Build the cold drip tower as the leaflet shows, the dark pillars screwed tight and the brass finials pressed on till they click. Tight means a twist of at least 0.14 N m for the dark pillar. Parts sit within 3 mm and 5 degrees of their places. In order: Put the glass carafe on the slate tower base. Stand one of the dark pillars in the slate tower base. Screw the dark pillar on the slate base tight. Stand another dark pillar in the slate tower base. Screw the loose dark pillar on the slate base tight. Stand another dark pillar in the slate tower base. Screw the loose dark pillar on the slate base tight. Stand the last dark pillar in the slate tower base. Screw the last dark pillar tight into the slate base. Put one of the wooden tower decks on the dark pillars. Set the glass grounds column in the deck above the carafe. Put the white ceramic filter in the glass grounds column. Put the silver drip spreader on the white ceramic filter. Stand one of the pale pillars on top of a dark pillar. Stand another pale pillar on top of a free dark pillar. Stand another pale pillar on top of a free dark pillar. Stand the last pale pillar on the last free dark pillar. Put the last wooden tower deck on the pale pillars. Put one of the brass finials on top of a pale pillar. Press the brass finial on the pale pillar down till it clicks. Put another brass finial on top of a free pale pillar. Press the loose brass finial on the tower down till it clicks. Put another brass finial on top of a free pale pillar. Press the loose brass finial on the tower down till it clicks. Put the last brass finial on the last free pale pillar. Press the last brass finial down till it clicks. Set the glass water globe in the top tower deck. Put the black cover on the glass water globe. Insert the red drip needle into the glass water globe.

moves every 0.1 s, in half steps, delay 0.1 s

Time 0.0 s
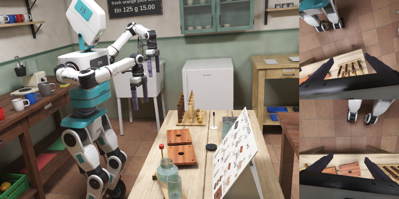C518 R476627620500600500538500593128e419572572 L497605716500600500537500593128e463529782

hold
B503500499
B513500498
B525500495
B537500493
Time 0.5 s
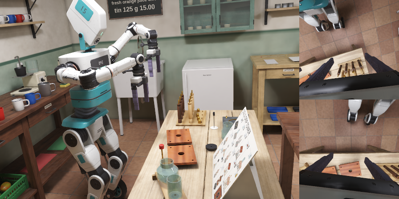C518 R480627617500600500538500592128e423572570 L502605713501600500538500592128e469529780

B547500491
B554499489
B559499488
B562499488
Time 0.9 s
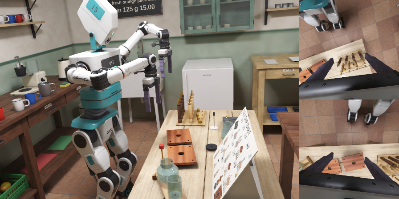C518 R499627605500600500541500591128e440572560 L525605700500600500541500591128e493529768

B563499488
B561499488
B555500489
B548500490
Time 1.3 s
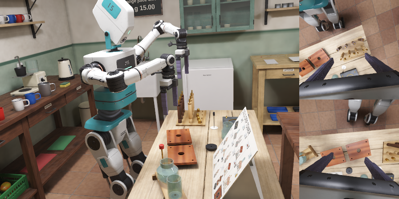C518 R521628589500600500545500589128e460572547 L550605684500600500544500590128e521529753

B539500492
B529500495
B517500497
B505500496
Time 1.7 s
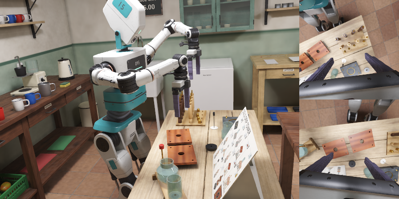C518 R532628582500600500546500589128e470572540 L563605675500600500546500589128e534529745

B499500487
B499500470
R499500497 B500500453
R500502496 L503502495 B501500443
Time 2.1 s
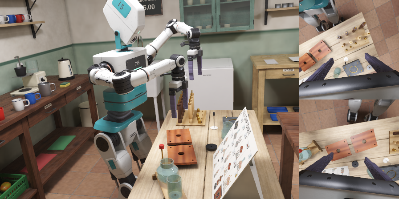C518 R524627575500600500554500584128e459572538 L563605666500600500554500584128e541529737

L499500497 B501500440
B500500444
B500500455
B500500472
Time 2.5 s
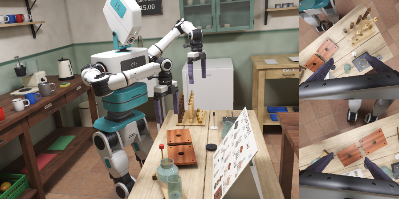C518 R508627562500600500567500574128e438572537 L561605645500600500567500574128e552529719

B500500489
R504500502 L501500503
L501500503
R500500500
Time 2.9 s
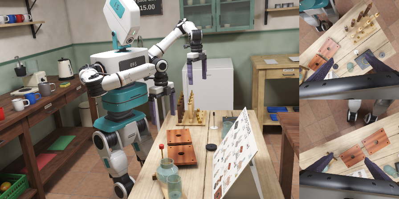C518 R506627561500600500569500573128e436572537 L561605643500600500568500573128e553529717

hold
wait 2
L502500501
L505498503500498500500
L511494506497494501500
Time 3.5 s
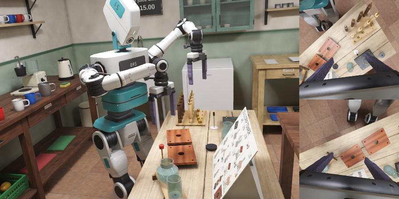C518 R506627561500600500569500573128e436572537 L561605643500600500568500573128e553529717

L517490511496488500500
L524488515494484499500e493502526
L529486518493482501500e491502529
L535484523492478502500e490508536
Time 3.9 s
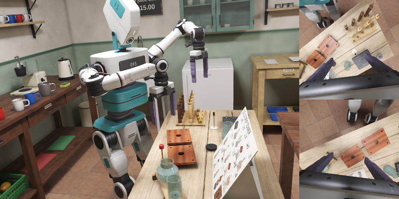C518 R506627561500600500569500573128e436572537 L566602646500600495559504580128e552530723

L539482530489474503500e489514542
L541480533486472504500e488518548
L541482538486470504500e487522550
L542486540486466506500e486528552
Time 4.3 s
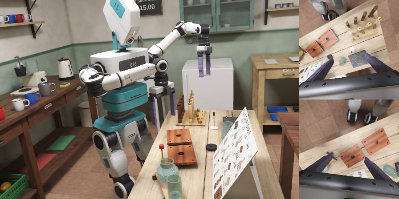C518 R506627561500600500569500573128e436572537 L575598653499599485541514590128e549534734

L544488541484464509500e488534552
L541492542482466513500e489542551
L536498542478466516500e490550549
L535506537477466517500e491556547
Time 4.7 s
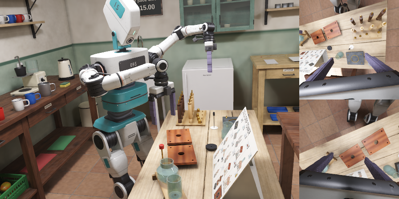C518 R506627561500600500569500573128e436573537 L584596663495595469513531594128e547544745

L530512529478468520500e495562538
L524520522478470524500e500570530
L519526510477474526500e501574523
L515530497476478528500e508576511
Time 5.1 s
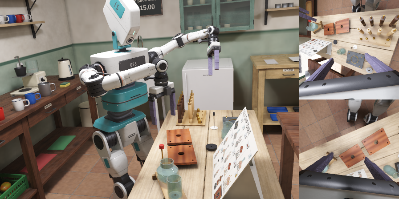C518 R506627561500600500569500573128e436572537 L590600668488586450484548586128e547560752

L509532482478482529500e516580500
L503534465480486530500e518580487
L495532450481490531500e525574475
L489530435483496532500e530568461
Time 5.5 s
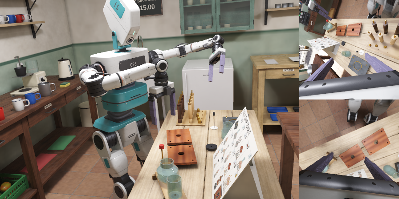C518 R506627561500600500569500573128e436572537 L591608660475572435462555575128e551578750

L483522421484502530500e534560448
L477514411488506527500e539552435
L470506403491510525500e539538428
L463500396495512522500e538526420
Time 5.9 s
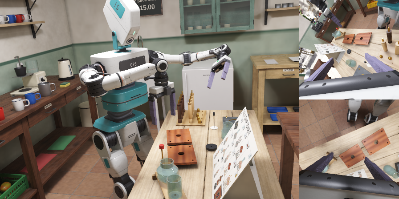C518 R506627561500600500569500573128e436572537 L586611641457558430454552572128e559589736

L458494396500516518500e537512413
L461504407504520505500e533502413
L468516420509524491500e529490411
L472520429513526484500e527472412
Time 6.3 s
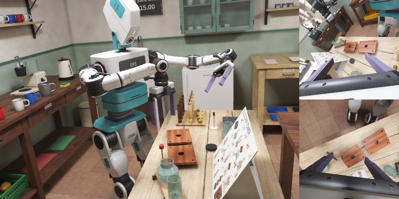C518 R506627561500600500569500573128e436572537 L577612620444558440463547580128e567590715

L477516438516526479500e521462414
L484512446518526475500e513456416
L492510455520524472500e507452420
L506506467519520469500e503450427
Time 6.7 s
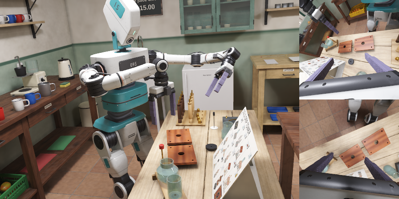C518 R506627561500600500569500573128e436572537 L573615608446574461488539591128e570580696

L519502476518518466500
Re502500501 L529496484519516465500e492438443
L535488489521512466500e488432450
L540478494519510465500e485442456
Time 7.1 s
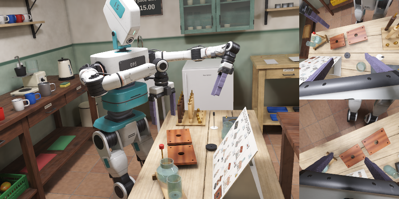C518 R506627561500600500569500573128e436572537 L579614604463591479509526596128e568567682

L539474498518508466500e482446461
L538470502516506470500e482450466
L537466504512506473500e484456471
L534466504510504476500e484462478
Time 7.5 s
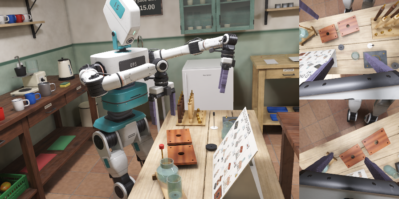C518 R506627561500600500569500573128e436572537 L588608604485599492519510598128e564556674

L528468506510502481500e484466480
L522472505508502484500e486472484
L517478502508500486500
L512484502505500491500
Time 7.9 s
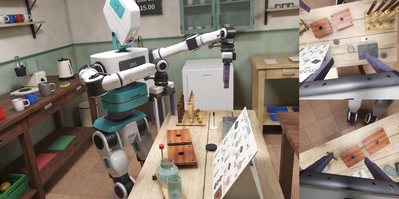C518 R506627561500600500569500573128e436572537 L593601605498600499521501598128e561550670

L506490501500500496500
hold
L500500500500500500500
hold
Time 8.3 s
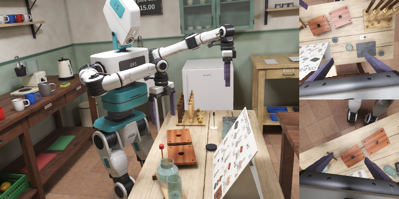C518 R506627561500600500569500573128e436572537 L594600605500600500521500598128e561549670

hold
L499522502
L499544502500500500467
L502568501
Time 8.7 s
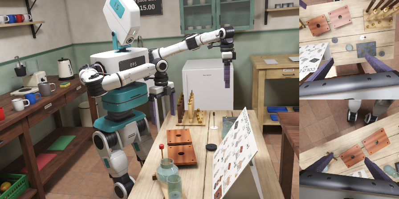C518 R506627561500600500569500573128e436572537 L594605605500600500521500598128e562552672

L502588501
L500600500
L500602500
L500602500
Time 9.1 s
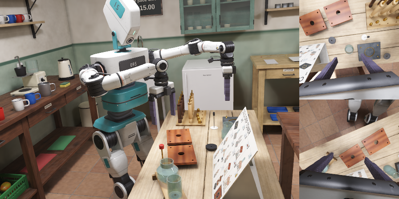C518 R506627561500600500569500573128e436572537 L594626605500600500521500598095e565561674

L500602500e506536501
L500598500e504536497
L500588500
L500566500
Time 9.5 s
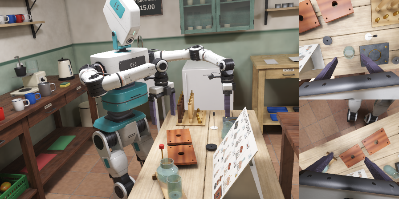C518 R506627561500600500569500573128e436572537 L594648605500600500521500598095e566570674

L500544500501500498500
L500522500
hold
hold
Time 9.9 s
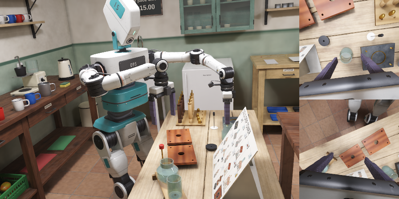C518 R506627561500600500569500573128e436572537 L594654605500600501521499598095e566573673

hold
hold
L502504488
L505512478
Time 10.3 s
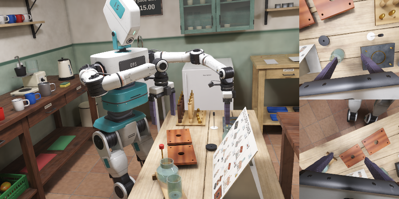C518 R506627561500600500569500573128e436572537 L594654604500600500521499598095e566573672

L504528484
L502542496
L499552502
L501566503500500500500
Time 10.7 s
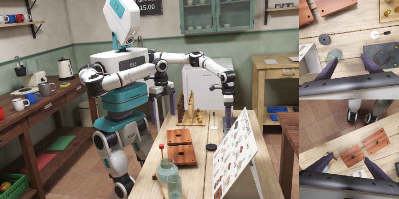C518 R506627561500600500568500573128e436572537 L594659602500600498521502598094e565577670

L501588503
L502608505
L507510495504500502500
hold
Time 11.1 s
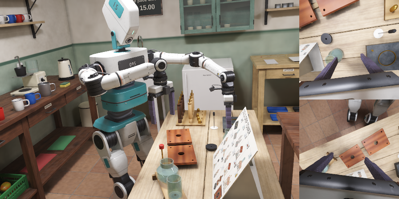C518 R506628561500600500569500573128e436573537 L595659601499600491522509597095e566578674

hold
R501496503 L497508505
hold
L499508506
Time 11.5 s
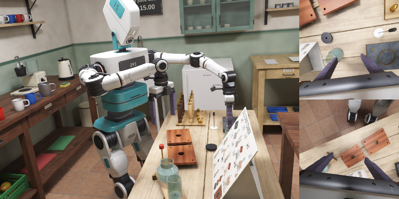C518 R506627561500600500569500573128e436572537 L596659600499600492521508597095e566577672

L499506506504500500497
L500504504
hold
L499500502
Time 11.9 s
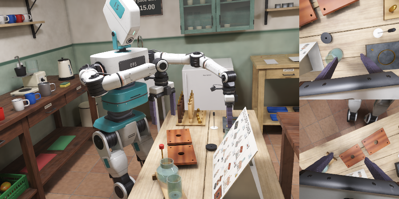C518 R506627561500600500569500573128e436572537 L596659600499600493521507598092e566577672

L499482502504494500500
L498462499504484502500
L497452489502458505500
L494458481502432510500
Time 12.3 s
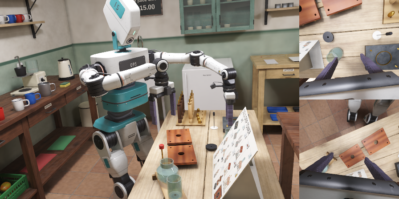C518 R506627561500600500569500573128e436572537 L595652600498600495504505600092e565574671

L492472473502420513500
L491480466501418512500
L490488463499418511500
L490492463494418511500
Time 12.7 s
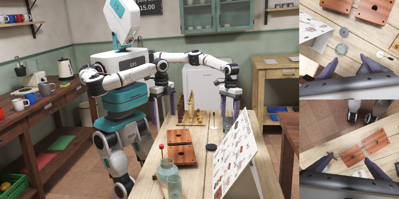C518 R506627561500600500569500573128e436572537 L593647593493599492445502583092e562573663

L493496462493418510500
L494500460491418509500
L492512460489418508500
L496522464490422506500e505500512
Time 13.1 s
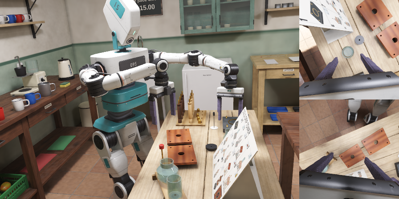C518 R506627561500600500569500573128e436572537 L592648584494598481406501534092e562574664

L499530477491442504500
L500530491495466502500
L500522500497484501500
hold
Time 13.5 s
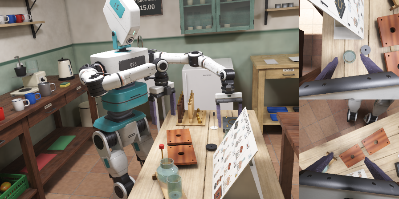C518 R506627561500600500569500573128e436572537 L591654581499597476400500504092e563575665

hold
hold
hold
L501510498
L502522496
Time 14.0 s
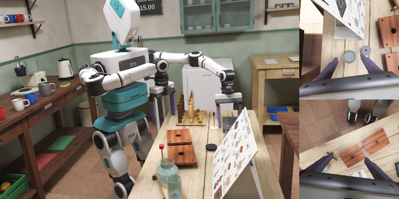C518 R506627561500600500569500573128e436572537 L592654581499597476400500504092e563576665

L501536498498500499500
L500544500
R500500500 L502548501
L502550501
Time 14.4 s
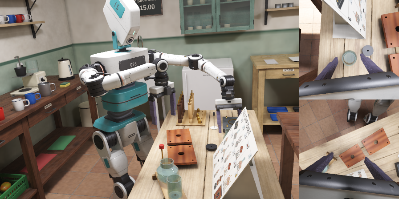C518 R506627561500600500569500573128e436572537 L592664581499597475400500504092e562581664

L500550500
L500548500
L500542500
L500532500
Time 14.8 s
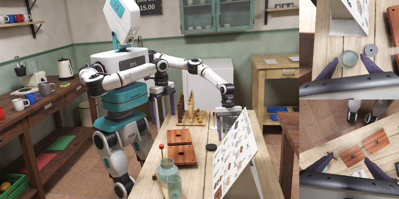C518 R506627561500600500569500573128e436572537 L592674581499597475400500504092e560587662

L500516500
L500504500
hold
L500500500500500500471
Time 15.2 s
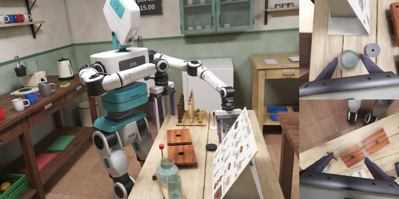C518 R506627561500600500569500573128e436572537 L592676581499597475400500504092e559588661

L502500501
hold
hold
hold
hold
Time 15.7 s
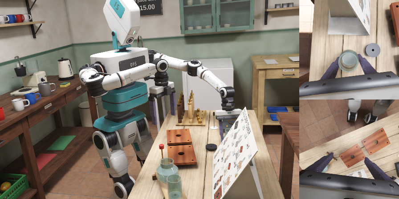C518 R506627561500600500569500573128e436572537 L592676581499597475400500504071e559588661

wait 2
L503480511500498500490
L509462525
L523452555500496500500
L533458586502494501500
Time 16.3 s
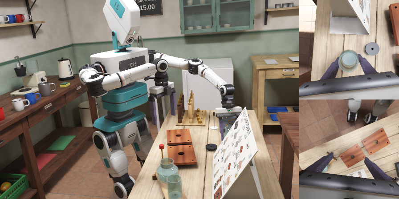C518 R506627561500600500569500573128e436572537 L593671585500597475400501503071e564583670

L541464601502492501500
L541470606502490501500
L541476606502490501500
L543480607502492501500
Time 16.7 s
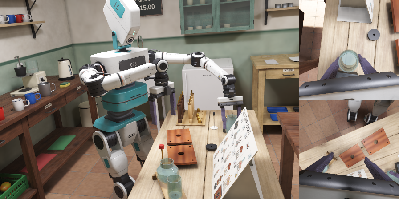C518 R506627561500600500569500573128e436572537 L602663607502597475400501496070e570578692

L542482608500492500500e503482588
L543486607500490500500
L540494603502492501500
L537504592502494501500
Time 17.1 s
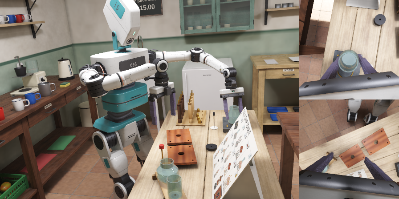C518 R506627561500600500569500573128e436573537 L612660631504597476401501489070e569575710

L524522561
L512530529500498500500
L504520509
L501506503
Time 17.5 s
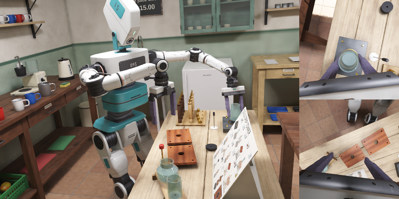C518 R506627561500600500569500573128e436573537 L617665643503597476401500487070e568577714

L500500500
hold
hold
L499504497
L497508496
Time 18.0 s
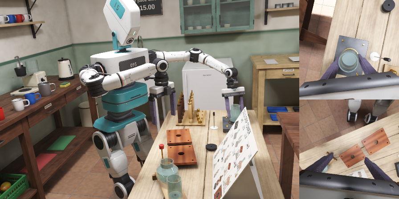C518 R506627561500600500569500573128e436573537 L617666643504597476401500487070e569578714

L496516498
L498522499
L500516500
hold
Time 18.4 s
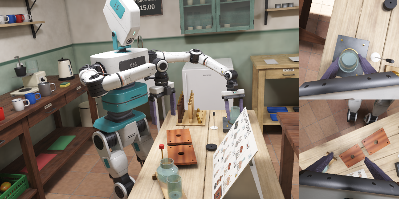C518 R506627561500600500569500573128e436573537 L616669642504597476401500487070e569579713

hold
L499502502
L499502502502500501525
hold
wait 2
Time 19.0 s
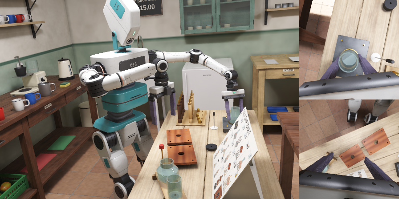C518 R506627561500600500569500573128e436573537 L616669642504597476401500486070e569579713

hold
L501498498
hold
hold
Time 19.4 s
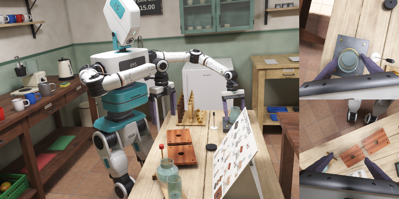C518 R506627561500600500569500573128e436573537 L616669642503597476401500487095e569579713

hold
L500482500
L500460500
L500438500
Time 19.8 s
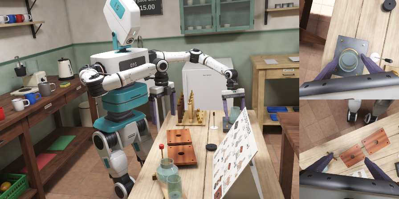C518 R506627561500600500569500573128e436573537 L616665642503597476401500486095e569577714

L500422500
L500416500e496464512
L500420500500500500500
L500438500
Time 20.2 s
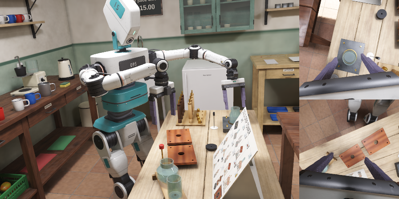C518 R506627561500600500569500573128e436572537 L616647642504597476401501486095e568570717

L500460500
L500480500
hold
hold
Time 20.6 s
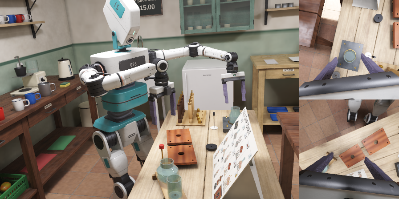C518 R506627561500600500569500573128e436572537 L616641642504597476401500486095e568569717

hold
R498500499 L499500497 B500500502
B499500508
B499500515
B499500523
R502500501 L501502503 B499500530
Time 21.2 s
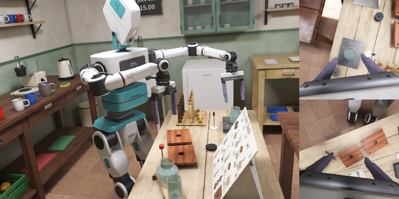C518 R510627564500600500565500576128e441572537 L616641650505597476402500482095e565569723

B499500537
L501500503 B499500544
B498500551
R502500501 B498500557
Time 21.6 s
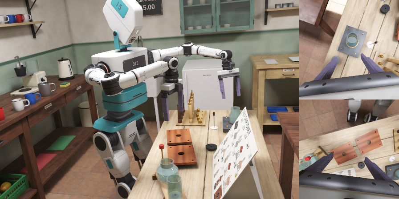C518 R523628574500600500555500584128e458572539 L616641674508597477405500469095e555569739

B498500562
L499500502 B498500566
B497500570
B497500574
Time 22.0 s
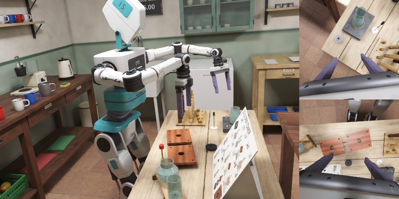C518 R538628593500600500536500593128e482572545 L610641710512597479413500450095e536569762

B497500577
B497499580
B497499581
B497500581
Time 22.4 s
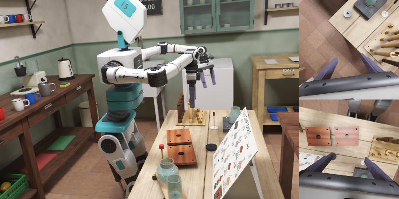C518 R551627620500600500512500599128e508572559 L592641750517597483428500431095e508569782

R499500502 B498500580
B498500580
R500500500 L500500500 B497500578
B497500576
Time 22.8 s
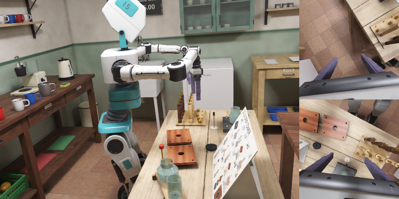C518 R558628649499600500488500599128e531572580 L565641786521597487447500415095e476569796

B497500573
B498500569
B498500564
L501500498 B498500559
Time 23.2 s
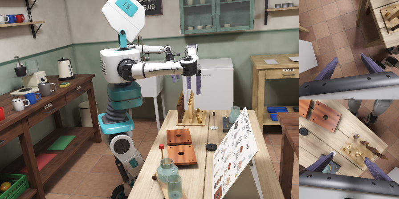C518 R557627675500600500466500594128e546572602 L535641810523597492467500406095e445569801

B498500553
R501500498 B498499547
R501500498 B498500541
L503500499 B499500534
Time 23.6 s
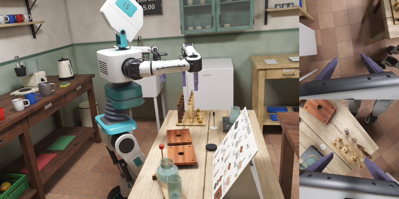C518 R553627692500600500453500588128e553572618 L511641822524597496481500402095e424569800

B499500527
B499500519
R501500498 B500500512
R501500498 L501500498
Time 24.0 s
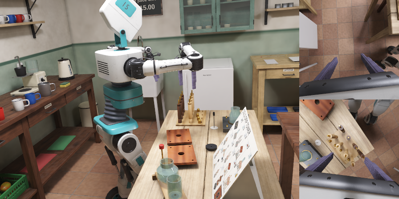C518 R551627700500600500447500585128e556572626 L500641827524597497488500401095e415569799

L503500499
R501500498
hold
hold
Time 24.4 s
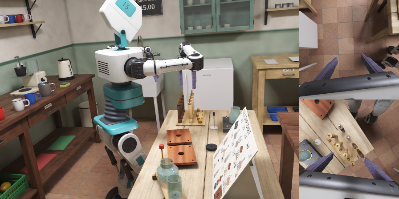C518 R551627699500600500447500585128e556572625 L501641826524597497488500401095e416569799

hold
R489500483500512500500
R477500463500526500460
R467498444500544500460
R458500430500560500460
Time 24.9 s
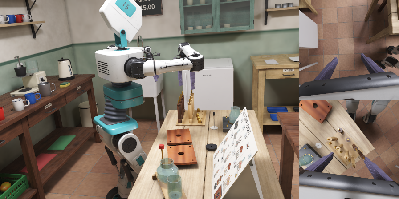C518 R548627694500600500460500591128e556573619 L501641827524597497488500401095e416569799

R455502424500570500500
R455506424499574502500
R455514426499570502460
R461522434499560502460
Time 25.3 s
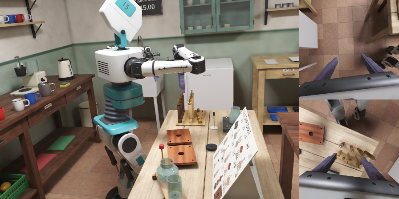C518 R538628677501600501512499599088e555574603 L501641827524597497488500401095e416569799

R474528455499540502460
R487530477499520502466
R495520493499508502500
hold
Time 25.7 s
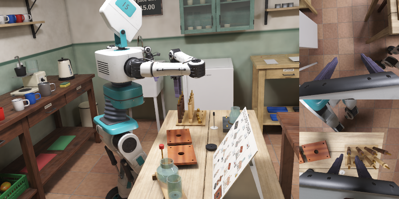C518 R533634669500600501537499593046e553576597 L501641827524597497488500401095e416569799

hold
hold
hold
R499512502
R498526504
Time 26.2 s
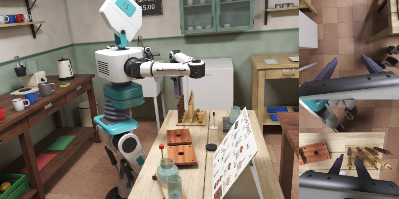C518 R533635669500600500538500593046e553577597 L501641827524597497488500401095e416569799

R498536504e500510500
R501544503
R501550498
R501554498
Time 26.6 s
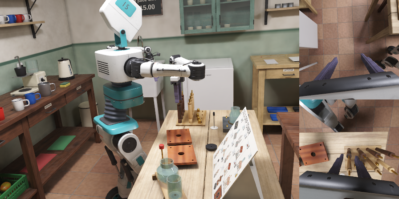C518 R533645669500600500537500593046e553580597 L501641827524597497488500401095e416569799

R500554500500500500500
R500554500
R500546500
R500534500
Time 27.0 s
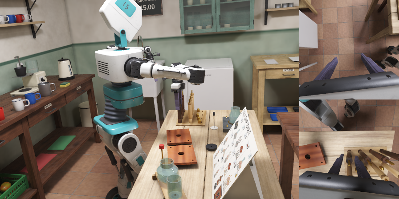C518 R533657669500600500537500593046e552586597 L501641827524597497488500401095e416569799

R500518500
hold
hold
R500498500500500500468
hold
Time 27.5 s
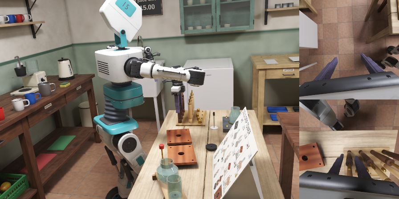C518 R532659669500600500537500593046e552587597 L501641827524597497488500401095e416569799

hold
hold
hold
hold
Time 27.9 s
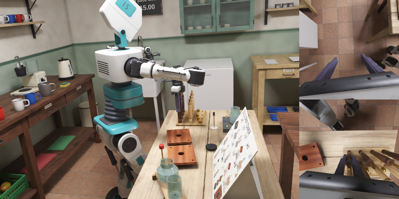C518 R533659669500600500537500593023e552587597 L501641827524597497488500401095e416569799

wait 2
R501480498
R504458493
R517450468500496500500
R534454441500494500500
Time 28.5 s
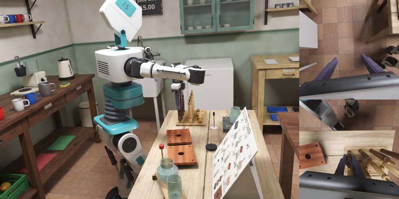C518 R534651666500600500536500593023e551583593 L501641827524597497488500401095e416569799

R546466418500492500500
R555478409497492501500
R568486416497490501500
R582488428498490499500
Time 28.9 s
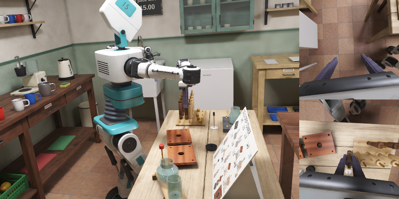C518 R547646648499600500530500595023e541578573 L501641826524597497488500401095e416569799

R592490438498490499500
R598492448498488499500
R602492457498488499500
R605492465499488497500
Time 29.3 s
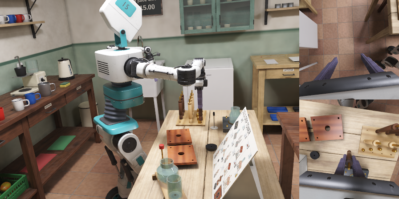C518 R568644636499600500522500598023e537577568 L501641827524597497488500401095e416569799

R608494472499488497500e517494518
R609494474499488497500
R611494480499488497500
R611496480499488497500
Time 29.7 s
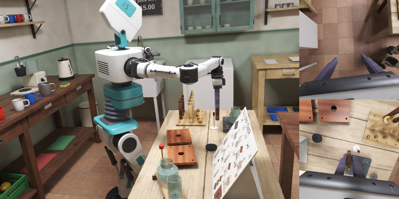C518 R592642629499600500513500599023e542576574 L501641827524597497488500401095e416569799

R611498480499490497500
R610502481499490497500
R602508484499492497500
R592514485499494497500
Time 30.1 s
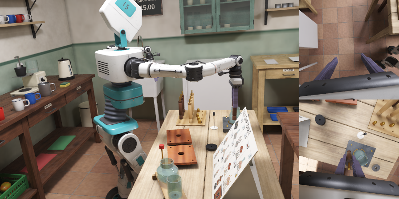C518 R615643624499600501506499600023e550577588 L501641827524597498488500401095e416569799

R565524489497494496500
R534532496
R515526501
hold
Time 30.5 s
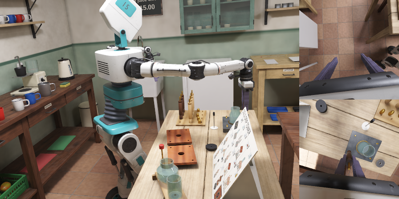C518 R624648623500600500504500600023e553579599 L501641827524597497488500401095e416569799

hold
hold
R500500500
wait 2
R499504502
R496510503
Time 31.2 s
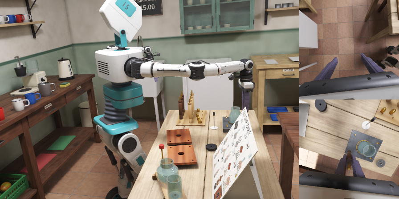C518 R625649623500600500504500600023e553579599 L501641827524597497488500401095e416569799

R496516503
R500518500
R500510500502500501500
R500502500
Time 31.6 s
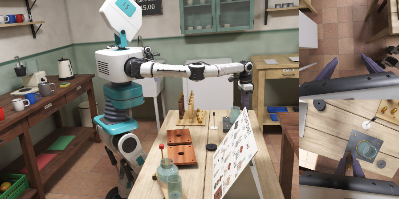C518 R624652623500600500504500600023e553580599 L501641827524597497488500401095e416569799

hold
hold
R500504500
R500508500500506500500
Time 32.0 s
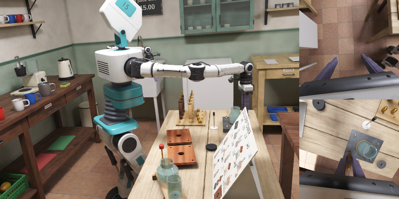C518 R624653623500600500504500600023e553581599 L501641827524597497488500401095e416569799

R500506500500546500500
R500504500500588500500
R500504500500604500500
R500504500500608500500
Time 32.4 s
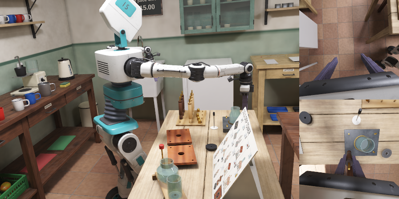C518 R624653623500600500555500583023e553581599 L501641827524597497488500401095e416569799

R500502500500610500500
R500502500500608500500
R500502500500608500500
R500502500500608500500
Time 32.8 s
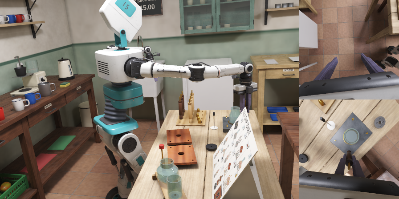C518 R624653623500600500599500515023e553581599 L501641827524597497488500401095e416569799

R500502500500608500500
R500502500500610500500
R500502500500610500500
R500502500500608500500
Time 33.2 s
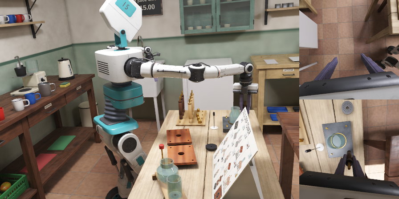C518 R624653623500600500577500436023e553582599 L501641827524597497488500401095e416569799

R500502500500608500500
R498502499500608500500e503494499
R498502499500608500500
R498502499500610500500
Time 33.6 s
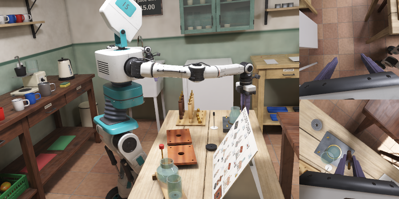C518 R624653623500600500505500400023e553581599 L501641827524597497488500401095e416569799

R499502502500610500500
R499502502500608500500
R499502502500608500500
R499502502500608500500
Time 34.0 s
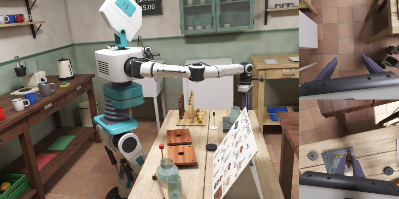C518 R624653623500600500429500429023e553581599 L501641827524597497488500401095e416569799

R499502502500608500500
R499502502500608500500
R499502502500608500500
R499502502500608500500
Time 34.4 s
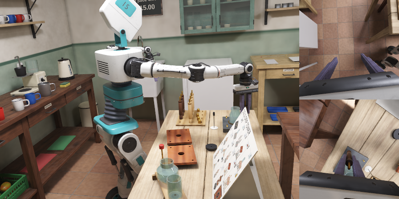C518 R624653623500600500400500505023e553582599 L501641827524597497488500401095e416569799

R499502502500610500500
R499502502500602500510
R499502502500562500500
R501502503500520500500
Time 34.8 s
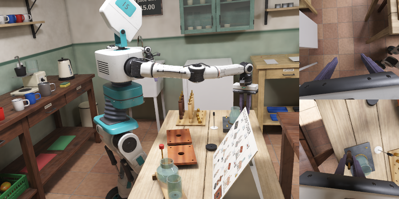C518 R624653623500600500426500567033e553582599 L501641827524597497488500401095e416569799

R502500501
R501498498500500500500
hold
hold
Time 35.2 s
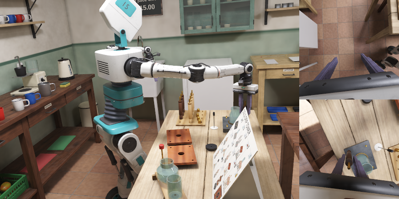C518 R624653623500600500427500568033e553582599 L501641827524597497488500401095e416569799

hold
R500500500500454500500
R500500500500410500500
R500500500500396500500
R500500500500394500500
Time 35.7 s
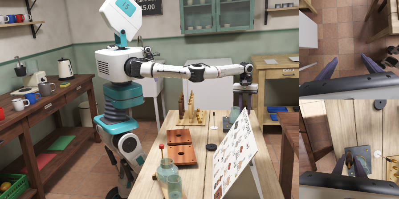C518 R624653623500600500405500530033e553582599 L501641827524597497488500401095e416569799

R500500500500394500500
R500500500500396500500
R500500500500396500500
R502500501500394500500
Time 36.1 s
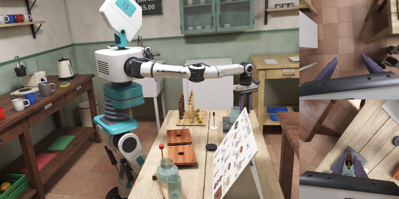C518 R624653623500600500412500452033e553582599 L501641827524597497488500401095e416569799

R502500501500394500500
R500500500500394500500
R500500500500394500500
R500500500500394500500
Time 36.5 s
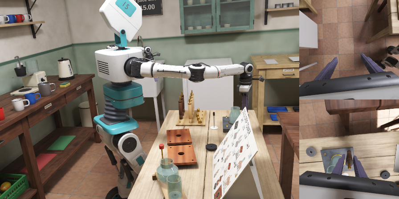C518 R624653623500600500475500403033e553582599 L501641827524597497488500401095e416569799

R500500500500394500500
R500500500500396500500
R500500500500396500500
R500500500500394500500
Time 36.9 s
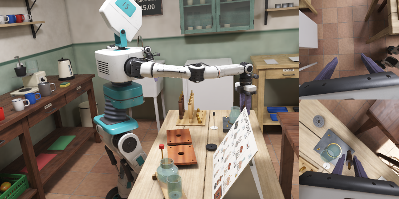C518 R624653623500600500552500415033e553582599 L501641827524597497488500401095e416569799

R500500500500394500500
R500500500500394500500
R500500500499394502500
R500500500499396502500
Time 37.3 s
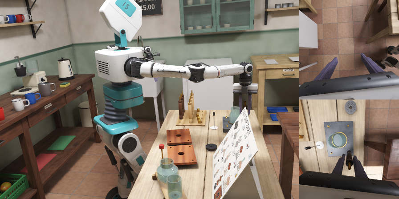C518 R624653623500600500598500480033e553581599 L501641827524597497488500401095e416569799

R500500500500396500500
R500500500500394500500
R500500500500394500500
R500500500500394500481
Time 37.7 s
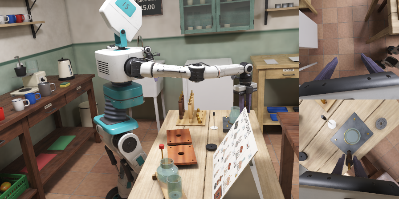C518 R624653623500600500582500557033e553581599 L501641827524597497488500401095e416569799

R500500500499394502500
R500500500499402502500
R500500500500440500500
R500500500500488500500
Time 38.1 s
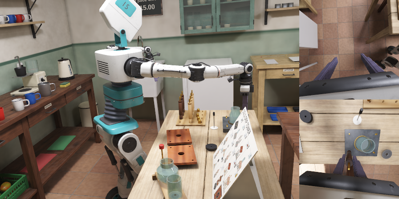C518 R624653623500600500522500597023e553581599 L501641827524597497488500401095e416569799

R500500500500544500500
R500500500500588500500
R500500500500606500500
R500500500500608500500
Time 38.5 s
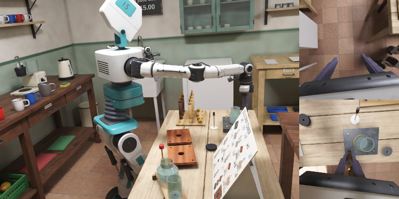C518 R624653623500600500560500580023e553581599 L501641827524597497488500401095e416569799

R500500500500608500500
R500500500500608500500
R500500500500608500500e502494501
R500500500500608500500
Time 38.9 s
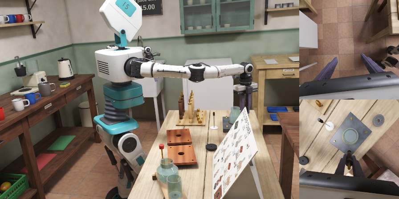C518 R624653623500600500600500510023e553581599 L501641827524597497488500401095e416569799

R500500500500610500500
R500500500500610500500
R500500500500608500500
R500500500498608499500
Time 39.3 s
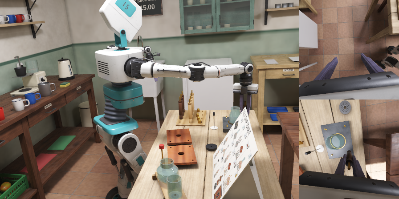C518 R624654623500600500574500433023e553581599 L501641827524597497488500401095e416569799

R500500500498608499500
R500500500500608500500
R500498500500610500500
R500498500498610499500
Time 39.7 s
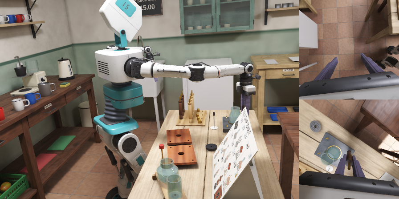C518 R624654623500600500500500400023e553581599 L501641827524597497488500401095e416569799

R500498500500608500500
R500498500500608500500
R499498502498608499500
R499498502498608499500
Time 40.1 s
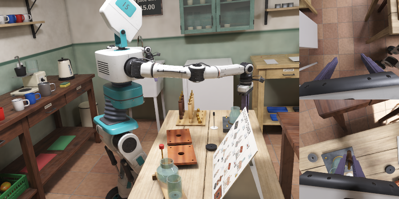C518 R624654623500600500426500433023e553582599 L501641827524597497488500401095e416569799

R500498500500608500500
R500498500500608500500
R500498500500610500500
R499498502500610500500
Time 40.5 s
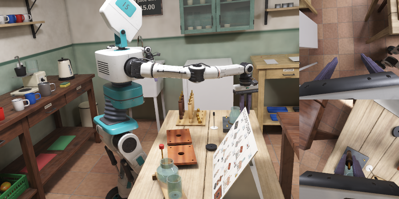C518 R624654623500600500400500509023e553582599 L501641827524597497488500401095e416569799

R499498502500608500500
R499498502500600500510
R500498500500562500500
R500498500500522500500
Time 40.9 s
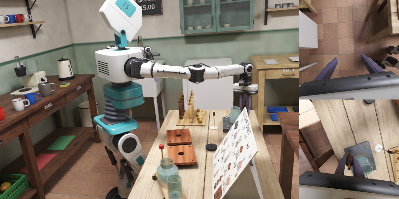C518 R624654623500600500434500575023e553582599 L501641827524597497488500401095e416569799

hold
hold
hold
hold
hold
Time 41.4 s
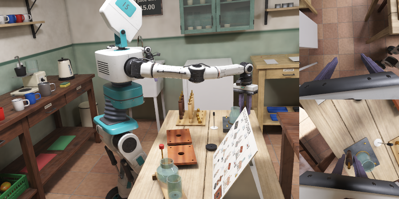C518 R624653623500600500438500578033e553582599 L501641827524597497488500401095e416569799

R500500500500454500500
R500500500500408500500
R500500500500392500500
R500500500500392500500
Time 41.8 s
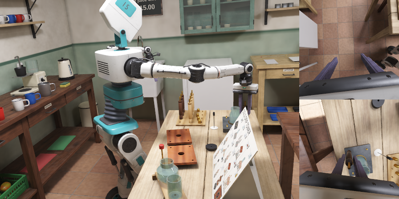C518 R624653623500600500406500533033e553582599 L501641827524597497488500401095e416569799

R500500500500392500500
R500500500500390500500
R500500500500390500500
R500500500500392500500
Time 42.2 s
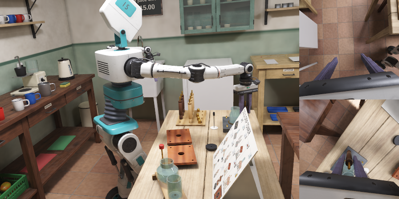C518 R624653623500600500412500452033e553582599 L501641827524597497488500401095e416569799

R500500500500392500500
R500500500500392500500
R502500501500392500500
R502500501500392500500
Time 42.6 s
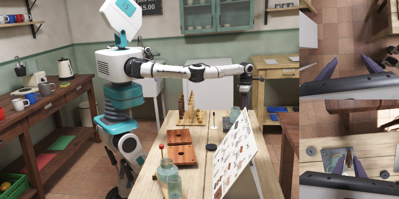C518 R624653623499600500476500403033e553582599 L501641827524597497488500401095e416569799

R500500500500392500500
R500500500500390500500
R500500500500390500500
R500500500500392500500
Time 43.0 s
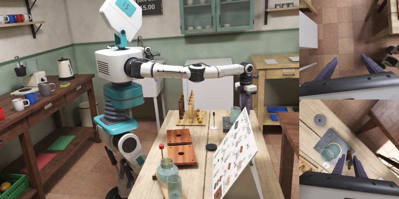C518 R624654623500600500556500417033e553582599 L501641827524597497488500401095e416569799

R500500500500392500500
R500500500500392500500
R500500500500392500500
R500500500502392501500
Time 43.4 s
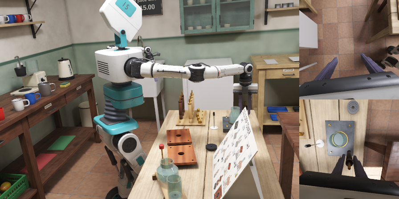C518 R624654623500600500599500485033e553582599 L501641827524597497488500401095e416569799

R500498500502392501500
R500498500500390500500
R500500500498390499500
R500500500500392500481
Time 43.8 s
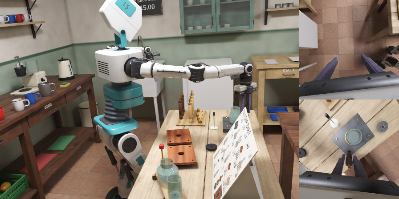C518 R624653623500600500577500564033e553582598 L501641827524597497488500401095e416569799

R500500500499392502500
R500500500499400502500
R500500500500438500500
R500500500500486500500
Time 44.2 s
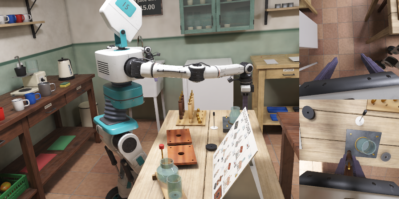C518 R624653623500600500520500598023e553581599 L501641827524597497488500401095e416569799

R500500500500542500500
R500500500500588500500e502494501
R500500500500606500500
R500500500500608500500
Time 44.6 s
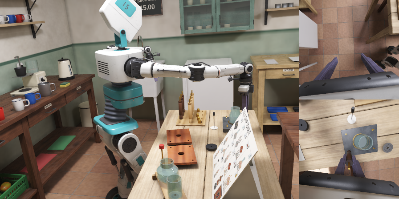C518 R624653623500600500568500574023e553581599 L501641827524597497488500401095e416569799

R500500500500608500500
R500500500500608500500
R500500500500610500500
R500500500500610500500
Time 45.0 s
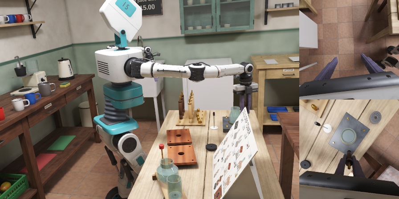C518 R624653623500600500600500499023e553581599 L501641827524597497488500401095e416569799

R500500500500608500500
R500500500500608500500
R500500500500608500500
R500500500500608500500
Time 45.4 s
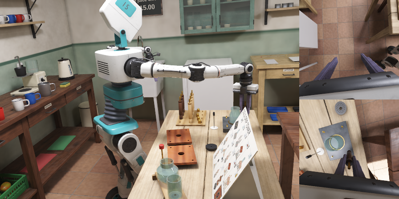C518 R624653623500600500567500426023e553581599 L501641827524597497488500401095e416569799

R500500500500610500500
R500500500498610499500
R500500500498608499500
R500500500500608500500
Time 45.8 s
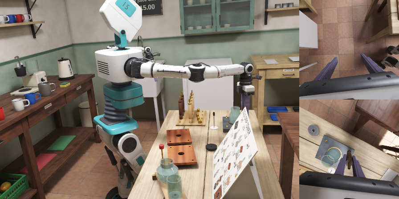C518 R624653623500600500490500401023e553582599 L501641827524597497488500401095e416569799

R500500500500608500500
R500500500500608500500
R500500500500608500500
R500500500500610500500
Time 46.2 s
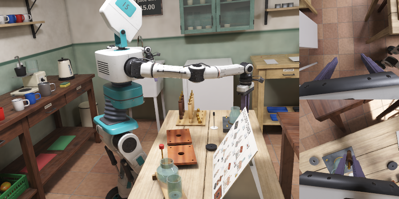C518 R624654623500600500420500440023e553582599 L501641827524597497488500401095e416569799

R499500502500610500500
R499500502500608500500
R500500500500608500500e502494501
R500500500500608500500
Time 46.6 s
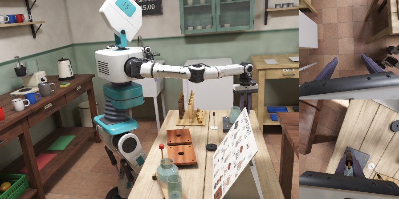C518 R624654623500600500402500520023e553582599 L501641827524597497488500401095e416569799

R500498500500608500500
R500498500500602500510
R500498500500564500500
hold
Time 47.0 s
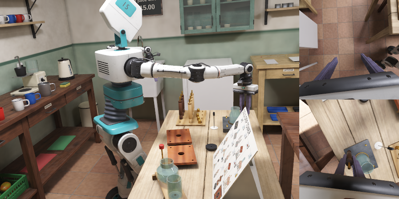C518 R624654623500600500436500577023e553582599 L501641827524597497488500401095e416569799

hold
R500500500
hold
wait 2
R500500500500454500500
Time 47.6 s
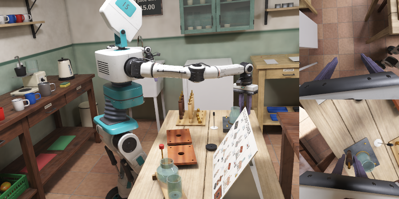C518 R624653623500600500437500578033e553582599 L501641827524597497488500401095e416569799

R500500500500408500500
R500500500500394500500
R500500500500392500500
R500500500500392500500
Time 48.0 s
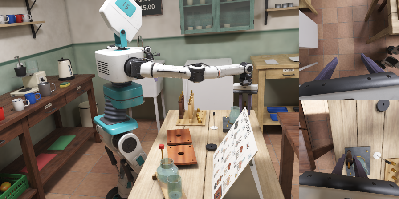C518 R624653623500600500403500524033e553582599 L501641827524597497488500401095e416569799

R500500500500392500500
R500500500500390500500
R500500500500390500500
R500500500500392500500
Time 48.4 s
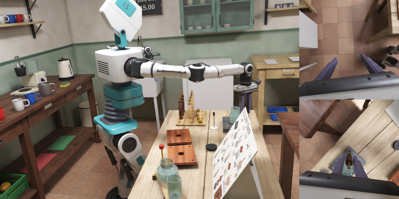C518 R624654623500600500418500443033e553582599 L501641827524597497488500401095e416569799

R502500501500392500500
R502500501500392500500
R500500500500392500500
R500500500500392500500
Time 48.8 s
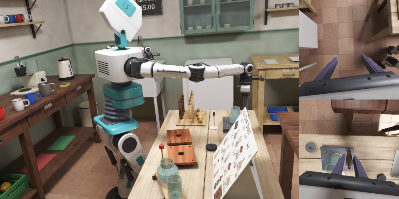C518 R624654623500600500486500401033e553581599 L501641827524597497488500401095e416569799

R500500500500392500500
R500500500500392500500
R500500500500392500500
R500500500500392500500
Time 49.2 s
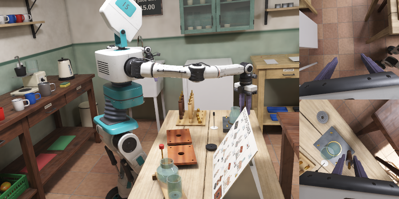C518 R624654623500600500564500423033e553581599 L501641827524597497488500401095e416569799

R500500500500390500500
R500500500499390502500
R500500500499392502500
R500500500502392501500
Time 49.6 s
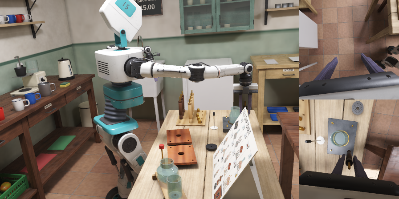C518 R624653623500600500600500496033e553581599 L501641827524597497488500401095e416569799

R500500500502392501500
R498500499500392500500
R499500502500392500481
R500500500500392500500
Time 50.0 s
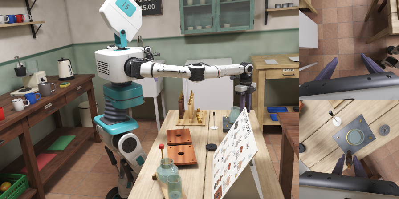C518 R624653623500600500570500571033e553581599 L501641827524597497488500401095e416569799

R500500500500398500500
R500500500498438499500
R500500500498486499500
R500500500500542500500
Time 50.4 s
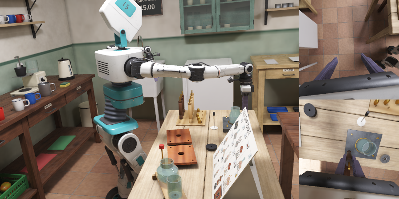C518 R624653623500600500520500598023e553581599 L501641827524597497488500401095e416569799

R500500500500588500500
R500500500500606500500
R500500500500608500500
R500500500500610500500
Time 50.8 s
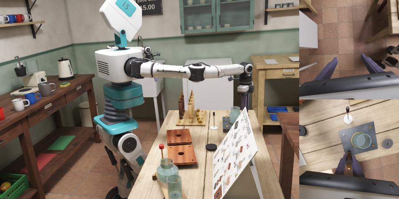C518 R624653623500600500575500566023e553581599 L501641827524597497488500401095e416569799

R500500500500610500500
R500500500500608500500
R500500500500608500500
R500500500500608500500e502492501
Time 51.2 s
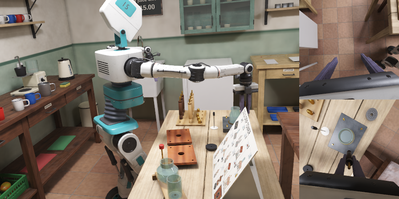C518 R624654623500600500599500489023e553582599 L501641827524597497488500401095e416569799

R500500500500608500500
R500500500500610500500
R500500500500610500500
R498500499500608500500
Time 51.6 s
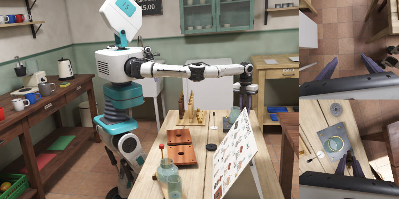C518 R624654623500600500558500419023e553581599 L501641827524597497488500401095e416569799

R498498499500608500500
R500498500500608500500
R500498500500608500500
R499498502500610500500
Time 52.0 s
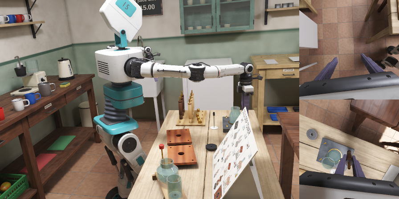C518 R624654623500600500480500402023e553581599 L501641827524597497488500401095e416569799

R499498502500610500500
R499498502500608500500
R499498502500608500500
R499498502500608500500
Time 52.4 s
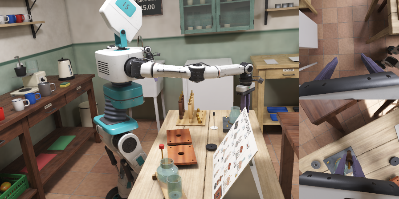C518 R624654623500600500414500450023e553582599 L501641827524597497488500401095e416569799

R499498502500608500500
R499498502500608500500
R499498502500610500500
R499498502500610500500
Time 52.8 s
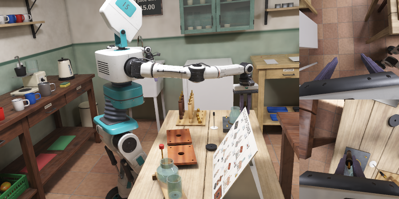C518 R624654623500600500405500530023e553582599 L501641826524597497488500401095e416569799

R500498500500600500510
R500498500500562500500
R500498500500522500500
hold
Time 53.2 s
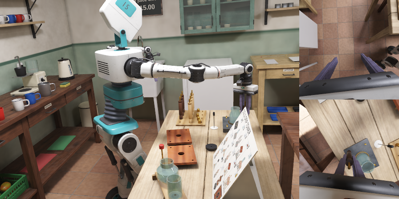C518 R624654623500600500438500578023e553582599 L501641827524597497488500401095e416569799

hold
hold
R500500500
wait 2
R500500500500458500500
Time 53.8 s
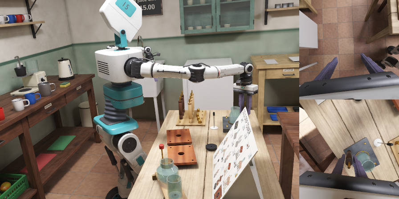C518 R624653623500600500438500578033e553582599 L501641827524597497488500401095e416569799

R500500500500414500500
R500500500500400500500
R500500500500400500500
R500500500500400500500
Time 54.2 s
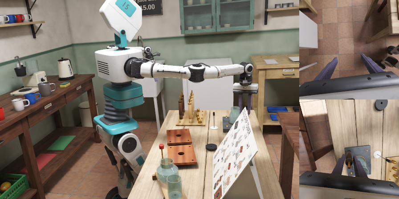C518 R624653623500600500404500528033e553582599 L501641827524597497488500401095e416569799

R500500500500400500500
R500500500500400500500
R500500500500400500500
R500500500500400500500
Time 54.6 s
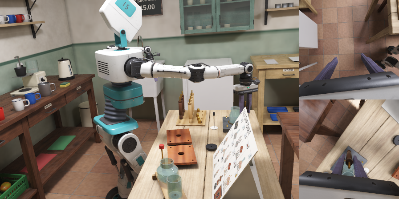C518 R624653623500600500411500454033e553582599 L501641827524597497488500401095e416569799

R500500500500400500500
R500500500500400500500
R501500498500400500500
R500500500500400500500
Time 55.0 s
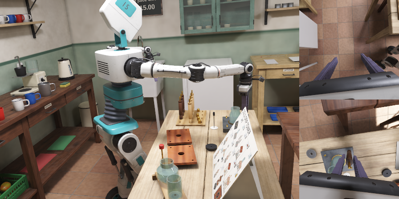C518 R624653623499600500469500405033e553582599 L501641827524597497488500401095e416569799

R500500500500400500500
R500500500500400500500
R500500500500400500500
R500500500500400500500
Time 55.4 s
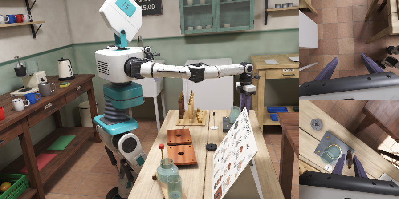C518 R624653623500600500543500410033e553582599 L501641827524597497488500401095e416569799

R500500500500400500500
R500500500502400501500
R500500500502400501500
R502500501500400500500
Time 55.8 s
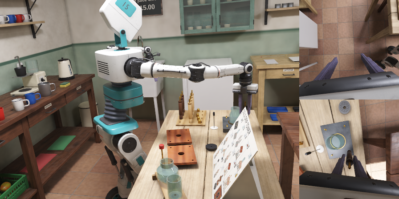C518 R624653623500600500594500465033e553581599 L501641827524597497488500401095e416569799

R500500500500400500500
R500500500500400500500
R500500500500400500481
R500500500500400500500
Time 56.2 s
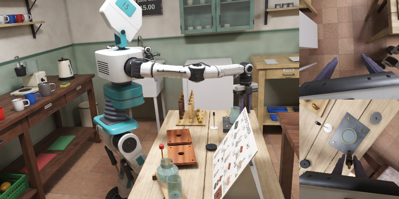C518 R624653623500600500591500541033e553581599 L501641827524597497488500401095e416569799

R500500500499406502500
R500500500499442502500
R500500500500488500500
R500500500500544500500
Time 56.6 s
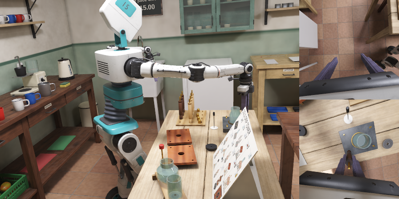C518 R624653623500600500558500582023e553581599 L501641827524597497488500401095e416569799

R500500500500588500500
R500500500500606500500
R500500500500608500500
R500500500500608500500
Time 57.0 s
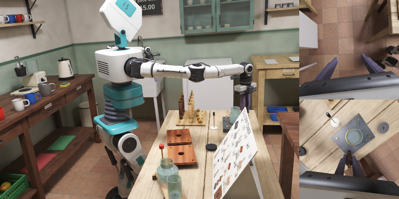C518 R624653623500600500595500530023e553582599 L501641827524597497488500401095e416569799

R500500500500608500500e500494500
R500500500500608500500
R500500500500608500500
R500500500500608500500
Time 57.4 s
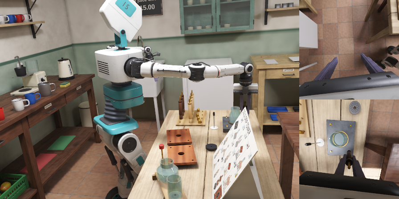C518 R624653623500600500587500450023e553581599 L501641827524597497488500401095e416569799

R500500500500610500500
R500500500500610500500
R500500500500608500500
R500500500500608500500
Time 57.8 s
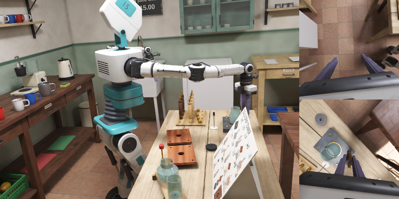C518 R624653623500600500521500402023e553581599 L501641827524597497488500401095e416569799

R500500500500608500500
R499500502500608500500
R499500502500610500500
R499500502500610500500
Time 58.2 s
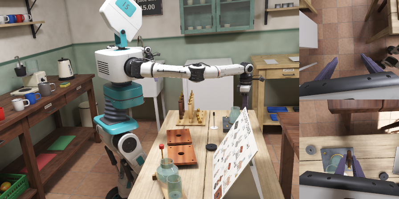C518 R624654623500600500442500419023e553582599 L501641827524597497488500401095e416569799

R500500500500608500500
R500500500500608500500
R499498502500608500500
R499498502500608500500
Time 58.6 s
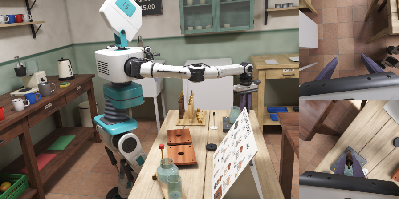C518 R624654623500600500401500488023e553582599 L501641827524597497488500401095e416569799

R499498502500610500500
R500498500500612500500
R498500499500604500500
R498500499500564500500
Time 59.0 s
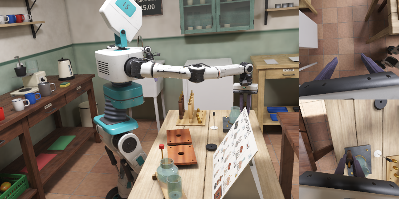C518 R624653623500600500424500565024e553582599 L501641827524597497488500401095e416569799

R500500500500524500500
hold
hold
R500500500499502502523
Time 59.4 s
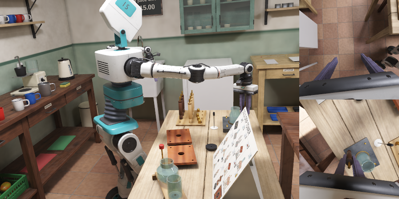C518 R624653623500600500437500578023e553582599 L501641827524597497488500401095e416569799

hold
hold
hold
hold
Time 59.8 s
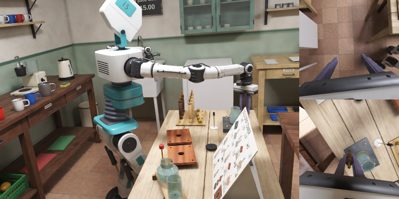C518 R624653623500600500437500578033e553582600 L501641827524597497488500401095e416569799

hold
hold
hold
R498476499
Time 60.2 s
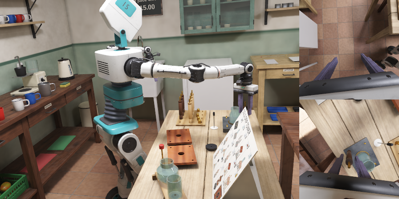C518 R624653623499600500438500578046e553582600 L501641827524597497488500401095e416569799

R498448499
R500420500
R498406504500496500500
R488418510500482500500e499462486
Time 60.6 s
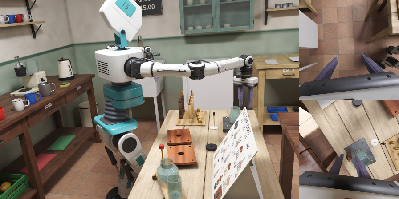C518 R624637623500600500437500577046e553576599 L501641827524597497488500401095e416569799

R473440517500462500500
R454464530500440500500
R443480542500422500500
R441490543499416502500
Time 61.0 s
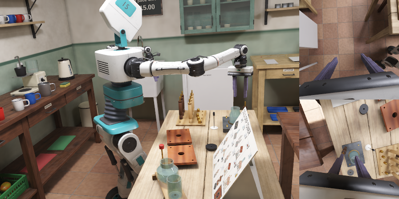C518 R615628630501600500410501543046e551573591 L501641827524597497488500401095e416569799

R443494540499414502500
R446496537501414503500
R449496536501416503500
R450498534501416503500
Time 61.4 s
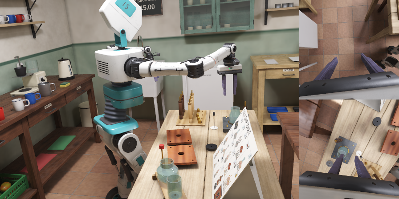C518 R603627638500600500402500479046e549573587 L501641827524597497488500401095e416569799

R453498534502414501500
R455498533500414500500
R456500531500416500500
R456500531499416502500e501496498
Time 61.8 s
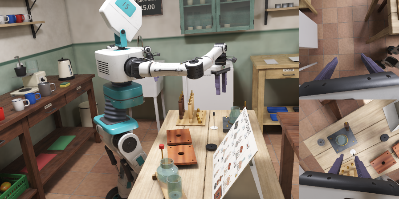C518 R592626646501600500436500423046e549574586 L501641827524597497488500401095e416569799

R456498531499414502500e503494504
R455498533501414503500e504498505
R456500531501416503500e502502505
R457500529500416500500e501500507
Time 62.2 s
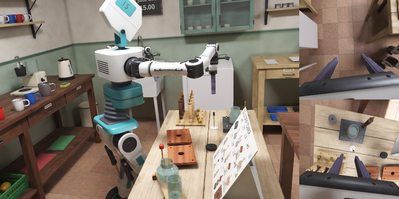C518 R583626653500600500496500400046e549573587 L501641827524597497488500401095e416569799

R457500529500414500500e503500506
R457500529502414501500e502498508
R458500532501416503500
R456500531499416502500
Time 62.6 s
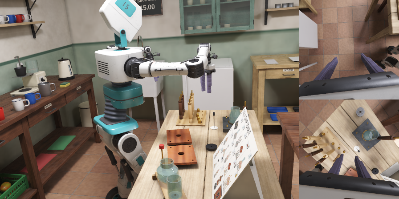C518 R573626659500600500559500419046e550573589 L501641826524597497488500401095e416569799

R456502531500414500500
R456502531500414500500
R454502530500416500500
R454502532499416502500
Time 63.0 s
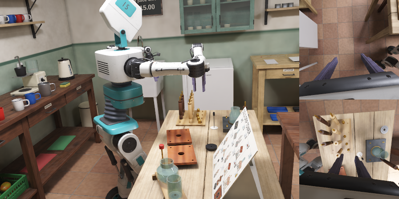C518 R563627666501600500596499472046e552574593 L501641827524597497488500401095e416569799

R453502534501414503500
R452502535502414501500
R449504536500416500500
R446506537500416500500e510496541
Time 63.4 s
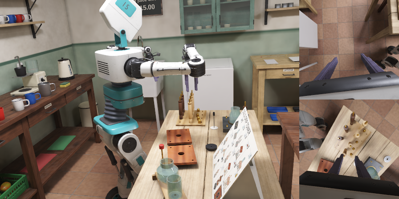C518 R552627674500600500593500537046e554575600 L501641827524597497488500401095e416569799

R444508541499414502500
R441512543499414502500
R440520540500420500500
R457528529502442501500
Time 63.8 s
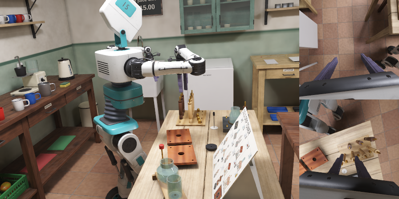C518 R539630683500600500552500586046e556576611 L501641827524597497488500401095e416569799

R477530517502466501500
R489520508500484500500
R497506501500496500500
hold
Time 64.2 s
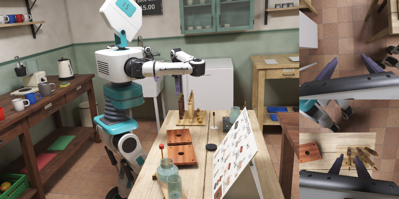C518 R536634685500600500537500593046e556578614 L501641827524597497488500401095e416569799

R500500500
hold
hold
hold
R500512500
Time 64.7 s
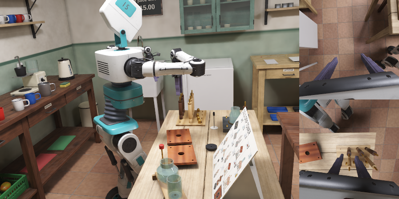C518 R536634685500600500537500593046e556578614 L501641827524597497488500401095e416569799

R500526500
R500538500
R500544500
R501550498
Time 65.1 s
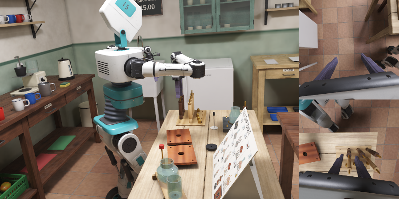C518 R536642685500600500537500593046e556582613 L501641827524597497488500401095e416569799

R500554500
R500554500
R500552500
R500544500
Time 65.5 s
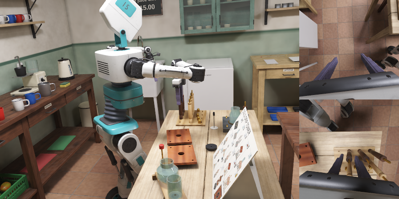C518 R536654685500600500537500593046e555587613 L501641827524597497488500401095e416569799

R500536500
R502520501
R500506500
hold
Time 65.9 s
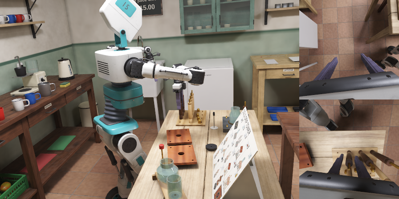C518 R536659685500600500537500593046e554590613 L501641827524597497488500401095e416569799

R500498500500500500468
hold
R500500500
hold
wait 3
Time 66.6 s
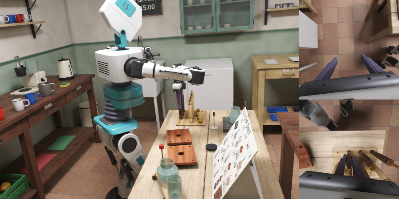C518 R536659685500600500537500593023e554590613 L501641827524597497488500401095e416569799

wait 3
R500476500
R500450496500496500500
R502430474500492500500
R507422449499486502500
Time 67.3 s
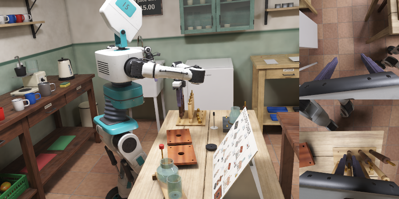C518 R536652684500600500535500594023e555585610 L501641827524597497488500401095e416569799

R508438421499482502500
R512464397500480500500e474472396
R523486390498478499500e462478384
R535498392497476501500e450484385
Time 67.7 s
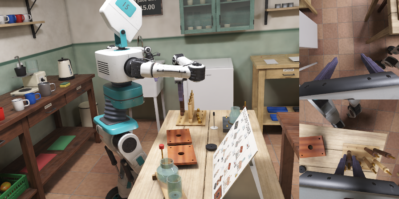C518 R538640665500600501522499598023e549579588 L501641827524597497488500401095e416569799

R555502402497476501500
R575502415497474501500
R591502431498474499500
R600502445498474499500
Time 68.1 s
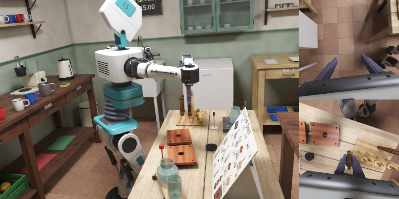C518 R552640645499600500503500600023e539577570 L501641827524597497488500401095e416569799

R606502455498474499500
R610502464499476497500
R612504469499476497500
R613508472499478497500
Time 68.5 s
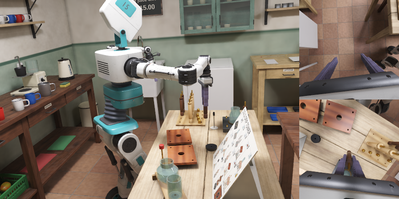C518 R576641635499600500484500599023e539577571 L501641827524597497488500401095e416569799

R608516472499480497500
R596524477499484497500
R564534487499490497500
R530536495499494497500
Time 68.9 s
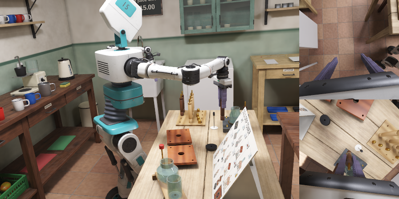C518 R597645629499600500471499596023e544579577 L501641827524597497488500401095e416569799

R509524500
hold
hold
hold
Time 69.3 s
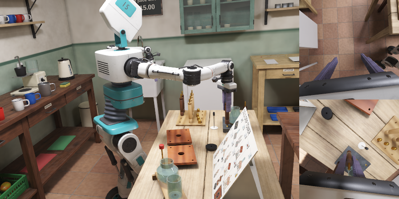C518 R599649629500600500469500595023e544580578 L501641827524597497488500401095e416569799

hold
R502504501
R502508501e504494505
R500514500
R500516500
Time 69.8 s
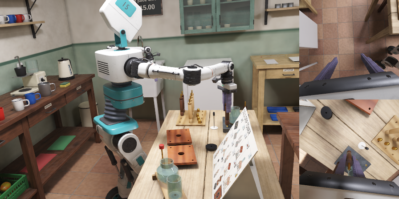C518 R600651629500600500469500595023e544580578 L501641827524597497488500401095e416569799

R498512499
hold
R500500500
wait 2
R500504500
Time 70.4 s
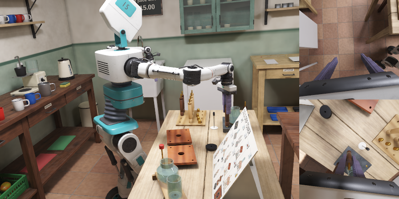C518 R600653629500600500469500595023e544580578 L501641827524597497488500401095e416569799

R500508500500508500500
R500506500500546500500
R501504503500586500500
R502504501500606500500
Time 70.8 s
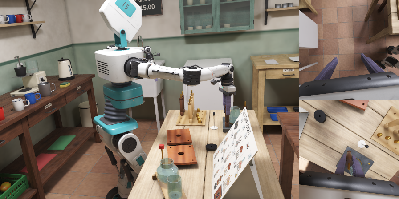C518 R599653629500600500503500600023e544581578 L501641827524597497488500401095e416569799

R502504501500610500500
R502504501500610500500
R502504501500608500500
R500504500500608500500
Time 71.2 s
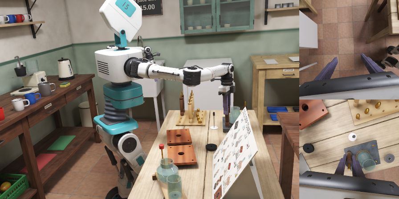C518 R600653629500600500576500565023e544581578 L501641827524597497488500401095e416569799

R500504500500610500500
R500504500500610500500e502494501
R500504500500610500500
R500504500500610500500
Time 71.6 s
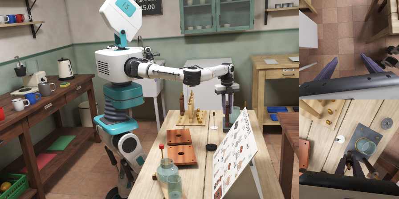C518 R600653629500600500599500487023e544581578 L501641827524597497488500401095e416569799

R498504499500610500500
R498504499500610500500
R498504499500610500500
R497504501500608500500
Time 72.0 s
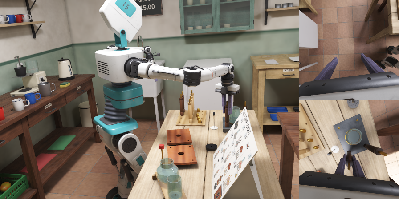C518 R600653629500600500557500418023e544581578 L501641827524597497488500401095e416569799

R497504501500608500500
R497504501500610500500
R497504501500610500500
R497502501500608500500
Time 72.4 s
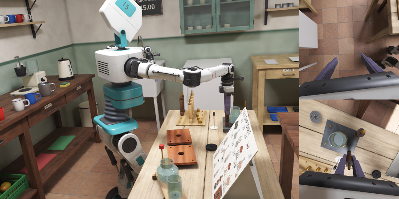C518 R600653629500600500477500403023e544582578 L501641827524597497488500401095e416569799

R496502503500608500500e502496501
R496502503500610500500
R496502503500610500500
R498502504500608500500
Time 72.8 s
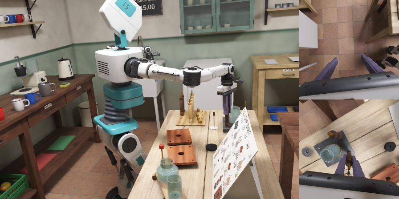C518 R600653628500600500412500452023e544582578 L501641827524597497488500401095e416569799

R498502504500608500500
R498502504500608500500
R498502504500600500510
R500502504500562500500
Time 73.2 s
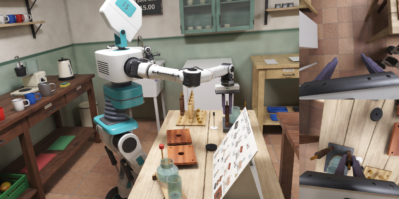C518 R600653628500600500404500529023e544583578 L501641827524597497488500401095e416569799

R500502504500522500500
hold
hold
hold
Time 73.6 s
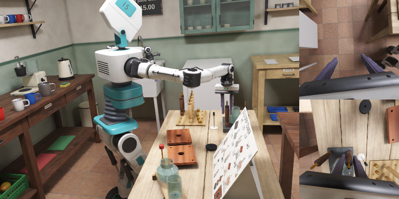C518 R600654629500600500408500539033e544583578 L501641827524597497488500401095e416569799

R500500500500454500500
R500500500499408502500e500492500
R500500500499394502500
R500500500500394500500
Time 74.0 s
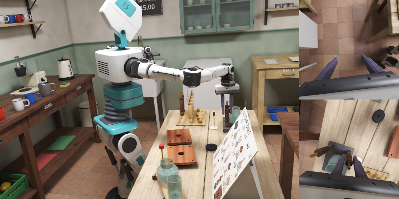C518 R600654629499600500401499485033e544582579 L501641827524597497488500401095e416569799

R500500500500394500500
R500500500500394500500
R500500500500394500500
R500500500502392501500
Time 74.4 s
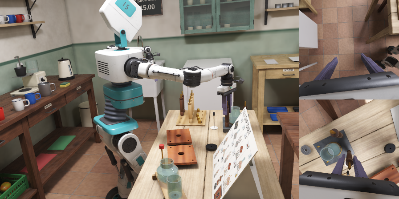C518 R600654629500600500443499418033e544582579 L501641827524597497488500401095e416569799

R500500500502392501500
R500500500500394500500
R500500500500394500500
R500500500500394500500e502492501
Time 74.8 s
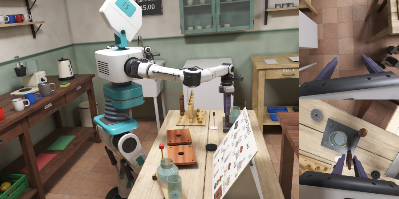C518 R600654629499600500522500402033e544582579 L501641827524597497488500401095e416569799

R500500500500394500500
R500500500502392501500
R498502499502392501500
R500500500500394500500
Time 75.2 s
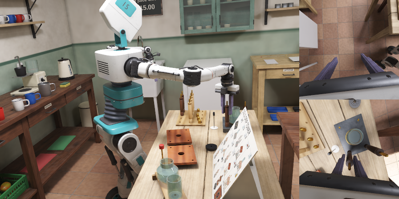C518 R600654629499600500586501450033e544581578 L501641827524597497488500401095e416569799

R500500500500394500500
R500500500500394500500
R500500500500394500500
R500500500500392500500
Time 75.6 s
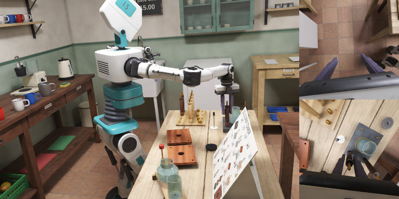C518 R600654629500600500596500528033e544581578 L501641827524597497488500401095e416569799

R500500500500392500500
R502500501500394500500
R500500500500394500500e504490502
R500500500499394502481
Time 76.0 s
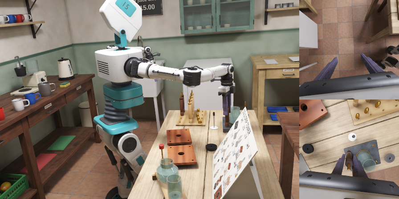C518 R600654629500600500544500590033e544581578 L501641827524597497488500401095e416569799

R501498498499394502500
R500500500500400500500
R500500500500438500500
R500500500500486500500
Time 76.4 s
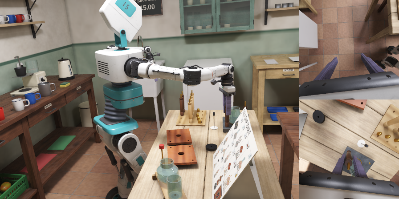C518 R600654629500600500479500598033e544580578 L501641827524597497488500401095e416569799

R500500500500544500500
R500500500500588500500
R499500502500606500500
R499500502500608500500
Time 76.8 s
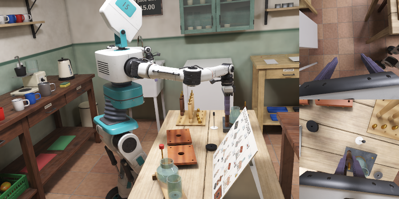C518 R600654629500600500533500594023e544581578 L501641826524597497488500401095e416569799

R499500502500608500500
R499500502500608500500
R499500502500608500500
R499500502500608500500e502494501
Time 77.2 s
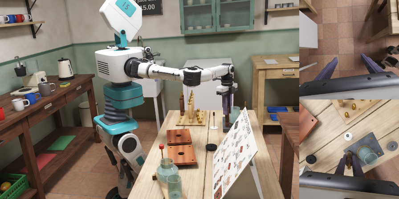C518 R600654628500600500592500540023e544582578 L501641827524597497488500401095e416569799

R499500502500610500500
R499500502500610500500
R499500502500608500500
R499500502500608500500
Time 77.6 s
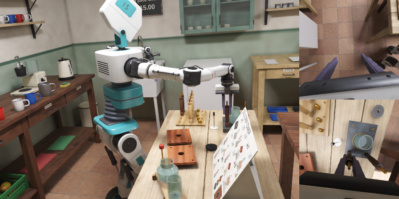C518 R600654628500600500591500458023e544581578 L501641826524597497488500401095e416569799

R499500502500608500500
R499500502500608500500
R499500502500608500500
R499500502500610500500
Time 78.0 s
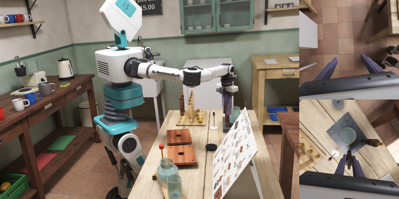C518 R600654629500600500531500405023e544582578 L501641827524597497488500401095e416569799

R499500502500610500500
R499500502500608500500e504496505
R499500502500608500500
R500500500500608500500
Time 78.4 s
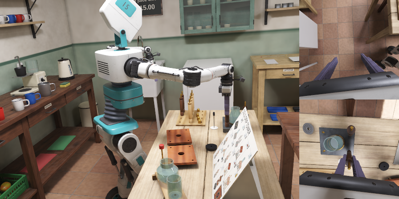C518 R600654629500600500450500413023e544582578 L501641827524597497488500401095e416569799

R500500500499608502500
R500498500500610500500
R499498502500610500500
R500498500500608500500
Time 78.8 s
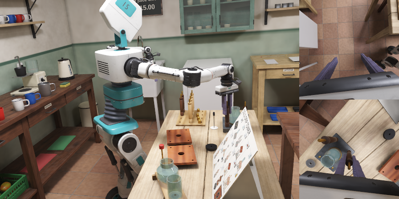C518 R600654629500600500402500479023e544582578 L501641827524597497488500401095e416569799

R500498500500608500500
R500498500500602500510e502496501
R499498502500562500500
R499498502500522500500
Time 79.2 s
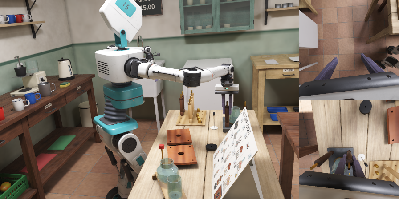C518 R600654629500600500411500545023e544582578 L501641827524597497488500401095e416569799

hold
hold
hold
hold
hold
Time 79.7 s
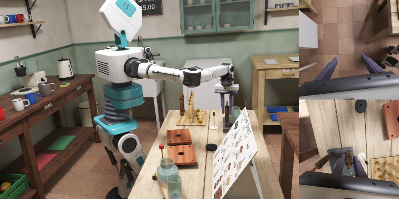C518 R600654629500600500412500547033e544582578 L501641827524597497488500401095e416569799

R501500498500456500500
R501500498500414500500
R498502499500400500500
R498500499500398500500
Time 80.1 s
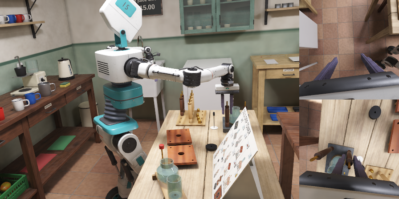C518 R600654629500600500400500497033e544582578 L501641827524597497488500401095e416569799

R500500500500400500500
R500500500500400500500
R500500500500398500500
R500500500500398500500e502492501
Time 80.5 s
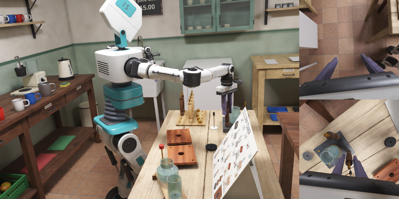C518 R600654629500600500431500428033e544582578 L501641827524597497488500401095e416569799

R500500500500400500500
R502500501500400500500
R500500500500400500500
R500500500500400500500
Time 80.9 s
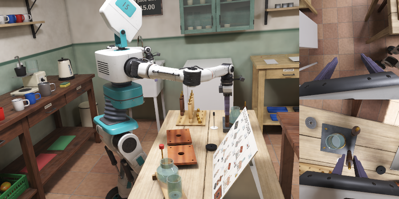C518 R600654629500600500501500400033e544582578 L501641827524597497488500401095e416569799

R500500500500398500500
R500500500500398500500
R500500500500400500500
R500500500500400500500
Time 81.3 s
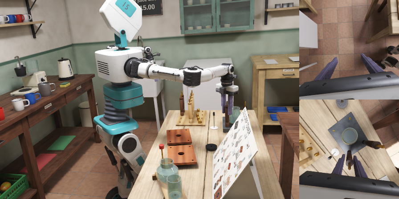C518 R600654629500600500571500429033e544582578 L501641827524597497488500401095e416569799

R500500500500400500500
R500500500500398500500
R500500500500398500500e502494501
R500500500499400502500
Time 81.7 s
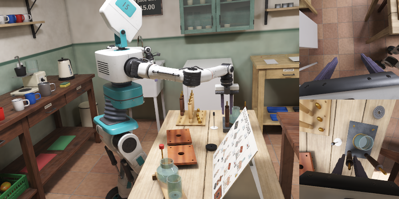C518 R600654629500600500600500499033e544581578 L501641827524597497488500401095e416569799

R500500500499400502500
R500500500502400501500
R500500500502400501500
R500500500500398500500
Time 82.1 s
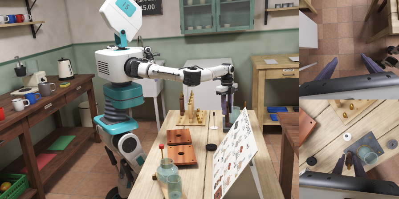C518 R600654629500600500572500569033e544581578 L501641827524597497488500401095e416569799

R500500500500398500500
R500500500500400500481
R500500500500400500500
R500500500500406500500e502492501
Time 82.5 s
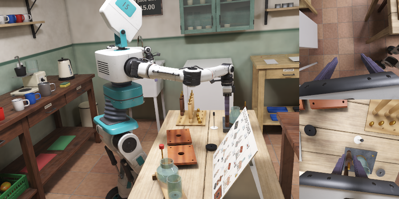C518 R600654629500600500503500600024e544581578 L501641827524597497488500401095e416569799

R499500502500442500500
R499500502500488500500
R500500500500542500500
R499500502500588500500
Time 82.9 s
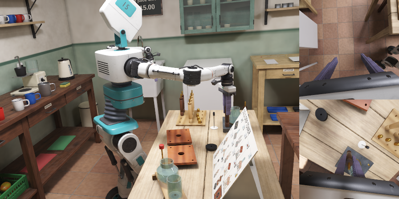C518 R600654629500600500492500600023e544580578 L501641827524597497488500401095e416569799

R499500502500606500500
R500500500500608500500
R500500500500608500500
R500500500500608500500
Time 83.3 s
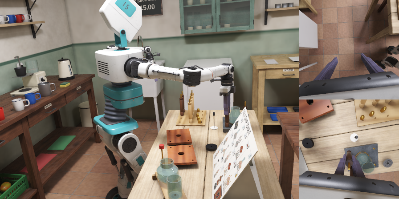C518 R600654629500600500567500574023e544581578 L501641827524597497488500401095e416569799

R500500500500610500500
R500500500500610500500
R500500500500608500500e502494501
R500500500500608500500
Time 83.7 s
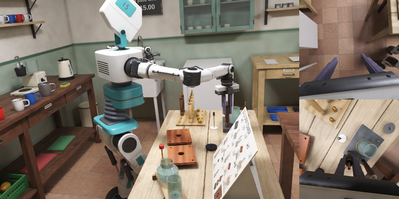C518 R600654629500600500600500500023e544581578 L501641827524597497488500401095e416569799

R500500500500608500500
R500500500500608500500
R499500502500610500500
R499500502500610500500
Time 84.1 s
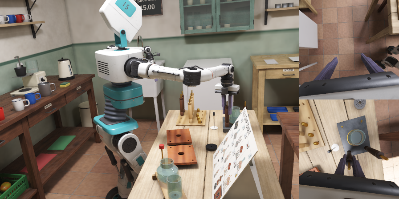C518 R600654629500600500567500425023e544581578 L501641827524597497488500401095e416569799

R499500502500608500500
R499500502500608500500
R499500502500608500500
R499500502500608500500
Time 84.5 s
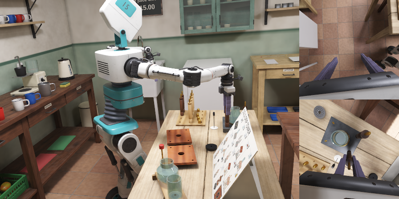C518 R600654629500600500490500401023e544582578 L501641827524597497488500401095e416569799

R499500502500608500500e500496500
R499498502500610500500
R499498502500610500500
R499498502500608500500
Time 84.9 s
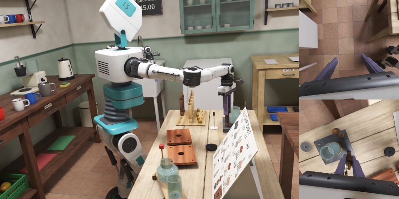C518 R600654628500600500419500441023e544582578 L501641827524597497488500401095e416569799

R499498502500608500500
R499498502500608500500
R499498502500608500500
R499498502500602500510e502494501
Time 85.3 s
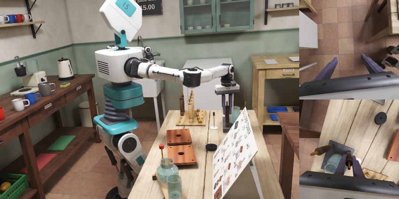C518 R600654628500600500402500520023e544583578 L501641827524597497488500401095e416569799

R499498502500562500500
R499498502500520500500
hold
R500500500500500500500
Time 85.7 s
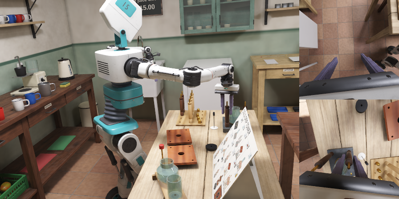C518 R600654629500600500411500546033e544582578 L501641827524597497488500401095e416569799

hold
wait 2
R500500500500454500500
R500500500500408500500
R500500500500394500500
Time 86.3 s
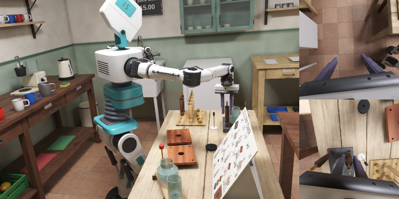C518 R600654629500600500403500523033e544582578 L501641827524597497488500401095e416569799

R500500500500392500500
R500500500500390500500
R500500500500392500500
R500500500500392500500
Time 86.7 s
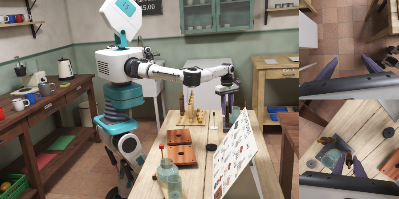C518 R600654629500600500417500444033e544582578 L501641827524597497488500401095e416569799

R500500500500392500500
R500500500500392500500
R500500500500392500500e502492501
R500500500500390500500
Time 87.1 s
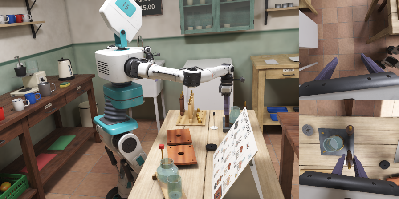C518 R600654629500600500486500401033e544582579 L501641827524597497488500401095e416569799

R500500500500392500500
R500500500500392500500
R500500500502392501500
R500500500502392501500
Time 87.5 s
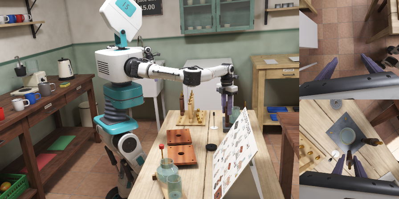C518 R600654629500600500564500423033e544581578 L501641827524597497488500401095e416569799

R500500500500392500500
R500500500500392500500
R500500500500392500500
R500500500500392500500
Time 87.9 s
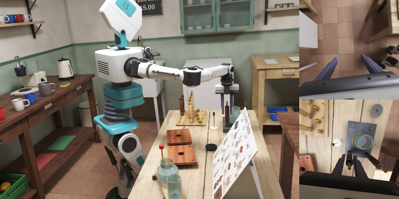C518 R600654629500600500600500495033e544582578 L501641827524597497488500401095e416569799

R500500500500390500500
R500500500500390500500e502494501
R500500500500392500500
R500498500500392500500
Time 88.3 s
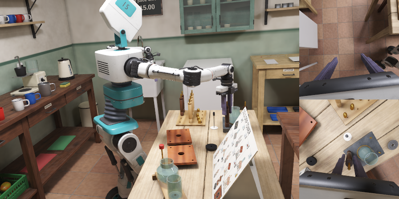C518 R600654629500600500571500571033e544581578 L501641827524597497488500401095e416569799

R501500498499392502481
R501500498499392502500
R500500500500400500500
R500500500500438500500
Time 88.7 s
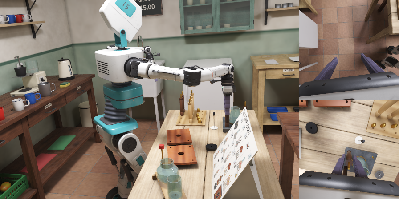C518 R600654629499600500496500600031e544581578 L501641827524597497488500401095e416569799

R499500502500486500500
R499500502500542500500
R499500502500588500500
R499500502500606500500e502494501
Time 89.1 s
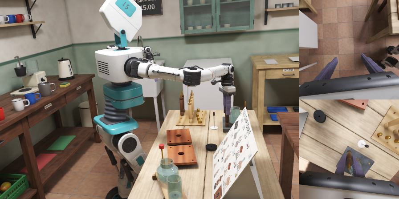C518 R600654629500600500502500600023e544581578 L501641827524597497488500401095e416569799

R499500502500608500500
R499500502500608500500
R499500502500608500500
R500500500500608500500
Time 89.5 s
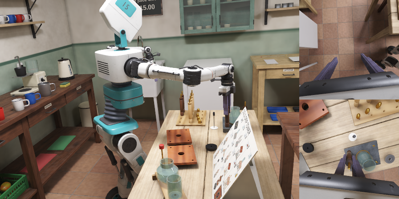C518 R600654629500600500575500566023e544581578 L501641826524597497488500401095e416569799

R500500500500610500500
R499500502500610500500
R499500502500608500500
R499500502500608500500
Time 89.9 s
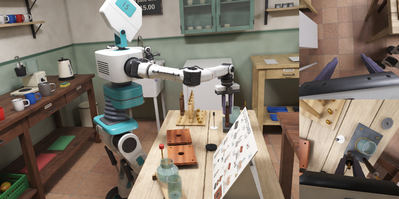C518 R600654629500600500599500488023e544582578 L501641827524597497488500401095e416569799

R499500502500608500500e502494501
R499500502500608500500
R499500502500610500500
R499500502499610502500
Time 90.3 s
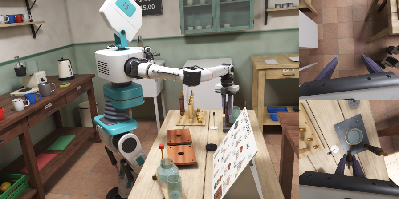C518 R600654629500600500558500419023e544581578 L501641827524597497488500401095e416569799

R499500502499608502500
R499500502500608500500
R499500502500608500500
R499500502499608502500
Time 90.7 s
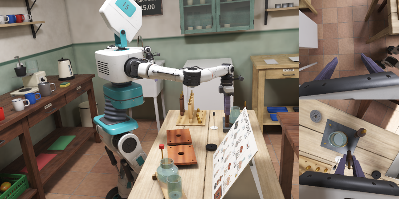C518 R600654629500600500479500402023e544582578 L501641827524597497488500401095e416569799

R499500502500608500500
R499500502500610500500
R499498502500610500500e500496500
R499498502500608500500
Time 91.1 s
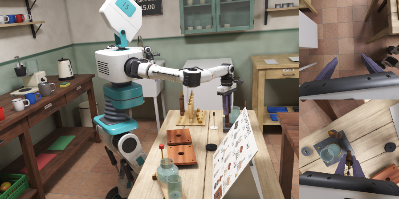C518 R600654629500600500413500451023e544582578 L501641827524597497488500401095e416569799

R499498502500608500500
R499498502500608500500
R499498502500602500510
R499498502500562500500
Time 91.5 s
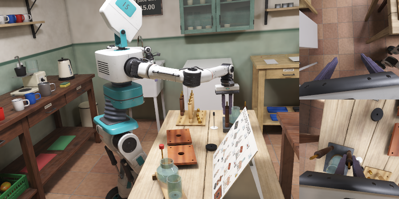C518 R600654629500600500405500530023e544583578 L501641827524597497488500401095e416569799

R499498502500520500500
hold
R501500498500500500500
hold
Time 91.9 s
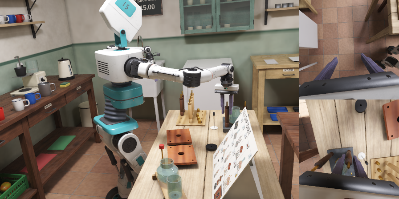C518 R600654629500600500412500547033e544583578 L501641827524597497488500401095e416569799

hold
hold
R500500500500454500500
R500500500500408500500
R500500500500392500500
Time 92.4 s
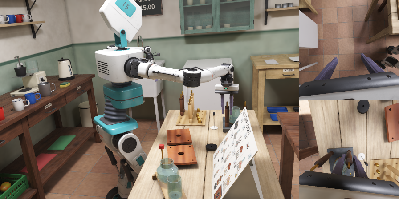C518 R600654629500600500403500524033e544583578 L501641827524597497488500401095e416569799

R500500500500392500500e502494501
R500500500500392500500
R500500500500392500500
R500502500500390500500
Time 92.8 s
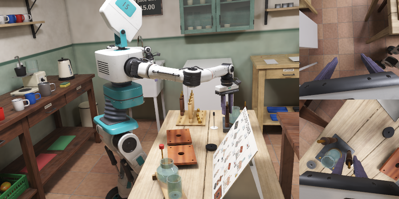C518 R600654629500600500417500445033e544582578 L501641827524597497488500401095e416569799

R500500500500390500500
R500500500500392500500
R500500500500392500500
R500500500500392500500
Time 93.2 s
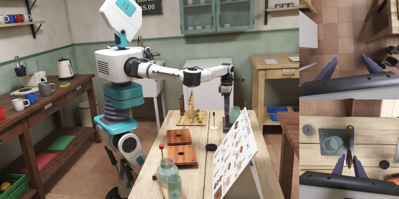C518 R600654629500600500485500401033e544582578 L501641827524597497488500401095e416569799

R500500500500392500500e504490502
R500500500500392500500
R500498500502392501500
R500500500500390500500
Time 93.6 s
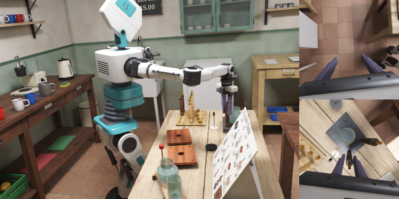C518 R600654629500600500563500422033e544581578 L501641827524597497488500401095e416569799

R500500500500390500500
R500500500500392500500
R500500500500392500500
R500500500499392502500
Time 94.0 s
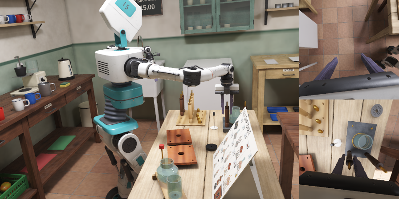C518 R600654629500600500600500495033e544581578 L501641827524597497488500401095e416569799

R500500500499392502500
R500500500500392500500
R500500500500390500481
R500500500500390500500
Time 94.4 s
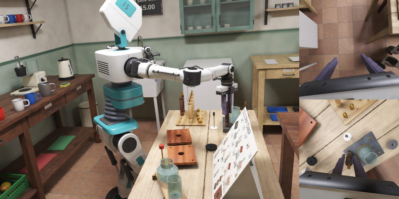C518 R600654629500600500571500571033e544581578 L501641827524597497488500401095e416569799

R500502500500400500500e502494501
R500500500500438500500
R502500501500486500500
R502500501500544500500
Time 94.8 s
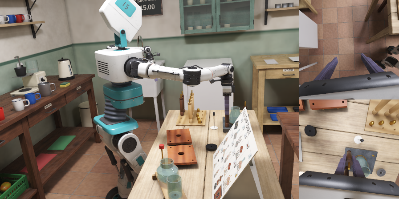C518 R600654629500600500520500598023e544581578 L501641827524597497488500401095e416569799

R502500501500588500500
R502500501500606500500
R500500500500608500500
R500500500500608500500
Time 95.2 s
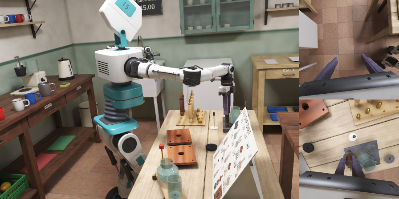C518 R600654629500600500575500566023e544581578 L501641827524597497488500401095e416569799

R500500500500610500500
R500500500500610500500
R500500500500608500500e502494501
R500500500500608500500
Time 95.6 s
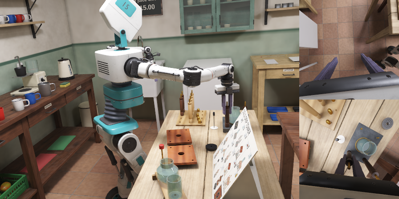C518 R600654629500600500599500488023e544581579 L501641827524597497488500401095e416569799

R500500500500608500500
R498500499500608500500
R498500499500610500500
R497500501500610500500
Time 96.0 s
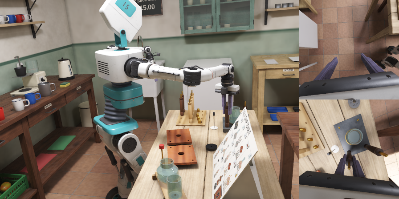C518 R600654629500600500558500419023e544582578 L501641827524597497488500401095e416569799

R497500501500608500500
R497500501500608500500
R497500501500608500500
R497500501500608500500e502496501
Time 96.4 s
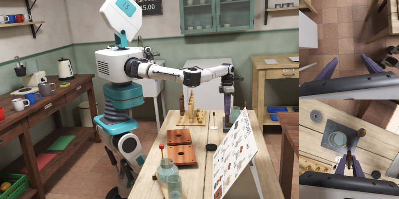C518 R600654629500600500479500402023e544582578 L501641827524597497488500401095e416569799

R497500501500608500500
R498500504500608500500
R498500504500610500500
R498500504500610500500
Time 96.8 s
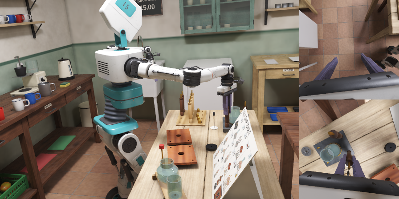C518 R600654628500600500413500450023e544582578 L501641827524597497488500401095e416569799

R498500504500608500500
R499500502500610500500
R501500498500604500500
R499500497500566500500
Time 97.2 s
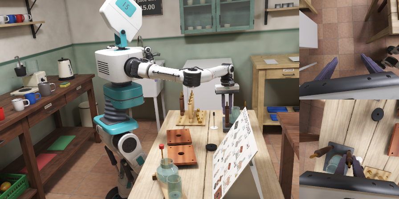C518 R600654629500600500404500529024e544583579 L501641827524597497488500401095e416569799

hold
hold
hold
R498500499500502500523
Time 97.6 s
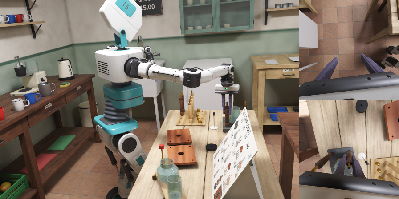C518 R600654629500600500411500546023e544583578 L501641827524597497488500401095e416569799

hold
hold
hold
hold
R502500501
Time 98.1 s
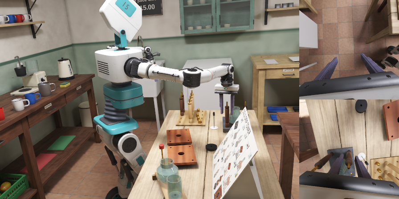C518 R600654629500600500412500547046e544583578 L501641827524597497488500401095e416569799

hold
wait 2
R500474500
R500446500e503478499
R500420500
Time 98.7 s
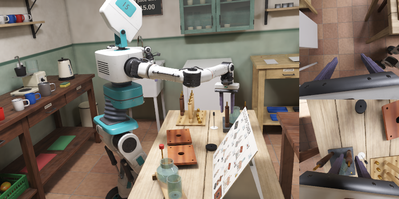C518 R600648629500600500412500547046e544581578 L501641827524597497488500401095e416569799

R499406502499496502500
R489418512499480502500
R478440529500460500500
R466464543500436500500
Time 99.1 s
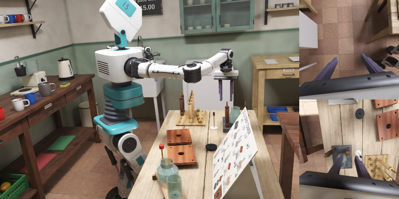C518 R597630632500600500405500532046e545576579 L501641827524597497488500401095e416569799

R456480553500420500500
R455490555500414500500
R457494552499414502500
R458496548499414502500
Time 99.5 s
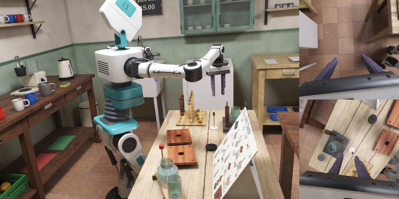C518 R588627643500600500405500469046e547576583 L501641827524597497488500401095e416569799

R462496546502414501500
R463498544502414501500e510494519
R463498544500414500500
R466498543500414500500
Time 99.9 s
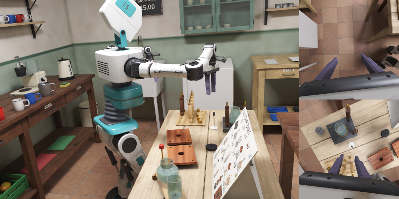C518 R579627653500600500445500417046e549576587 L501641827524597497488500401095e416569799

R467498541501414503500
R467500541501414503500
R467500541500414500500
R467500541501414498500
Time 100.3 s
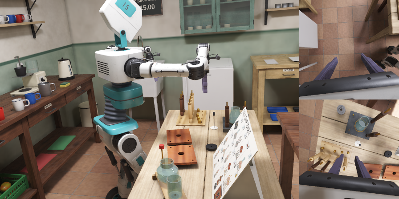C518 R572626663500600500508500400046e552576593 L501641827524597497488500401095e416569799

R465500540502414501500
R465500540502414501500
R467500541500414500500
R467500541500414500500e509494534
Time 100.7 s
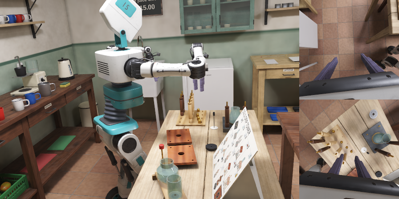C518 R564626672500600500568500427046e554577600 L501641827524597497488500401095e416569799

R467500541500414500500
R466502543500414500500
R464504542500414500500
R463504544502414501500
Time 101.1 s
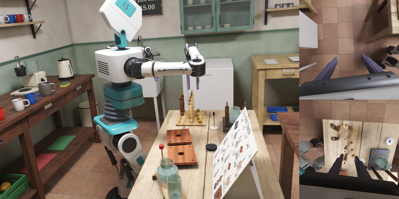C518 R556627681500600500599500485046e555576608 L501641827524597497488500401095e416569799

R461504547501414503500e505494541
R460504549500414500500e504478548
R458506550500414500500e502484551
R453512554500414500500
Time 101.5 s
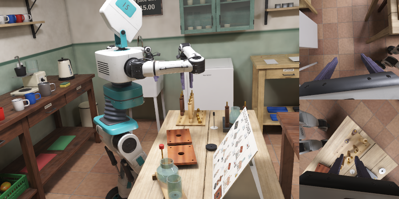C518 R547628692500600500587500550046e556574619 L501641827524597497488500401095e416569799

R455520555500418500500
R467528541502438501500
R482532522502464501500
R492522507500484500500
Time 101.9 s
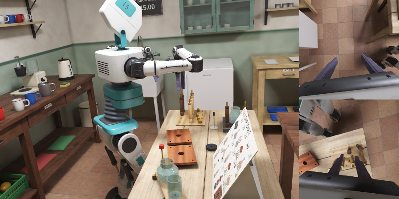C518 R540634701500600500555500584046e556577628 L501641827524597497488500401095e416569799

hold
hold
hold
hold
R500512500
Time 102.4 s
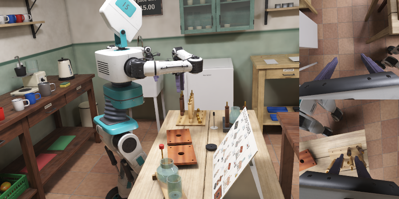C518 R539635701500600500553500585046e556577629 L501641827524597497488500401095e416569799

R500524500502500501500
R500536500
R500546500
R500552500
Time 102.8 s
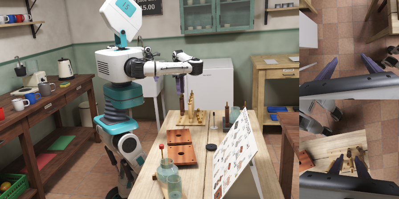C518 R539642701499600500553500585046e555581628 L501641827524597497488500401095e416569799

R501554498
R500554500
R502552501
R500544500
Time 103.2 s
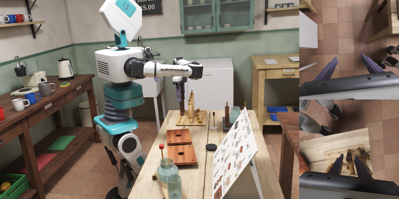C518 R540654701500600500553500585046e555587627 L501641827524597497488500401095e416569799

R497534501
R500520500
hold
hold
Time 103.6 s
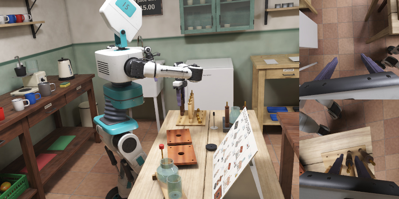C518 R539659701500600500553500585046e554589627 L501641827524597497488500401095e416569799

R500498500500500500468
hold
hold
hold
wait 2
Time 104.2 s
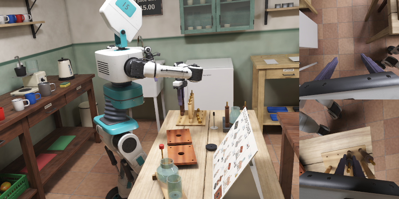C518 R539659701500600500553500585023e554589627 L501641827524597497488500401095e416569799

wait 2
R500478500
R500452500500496500500
R503424499500490500500
R505404498500484500500
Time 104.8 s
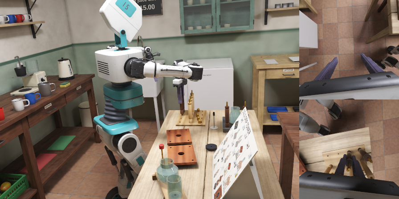C518 R540652701500600500551500586023e555584627 L501641827524597497488500401095e416569799

R513394498498480499500
R517392498498478499500
R529396497499474502500e500442500 Le502500501
R543404491499472502500e498428490
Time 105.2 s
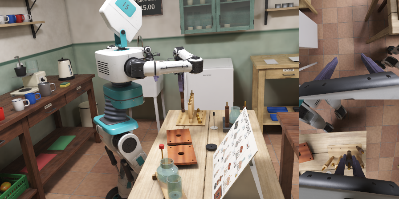C518 R543628701500600500536500593023e556572628 L501641827524597497488500401095e416569799

R566422487500472500500e498442487
R586446487501472498500e497458485
R599484485500470500500e498474487
R603514480498468499500e499494488
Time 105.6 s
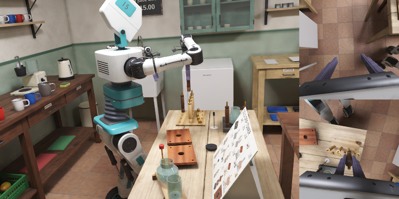C518 R559613698499600501515500599023e555562624 L501641827524597497488500401095e416569799

R604532476499468497500e502514488
R601540472501468498500
R597546463501468498500
R590548455499470497500
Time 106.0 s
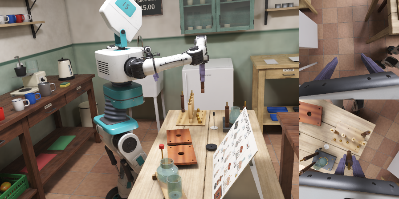C518 R581620692498600500491500600023e556566623 L501641827524597497488500401095e416569799

R580550443499470497500
R571552431501472498500
R561554424501474498500
R551556421499474497500
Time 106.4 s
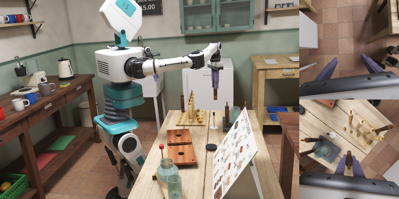C518 R598631679499600501469499595023e556571616 L501641827524597497488500401095e416569799

R544560426498478499500
R536562437500482500500
R522556462500488500500
R508542484501494498500
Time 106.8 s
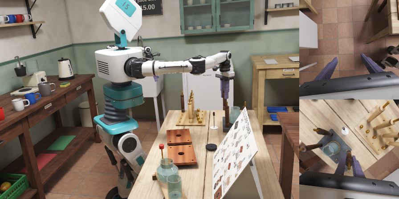C518 R607645663499600500455499589023e556577609 L501641827524597497488500401095e416569799

R501522498
hold
hold
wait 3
R498504499
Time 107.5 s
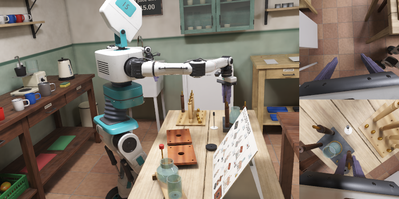C518 R608649663500600501453499589023e555578609 L501641827524597497488500401095e416569799

R498508499497500501500
R498516499
R500518500
R500512500
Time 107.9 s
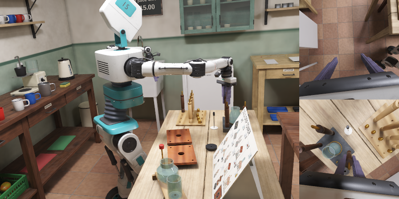C518 R607652663499600499453500589023e555579609 L501641827524597497488500401095e416569799

hold
hold
hold
R500504500
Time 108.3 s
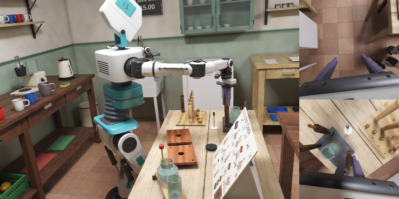C518 R607653663499600499453500589023e555579609 L501641827524597497488500401095e416569799

R500508500500506500500
R500508500501546498500
R500504500500588500500
R500504500500606500500
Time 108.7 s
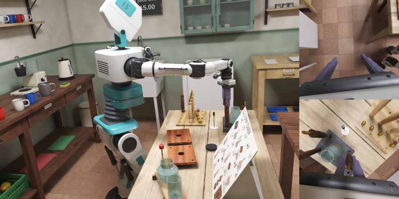C518 R607653663499600500486500599023e555580609 L501641827524597497488500401095e416569799

R500504500500610500500
R500504500500610500500
R500504500498610499500
R501504498498610499500e500498500
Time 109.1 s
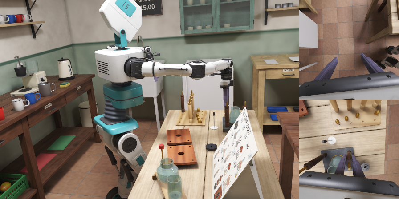C518 R607653663499600500564500577023e555580609 L501641827524597497488500401095e416569799

R501504498498610499500
R499504497498610499500
R499504497498610499500
R499504497498610499500
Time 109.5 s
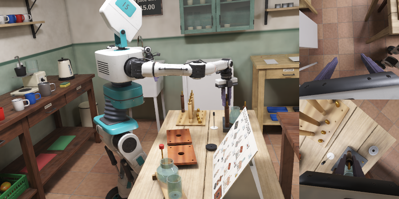C518 R607653663500600501600500505023e555580609 L501641827524597497488500401095e416569799

R499504497498610499500
R499504497497610501500
R499504497497610501500
R498504499497610501500e499494502
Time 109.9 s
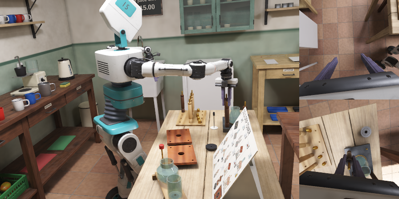C518 R608653663500600500571500429023e555581609 L501641827524597497488500401095e416569799

R498504499499610502500
R498504499499608502500
R498504499499608502500
R498504499499610502500
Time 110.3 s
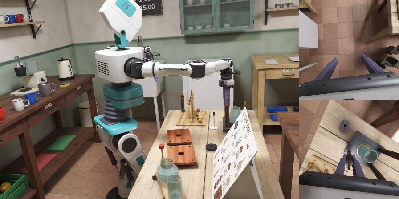C518 R608653663500600500495500400023e555580609 L501641827524597497488500401095e416569799

R498504499499610502500
R498504499499608502500
R498502499500608500500
R497502501500610500500
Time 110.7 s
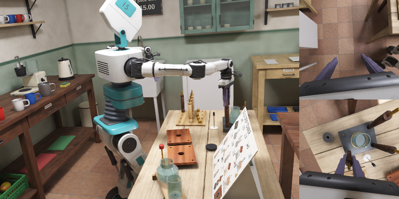C518 R608653663500600500423500437023e555581609 L501641827524597497488500401095e416569799

R497502501499610502500
R497502501500608500500
R498502499500600500510
R500502500500562500500
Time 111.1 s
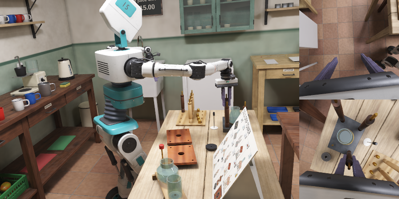C518 R607653663500600500401500513023e555581609 L501641827524597497488500401095e416569799

R500502500500522500500
hold
hold
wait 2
R500500500
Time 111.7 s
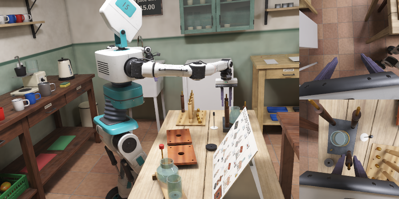C518 R607654663500600500403500522033e555581609 L501641827524597497488500401095e416569799

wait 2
R500500500500456500500
R500500500500410500500
R500500500500396500500
R500500500500396500500
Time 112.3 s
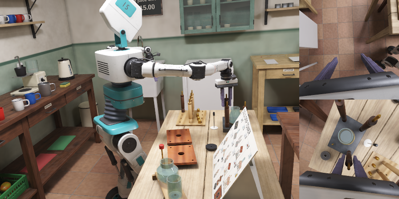C518 R607654662500600500405500469033e555581609 L501641827524597497488500401095e416569799

R500500500500396500500
R500500500499396502500
R500500500499394502500e499494502
R499500502500394500500
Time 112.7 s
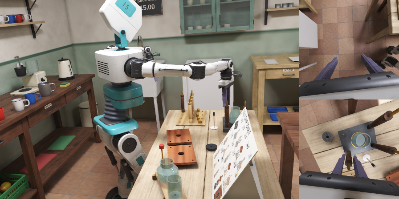C518 R607654663499600500456499410033e555581609 L501641827524597497488500401095e416569799

R500500500500396500500
R500500500502396501500
R500500500502396501500
R500500500500396500500
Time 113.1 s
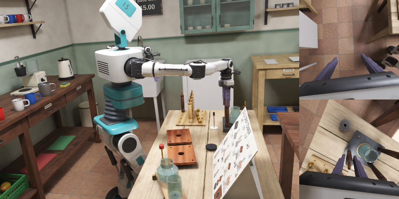C518 R607654663500600500534500406033e555581609 L501641827524597497488500401095e416569799

R500500500500396500500
R500500500500396500500
R500500500500396500500
R500500500500394500500
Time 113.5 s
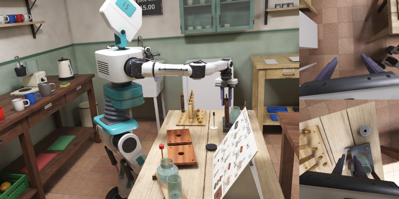C518 R607654663500600500591500459033e555581609 L501641827524597497488500401095e416569799

R500500500500394500500
R500500500500396500500
R500500500499396502500
R500500500499396502500
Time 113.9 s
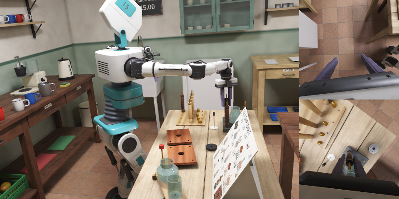C518 R607654663500600500593500538033e555581609 L501641827524597497488500401095e416569799

R500500500500396500500
R500500500500396500500e499492497
R500500500500396500500
R500500500500394500481
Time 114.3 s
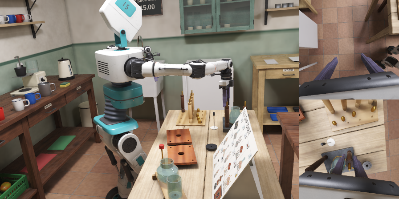C518 R607654663500600500538500593033e555580609 L501641827524597497488500401095e416569799

R500500500500394500500
R500500500500404500500
R500500500499440502500
R500500500499486502500
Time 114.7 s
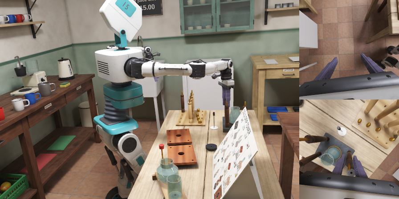C518 R607654663500600500473500596023e555580609 L501641827524597497488500401095e416569799

R500500500500544500500
R500500500500588500500
R500500500500606500500
R501500498500608500500
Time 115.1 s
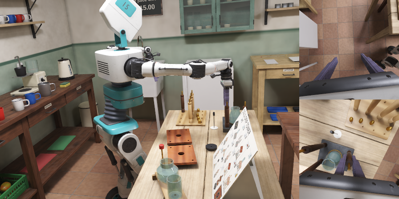C518 R607654663500600500526500596023e555580609 L501641827524597497488500401095e416569799

R501500498500608500500
R501500498498610499500
R501500498498610499500
R501500498500608500500
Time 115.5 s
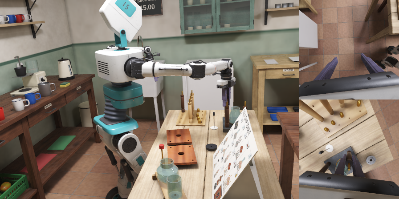C518 R607654663500600500589500545023e555581609 L501641827524597497488500401095e416569799

R499500497498608499500e499494497
R499500497498610499500
R499500497498610499500
R499500497498608499500
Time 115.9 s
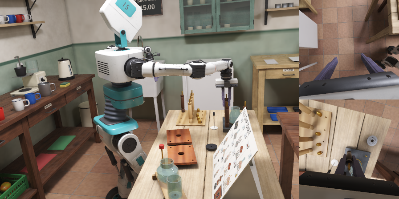C518 R608654663500600500593500464023e555580609 L501641827524597497488500401095e416569799

R499500497500608500500
R497500496500608500500
R496500498497608501500
R496498498499608502500
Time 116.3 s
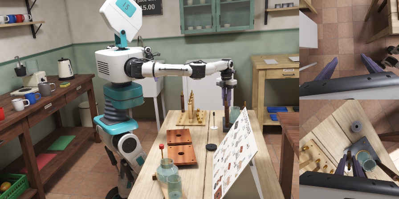C518 R608654663500600500537500407023e555581609 L501641827524597497488500401095e416569799

R496498498500608500500
R496498498499610502500
R496498498499610502500
R496498500499608502500e501494503
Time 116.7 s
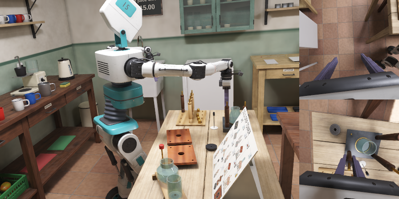C518 R608654663500600500455500411023e555581609 L501641827524597497488500401095e416569799

R497498501499608502500
R497498501500608500500
R497498501500608500500
R497498501500608500500
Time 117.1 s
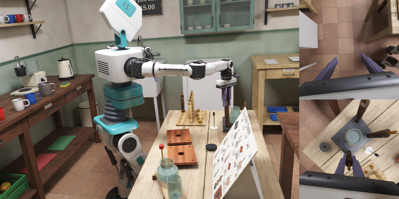C518 R608654662500600500404500473023e555581609 L501641827524597497488500401095e416569799

R499498502500608500500
R499498502500602500510
R499498502500564500500
hold
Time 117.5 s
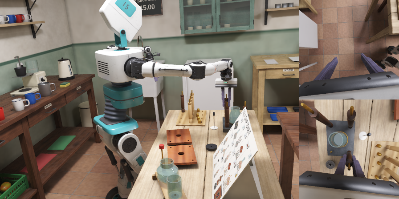C518 R607654663500600500408500540032e555581609 L501641827524597497488500401095e416569799

hold
hold
hold
R500500500500454500500
R500500500500408500500
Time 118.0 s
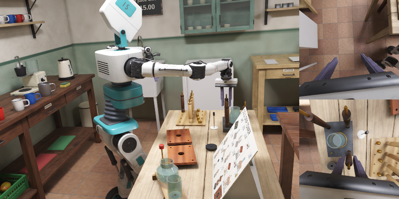C518 R607654663500600500404500527033e555581609 L501641827524597497488500401095e416569799

R500500500500392500500
R501500498500392500500
R500500500500392500500
R500500500500392500500
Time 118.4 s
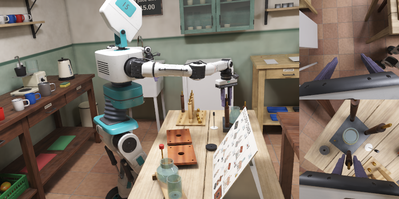C518 R607654663500600500415500448033e555581609 L501641827524597497488500401095e416569799

R500500500500390500500
R500500500500390500500
R500500500500392500500
R500500500500392500500
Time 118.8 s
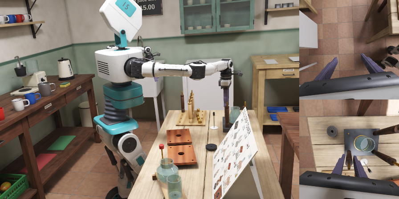C518 R607654663500600500482500402033e555581609 L501641827524597497488500401095e416569799

R500500500500392500500
R500500500500392500500e502492501
R500500500500392500500
R500500500499392502500
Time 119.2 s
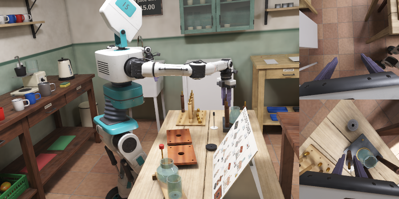C518 R607654663500600500560500420033e555580609 L501641827524597497488500401095e416569799

R500500500499392502500
R500500500500390500500
R500500500502390501500
R500500500502392501500
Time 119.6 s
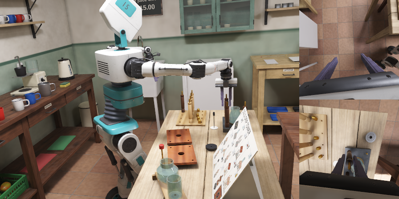C518 R607654663500600500600500491033e555580609 L501641827524597497488500401095e416569799

R500500500500392500500
R500500500500392500500
R500500500500392500500
R500500500500392500500
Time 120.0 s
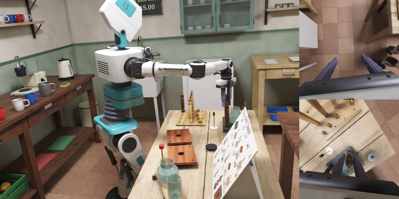C518 R607654663500600500574500568033e555580609 L501641827524597497488500401095e416569799

R500500500500392500500
R500500500500390500481
R500500500500390500500
R500500500500400500500
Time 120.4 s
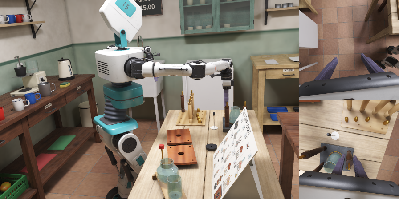C518 R607654663500600500499500600025e555580609 L501641827524597497488500401095e416569799

R500500500499438502500
R500500500500486500500
R500500500500544500500
R500500500500588500500
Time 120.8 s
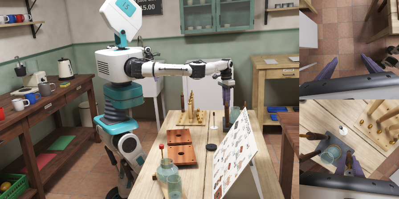C518 R607654663500600500486500599023e555580609 L501641827524597497488500401095e416569799

R500500500498606499500e498496499
R500500500500608500500
R501500498500608500500
R501500498500608500500
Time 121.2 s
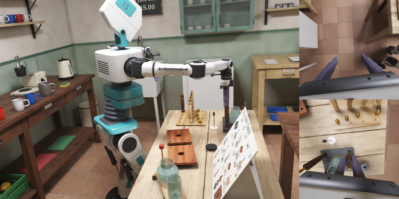C518 R607654663500600500563500578023e555580609 L501641827524597497488500401095e416569799

R501500498500610500500
R500500500498610499500
R498500499498608499500
R499500497500608500500e501492498
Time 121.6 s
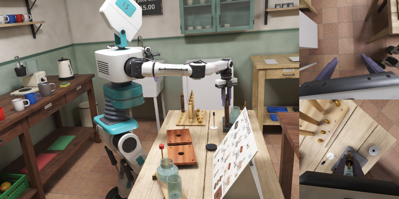C518 R607654663500600500600500505023e555581609 L501641827524597497488500401095e416569799

R499500497500608500500
R498500499500608500500
R498500499500610500500
R498500499500610500500
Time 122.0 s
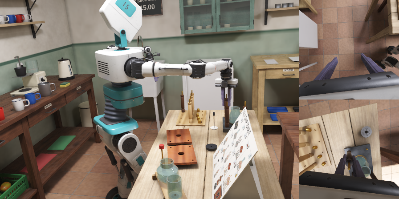C518 R608654663500600500571500430023e555580609 L501641827524597497488500401095e416569799

R498500499500608500500
R498500499500608500500
R498500499500608500500
R498500499500608500500
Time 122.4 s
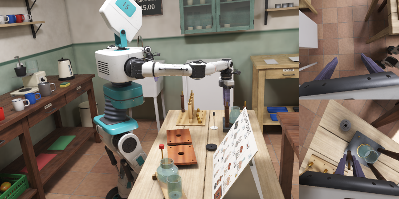C518 R608654663500600500496500400023e555580609 L501641827524597497488500401095e416569799

R498500499500610500500
R498500499500610500500
R498500499500608500500
R498500499500608500500
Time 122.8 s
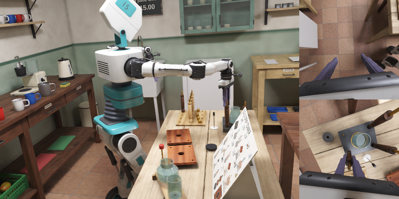C518 R608654663500600500423500436023e555581609 L501641827524597497488500401095e416569799

R498498499500608500500
R498498499500608500500
R500498500500610500500
R500498500500602500510e500494500
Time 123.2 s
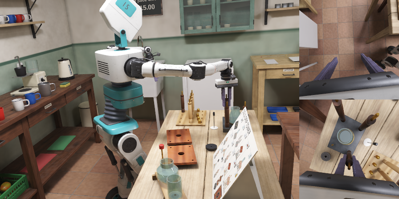C518 R607654663500600500401500514023e555582609 L501641827524597497488500401095e416569799

R500498500500562500500
R500498500500522500500
hold
hold
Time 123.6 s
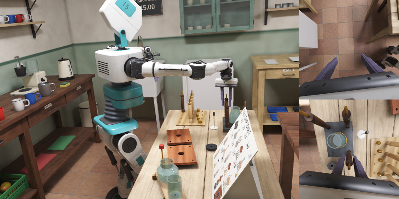C518 R607654662500600500409500541033e555581609 L501641827524597497488500401095e416569799

hold
R500500500500456500500
R500500500499412502500
R500500500499400502500
R499502502500400500500
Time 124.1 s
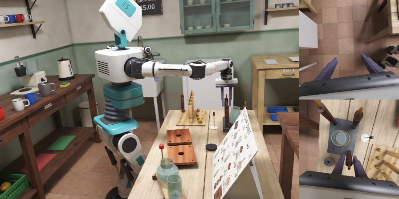C518 R607654662499600500400499500033e555581609 L501641827524597497488500401095e416569799

R500500500501400498500
R500500500500400500500
R500500500500398500500
R500500500500398500500
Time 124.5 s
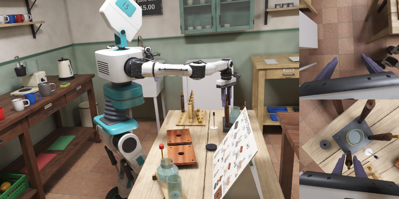C518 R607654663500600500428499430033e555581609 L501641827524597497488500401095e416569799

R500500500500400500500
R500500500500400500500
R500500500500400500500
R500500500500400500500
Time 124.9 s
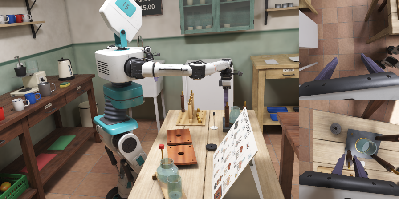C518 R607654663500600500498500400033e555581609 L501641827524597497488500401095e416569799

R500500500500398500500
R500500500500398500500
R500500500500400500500
R500500500499400502500
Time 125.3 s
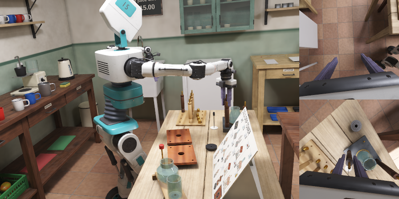C518 R607654663500600500568500427033e555581609 L501641827524597497488500401095e416569799

R500500500499400502500
R500500500502398501500
R500500500502398501500
R500500500500400500500
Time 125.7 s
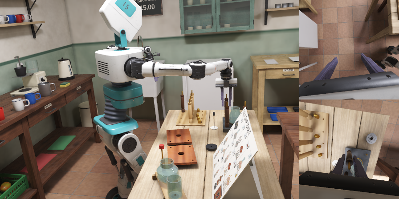C518 R607654663500600500600500496033e555581609 L501641827524597497488500401095e416569799

R500500500500400500500e503494504
R500500500500400500500
R500500500500400500500
R500500500500398500500
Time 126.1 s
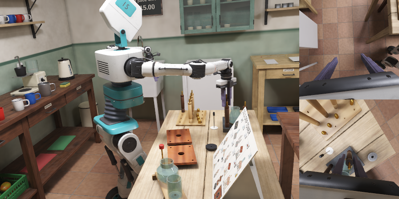C518 R607654663500600500575500567033e555580609 L501641827524597497488500401095e416569799

R500500500500398500500
R500500500500400500481
R500500500500400500500
R500500500500406500500
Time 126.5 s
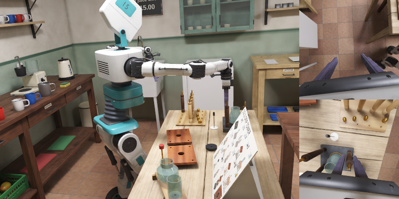C518 R607654663500600500506500600033e555580609 L501641827524597497488500401095e416569799

R500500500500442500500
R500500500500488500500
R500500500500544500500
R500500500500588500500
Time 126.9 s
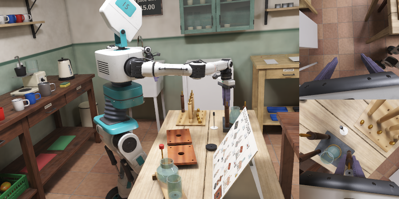C518 R607654663500600500478500598023e555580609 L501641827524597497488500401095e416569799

R500500500500606500500
R500500500500608500500
R501500498500608500500e502492501
R501500498500608500500
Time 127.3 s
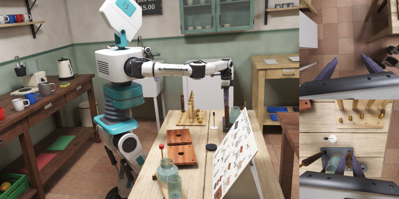C518 R607654663500600500554500584023e555580609 L501641827524597497488500401095e416569799

R501500498500610500500
R501500498500610500500
R499500497500608500500
R499500497500608500500
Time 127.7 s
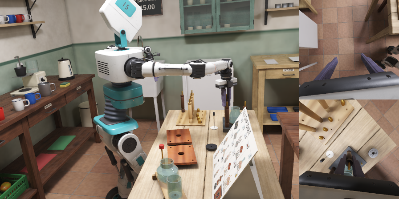C518 R607654663500600500599500516023e555580609 L501641827524597497488500401095e416569799

R499500497500608500500
R499500497500610500500
R499500497500610500500
R498500499500608500500
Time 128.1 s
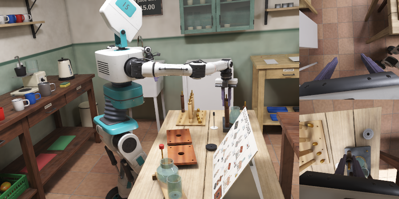C518 R608654663500600500578500437023e555580609 L501641827524597497488500401095e416569799

R498500499500608500500
R498500499500608500500
R498500499500608500500
R498498499500610500500
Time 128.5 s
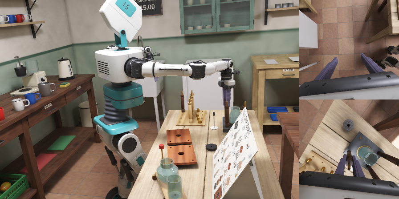C518 R608654663500600500507500400023e555581609 L501641827524597497488500401095e416569799

R498498499500610500500
R498498499500608500500
R497498501500608500500e503496504
R497498501500608500500
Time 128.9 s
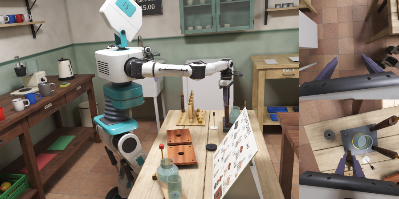C518 R608654663500600500431500428023e555581609 L501641827524597497488500401095e416569799

R497498501500608500500
R497498501500610500500
R499498502500610500500
R499498502500600500510
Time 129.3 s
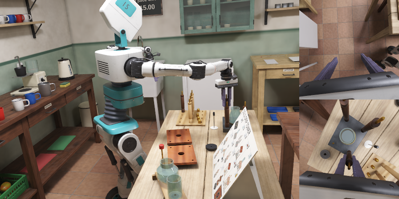C518 R607654662500600500400500504023e555581609 L501641827524597497488500401095e416569799

R500498500500562500500
hold
hold
hold
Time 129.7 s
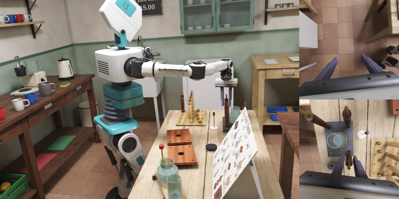C518 R607654663500600500408500540033e555581609 L501641827524597497488500401095e416569799

hold
R500500500500454500500
R500500500500408500500
R500500500500394500500
R500500500500392500500
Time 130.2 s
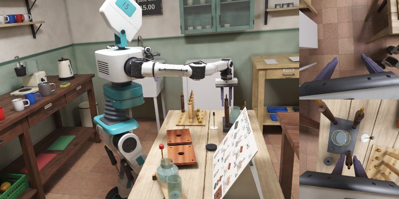C518 R607654663500600500400500497033e555581609 L501641827524597497488500401095e416569799

R500500500500392500500
R500500500500392500500
R500500500500392500500
R500500500500392500500e502492501
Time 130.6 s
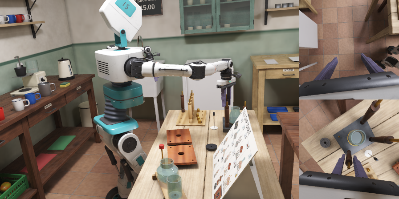C518 R607654662500600500435500424033e555581609 L501641827524597497488500401095e416569799

R500500500500392500500
R500500500500392500500
R500500500500390500500
R500500500500390500500
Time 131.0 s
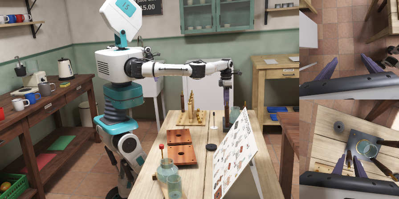C518 R607654663500600500512500401033e555580609 L501641827524597497488500401095e416569799

R500500500500392500500
R500500500500392500500
R500500500500392500500
R500500500499392502500
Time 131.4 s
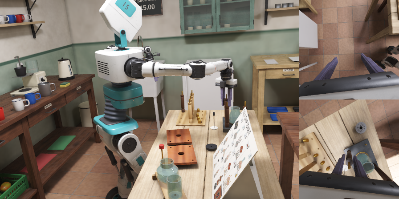C518 R607654663500600500582500443033e555580609 L501641827524597497488500401095e416569799

R500500500499392502500
R499500502502392501500
R500500500502392501500
R500500500500392500500
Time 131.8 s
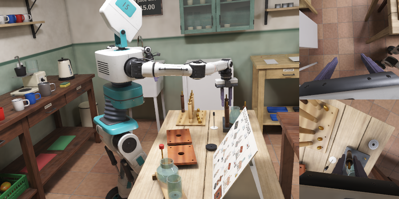C518 R607654663500600500598500522033e555580609 L501641827524597497488500401095e416569799

R500500500500392500500
R500500500500392500481
R500500500500392500500
R500500500500398500500
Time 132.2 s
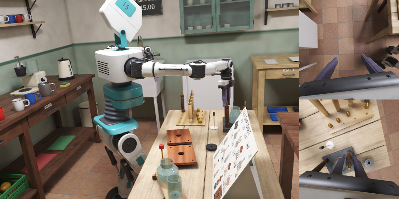C518 R607654663500600500550500587033e555580609 L501641827524597497488500401095e416569799

R500500500500438500500
R500500500500486500500
R500500500500544500500e503492504
R500500500500588500500
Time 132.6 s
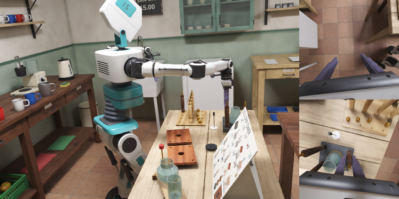C518 R607654663500600500520500598023e555580609 L501641827524597497488500401095e416569799

R500500500500606500500
R501500498500608500500
R500500500500608500500
R501500498500610500500
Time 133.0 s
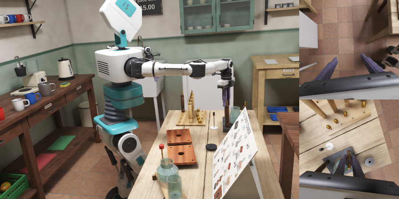C518 R607654663500600500584500554023e555580609 L501641827524597497488500401095e416569799

R498500499500610500500
R498500499500608500500
R498500499500608500500
R498500499500608500500
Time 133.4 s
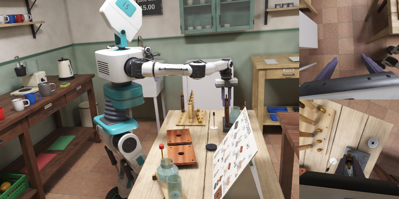C518 R607654663500600500597500474023e555580609 L501641827524597497488500401095e416569799

R498500499500608500500
R498500499500608500500
R498500499500610500500
R498500499500610500500
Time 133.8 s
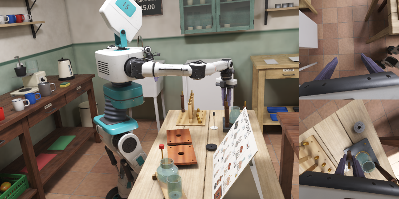C518 R608654663500600500546500411023e555581609 L501641827524597497488500401095e416569799

R498500499500608500500e502494501
R498500499500608500500
R498500499500608500500
R498500499500608500500
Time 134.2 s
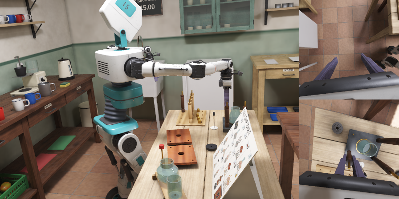C518 R608654663500600500465500406023e555580609 L501641827524597497488500401095e416569799

R498498499500610500500
R498498499500610500500
R498498499500610500500
R500498500500612500500
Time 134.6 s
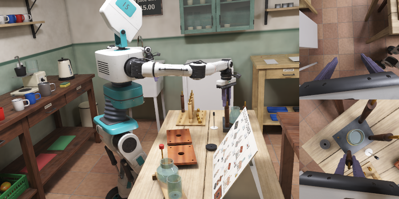C518 R607654663500600500407500462024e555581609 L501641827524597497488500401095e416569799

R499500497500610500500
R498500499500604500500
R500500500500566500500
hold
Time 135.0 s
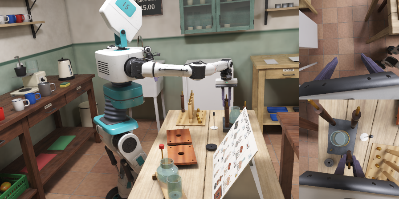C518 R607654662500600500407500537024e555581609 L501641827524597497488500401095e416569799

hold
hold
R500500500500502500523
hold
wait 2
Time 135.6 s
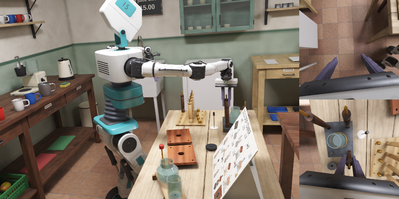C518 R607654662500600500409500541029e555582609 L501641827524597497488500401095e416569799

hold
hold
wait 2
R500476500
R500448500
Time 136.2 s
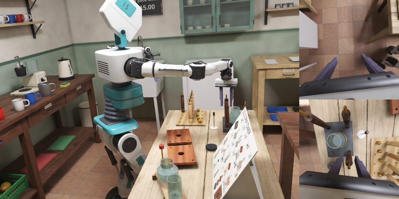C518 R607653662500600500409500542046e555581609 L501641827524597497488500401095e416569799

R500420500
R499406502500496500500
R488416510500480500500
R475440521499458502500
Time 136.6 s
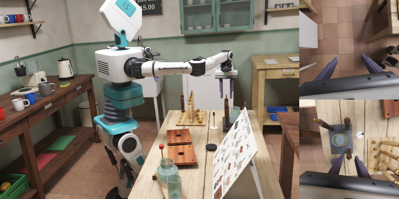C518 R607635663500600500408500538046e556573608 L501641827524597497488500401095e416569799

R462464532499436502500e502478510
R453480541500422500500
R452488540500416500500
R455492537499416502500
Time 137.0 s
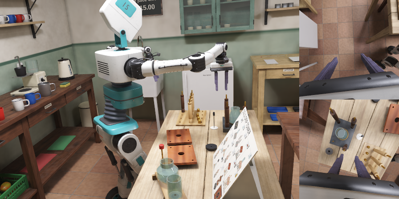C518 R598628670500600500401500488046e556570609 L501641827524597497488500401095e416569799

R457496538499416502500
R458496536500414500500
R460498533502414501500
R461498531502416501500
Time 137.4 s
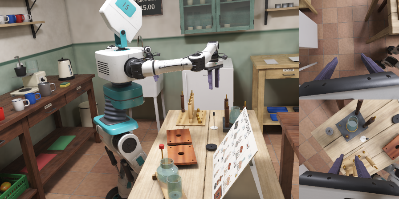C518 R589627678500600500429500430046e556570612 L501641827524597497488500401095e416569799

R462498532500416500500
R462498532499414502500
R462500532499414502500
R465500531500416500500
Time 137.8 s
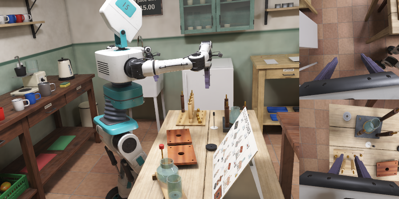C518 R580626686500600499487499401046e556570616 L501641827524597497488500401095e416569799

R465500531502416501500
R463500530502414501500
R463500530500414500500
R463500530500416500500e499494522
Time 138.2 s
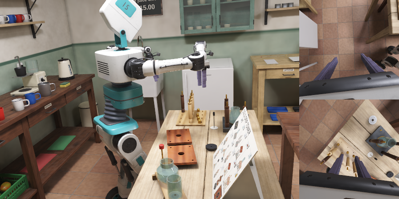C518 R572626693500600500551500414046e556571621 L501641827524597497488500401095e416569799

R463502530500416500500
R463502530500414500500
R462502532499414502500
R462502534499416502500
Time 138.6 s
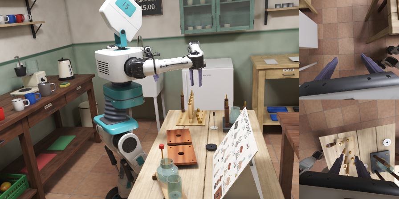C518 R564627699500600500593500463046e556570627 L501641827524597497488500401095e416569799

R460504533502416501500
R459504535502414501500
R458504536500414500500
R454506539500414500500
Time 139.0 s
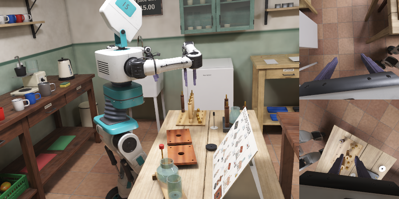C518 R555627707500600500596500528046e555571634 L501641826524597497488500401095e416569799

R451514542500416500500
R452520543500420500500
R465528531500440500500
R480532516501464503500
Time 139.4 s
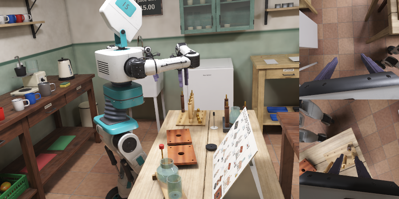C518 R545631716500600500562500578046e553573643 L501641827524597497488500401095e416569799

R491522504501484503500
R499506502500496500500
hold
hold
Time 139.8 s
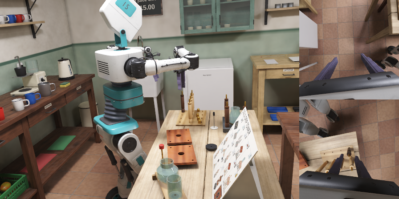C518 R543635717500600499553501585046e552574644 L501641827524597497488500401095e416569799

hold
hold
hold
R499512497
R499526497
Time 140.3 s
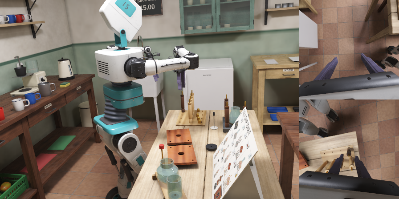C518 R543635717500600500553501585046e552575643 L501641827524597497488500401095e416569799

R501538498
R500546500
R500550500
R498554499
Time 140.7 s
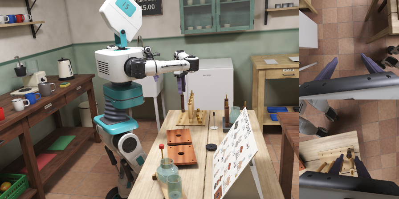C518 R543645717499600499553501585046e552579643 L501641827524597497488500401095e416569799

R500554500
R500554500
R500546500
R500534500
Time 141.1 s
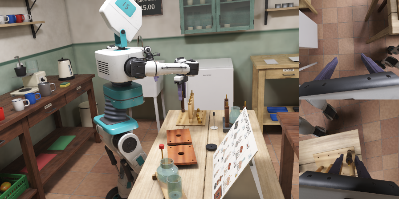C518 R543657717499600499553501585046e552585643 L501641827524597497488500401095e416569799

R500518500
hold
hold
R500500500503500499468
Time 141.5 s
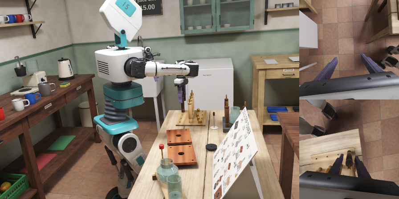C518 R543659717500600499553501585046e551586643 L501641827524597497488500401095e416569799

hold
R500500500500500500500
hold
hold
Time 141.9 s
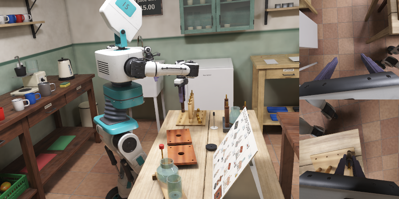C518 R543659717500600500553500585023e552586642 L501641827524597497488500401095e416569799

hold
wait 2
R500474500
R500452500
R500446500
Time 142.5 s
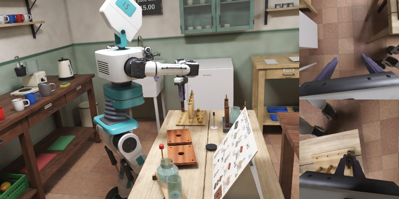C518 R543654717500600501553500585023e552584642 L501641827524597497488500401095e416569799

R501454498
R500472500
hold
hold
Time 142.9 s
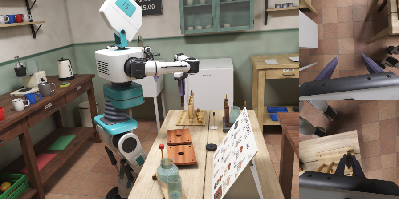C518 R543647717500600500553500585023e552581642 L501641827524597497488500401095e416569799

hold
B500500504
B498500516
R500500500 B496500533
R499498502 L495500502 B495500549
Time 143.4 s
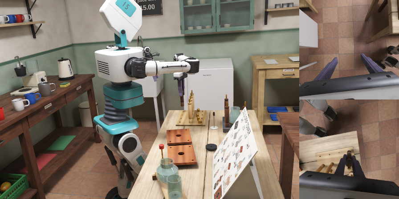C518 R541648720500600500550500586023e553581648 L495641828524597498491500400095e408569797

R498498504 B494500559
B494499564
B494499564
B494500558
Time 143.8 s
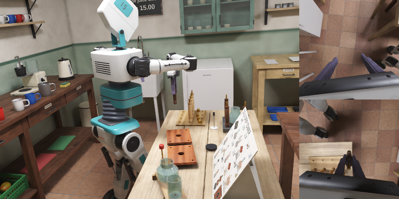C518 R526648737500600500534500594023e551581669 L461641835524597503510500400095e381569788

L500500500 B495500548
B497500533
L503500499 B499500516
R504502497 L507500499
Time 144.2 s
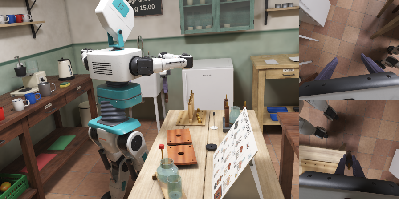C518 R514647747500600500521500598023e549581681 L437641836524597506523500403095e366569780

hold
hold
hold
R517486493 L500500500
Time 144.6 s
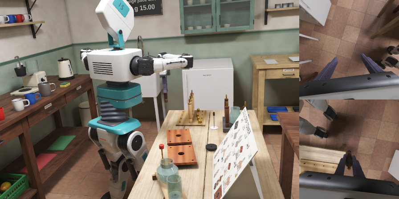C518 R515648747500600500521500598023e549581680 L438641836523597506522500403095e367569781

R541474483500498500500
R569472469500496500500
R592480459500494500500
R606486455500494500500
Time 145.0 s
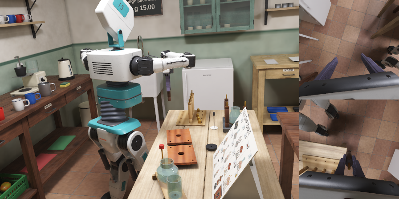C518 R526643742500600501519499598023e556578670 L438641836523597506523500403095e367569781

R610492452498492499500
R608496451498492499500
R607498453498492499500
R608500451498492499500
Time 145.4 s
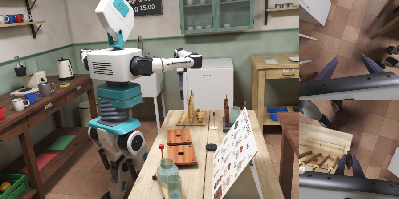C518 R550641732499600500513500599023e562577655 L438641836523597506523500403095e367569781

R608500447500492500500
R604500442500492500500
R601498438499490497500
R598498435499490497500
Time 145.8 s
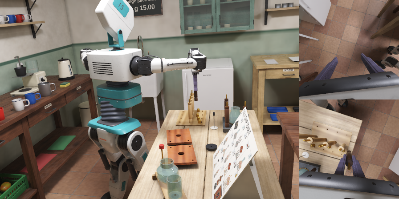C518 R574641719499600500506500600023e565577643 L438641836523597506523500403095e367569781

R596498431500492500500
R591500426500492500500
R587500422499490497500
R584500415499490497500
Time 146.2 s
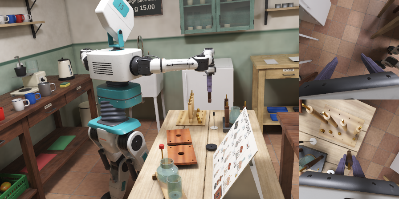C518 R595641703499600500499500600023e565577633 L438641836523597506523500403095e367569781

R580500414498492499500
R576500409500492500500
R572500407500492500500
R571502406498492499500
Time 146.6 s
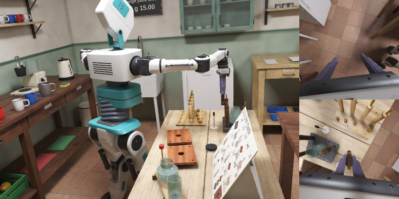C518 R612641683499600500493499600023e565576624 L438641836523597506523500403095e367569781

R571506406499492497500
R569514410499494497500
R562524418498496499500
R540532446498496499500
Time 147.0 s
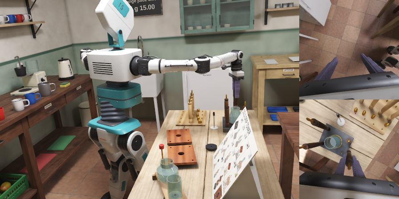C518 R627643662500600501488499599023e564577622 L438641836523597506523500403095e367569781

R520534475
R508522493
hold
R499500502
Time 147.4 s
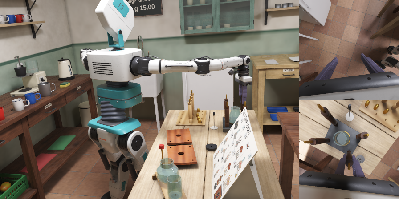C518 R632649657500600500486500599023e565579624 L438641836523597506523500403095e367569781

hold
hold
hold
R499504502
R499508502
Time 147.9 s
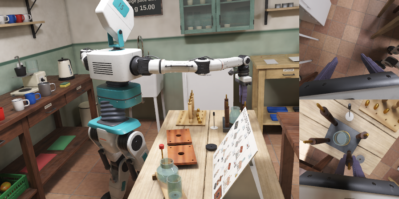C518 R632650657500600500486500599023e564579623 L438641836523597506523500403095e367569781

R499514502
R500518500
R500512500
hold
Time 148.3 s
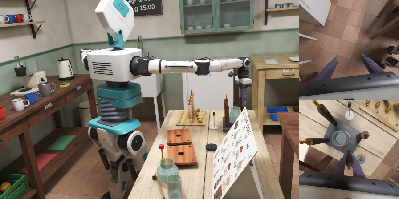C518 R632653657500600500486500599023e564580624 L438641836523597506523500403095e367569781

hold
R498504499
R500508500502506501500
R500506500502546501500
R498504499500588500500
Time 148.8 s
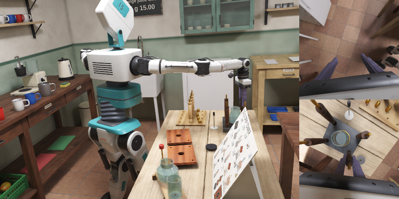C518 R632653657500600500493500600023e564580624 L438641836523597506523500403095e367569781

R498502499500606500500e501492498
R498502499500608500500
R498502499500610500500
R498502499500610500500
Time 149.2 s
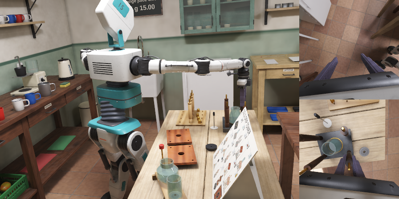C518 R632654657500600500566500575023e565579624 L438641836523597506523500403095e367569781

R498502499500610500500
R498502499500610500500
R498502499500610500500
R498502499500608500500
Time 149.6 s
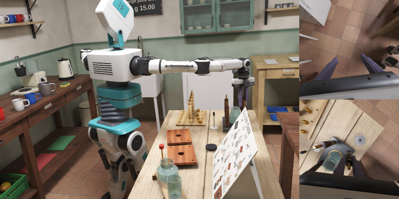C518 R632654657500600500600500501023e565579624 L438641836523597506523500403095e367569781

R498502499500608500500
R496502498500610500500
R496502498500610500500
R496502498500610500500
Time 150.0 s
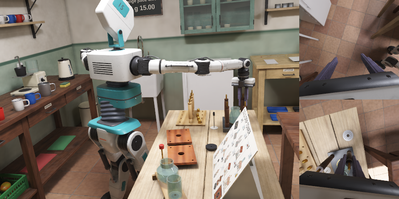C518 R632654657500600500568500427023e565580624 L438641836523597506523500403095e367569781

R497502501500610500500
R497502501500610500500
R496502500500610500500
R496502500500610500500
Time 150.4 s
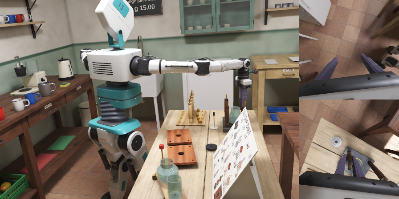C518 R632654657500600500491500400023e564580624 L438641836523597506523500403095e367569781

R496502500500608500500
R497502501500608500500
R497502501500610500500
R497502501500610500500
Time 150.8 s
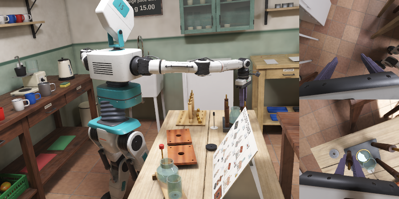C518 R632654657500600500421500439023e564580624 L438641836523597506523500403095e367569781

R497502501500610500500
R497502501500610500500e499494497
R497502501500610500500
R497502501500602500510
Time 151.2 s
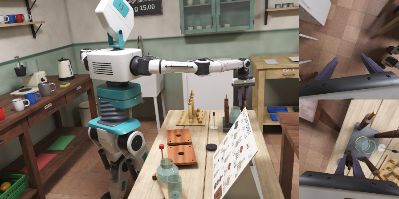C518 R632654657500600500402500518023e565580624 L438641836523597506523500403095e367569781

R497502501500562500500
R497502501500522500500
hold
hold
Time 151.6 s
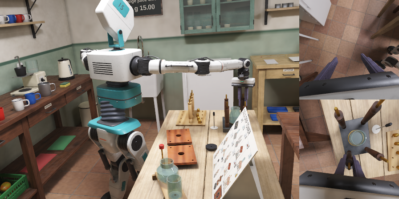C518 R632654657500600500416500554031e564580624 L438641836523597506523500403095e367569781

hold
R501498498
hold
hold
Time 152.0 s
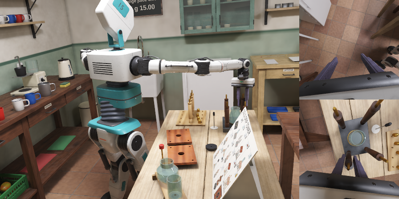C518 R631654657500600500416500554033e564580624 L438641836523597506523500403095e367569781

hold
R500500500500454500500
R500500500500410500500
R500500500500398500500
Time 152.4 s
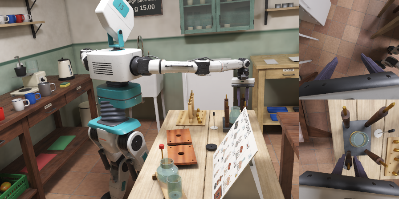C518 R631654657500600500403500523033e564580624 L438641836523597506523500403095e367569781

R500500500500396500500
R500500500500394500500
R500500500500394500500
R500502500500396500500
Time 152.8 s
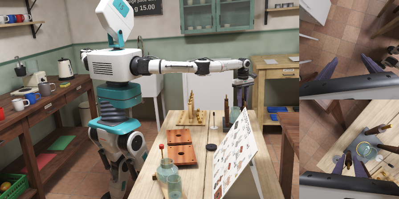C518 R631654657500600500416500446033e564580623 L438641836523597506523500403095e367569781

R500502500500396500500
R502500501500396500500
R500500500500396500500
R500500500500394500500
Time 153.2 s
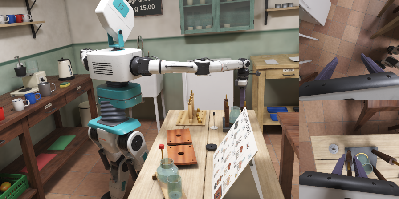C518 R631654657500600500480500402033e564580624 L438641836523597506523500403095e367569781

R500500500500394500500
R500500500500396500500
R500500500500396500500
R500500500500396500500
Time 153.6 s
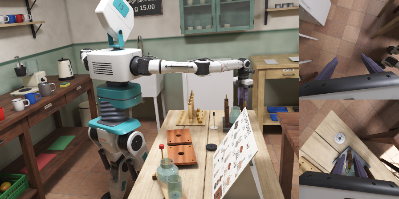C518 R631654657500600500557500418033e564580624 L438641836523597506523500403095e367569781

R500500500500394500500
R500500500500394500500
R500500500500396500500
R500500500500396500500
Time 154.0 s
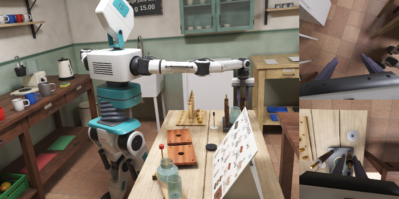C518 R631654657500600500599500484033e564580623 L438641836523597506523500403095e367569781

R500500500500396500500
R500500500500396500500e500492500
R500500500500394500500
R500500500500394500500
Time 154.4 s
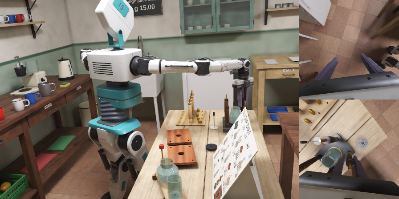C518 R632654657500600501580499561033e564579623 L438641836523597506523500403095e367569781

R500500500499396502481
R500500500500396500500
R500500500500402500500
R501500498498440499500
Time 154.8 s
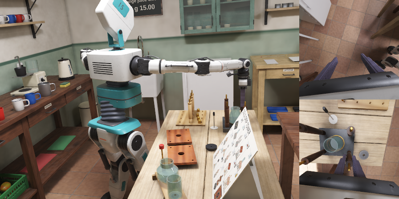C518 R631654657500600500514500599023e564580624 L438641836523597506523500403095e367569781

R500500500500488500500
R500500500500544500500
R500500500498588499500
R501500498500606500500
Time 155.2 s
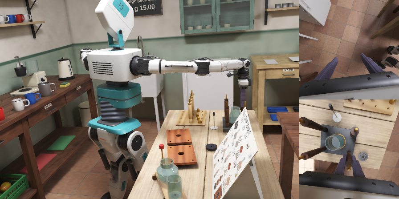C518 R632654657500600500539500592023e564580624 L438641836523597506523500403095e367569781

R501500498500608500500
R499500497498608499500
R499500497500608500500
R499500497500610500500
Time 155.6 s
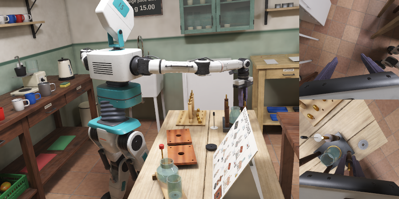C518 R632654658500600501594500534023e564580624 L438641836523597506523500403095e367569781

R499500497500610500500
R497500496500608500500
R497500496500608500500
R496500498500608500500
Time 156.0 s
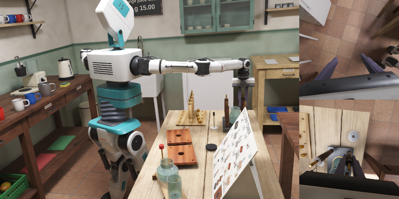C518 R632654657500600500588500453023e564580624 L438641836523597506523500403095e367569781

R495498497500608500500
R495498497500610500500e504492497
R495498497500610500500
R495498497500608500500
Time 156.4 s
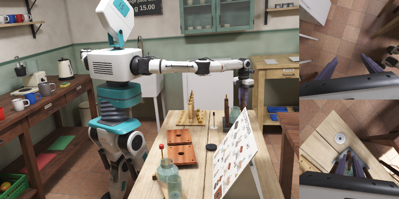C518 R632654657500600500524500403023e564579624 L438641836523597506523500403095e367568781

R495498497500608500500
R494498499500608500500
R496498500500608500500
R496498500500608500500
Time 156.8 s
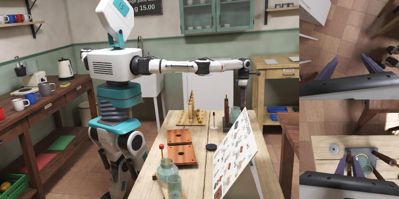C518 R632654657500600500445500417023e564580624 L438641836523597506523500403095e367569781

R496498500500608500500
R495498502500608500500
R496498503500610500500
R496498503500610500500
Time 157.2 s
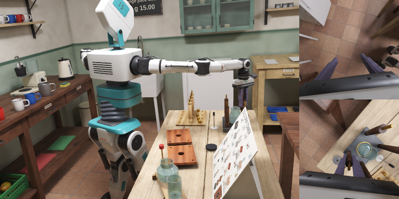C518 R632654657500600500401500486023e564580624 L438641836523597506523500403095e367569781

R497498501500608500500
R497498501500608500500
R499498502500600500510
R499498502500562500500
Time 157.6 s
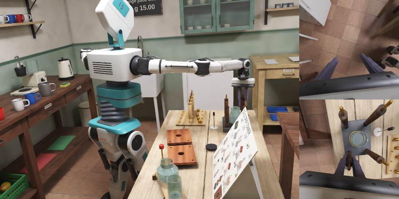C518 R632654657500600500421500561023e564580624 L438641836523597506523500403095e367569781

R499498502500522500500
hold
hold
hold
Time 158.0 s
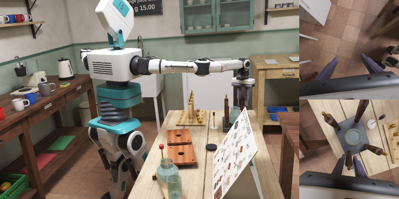C518 R631654657500600500427500569033e564580624 L438641836523597506523500403095e367569781

hold
hold
R500500500500454500500
R500500500500408500500
R500500500500392500500
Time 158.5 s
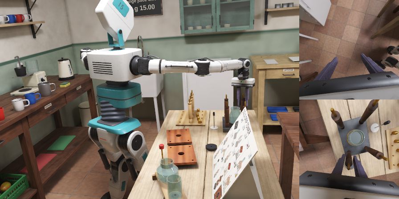C518 R631654657500600500408500540033e564580624 L438641836523597506523500403095e367569781

R501500498500392500500
R501500498500392500500
R500500500500392500500
R500500500500390500500
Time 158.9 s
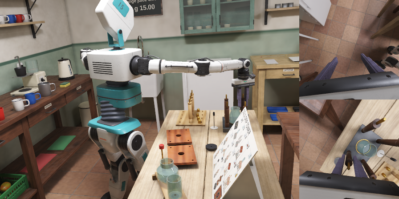C518 R632654657500600500409500459033e564580624 L438641836523597506523500403095e367569781

R500500500500390500500
R500500500500392500500
R500500500500392500500
R500500500500392500500e501492498
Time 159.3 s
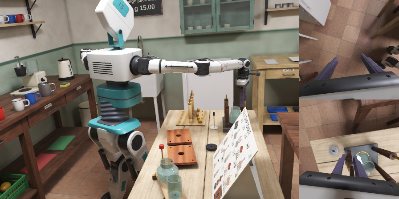C518 R632654657500600500469500405033e564580624 L438641836523597506523500403095e367569781

R500500500500392500500
R500500500500392500500
R500500500500392500500
R500500500500392500500
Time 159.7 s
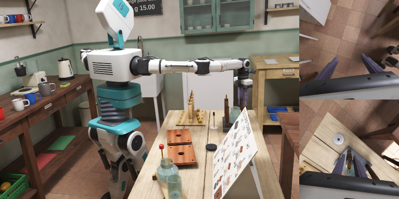C518 R631654657500600500549500413033e564580624 L438641836523597506523500403095e367569781

R500500500500392500500
R500500500500392500500
R500500500500392500500
R500500500500390500500
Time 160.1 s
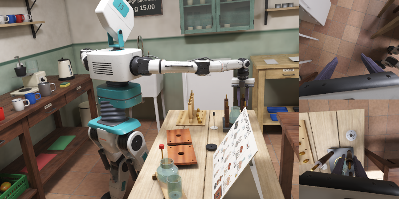C518 R631654657500600500597500478033e564580623 L438641836523597506523500403095e367569781

R500500500499390502500
R500500500499392502500
R501500503500392500500
R500500500500392500500
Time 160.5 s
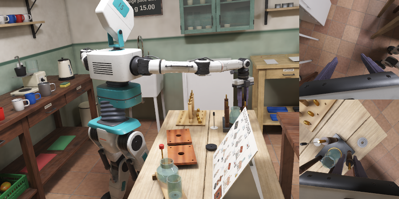C518 R632654657500600500582500558033e564580624 L438641836523597506523500403095e367569781

R501500498500392500481
R500500500500392500500
R500500500500400500500
R500500500500438500500
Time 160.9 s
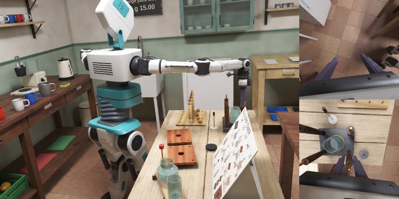C518 R632654657500600500515500599023e564580624 L438641836523597506523500403095e367569781

R498500499500486500500
R498500499500542500500
R500500500499588502500
R498500499500608500500
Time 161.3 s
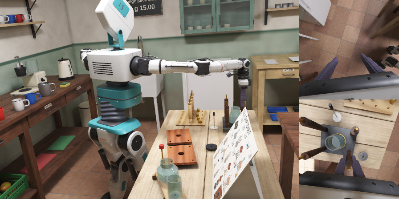C518 R632654657500600500539500592023e564580624 L438641836523597506523500403095e367569781

R498500499500608500500
R499500497500608500500
R499500497500610500500e502492501
R499500497500610500500
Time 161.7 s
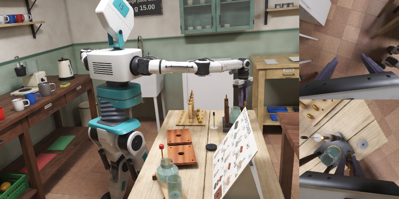C518 R632654657500600500594500533023e564580624 L438641836523597506523500403095e367569781

R499500497500608500500
R499500497500608500500
R496500498500610500500
R496500498500610500500
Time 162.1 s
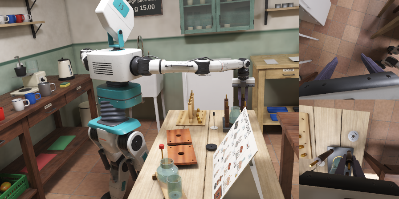C518 R632654657500600500588500452023e565580624 L438641836523597506523500403095e367569781

R496500498500608500500
R496500498500608500500
R496500498500608500500
R496500498500610500500
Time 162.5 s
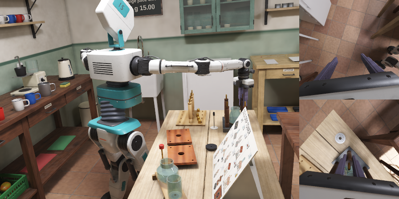C518 R632654657500600500524500403023e565580625 L438641836523597506523500403095e367569781

R496500498500610500500
R496500500500608500500
R496500500500608500500
R496500500500608500500
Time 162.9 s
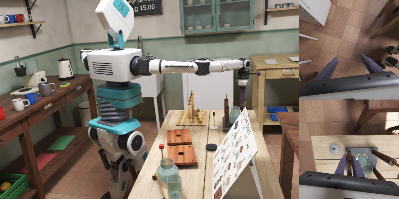C518 R632654657500600500444500417023e564580624 L438641836523597506523500403095e367569781

R496500500500608500500
R496498500500608500500
R497498501500608500500
R497498501500610500500
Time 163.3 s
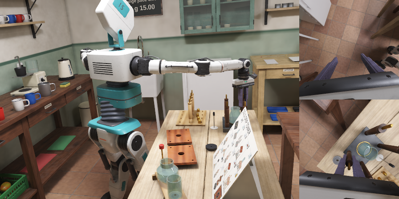C518 R632654657500600500401500485023e564580624 L438641836523597506523500403095e367569781

R497498501500610500500
R497498501500608500500
R497498501500600500510e504494502
R497498501500562500500
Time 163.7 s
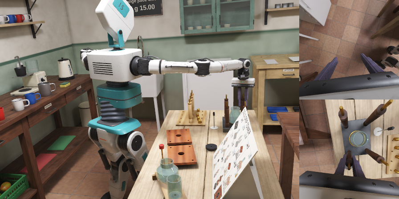C518 R632654657500600500421500562023e564580624 L438641836523597506523500403095e367569781

R499498502500522500500
R500498500
hold
hold
R500500500500456500500
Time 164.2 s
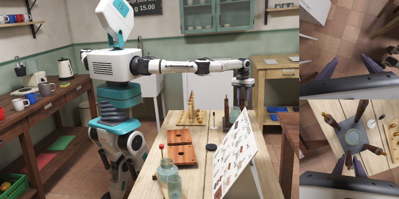C518 R631654657500600500428500569033e564580624 L438641836523597506523500403095e367569781

R500500500500414500500
R500500500500400500500
R500500500500400500500
R500500500500400500500
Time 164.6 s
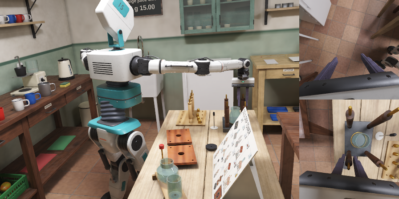C518 R631654657500600500401500515033e564580624 L438641836523597506523500403095e367569781

R500500500500400500500
R500502500500398500500
R500502500500398500500
R500500500500400500500
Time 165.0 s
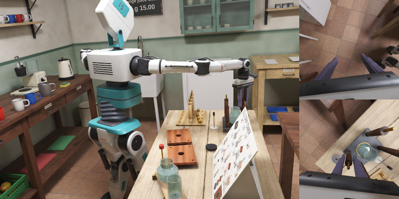C518 R631654657500600500419500441033e564580624 L438641836523597506523500403095e367569781

R500500500500400500500
R500500500500400500500
R500500500500398500500
R500500500500398500500
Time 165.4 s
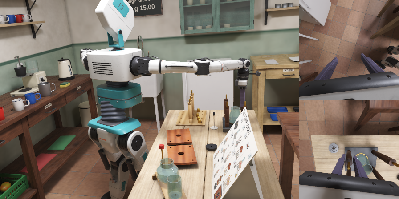C518 R631654657500600500483500401033e564580624 L438641836523597506523500403095e367569781

R500500500500400500500
R500500500500400500500
R500500500500400500500
R500500500500400500500
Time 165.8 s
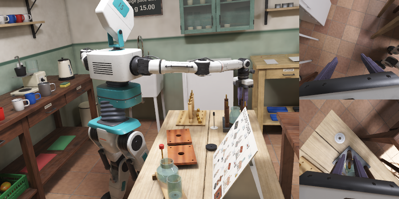C518 R631654657500600500557500418033e564580624 L438641836523597506523500403095e367569781

R500500500500398500500
R501500498500398500500
R501500498500400500500
R500500500500400500500
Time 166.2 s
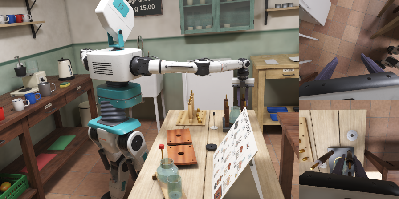C518 R631654657500600500598500481033e564580624 L438641836523597506523500403095e367569781

R499500502500400500500e504492502
R500500500500398500500
R502498501500398500500
R500500500499400502500
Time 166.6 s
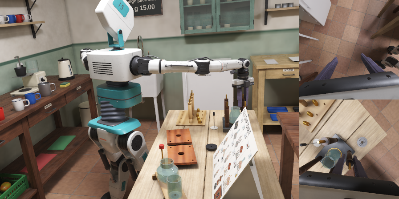C518 R632654657501600500583499555033e564579623 L438641836523597506523500403095e367569781

R499500502499400502481
R500500500500400500500
R500500500500406500500
R500500500500442500500
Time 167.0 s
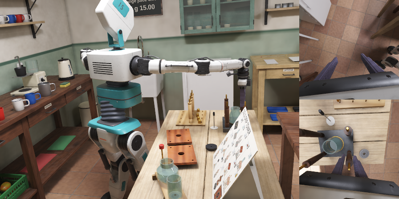C518 R631654657500600500522500598027e564580624 L438641836523597506523500403095e367569781

R498500499500488500500
R500500500500544500500
R500500500500588500500
R498500499500606500500
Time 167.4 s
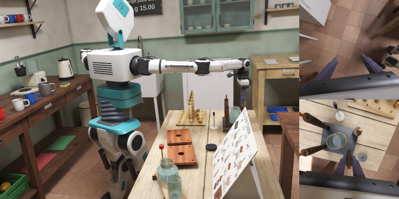C518 R632654657500600500529500596023e564580624 L438641836523597506523500403095e367569781

R499500497500608500500
R499500497500608500500
R499500497500608500500
R499500497500610500500
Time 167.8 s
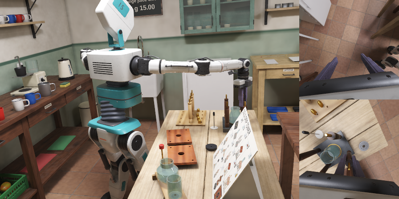C518 R632654657500600500590500543023e564580624 L438641836523597506523500403095e367569781

R499500497500610500500
R499500497500608500500
R497500496500608500500
R496500498500610500500
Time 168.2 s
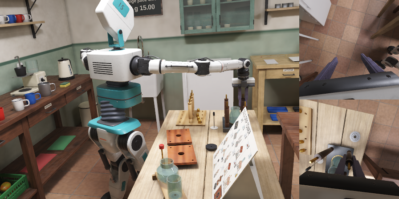C518 R632654657500600500593500462023e564580625 L438641836523597506523500403095e367569781

R496500498500610500500
R496500498500608500500e500494496
R496500498500608500500
R496500498500608500500
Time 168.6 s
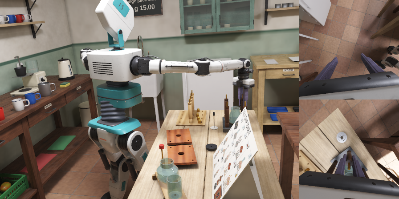C518 R632654657500600500534500406023e565580625 L438641836523597506523500403095e367569781

R496498498500608500500
R496498500500608500500
R496498500500608500500
R496498500500610500500
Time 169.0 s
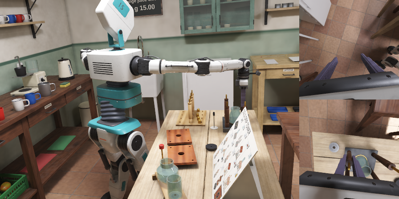C518 R632654657500600500454500411023e564580624 L438641836523597506523500403095e367569781

R496498500500610500500
R496498500500608500500
R497498501500608500500
R497498501500608500500
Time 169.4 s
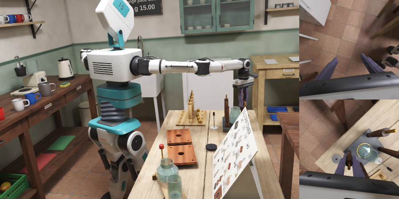C518 R632654657500600500403500475023e564580624 L438641836523597506523500403095e367569781

R497498501500608500500
R497498501500608500500
R497498501500602500510
R497498501500564500500
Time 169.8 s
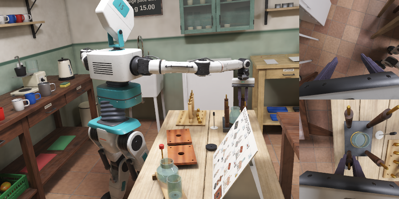C518 R632654657500600500416500554023e564580623 L438641836523597506523500403095e367569781

hold
hold
R500498500
hold
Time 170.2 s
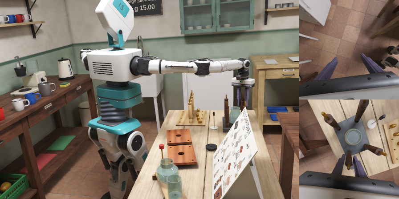C518 R631654657500600500427500569033e564580623 L438641836523597506523500403095e367569781

hold
hold
R500500500500454500500
R500500500500408500500
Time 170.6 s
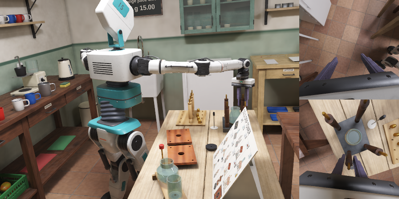C518 R631654657500600500418500557033e564580623 L438641836523597506523500403095e367569781

R500500500500394500500
R500500500500392500500
R500500500500390500500e500492500
R500500500500392500500
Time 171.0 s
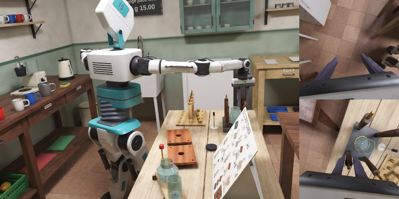C518 R631654657500600500402500478033e564580624 L438641836523597506523500403095e367569781

R500500500500392500500
R500500500500392500500
R500500500500392500500
R500500500500392500500
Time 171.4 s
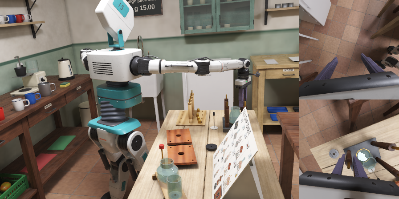C518 R631654657500600500450500414033e564580624 L438641836523597506523500403095e367569781

R502500501500392500500
R502500501500390500500
R500500500500390500500
R500500500500392500500
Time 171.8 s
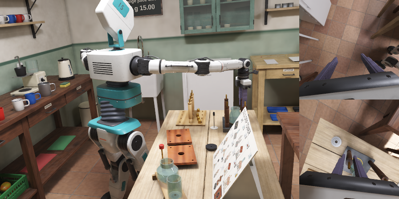C518 R632654657500600500531500405033e564580624 L438641836523597506523500403095e367569781

R500500500500392500500
R500500500500392500500
R500500500500392500500
R500500500502392501500
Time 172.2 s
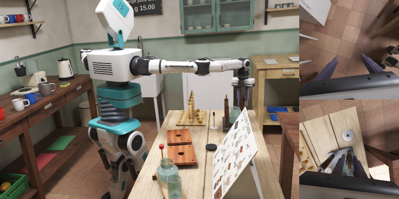C518 R632654657500600500591500459033e564580624 L438641836523597506523500403095e367569781

R500500500502392501500
R500500500500392500500
R500500500500392500500
R500500500500392500481
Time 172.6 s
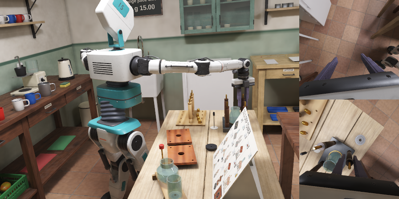C518 R632654657500600500592500539033e564580624 L438641836523597506523500403095e367569781

R500500500500390500500
R500500500500398500500
R498500499500438500500
R498500499500486500500
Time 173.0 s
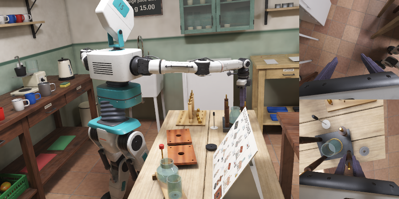C518 R632654657500600501546499589023e564580624 L438641836523597506523500403095e367569781

R498500499500544500500
R498500499500588500500
R498500499500606500500
R498500499500610500500e504494502
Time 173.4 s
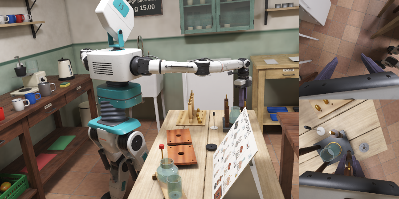C518 R632654657500600500585500553023e564580624 L438641836523597506523500403095e367569781

R498500499500612500500
R498500499500612500500
R498500499500610500500
R496500498500610500500
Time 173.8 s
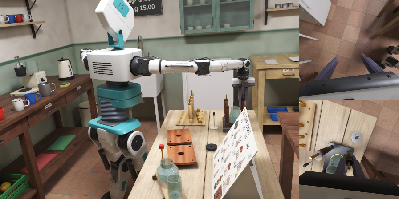C518 R632654657500600500596500473023e564580624 L438641836523597506523500403095e367569781

R496500498500610500500
R496500498500610500500
R496500498500612500500
R496500498500612500500
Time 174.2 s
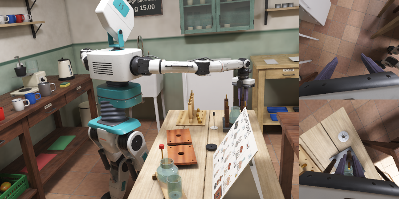C518 R632654657500600500544500410023e564580624 L438641836523597506523500403095e367569781

R496500498500610500500
R496500498500610500500
R496500498500612500500
R496500498500612500500
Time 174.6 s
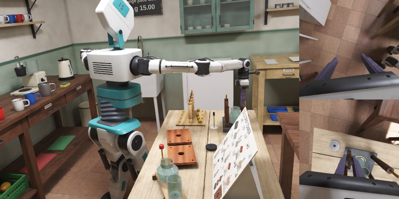C518 R632654657500600500463500407023e564580624 L438641836523597506523500403095e367569781

R496500500500610500500
R497500501500610500500
R497500501500610500500e502494501
R497500501500610500500
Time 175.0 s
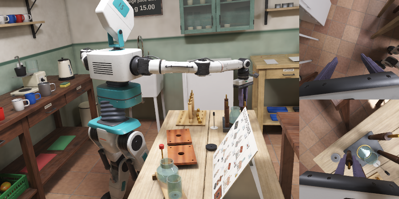C518 R632654657500600500406500465023e564580624 L438641836523597506523500403095e367569781

R498500499500610500500
R498500499500612500500
R498500499500614500500
R498500499500606500500
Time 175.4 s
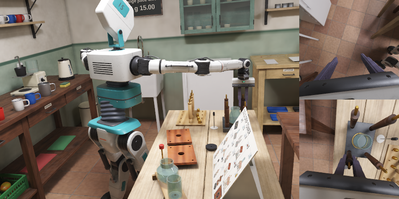C518 R632654657500600500411500545024e565580624 L438641836523597506523500403095e367569781

R498500499500566500500
R498498499500526500500
hold
hold
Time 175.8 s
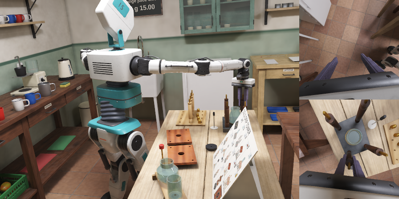C518 R632654657500600500427500568023e564580624 L438641836523597506523500403095e367569781

R500498500500502500523
hold
hold
hold
hold
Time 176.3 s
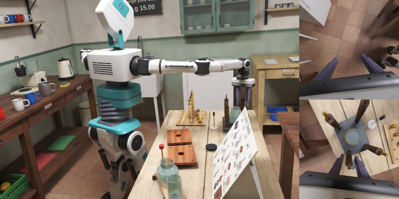C518 R632654657500600500427500569046e564580624 L438641836523597506523500403095e367569781

R500502500
hold
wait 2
R500478500
R500452500
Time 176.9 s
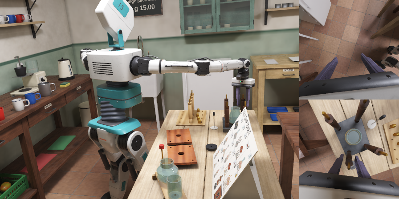C518 R632652657500600500427500569046e564579624 L438641836523597506523500403095e367569781

R500424500
R497408501
R486416504500494500500
R474436506500486500500
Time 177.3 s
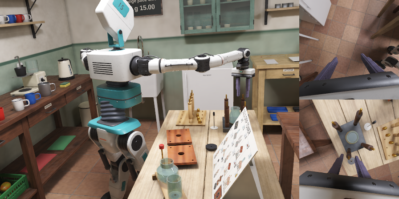C518 R630634658500600500426500567046e564573622 L438641836523597506523500403095e367569781

R445460514500470500500
R418478522499456502500
R400490526499444502500
R392498528499434502500
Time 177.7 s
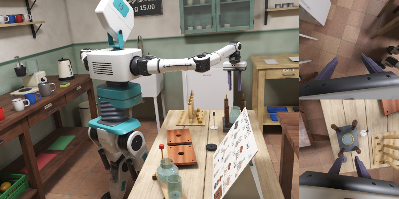C518 R614628662501600500409501541046e561572609 L438641836523597506523500403095e367569781

R389504529501430503500
R391508530501428503500
R391510530501428503500
R391514530501430503500
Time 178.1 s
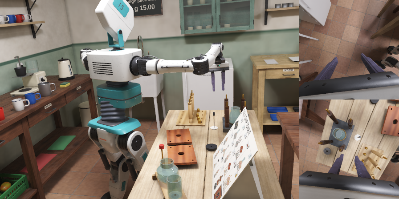C518 R590629668501600500401501488046e558573601 L438641836523597506523500403095e367569781

R395520528500438504500
R403524525500446504500
R428530520501460503500e500498500
R457530513501476503500
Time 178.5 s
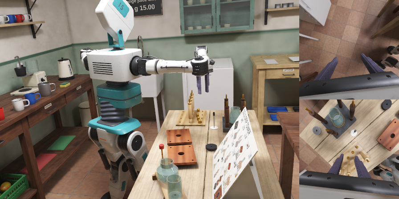C518 R570634673501600500413501450046e558574599 L438641836523597506523500403095e367568781

R481520506501488503500
hold
hold
hold
B500500497
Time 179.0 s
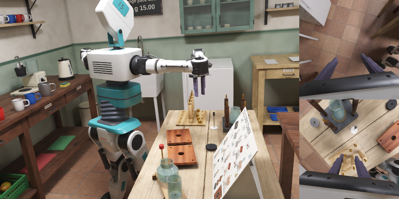C518 R568636674500600500416500445046e558574600 L438641836523597506523500403095e367568781

B501500490
B503500478
B504500465
R501502498 L504500500 B505500454
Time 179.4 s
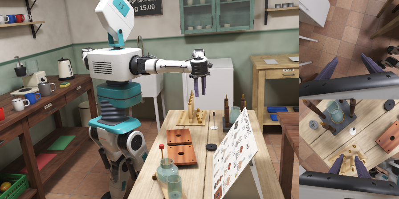C518 R569636668500600500414500450046e554574592 L446641836524597505518500402095e376568785

B505500445
B506499437
L501500498 B507499431
R501500498 B508500428
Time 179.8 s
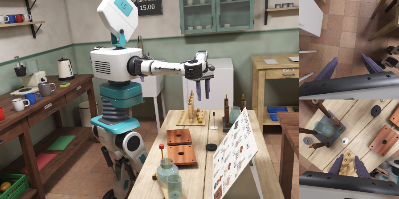C518 R569636645500600500406500466046e541574572 L480641832524597500500500400095e403568796

B508500426
B507499426
B507499429
B507500434
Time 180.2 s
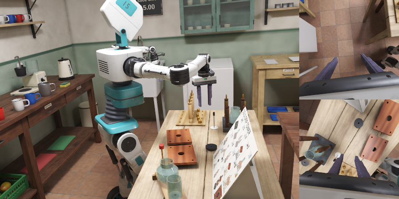C518 R565636617500600501401500488046e520574552 L520641819523597495477500403095e437568801

B506500440
B505500449
B504500459
R499500502 L499500502 B503500470
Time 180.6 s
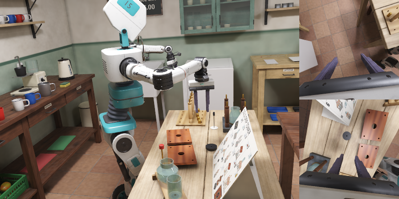C518 R557636596500600501400500506046e503574541 L548641803522597491461500408095e461568801

R501500503 B502499481
L498500504
R502500501 L496500503
hold
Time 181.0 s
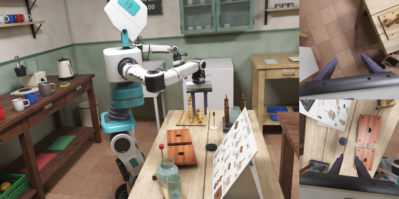C518 R554636591500600501401500510046e500574539 L555641798522597490456500410095e466568800

L500500500
hold
hold
hold
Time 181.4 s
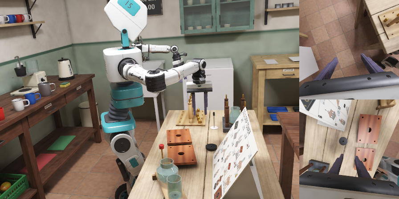C518 R555636591500600501401500510046e500574540 L555641798522597490456500410095e465568800

R499502502
R488514510
R475530521500498500522
R462546534500496500500
R452560543500496500500
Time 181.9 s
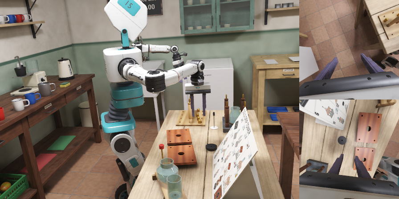C518 R551641594500600500400500509046e499575539 L555641798522597490456500410095e466568800

R448570547500494500500
R447574549500494500500
R451576544500494500500
R458572536
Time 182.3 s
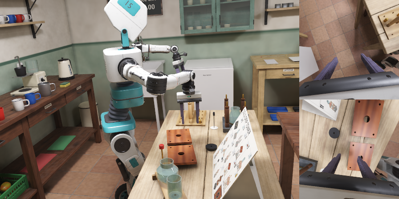C518 R539657605500600500400500505068e503579541 L555641798522597490456500410095e466568800

R474558523502498501500
R490542510502498501500
R497522501
R500506500
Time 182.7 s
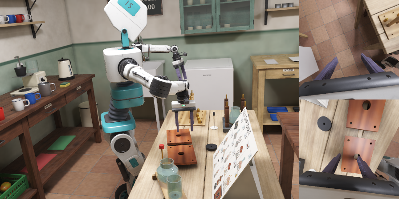C518 R534669609500600500400500503068e505582543 L555641798522597490456500410095e466568800

R500500500
hold
hold
R502510501
R504522502
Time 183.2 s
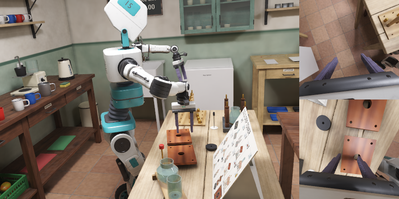C518 R535669609500600500400500503068e505582543 L555641798522597490456500410095e466568800

R504530502
R503532499
R501528498
R500520500
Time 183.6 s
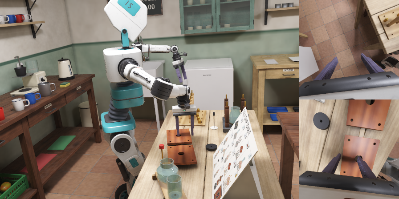C518 R535676609499600500400499503068e506585544 L555641798522597490456500410095e466568800

hold
R500502500
hold
R500500500499500497479
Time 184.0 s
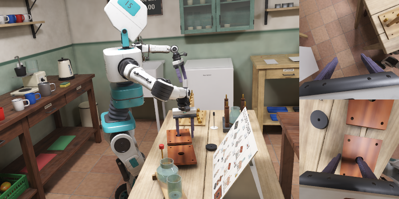C518 R535677609500600500400500503068e506585544 L555641798522597490456500410095e466568800

hold
R500500500500500500500
hold
hold
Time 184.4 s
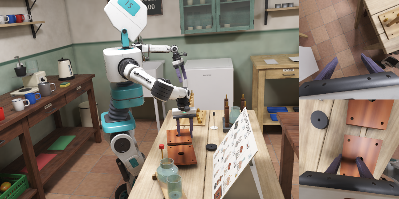C518 R535677609501600500400501503057e506585544 L555641798522597490456500410095e466568800

R500500500
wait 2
R500476500500490500500
R502450501500478500500e497476494
R507420504499458502500
R515400506499436502500
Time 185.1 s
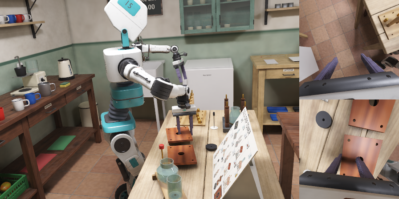C518 R535670609501600500400501491057e506581543 L555641798522597490456500410095e466568800

R527400510500424500500
R537408515500420500500
R546420520499418502500
R553430524500416500500
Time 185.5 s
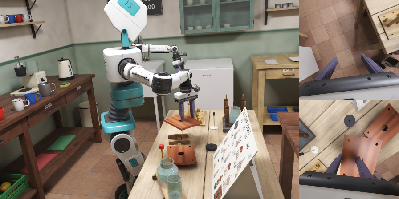C518 R542648612501600500422501437057e510577545 L555641798522597490456500410095e466568800

R561442526500416500500
R566452526498416499500e548482537
R570462531500416500500
R573468530501416498500
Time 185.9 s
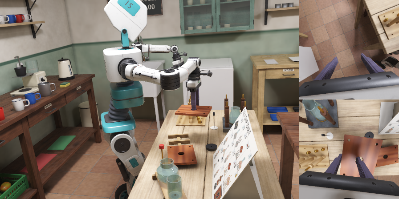C518 R556636618500600500476500403057e520574554 L555641798522597490456500410095e466568800

R574476531501416498500
R578480533499416497500
R581482534499416497500
R584486534499416497500
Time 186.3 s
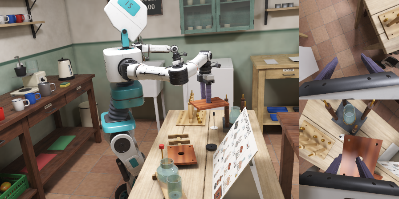C518 R573631625500600501540501408057e531573566 L555641798522597490456500410095e465568800

R589488536501416498500
R593490538501418498500
R596498537499424497500
R590508535497434496500
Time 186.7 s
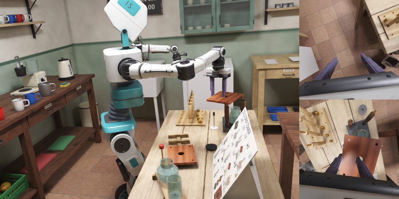C518 R593629633498600502586502450057e540571585 L555641798522597490456500410095e465568800

R562520524499454497500
R533528511500476496500
R512522502
R503508499499498497500
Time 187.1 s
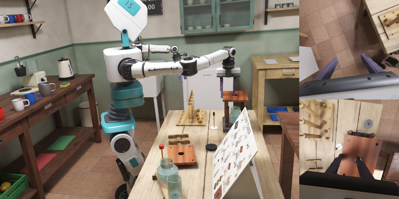C518 R604633638499600501597501477057e543573595 L555641798522597490456500410095e465568800

hold
hold
hold
R505500512
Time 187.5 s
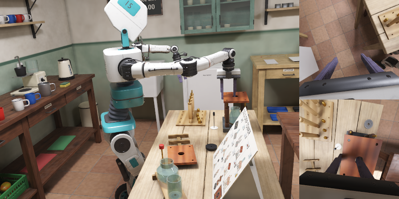C518 R604634638500600501597500478057e543573595 L555641798522597490456500410095e465568800

R508502527
R508502536
R507502533
R506504519
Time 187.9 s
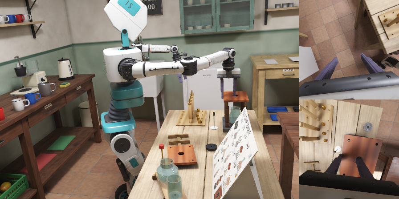C518 R606634644499600500597501478057e544572602 L555641798522597490456500410095e466568800

R503506506
R500510500
R500512500
R500508500
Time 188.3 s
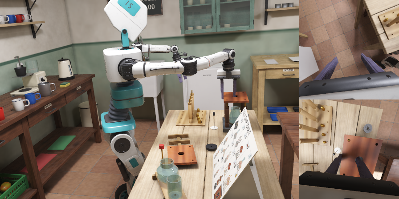C518 R606637645500600501597500477057e544573603 L555641798522597490456500410095e466568800

R500502500
hold
hold
R500512500
R500526500
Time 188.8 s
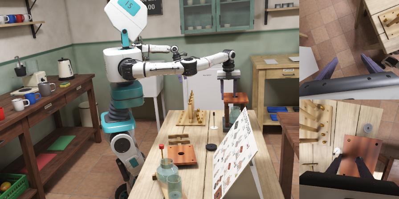C518 R606638645500600501597500478057e544574603 L555641798522597490456500410095e466568800

R500532500
R500528500
R500514500
R500506500
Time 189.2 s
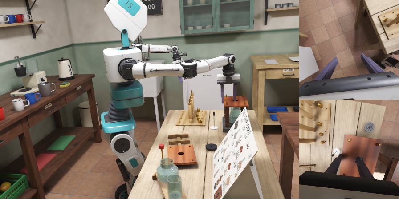C518 R606643645500600500597500478057e544577603 L555641798522597490456500410095e466568800

hold
hold
R500504500
R500502500500500500511
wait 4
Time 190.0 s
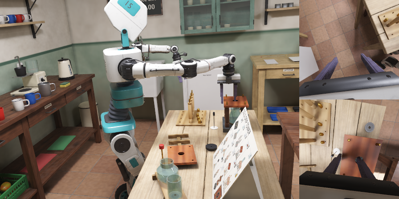C518 R606643645499600500597501478068e544577603 L555641798522597490456500410095e465568800

hold
R500498500
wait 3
R500478500
R498458495
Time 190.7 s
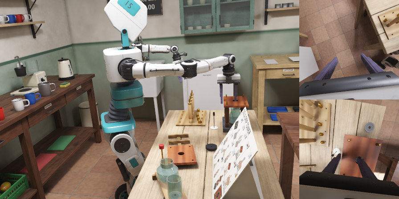C518 R606643645500600500597501478068e544576603 L555641798522597490456500410095e465568800

R486458470500504500500
R473468440500512500500
R460480413499518502500
R453490400499522502500
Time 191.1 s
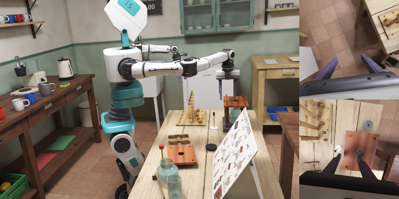C518 R602634636500600500596500472068e541573588 L555641798522597490456500410095e466568800

R452498395502526501500
R450502394502526501500
R450506394499526502500
R451506397499526502500
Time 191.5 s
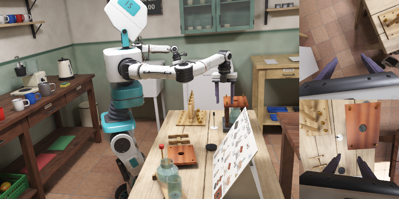C518 R591634612500600501589500454068e530574564 L555641798522597490456500410095e466568800

R452506399501524503500
R456506404501520503500e439494436
R467504426499514502500
R476504451499508502500
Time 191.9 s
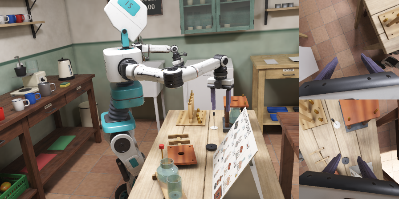C518 R581635591500600501580501439068e516574550 L555641798522597490456500410095e466568800

R487504477499504502500
R498500492
hold
hold
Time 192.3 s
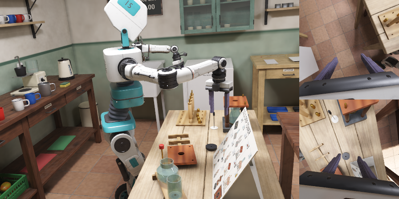C518 R579635586499600501578501437068e514574548 L555641798522597490456500410095e466568800

B500500499
B500500491
B500500476
L501500498 B500500459
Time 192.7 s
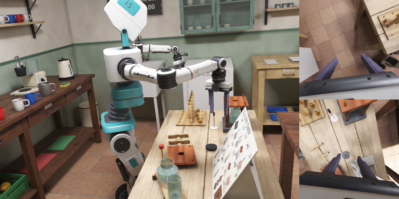C518 R576635582499600500576501435068e510574546 L559641795522597489453500412095e470568799

R499502497 L502498496 B500500446
L502500496 B500500438
R498500499 B500500435
R498500499 L500500500 B500500437
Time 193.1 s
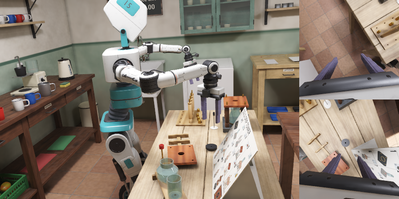C518 R558635558499600501562501422068e487574535 L581641770519597485438500422095e494568791

B500500444
B499500454
B499500469
R501498503 L499500502 B500500486
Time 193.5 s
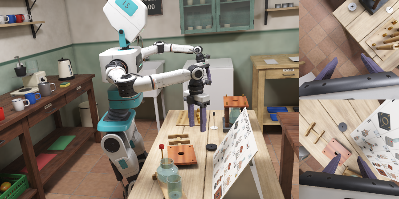C518 R541635542500600501551501414068e467574530 L594641749517597483427500431095e512568782

R504498505 L499500506
L500502504
R500500500
hold
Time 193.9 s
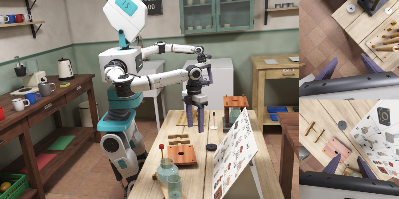C518 R541635542500600501550501414068e467574530 L595641749517597483427500432095e512568782

hold
hold
R491502479502518496500
R481504456504540493510
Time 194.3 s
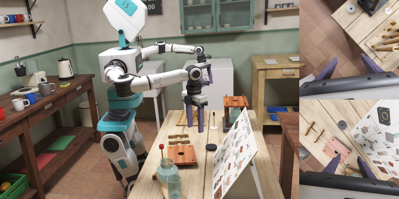C518 R540635541500600501545501411068e466574529 L595642749517597483427500432095e512568782

R474504438504560488500
R472504429503576486500
R472506429500582484500
R473506431497584485500
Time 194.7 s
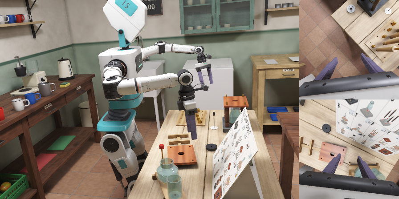C518 R534637526511599500493500400078e452574527 L595641749517597483427500432095e512568782

R474504434496584486500
R476504435494584486500
R474506434491584486500
R473506436488584489500
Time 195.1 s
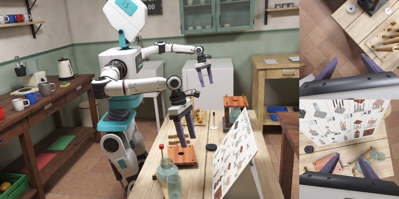C518 R528638511517597485434501425078e442573527 L595641749517597483427500432095e512568782

R471504435487584491500
R469506436486584492500
R467506435485584494500
R466506436483584498500
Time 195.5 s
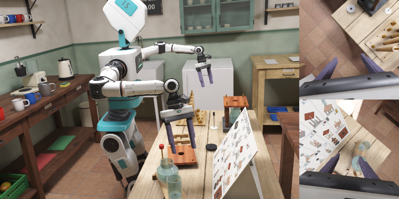C518 R521639496507594467402500480078e442573527 L595641749517597483427500432095e512568782

R462508435484584500500
R460510431485584503500e550506500
R456516429484582505500
R459520433486576506500
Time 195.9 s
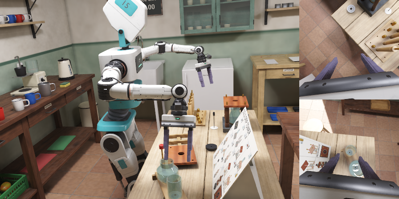C518 R512641481480589459410500543078e453575527 L595641749517597483427500432095e512568782

R468530454490554506500
R484532475494530503500
R492520489497514501500
hold
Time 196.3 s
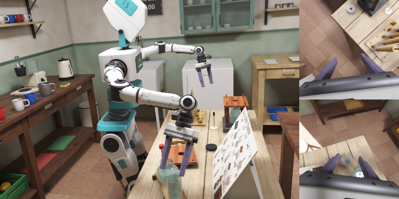C518 R508647474466587463426500567078e462578529 L595641749517597483427500432095e512568782

hold
hold
hold
R507512499e506514501 Le499508502
R510526498
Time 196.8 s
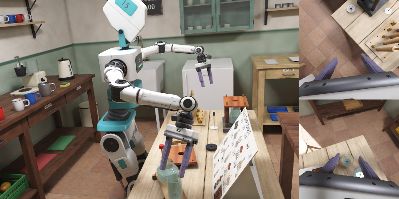C518 R508648474467587463426500567078e463579529 L595641749517597483427500432095e512569782

R507542499
R502552501
R500554500
R502544501
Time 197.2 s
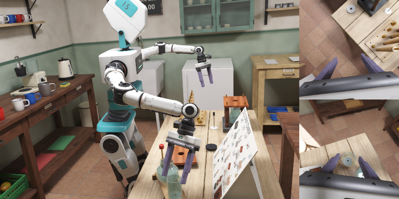C518 R509657474466587463426500567078e465583530 L595641749517597483427500432095e512569782

R500524500
hold
R500500500
R500500500500500500470
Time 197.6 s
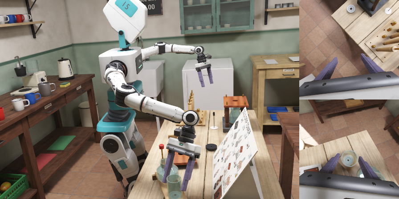C518 R509662474466587463426500567078e466584530 L595641749517597483427500432095e512569782

hold
hold
hold
hold
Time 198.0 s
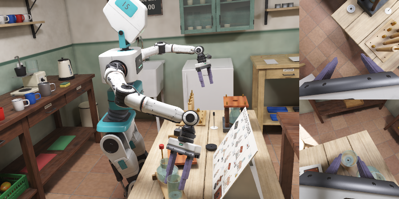C518 R509662474466587463426500567057e466584530 L595641749517597483427500432095e512569782

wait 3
R500476500
R501450503500498500500
R509422514500490500500
R520406526500480500500
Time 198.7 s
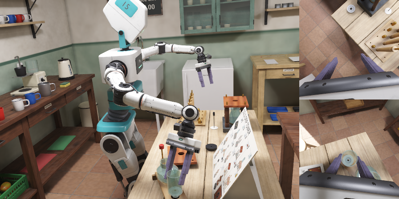C518 R510652475468587462424500564057e463581529 L595641749517597483427500432095e512569782

R534408547500474500500
R544422566499470502500
R553440578499468502500
R559454586502466501500
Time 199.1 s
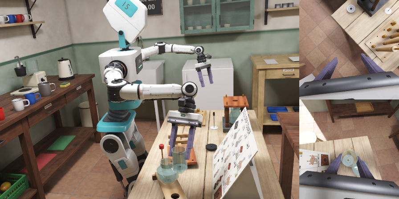C518 R519634489478586455411501545057e460577528 L595641749517597483427500432095e512569782

R562462592502464501500
R565470596500462500500e527490505
R565476596500460500500
R566480597502458501500
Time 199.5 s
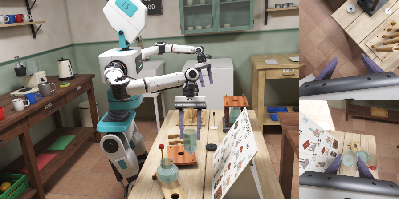C518 R533627510492586450401500517057e465575529 L595641749517597483427500432095e512569782

R566484597502458501500
R565486598500456500500
R567488599500454500500
R567490599501454498500
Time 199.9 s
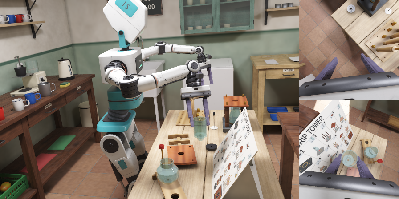C518 R548624531508586450401500483057e475575533 L595641749517597483427500432095e512569782

R566490601503454499500e546490520
R566488601502454501500
R566488601500454500500
R566490601500454500500
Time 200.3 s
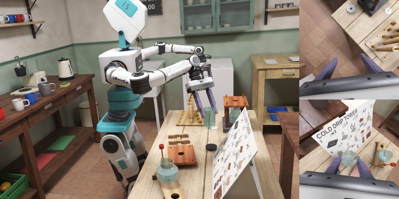C518 R563622554525587457414499450057e487574539 L595641749517597483427500432095e512569782

R565488603501454498500
R565488603501454498500
R563488602501454498500
R563488604500454500500
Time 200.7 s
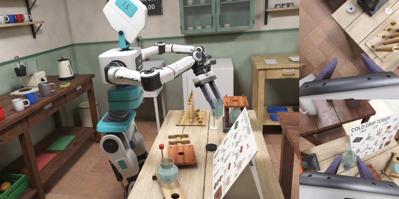C518 R578619577539587468437500423057e498573547 L595641749517597483427500432095e512569782

R563488604500456500500
R563490604501458498500
R563490604501458498500e540490553 Le500498500
R561490603501460498500
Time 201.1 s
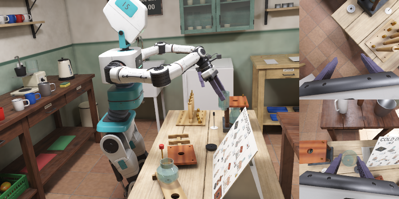C518 R592617600547587483466500406057e508572559 L595641749517597483427500432095e512569782

R560490605501462498500
R560492605501462498500
R561494603501464498500
R561498603501468498500
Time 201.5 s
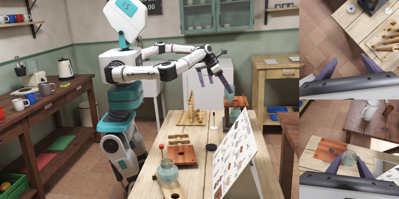C518 R605616623550587497494500400057e517571576 L595641749517597483427500432095e512569782

R558502599501472498500
R552510589501476498500
R537522558499484497500
R519528528500492500500
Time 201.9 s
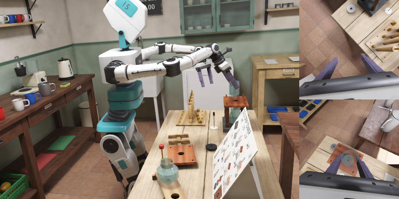C518 R616618642550587506512500401057e522571596 L595641749517597483427500432095e512569782

R507520508500496500500
hold
R499500497
hold
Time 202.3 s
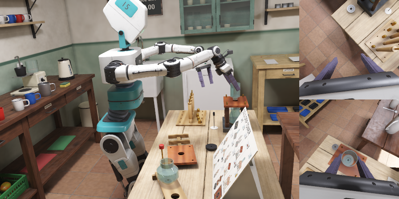C518 R617621643550587507514500401057e522572597 L595641749517597483427500432095e512569782

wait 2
R498502499
R499508497502500501500
R501520498
R500528500
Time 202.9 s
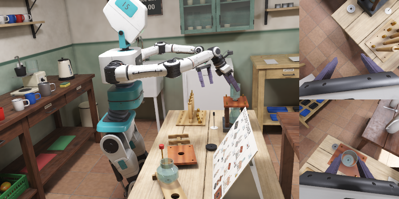C518 R617623643549587508514501401057e522573596 L595641749517597483427500432095e512569782

R499530502
R500524500
R500514500
hold
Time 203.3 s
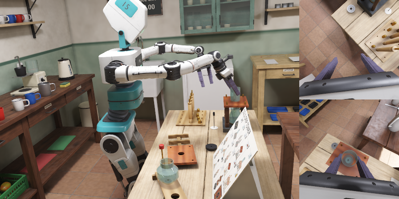C518 R617627643550587508514501401057e522576596 L595641749517597483427500432095e512569782

hold
R500504500
R501504498500500500521
hold
hold
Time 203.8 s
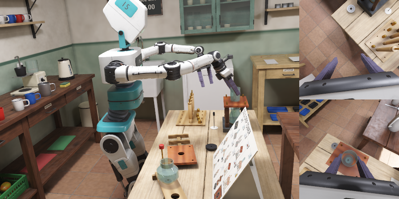C518 R617628643549587508514500401072e522576596 L595641749517597483427500432095e512569782

hold
hold
hold
R500478500 L486484506504500502500
R500456500 L467464512506500506500
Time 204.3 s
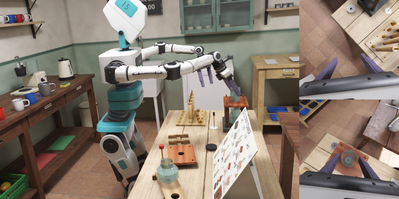C518 R617626643549587508514501401078e522575596 L593640749516597484427501432095e511568783

R497434501 L447444519510500510500
R499422502 L432432525515500515500
R500434500 L429426528517500518500
R500456500 L430428526516498517500
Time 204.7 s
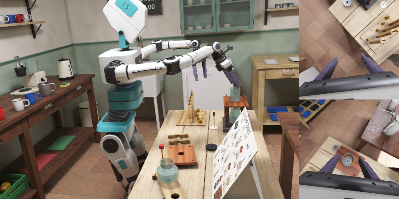C518 R617611643549587508514501401078e522567598 L580626754507600494427501432095e506564786

R500480500 L447444519511500513500
R500494500 L464462512507500508500
R500500500 L481482506504500505500
hold
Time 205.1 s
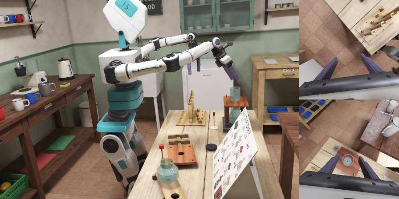C518 R617609643549587508514501401078e522566599 L571617757501600500427501431095e503561788

hold
hold
L500500500 B500500497
B500500488
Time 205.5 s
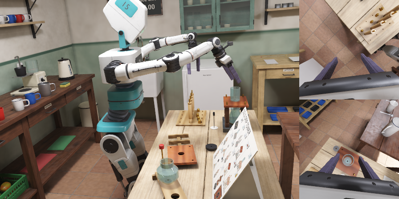C518 R617608643549587507514500401078e521566598 L571617757501600500427500432095e503561788

B501500475
R500500496 L502500496 B501500462
B501500451
R499500497500502500500 B501500441
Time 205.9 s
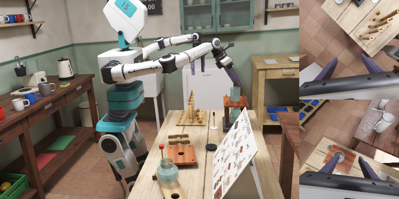C518 R614609623550587502503500400078e514566589 L581617742500600500420500440095e517561780

L501498498 B502500434
R501500498 B502500429
L501500498 B501500427
R498500499 B501500427
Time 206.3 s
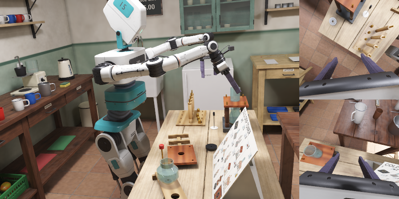C518 R601609586549587491481500402078e496566575 L595617709500600500409500459095e541561760

L499500502500500500500 B502500430
B502500435
R502502501 B501500443
B501500452
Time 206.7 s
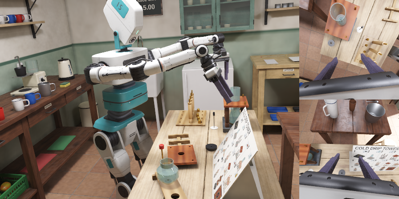C518 R582609555546587481461501408078e478566566 L602617677500600500402500478095e558561738

B501500463
R502500501 L501500503 B501500475
R504500502 B500500488
R502498505 L500500504
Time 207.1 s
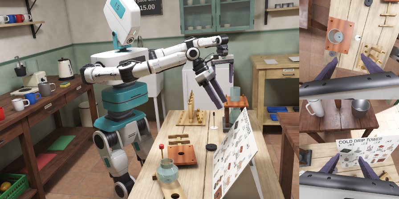C518 R573609544545587477454501411078e470566563 L602617664500600500401500486095e564561728

hold
R500500500
hold
hold
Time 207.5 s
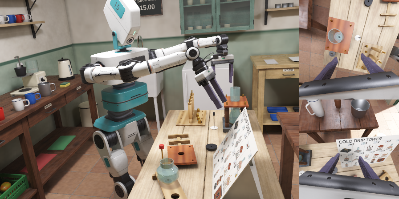C518 R573609545544587477454500411078e470566563 L602617665500600500401500486095e564561728

hold
L484506483500504500500
L468516462500508500460
L452530445500516500460
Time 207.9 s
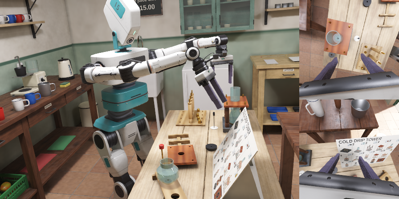C518 R573609545544587477454500411078e470566563 L599619661500600500401500489095e565561727

L440546434500524500460
L441564432500526500500
L450580441499528502460
L463594460499526502468e510520473
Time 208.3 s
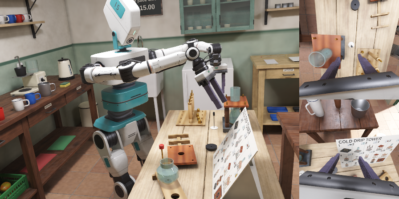C518 R573609545544587477454500411078e470566563 L586632646500600501400500509054e567564719

L476598476499522502500e508522477
L489578487497516501500
L497552496498508499500
L500524500
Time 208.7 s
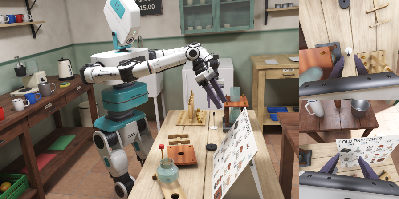C518 R573609545544587477454500411078e470566563 L583650643500600501402500521040e569569715

hold
L500500500
L500500500
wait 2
L503510499
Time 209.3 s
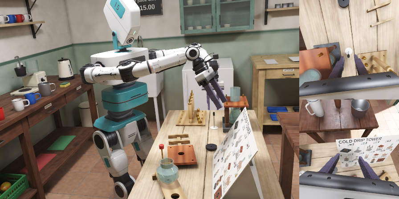C518 R573609545544587477454500411078e470566563 L583651643500600500402500521040e569569715

L505524498
L503532499
L500534500
L500528500
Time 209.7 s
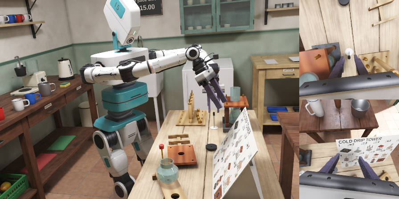C518 R573609545544587477454500411078e470566563 L583657643500600500402500521040e569571714

L500522500
L500512500
hold
L500500500
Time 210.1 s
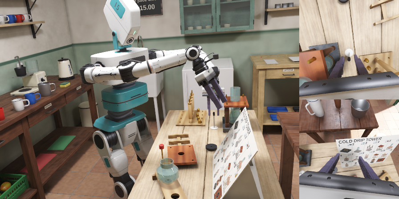C518 R573609545544587477454500411078e470566563 L583660643500600500402500521040e569573714

L500500500499500502460
hold
L500500500500500500500
hold
hold
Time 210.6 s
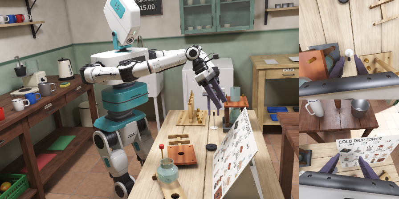C518 R573609545544587477454500411078e470566563 L583660643500600500402500521028e569573714

hold
hold
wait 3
L500478500500498500500
L502450501500496500500
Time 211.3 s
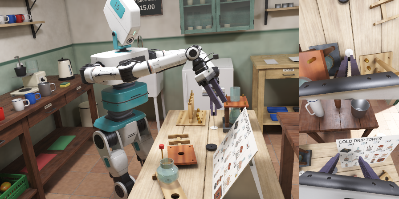C518 R573609545544587477454500411078e470566563 L583660643500600500402500521011e569572714

L502422501500492500500
L503402499500486500500
L503392499502484501500e495460504
L504390500502482501500e495458502
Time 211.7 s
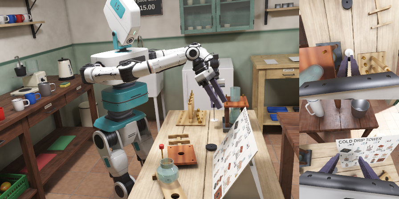C518 R573609545544587477454500411078e470566563 L584641643500600499401500513011e568565716

L509390500502480501500e495462497
L512390499500480500500e495462493
L516390500500478500500e494458486
L522392501502478501500
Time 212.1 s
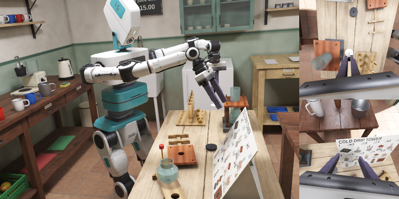C518 R573609545544587477454500411078e470566563 L586616643500600499400500498011e567556715

L534396500502478501500
L548404499500480500500
L571426499501480498500
L590454501501482498500
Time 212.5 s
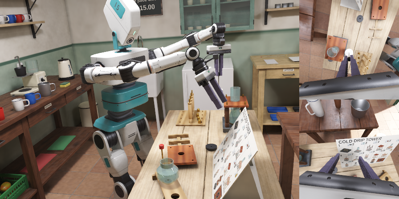C518 R573609545544587477454500411078e470566563 L595594643498600500402498481011e566549706

L596484499501484498500
L589508500499488497500
L558526502500492496500
L527534501
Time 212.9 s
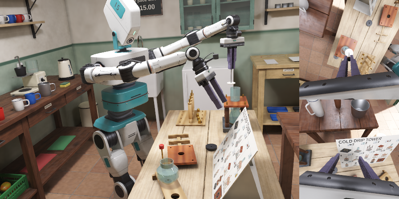C518 R573609544544587477454500411078e470566563 L614591643498600499405498470011e566548694

L509526500501500498500
hold
hold
hold
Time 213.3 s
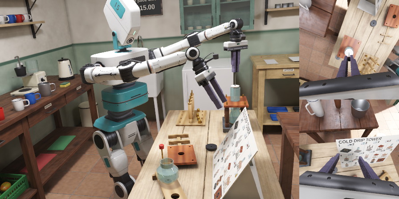C518 R573609545544587477454500411078e470566563 L616595643499600500405499470011e566549694

hold
L501506498
L501512498
L501520498
L500524500
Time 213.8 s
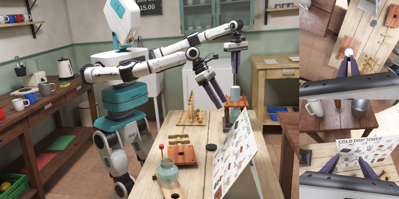C518 R573609545544587477454500411078e470566563 L616598642499600500405499470011e566551695

L502516501
hold
hold
hold
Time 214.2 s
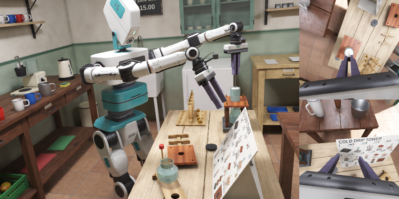C518 R573609545545587477454500411078e470566563 L616599643499600500405499470011e567551695

L500524500
L500540500
L502552501
L503556499
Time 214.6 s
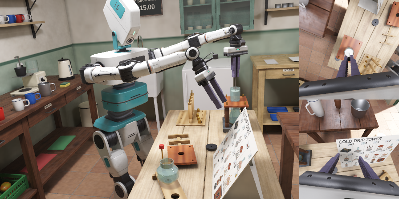C518 R573608545545587477454500411078e470566563 L616605643500600500405500470011e568554698

L502558501
L500558500
L502552501
L502542501e503510506
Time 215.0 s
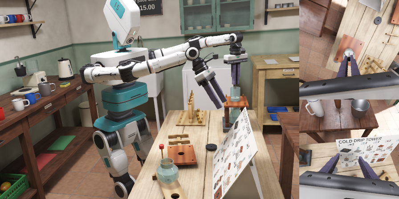C518 R573608545545587477454500411078e470566563 L616615643500600500405500470011e569559700

L500526500
hold
hold
hold
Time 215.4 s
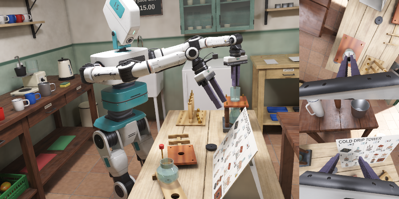C518 R573608545545586477454500411078e470566563 L616616643500600500405500469011e569558700

L502514501
L500504500501500503529
L500502500
hold
hold
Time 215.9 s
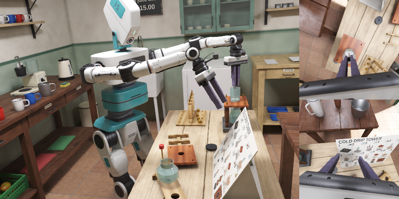C518 R573609545544587477454500411078e470566563 L616616642500600500405499469011e569558700

hold
hold
L500500500
hold
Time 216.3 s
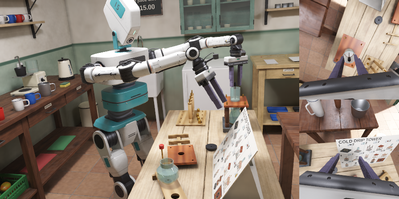C518 R573608545545587477454500411078e470565563 L616616643499600500405499469040e569558700

hold
L500476500
L500454504
L498456524498496499500
L500476550496492498540
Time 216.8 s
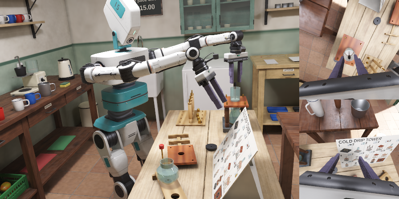C518 R573609544545587477454500411078e470566563 L616609645499600500405499468040e568555701

L503510579495486497500
L507540597493482496500
L524556595490480497500
L544562583490480497500
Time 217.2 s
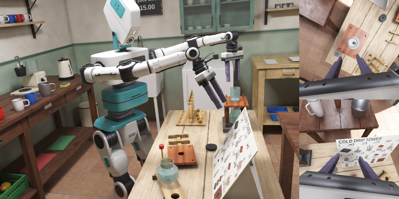C518 R573608545545587477454500411078e470566563 L619615664503600494410500456078e566561722

L567566565491478495500
L580570550490476493500
L572584534490476493500
L558600522490478493500
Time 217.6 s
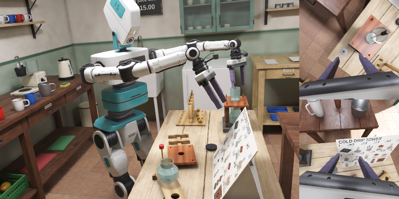C518 R573609545545587477454500411078e470566563 L634632676508599487419499441080e566568726

L542610511491478491500e503532499
L528614506493478492500e500530500
L519614503493482492500
L511610501495484493500
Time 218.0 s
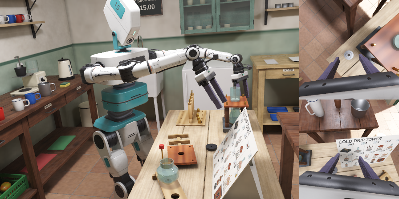C518 R573609545545587477454500411078e470566563 L641657678516597484429500429080e566575725

L504586500496490495500
L501558498497496496500
L501528498499498497500
hold
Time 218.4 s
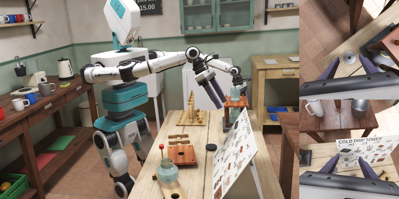C518 R573609545544587477454500411078e470566563 L642671678519597483433500426080e567580724

hold
hold
hold
L500512500
L500524500
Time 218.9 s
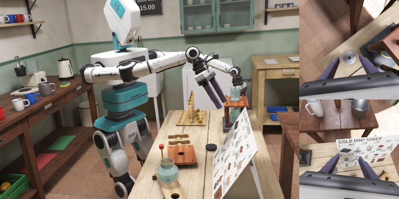C518 R573609545545587477454500411078e470566563 L642672678519597483433500426080e567581723

L501530498
L501532498
L500528500
L500520500
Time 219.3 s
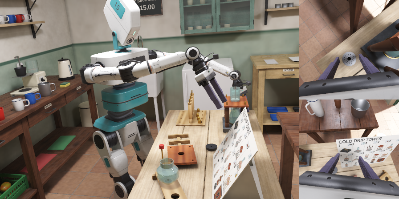C518 R573609545544587477454500411078e470566563 L642678678519597483433500426080e567584721

L500510500
L500504500
hold
L500500500500500500470
hold
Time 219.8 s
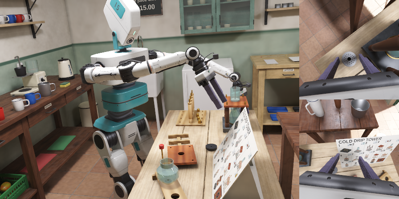C518 R573609545544587477454500411078e470566563 L642680678519597483433500426080e567585720

hold
hold
hold
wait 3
L500476500
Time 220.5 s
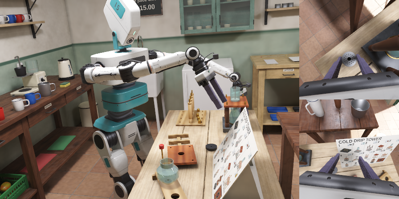C518 R573609545544587477454500411078e470566563 L642680678519597483433500426059e567585720

L501450498500504500500
L499424497500508500500
L496404498500510500500
L496392495500514500500
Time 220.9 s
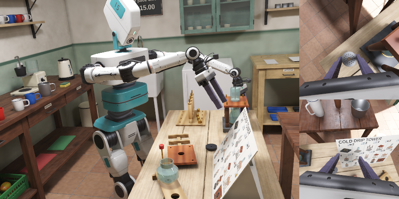C518 R573609545544587477454500411078e470566563 L642667677519597482430500429059e566578726

L495390493499516502500
L492390489499518502500e496462507
L490392488502518501500e496460503
L486392484502518501500
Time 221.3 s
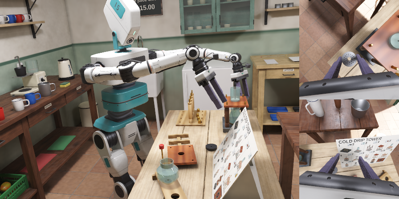C518 R574609545544587477454500411078e470566563 L640642676516596479422500438059e565570728

L483394477500520500500
L480396469500520500500
L473402461500518500500
L463412446500518500500
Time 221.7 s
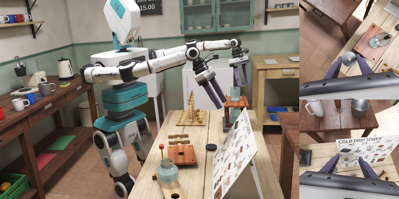C518 R573609545544587477454500411078e470566563 L636618670513596477413500450059e565563726

L455426435500518500500
L446446423499518502500
L441464416499516502500
L443480420500512500500e505484473
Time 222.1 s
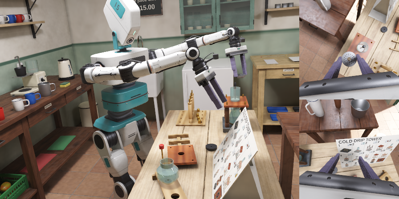C518 R573609545544587477454500411078e470566563 L625604655510596476407500463059e566559720

L451496431500510500500e502486479
L469516456499508502500
L485528481
L496520495
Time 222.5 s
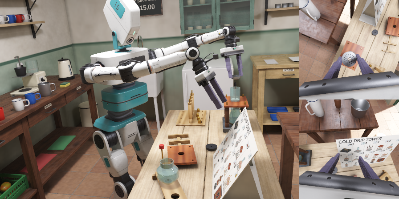C518 R573609544544587477454500411078e470566563 L616605642508597476405500469059e567558717

L500506500
L500500500
hold
hold
L500504500
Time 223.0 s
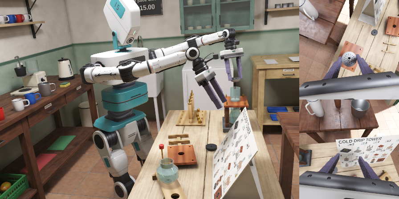C518 R573609545544587477454500411078e470566563 L616606642508597475405500469059e567558717

L500510500498500499500
L499520502
L499530502
L500538500
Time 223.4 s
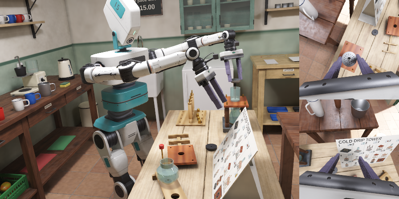C518 R573609545544587477454500411078e470566563 L616610642508596474405500469059e567560719

L501538498
L500534500
L499528502
L499516502
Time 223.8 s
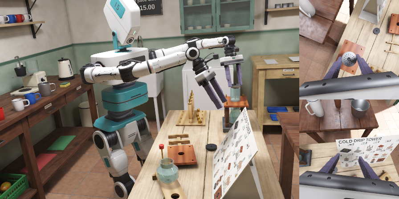C518 R573609545544587477454500411078e470566563 L616618642508596474405500469059e567563720

hold
hold
L500504500500500500521
hold
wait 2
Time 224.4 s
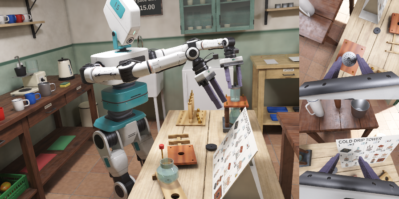C518 R573609545545587477454500411078e470566563 L616618642508596474405500469061e567563720

hold
hold
hold
hold
L500476500503502499500
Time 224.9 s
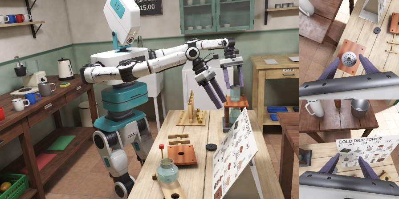C518 R573609545544587477454500411078e470566563 L616619642508596474405500469080e567563720

L494454503504504500500
L467446512508508502500
L439452522512512504466
L413474531518518505500
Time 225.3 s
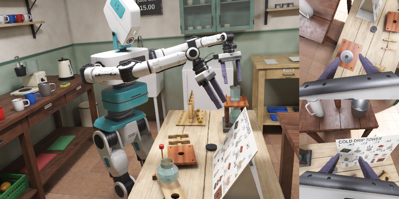C518 R573609545544587477454500411078e470566563 L609608645506598479403501475080e566559721

L396502537522522505500e491494525
L391522539525524504500e491498525
L392530540527524505500e494498515
L392536540527526505500
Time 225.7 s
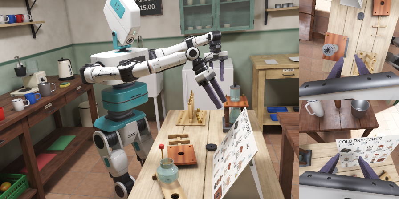C518 R573609545544587477454500411078e470566563 L586611653502600497400502492046e564559726

L395540539528526503500
L397544540526524502500
L398546538524524502500
L404552535522520501500
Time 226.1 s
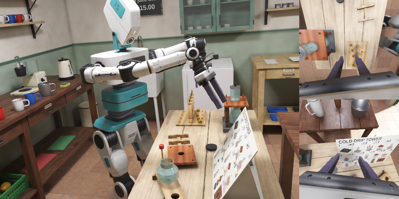C518 R573609545544587477454500411078e470566563 L563620662503599515401501512046e565560726

L416556530521516500500e510502473
L445552518513512500500e509502480
L475542509e504506488
L491526504501502503500
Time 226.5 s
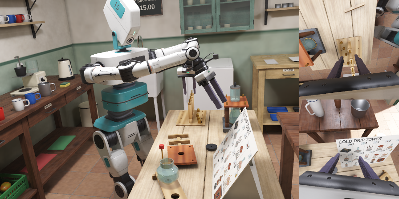C518 R573609545544587477454500411078e470566563 L551631666506597525402501521046e566561722

hold
hold
hold
hold
L499512497
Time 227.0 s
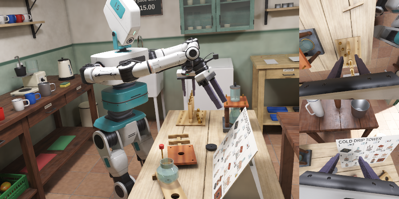C518 R573609545544587477454500411078e470566563 L550632667505597525402500521046e566561722

L499524497
L500534500
L500542500
L497550501
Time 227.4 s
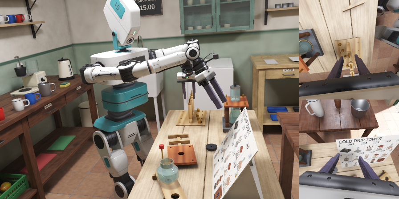C518 R573609545544587477454500411078e470566563 L550640666505597525402500521046e567564721

L500552500
L500552500
L500550500
L500542500
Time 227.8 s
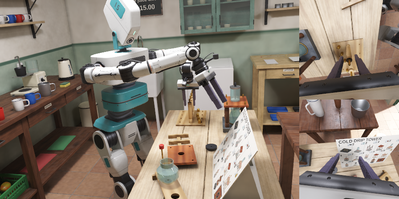C518 R573609545544587477454500411078e470566563 L550651666505597525402500521046e568569719

L500532500
L500518500
hold
L500500500
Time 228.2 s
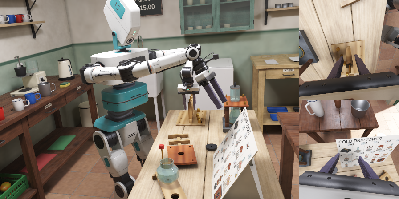C518 R573609545544587477454500411078e470566563 L550656666505597525402500521046e568570719

L500500500500500500468
hold
hold
hold
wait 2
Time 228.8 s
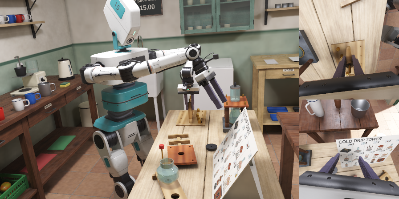C518 R573609545544587477454500411078e470566563 L550656666505597525402500521023e568570719

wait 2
L500476500500502500500
L502452496500504500500e497474505
L512428486500514500500
L524412472502524501500
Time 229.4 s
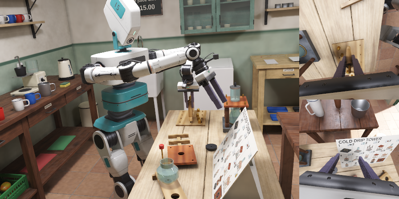C518 R573609545544587477454500411078e470566564 L551649666506597525403500524023e568566719

L540412455502530501500
L553422442501536498500
L561434433501540498500
L565442428501542498500e502470449
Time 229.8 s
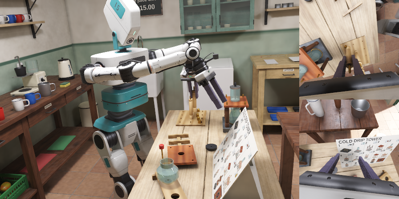C518 R573609545544587477454500411078e470566564 L560630655512597523412500547023e568559711

L571448427498544499500e499472454
L575450431498546499500e498478458
L581450437499548497500e497484462
L587448444499548497500e496484469
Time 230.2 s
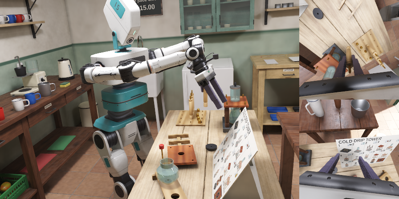C518 R573609545544587477454500411078e470566563 L576618639519597518433499574023e568554701

L591448453499548497500
L594448460499548497500
L598450466499546497500
L600454474499544497500
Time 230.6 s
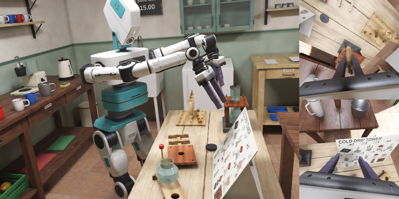C518 R573609545544587477454500411078e470566563 L596607629524597510464500593023e567551695

L604462479499540497500
L602476479499536497500
L586508483499532497500
L567538488501526498500
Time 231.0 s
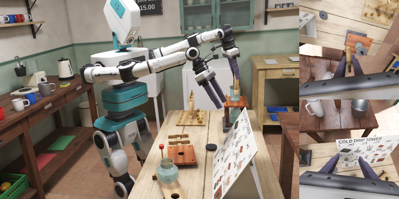C518 R573609545544587477454500411078e470566563 L618600624525597502492500600023e566552686

L540548494501516498500
L515544497499508497500
L504528502
hold
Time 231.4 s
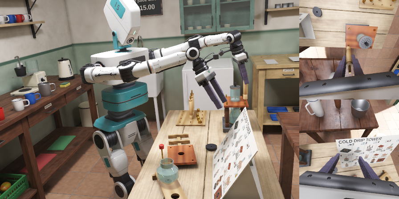C518 R573609545544587477454500411078e470566563 L625609623527596499503500600023e567556686

hold
hold
L500500500
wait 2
L498504499
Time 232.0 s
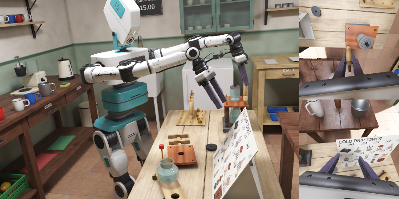C518 R573609545544587477454500411078e470566563 L625609623527596499503500600023e567556686

L498508499
L498514499
L500516500
L500510500
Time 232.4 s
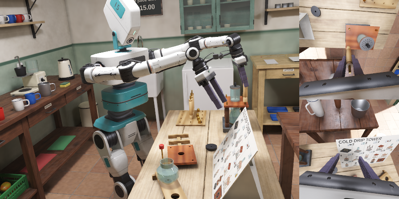C518 R573609545544587477454500411078e470566563 L625612623527596499503500600023e567557686

L500504500
L500500500
hold
hold
L500506500
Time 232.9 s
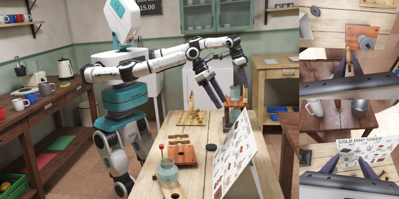C518 R573609545544587477454500411078e470566563 L625613623527596499503500600023e567557687

L500514500
L500518500
L501516498
hold
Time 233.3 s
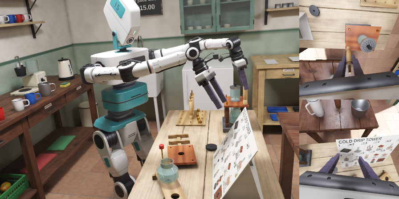C518 R573609545544587477454500411078e470566563 L625616623527596499503500600023e568559687

hold
L500504500
hold
L500504500499500502523
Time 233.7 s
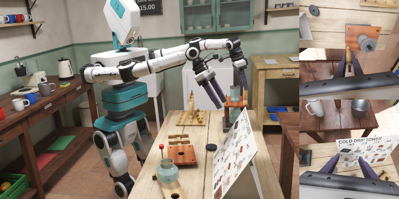C518 R573608545545587477454500411078e470566563 L625616623527596499503500600023e568559687

hold
hold
hold
hold
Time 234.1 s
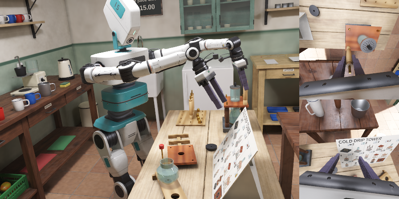C518 R573609545544587477454500411078e470566563 L625616623526597499503500600046e568559687

hold
L500500500
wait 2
L500474500
L500446500
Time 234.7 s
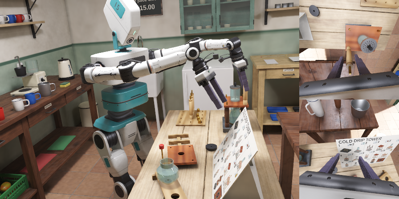C518 R574609545544587477454500411078e470566563 L625614623526597499503500600046e568558687

L498420499
L497410501
L485426510
L471456525
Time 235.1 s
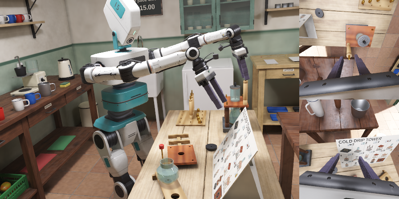C518 R573609544545587477454500411078e470566563 L623597623526597499503501600046e565551685

L452488543e507486572
L434512555
L422526565502498501500
L415534570502496501500
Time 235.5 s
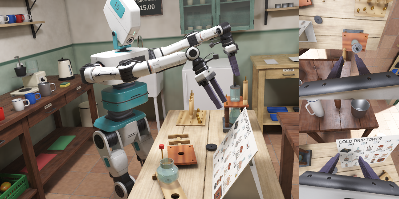C518 R573609545544587477454500411078e470566563 L610598635527596499503500600046e567550704

L411540573501476503500
L409542576501450503500
L411542577501430503500
L412544575501420503500e492512541
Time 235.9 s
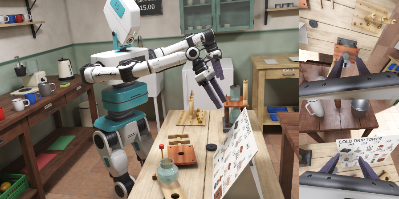C518 R573609545544587477454500411078e470566563 L591606652526596507470501595046e565555720

L412546575501414503500e492510536
L413544574501412503500
L414546572501412503500
L414550572501412503500
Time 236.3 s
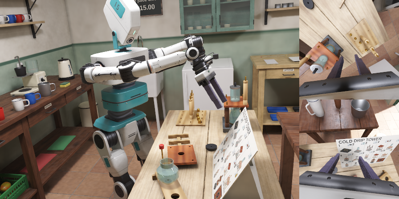C518 R573609545544587477454500411078e470566563 L571616668516596521418501558046e564559728

L416554568501420503500
L419558563501428503500
L439556547501448503500
L467548523499472502500
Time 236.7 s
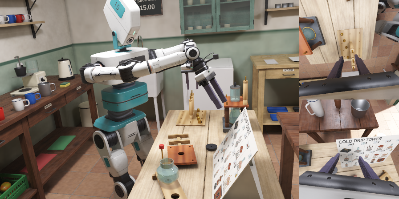C518 R573609545545587477454500411078e470566563 L555628681503597526400500509046e560566738

L486530509500488500500
L496512503
hold
hold
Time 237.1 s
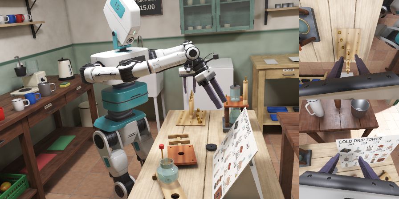C518 R573609545544587477454500411078e470566563 L553632682501597526400500504046e559567740

hold
L500510500
L502524501
L502536501
L501544498
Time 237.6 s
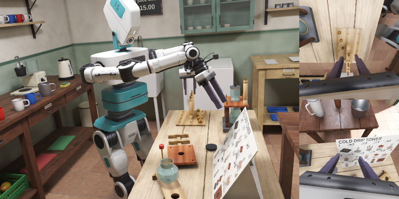C518 R573609545544587477454500411078e470566563 L553637682501597526400500504046e560568739

L501548498e503506495
L500550500e503506495
L500550500e503506495
L500552500499500502500
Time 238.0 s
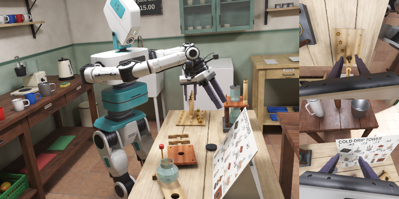C518 R573609545545587477454500411078e470566563 L553648682501596526400500504046e560570738

L501544498
L500532500
L500516500
hold
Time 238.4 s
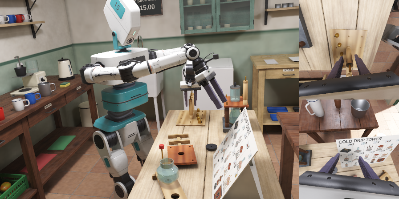C518 R573609545544587477454500411078e470566563 L554656682500596526400499504046e561571737

hold
L500500500498500499468
hold
hold
hold
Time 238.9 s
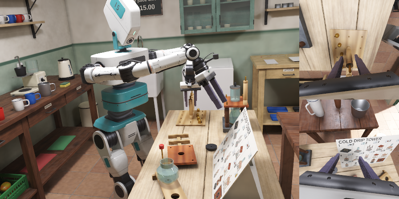C518 R573609545545587477454500411078e470566563 L554656682501597525400500504038e561572737

hold
hold
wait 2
L502478501
L509454500502504501500
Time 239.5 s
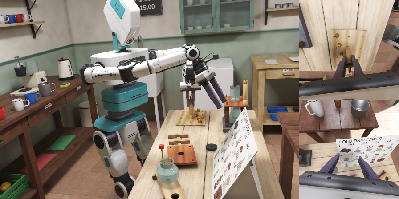C518 R573609545544587477454500411078e470566563 L554655682501597526400500504023e561571738

L533440502502510501500
L562432503500516500500
L584434504500522500500
L595440505501526498500
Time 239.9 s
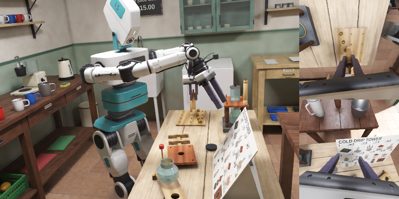C518 R573609545545587477454500411078e470566563 L563641683503597525401499513023e559569741

L598446503501530498500
L600448499501532498500
L600448492501532498500e510474476
L597448484501534498500
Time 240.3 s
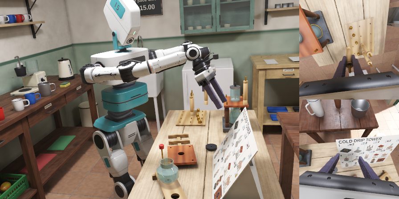C518 R573609545545587477454500411078e470566563 L585629683508597524406499535023e560566738

L596448474501534498500
L594448464501534498500
L590448455499534497500
L586450449499532497500
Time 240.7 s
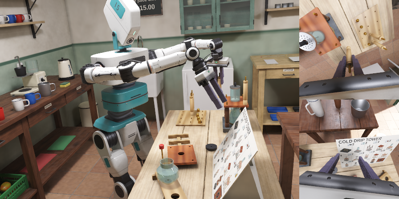C518 R573609545544587477454500411078e470566563 L606617676513597521418499558023e564560727

L586452441499530497500
L583456438500528496500
L575468440502522496500
L565484446501518498500
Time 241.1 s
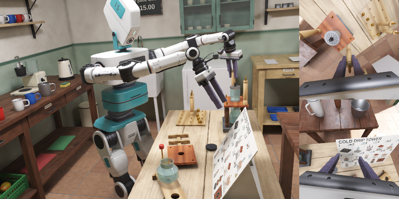C518 R573609545544587477454500411078e470566563 L624607664518597517433499574023e567554708

L544508464499512497500
L523524483499506497500
L509520496
L501508498
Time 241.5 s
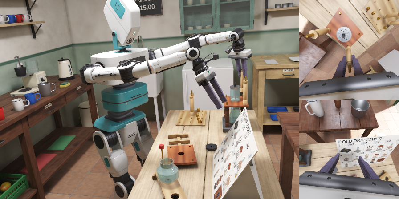C518 R573609545544587477454500411078e470566564 L632609658520597516438499579023e568555701

hold
hold
hold
L501504498
L500508496
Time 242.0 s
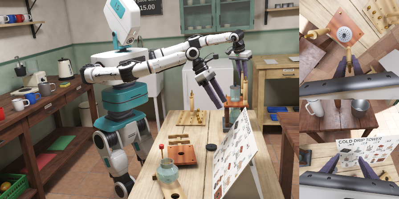C518 R573609545544587477454500411078e470566564 L632609658520597516438500579023e568556701

L500514496
L501516498499502497500
L499510502
L502512501
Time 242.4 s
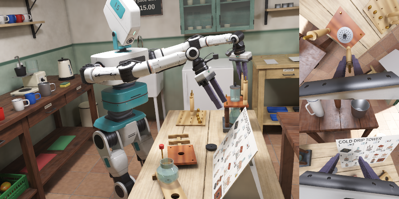C518 R573608545545587477454500411078e470566564 L632611657521596516439501579023e568556702

hold
hold
L502498501
L504488502
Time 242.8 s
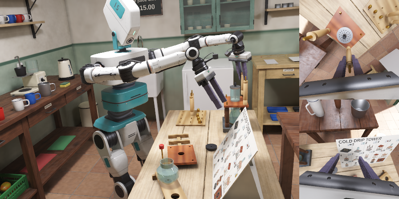C518 R573608545545587477454500411078e470566564 L632611657521596516439500579023e568556701

L502486501
hold
hold
hold
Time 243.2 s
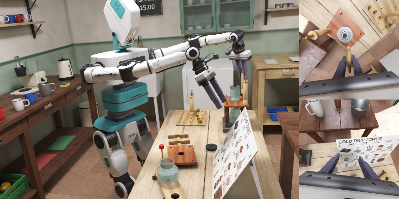C518 R573609545544587477454500411078e470566564 L632609657521597515439501579023e568556701

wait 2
L499502502
L501508503
L501514503
L499516502
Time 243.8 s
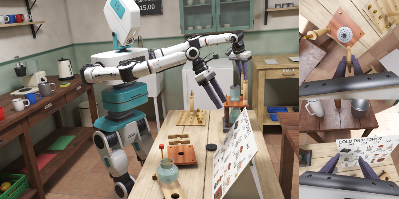C518 R573609545544587477454500411078e470566564 L632611657521597515439501579023e568556702

L500510500
hold
hold
L500508500
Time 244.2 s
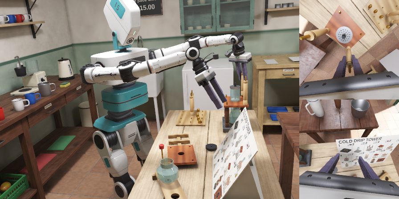C518 R573609545544587477454500411078e470566564 L632612657521597515439501579023e568557702

L500516500
L500518500e503500499
L500514500
hold
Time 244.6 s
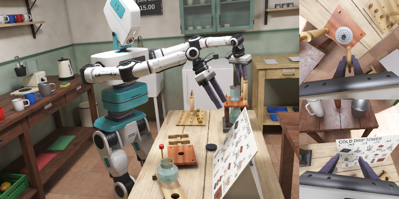C518 R573609545545587477454500411078e470566563 L632616657521597516439501579023e569557703

L500504500
hold
hold
L500504500499500502523
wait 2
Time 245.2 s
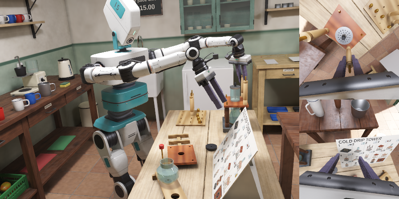C518 R573609545545587477454500411078e470566563 L632616658521597515439501579023e569558703

hold
hold
L500500500
hold
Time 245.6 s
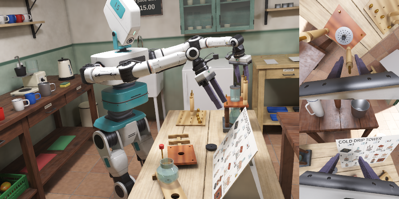C518 R573609545544587477454500411078e470566563 L632616657520597515439501579046e569558703

hold
hold
hold
L500476500
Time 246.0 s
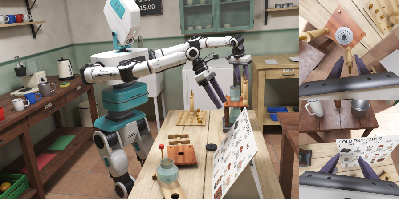C518 R573609545544587477454500411078e470566563 L632616657520597515439501579046e569558703

L500450500
L501422498
L498406499502498501500
L483420502502494501500
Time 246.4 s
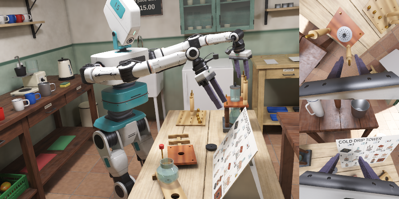C518 R573609545544587477454500411078e470566563 L633603657520597515439501579046e567552699

L465448506501488498500
L436484513501476498500
L406512518500466500500
L392530519500458500500e493496564
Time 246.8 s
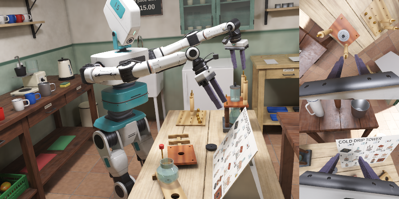C518 R573609545544587477454500411078e470566563 L622595659519597518428501570046e566550707

L389538520499450502500e486484556
L389544529500446504500e488494552
L392548537500444504500e492512553
L396548546501442503500e492524557
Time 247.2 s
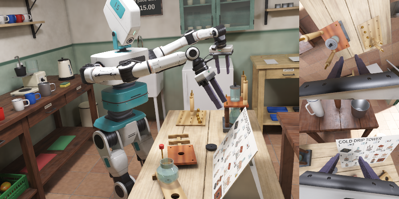C518 R573608545545587477454500411078e470566563 L598603665511597524408501539046e563549720

L398546555501442503500e489528560
L405546563498442504500
L412546571498444504500
L417546576501446503500
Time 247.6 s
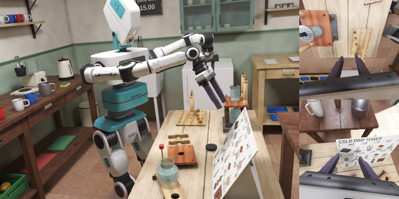C518 R573609544544587477454500411078e470566563 L576613678500597525400501496046e560557736

L423548577501450503500
L429554573501456503500
L438560565501462503500
L459556539501474503500
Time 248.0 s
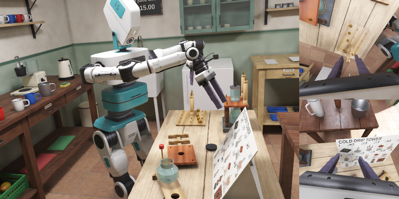C518 R573609545545587477454500411078e470566563 L560624694491597524408501462046e550572753

L483546516501488503500
L495526504502496501500
L499508502500498500500
hold
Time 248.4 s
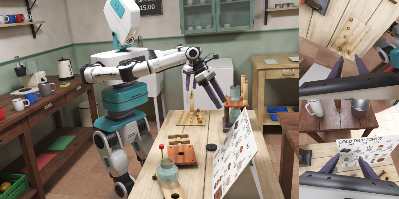C518 R573609545544587477454500411078e470566563 L556632698488597523412500453046e548575755

hold
hold
L500512500
L502524501
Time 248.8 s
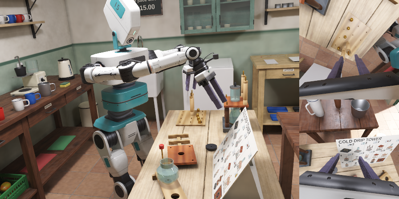C518 R573609545544587477454500411078e470566563 L556632698488597523412500453046e547575755

L502536501
L500544500
L500548500
L500550500
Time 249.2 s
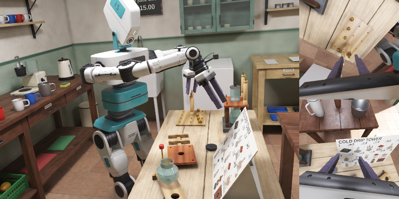C518 R573609545544587477454500411078e470566563 L556641698488597523412500453046e547576756

L500552500
L500550500
L500542500
L501532498
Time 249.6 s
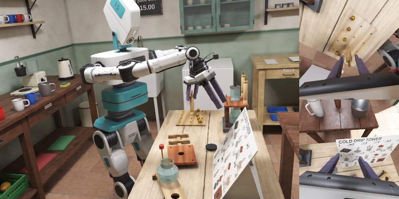C518 R573609545544587477454500411078e470566563 L556652698487596523412500453046e548576755

L501518498
L500506500
hold
L500500500500500500468
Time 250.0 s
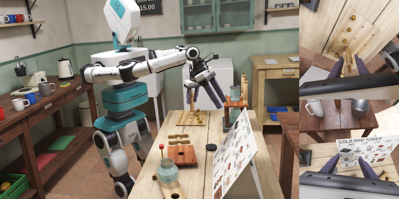C518 R573609545544587477454500411078e470566563 L557656698488597523412500453046e548576754

hold
hold
hold
hold
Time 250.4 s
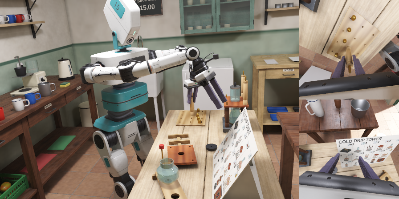C518 R573609545544587477454500411078e470566563 L557656698488597523412500453023e549576754

hold
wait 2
L501476498500498500500
L506452489500492500500
L519436465500478500500
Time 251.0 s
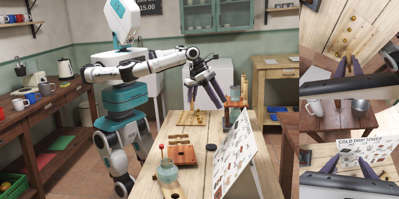C518 R573609545544587477454500411078e470566563 L557650697487597522413500451023e548575754

L537430440500464500500
L546430422502452501500
L550434415502446501500
L552438412500440500500
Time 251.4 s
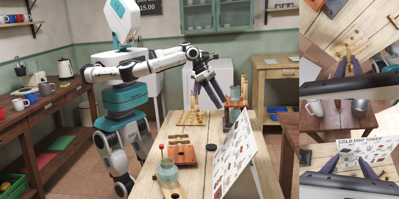C518 R573609545544587477454500411078e470566563 L566635681479596518435500424023e558567741

L552440412498436499500
L553442410498436499500
L555444409499434497500
L556446408501434498500
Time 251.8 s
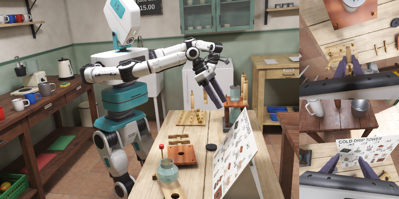C518 R573609545544587477454500411078e470566563 L578622661474596505480500402023e565560726

L556446408500436500500
L558448409498438499500
L560450409499442497500e505468419
L558458413501452498500e499470409
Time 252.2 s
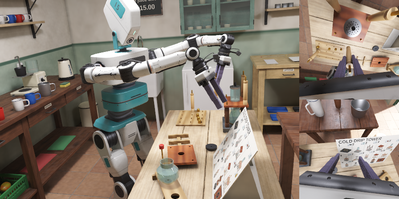C518 R573608545544587477454500411078e470566563 L591610640474596493527500404023e567553707

L551470421501462498500
L535498446499474497500
L519520474499486497500
L510518494
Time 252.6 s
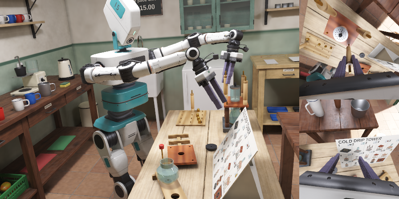C518 R573609544544587477454500411078e470566563 L599608628476596488547500412023e567552694

hold
hold
hold
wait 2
L502504501
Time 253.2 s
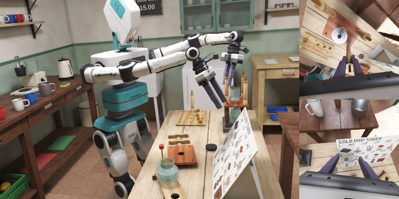C518 R573609545544587477454500411078e470566563 L599609628477596488547500412023e567552693

L504510502
L501516503
L499516502
L500510500
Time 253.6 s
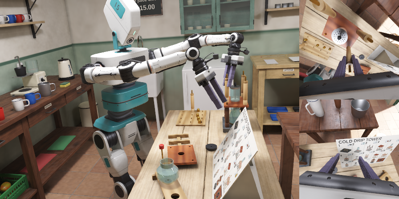C518 R573609545544587477454500411078e470566563 L599612628477596488547500412023e567554694

hold
hold
hold
L500508500
L500514500
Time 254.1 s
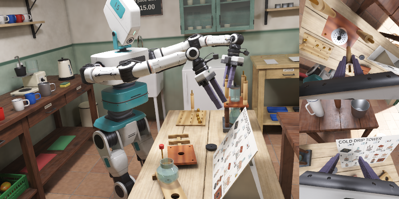C518 R573609545544587477454500411078e470566563 L599613628477596488547500412023e567554694

L500518500
L500516500
hold
hold
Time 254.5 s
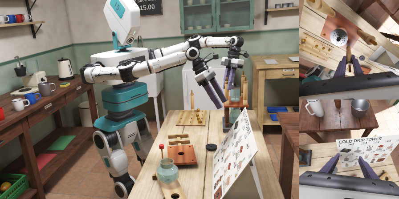C518 R573608545545587477454500411078e470566563 L599616628477596488547500412023e568555695

hold
L500504500500500500523
hold
hold
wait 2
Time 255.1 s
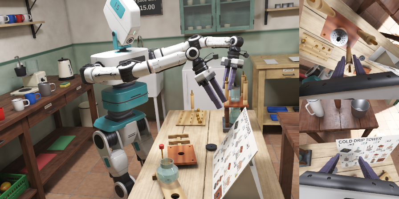C518 R573609545544587477454500411078e470566563 L599616628477596488547500412046e568555695

L500500500
hold
hold
L500476500
L500448500
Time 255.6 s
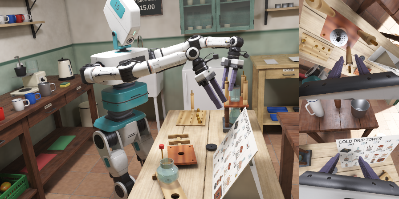C518 R574609545544587477454500411078e470566563 L599614628477596488547500412046e568555695

L501420498
L499402502500504500500
L492408519503522495500
L486428538504542488500
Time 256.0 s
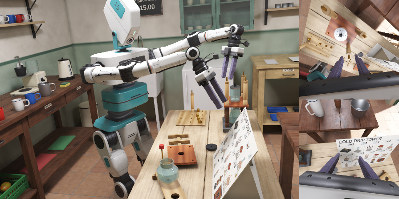C518 R573609544544587477454500411078e470566563 L599595630478597490540499408046e565547691

L478464563505560482500
L473496581504572480500
L474514583501578478500
L476522575498580478500e492514604
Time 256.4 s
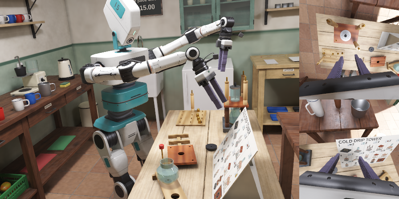C518 R573609545544587477454500411078e470566563 L594592646491600500489499401046e564545709

L476526566495582479500e489526601
L477526560490582481500e485538601
L477528556487580482500
L476528553485580485500
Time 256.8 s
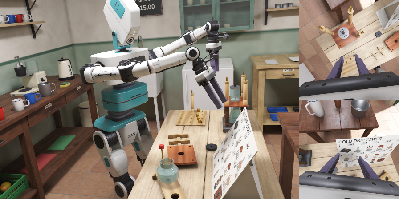C518 R573609545544587477454500411078e470566563 L588598659507600493432499426046e561553732

L475526550482580488500
L474528549481580490500
L472528548479582493500
L470528548479582498500
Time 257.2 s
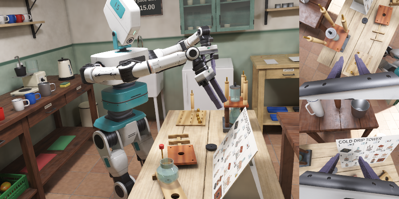C518 R573609545545587477454500411078e470566563 L583603671505596473402500480046e551569751

L467528548479580500500
L464528551478582504500
L462530554478582507500e470536522
L463530557479582509500e482526513
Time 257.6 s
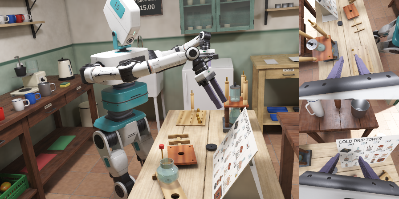C518 R573609545545587477454500411078e470566563 L575610682482590461409499541046e542580760

L462530559482582513500e497510501
L463532562485578515500
L473522547489556512500
L482514529495534509500
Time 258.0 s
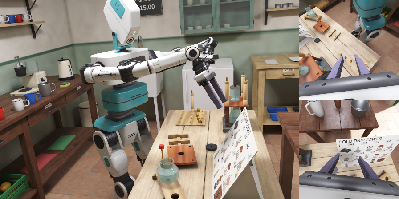C518 R573609545544587477454500411078e470566563 L567616694453582467443500582046e541581760

L487512520497524505500
L489512521498522504500
L490512522498522504500
L490510522499522506500
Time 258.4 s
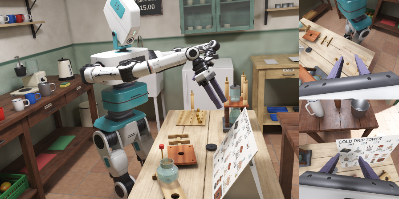C518 R573609545544587477454500411078e470566563 L565619699445579475459500591046e542580760

Re502500501 L489510521499522506500e506478497
Re499500502 L489512521498520504500e503472499
L490514519500518504500e505480498
Re497498501 L490512519499518506500e505482496
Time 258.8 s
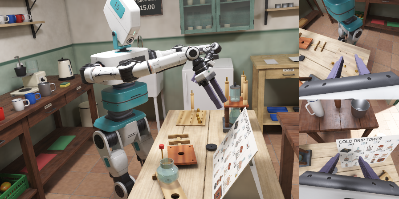C518 R573609545544587477454500411078e470566563 L562621704438577483473500596046e543575759

Re499498502 L491512520499518506500e505480496
L491514520500518504500e504484493
Re497498501 L491514520500518504500e505484496
Re499500502 L491514520500516504500e506482494
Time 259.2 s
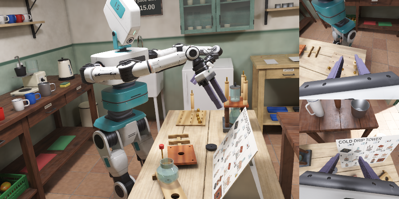C518 R573608545545587477454500411078e470565563 L561624708433574491487500599046e545571758

L490514519500516504500e504484493
L490518519500518504500e506490492
L492528519500518504500e509502491
L495532513500516504500
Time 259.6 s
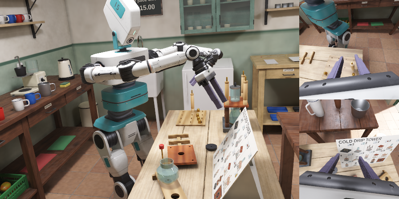C518 R573608545545587477454500411078e470565563 L559628712430572500500500600046e546570757

L496518507
hold
hold
hold
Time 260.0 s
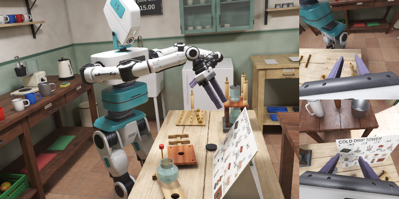C518 R573609545545587477454500411078e470565563 L558631713429571502504500600046e547571756

hold
L502512501
L499526502
L499538502
L499544502
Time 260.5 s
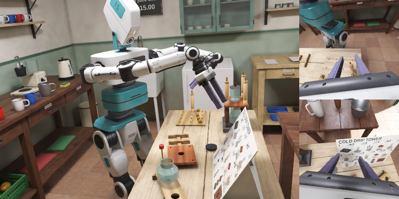C518 R573609545544587477454500411078e470565563 L558635713429571502503500600046e547571756

L500548500
L500552500
L500552500
L500550500500500500500
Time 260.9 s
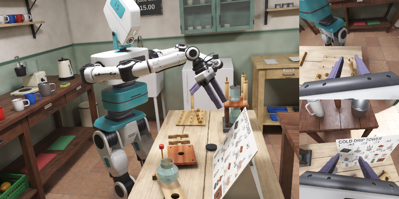C518 R573609545545587477454500411078e470565563 L558646714429571502503500600046e549575754

L500544500
L500534500
L501518498
hold
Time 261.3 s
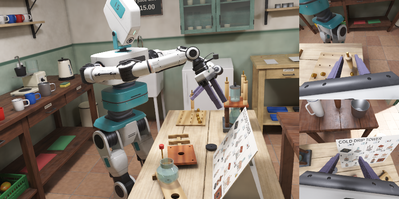C518 R573609545544587477454500411078e470565563 L558654714429570502503500600046e550578753

L500500500
L500500500500500500468
hold
hold
hold
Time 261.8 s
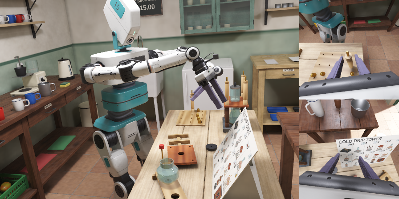C518 R573609545544587477454500411078e470565563 L558654713429570502503500600027e550578753

hold
hold
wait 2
L503474499500498500500
L509448491500494500500
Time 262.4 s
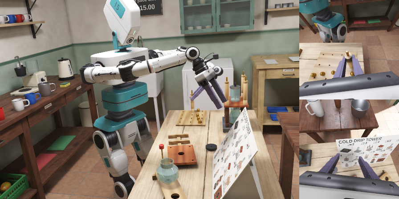C518 R574609545544587477454500411078e470565563 L558652713429570502503500600023e550577753

L528432469500482500500
L547424446500470500500
L560422430500462500500
L564426423499456502500
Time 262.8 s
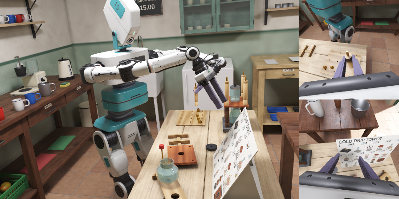C518 R573609545544587477454500411078e470565563 L568636703431571488482500598023e551578751

L567430420499452502500
L570432420500450500500
L572434421500448500500
L575436420498448499500
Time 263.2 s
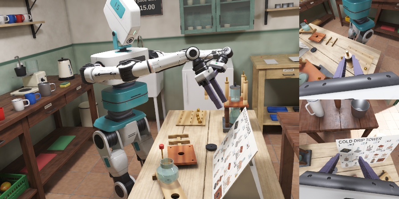C518 R573609545544587477454500411078e470565563 L583621685440570463447500585023e557582743

L577438419498450499500
L576440421500454500500
L575448424500460500500
L566464431500468500500
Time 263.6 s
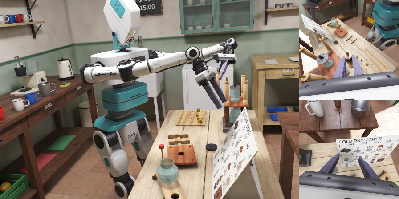C518 R573609545544587477454500411078e470565563 L600607667456570444421500562023e563583732

L545492454499478497500
L524518476499488497500
L510518494
L503508499
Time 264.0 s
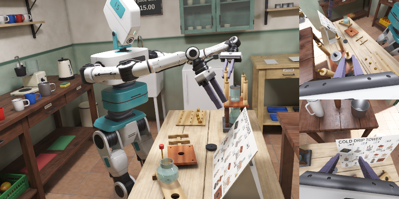C518 R573609545544587477454500411078e470565563 L606608661463570439415500553023e565583727

hold
hold
hold
L500504500
L500508500
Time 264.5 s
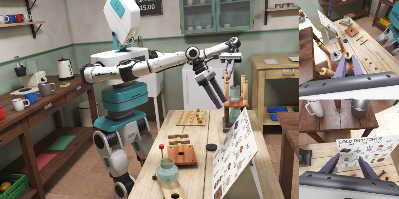C518 R573609545544587477454500411078e470565563 L607608661463570439415501553023e565583728

L500514500
L500516500
L500512500
hold
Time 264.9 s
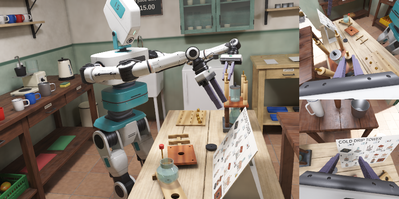C518 R573609545544587477454500411078e470565563 L606611661462570439415500553023e564584728

hold
hold
L500506500
L500514500
L500518500
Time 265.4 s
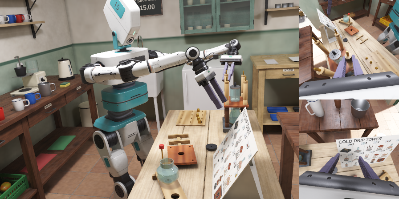C518 R573609545545587477454500411078e470565563 L606613661463570439415500553023e564585728

L500516500
hold
hold
hold
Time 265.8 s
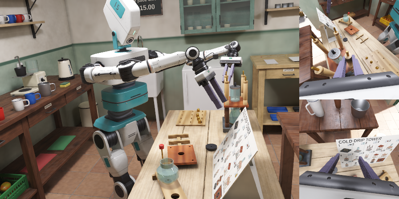C518 R573609545545587477454500411078e470565563 L606614661463570439415501553023e564585729

hold
hold
L501506498502500501523
hold
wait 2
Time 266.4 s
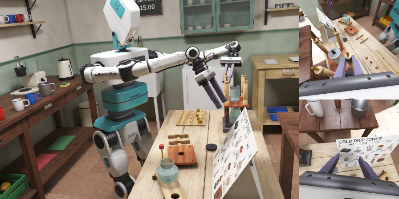C518 R573609545545587477454500411078e470565563 L606614661462570440415500553023e564585728

hold
hold
hold
hold
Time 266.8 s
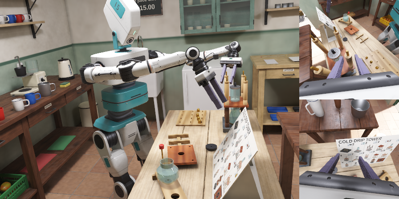C518 R573609545544587477454500411078e470565563 L606615660462570440415500553046e564585728

hold
hold
hold
R477502488501504503500 L500476500
R453506473503506506500 L500448500
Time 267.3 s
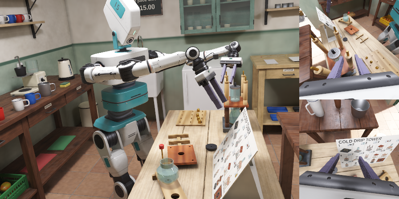C518 R573609545544587477454500411078e469565562 L606615661462570440415500553046e564585728

R426508456506512510500 L498422499
R406510447509516514500 L496410498
R394512443510520515500 L489426492501496498500
R391512444513522518500e443510458 L476456481504490497500
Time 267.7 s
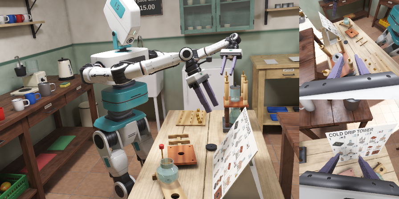C518 R555610534535591477445500417078e457566551 L606597660463571440415500553046e566579725

R398510448513522518500 L459492467506482497500
R407510453514522516500 L444520456509474496500e468504573
R406510452514522516500 L432538448509468496500e460498579
R397510447516522517500 L423548441511462497540
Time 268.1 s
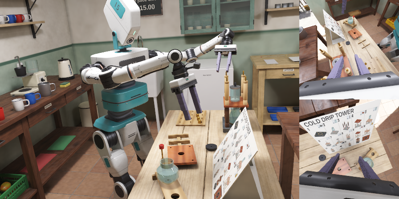C518 R533613523520596482431501427078e446567544 L596597652476576439407501538046e560580738

R393510445518524517500 L419554439514456499540
R394510443517524516500 L421558440517452498540
R398510445516522513500 L423560441518450500527
R400510449514518512500 L426560440517450502500
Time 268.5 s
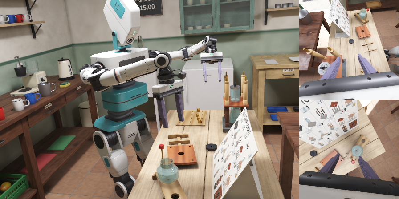C518 R509615511506600493419500441078e435568539 L578610639498583445400500504087e558580742

R416508457510514510500 L429558437519448503500
R442506469506510506500 L431558434520444506500
R468504483504504502500 L435558431519442508500
R488502493 L437558430518442509500
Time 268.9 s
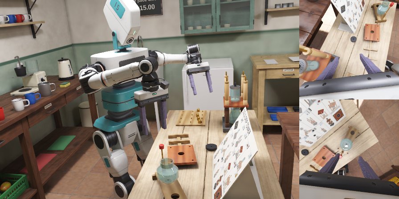C518 R493616503501600500414500449078e428568537 L562623625515591461407500464087e567589716

L437556428518442512500e508526341
R500500500499500502500 L436556425518444514500e494502350
L438556421515446515500e484482364
L441556419512446516500e475478378
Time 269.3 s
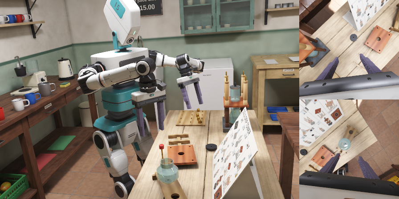C518 R492617502500600500414500449078e428568537 L549635608519596482430500428087e566590682

R502500501 L443556415509448516500e464492390
L444556413507450517500
L445558412504452518500
L445562412502456517500
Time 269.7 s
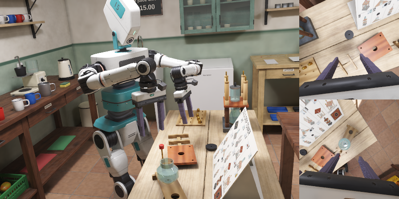C518 R493617502500600500414500449078e429568537 L536648590512599497464501407087e555592658

L448566415500460516500
L452568420500464513500
L464564440499474511500
L479554466496484507500
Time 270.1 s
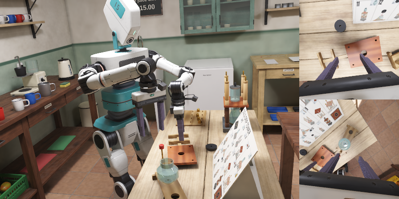C518 R493617502500600500414500449078e429568537 L525662572502600502492502400087e540597643

R500500500 L493536487495492504500
L499514497
hold
hold
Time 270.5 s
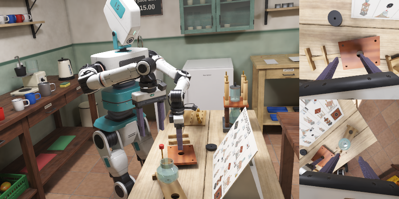C518 R493617502500600500414500449078e429568537 L524668570500600500497500400087e539599643

hold
L503512499
L504524500
L503532499
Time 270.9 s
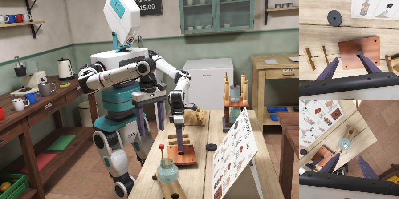C518 R493617502500600500414500449078e429568537 L524670570500600500497500400087e538600643

L501532498
L498528499
L500520500
L500510500
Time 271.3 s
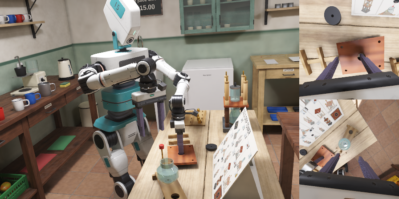C518 R493617502500600500414500449078e429568537 L524677569500600500497500400087e537603643

hold
hold
L500500500500500500480
hold
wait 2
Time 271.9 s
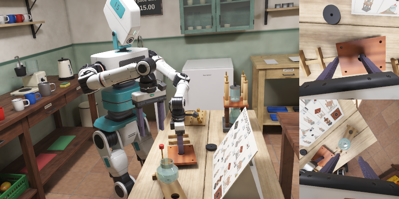C518 R493617502500600500414500449078e429568537 L524678569500600500497500400087e537603643

hold
hold
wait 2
L502476501
L502448505
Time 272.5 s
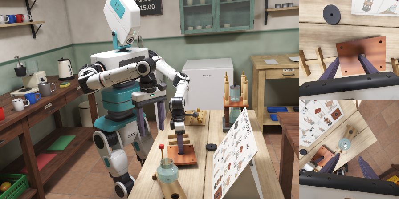C518 R493617502500600500414500449078e429568537 L524677570500600500497500400077e537602643

L504420514500502500500
L507402529500502500500
L513398548500502500500
L516404563500504500500
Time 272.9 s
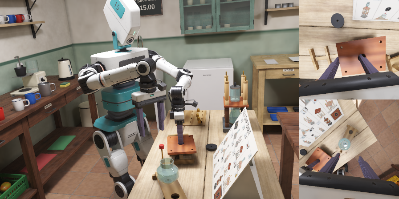C518 R493617502500600500414500449078e429568537 L526659574500600500496500400077e546595648

L521412575502504501500
L524422583502504501500e561448564
L526430591502504501500e563434577
L525436597502504501500e554432581
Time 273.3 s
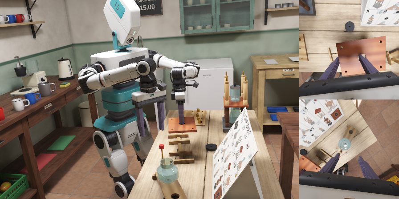C518 R493617502500600500414500449078e429568537 L531640591501600499493499400077e560584663

L527442598e546444588
L531446598502504501500e539446593
Re500498500 L539446598e530454597
L545442594501504503500e520464599
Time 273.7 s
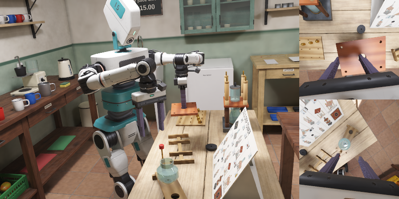C518 R493617502500600500414500449078e429568537 L537628613501600499490499401077e568573683

L553442587502506501500e512460597
L561440580502504501500e504458595
L570440573502504501500e498466585
L577444568502504501500e493472578
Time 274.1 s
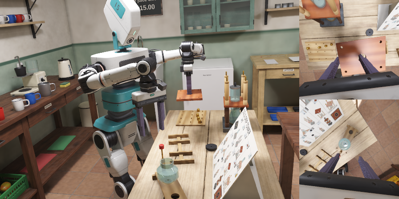C518 R493617502500600500414500449078e429568537 L550615632500600500486500401077e570565704

L583442558500504500500e488468564
L587442549500504500500e487468550
L593444543501504498500e487464534
L597446536e487460520
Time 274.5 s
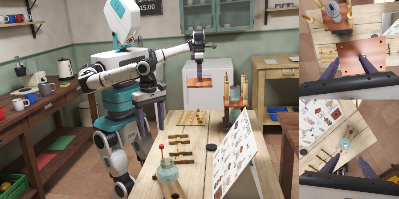C518 R493617502500600500414500449078e429568537 L569602644499600500483500401077e567558716

L601450531499504497500e488460510
L603452528e489460499
L606460527501502498500e490460485
L606470527501502498500e495472475
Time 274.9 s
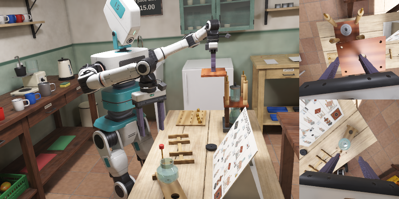C518 R493617502500600500414500449078e428568537 L591591651499600500480500402077e565549715

L598496525499504497500e502492476
L582522521
L548538512
L519542503
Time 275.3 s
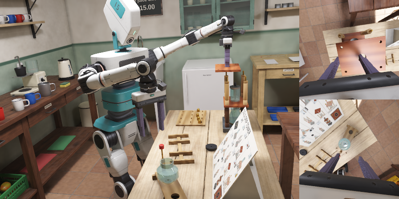C518 R493617502500600500414500449078e428568537 L610592657499600500478500402077e566549711

L504526500
hold
hold
hold
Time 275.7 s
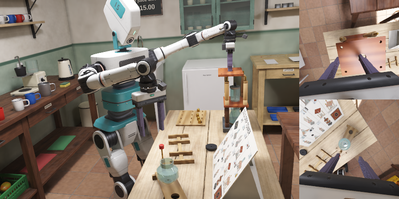C518 R493617502500600500414500449078e429568537 L611597657500600500478500402077e566551712

hold
L512500495
L527500492
L532502490
L532504492
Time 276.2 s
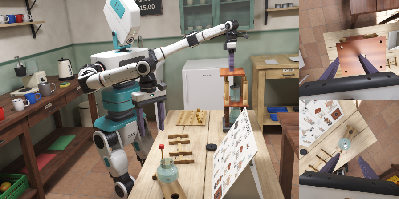C518 R493617502500600500414500449078e429568537 L615597656499600500478500402077e566551707

L521504495
L508504498
L500510500
L500514500
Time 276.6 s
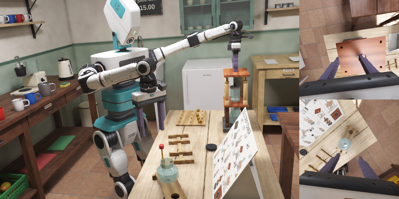C518 R493617502500600500414500449078e429568537 L619598655500600500478500402077e567551705

L500508500
hold
hold
hold
hold
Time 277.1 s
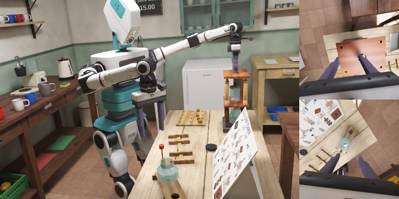C518 R493617502500600500414500449078e429568537 L619600655500600500478500402077e567552705

L500512500
L500522500
L500526500
L498522499
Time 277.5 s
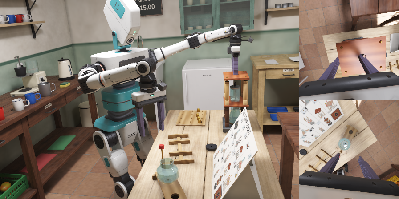C518 R493617502500600500414500449078e429568537 L619604655500600500478500402077e567553706

L498512499
L500506500
hold
hold
L500504500
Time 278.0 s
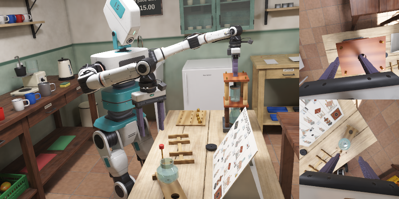C518 R492617502500600500414500449078e429568537 L619605655500600500478500402077e567554707

L500504500500500500511
hold
hold
hold
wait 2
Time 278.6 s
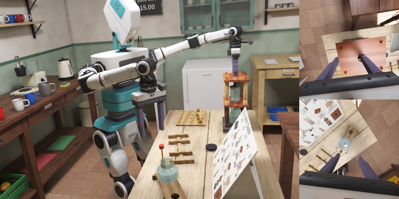C518 R493617502500600500414500449078e429568537 L619606655500600500478500402088e567554707

hold
hold
L500478500
L496458500
L474454502501498498500
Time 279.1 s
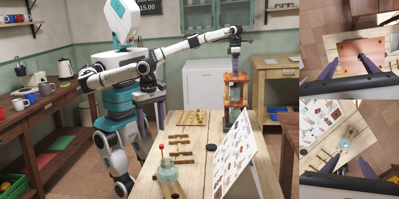C518 R493617502500600500414500449078e429568537 L618601655500600500478500402088e567552706

L447464506499494497500
L419480511498490495500
L400496513498488495460
L391508512498486495460
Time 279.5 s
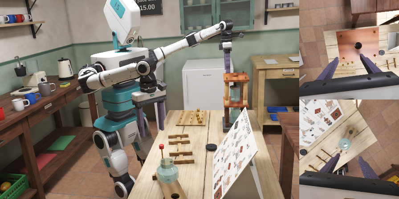C518 R493617502500600500414500449078e429568537 L602596657504600499485500401088e565552720

L390518511500484496460e484512560
L397536511500482496500e485512549
L407554509501482494460
L422574510501482494470
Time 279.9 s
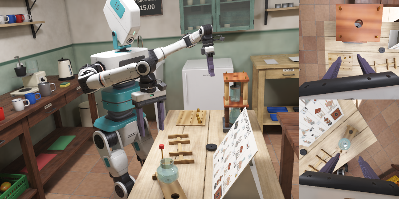C518 R493617502500600500414500449078e429568537 L579603659511599500498500400048e562555731

L437590507501480494500
L452600506498480495500
L463604505499482493500
L473608504501484494500
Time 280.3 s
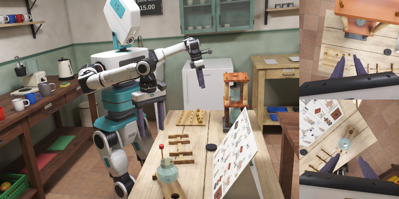C518 R493617502500600500414500449078e429568537 L568625661517598502513500401034e562562734

L480610503501484494500e509520487
L487610502501484494500e512520477
L492608502501484494500e515524472
L495606502501486494500e516526466
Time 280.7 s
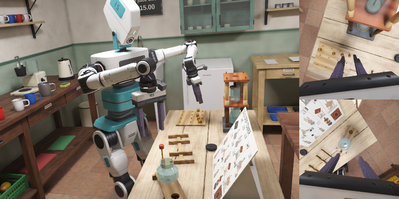C518 R493617502500600500414500449078e428568537 L565650661522597506525501403034e565567729

L497598501501490494500e515526463
L497576501500494496500
L499548502
L500522500
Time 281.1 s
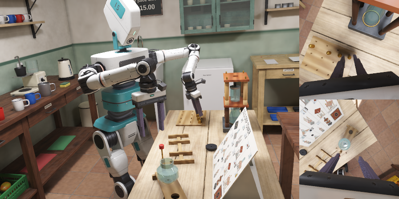C518 R493617502500600500414500449078e429568537 L565667661525597508530500405034e567572722

L500506500
hold
hold
hold
L502512501
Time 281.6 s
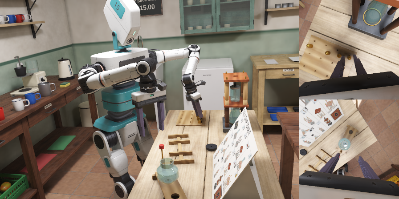C518 R493617502500600500414500449078e429568537 L565668661525597508530500405034e567572722

L502524501
L502532501
L500536500
L499532502
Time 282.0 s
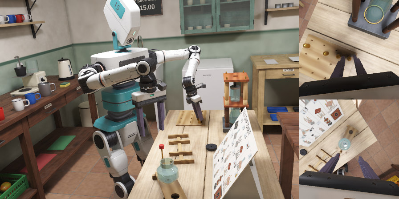C518 R493617502500600500414500449078e429568537 L565674662524597508530500405034e568575721

L500524500
L498514499
hold
hold
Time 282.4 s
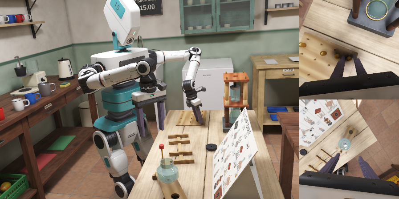C518 R493617502500600500414500449078e429568537 L565678662525597508530500405034e568577719

L500500500500500500466
hold
hold
hold
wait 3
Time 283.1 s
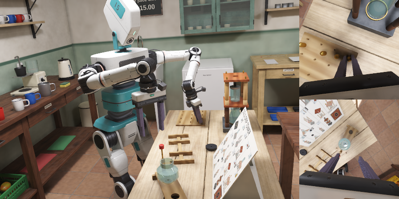C518 R493617502500600500414500449078e429568537 L565678662525597508530500405018e568577719

hold
L502474501
L502446501e498474517
L500416500500502500500e491464525
L501396498500506500500e488462535
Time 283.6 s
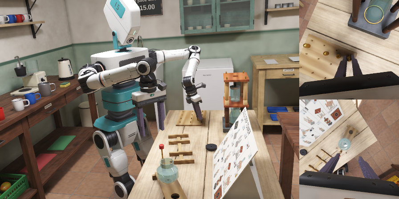C518 R493617502500600500414500449078e429568537 L565666662525597507529500404018e567572723

L501384498500508500500e486462531
L503380499502508501500
L506382497502508501500
L511384492503508499500
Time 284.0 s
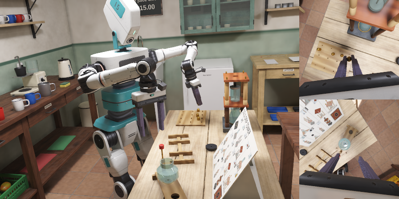C518 R493617502500600500414500449078e429568537 L566640661525597505523499403018e564564730

L517384489501508498500
L524384485500510500500e493460496
L533386481502510501500
L541392474502510501500
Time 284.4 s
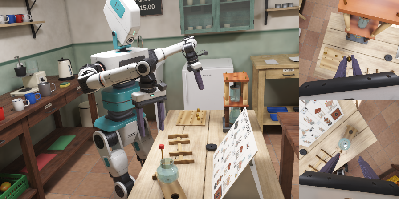C518 R492617502500600500414500449078e429568537 L571614658525597504516500401018e562556729

L553402465501510498500
L563412459499510497500
L576428450499510497500e504464450
L587446444501510498500e505468439
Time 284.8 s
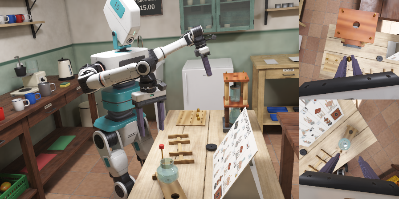C518 R493617502500600500414500449078e429568537 L584595649525597502508500400018e563548720

L596464440501510498500e505478430
L600480436499508497500e506486426
L603490435497508496500e505492419
L602496437499508497500e499496409
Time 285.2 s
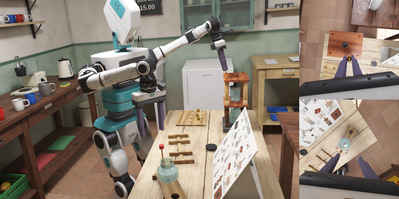C518 R493617502500600500414500449078e428568537 L606589635524597501501501400018e564544702

L595504442499506497500
L586510449498506495500
L564522464
L536532479499502497500
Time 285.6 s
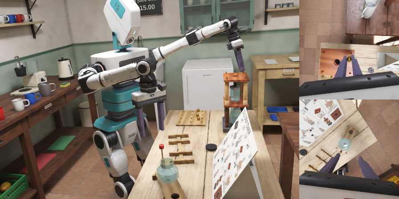C518 R493617502500600500414500449078e429568537 L623591624525597499497500400018e563546682

L518528492
hold
hold
hold
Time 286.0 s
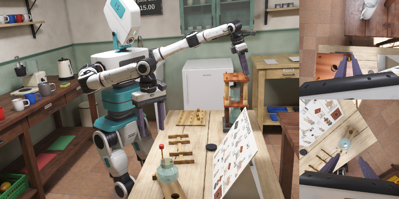C518 R493617502500600500414500449078e429568537 L625594623526597499496500400018e563548681

L500500500
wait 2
L500504500
L500508500
L499512502
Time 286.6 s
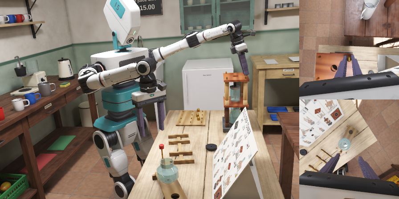C518 R493617502500600500414500449078e429568537 L625595623526597499497500400018e563548681

L499516502
hold
hold
hold
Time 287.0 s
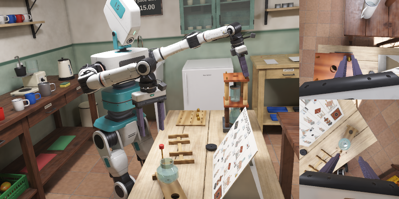C518 R493617502500600500414500449078e429568537 L625597623526597499497500400018e564549682

L500510500
L500518500500500500512
L500514500
hold
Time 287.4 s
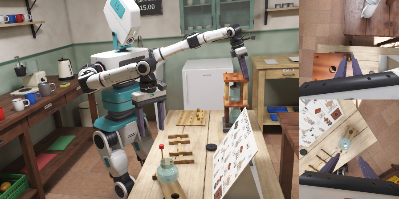C518 R493617502500600500414500449078e429568537 L625599623526597499497500400024e564550683

hold
L500496500
L500472500
L498452499
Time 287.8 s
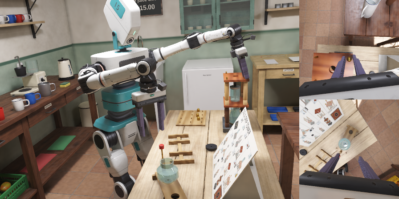C518 R493617502500600500414500449078e429568537 L625597623526597499497500400030e564549682

L494466499
L491490500
L495502502
hold
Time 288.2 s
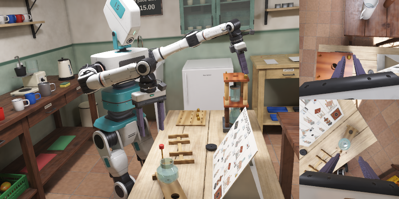C518 R493617502500600500414500449078e429568537 L624593623526597499497500400030e563547682

L499500502
L500500500502500501470
L500500500
L500500500500500500500
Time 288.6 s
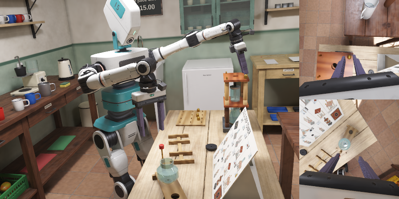C518 R493617502500600500414500449078e429568537 L624593623525597500497501400018e563547681

L500500500
hold
hold
L500502500
L500510500
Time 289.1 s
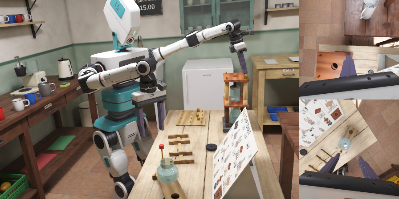C518 R493617502500600500414500449078e429568537 L624593623526597499497500400000e563547682

L500518500
L502528501
L504536500
L506540501
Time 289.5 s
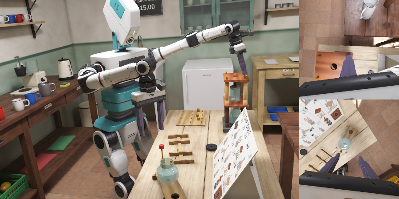C518 R492616503500600500414500449078e429568537 L624595623527596498497499400000e564548683

hold
hold
hold
L505514503
L503492504
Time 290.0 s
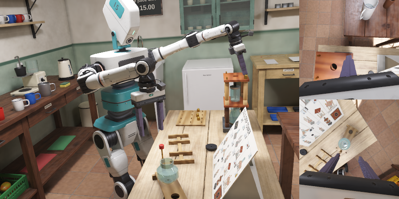C518 R492617503500600500414500449078e428568537 L624595623527596498497499400000e564548683

L484476514501498503500
L458466528500494500500
L438484544500490500500
L426508553499488502534
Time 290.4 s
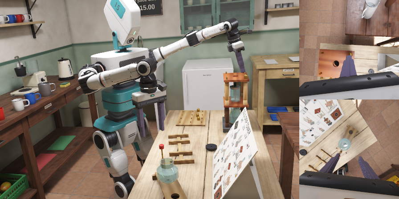C518 R492617502500600500414500449078e429568537 L618590627526596500500500400000e564546692

L415522561499486502500e504502595
L406528565501484503500
L402534568501480503500
L405538567501478503500
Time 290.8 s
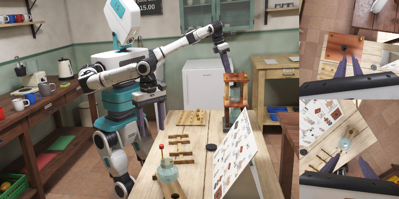C518 R492617502500600500414500449078e429568537 L599595641526596503511500401034e565548713

L407540568501478503500
L410544567501478503500
L413552569501478503500e488524557
L419560570501478503500e485526558
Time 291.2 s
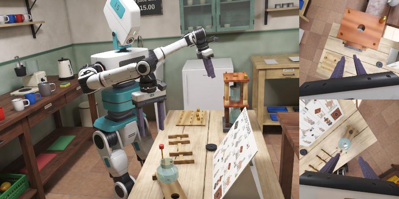C518 R493617502500600500414500449078e429568537 L579605656526596507527499404034e563553727

L437574566501478503500
L457592559501478503500
L476606546501478503500
L488612530502478501500
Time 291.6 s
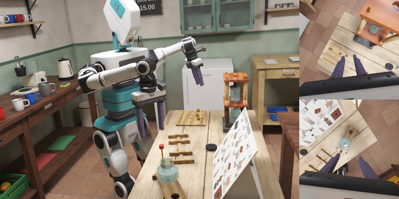C518 R493617502500600500414500449078e429568537 L567623670524597511543499410034e560563738

L494616520502480501500
L496618512499482502500
L498616508500484500500e511522483
L497612505500486500500e516514470
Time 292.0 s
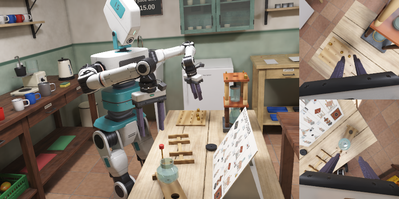C518 R493617502500600500414500449078e429568537 L565649674521597515556500417034e561569736

L499592502498490499500
L500564500
L500536500
L500512500500500500500
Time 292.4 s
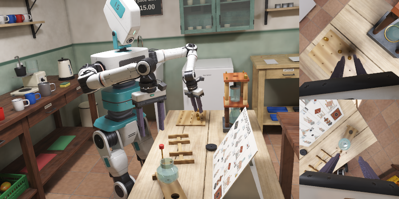C518 R493617502500600500414500449078e428568537 L565667675521596516561500421034e564572732

hold
hold
hold
L498510499
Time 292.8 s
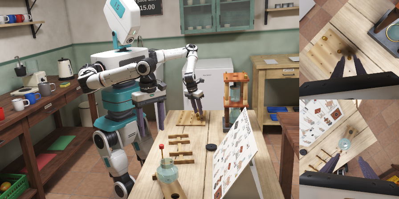C518 R493617502500600500414500449078e428568537 L565668675521596516561500421034e564572732

L498524499499500502500
Re500498500 L499532502e501522498
L499536502e499530497
L500532500e502520492
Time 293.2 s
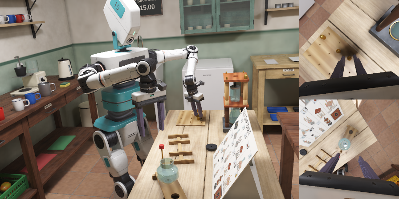C518 R493617502500600500414500449078e428568537 L565674675520597516561501421034e564577731

L501524498
L500512500
L500504500
hold
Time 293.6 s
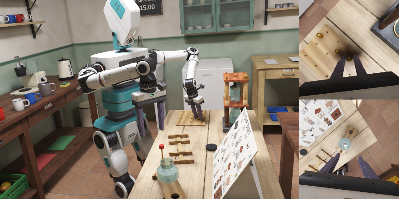C518 R493617502500600500414500449078e428568537 L565677675520597516561500421034e565578729

L500500500500500500466
hold
hold
hold
hold
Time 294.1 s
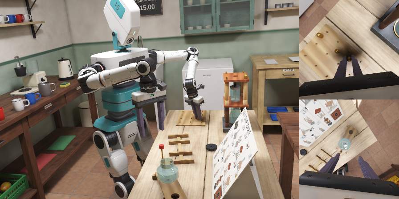C518 R493617502500600500414500449078e428568537 L565677675520597516561500421019e565578729

hold
L500476500
L502450501500502500500
L509424505500508500500
L518404509500512500500
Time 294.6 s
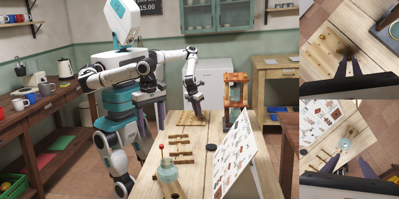C518 R493617502500600500414500449078e428568537 L566667675521597515559500419019e562575734

L531398519500514500500
L542400527502516501500
L555406534502516501500
L565416539501518498500
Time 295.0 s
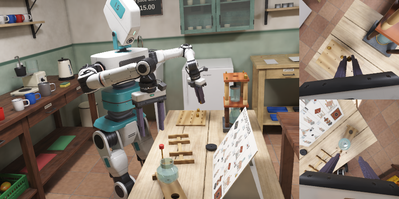C518 R493617502500600500414500449078e428568537 L575645680521597512549500413019e555573747

L572426543501520498500
L578430544503520499500
L583432540502520501500
L586432530500520500500
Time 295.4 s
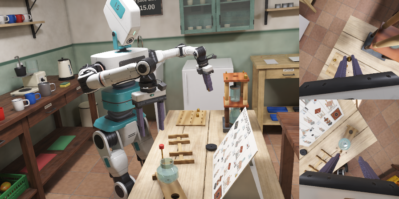C518 R493617502500600500414500449078e428568537 L592629690523597509535500406019e550573753

L585428511501520498500
L583426492501522498500
L579426472501522498500e535462451
L575426454501520498500e540454438
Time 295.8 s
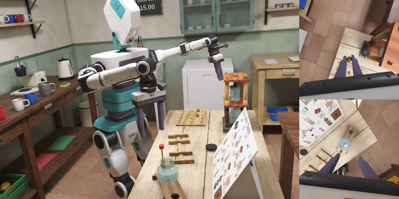C518 R493617502500600500414500449078e428567537 L610613689523597505520500402019e555568746

L566428436502520496500e540448426
L558436425501520498500
L553438417499518497500
L551444416499516497500
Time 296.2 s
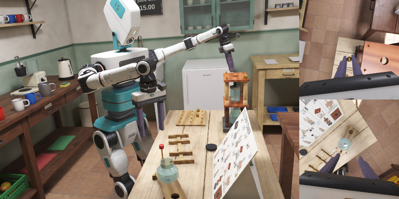C518 R493617502500600500414500449078e428568537 L624598673523597502505500400019e563557728

L549456417499512497500
L544472426501510498500
L530498452501508498500
L515520476
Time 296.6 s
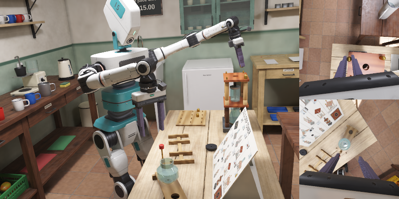C518 R493617502500600500414500449078e428567537 L632591658524597500497501400019e566551709

L506520492
hold
hold
hold
hold
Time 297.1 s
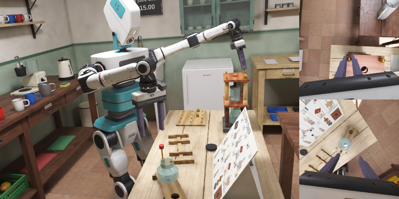C518 R493617502500600500414500449078e428568537 L633594657524597500497500400019e567552708

L498504499
L498508499
L498512499
L500516500
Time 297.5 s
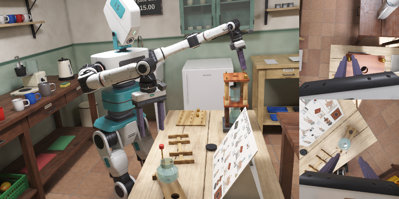C518 R493617502500600500414500449078e428568537 L633596657524597500497500400019e567553709

hold
L500504500
hold
hold
L500508500
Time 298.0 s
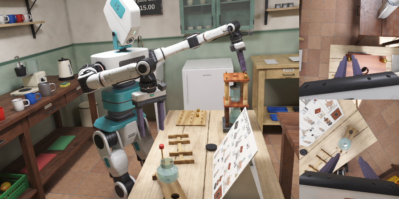C518 R493617502500600500414500449078e428568537 L633597657524597500497500400019e567554709

L500516500500500500511
L500514500
hold
hold
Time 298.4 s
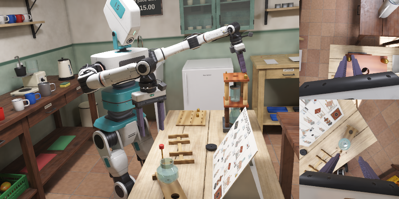C518 R492617502500600500414500449078e428567537 L633599657524597500497500400027e567555710

L500502500
hold
L500494500
L500472500
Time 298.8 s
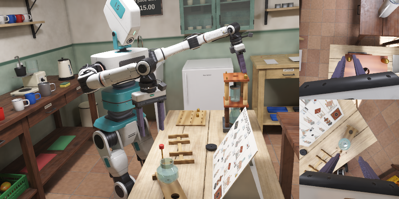C518 R493617502500600500414500449078e428568537 L633599657524597500497500400030e567555710

L498454499
L493466501
L490490502
L493502501
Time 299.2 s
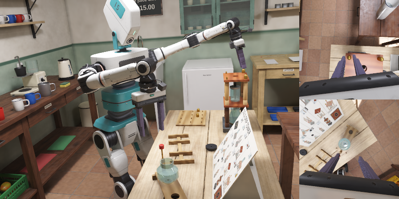C518 R492617502500600500414500449078e428568537 L632593657524597500497500400030e567552709

hold
hold
L500500500500500500470
hold
hold
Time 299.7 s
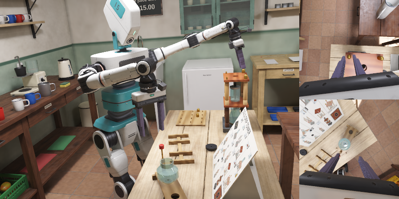C518 R493617502500600500414500449078e428568537 L631593657524597500497500400030e567552709

hold
hold
hold
L500502500
L500510500
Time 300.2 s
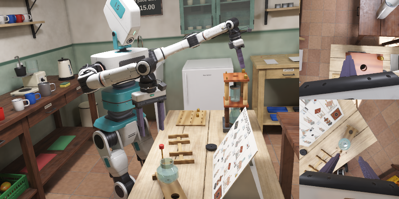C518 R493617502500600500414500449078e428568537 L631593657524597500497500400000e567552710

L502518501
L504528502
L504536502
L506538501
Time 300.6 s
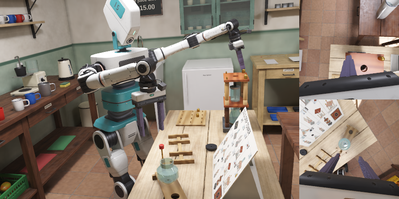C518 R492616502500600500414500449078e428567537 L631595657526597499497500400000e567554711

hold
hold
hold
L504514505
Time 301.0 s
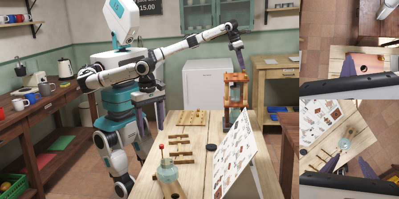C518 R492617502500600500414500449078e428568537 L631595657527596498497499400000e567554711

L503494506
L499482515501498503500
L487478534500496500500
L475502559498492499500
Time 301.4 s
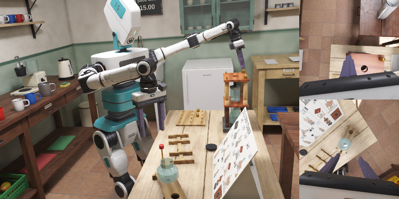C518 R493617502500600500414500449078e429568537 L631593659525597500498501400000e566553713

L472536578500488500534e484524589
L469556588500484500500
L465564588499482502500
L462570584499480502500
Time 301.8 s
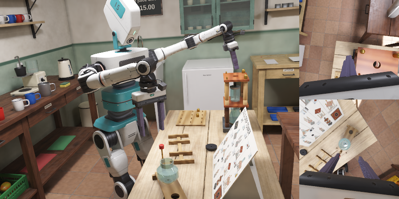C518 R493617502500600500414500449078e428567537 L625601677526597502508500400008e562560733

L459572580502478501500
L451574571502478501500
L441578559499478502500
L432580543499478502500
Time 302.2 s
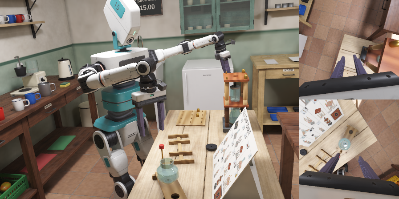C518 R493617502500600500414500449078e428567537 L614617693525597506524500403034e552571750

L426580528502478501500
L419578511502478501500
L416574496499478502500
L414572483499478502500
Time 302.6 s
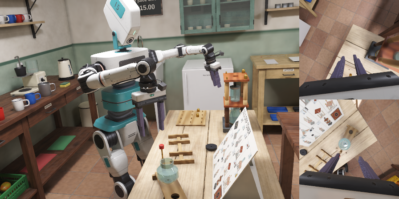C518 R493617502500600500414500449078e428567537 L597635698524597510541500409034e545576758

L413570476500480500500
L415570473500482500500
L417572474499482502500
L423574475499484502500
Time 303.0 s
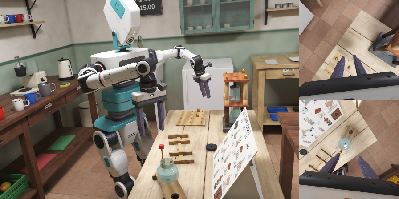C518 R493617502500600500414500449078e428567537 L578651693522596514554500416034e547575756

L434574479499486502500
L457562486499490502500
L480546494
L495526497500498500500
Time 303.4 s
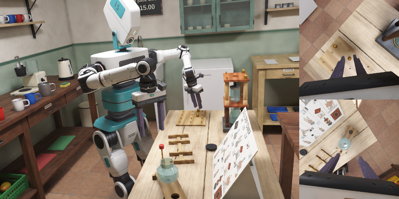C518 R493617502500600500414500449078e428567537 L566665689521597516561500421034e553576750

L500508500
hold
hold
hold
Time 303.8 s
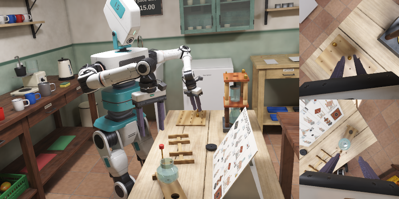C518 R493617502500600500414500449078e428567537 L566668689521596516561500421034e553576749

L500510500
L500524500
L500532500
L500536500
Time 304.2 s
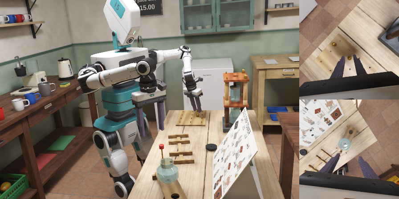C518 R493617502500600500414500449078e428567537 L566671689521597516561500421034e554577748

L500532500
L500524500
L500514500
L500504500
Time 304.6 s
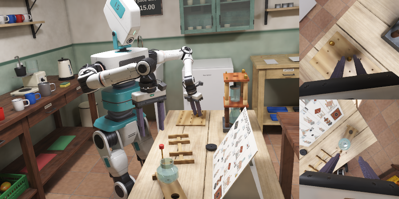C518 R493617502500600500414500449078e428567537 L566677690521597516561500421034e556578745

hold
L500500500499500502466
L500500500
hold
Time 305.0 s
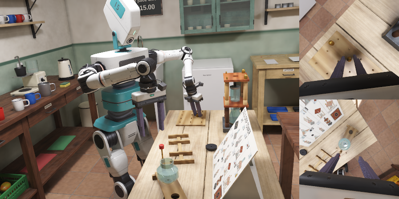C518 R493617502500600500414500449078e428567537 L566678689520597516561500421034e556578746

hold
hold
hold
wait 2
L500476500
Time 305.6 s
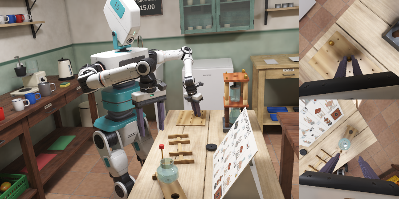C518 R493617502500600500414500449078e428567537 L566677689520597516561500421019e556578746

L501448498500502500500
L503418495500508500500
L504398493500514500500
L508388489500516500500
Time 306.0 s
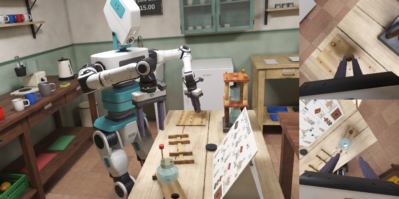C518 R493617502500600500414500449078e428567537 L566664689521597514558500419019e551576752

L512388482503518499500
L516388474502520501500
L521390466500522500500
L525394457500522500500
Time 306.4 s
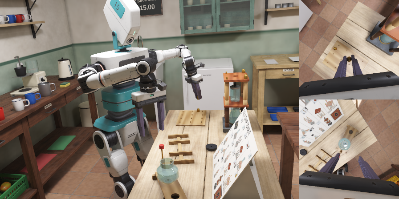C518 R493617502500600500414500449078e428567537 L569639684523597511546500411019e551573751

L530400448502522501500e535466451
L536406437502522501500
L541412431501522498500
L543424423498524499500
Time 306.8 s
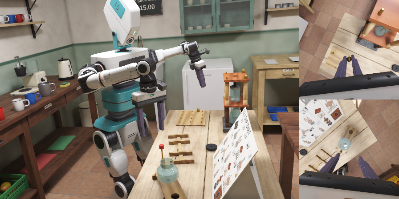C518 R493617502500600500414500449078e428567537 L576617672524597508530501405019e560565738

L546432418498524499500
L551438414498522499500
L553442410498520499500
L553446408499520497500e514460414
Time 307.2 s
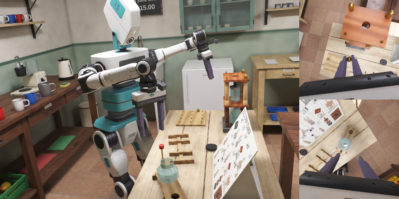C518 R493617502500600500414500449078e428567537 L587602653524597503513500401019e566557720

L553450408499518497500e507460415
L552460412499516497500
L546474422499512497500
L533498447499508497500
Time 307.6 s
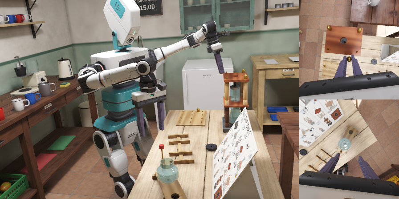C518 R493617502500600500414500449078e428567537 L598592634524597500499501400019e567550701

L519520474
L508520493498502499500
hold
L500500500
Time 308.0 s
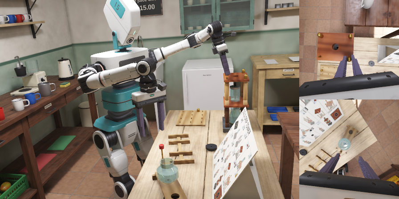C518 R493617502500600500414500449078e428567537 L601594628525597499496500400019e567551698

hold
hold
hold
L500504500
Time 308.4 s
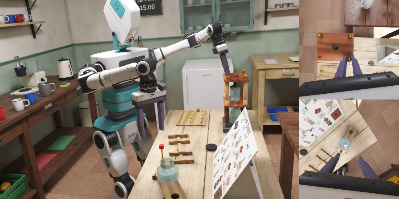C518 R493617502500600500414500449078e428567537 L601594628525597499496500400019e567551698

L500508500
L502514501
L501516503
L499510502
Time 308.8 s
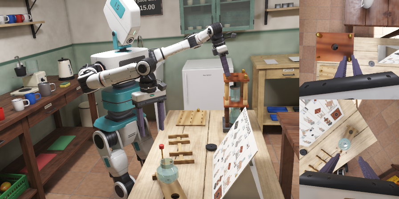C518 R493617502500600500414500449078e428567537 L601597628525597499496500400019e567552699

hold
hold
L500508500
L500518500500500500511
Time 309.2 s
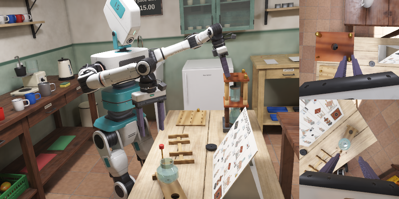C518 R493617502500600500414500449078e428567537 L601598628525597499496500400019e567553699

L500514500
hold
hold
L500496500
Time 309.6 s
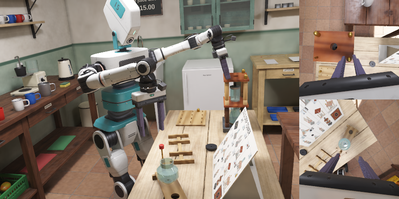C518 R493617502500600500414500449078e428567537 L601599628525597499496500400030e568553700

L500474500
L498454499
L494466499
L490490502
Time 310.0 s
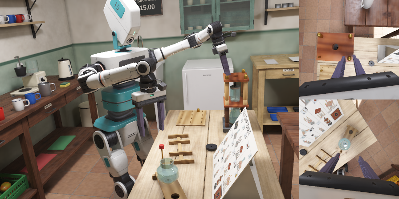C518 R492617502500600500414500449078e428567537 L600593628525597499496500400030e567551698

L493500501
hold
hold
L500500500500500500470
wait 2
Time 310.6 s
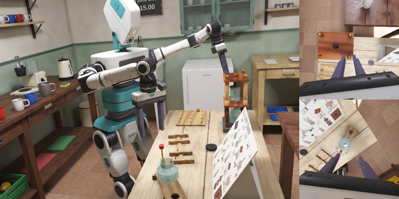C518 R493617502500600500414500449078e428567537 L600593629525597499496500400030e567551699

hold
hold
hold
L500506500
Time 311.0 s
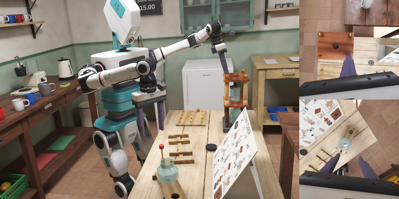C518 R493617502500600500414500449078e428567537 L600593629525597499496500400000e567551699

L500514500
L501522498
L503532499
L504538500
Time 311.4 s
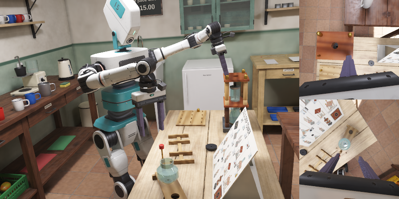C518 R492616502500600500414500449078e428567537 L599595628526597498496499400000e567552699

L505536503
hold
hold
hold
L505514503
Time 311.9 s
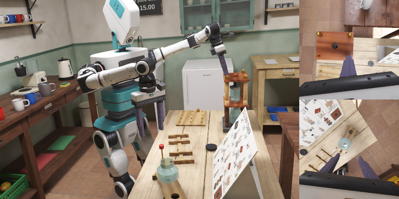C518 R492617503500600500414500449078e428567537 L599595628527596497496498400000e567552700

L504494505
L499482515503498504500
L484476530501496503500
L471502555500492504500
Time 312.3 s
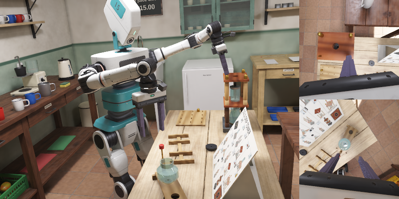C518 R493617502500600500414500449078e428567537 L599592631524597500497500400000e567551701

L464536576500488509500
L461558586500484513500e497530587
L457566586500482513500e491532586
L456570583499482515500
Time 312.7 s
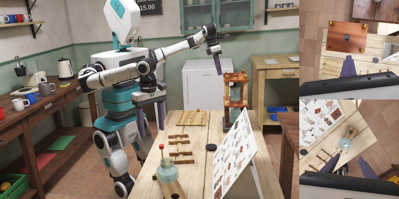C518 R493617502500600500414500449078e428567537 L591601647518598501507500400000e566557720

L458574579499480515500
L461578577499480515500
L463582569499482515500
L470586556498486512500
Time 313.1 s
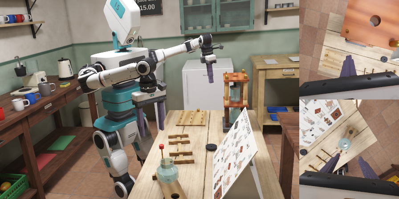C518 R493617502500600500414500449078e428567537 L582617664507600501522500402000e561567737

L477588542497488510500
L486572526499490506500
L493550510500494504500
L496526503
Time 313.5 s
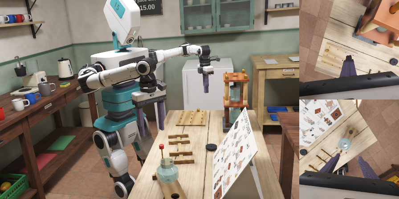C518 R493617502500600500414500449078e428567537 L578635673501600500530500405000e556572745

hold
hold
hold
B496500500
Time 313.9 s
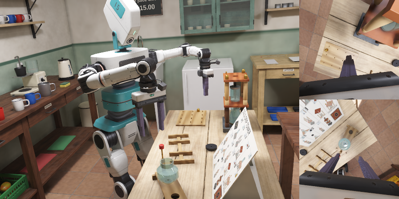C518 R493617502500600500414500449078e428567537 L577637673500600500531500405000e556572745

B485500500
B469500500
B456500500
B448500500
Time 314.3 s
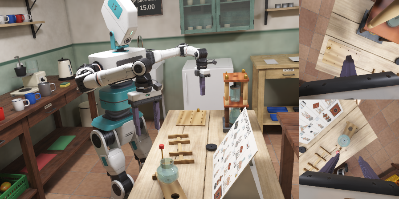C518 R484617511500600500414500449078e420567545 L569637681500600500531500405000e548572753

B447500500
B453500500
B463500500
B477500500
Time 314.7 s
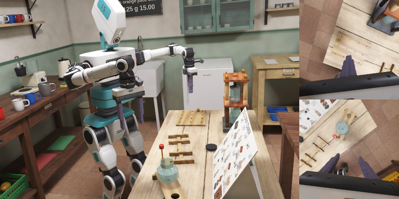C518 R468616525500600499414500449078e404567560 L553636696500600500531500405000e532572767

hold
hold
L514516508501500498500 B500500500
L524530519503500495534
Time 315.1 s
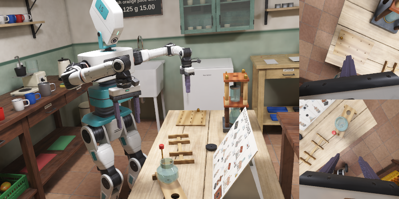C518 R467617526500600500414500449078e403567561 L553638697501600500531500405000e530572769

L534544534504500488500
L549560540504500484500
L557570542506500480500
L555572545507500479500
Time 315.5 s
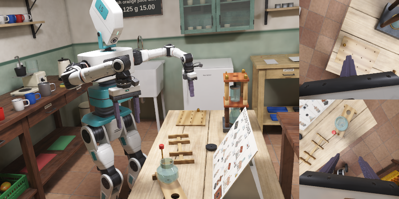C518 R467617527500600500414500449078e402567561 L563650706512599504531500405015e528574773

L549572540507500479500
L539568532507500483500
L525554518503500490500
L511540508501500494500
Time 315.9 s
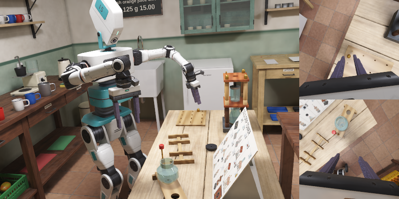C518 R467617527500600500414500449078e402567562 L571665713523597508531501405034e527576773

L503520504
L500506500
hold
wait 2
L500510500
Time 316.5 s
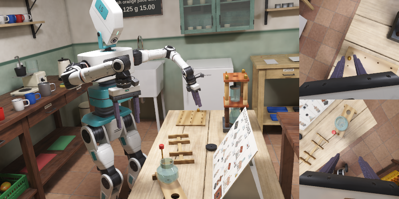C518 R467617527500600500414500449078e402567562 L572668713525597508531500405034e528577773

L500522500
L500532500
L498534499
L498532499
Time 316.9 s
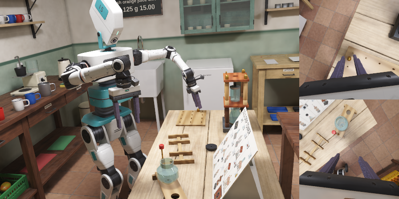C518 R467617527500600500414500449078e402567562 L572673713525597508531500405034e529578771

L500526500
hold
L500504500
L500500500
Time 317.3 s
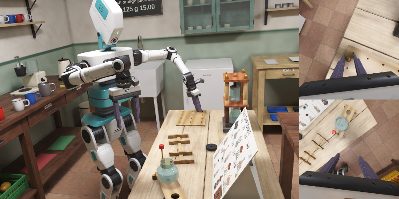C518 R467617527500600500414500449078e402567562 L572678713525597508531500405034e530579770

L500500500500500500466
hold
hold
hold
hold
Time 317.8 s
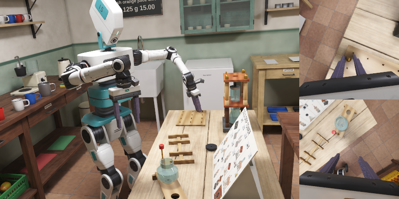C518 R467617527500600500414500449078e402567562 L571678713525597508531500405019e530579770

hold
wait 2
L500474500500502500500
L501444498500504500500
L505416496500506500500
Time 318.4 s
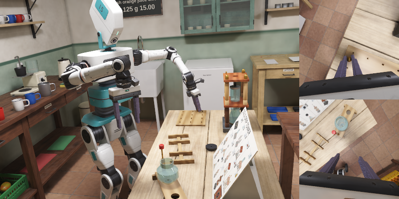C518 R467617527500600500414500449078e402567561 L572673713525597508530500405018e528577772

L508396489500510500500
L513386480499514502500
L521386473502516501500
L528390465502516501500
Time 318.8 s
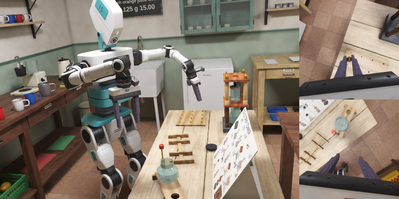C518 R467617527500600500414500449078e402567561 L574650710525597505521500402018e527575774

Re499500502 L532394456500518500500e525478466
L537398447500518500500
L543402441501518498500
L547412437501520498500
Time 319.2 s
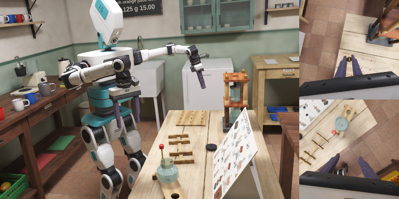C518 R467617527500600500414500449078e402567562 L582627699525597502508500400018e534569764

L553416431499520497500
L555420427498518499500
L557422424501518498500
L558426422501516498500e519456401
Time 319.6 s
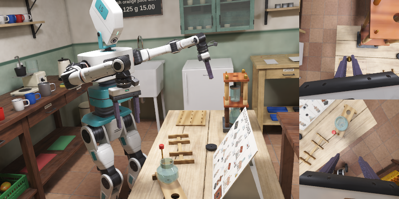C518 R467617527500600500414500449078e402567562 L593608684525597498493500400018e541562745

L558430422499514497500e510454396
L555440427499514497500
L551454434499510497500
L539484453500506496500
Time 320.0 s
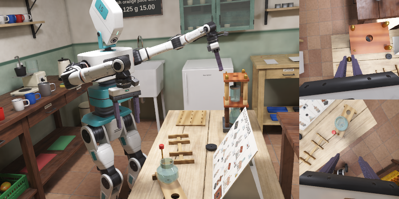C518 R467617527500600500414500449078e402567561 L605594667524597495481500402018e541553720

L522512476
L513518493
hold
hold
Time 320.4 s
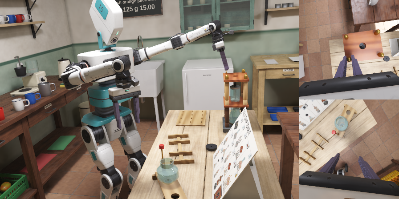C518 R467617527500600500414500449078e402567562 L609594662526597495479501402018e541553715

hold
L500500500
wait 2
L498502499
L497508501499502502500
L499512502
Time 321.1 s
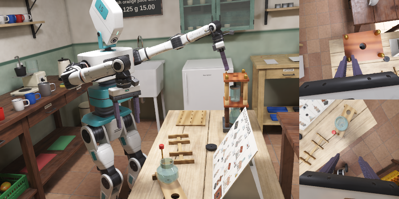C518 R467617527500600500414500449078e402567561 L609595662526596495479501402018e541554716

L502514501
L500510500
hold
hold
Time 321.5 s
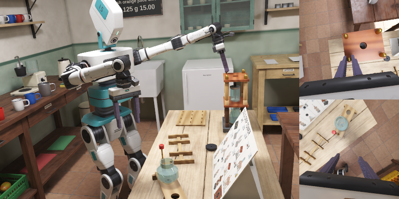C518 R467617527500600500414500449078e402567561 L609597662525597495479500402018e542555717

hold
L500508500
L500516500500500500512
L500514500
hold
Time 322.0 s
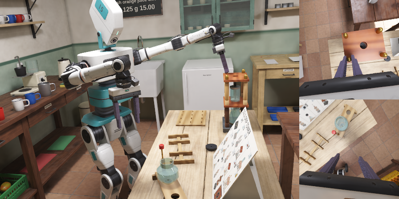C518 R467617527500600500414500449078e402567561 L609599662525597495479500402020e542556718

hold
L500496500
L500474500
L500454500
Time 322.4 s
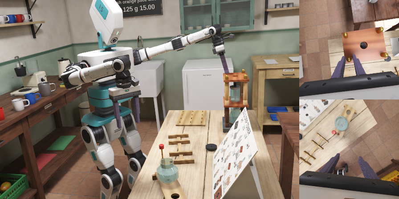C518 R467617527500600500414500449078e402567561 L609599662525597495479500402030e542555717

L493466501
L487488502
hold
hold
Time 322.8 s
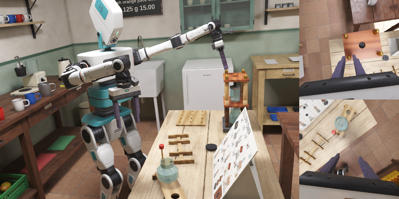C518 R467617527500600500414500449078e402567561 L607593662525597495479500402030e541553717

hold
L500500500500500500470
hold
hold
hold
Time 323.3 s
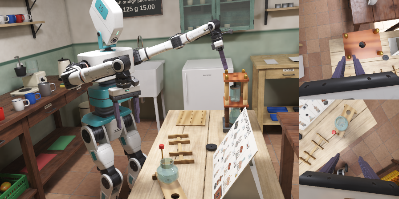C518 R467617527500600500414500449078e402567561 L607593662525597495479500402007e541553717

hold
hold
L500506500
L500514500
L500524500
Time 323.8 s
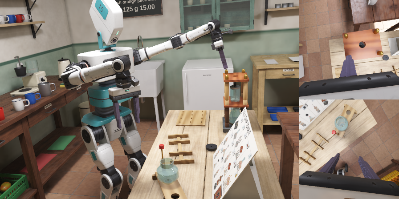C518 R467617527500600500414500449078e402567561 L607594662525597495479500402000e541554718

L503532499
L504538500
L506538501
hold
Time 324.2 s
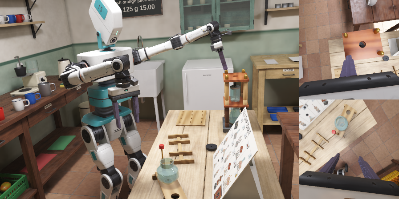C518 R466616527500600500414500449078e402567561 L607595662527596493479499402000e542555719

hold
hold
L505518503
L504498502
L494482494502500505500
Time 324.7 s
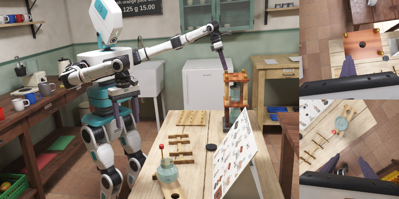C518 R466617527500600500414500449078e402568561 L607595662526596494479500402000e541554718

L477472488502502505500
L453496477502506510500
L437534469503508515500
L430562465506510519500
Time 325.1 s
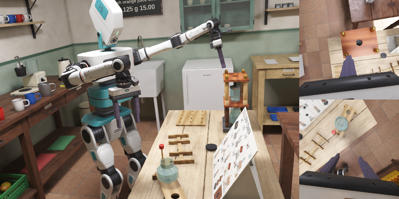C518 R466617527500600500414500449078e402567562 L600593659520598495476500403000e541554715

L426570465507512522500
L431572468505510521500
L443572474504508518500
L464560483504506514500
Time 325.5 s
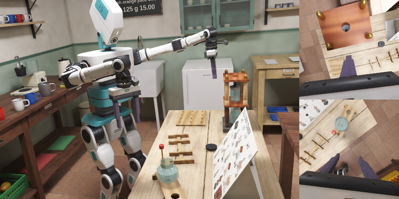C518 R467617527500600500414500449078e402567562 L585609651505600499469500405000e542561713

L481542490502504508500
L493522496
hold
hold
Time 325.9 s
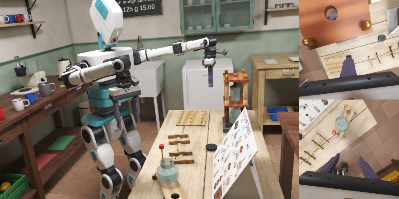C518 R467617527500600500414500449078e402567562 L581617649500600500466500406000e543563712

hold
B499500499
B491500494
B476500484
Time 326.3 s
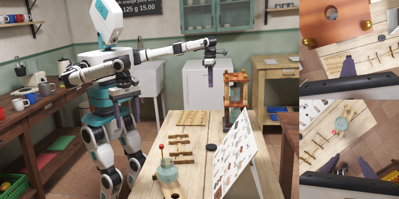C518 R466617527500600500414500449078e401567563 L581617649500600500466500406000e542563712

B461501474
R492494502 L493494501 B452501468
B450501467
B456501471
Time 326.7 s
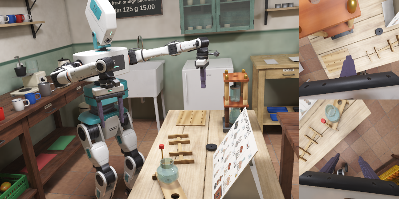C518 R439616536500600500410500456078e375567578 L564616648500600500458500409000e530563714

R503502499 B467501478
B483501488
R505504498 L504504500 B496501493
B502500488
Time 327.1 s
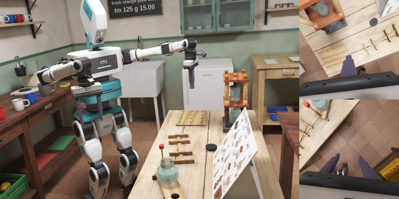C518 R422616544500600499408500461078e363567587 L552616649500600500453500412000e524563716

B502500475
R494500499 B501500462
L495496497 B500500450
R498500499 L499500497500502500500 B499500441
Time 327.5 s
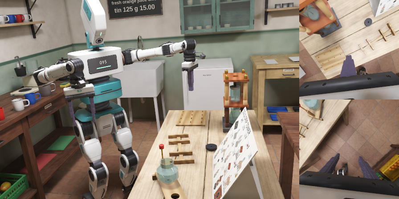C518 R407617541500600500405500470078e350567591 L547616634500600500445500416000e524563701

L499500497 B499500434
B500500430
R497500501 B500500427
B500500427
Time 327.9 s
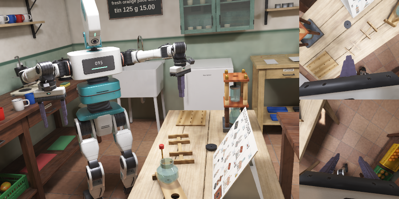C518 R372617543500600500400500490078e325567604 L528616604499600500429500430000e519563674

L500500500 B500500429
B500500433
B500500440
R503500499 B500500448
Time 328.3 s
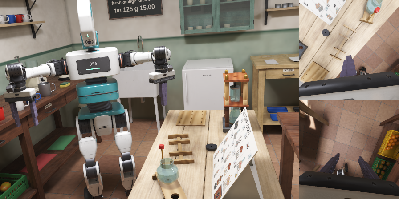C518 R336617552500600500401500512078e304567621 L502616579500600500415500447000e508563649

L502500501 B500500459
B500500471
R503498499 L504500502 B500500483
R504498500 L505500503 B501500495
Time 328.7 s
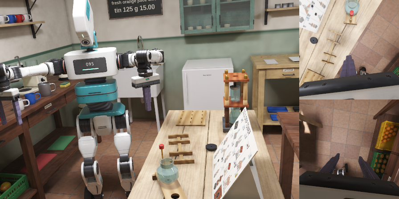C518 R318617560500600500403500523078e296567630 L486616567500600500410500457000e502563639

B507500506
B517500513
R500504496 B527500519
B536500525
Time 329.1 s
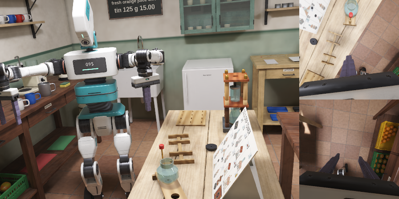C518 R322616554500600499402500521078e300567620 L490616565500600500411500455000e505563636

R502502496 L501502498500498500500 B543501532
B550502537
R503500499 L503502499 B556502541
B561503544
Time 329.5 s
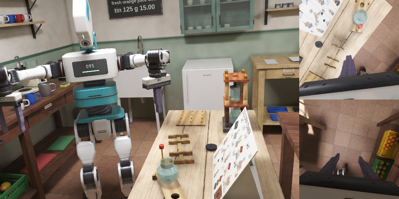C518 R341616526500600500401500511078e313567588 L506616555500600500416500445000e515563627

L500502500 B564503546
R503500499 B566503548
B566503549
B565503548
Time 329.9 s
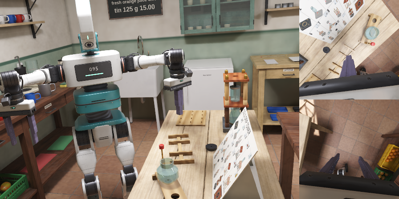C518 R372617491500600500400500496078e336567548 L531616544500600500425500434000e530563617

B563503546
B559502543
B554502539
B548502535
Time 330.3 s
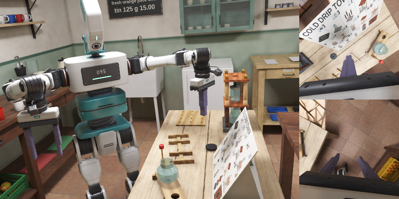C518 R406617462500600500402500482078e361567514 L556617537500600500435500424000e544564609

B541501530
R499498502 B533500524
L497498501 B523500517
R495498502 L496498498 B514501510
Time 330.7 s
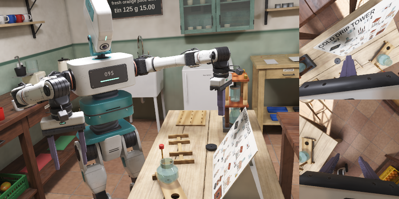C518 R429617447500600500403500474078e378567497 L572617535500600500442500419000e553564606

hold
L499498502
hold
hold
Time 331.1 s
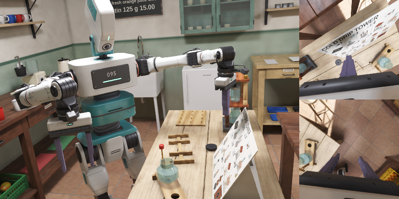C518 R431617446500600500404500473078e379567496 L574616534500600500443500418000e554563605

hold
L481506490500502500500
L457512479500506500500
L434520467500510500500
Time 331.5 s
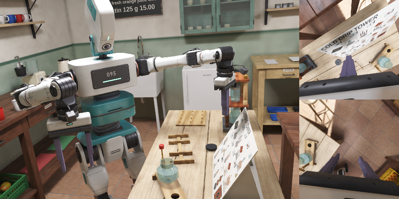C518 R432617446500600500404500473078e379567496 L571617533500600500442500419000e553564604

L416526457500514500540
L405528454500518500540
L403528453500520500540
L403530453500522500540
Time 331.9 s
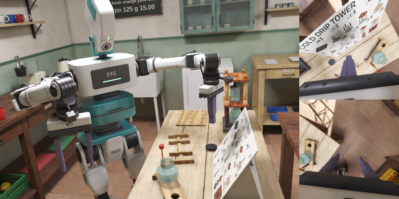C518 R432617446500600500404500473078e379567496 L552623524500600500433500426015e550567597

L405532454499522502540
L405532454499522502540
L406532452500522500540
L406536452500520500529
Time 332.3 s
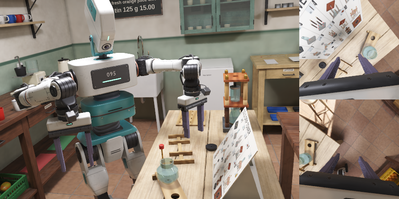C518 R432617446500600500404500473078e379567496 L531630513500600500421500439094e541570585

L406538452500518500500
L410542456499516502500
L420544462499514502500
L450542475498510499500
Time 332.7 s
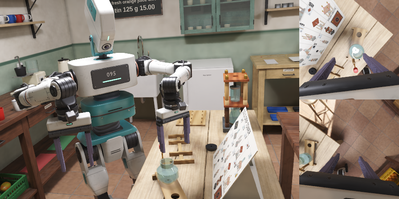C518 R432617446500600500404500473078e379567496 L510639503500600501413500450112e529574574

L477536488
L494520494499502502500
L498506499
hold
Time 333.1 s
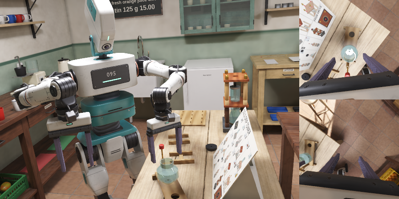C518 R432617446500600500404500473078e379567496 L505645501500600500412500453112e527577572

hold
hold
L500512500
L498524499
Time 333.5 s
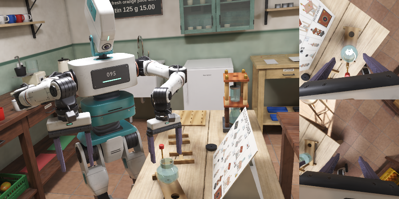C518 R432617446500600500404500473078e379567496 L505645501500600500412500453112e527577572

L496534498
L498542499
L500548500
L500550500
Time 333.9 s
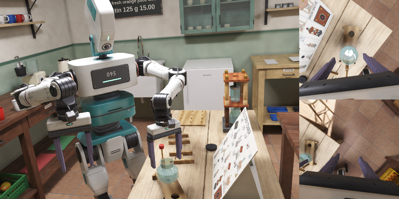C518 R432617446500600500404500473078e379567496 L504654500500600500412500453112e526582572

L500552500
L500550500498500499500
L500540500
L500530500
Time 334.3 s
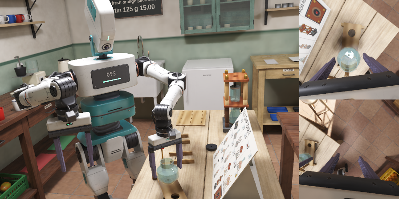C518 R432617446500600500404500473078e379567496 L504665501500600500412500453112e525587572

L501516498
hold
hold
L499500502500500500469
hold
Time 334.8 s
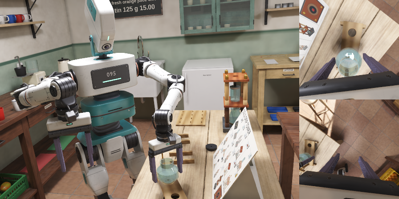C518 R432617446500600500404500473078e379567496 L504668500500600500412500453112e524588572

hold
hold
hold
hold
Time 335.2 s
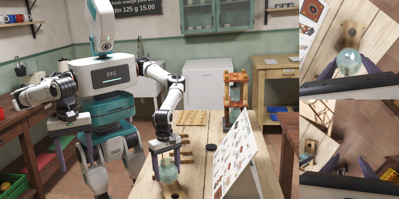C518 R432617446500600500404500473078e379567496 L504668501500600500412500453089e524588572

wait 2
L500478500500500500490
L504458500
L525456509500494500500
L546462524500488500500
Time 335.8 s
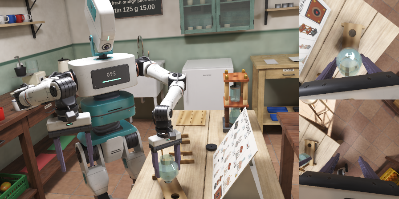C518 R431617446500600500404500473078e379567496 L507661501500600500412500452089e527585573

L568462543500480500500
L582458555500474500500
L585458566500470500500
L581456568500468500500
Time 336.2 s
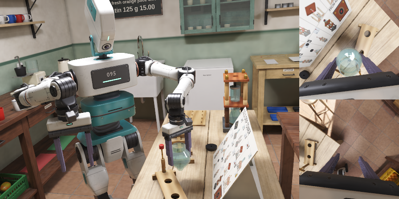C518 R432617446500600500404500473078e379567496 L524653513501600499423500436089e542580586

L579454572500464500500
L579454574500462500500
L576454575500462500500
L573452575502462501500
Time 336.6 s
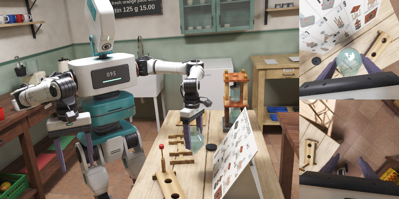C518 R432617446500600500404500473078e379567496 L541643529501600498444499417089e554576605

L570450576502460501500e528474579
L569450578500458500500e524474578
L569448578500458500500
L567448579500460500500
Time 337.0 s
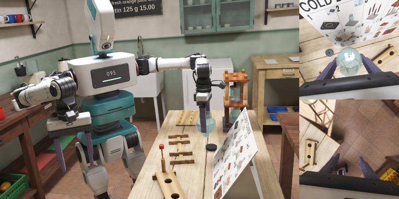C518 R432617446500600500404500473078e379567496 L557631546501600498473498404089e560571623

L565446578500462500500
L565444578502462501500
L562442579502462501500
L561442580501464498500
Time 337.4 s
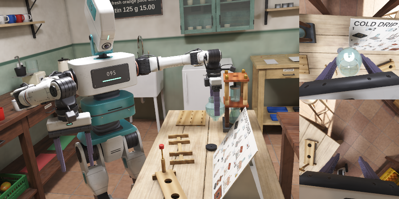C518 R432617446500600500404500473078e379567496 L571619564501600498503498400089e561568638

L561442580501468498500
L560442579502470501500
L558440579502474501500
L558440579502480501500
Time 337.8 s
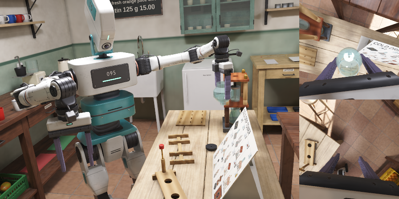C518 R432617446500600500404500473078e378567496 L585606582501600498526498403089e560566648

L555444579503488499500
L552446577501496498500e488468530
L552448577e485454533
L554446586e483450532
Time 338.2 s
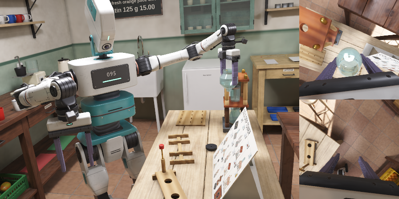C518 R432617446500600500404500473078e379568496 L597594599501600499531499405089e557560655

L554452590500500500500e480450528
L554460594e485456519
L550466597503502499500e484466517
L546474601503502499500e485472515
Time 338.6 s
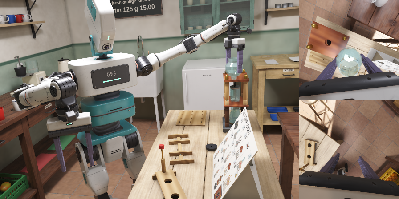C518 R432617446500600500404500473078e379567496 L608586620500600499531499405089e554551660

L538488602e488484518
L531502598e493498521
L521514575503500499500
L511522542
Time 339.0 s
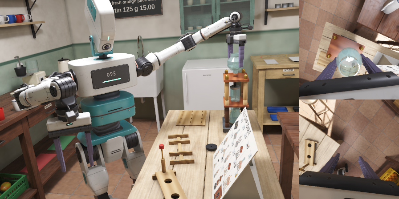C518 R432616446500600500404500473078e379567496 L615586641499600499531499405089e552550665

L505516516
hold
hold
L500498500
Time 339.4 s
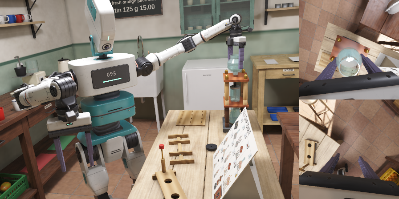C518 R432617446500600500404500473078e379567496 L616588643500600500531500405089e552552666

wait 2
L500502500
L500508500
L500518500
L500526500
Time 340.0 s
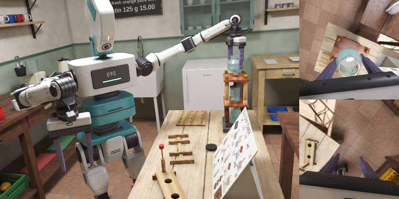C518 R432617446500600500404500473078e379567496 L616590643500600500531500405089e552554667

L500528500e505532507
L501524498
L500514500
hold
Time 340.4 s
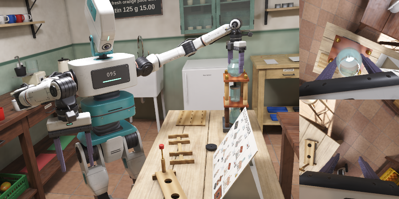C518 R432617446500600500404500473078e379567496 L616595643500600500531500405089e553559668

hold
hold
hold
L500504500500500500523
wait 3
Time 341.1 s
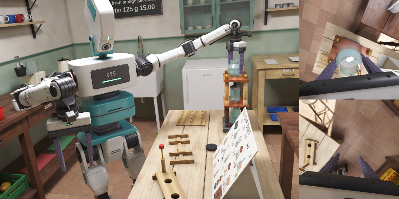C518 R431617446500600500404500473078e379567496 L616596643500600500531500405101e553559669

hold
hold
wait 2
L500478500501500498500
L502454501502500496500e496462491
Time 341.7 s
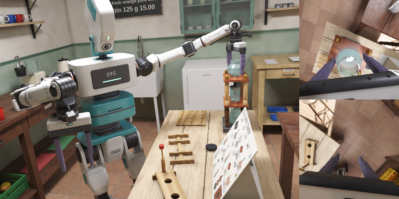C518 R432617446500600500404500473078e379567496 L616596643500600500531500405112e553559668

L502434501506500492500e490448488
L501426498511500488500e489446487
L497430485512500486500e489452487
L495438468512500486500e488458484
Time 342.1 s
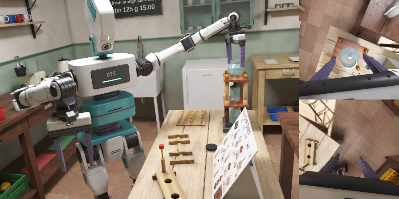C518 R432617446500600500404500473078e379567496 L616581642507600506531503405112e550547665

L488460450511500488500
L485480435509500491500
L481496424506500494500e507492474
L475508416502502496468e511506474
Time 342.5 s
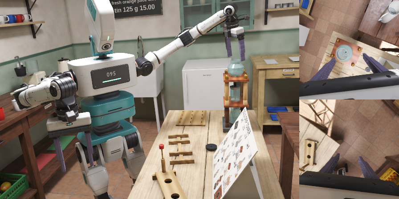C518 R432617446500600500404500473078e379567496 L614573630516598514532508405112e550542660

L467530412500504496500e518522480
L463548412500506496500e517528484
L461564420500506496500
L460576426500504496500
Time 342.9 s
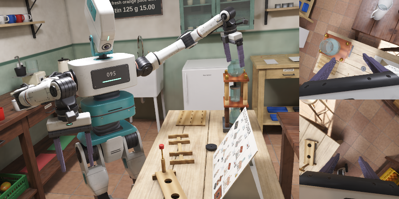C518 R432617446500600500404500473078e379567496 L606581611520597515529509405091e553547657

L458582430499506497500
L457584432498506499500
L457586436496506498500
L455590440496506500500
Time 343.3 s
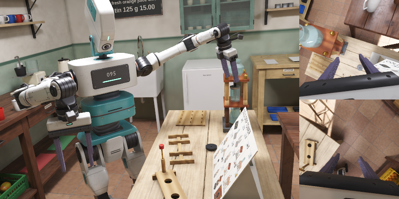C518 R432617446500600500404500473078e379567496 L597599596524596515525508404080e555551654

L455596453494506503500
L456600463494508503500
L456602472492508502500e510544503
L456604476492506502500e509546505
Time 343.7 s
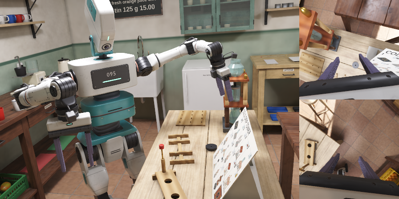C518 R432617446500600500404500473078e379567496 L587621586524597510520505402080e557558653

L458604480493504501500e507540504
L457604479493504501500e506532492
L457604479496506500500
L458602480498506499500
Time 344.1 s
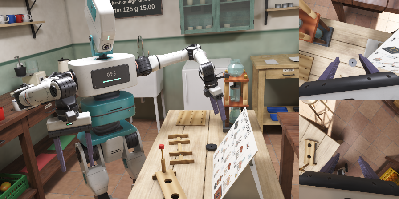C518 R432617446500600500404500473078e379568496 L577644581524597505517501401080e559565650

L459600483499504497500e509530466
L463594485
L473574488498502499500
L484548492
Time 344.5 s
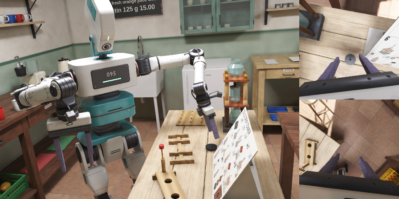C518 R432617446500600500404500473078e379567496 L568666577526597504514501401080e561571642

L493524496
hold
hold
hold
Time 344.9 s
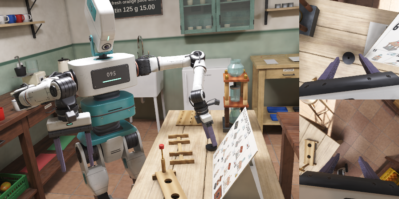C518 R432617446500600500404500473078e379567496 L567670576526597503514500401080e561572640

hold
L500512504
L501524507
L500530504
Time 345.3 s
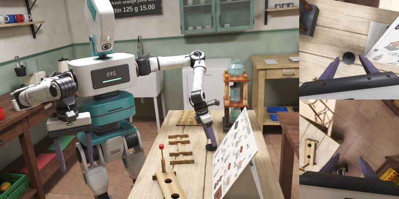C518 R432617446500600500404500473078e379567496 L567673577526597504514500401080e561573641

L500530500
L500528500
L500520500e499516497
L500510500e499516502
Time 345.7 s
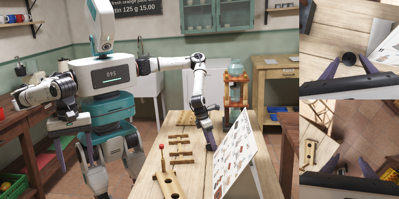C518 R432617446500600500404500473078e379568496 L567679577526597504514500401080e561575639

Le500506504
L500500500
L500502500500500500469
L500500500
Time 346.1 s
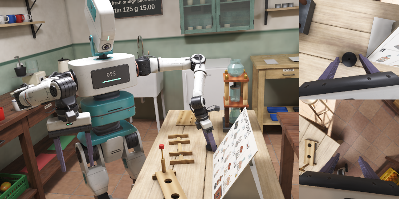C518 R432617446500600500404500473078e379567496 L567679577526597503514500401080e561576639

hold
hold
hold
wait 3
L500482500
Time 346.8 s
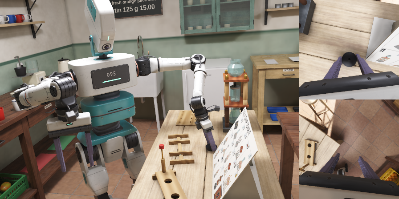C518 R432617446500600500404500473078e379567496 L567679577526597503514500401059e561576639

L500460500
L500434500
L500416500
L500408500
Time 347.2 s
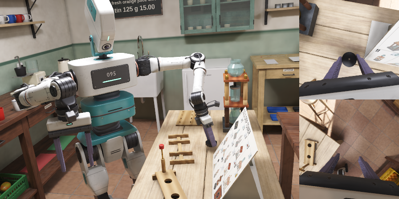C518 R432617446500600500404500473078e379567496 L567668577526597503514499401059e561573644

L500408500e496470516
L500412500
L500416500
L500436500
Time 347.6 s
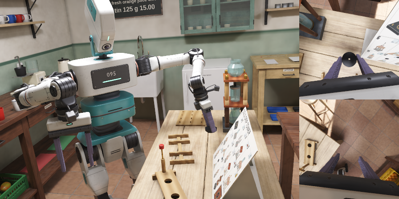C518 R432617446500600500404500473078e379567496 L567648577526597503514499401059e560567649

L500458500
L502480501
hold
hold
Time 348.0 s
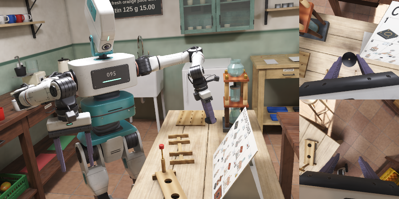C518 R432617446500600500404500473078e379567496 L567640578526597503514500401059e560566649

hold
B500500504
B501500516
B503500533
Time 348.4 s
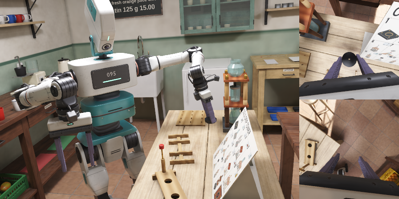C518 R435617446500600500404500471078e381567495 L568640580526597504516500401059e559566652

R504500500 B505500549
L501502503 B506500559
R504500502 B507501564
B507501564
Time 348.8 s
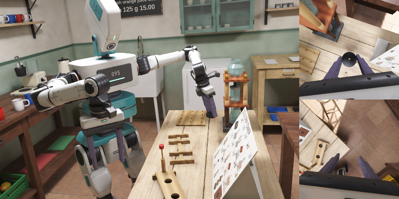C518 R466617448500600500411500455078e405567487 L573640604525597508532500405059e552566673

B506500558
B504500548
R496500498 B503500533
R496498498 B501500516
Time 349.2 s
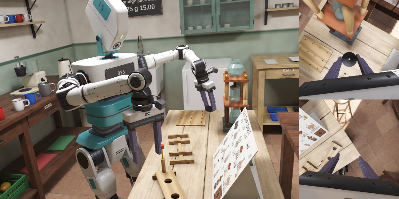C518 R492617454500600500419499442078e426567484 L575640624523597512546500411059e543566689

R496500495 L500498496
hold
hold
hold
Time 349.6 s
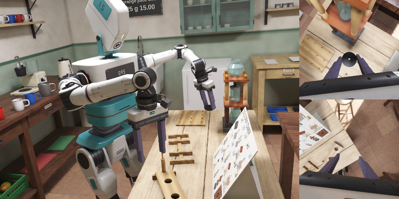C518 R492617454500600500419500442078e426567484 L574640624523597512547500412059e543566689

R501500503
hold
hold
L500478500500502500500
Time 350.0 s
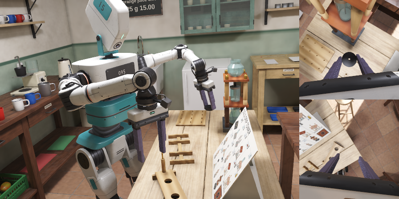C518 R492617454500600500419500441078e426567484 L575640625523597512547500412059e543566689

L500452500
L503424499500504500500
L504404500500508500500
L505394503500510500500
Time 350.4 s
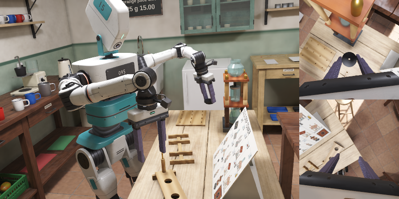C518 R493617454500600500419500441078e426567484 L575624625524597511543499410059e542563690

L507390504502510501500
L512390504502512501500e498464492
L516392504500512500500e497460489
L522392510501512498500
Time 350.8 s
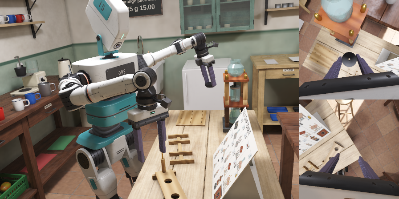C518 R493617454500600500419500441078e426567484 L578600625524597509535500406059e541556689

L529394513501512498500
L539400516500512500500e492450482
L549408519501512498500e484440483
L565420528501512498500e484444483
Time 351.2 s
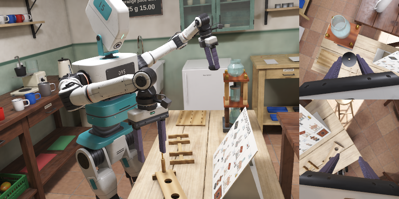C518 R492617454500600500419500442078e426568484 L586577629524597506526500403059e540545685

L580436536501512498500e492458477
L594456541501510498500
L597474543502510496500
L594490541502508496500
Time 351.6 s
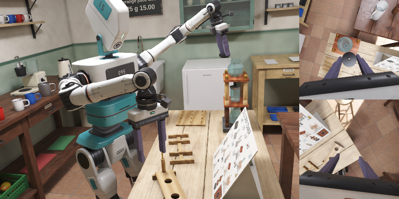C518 R493617454500600500419500441078e426567484 L605566638524597504517500402059e540538678

L582504537499506497500
L553522524501504498500
L526532511502502496500
L510524503
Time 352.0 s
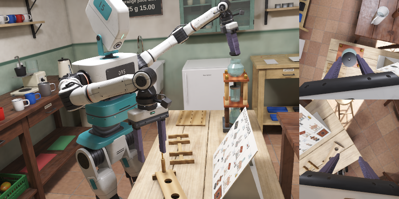C518 R493617454500600500419500442078e426567483 L617569643526597504514500401059e542539674

L502510501500500500500
hold
hold
hold
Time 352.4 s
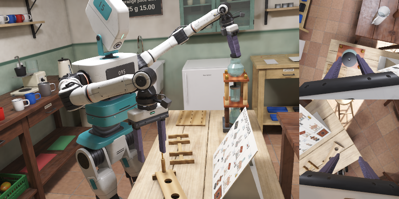C518 R493617454500600500419500441078e426567483 L617571643526597504514500401059e542540674

hold
L502506501502500483500
L503512499505500469500
L500514500501500478500
L498514499
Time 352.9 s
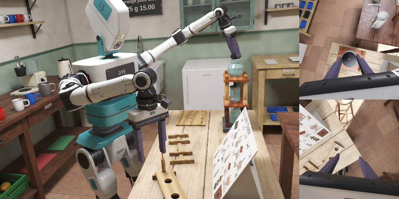C518 R492617455500600500419500441078e426567484 L617572643540592506514500401059e540544684

L496510498500500500500
L493504496501500503500
L494502499499500511500
L500504500498500517500
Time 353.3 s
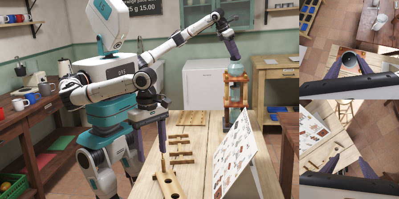C518 R493617455500600500419500441078e426567484 L617574643539592505514500401059e540545683

L504508500497500519500
L504510497498500517500
L501506498500500509500
L500502500
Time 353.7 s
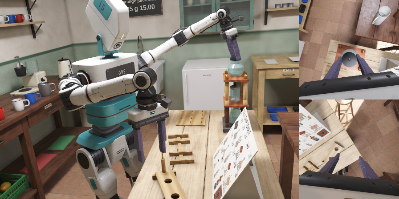C518 R493617454500600500419500441078e426567483 L617576643526596503514500401059e542543677

hold
hold
L500500500499500502521
hold
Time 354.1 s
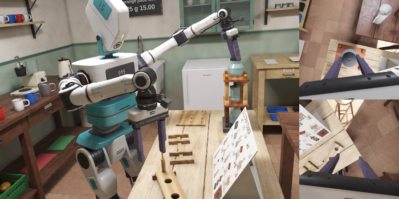C518 R493617454500600500419500441078e426567483 L617576643526596504514500401059e542543677

hold
hold
hold
hold
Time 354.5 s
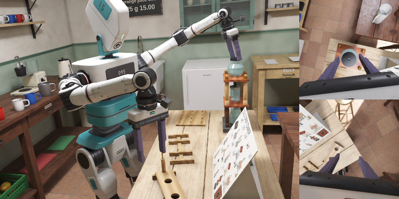C518 R492617454500600500419500441078e426567483 L617576643525597503514500401080e542543677

hold
L498478499
L494458494
L473454470500498504500
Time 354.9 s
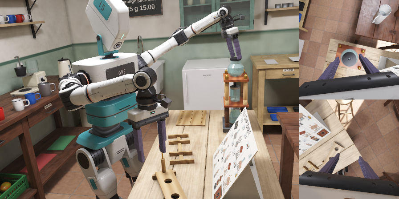C518 R493617455500600500419500441078e426567484 L617571642525597503514500401080e542541674

L450466446500496509500e492472473
L432490427500496509500
L423510418499496511500
L422526417497496514500e498492490
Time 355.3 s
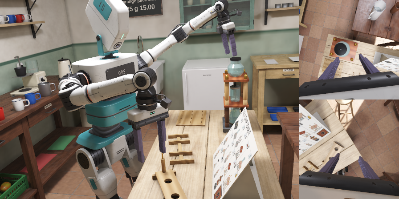C518 R492617454500600500419500441078e426567484 L603568627519598503517500401080e541537671

L422534417497494514466e498490487
L420536416497494514500e503496481
L420540416496494516500e506502476
L423544416495492518500e508504472
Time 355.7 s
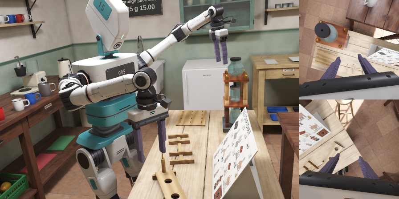C518 R492617454500600500419500441078e426567484 L585576609509600502522500402050e541536667

L423544418495492518500e510504469
L423544418493494517500
L423544418493494517500
L423544418495492518500
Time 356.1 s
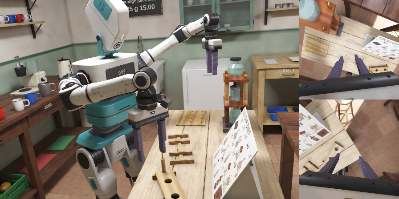C518 R493617455500600500419500441078e426567484 L568586591496600499527500404046e544537659

L424544417495492518500
L424542417493492517500
L423542418493492517500e503508456
L423542418493494517500
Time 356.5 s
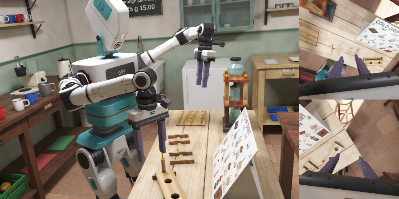C518 R493617454500600500419500441078e426567484 L551596573483598495533501406046e545539649

L425542419492494516500
L425542419492492516500
L425542419492492516500
L426544417492492516500
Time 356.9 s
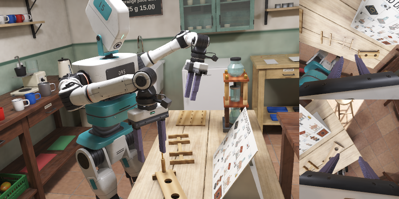C518 R493617455500600500419500441078e426567484 L534605555472595489538500408046e545543637

L426544417492492514500
L426544417493494512500
L428546418493494512500
L429548421493494512500e483526439
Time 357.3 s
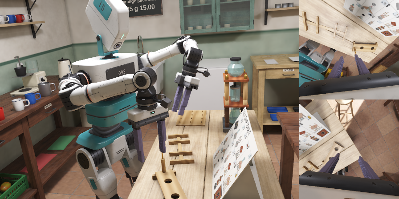C518 R492617454500600500419500441078e426567484 L517615536463591483543501410046e543550623

L431548422492494511500
L434552424493494510500
L441556432494496508500
L461550454495498504500
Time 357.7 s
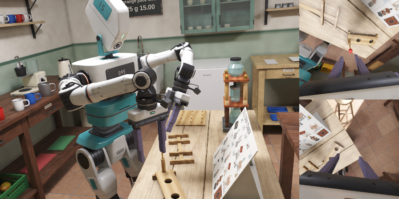C518 R493617454500600500419500441078e426567484 L502627520457587478546501411046e538557609

L484540480496498503500
L497524494
hold
hold
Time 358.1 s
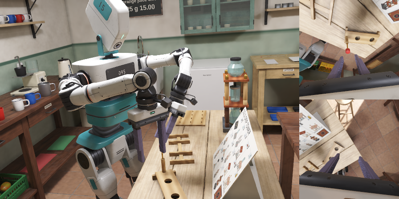C518 R493617455500600500419500441078e426567484 L499633517456586476547500412046e538561606

hold
hold
L499510502
L498522504
L498530504
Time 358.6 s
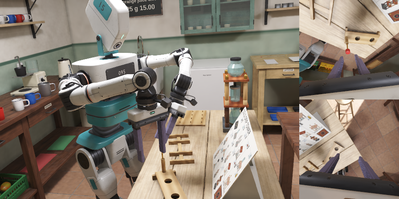C518 R492617454500600500419500441078e426567484 L499635517456587476547500412046e538562607

L499532502
L500528500
L500522500
hold
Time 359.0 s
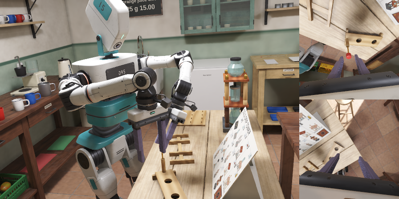C518 R493617454500600500419500441078e426567484 L499641518456587476547500412046e538565606

L500504500
L500500500500500500466
hold
hold
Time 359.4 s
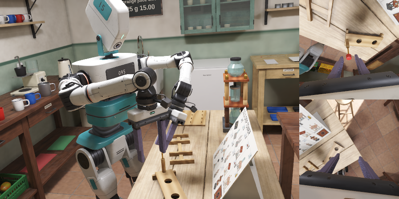C518 R493617454500600500419500441078e426567484 L499642518456587476547500412033e538565606

hold
hold
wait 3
L500476500
L500450500
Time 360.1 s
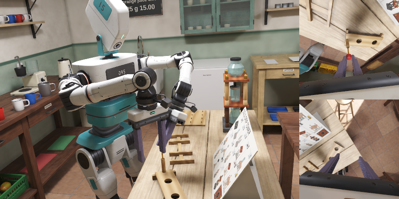C518 R493617454500600500419500441078e426567484 L499641518456587477547500412020e538564606

L502420501
L503400504500504500500
L510390512496518498500
L519392524492532498500
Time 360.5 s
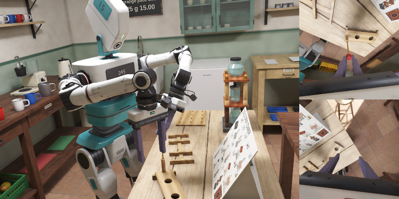C518 R492617454500600500419500441078e426567484 L500622518456587477544499410020e537555608

L531402539490540497500
L542412552489546494500
L553420562489550492500
L560428571490552488500
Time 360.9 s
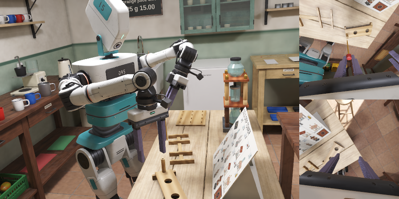C518 R493617454500600500419500441078e426567484 L508601528453587485513490401020e539549614

L566438576492554485500
L568444577493556483500
L571448579496558482500
L574452583500560479500e490464515
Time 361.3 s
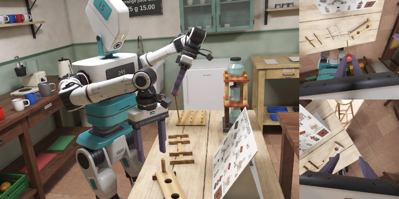C518 R493617454500600500419500441078e426567484 L522586545459591497470484406020e539543619

L577454584503562477500e480448516
L579456585507562474500e472438519
L578458583510562473500e459428521
L578460583513562475500e452424522
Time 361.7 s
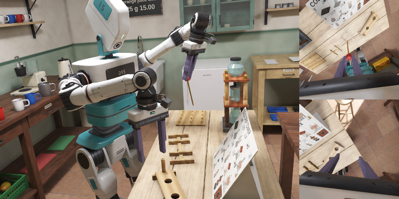C518 R493617454500600500419500441078e426568484 L539576563479597515429495430020e533530624

L582458585517562477500e452434522
L582456585520564479500e464448526
L582454585523564483500e476462532
L585454584524564485500e489474542
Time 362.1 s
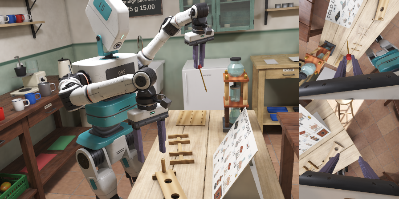C518 R493616454500600500419500441078e426567484 L557567582506595531405515472020e525518630

L583454583524564488500e496482550
L581454582525564491500e499486556
L577454580525562495500e502490560
L578454578525560500500e505494564
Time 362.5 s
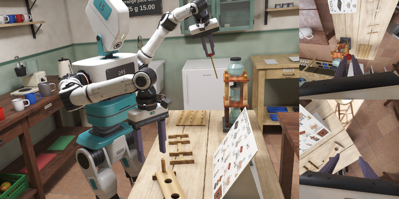C518 R492617454500600500419500441078e426568484 L575556600531587539405523523020e525515643

L578456578523560503500e506498565
L577458577520558506500e506504565
L575458576518556509500
L573460575515554510500
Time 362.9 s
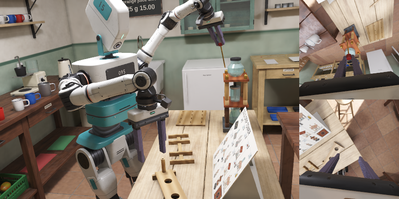C518 R493617455500600500419500441078e426568484 L593546618545582535425513565020e527516657

L574462574512552511500
L573464575510548510500
L571472572507542508500e523526521
L566482567505538507500
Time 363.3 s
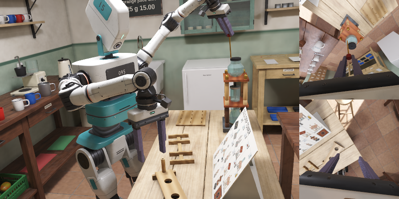C518 R493617455500600500419500441078e426567484 L609538635549584523454502589020e530520664

L547502548503526506500
L524518524504514502500
L508516506
hold
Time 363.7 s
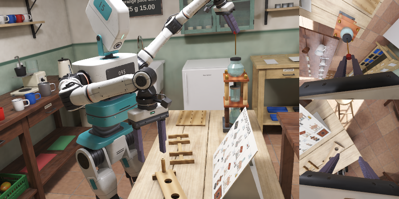C518 R493617454500600500419500441078e426567484 L618540643549585517469499595020e533523667

hold
hold
hold
L498504499
L497510496
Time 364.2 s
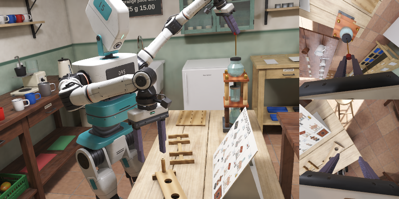C518 R493617454500600500419500441078e426567484 L617540643549585517469498595020e533524667

L498514499499500502500
L500516500
L500512500
hold
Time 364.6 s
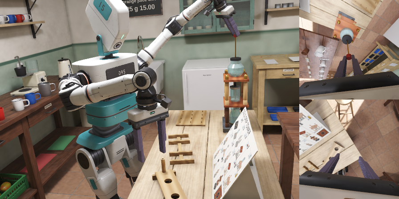C518 R493617455500600500419500441078e426567484 L617543643548586517469499595020e533525669

hold
hold
L500520500
L500540500
L500552500
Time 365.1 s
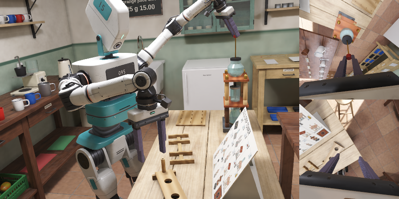C518 R492617454500600500419500441078e426567484 L617546643549586517469498595020e534527673

L500556500e513536534
L500558500
L500560500
L500558500
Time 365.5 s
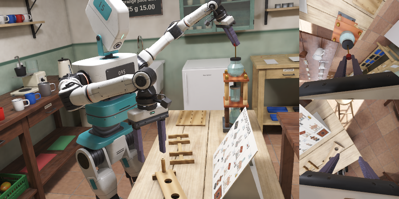C518 R493617454500600500419500441078e426567484 L617559643549586517469499595020e536534680

L500556500
L500550500
L500540500
L497522501
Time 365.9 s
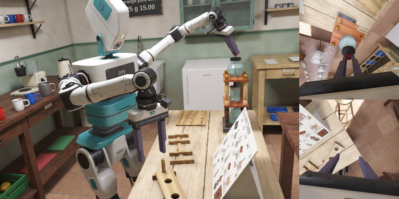C518 R493617455500600500419500441078e426567484 L617571643549586517469499595020e537539684

hold
L500502500
hold
hold
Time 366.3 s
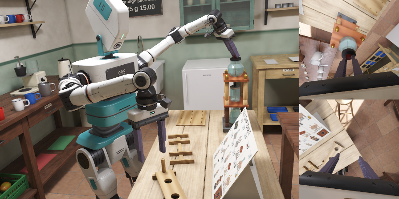C518 R492617454500600500419500441078e426567484 L617572643549586517469499595020e537540684

L500502500500500500526
hold
hold
hold
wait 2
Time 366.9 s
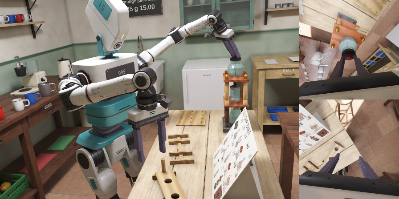C518 R493617454500600500419500441078e426567484 L617573643548586517469499595046e537540684

hold
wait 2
L500480500
L496460500
L474446493
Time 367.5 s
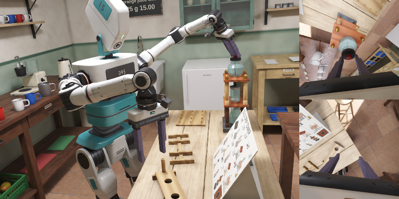C518 R493617455500600500419500441078e426567484 L617570643548586517469499595046e537538683

L452438488
L433440485
L425448483e478472507
L425452483
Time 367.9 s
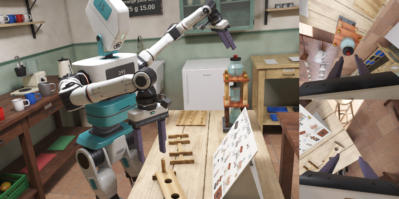C518 R492617454500600500419500441078e426567484 L606557640549586517469499595046e533533684

L429454485
L443464488
L462478491
L482490495
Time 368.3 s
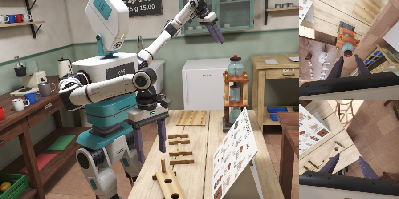C518 R492617454500600500419500441078e426567483 L592548637549586517469499595046e530528684

hold
hold
hold
hold
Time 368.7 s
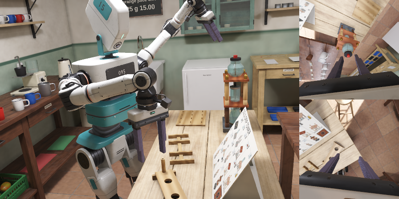C518 R493617454500600500419500441078e426567483 L590547637549586517469499595046e530528684

hold
hold
hold
hold
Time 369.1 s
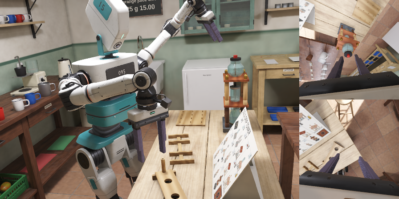C518 R493617454500600500419500441078e426567483 L590547637549586517469499595046e530528684

hold
hold
hold
hold
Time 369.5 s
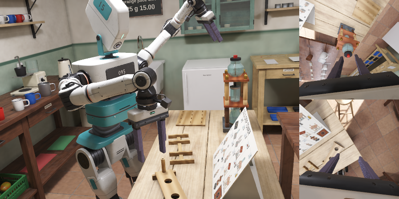C518 R493617454500600500419500441078e426567483 L590547637549586517469499595046e530528684

done
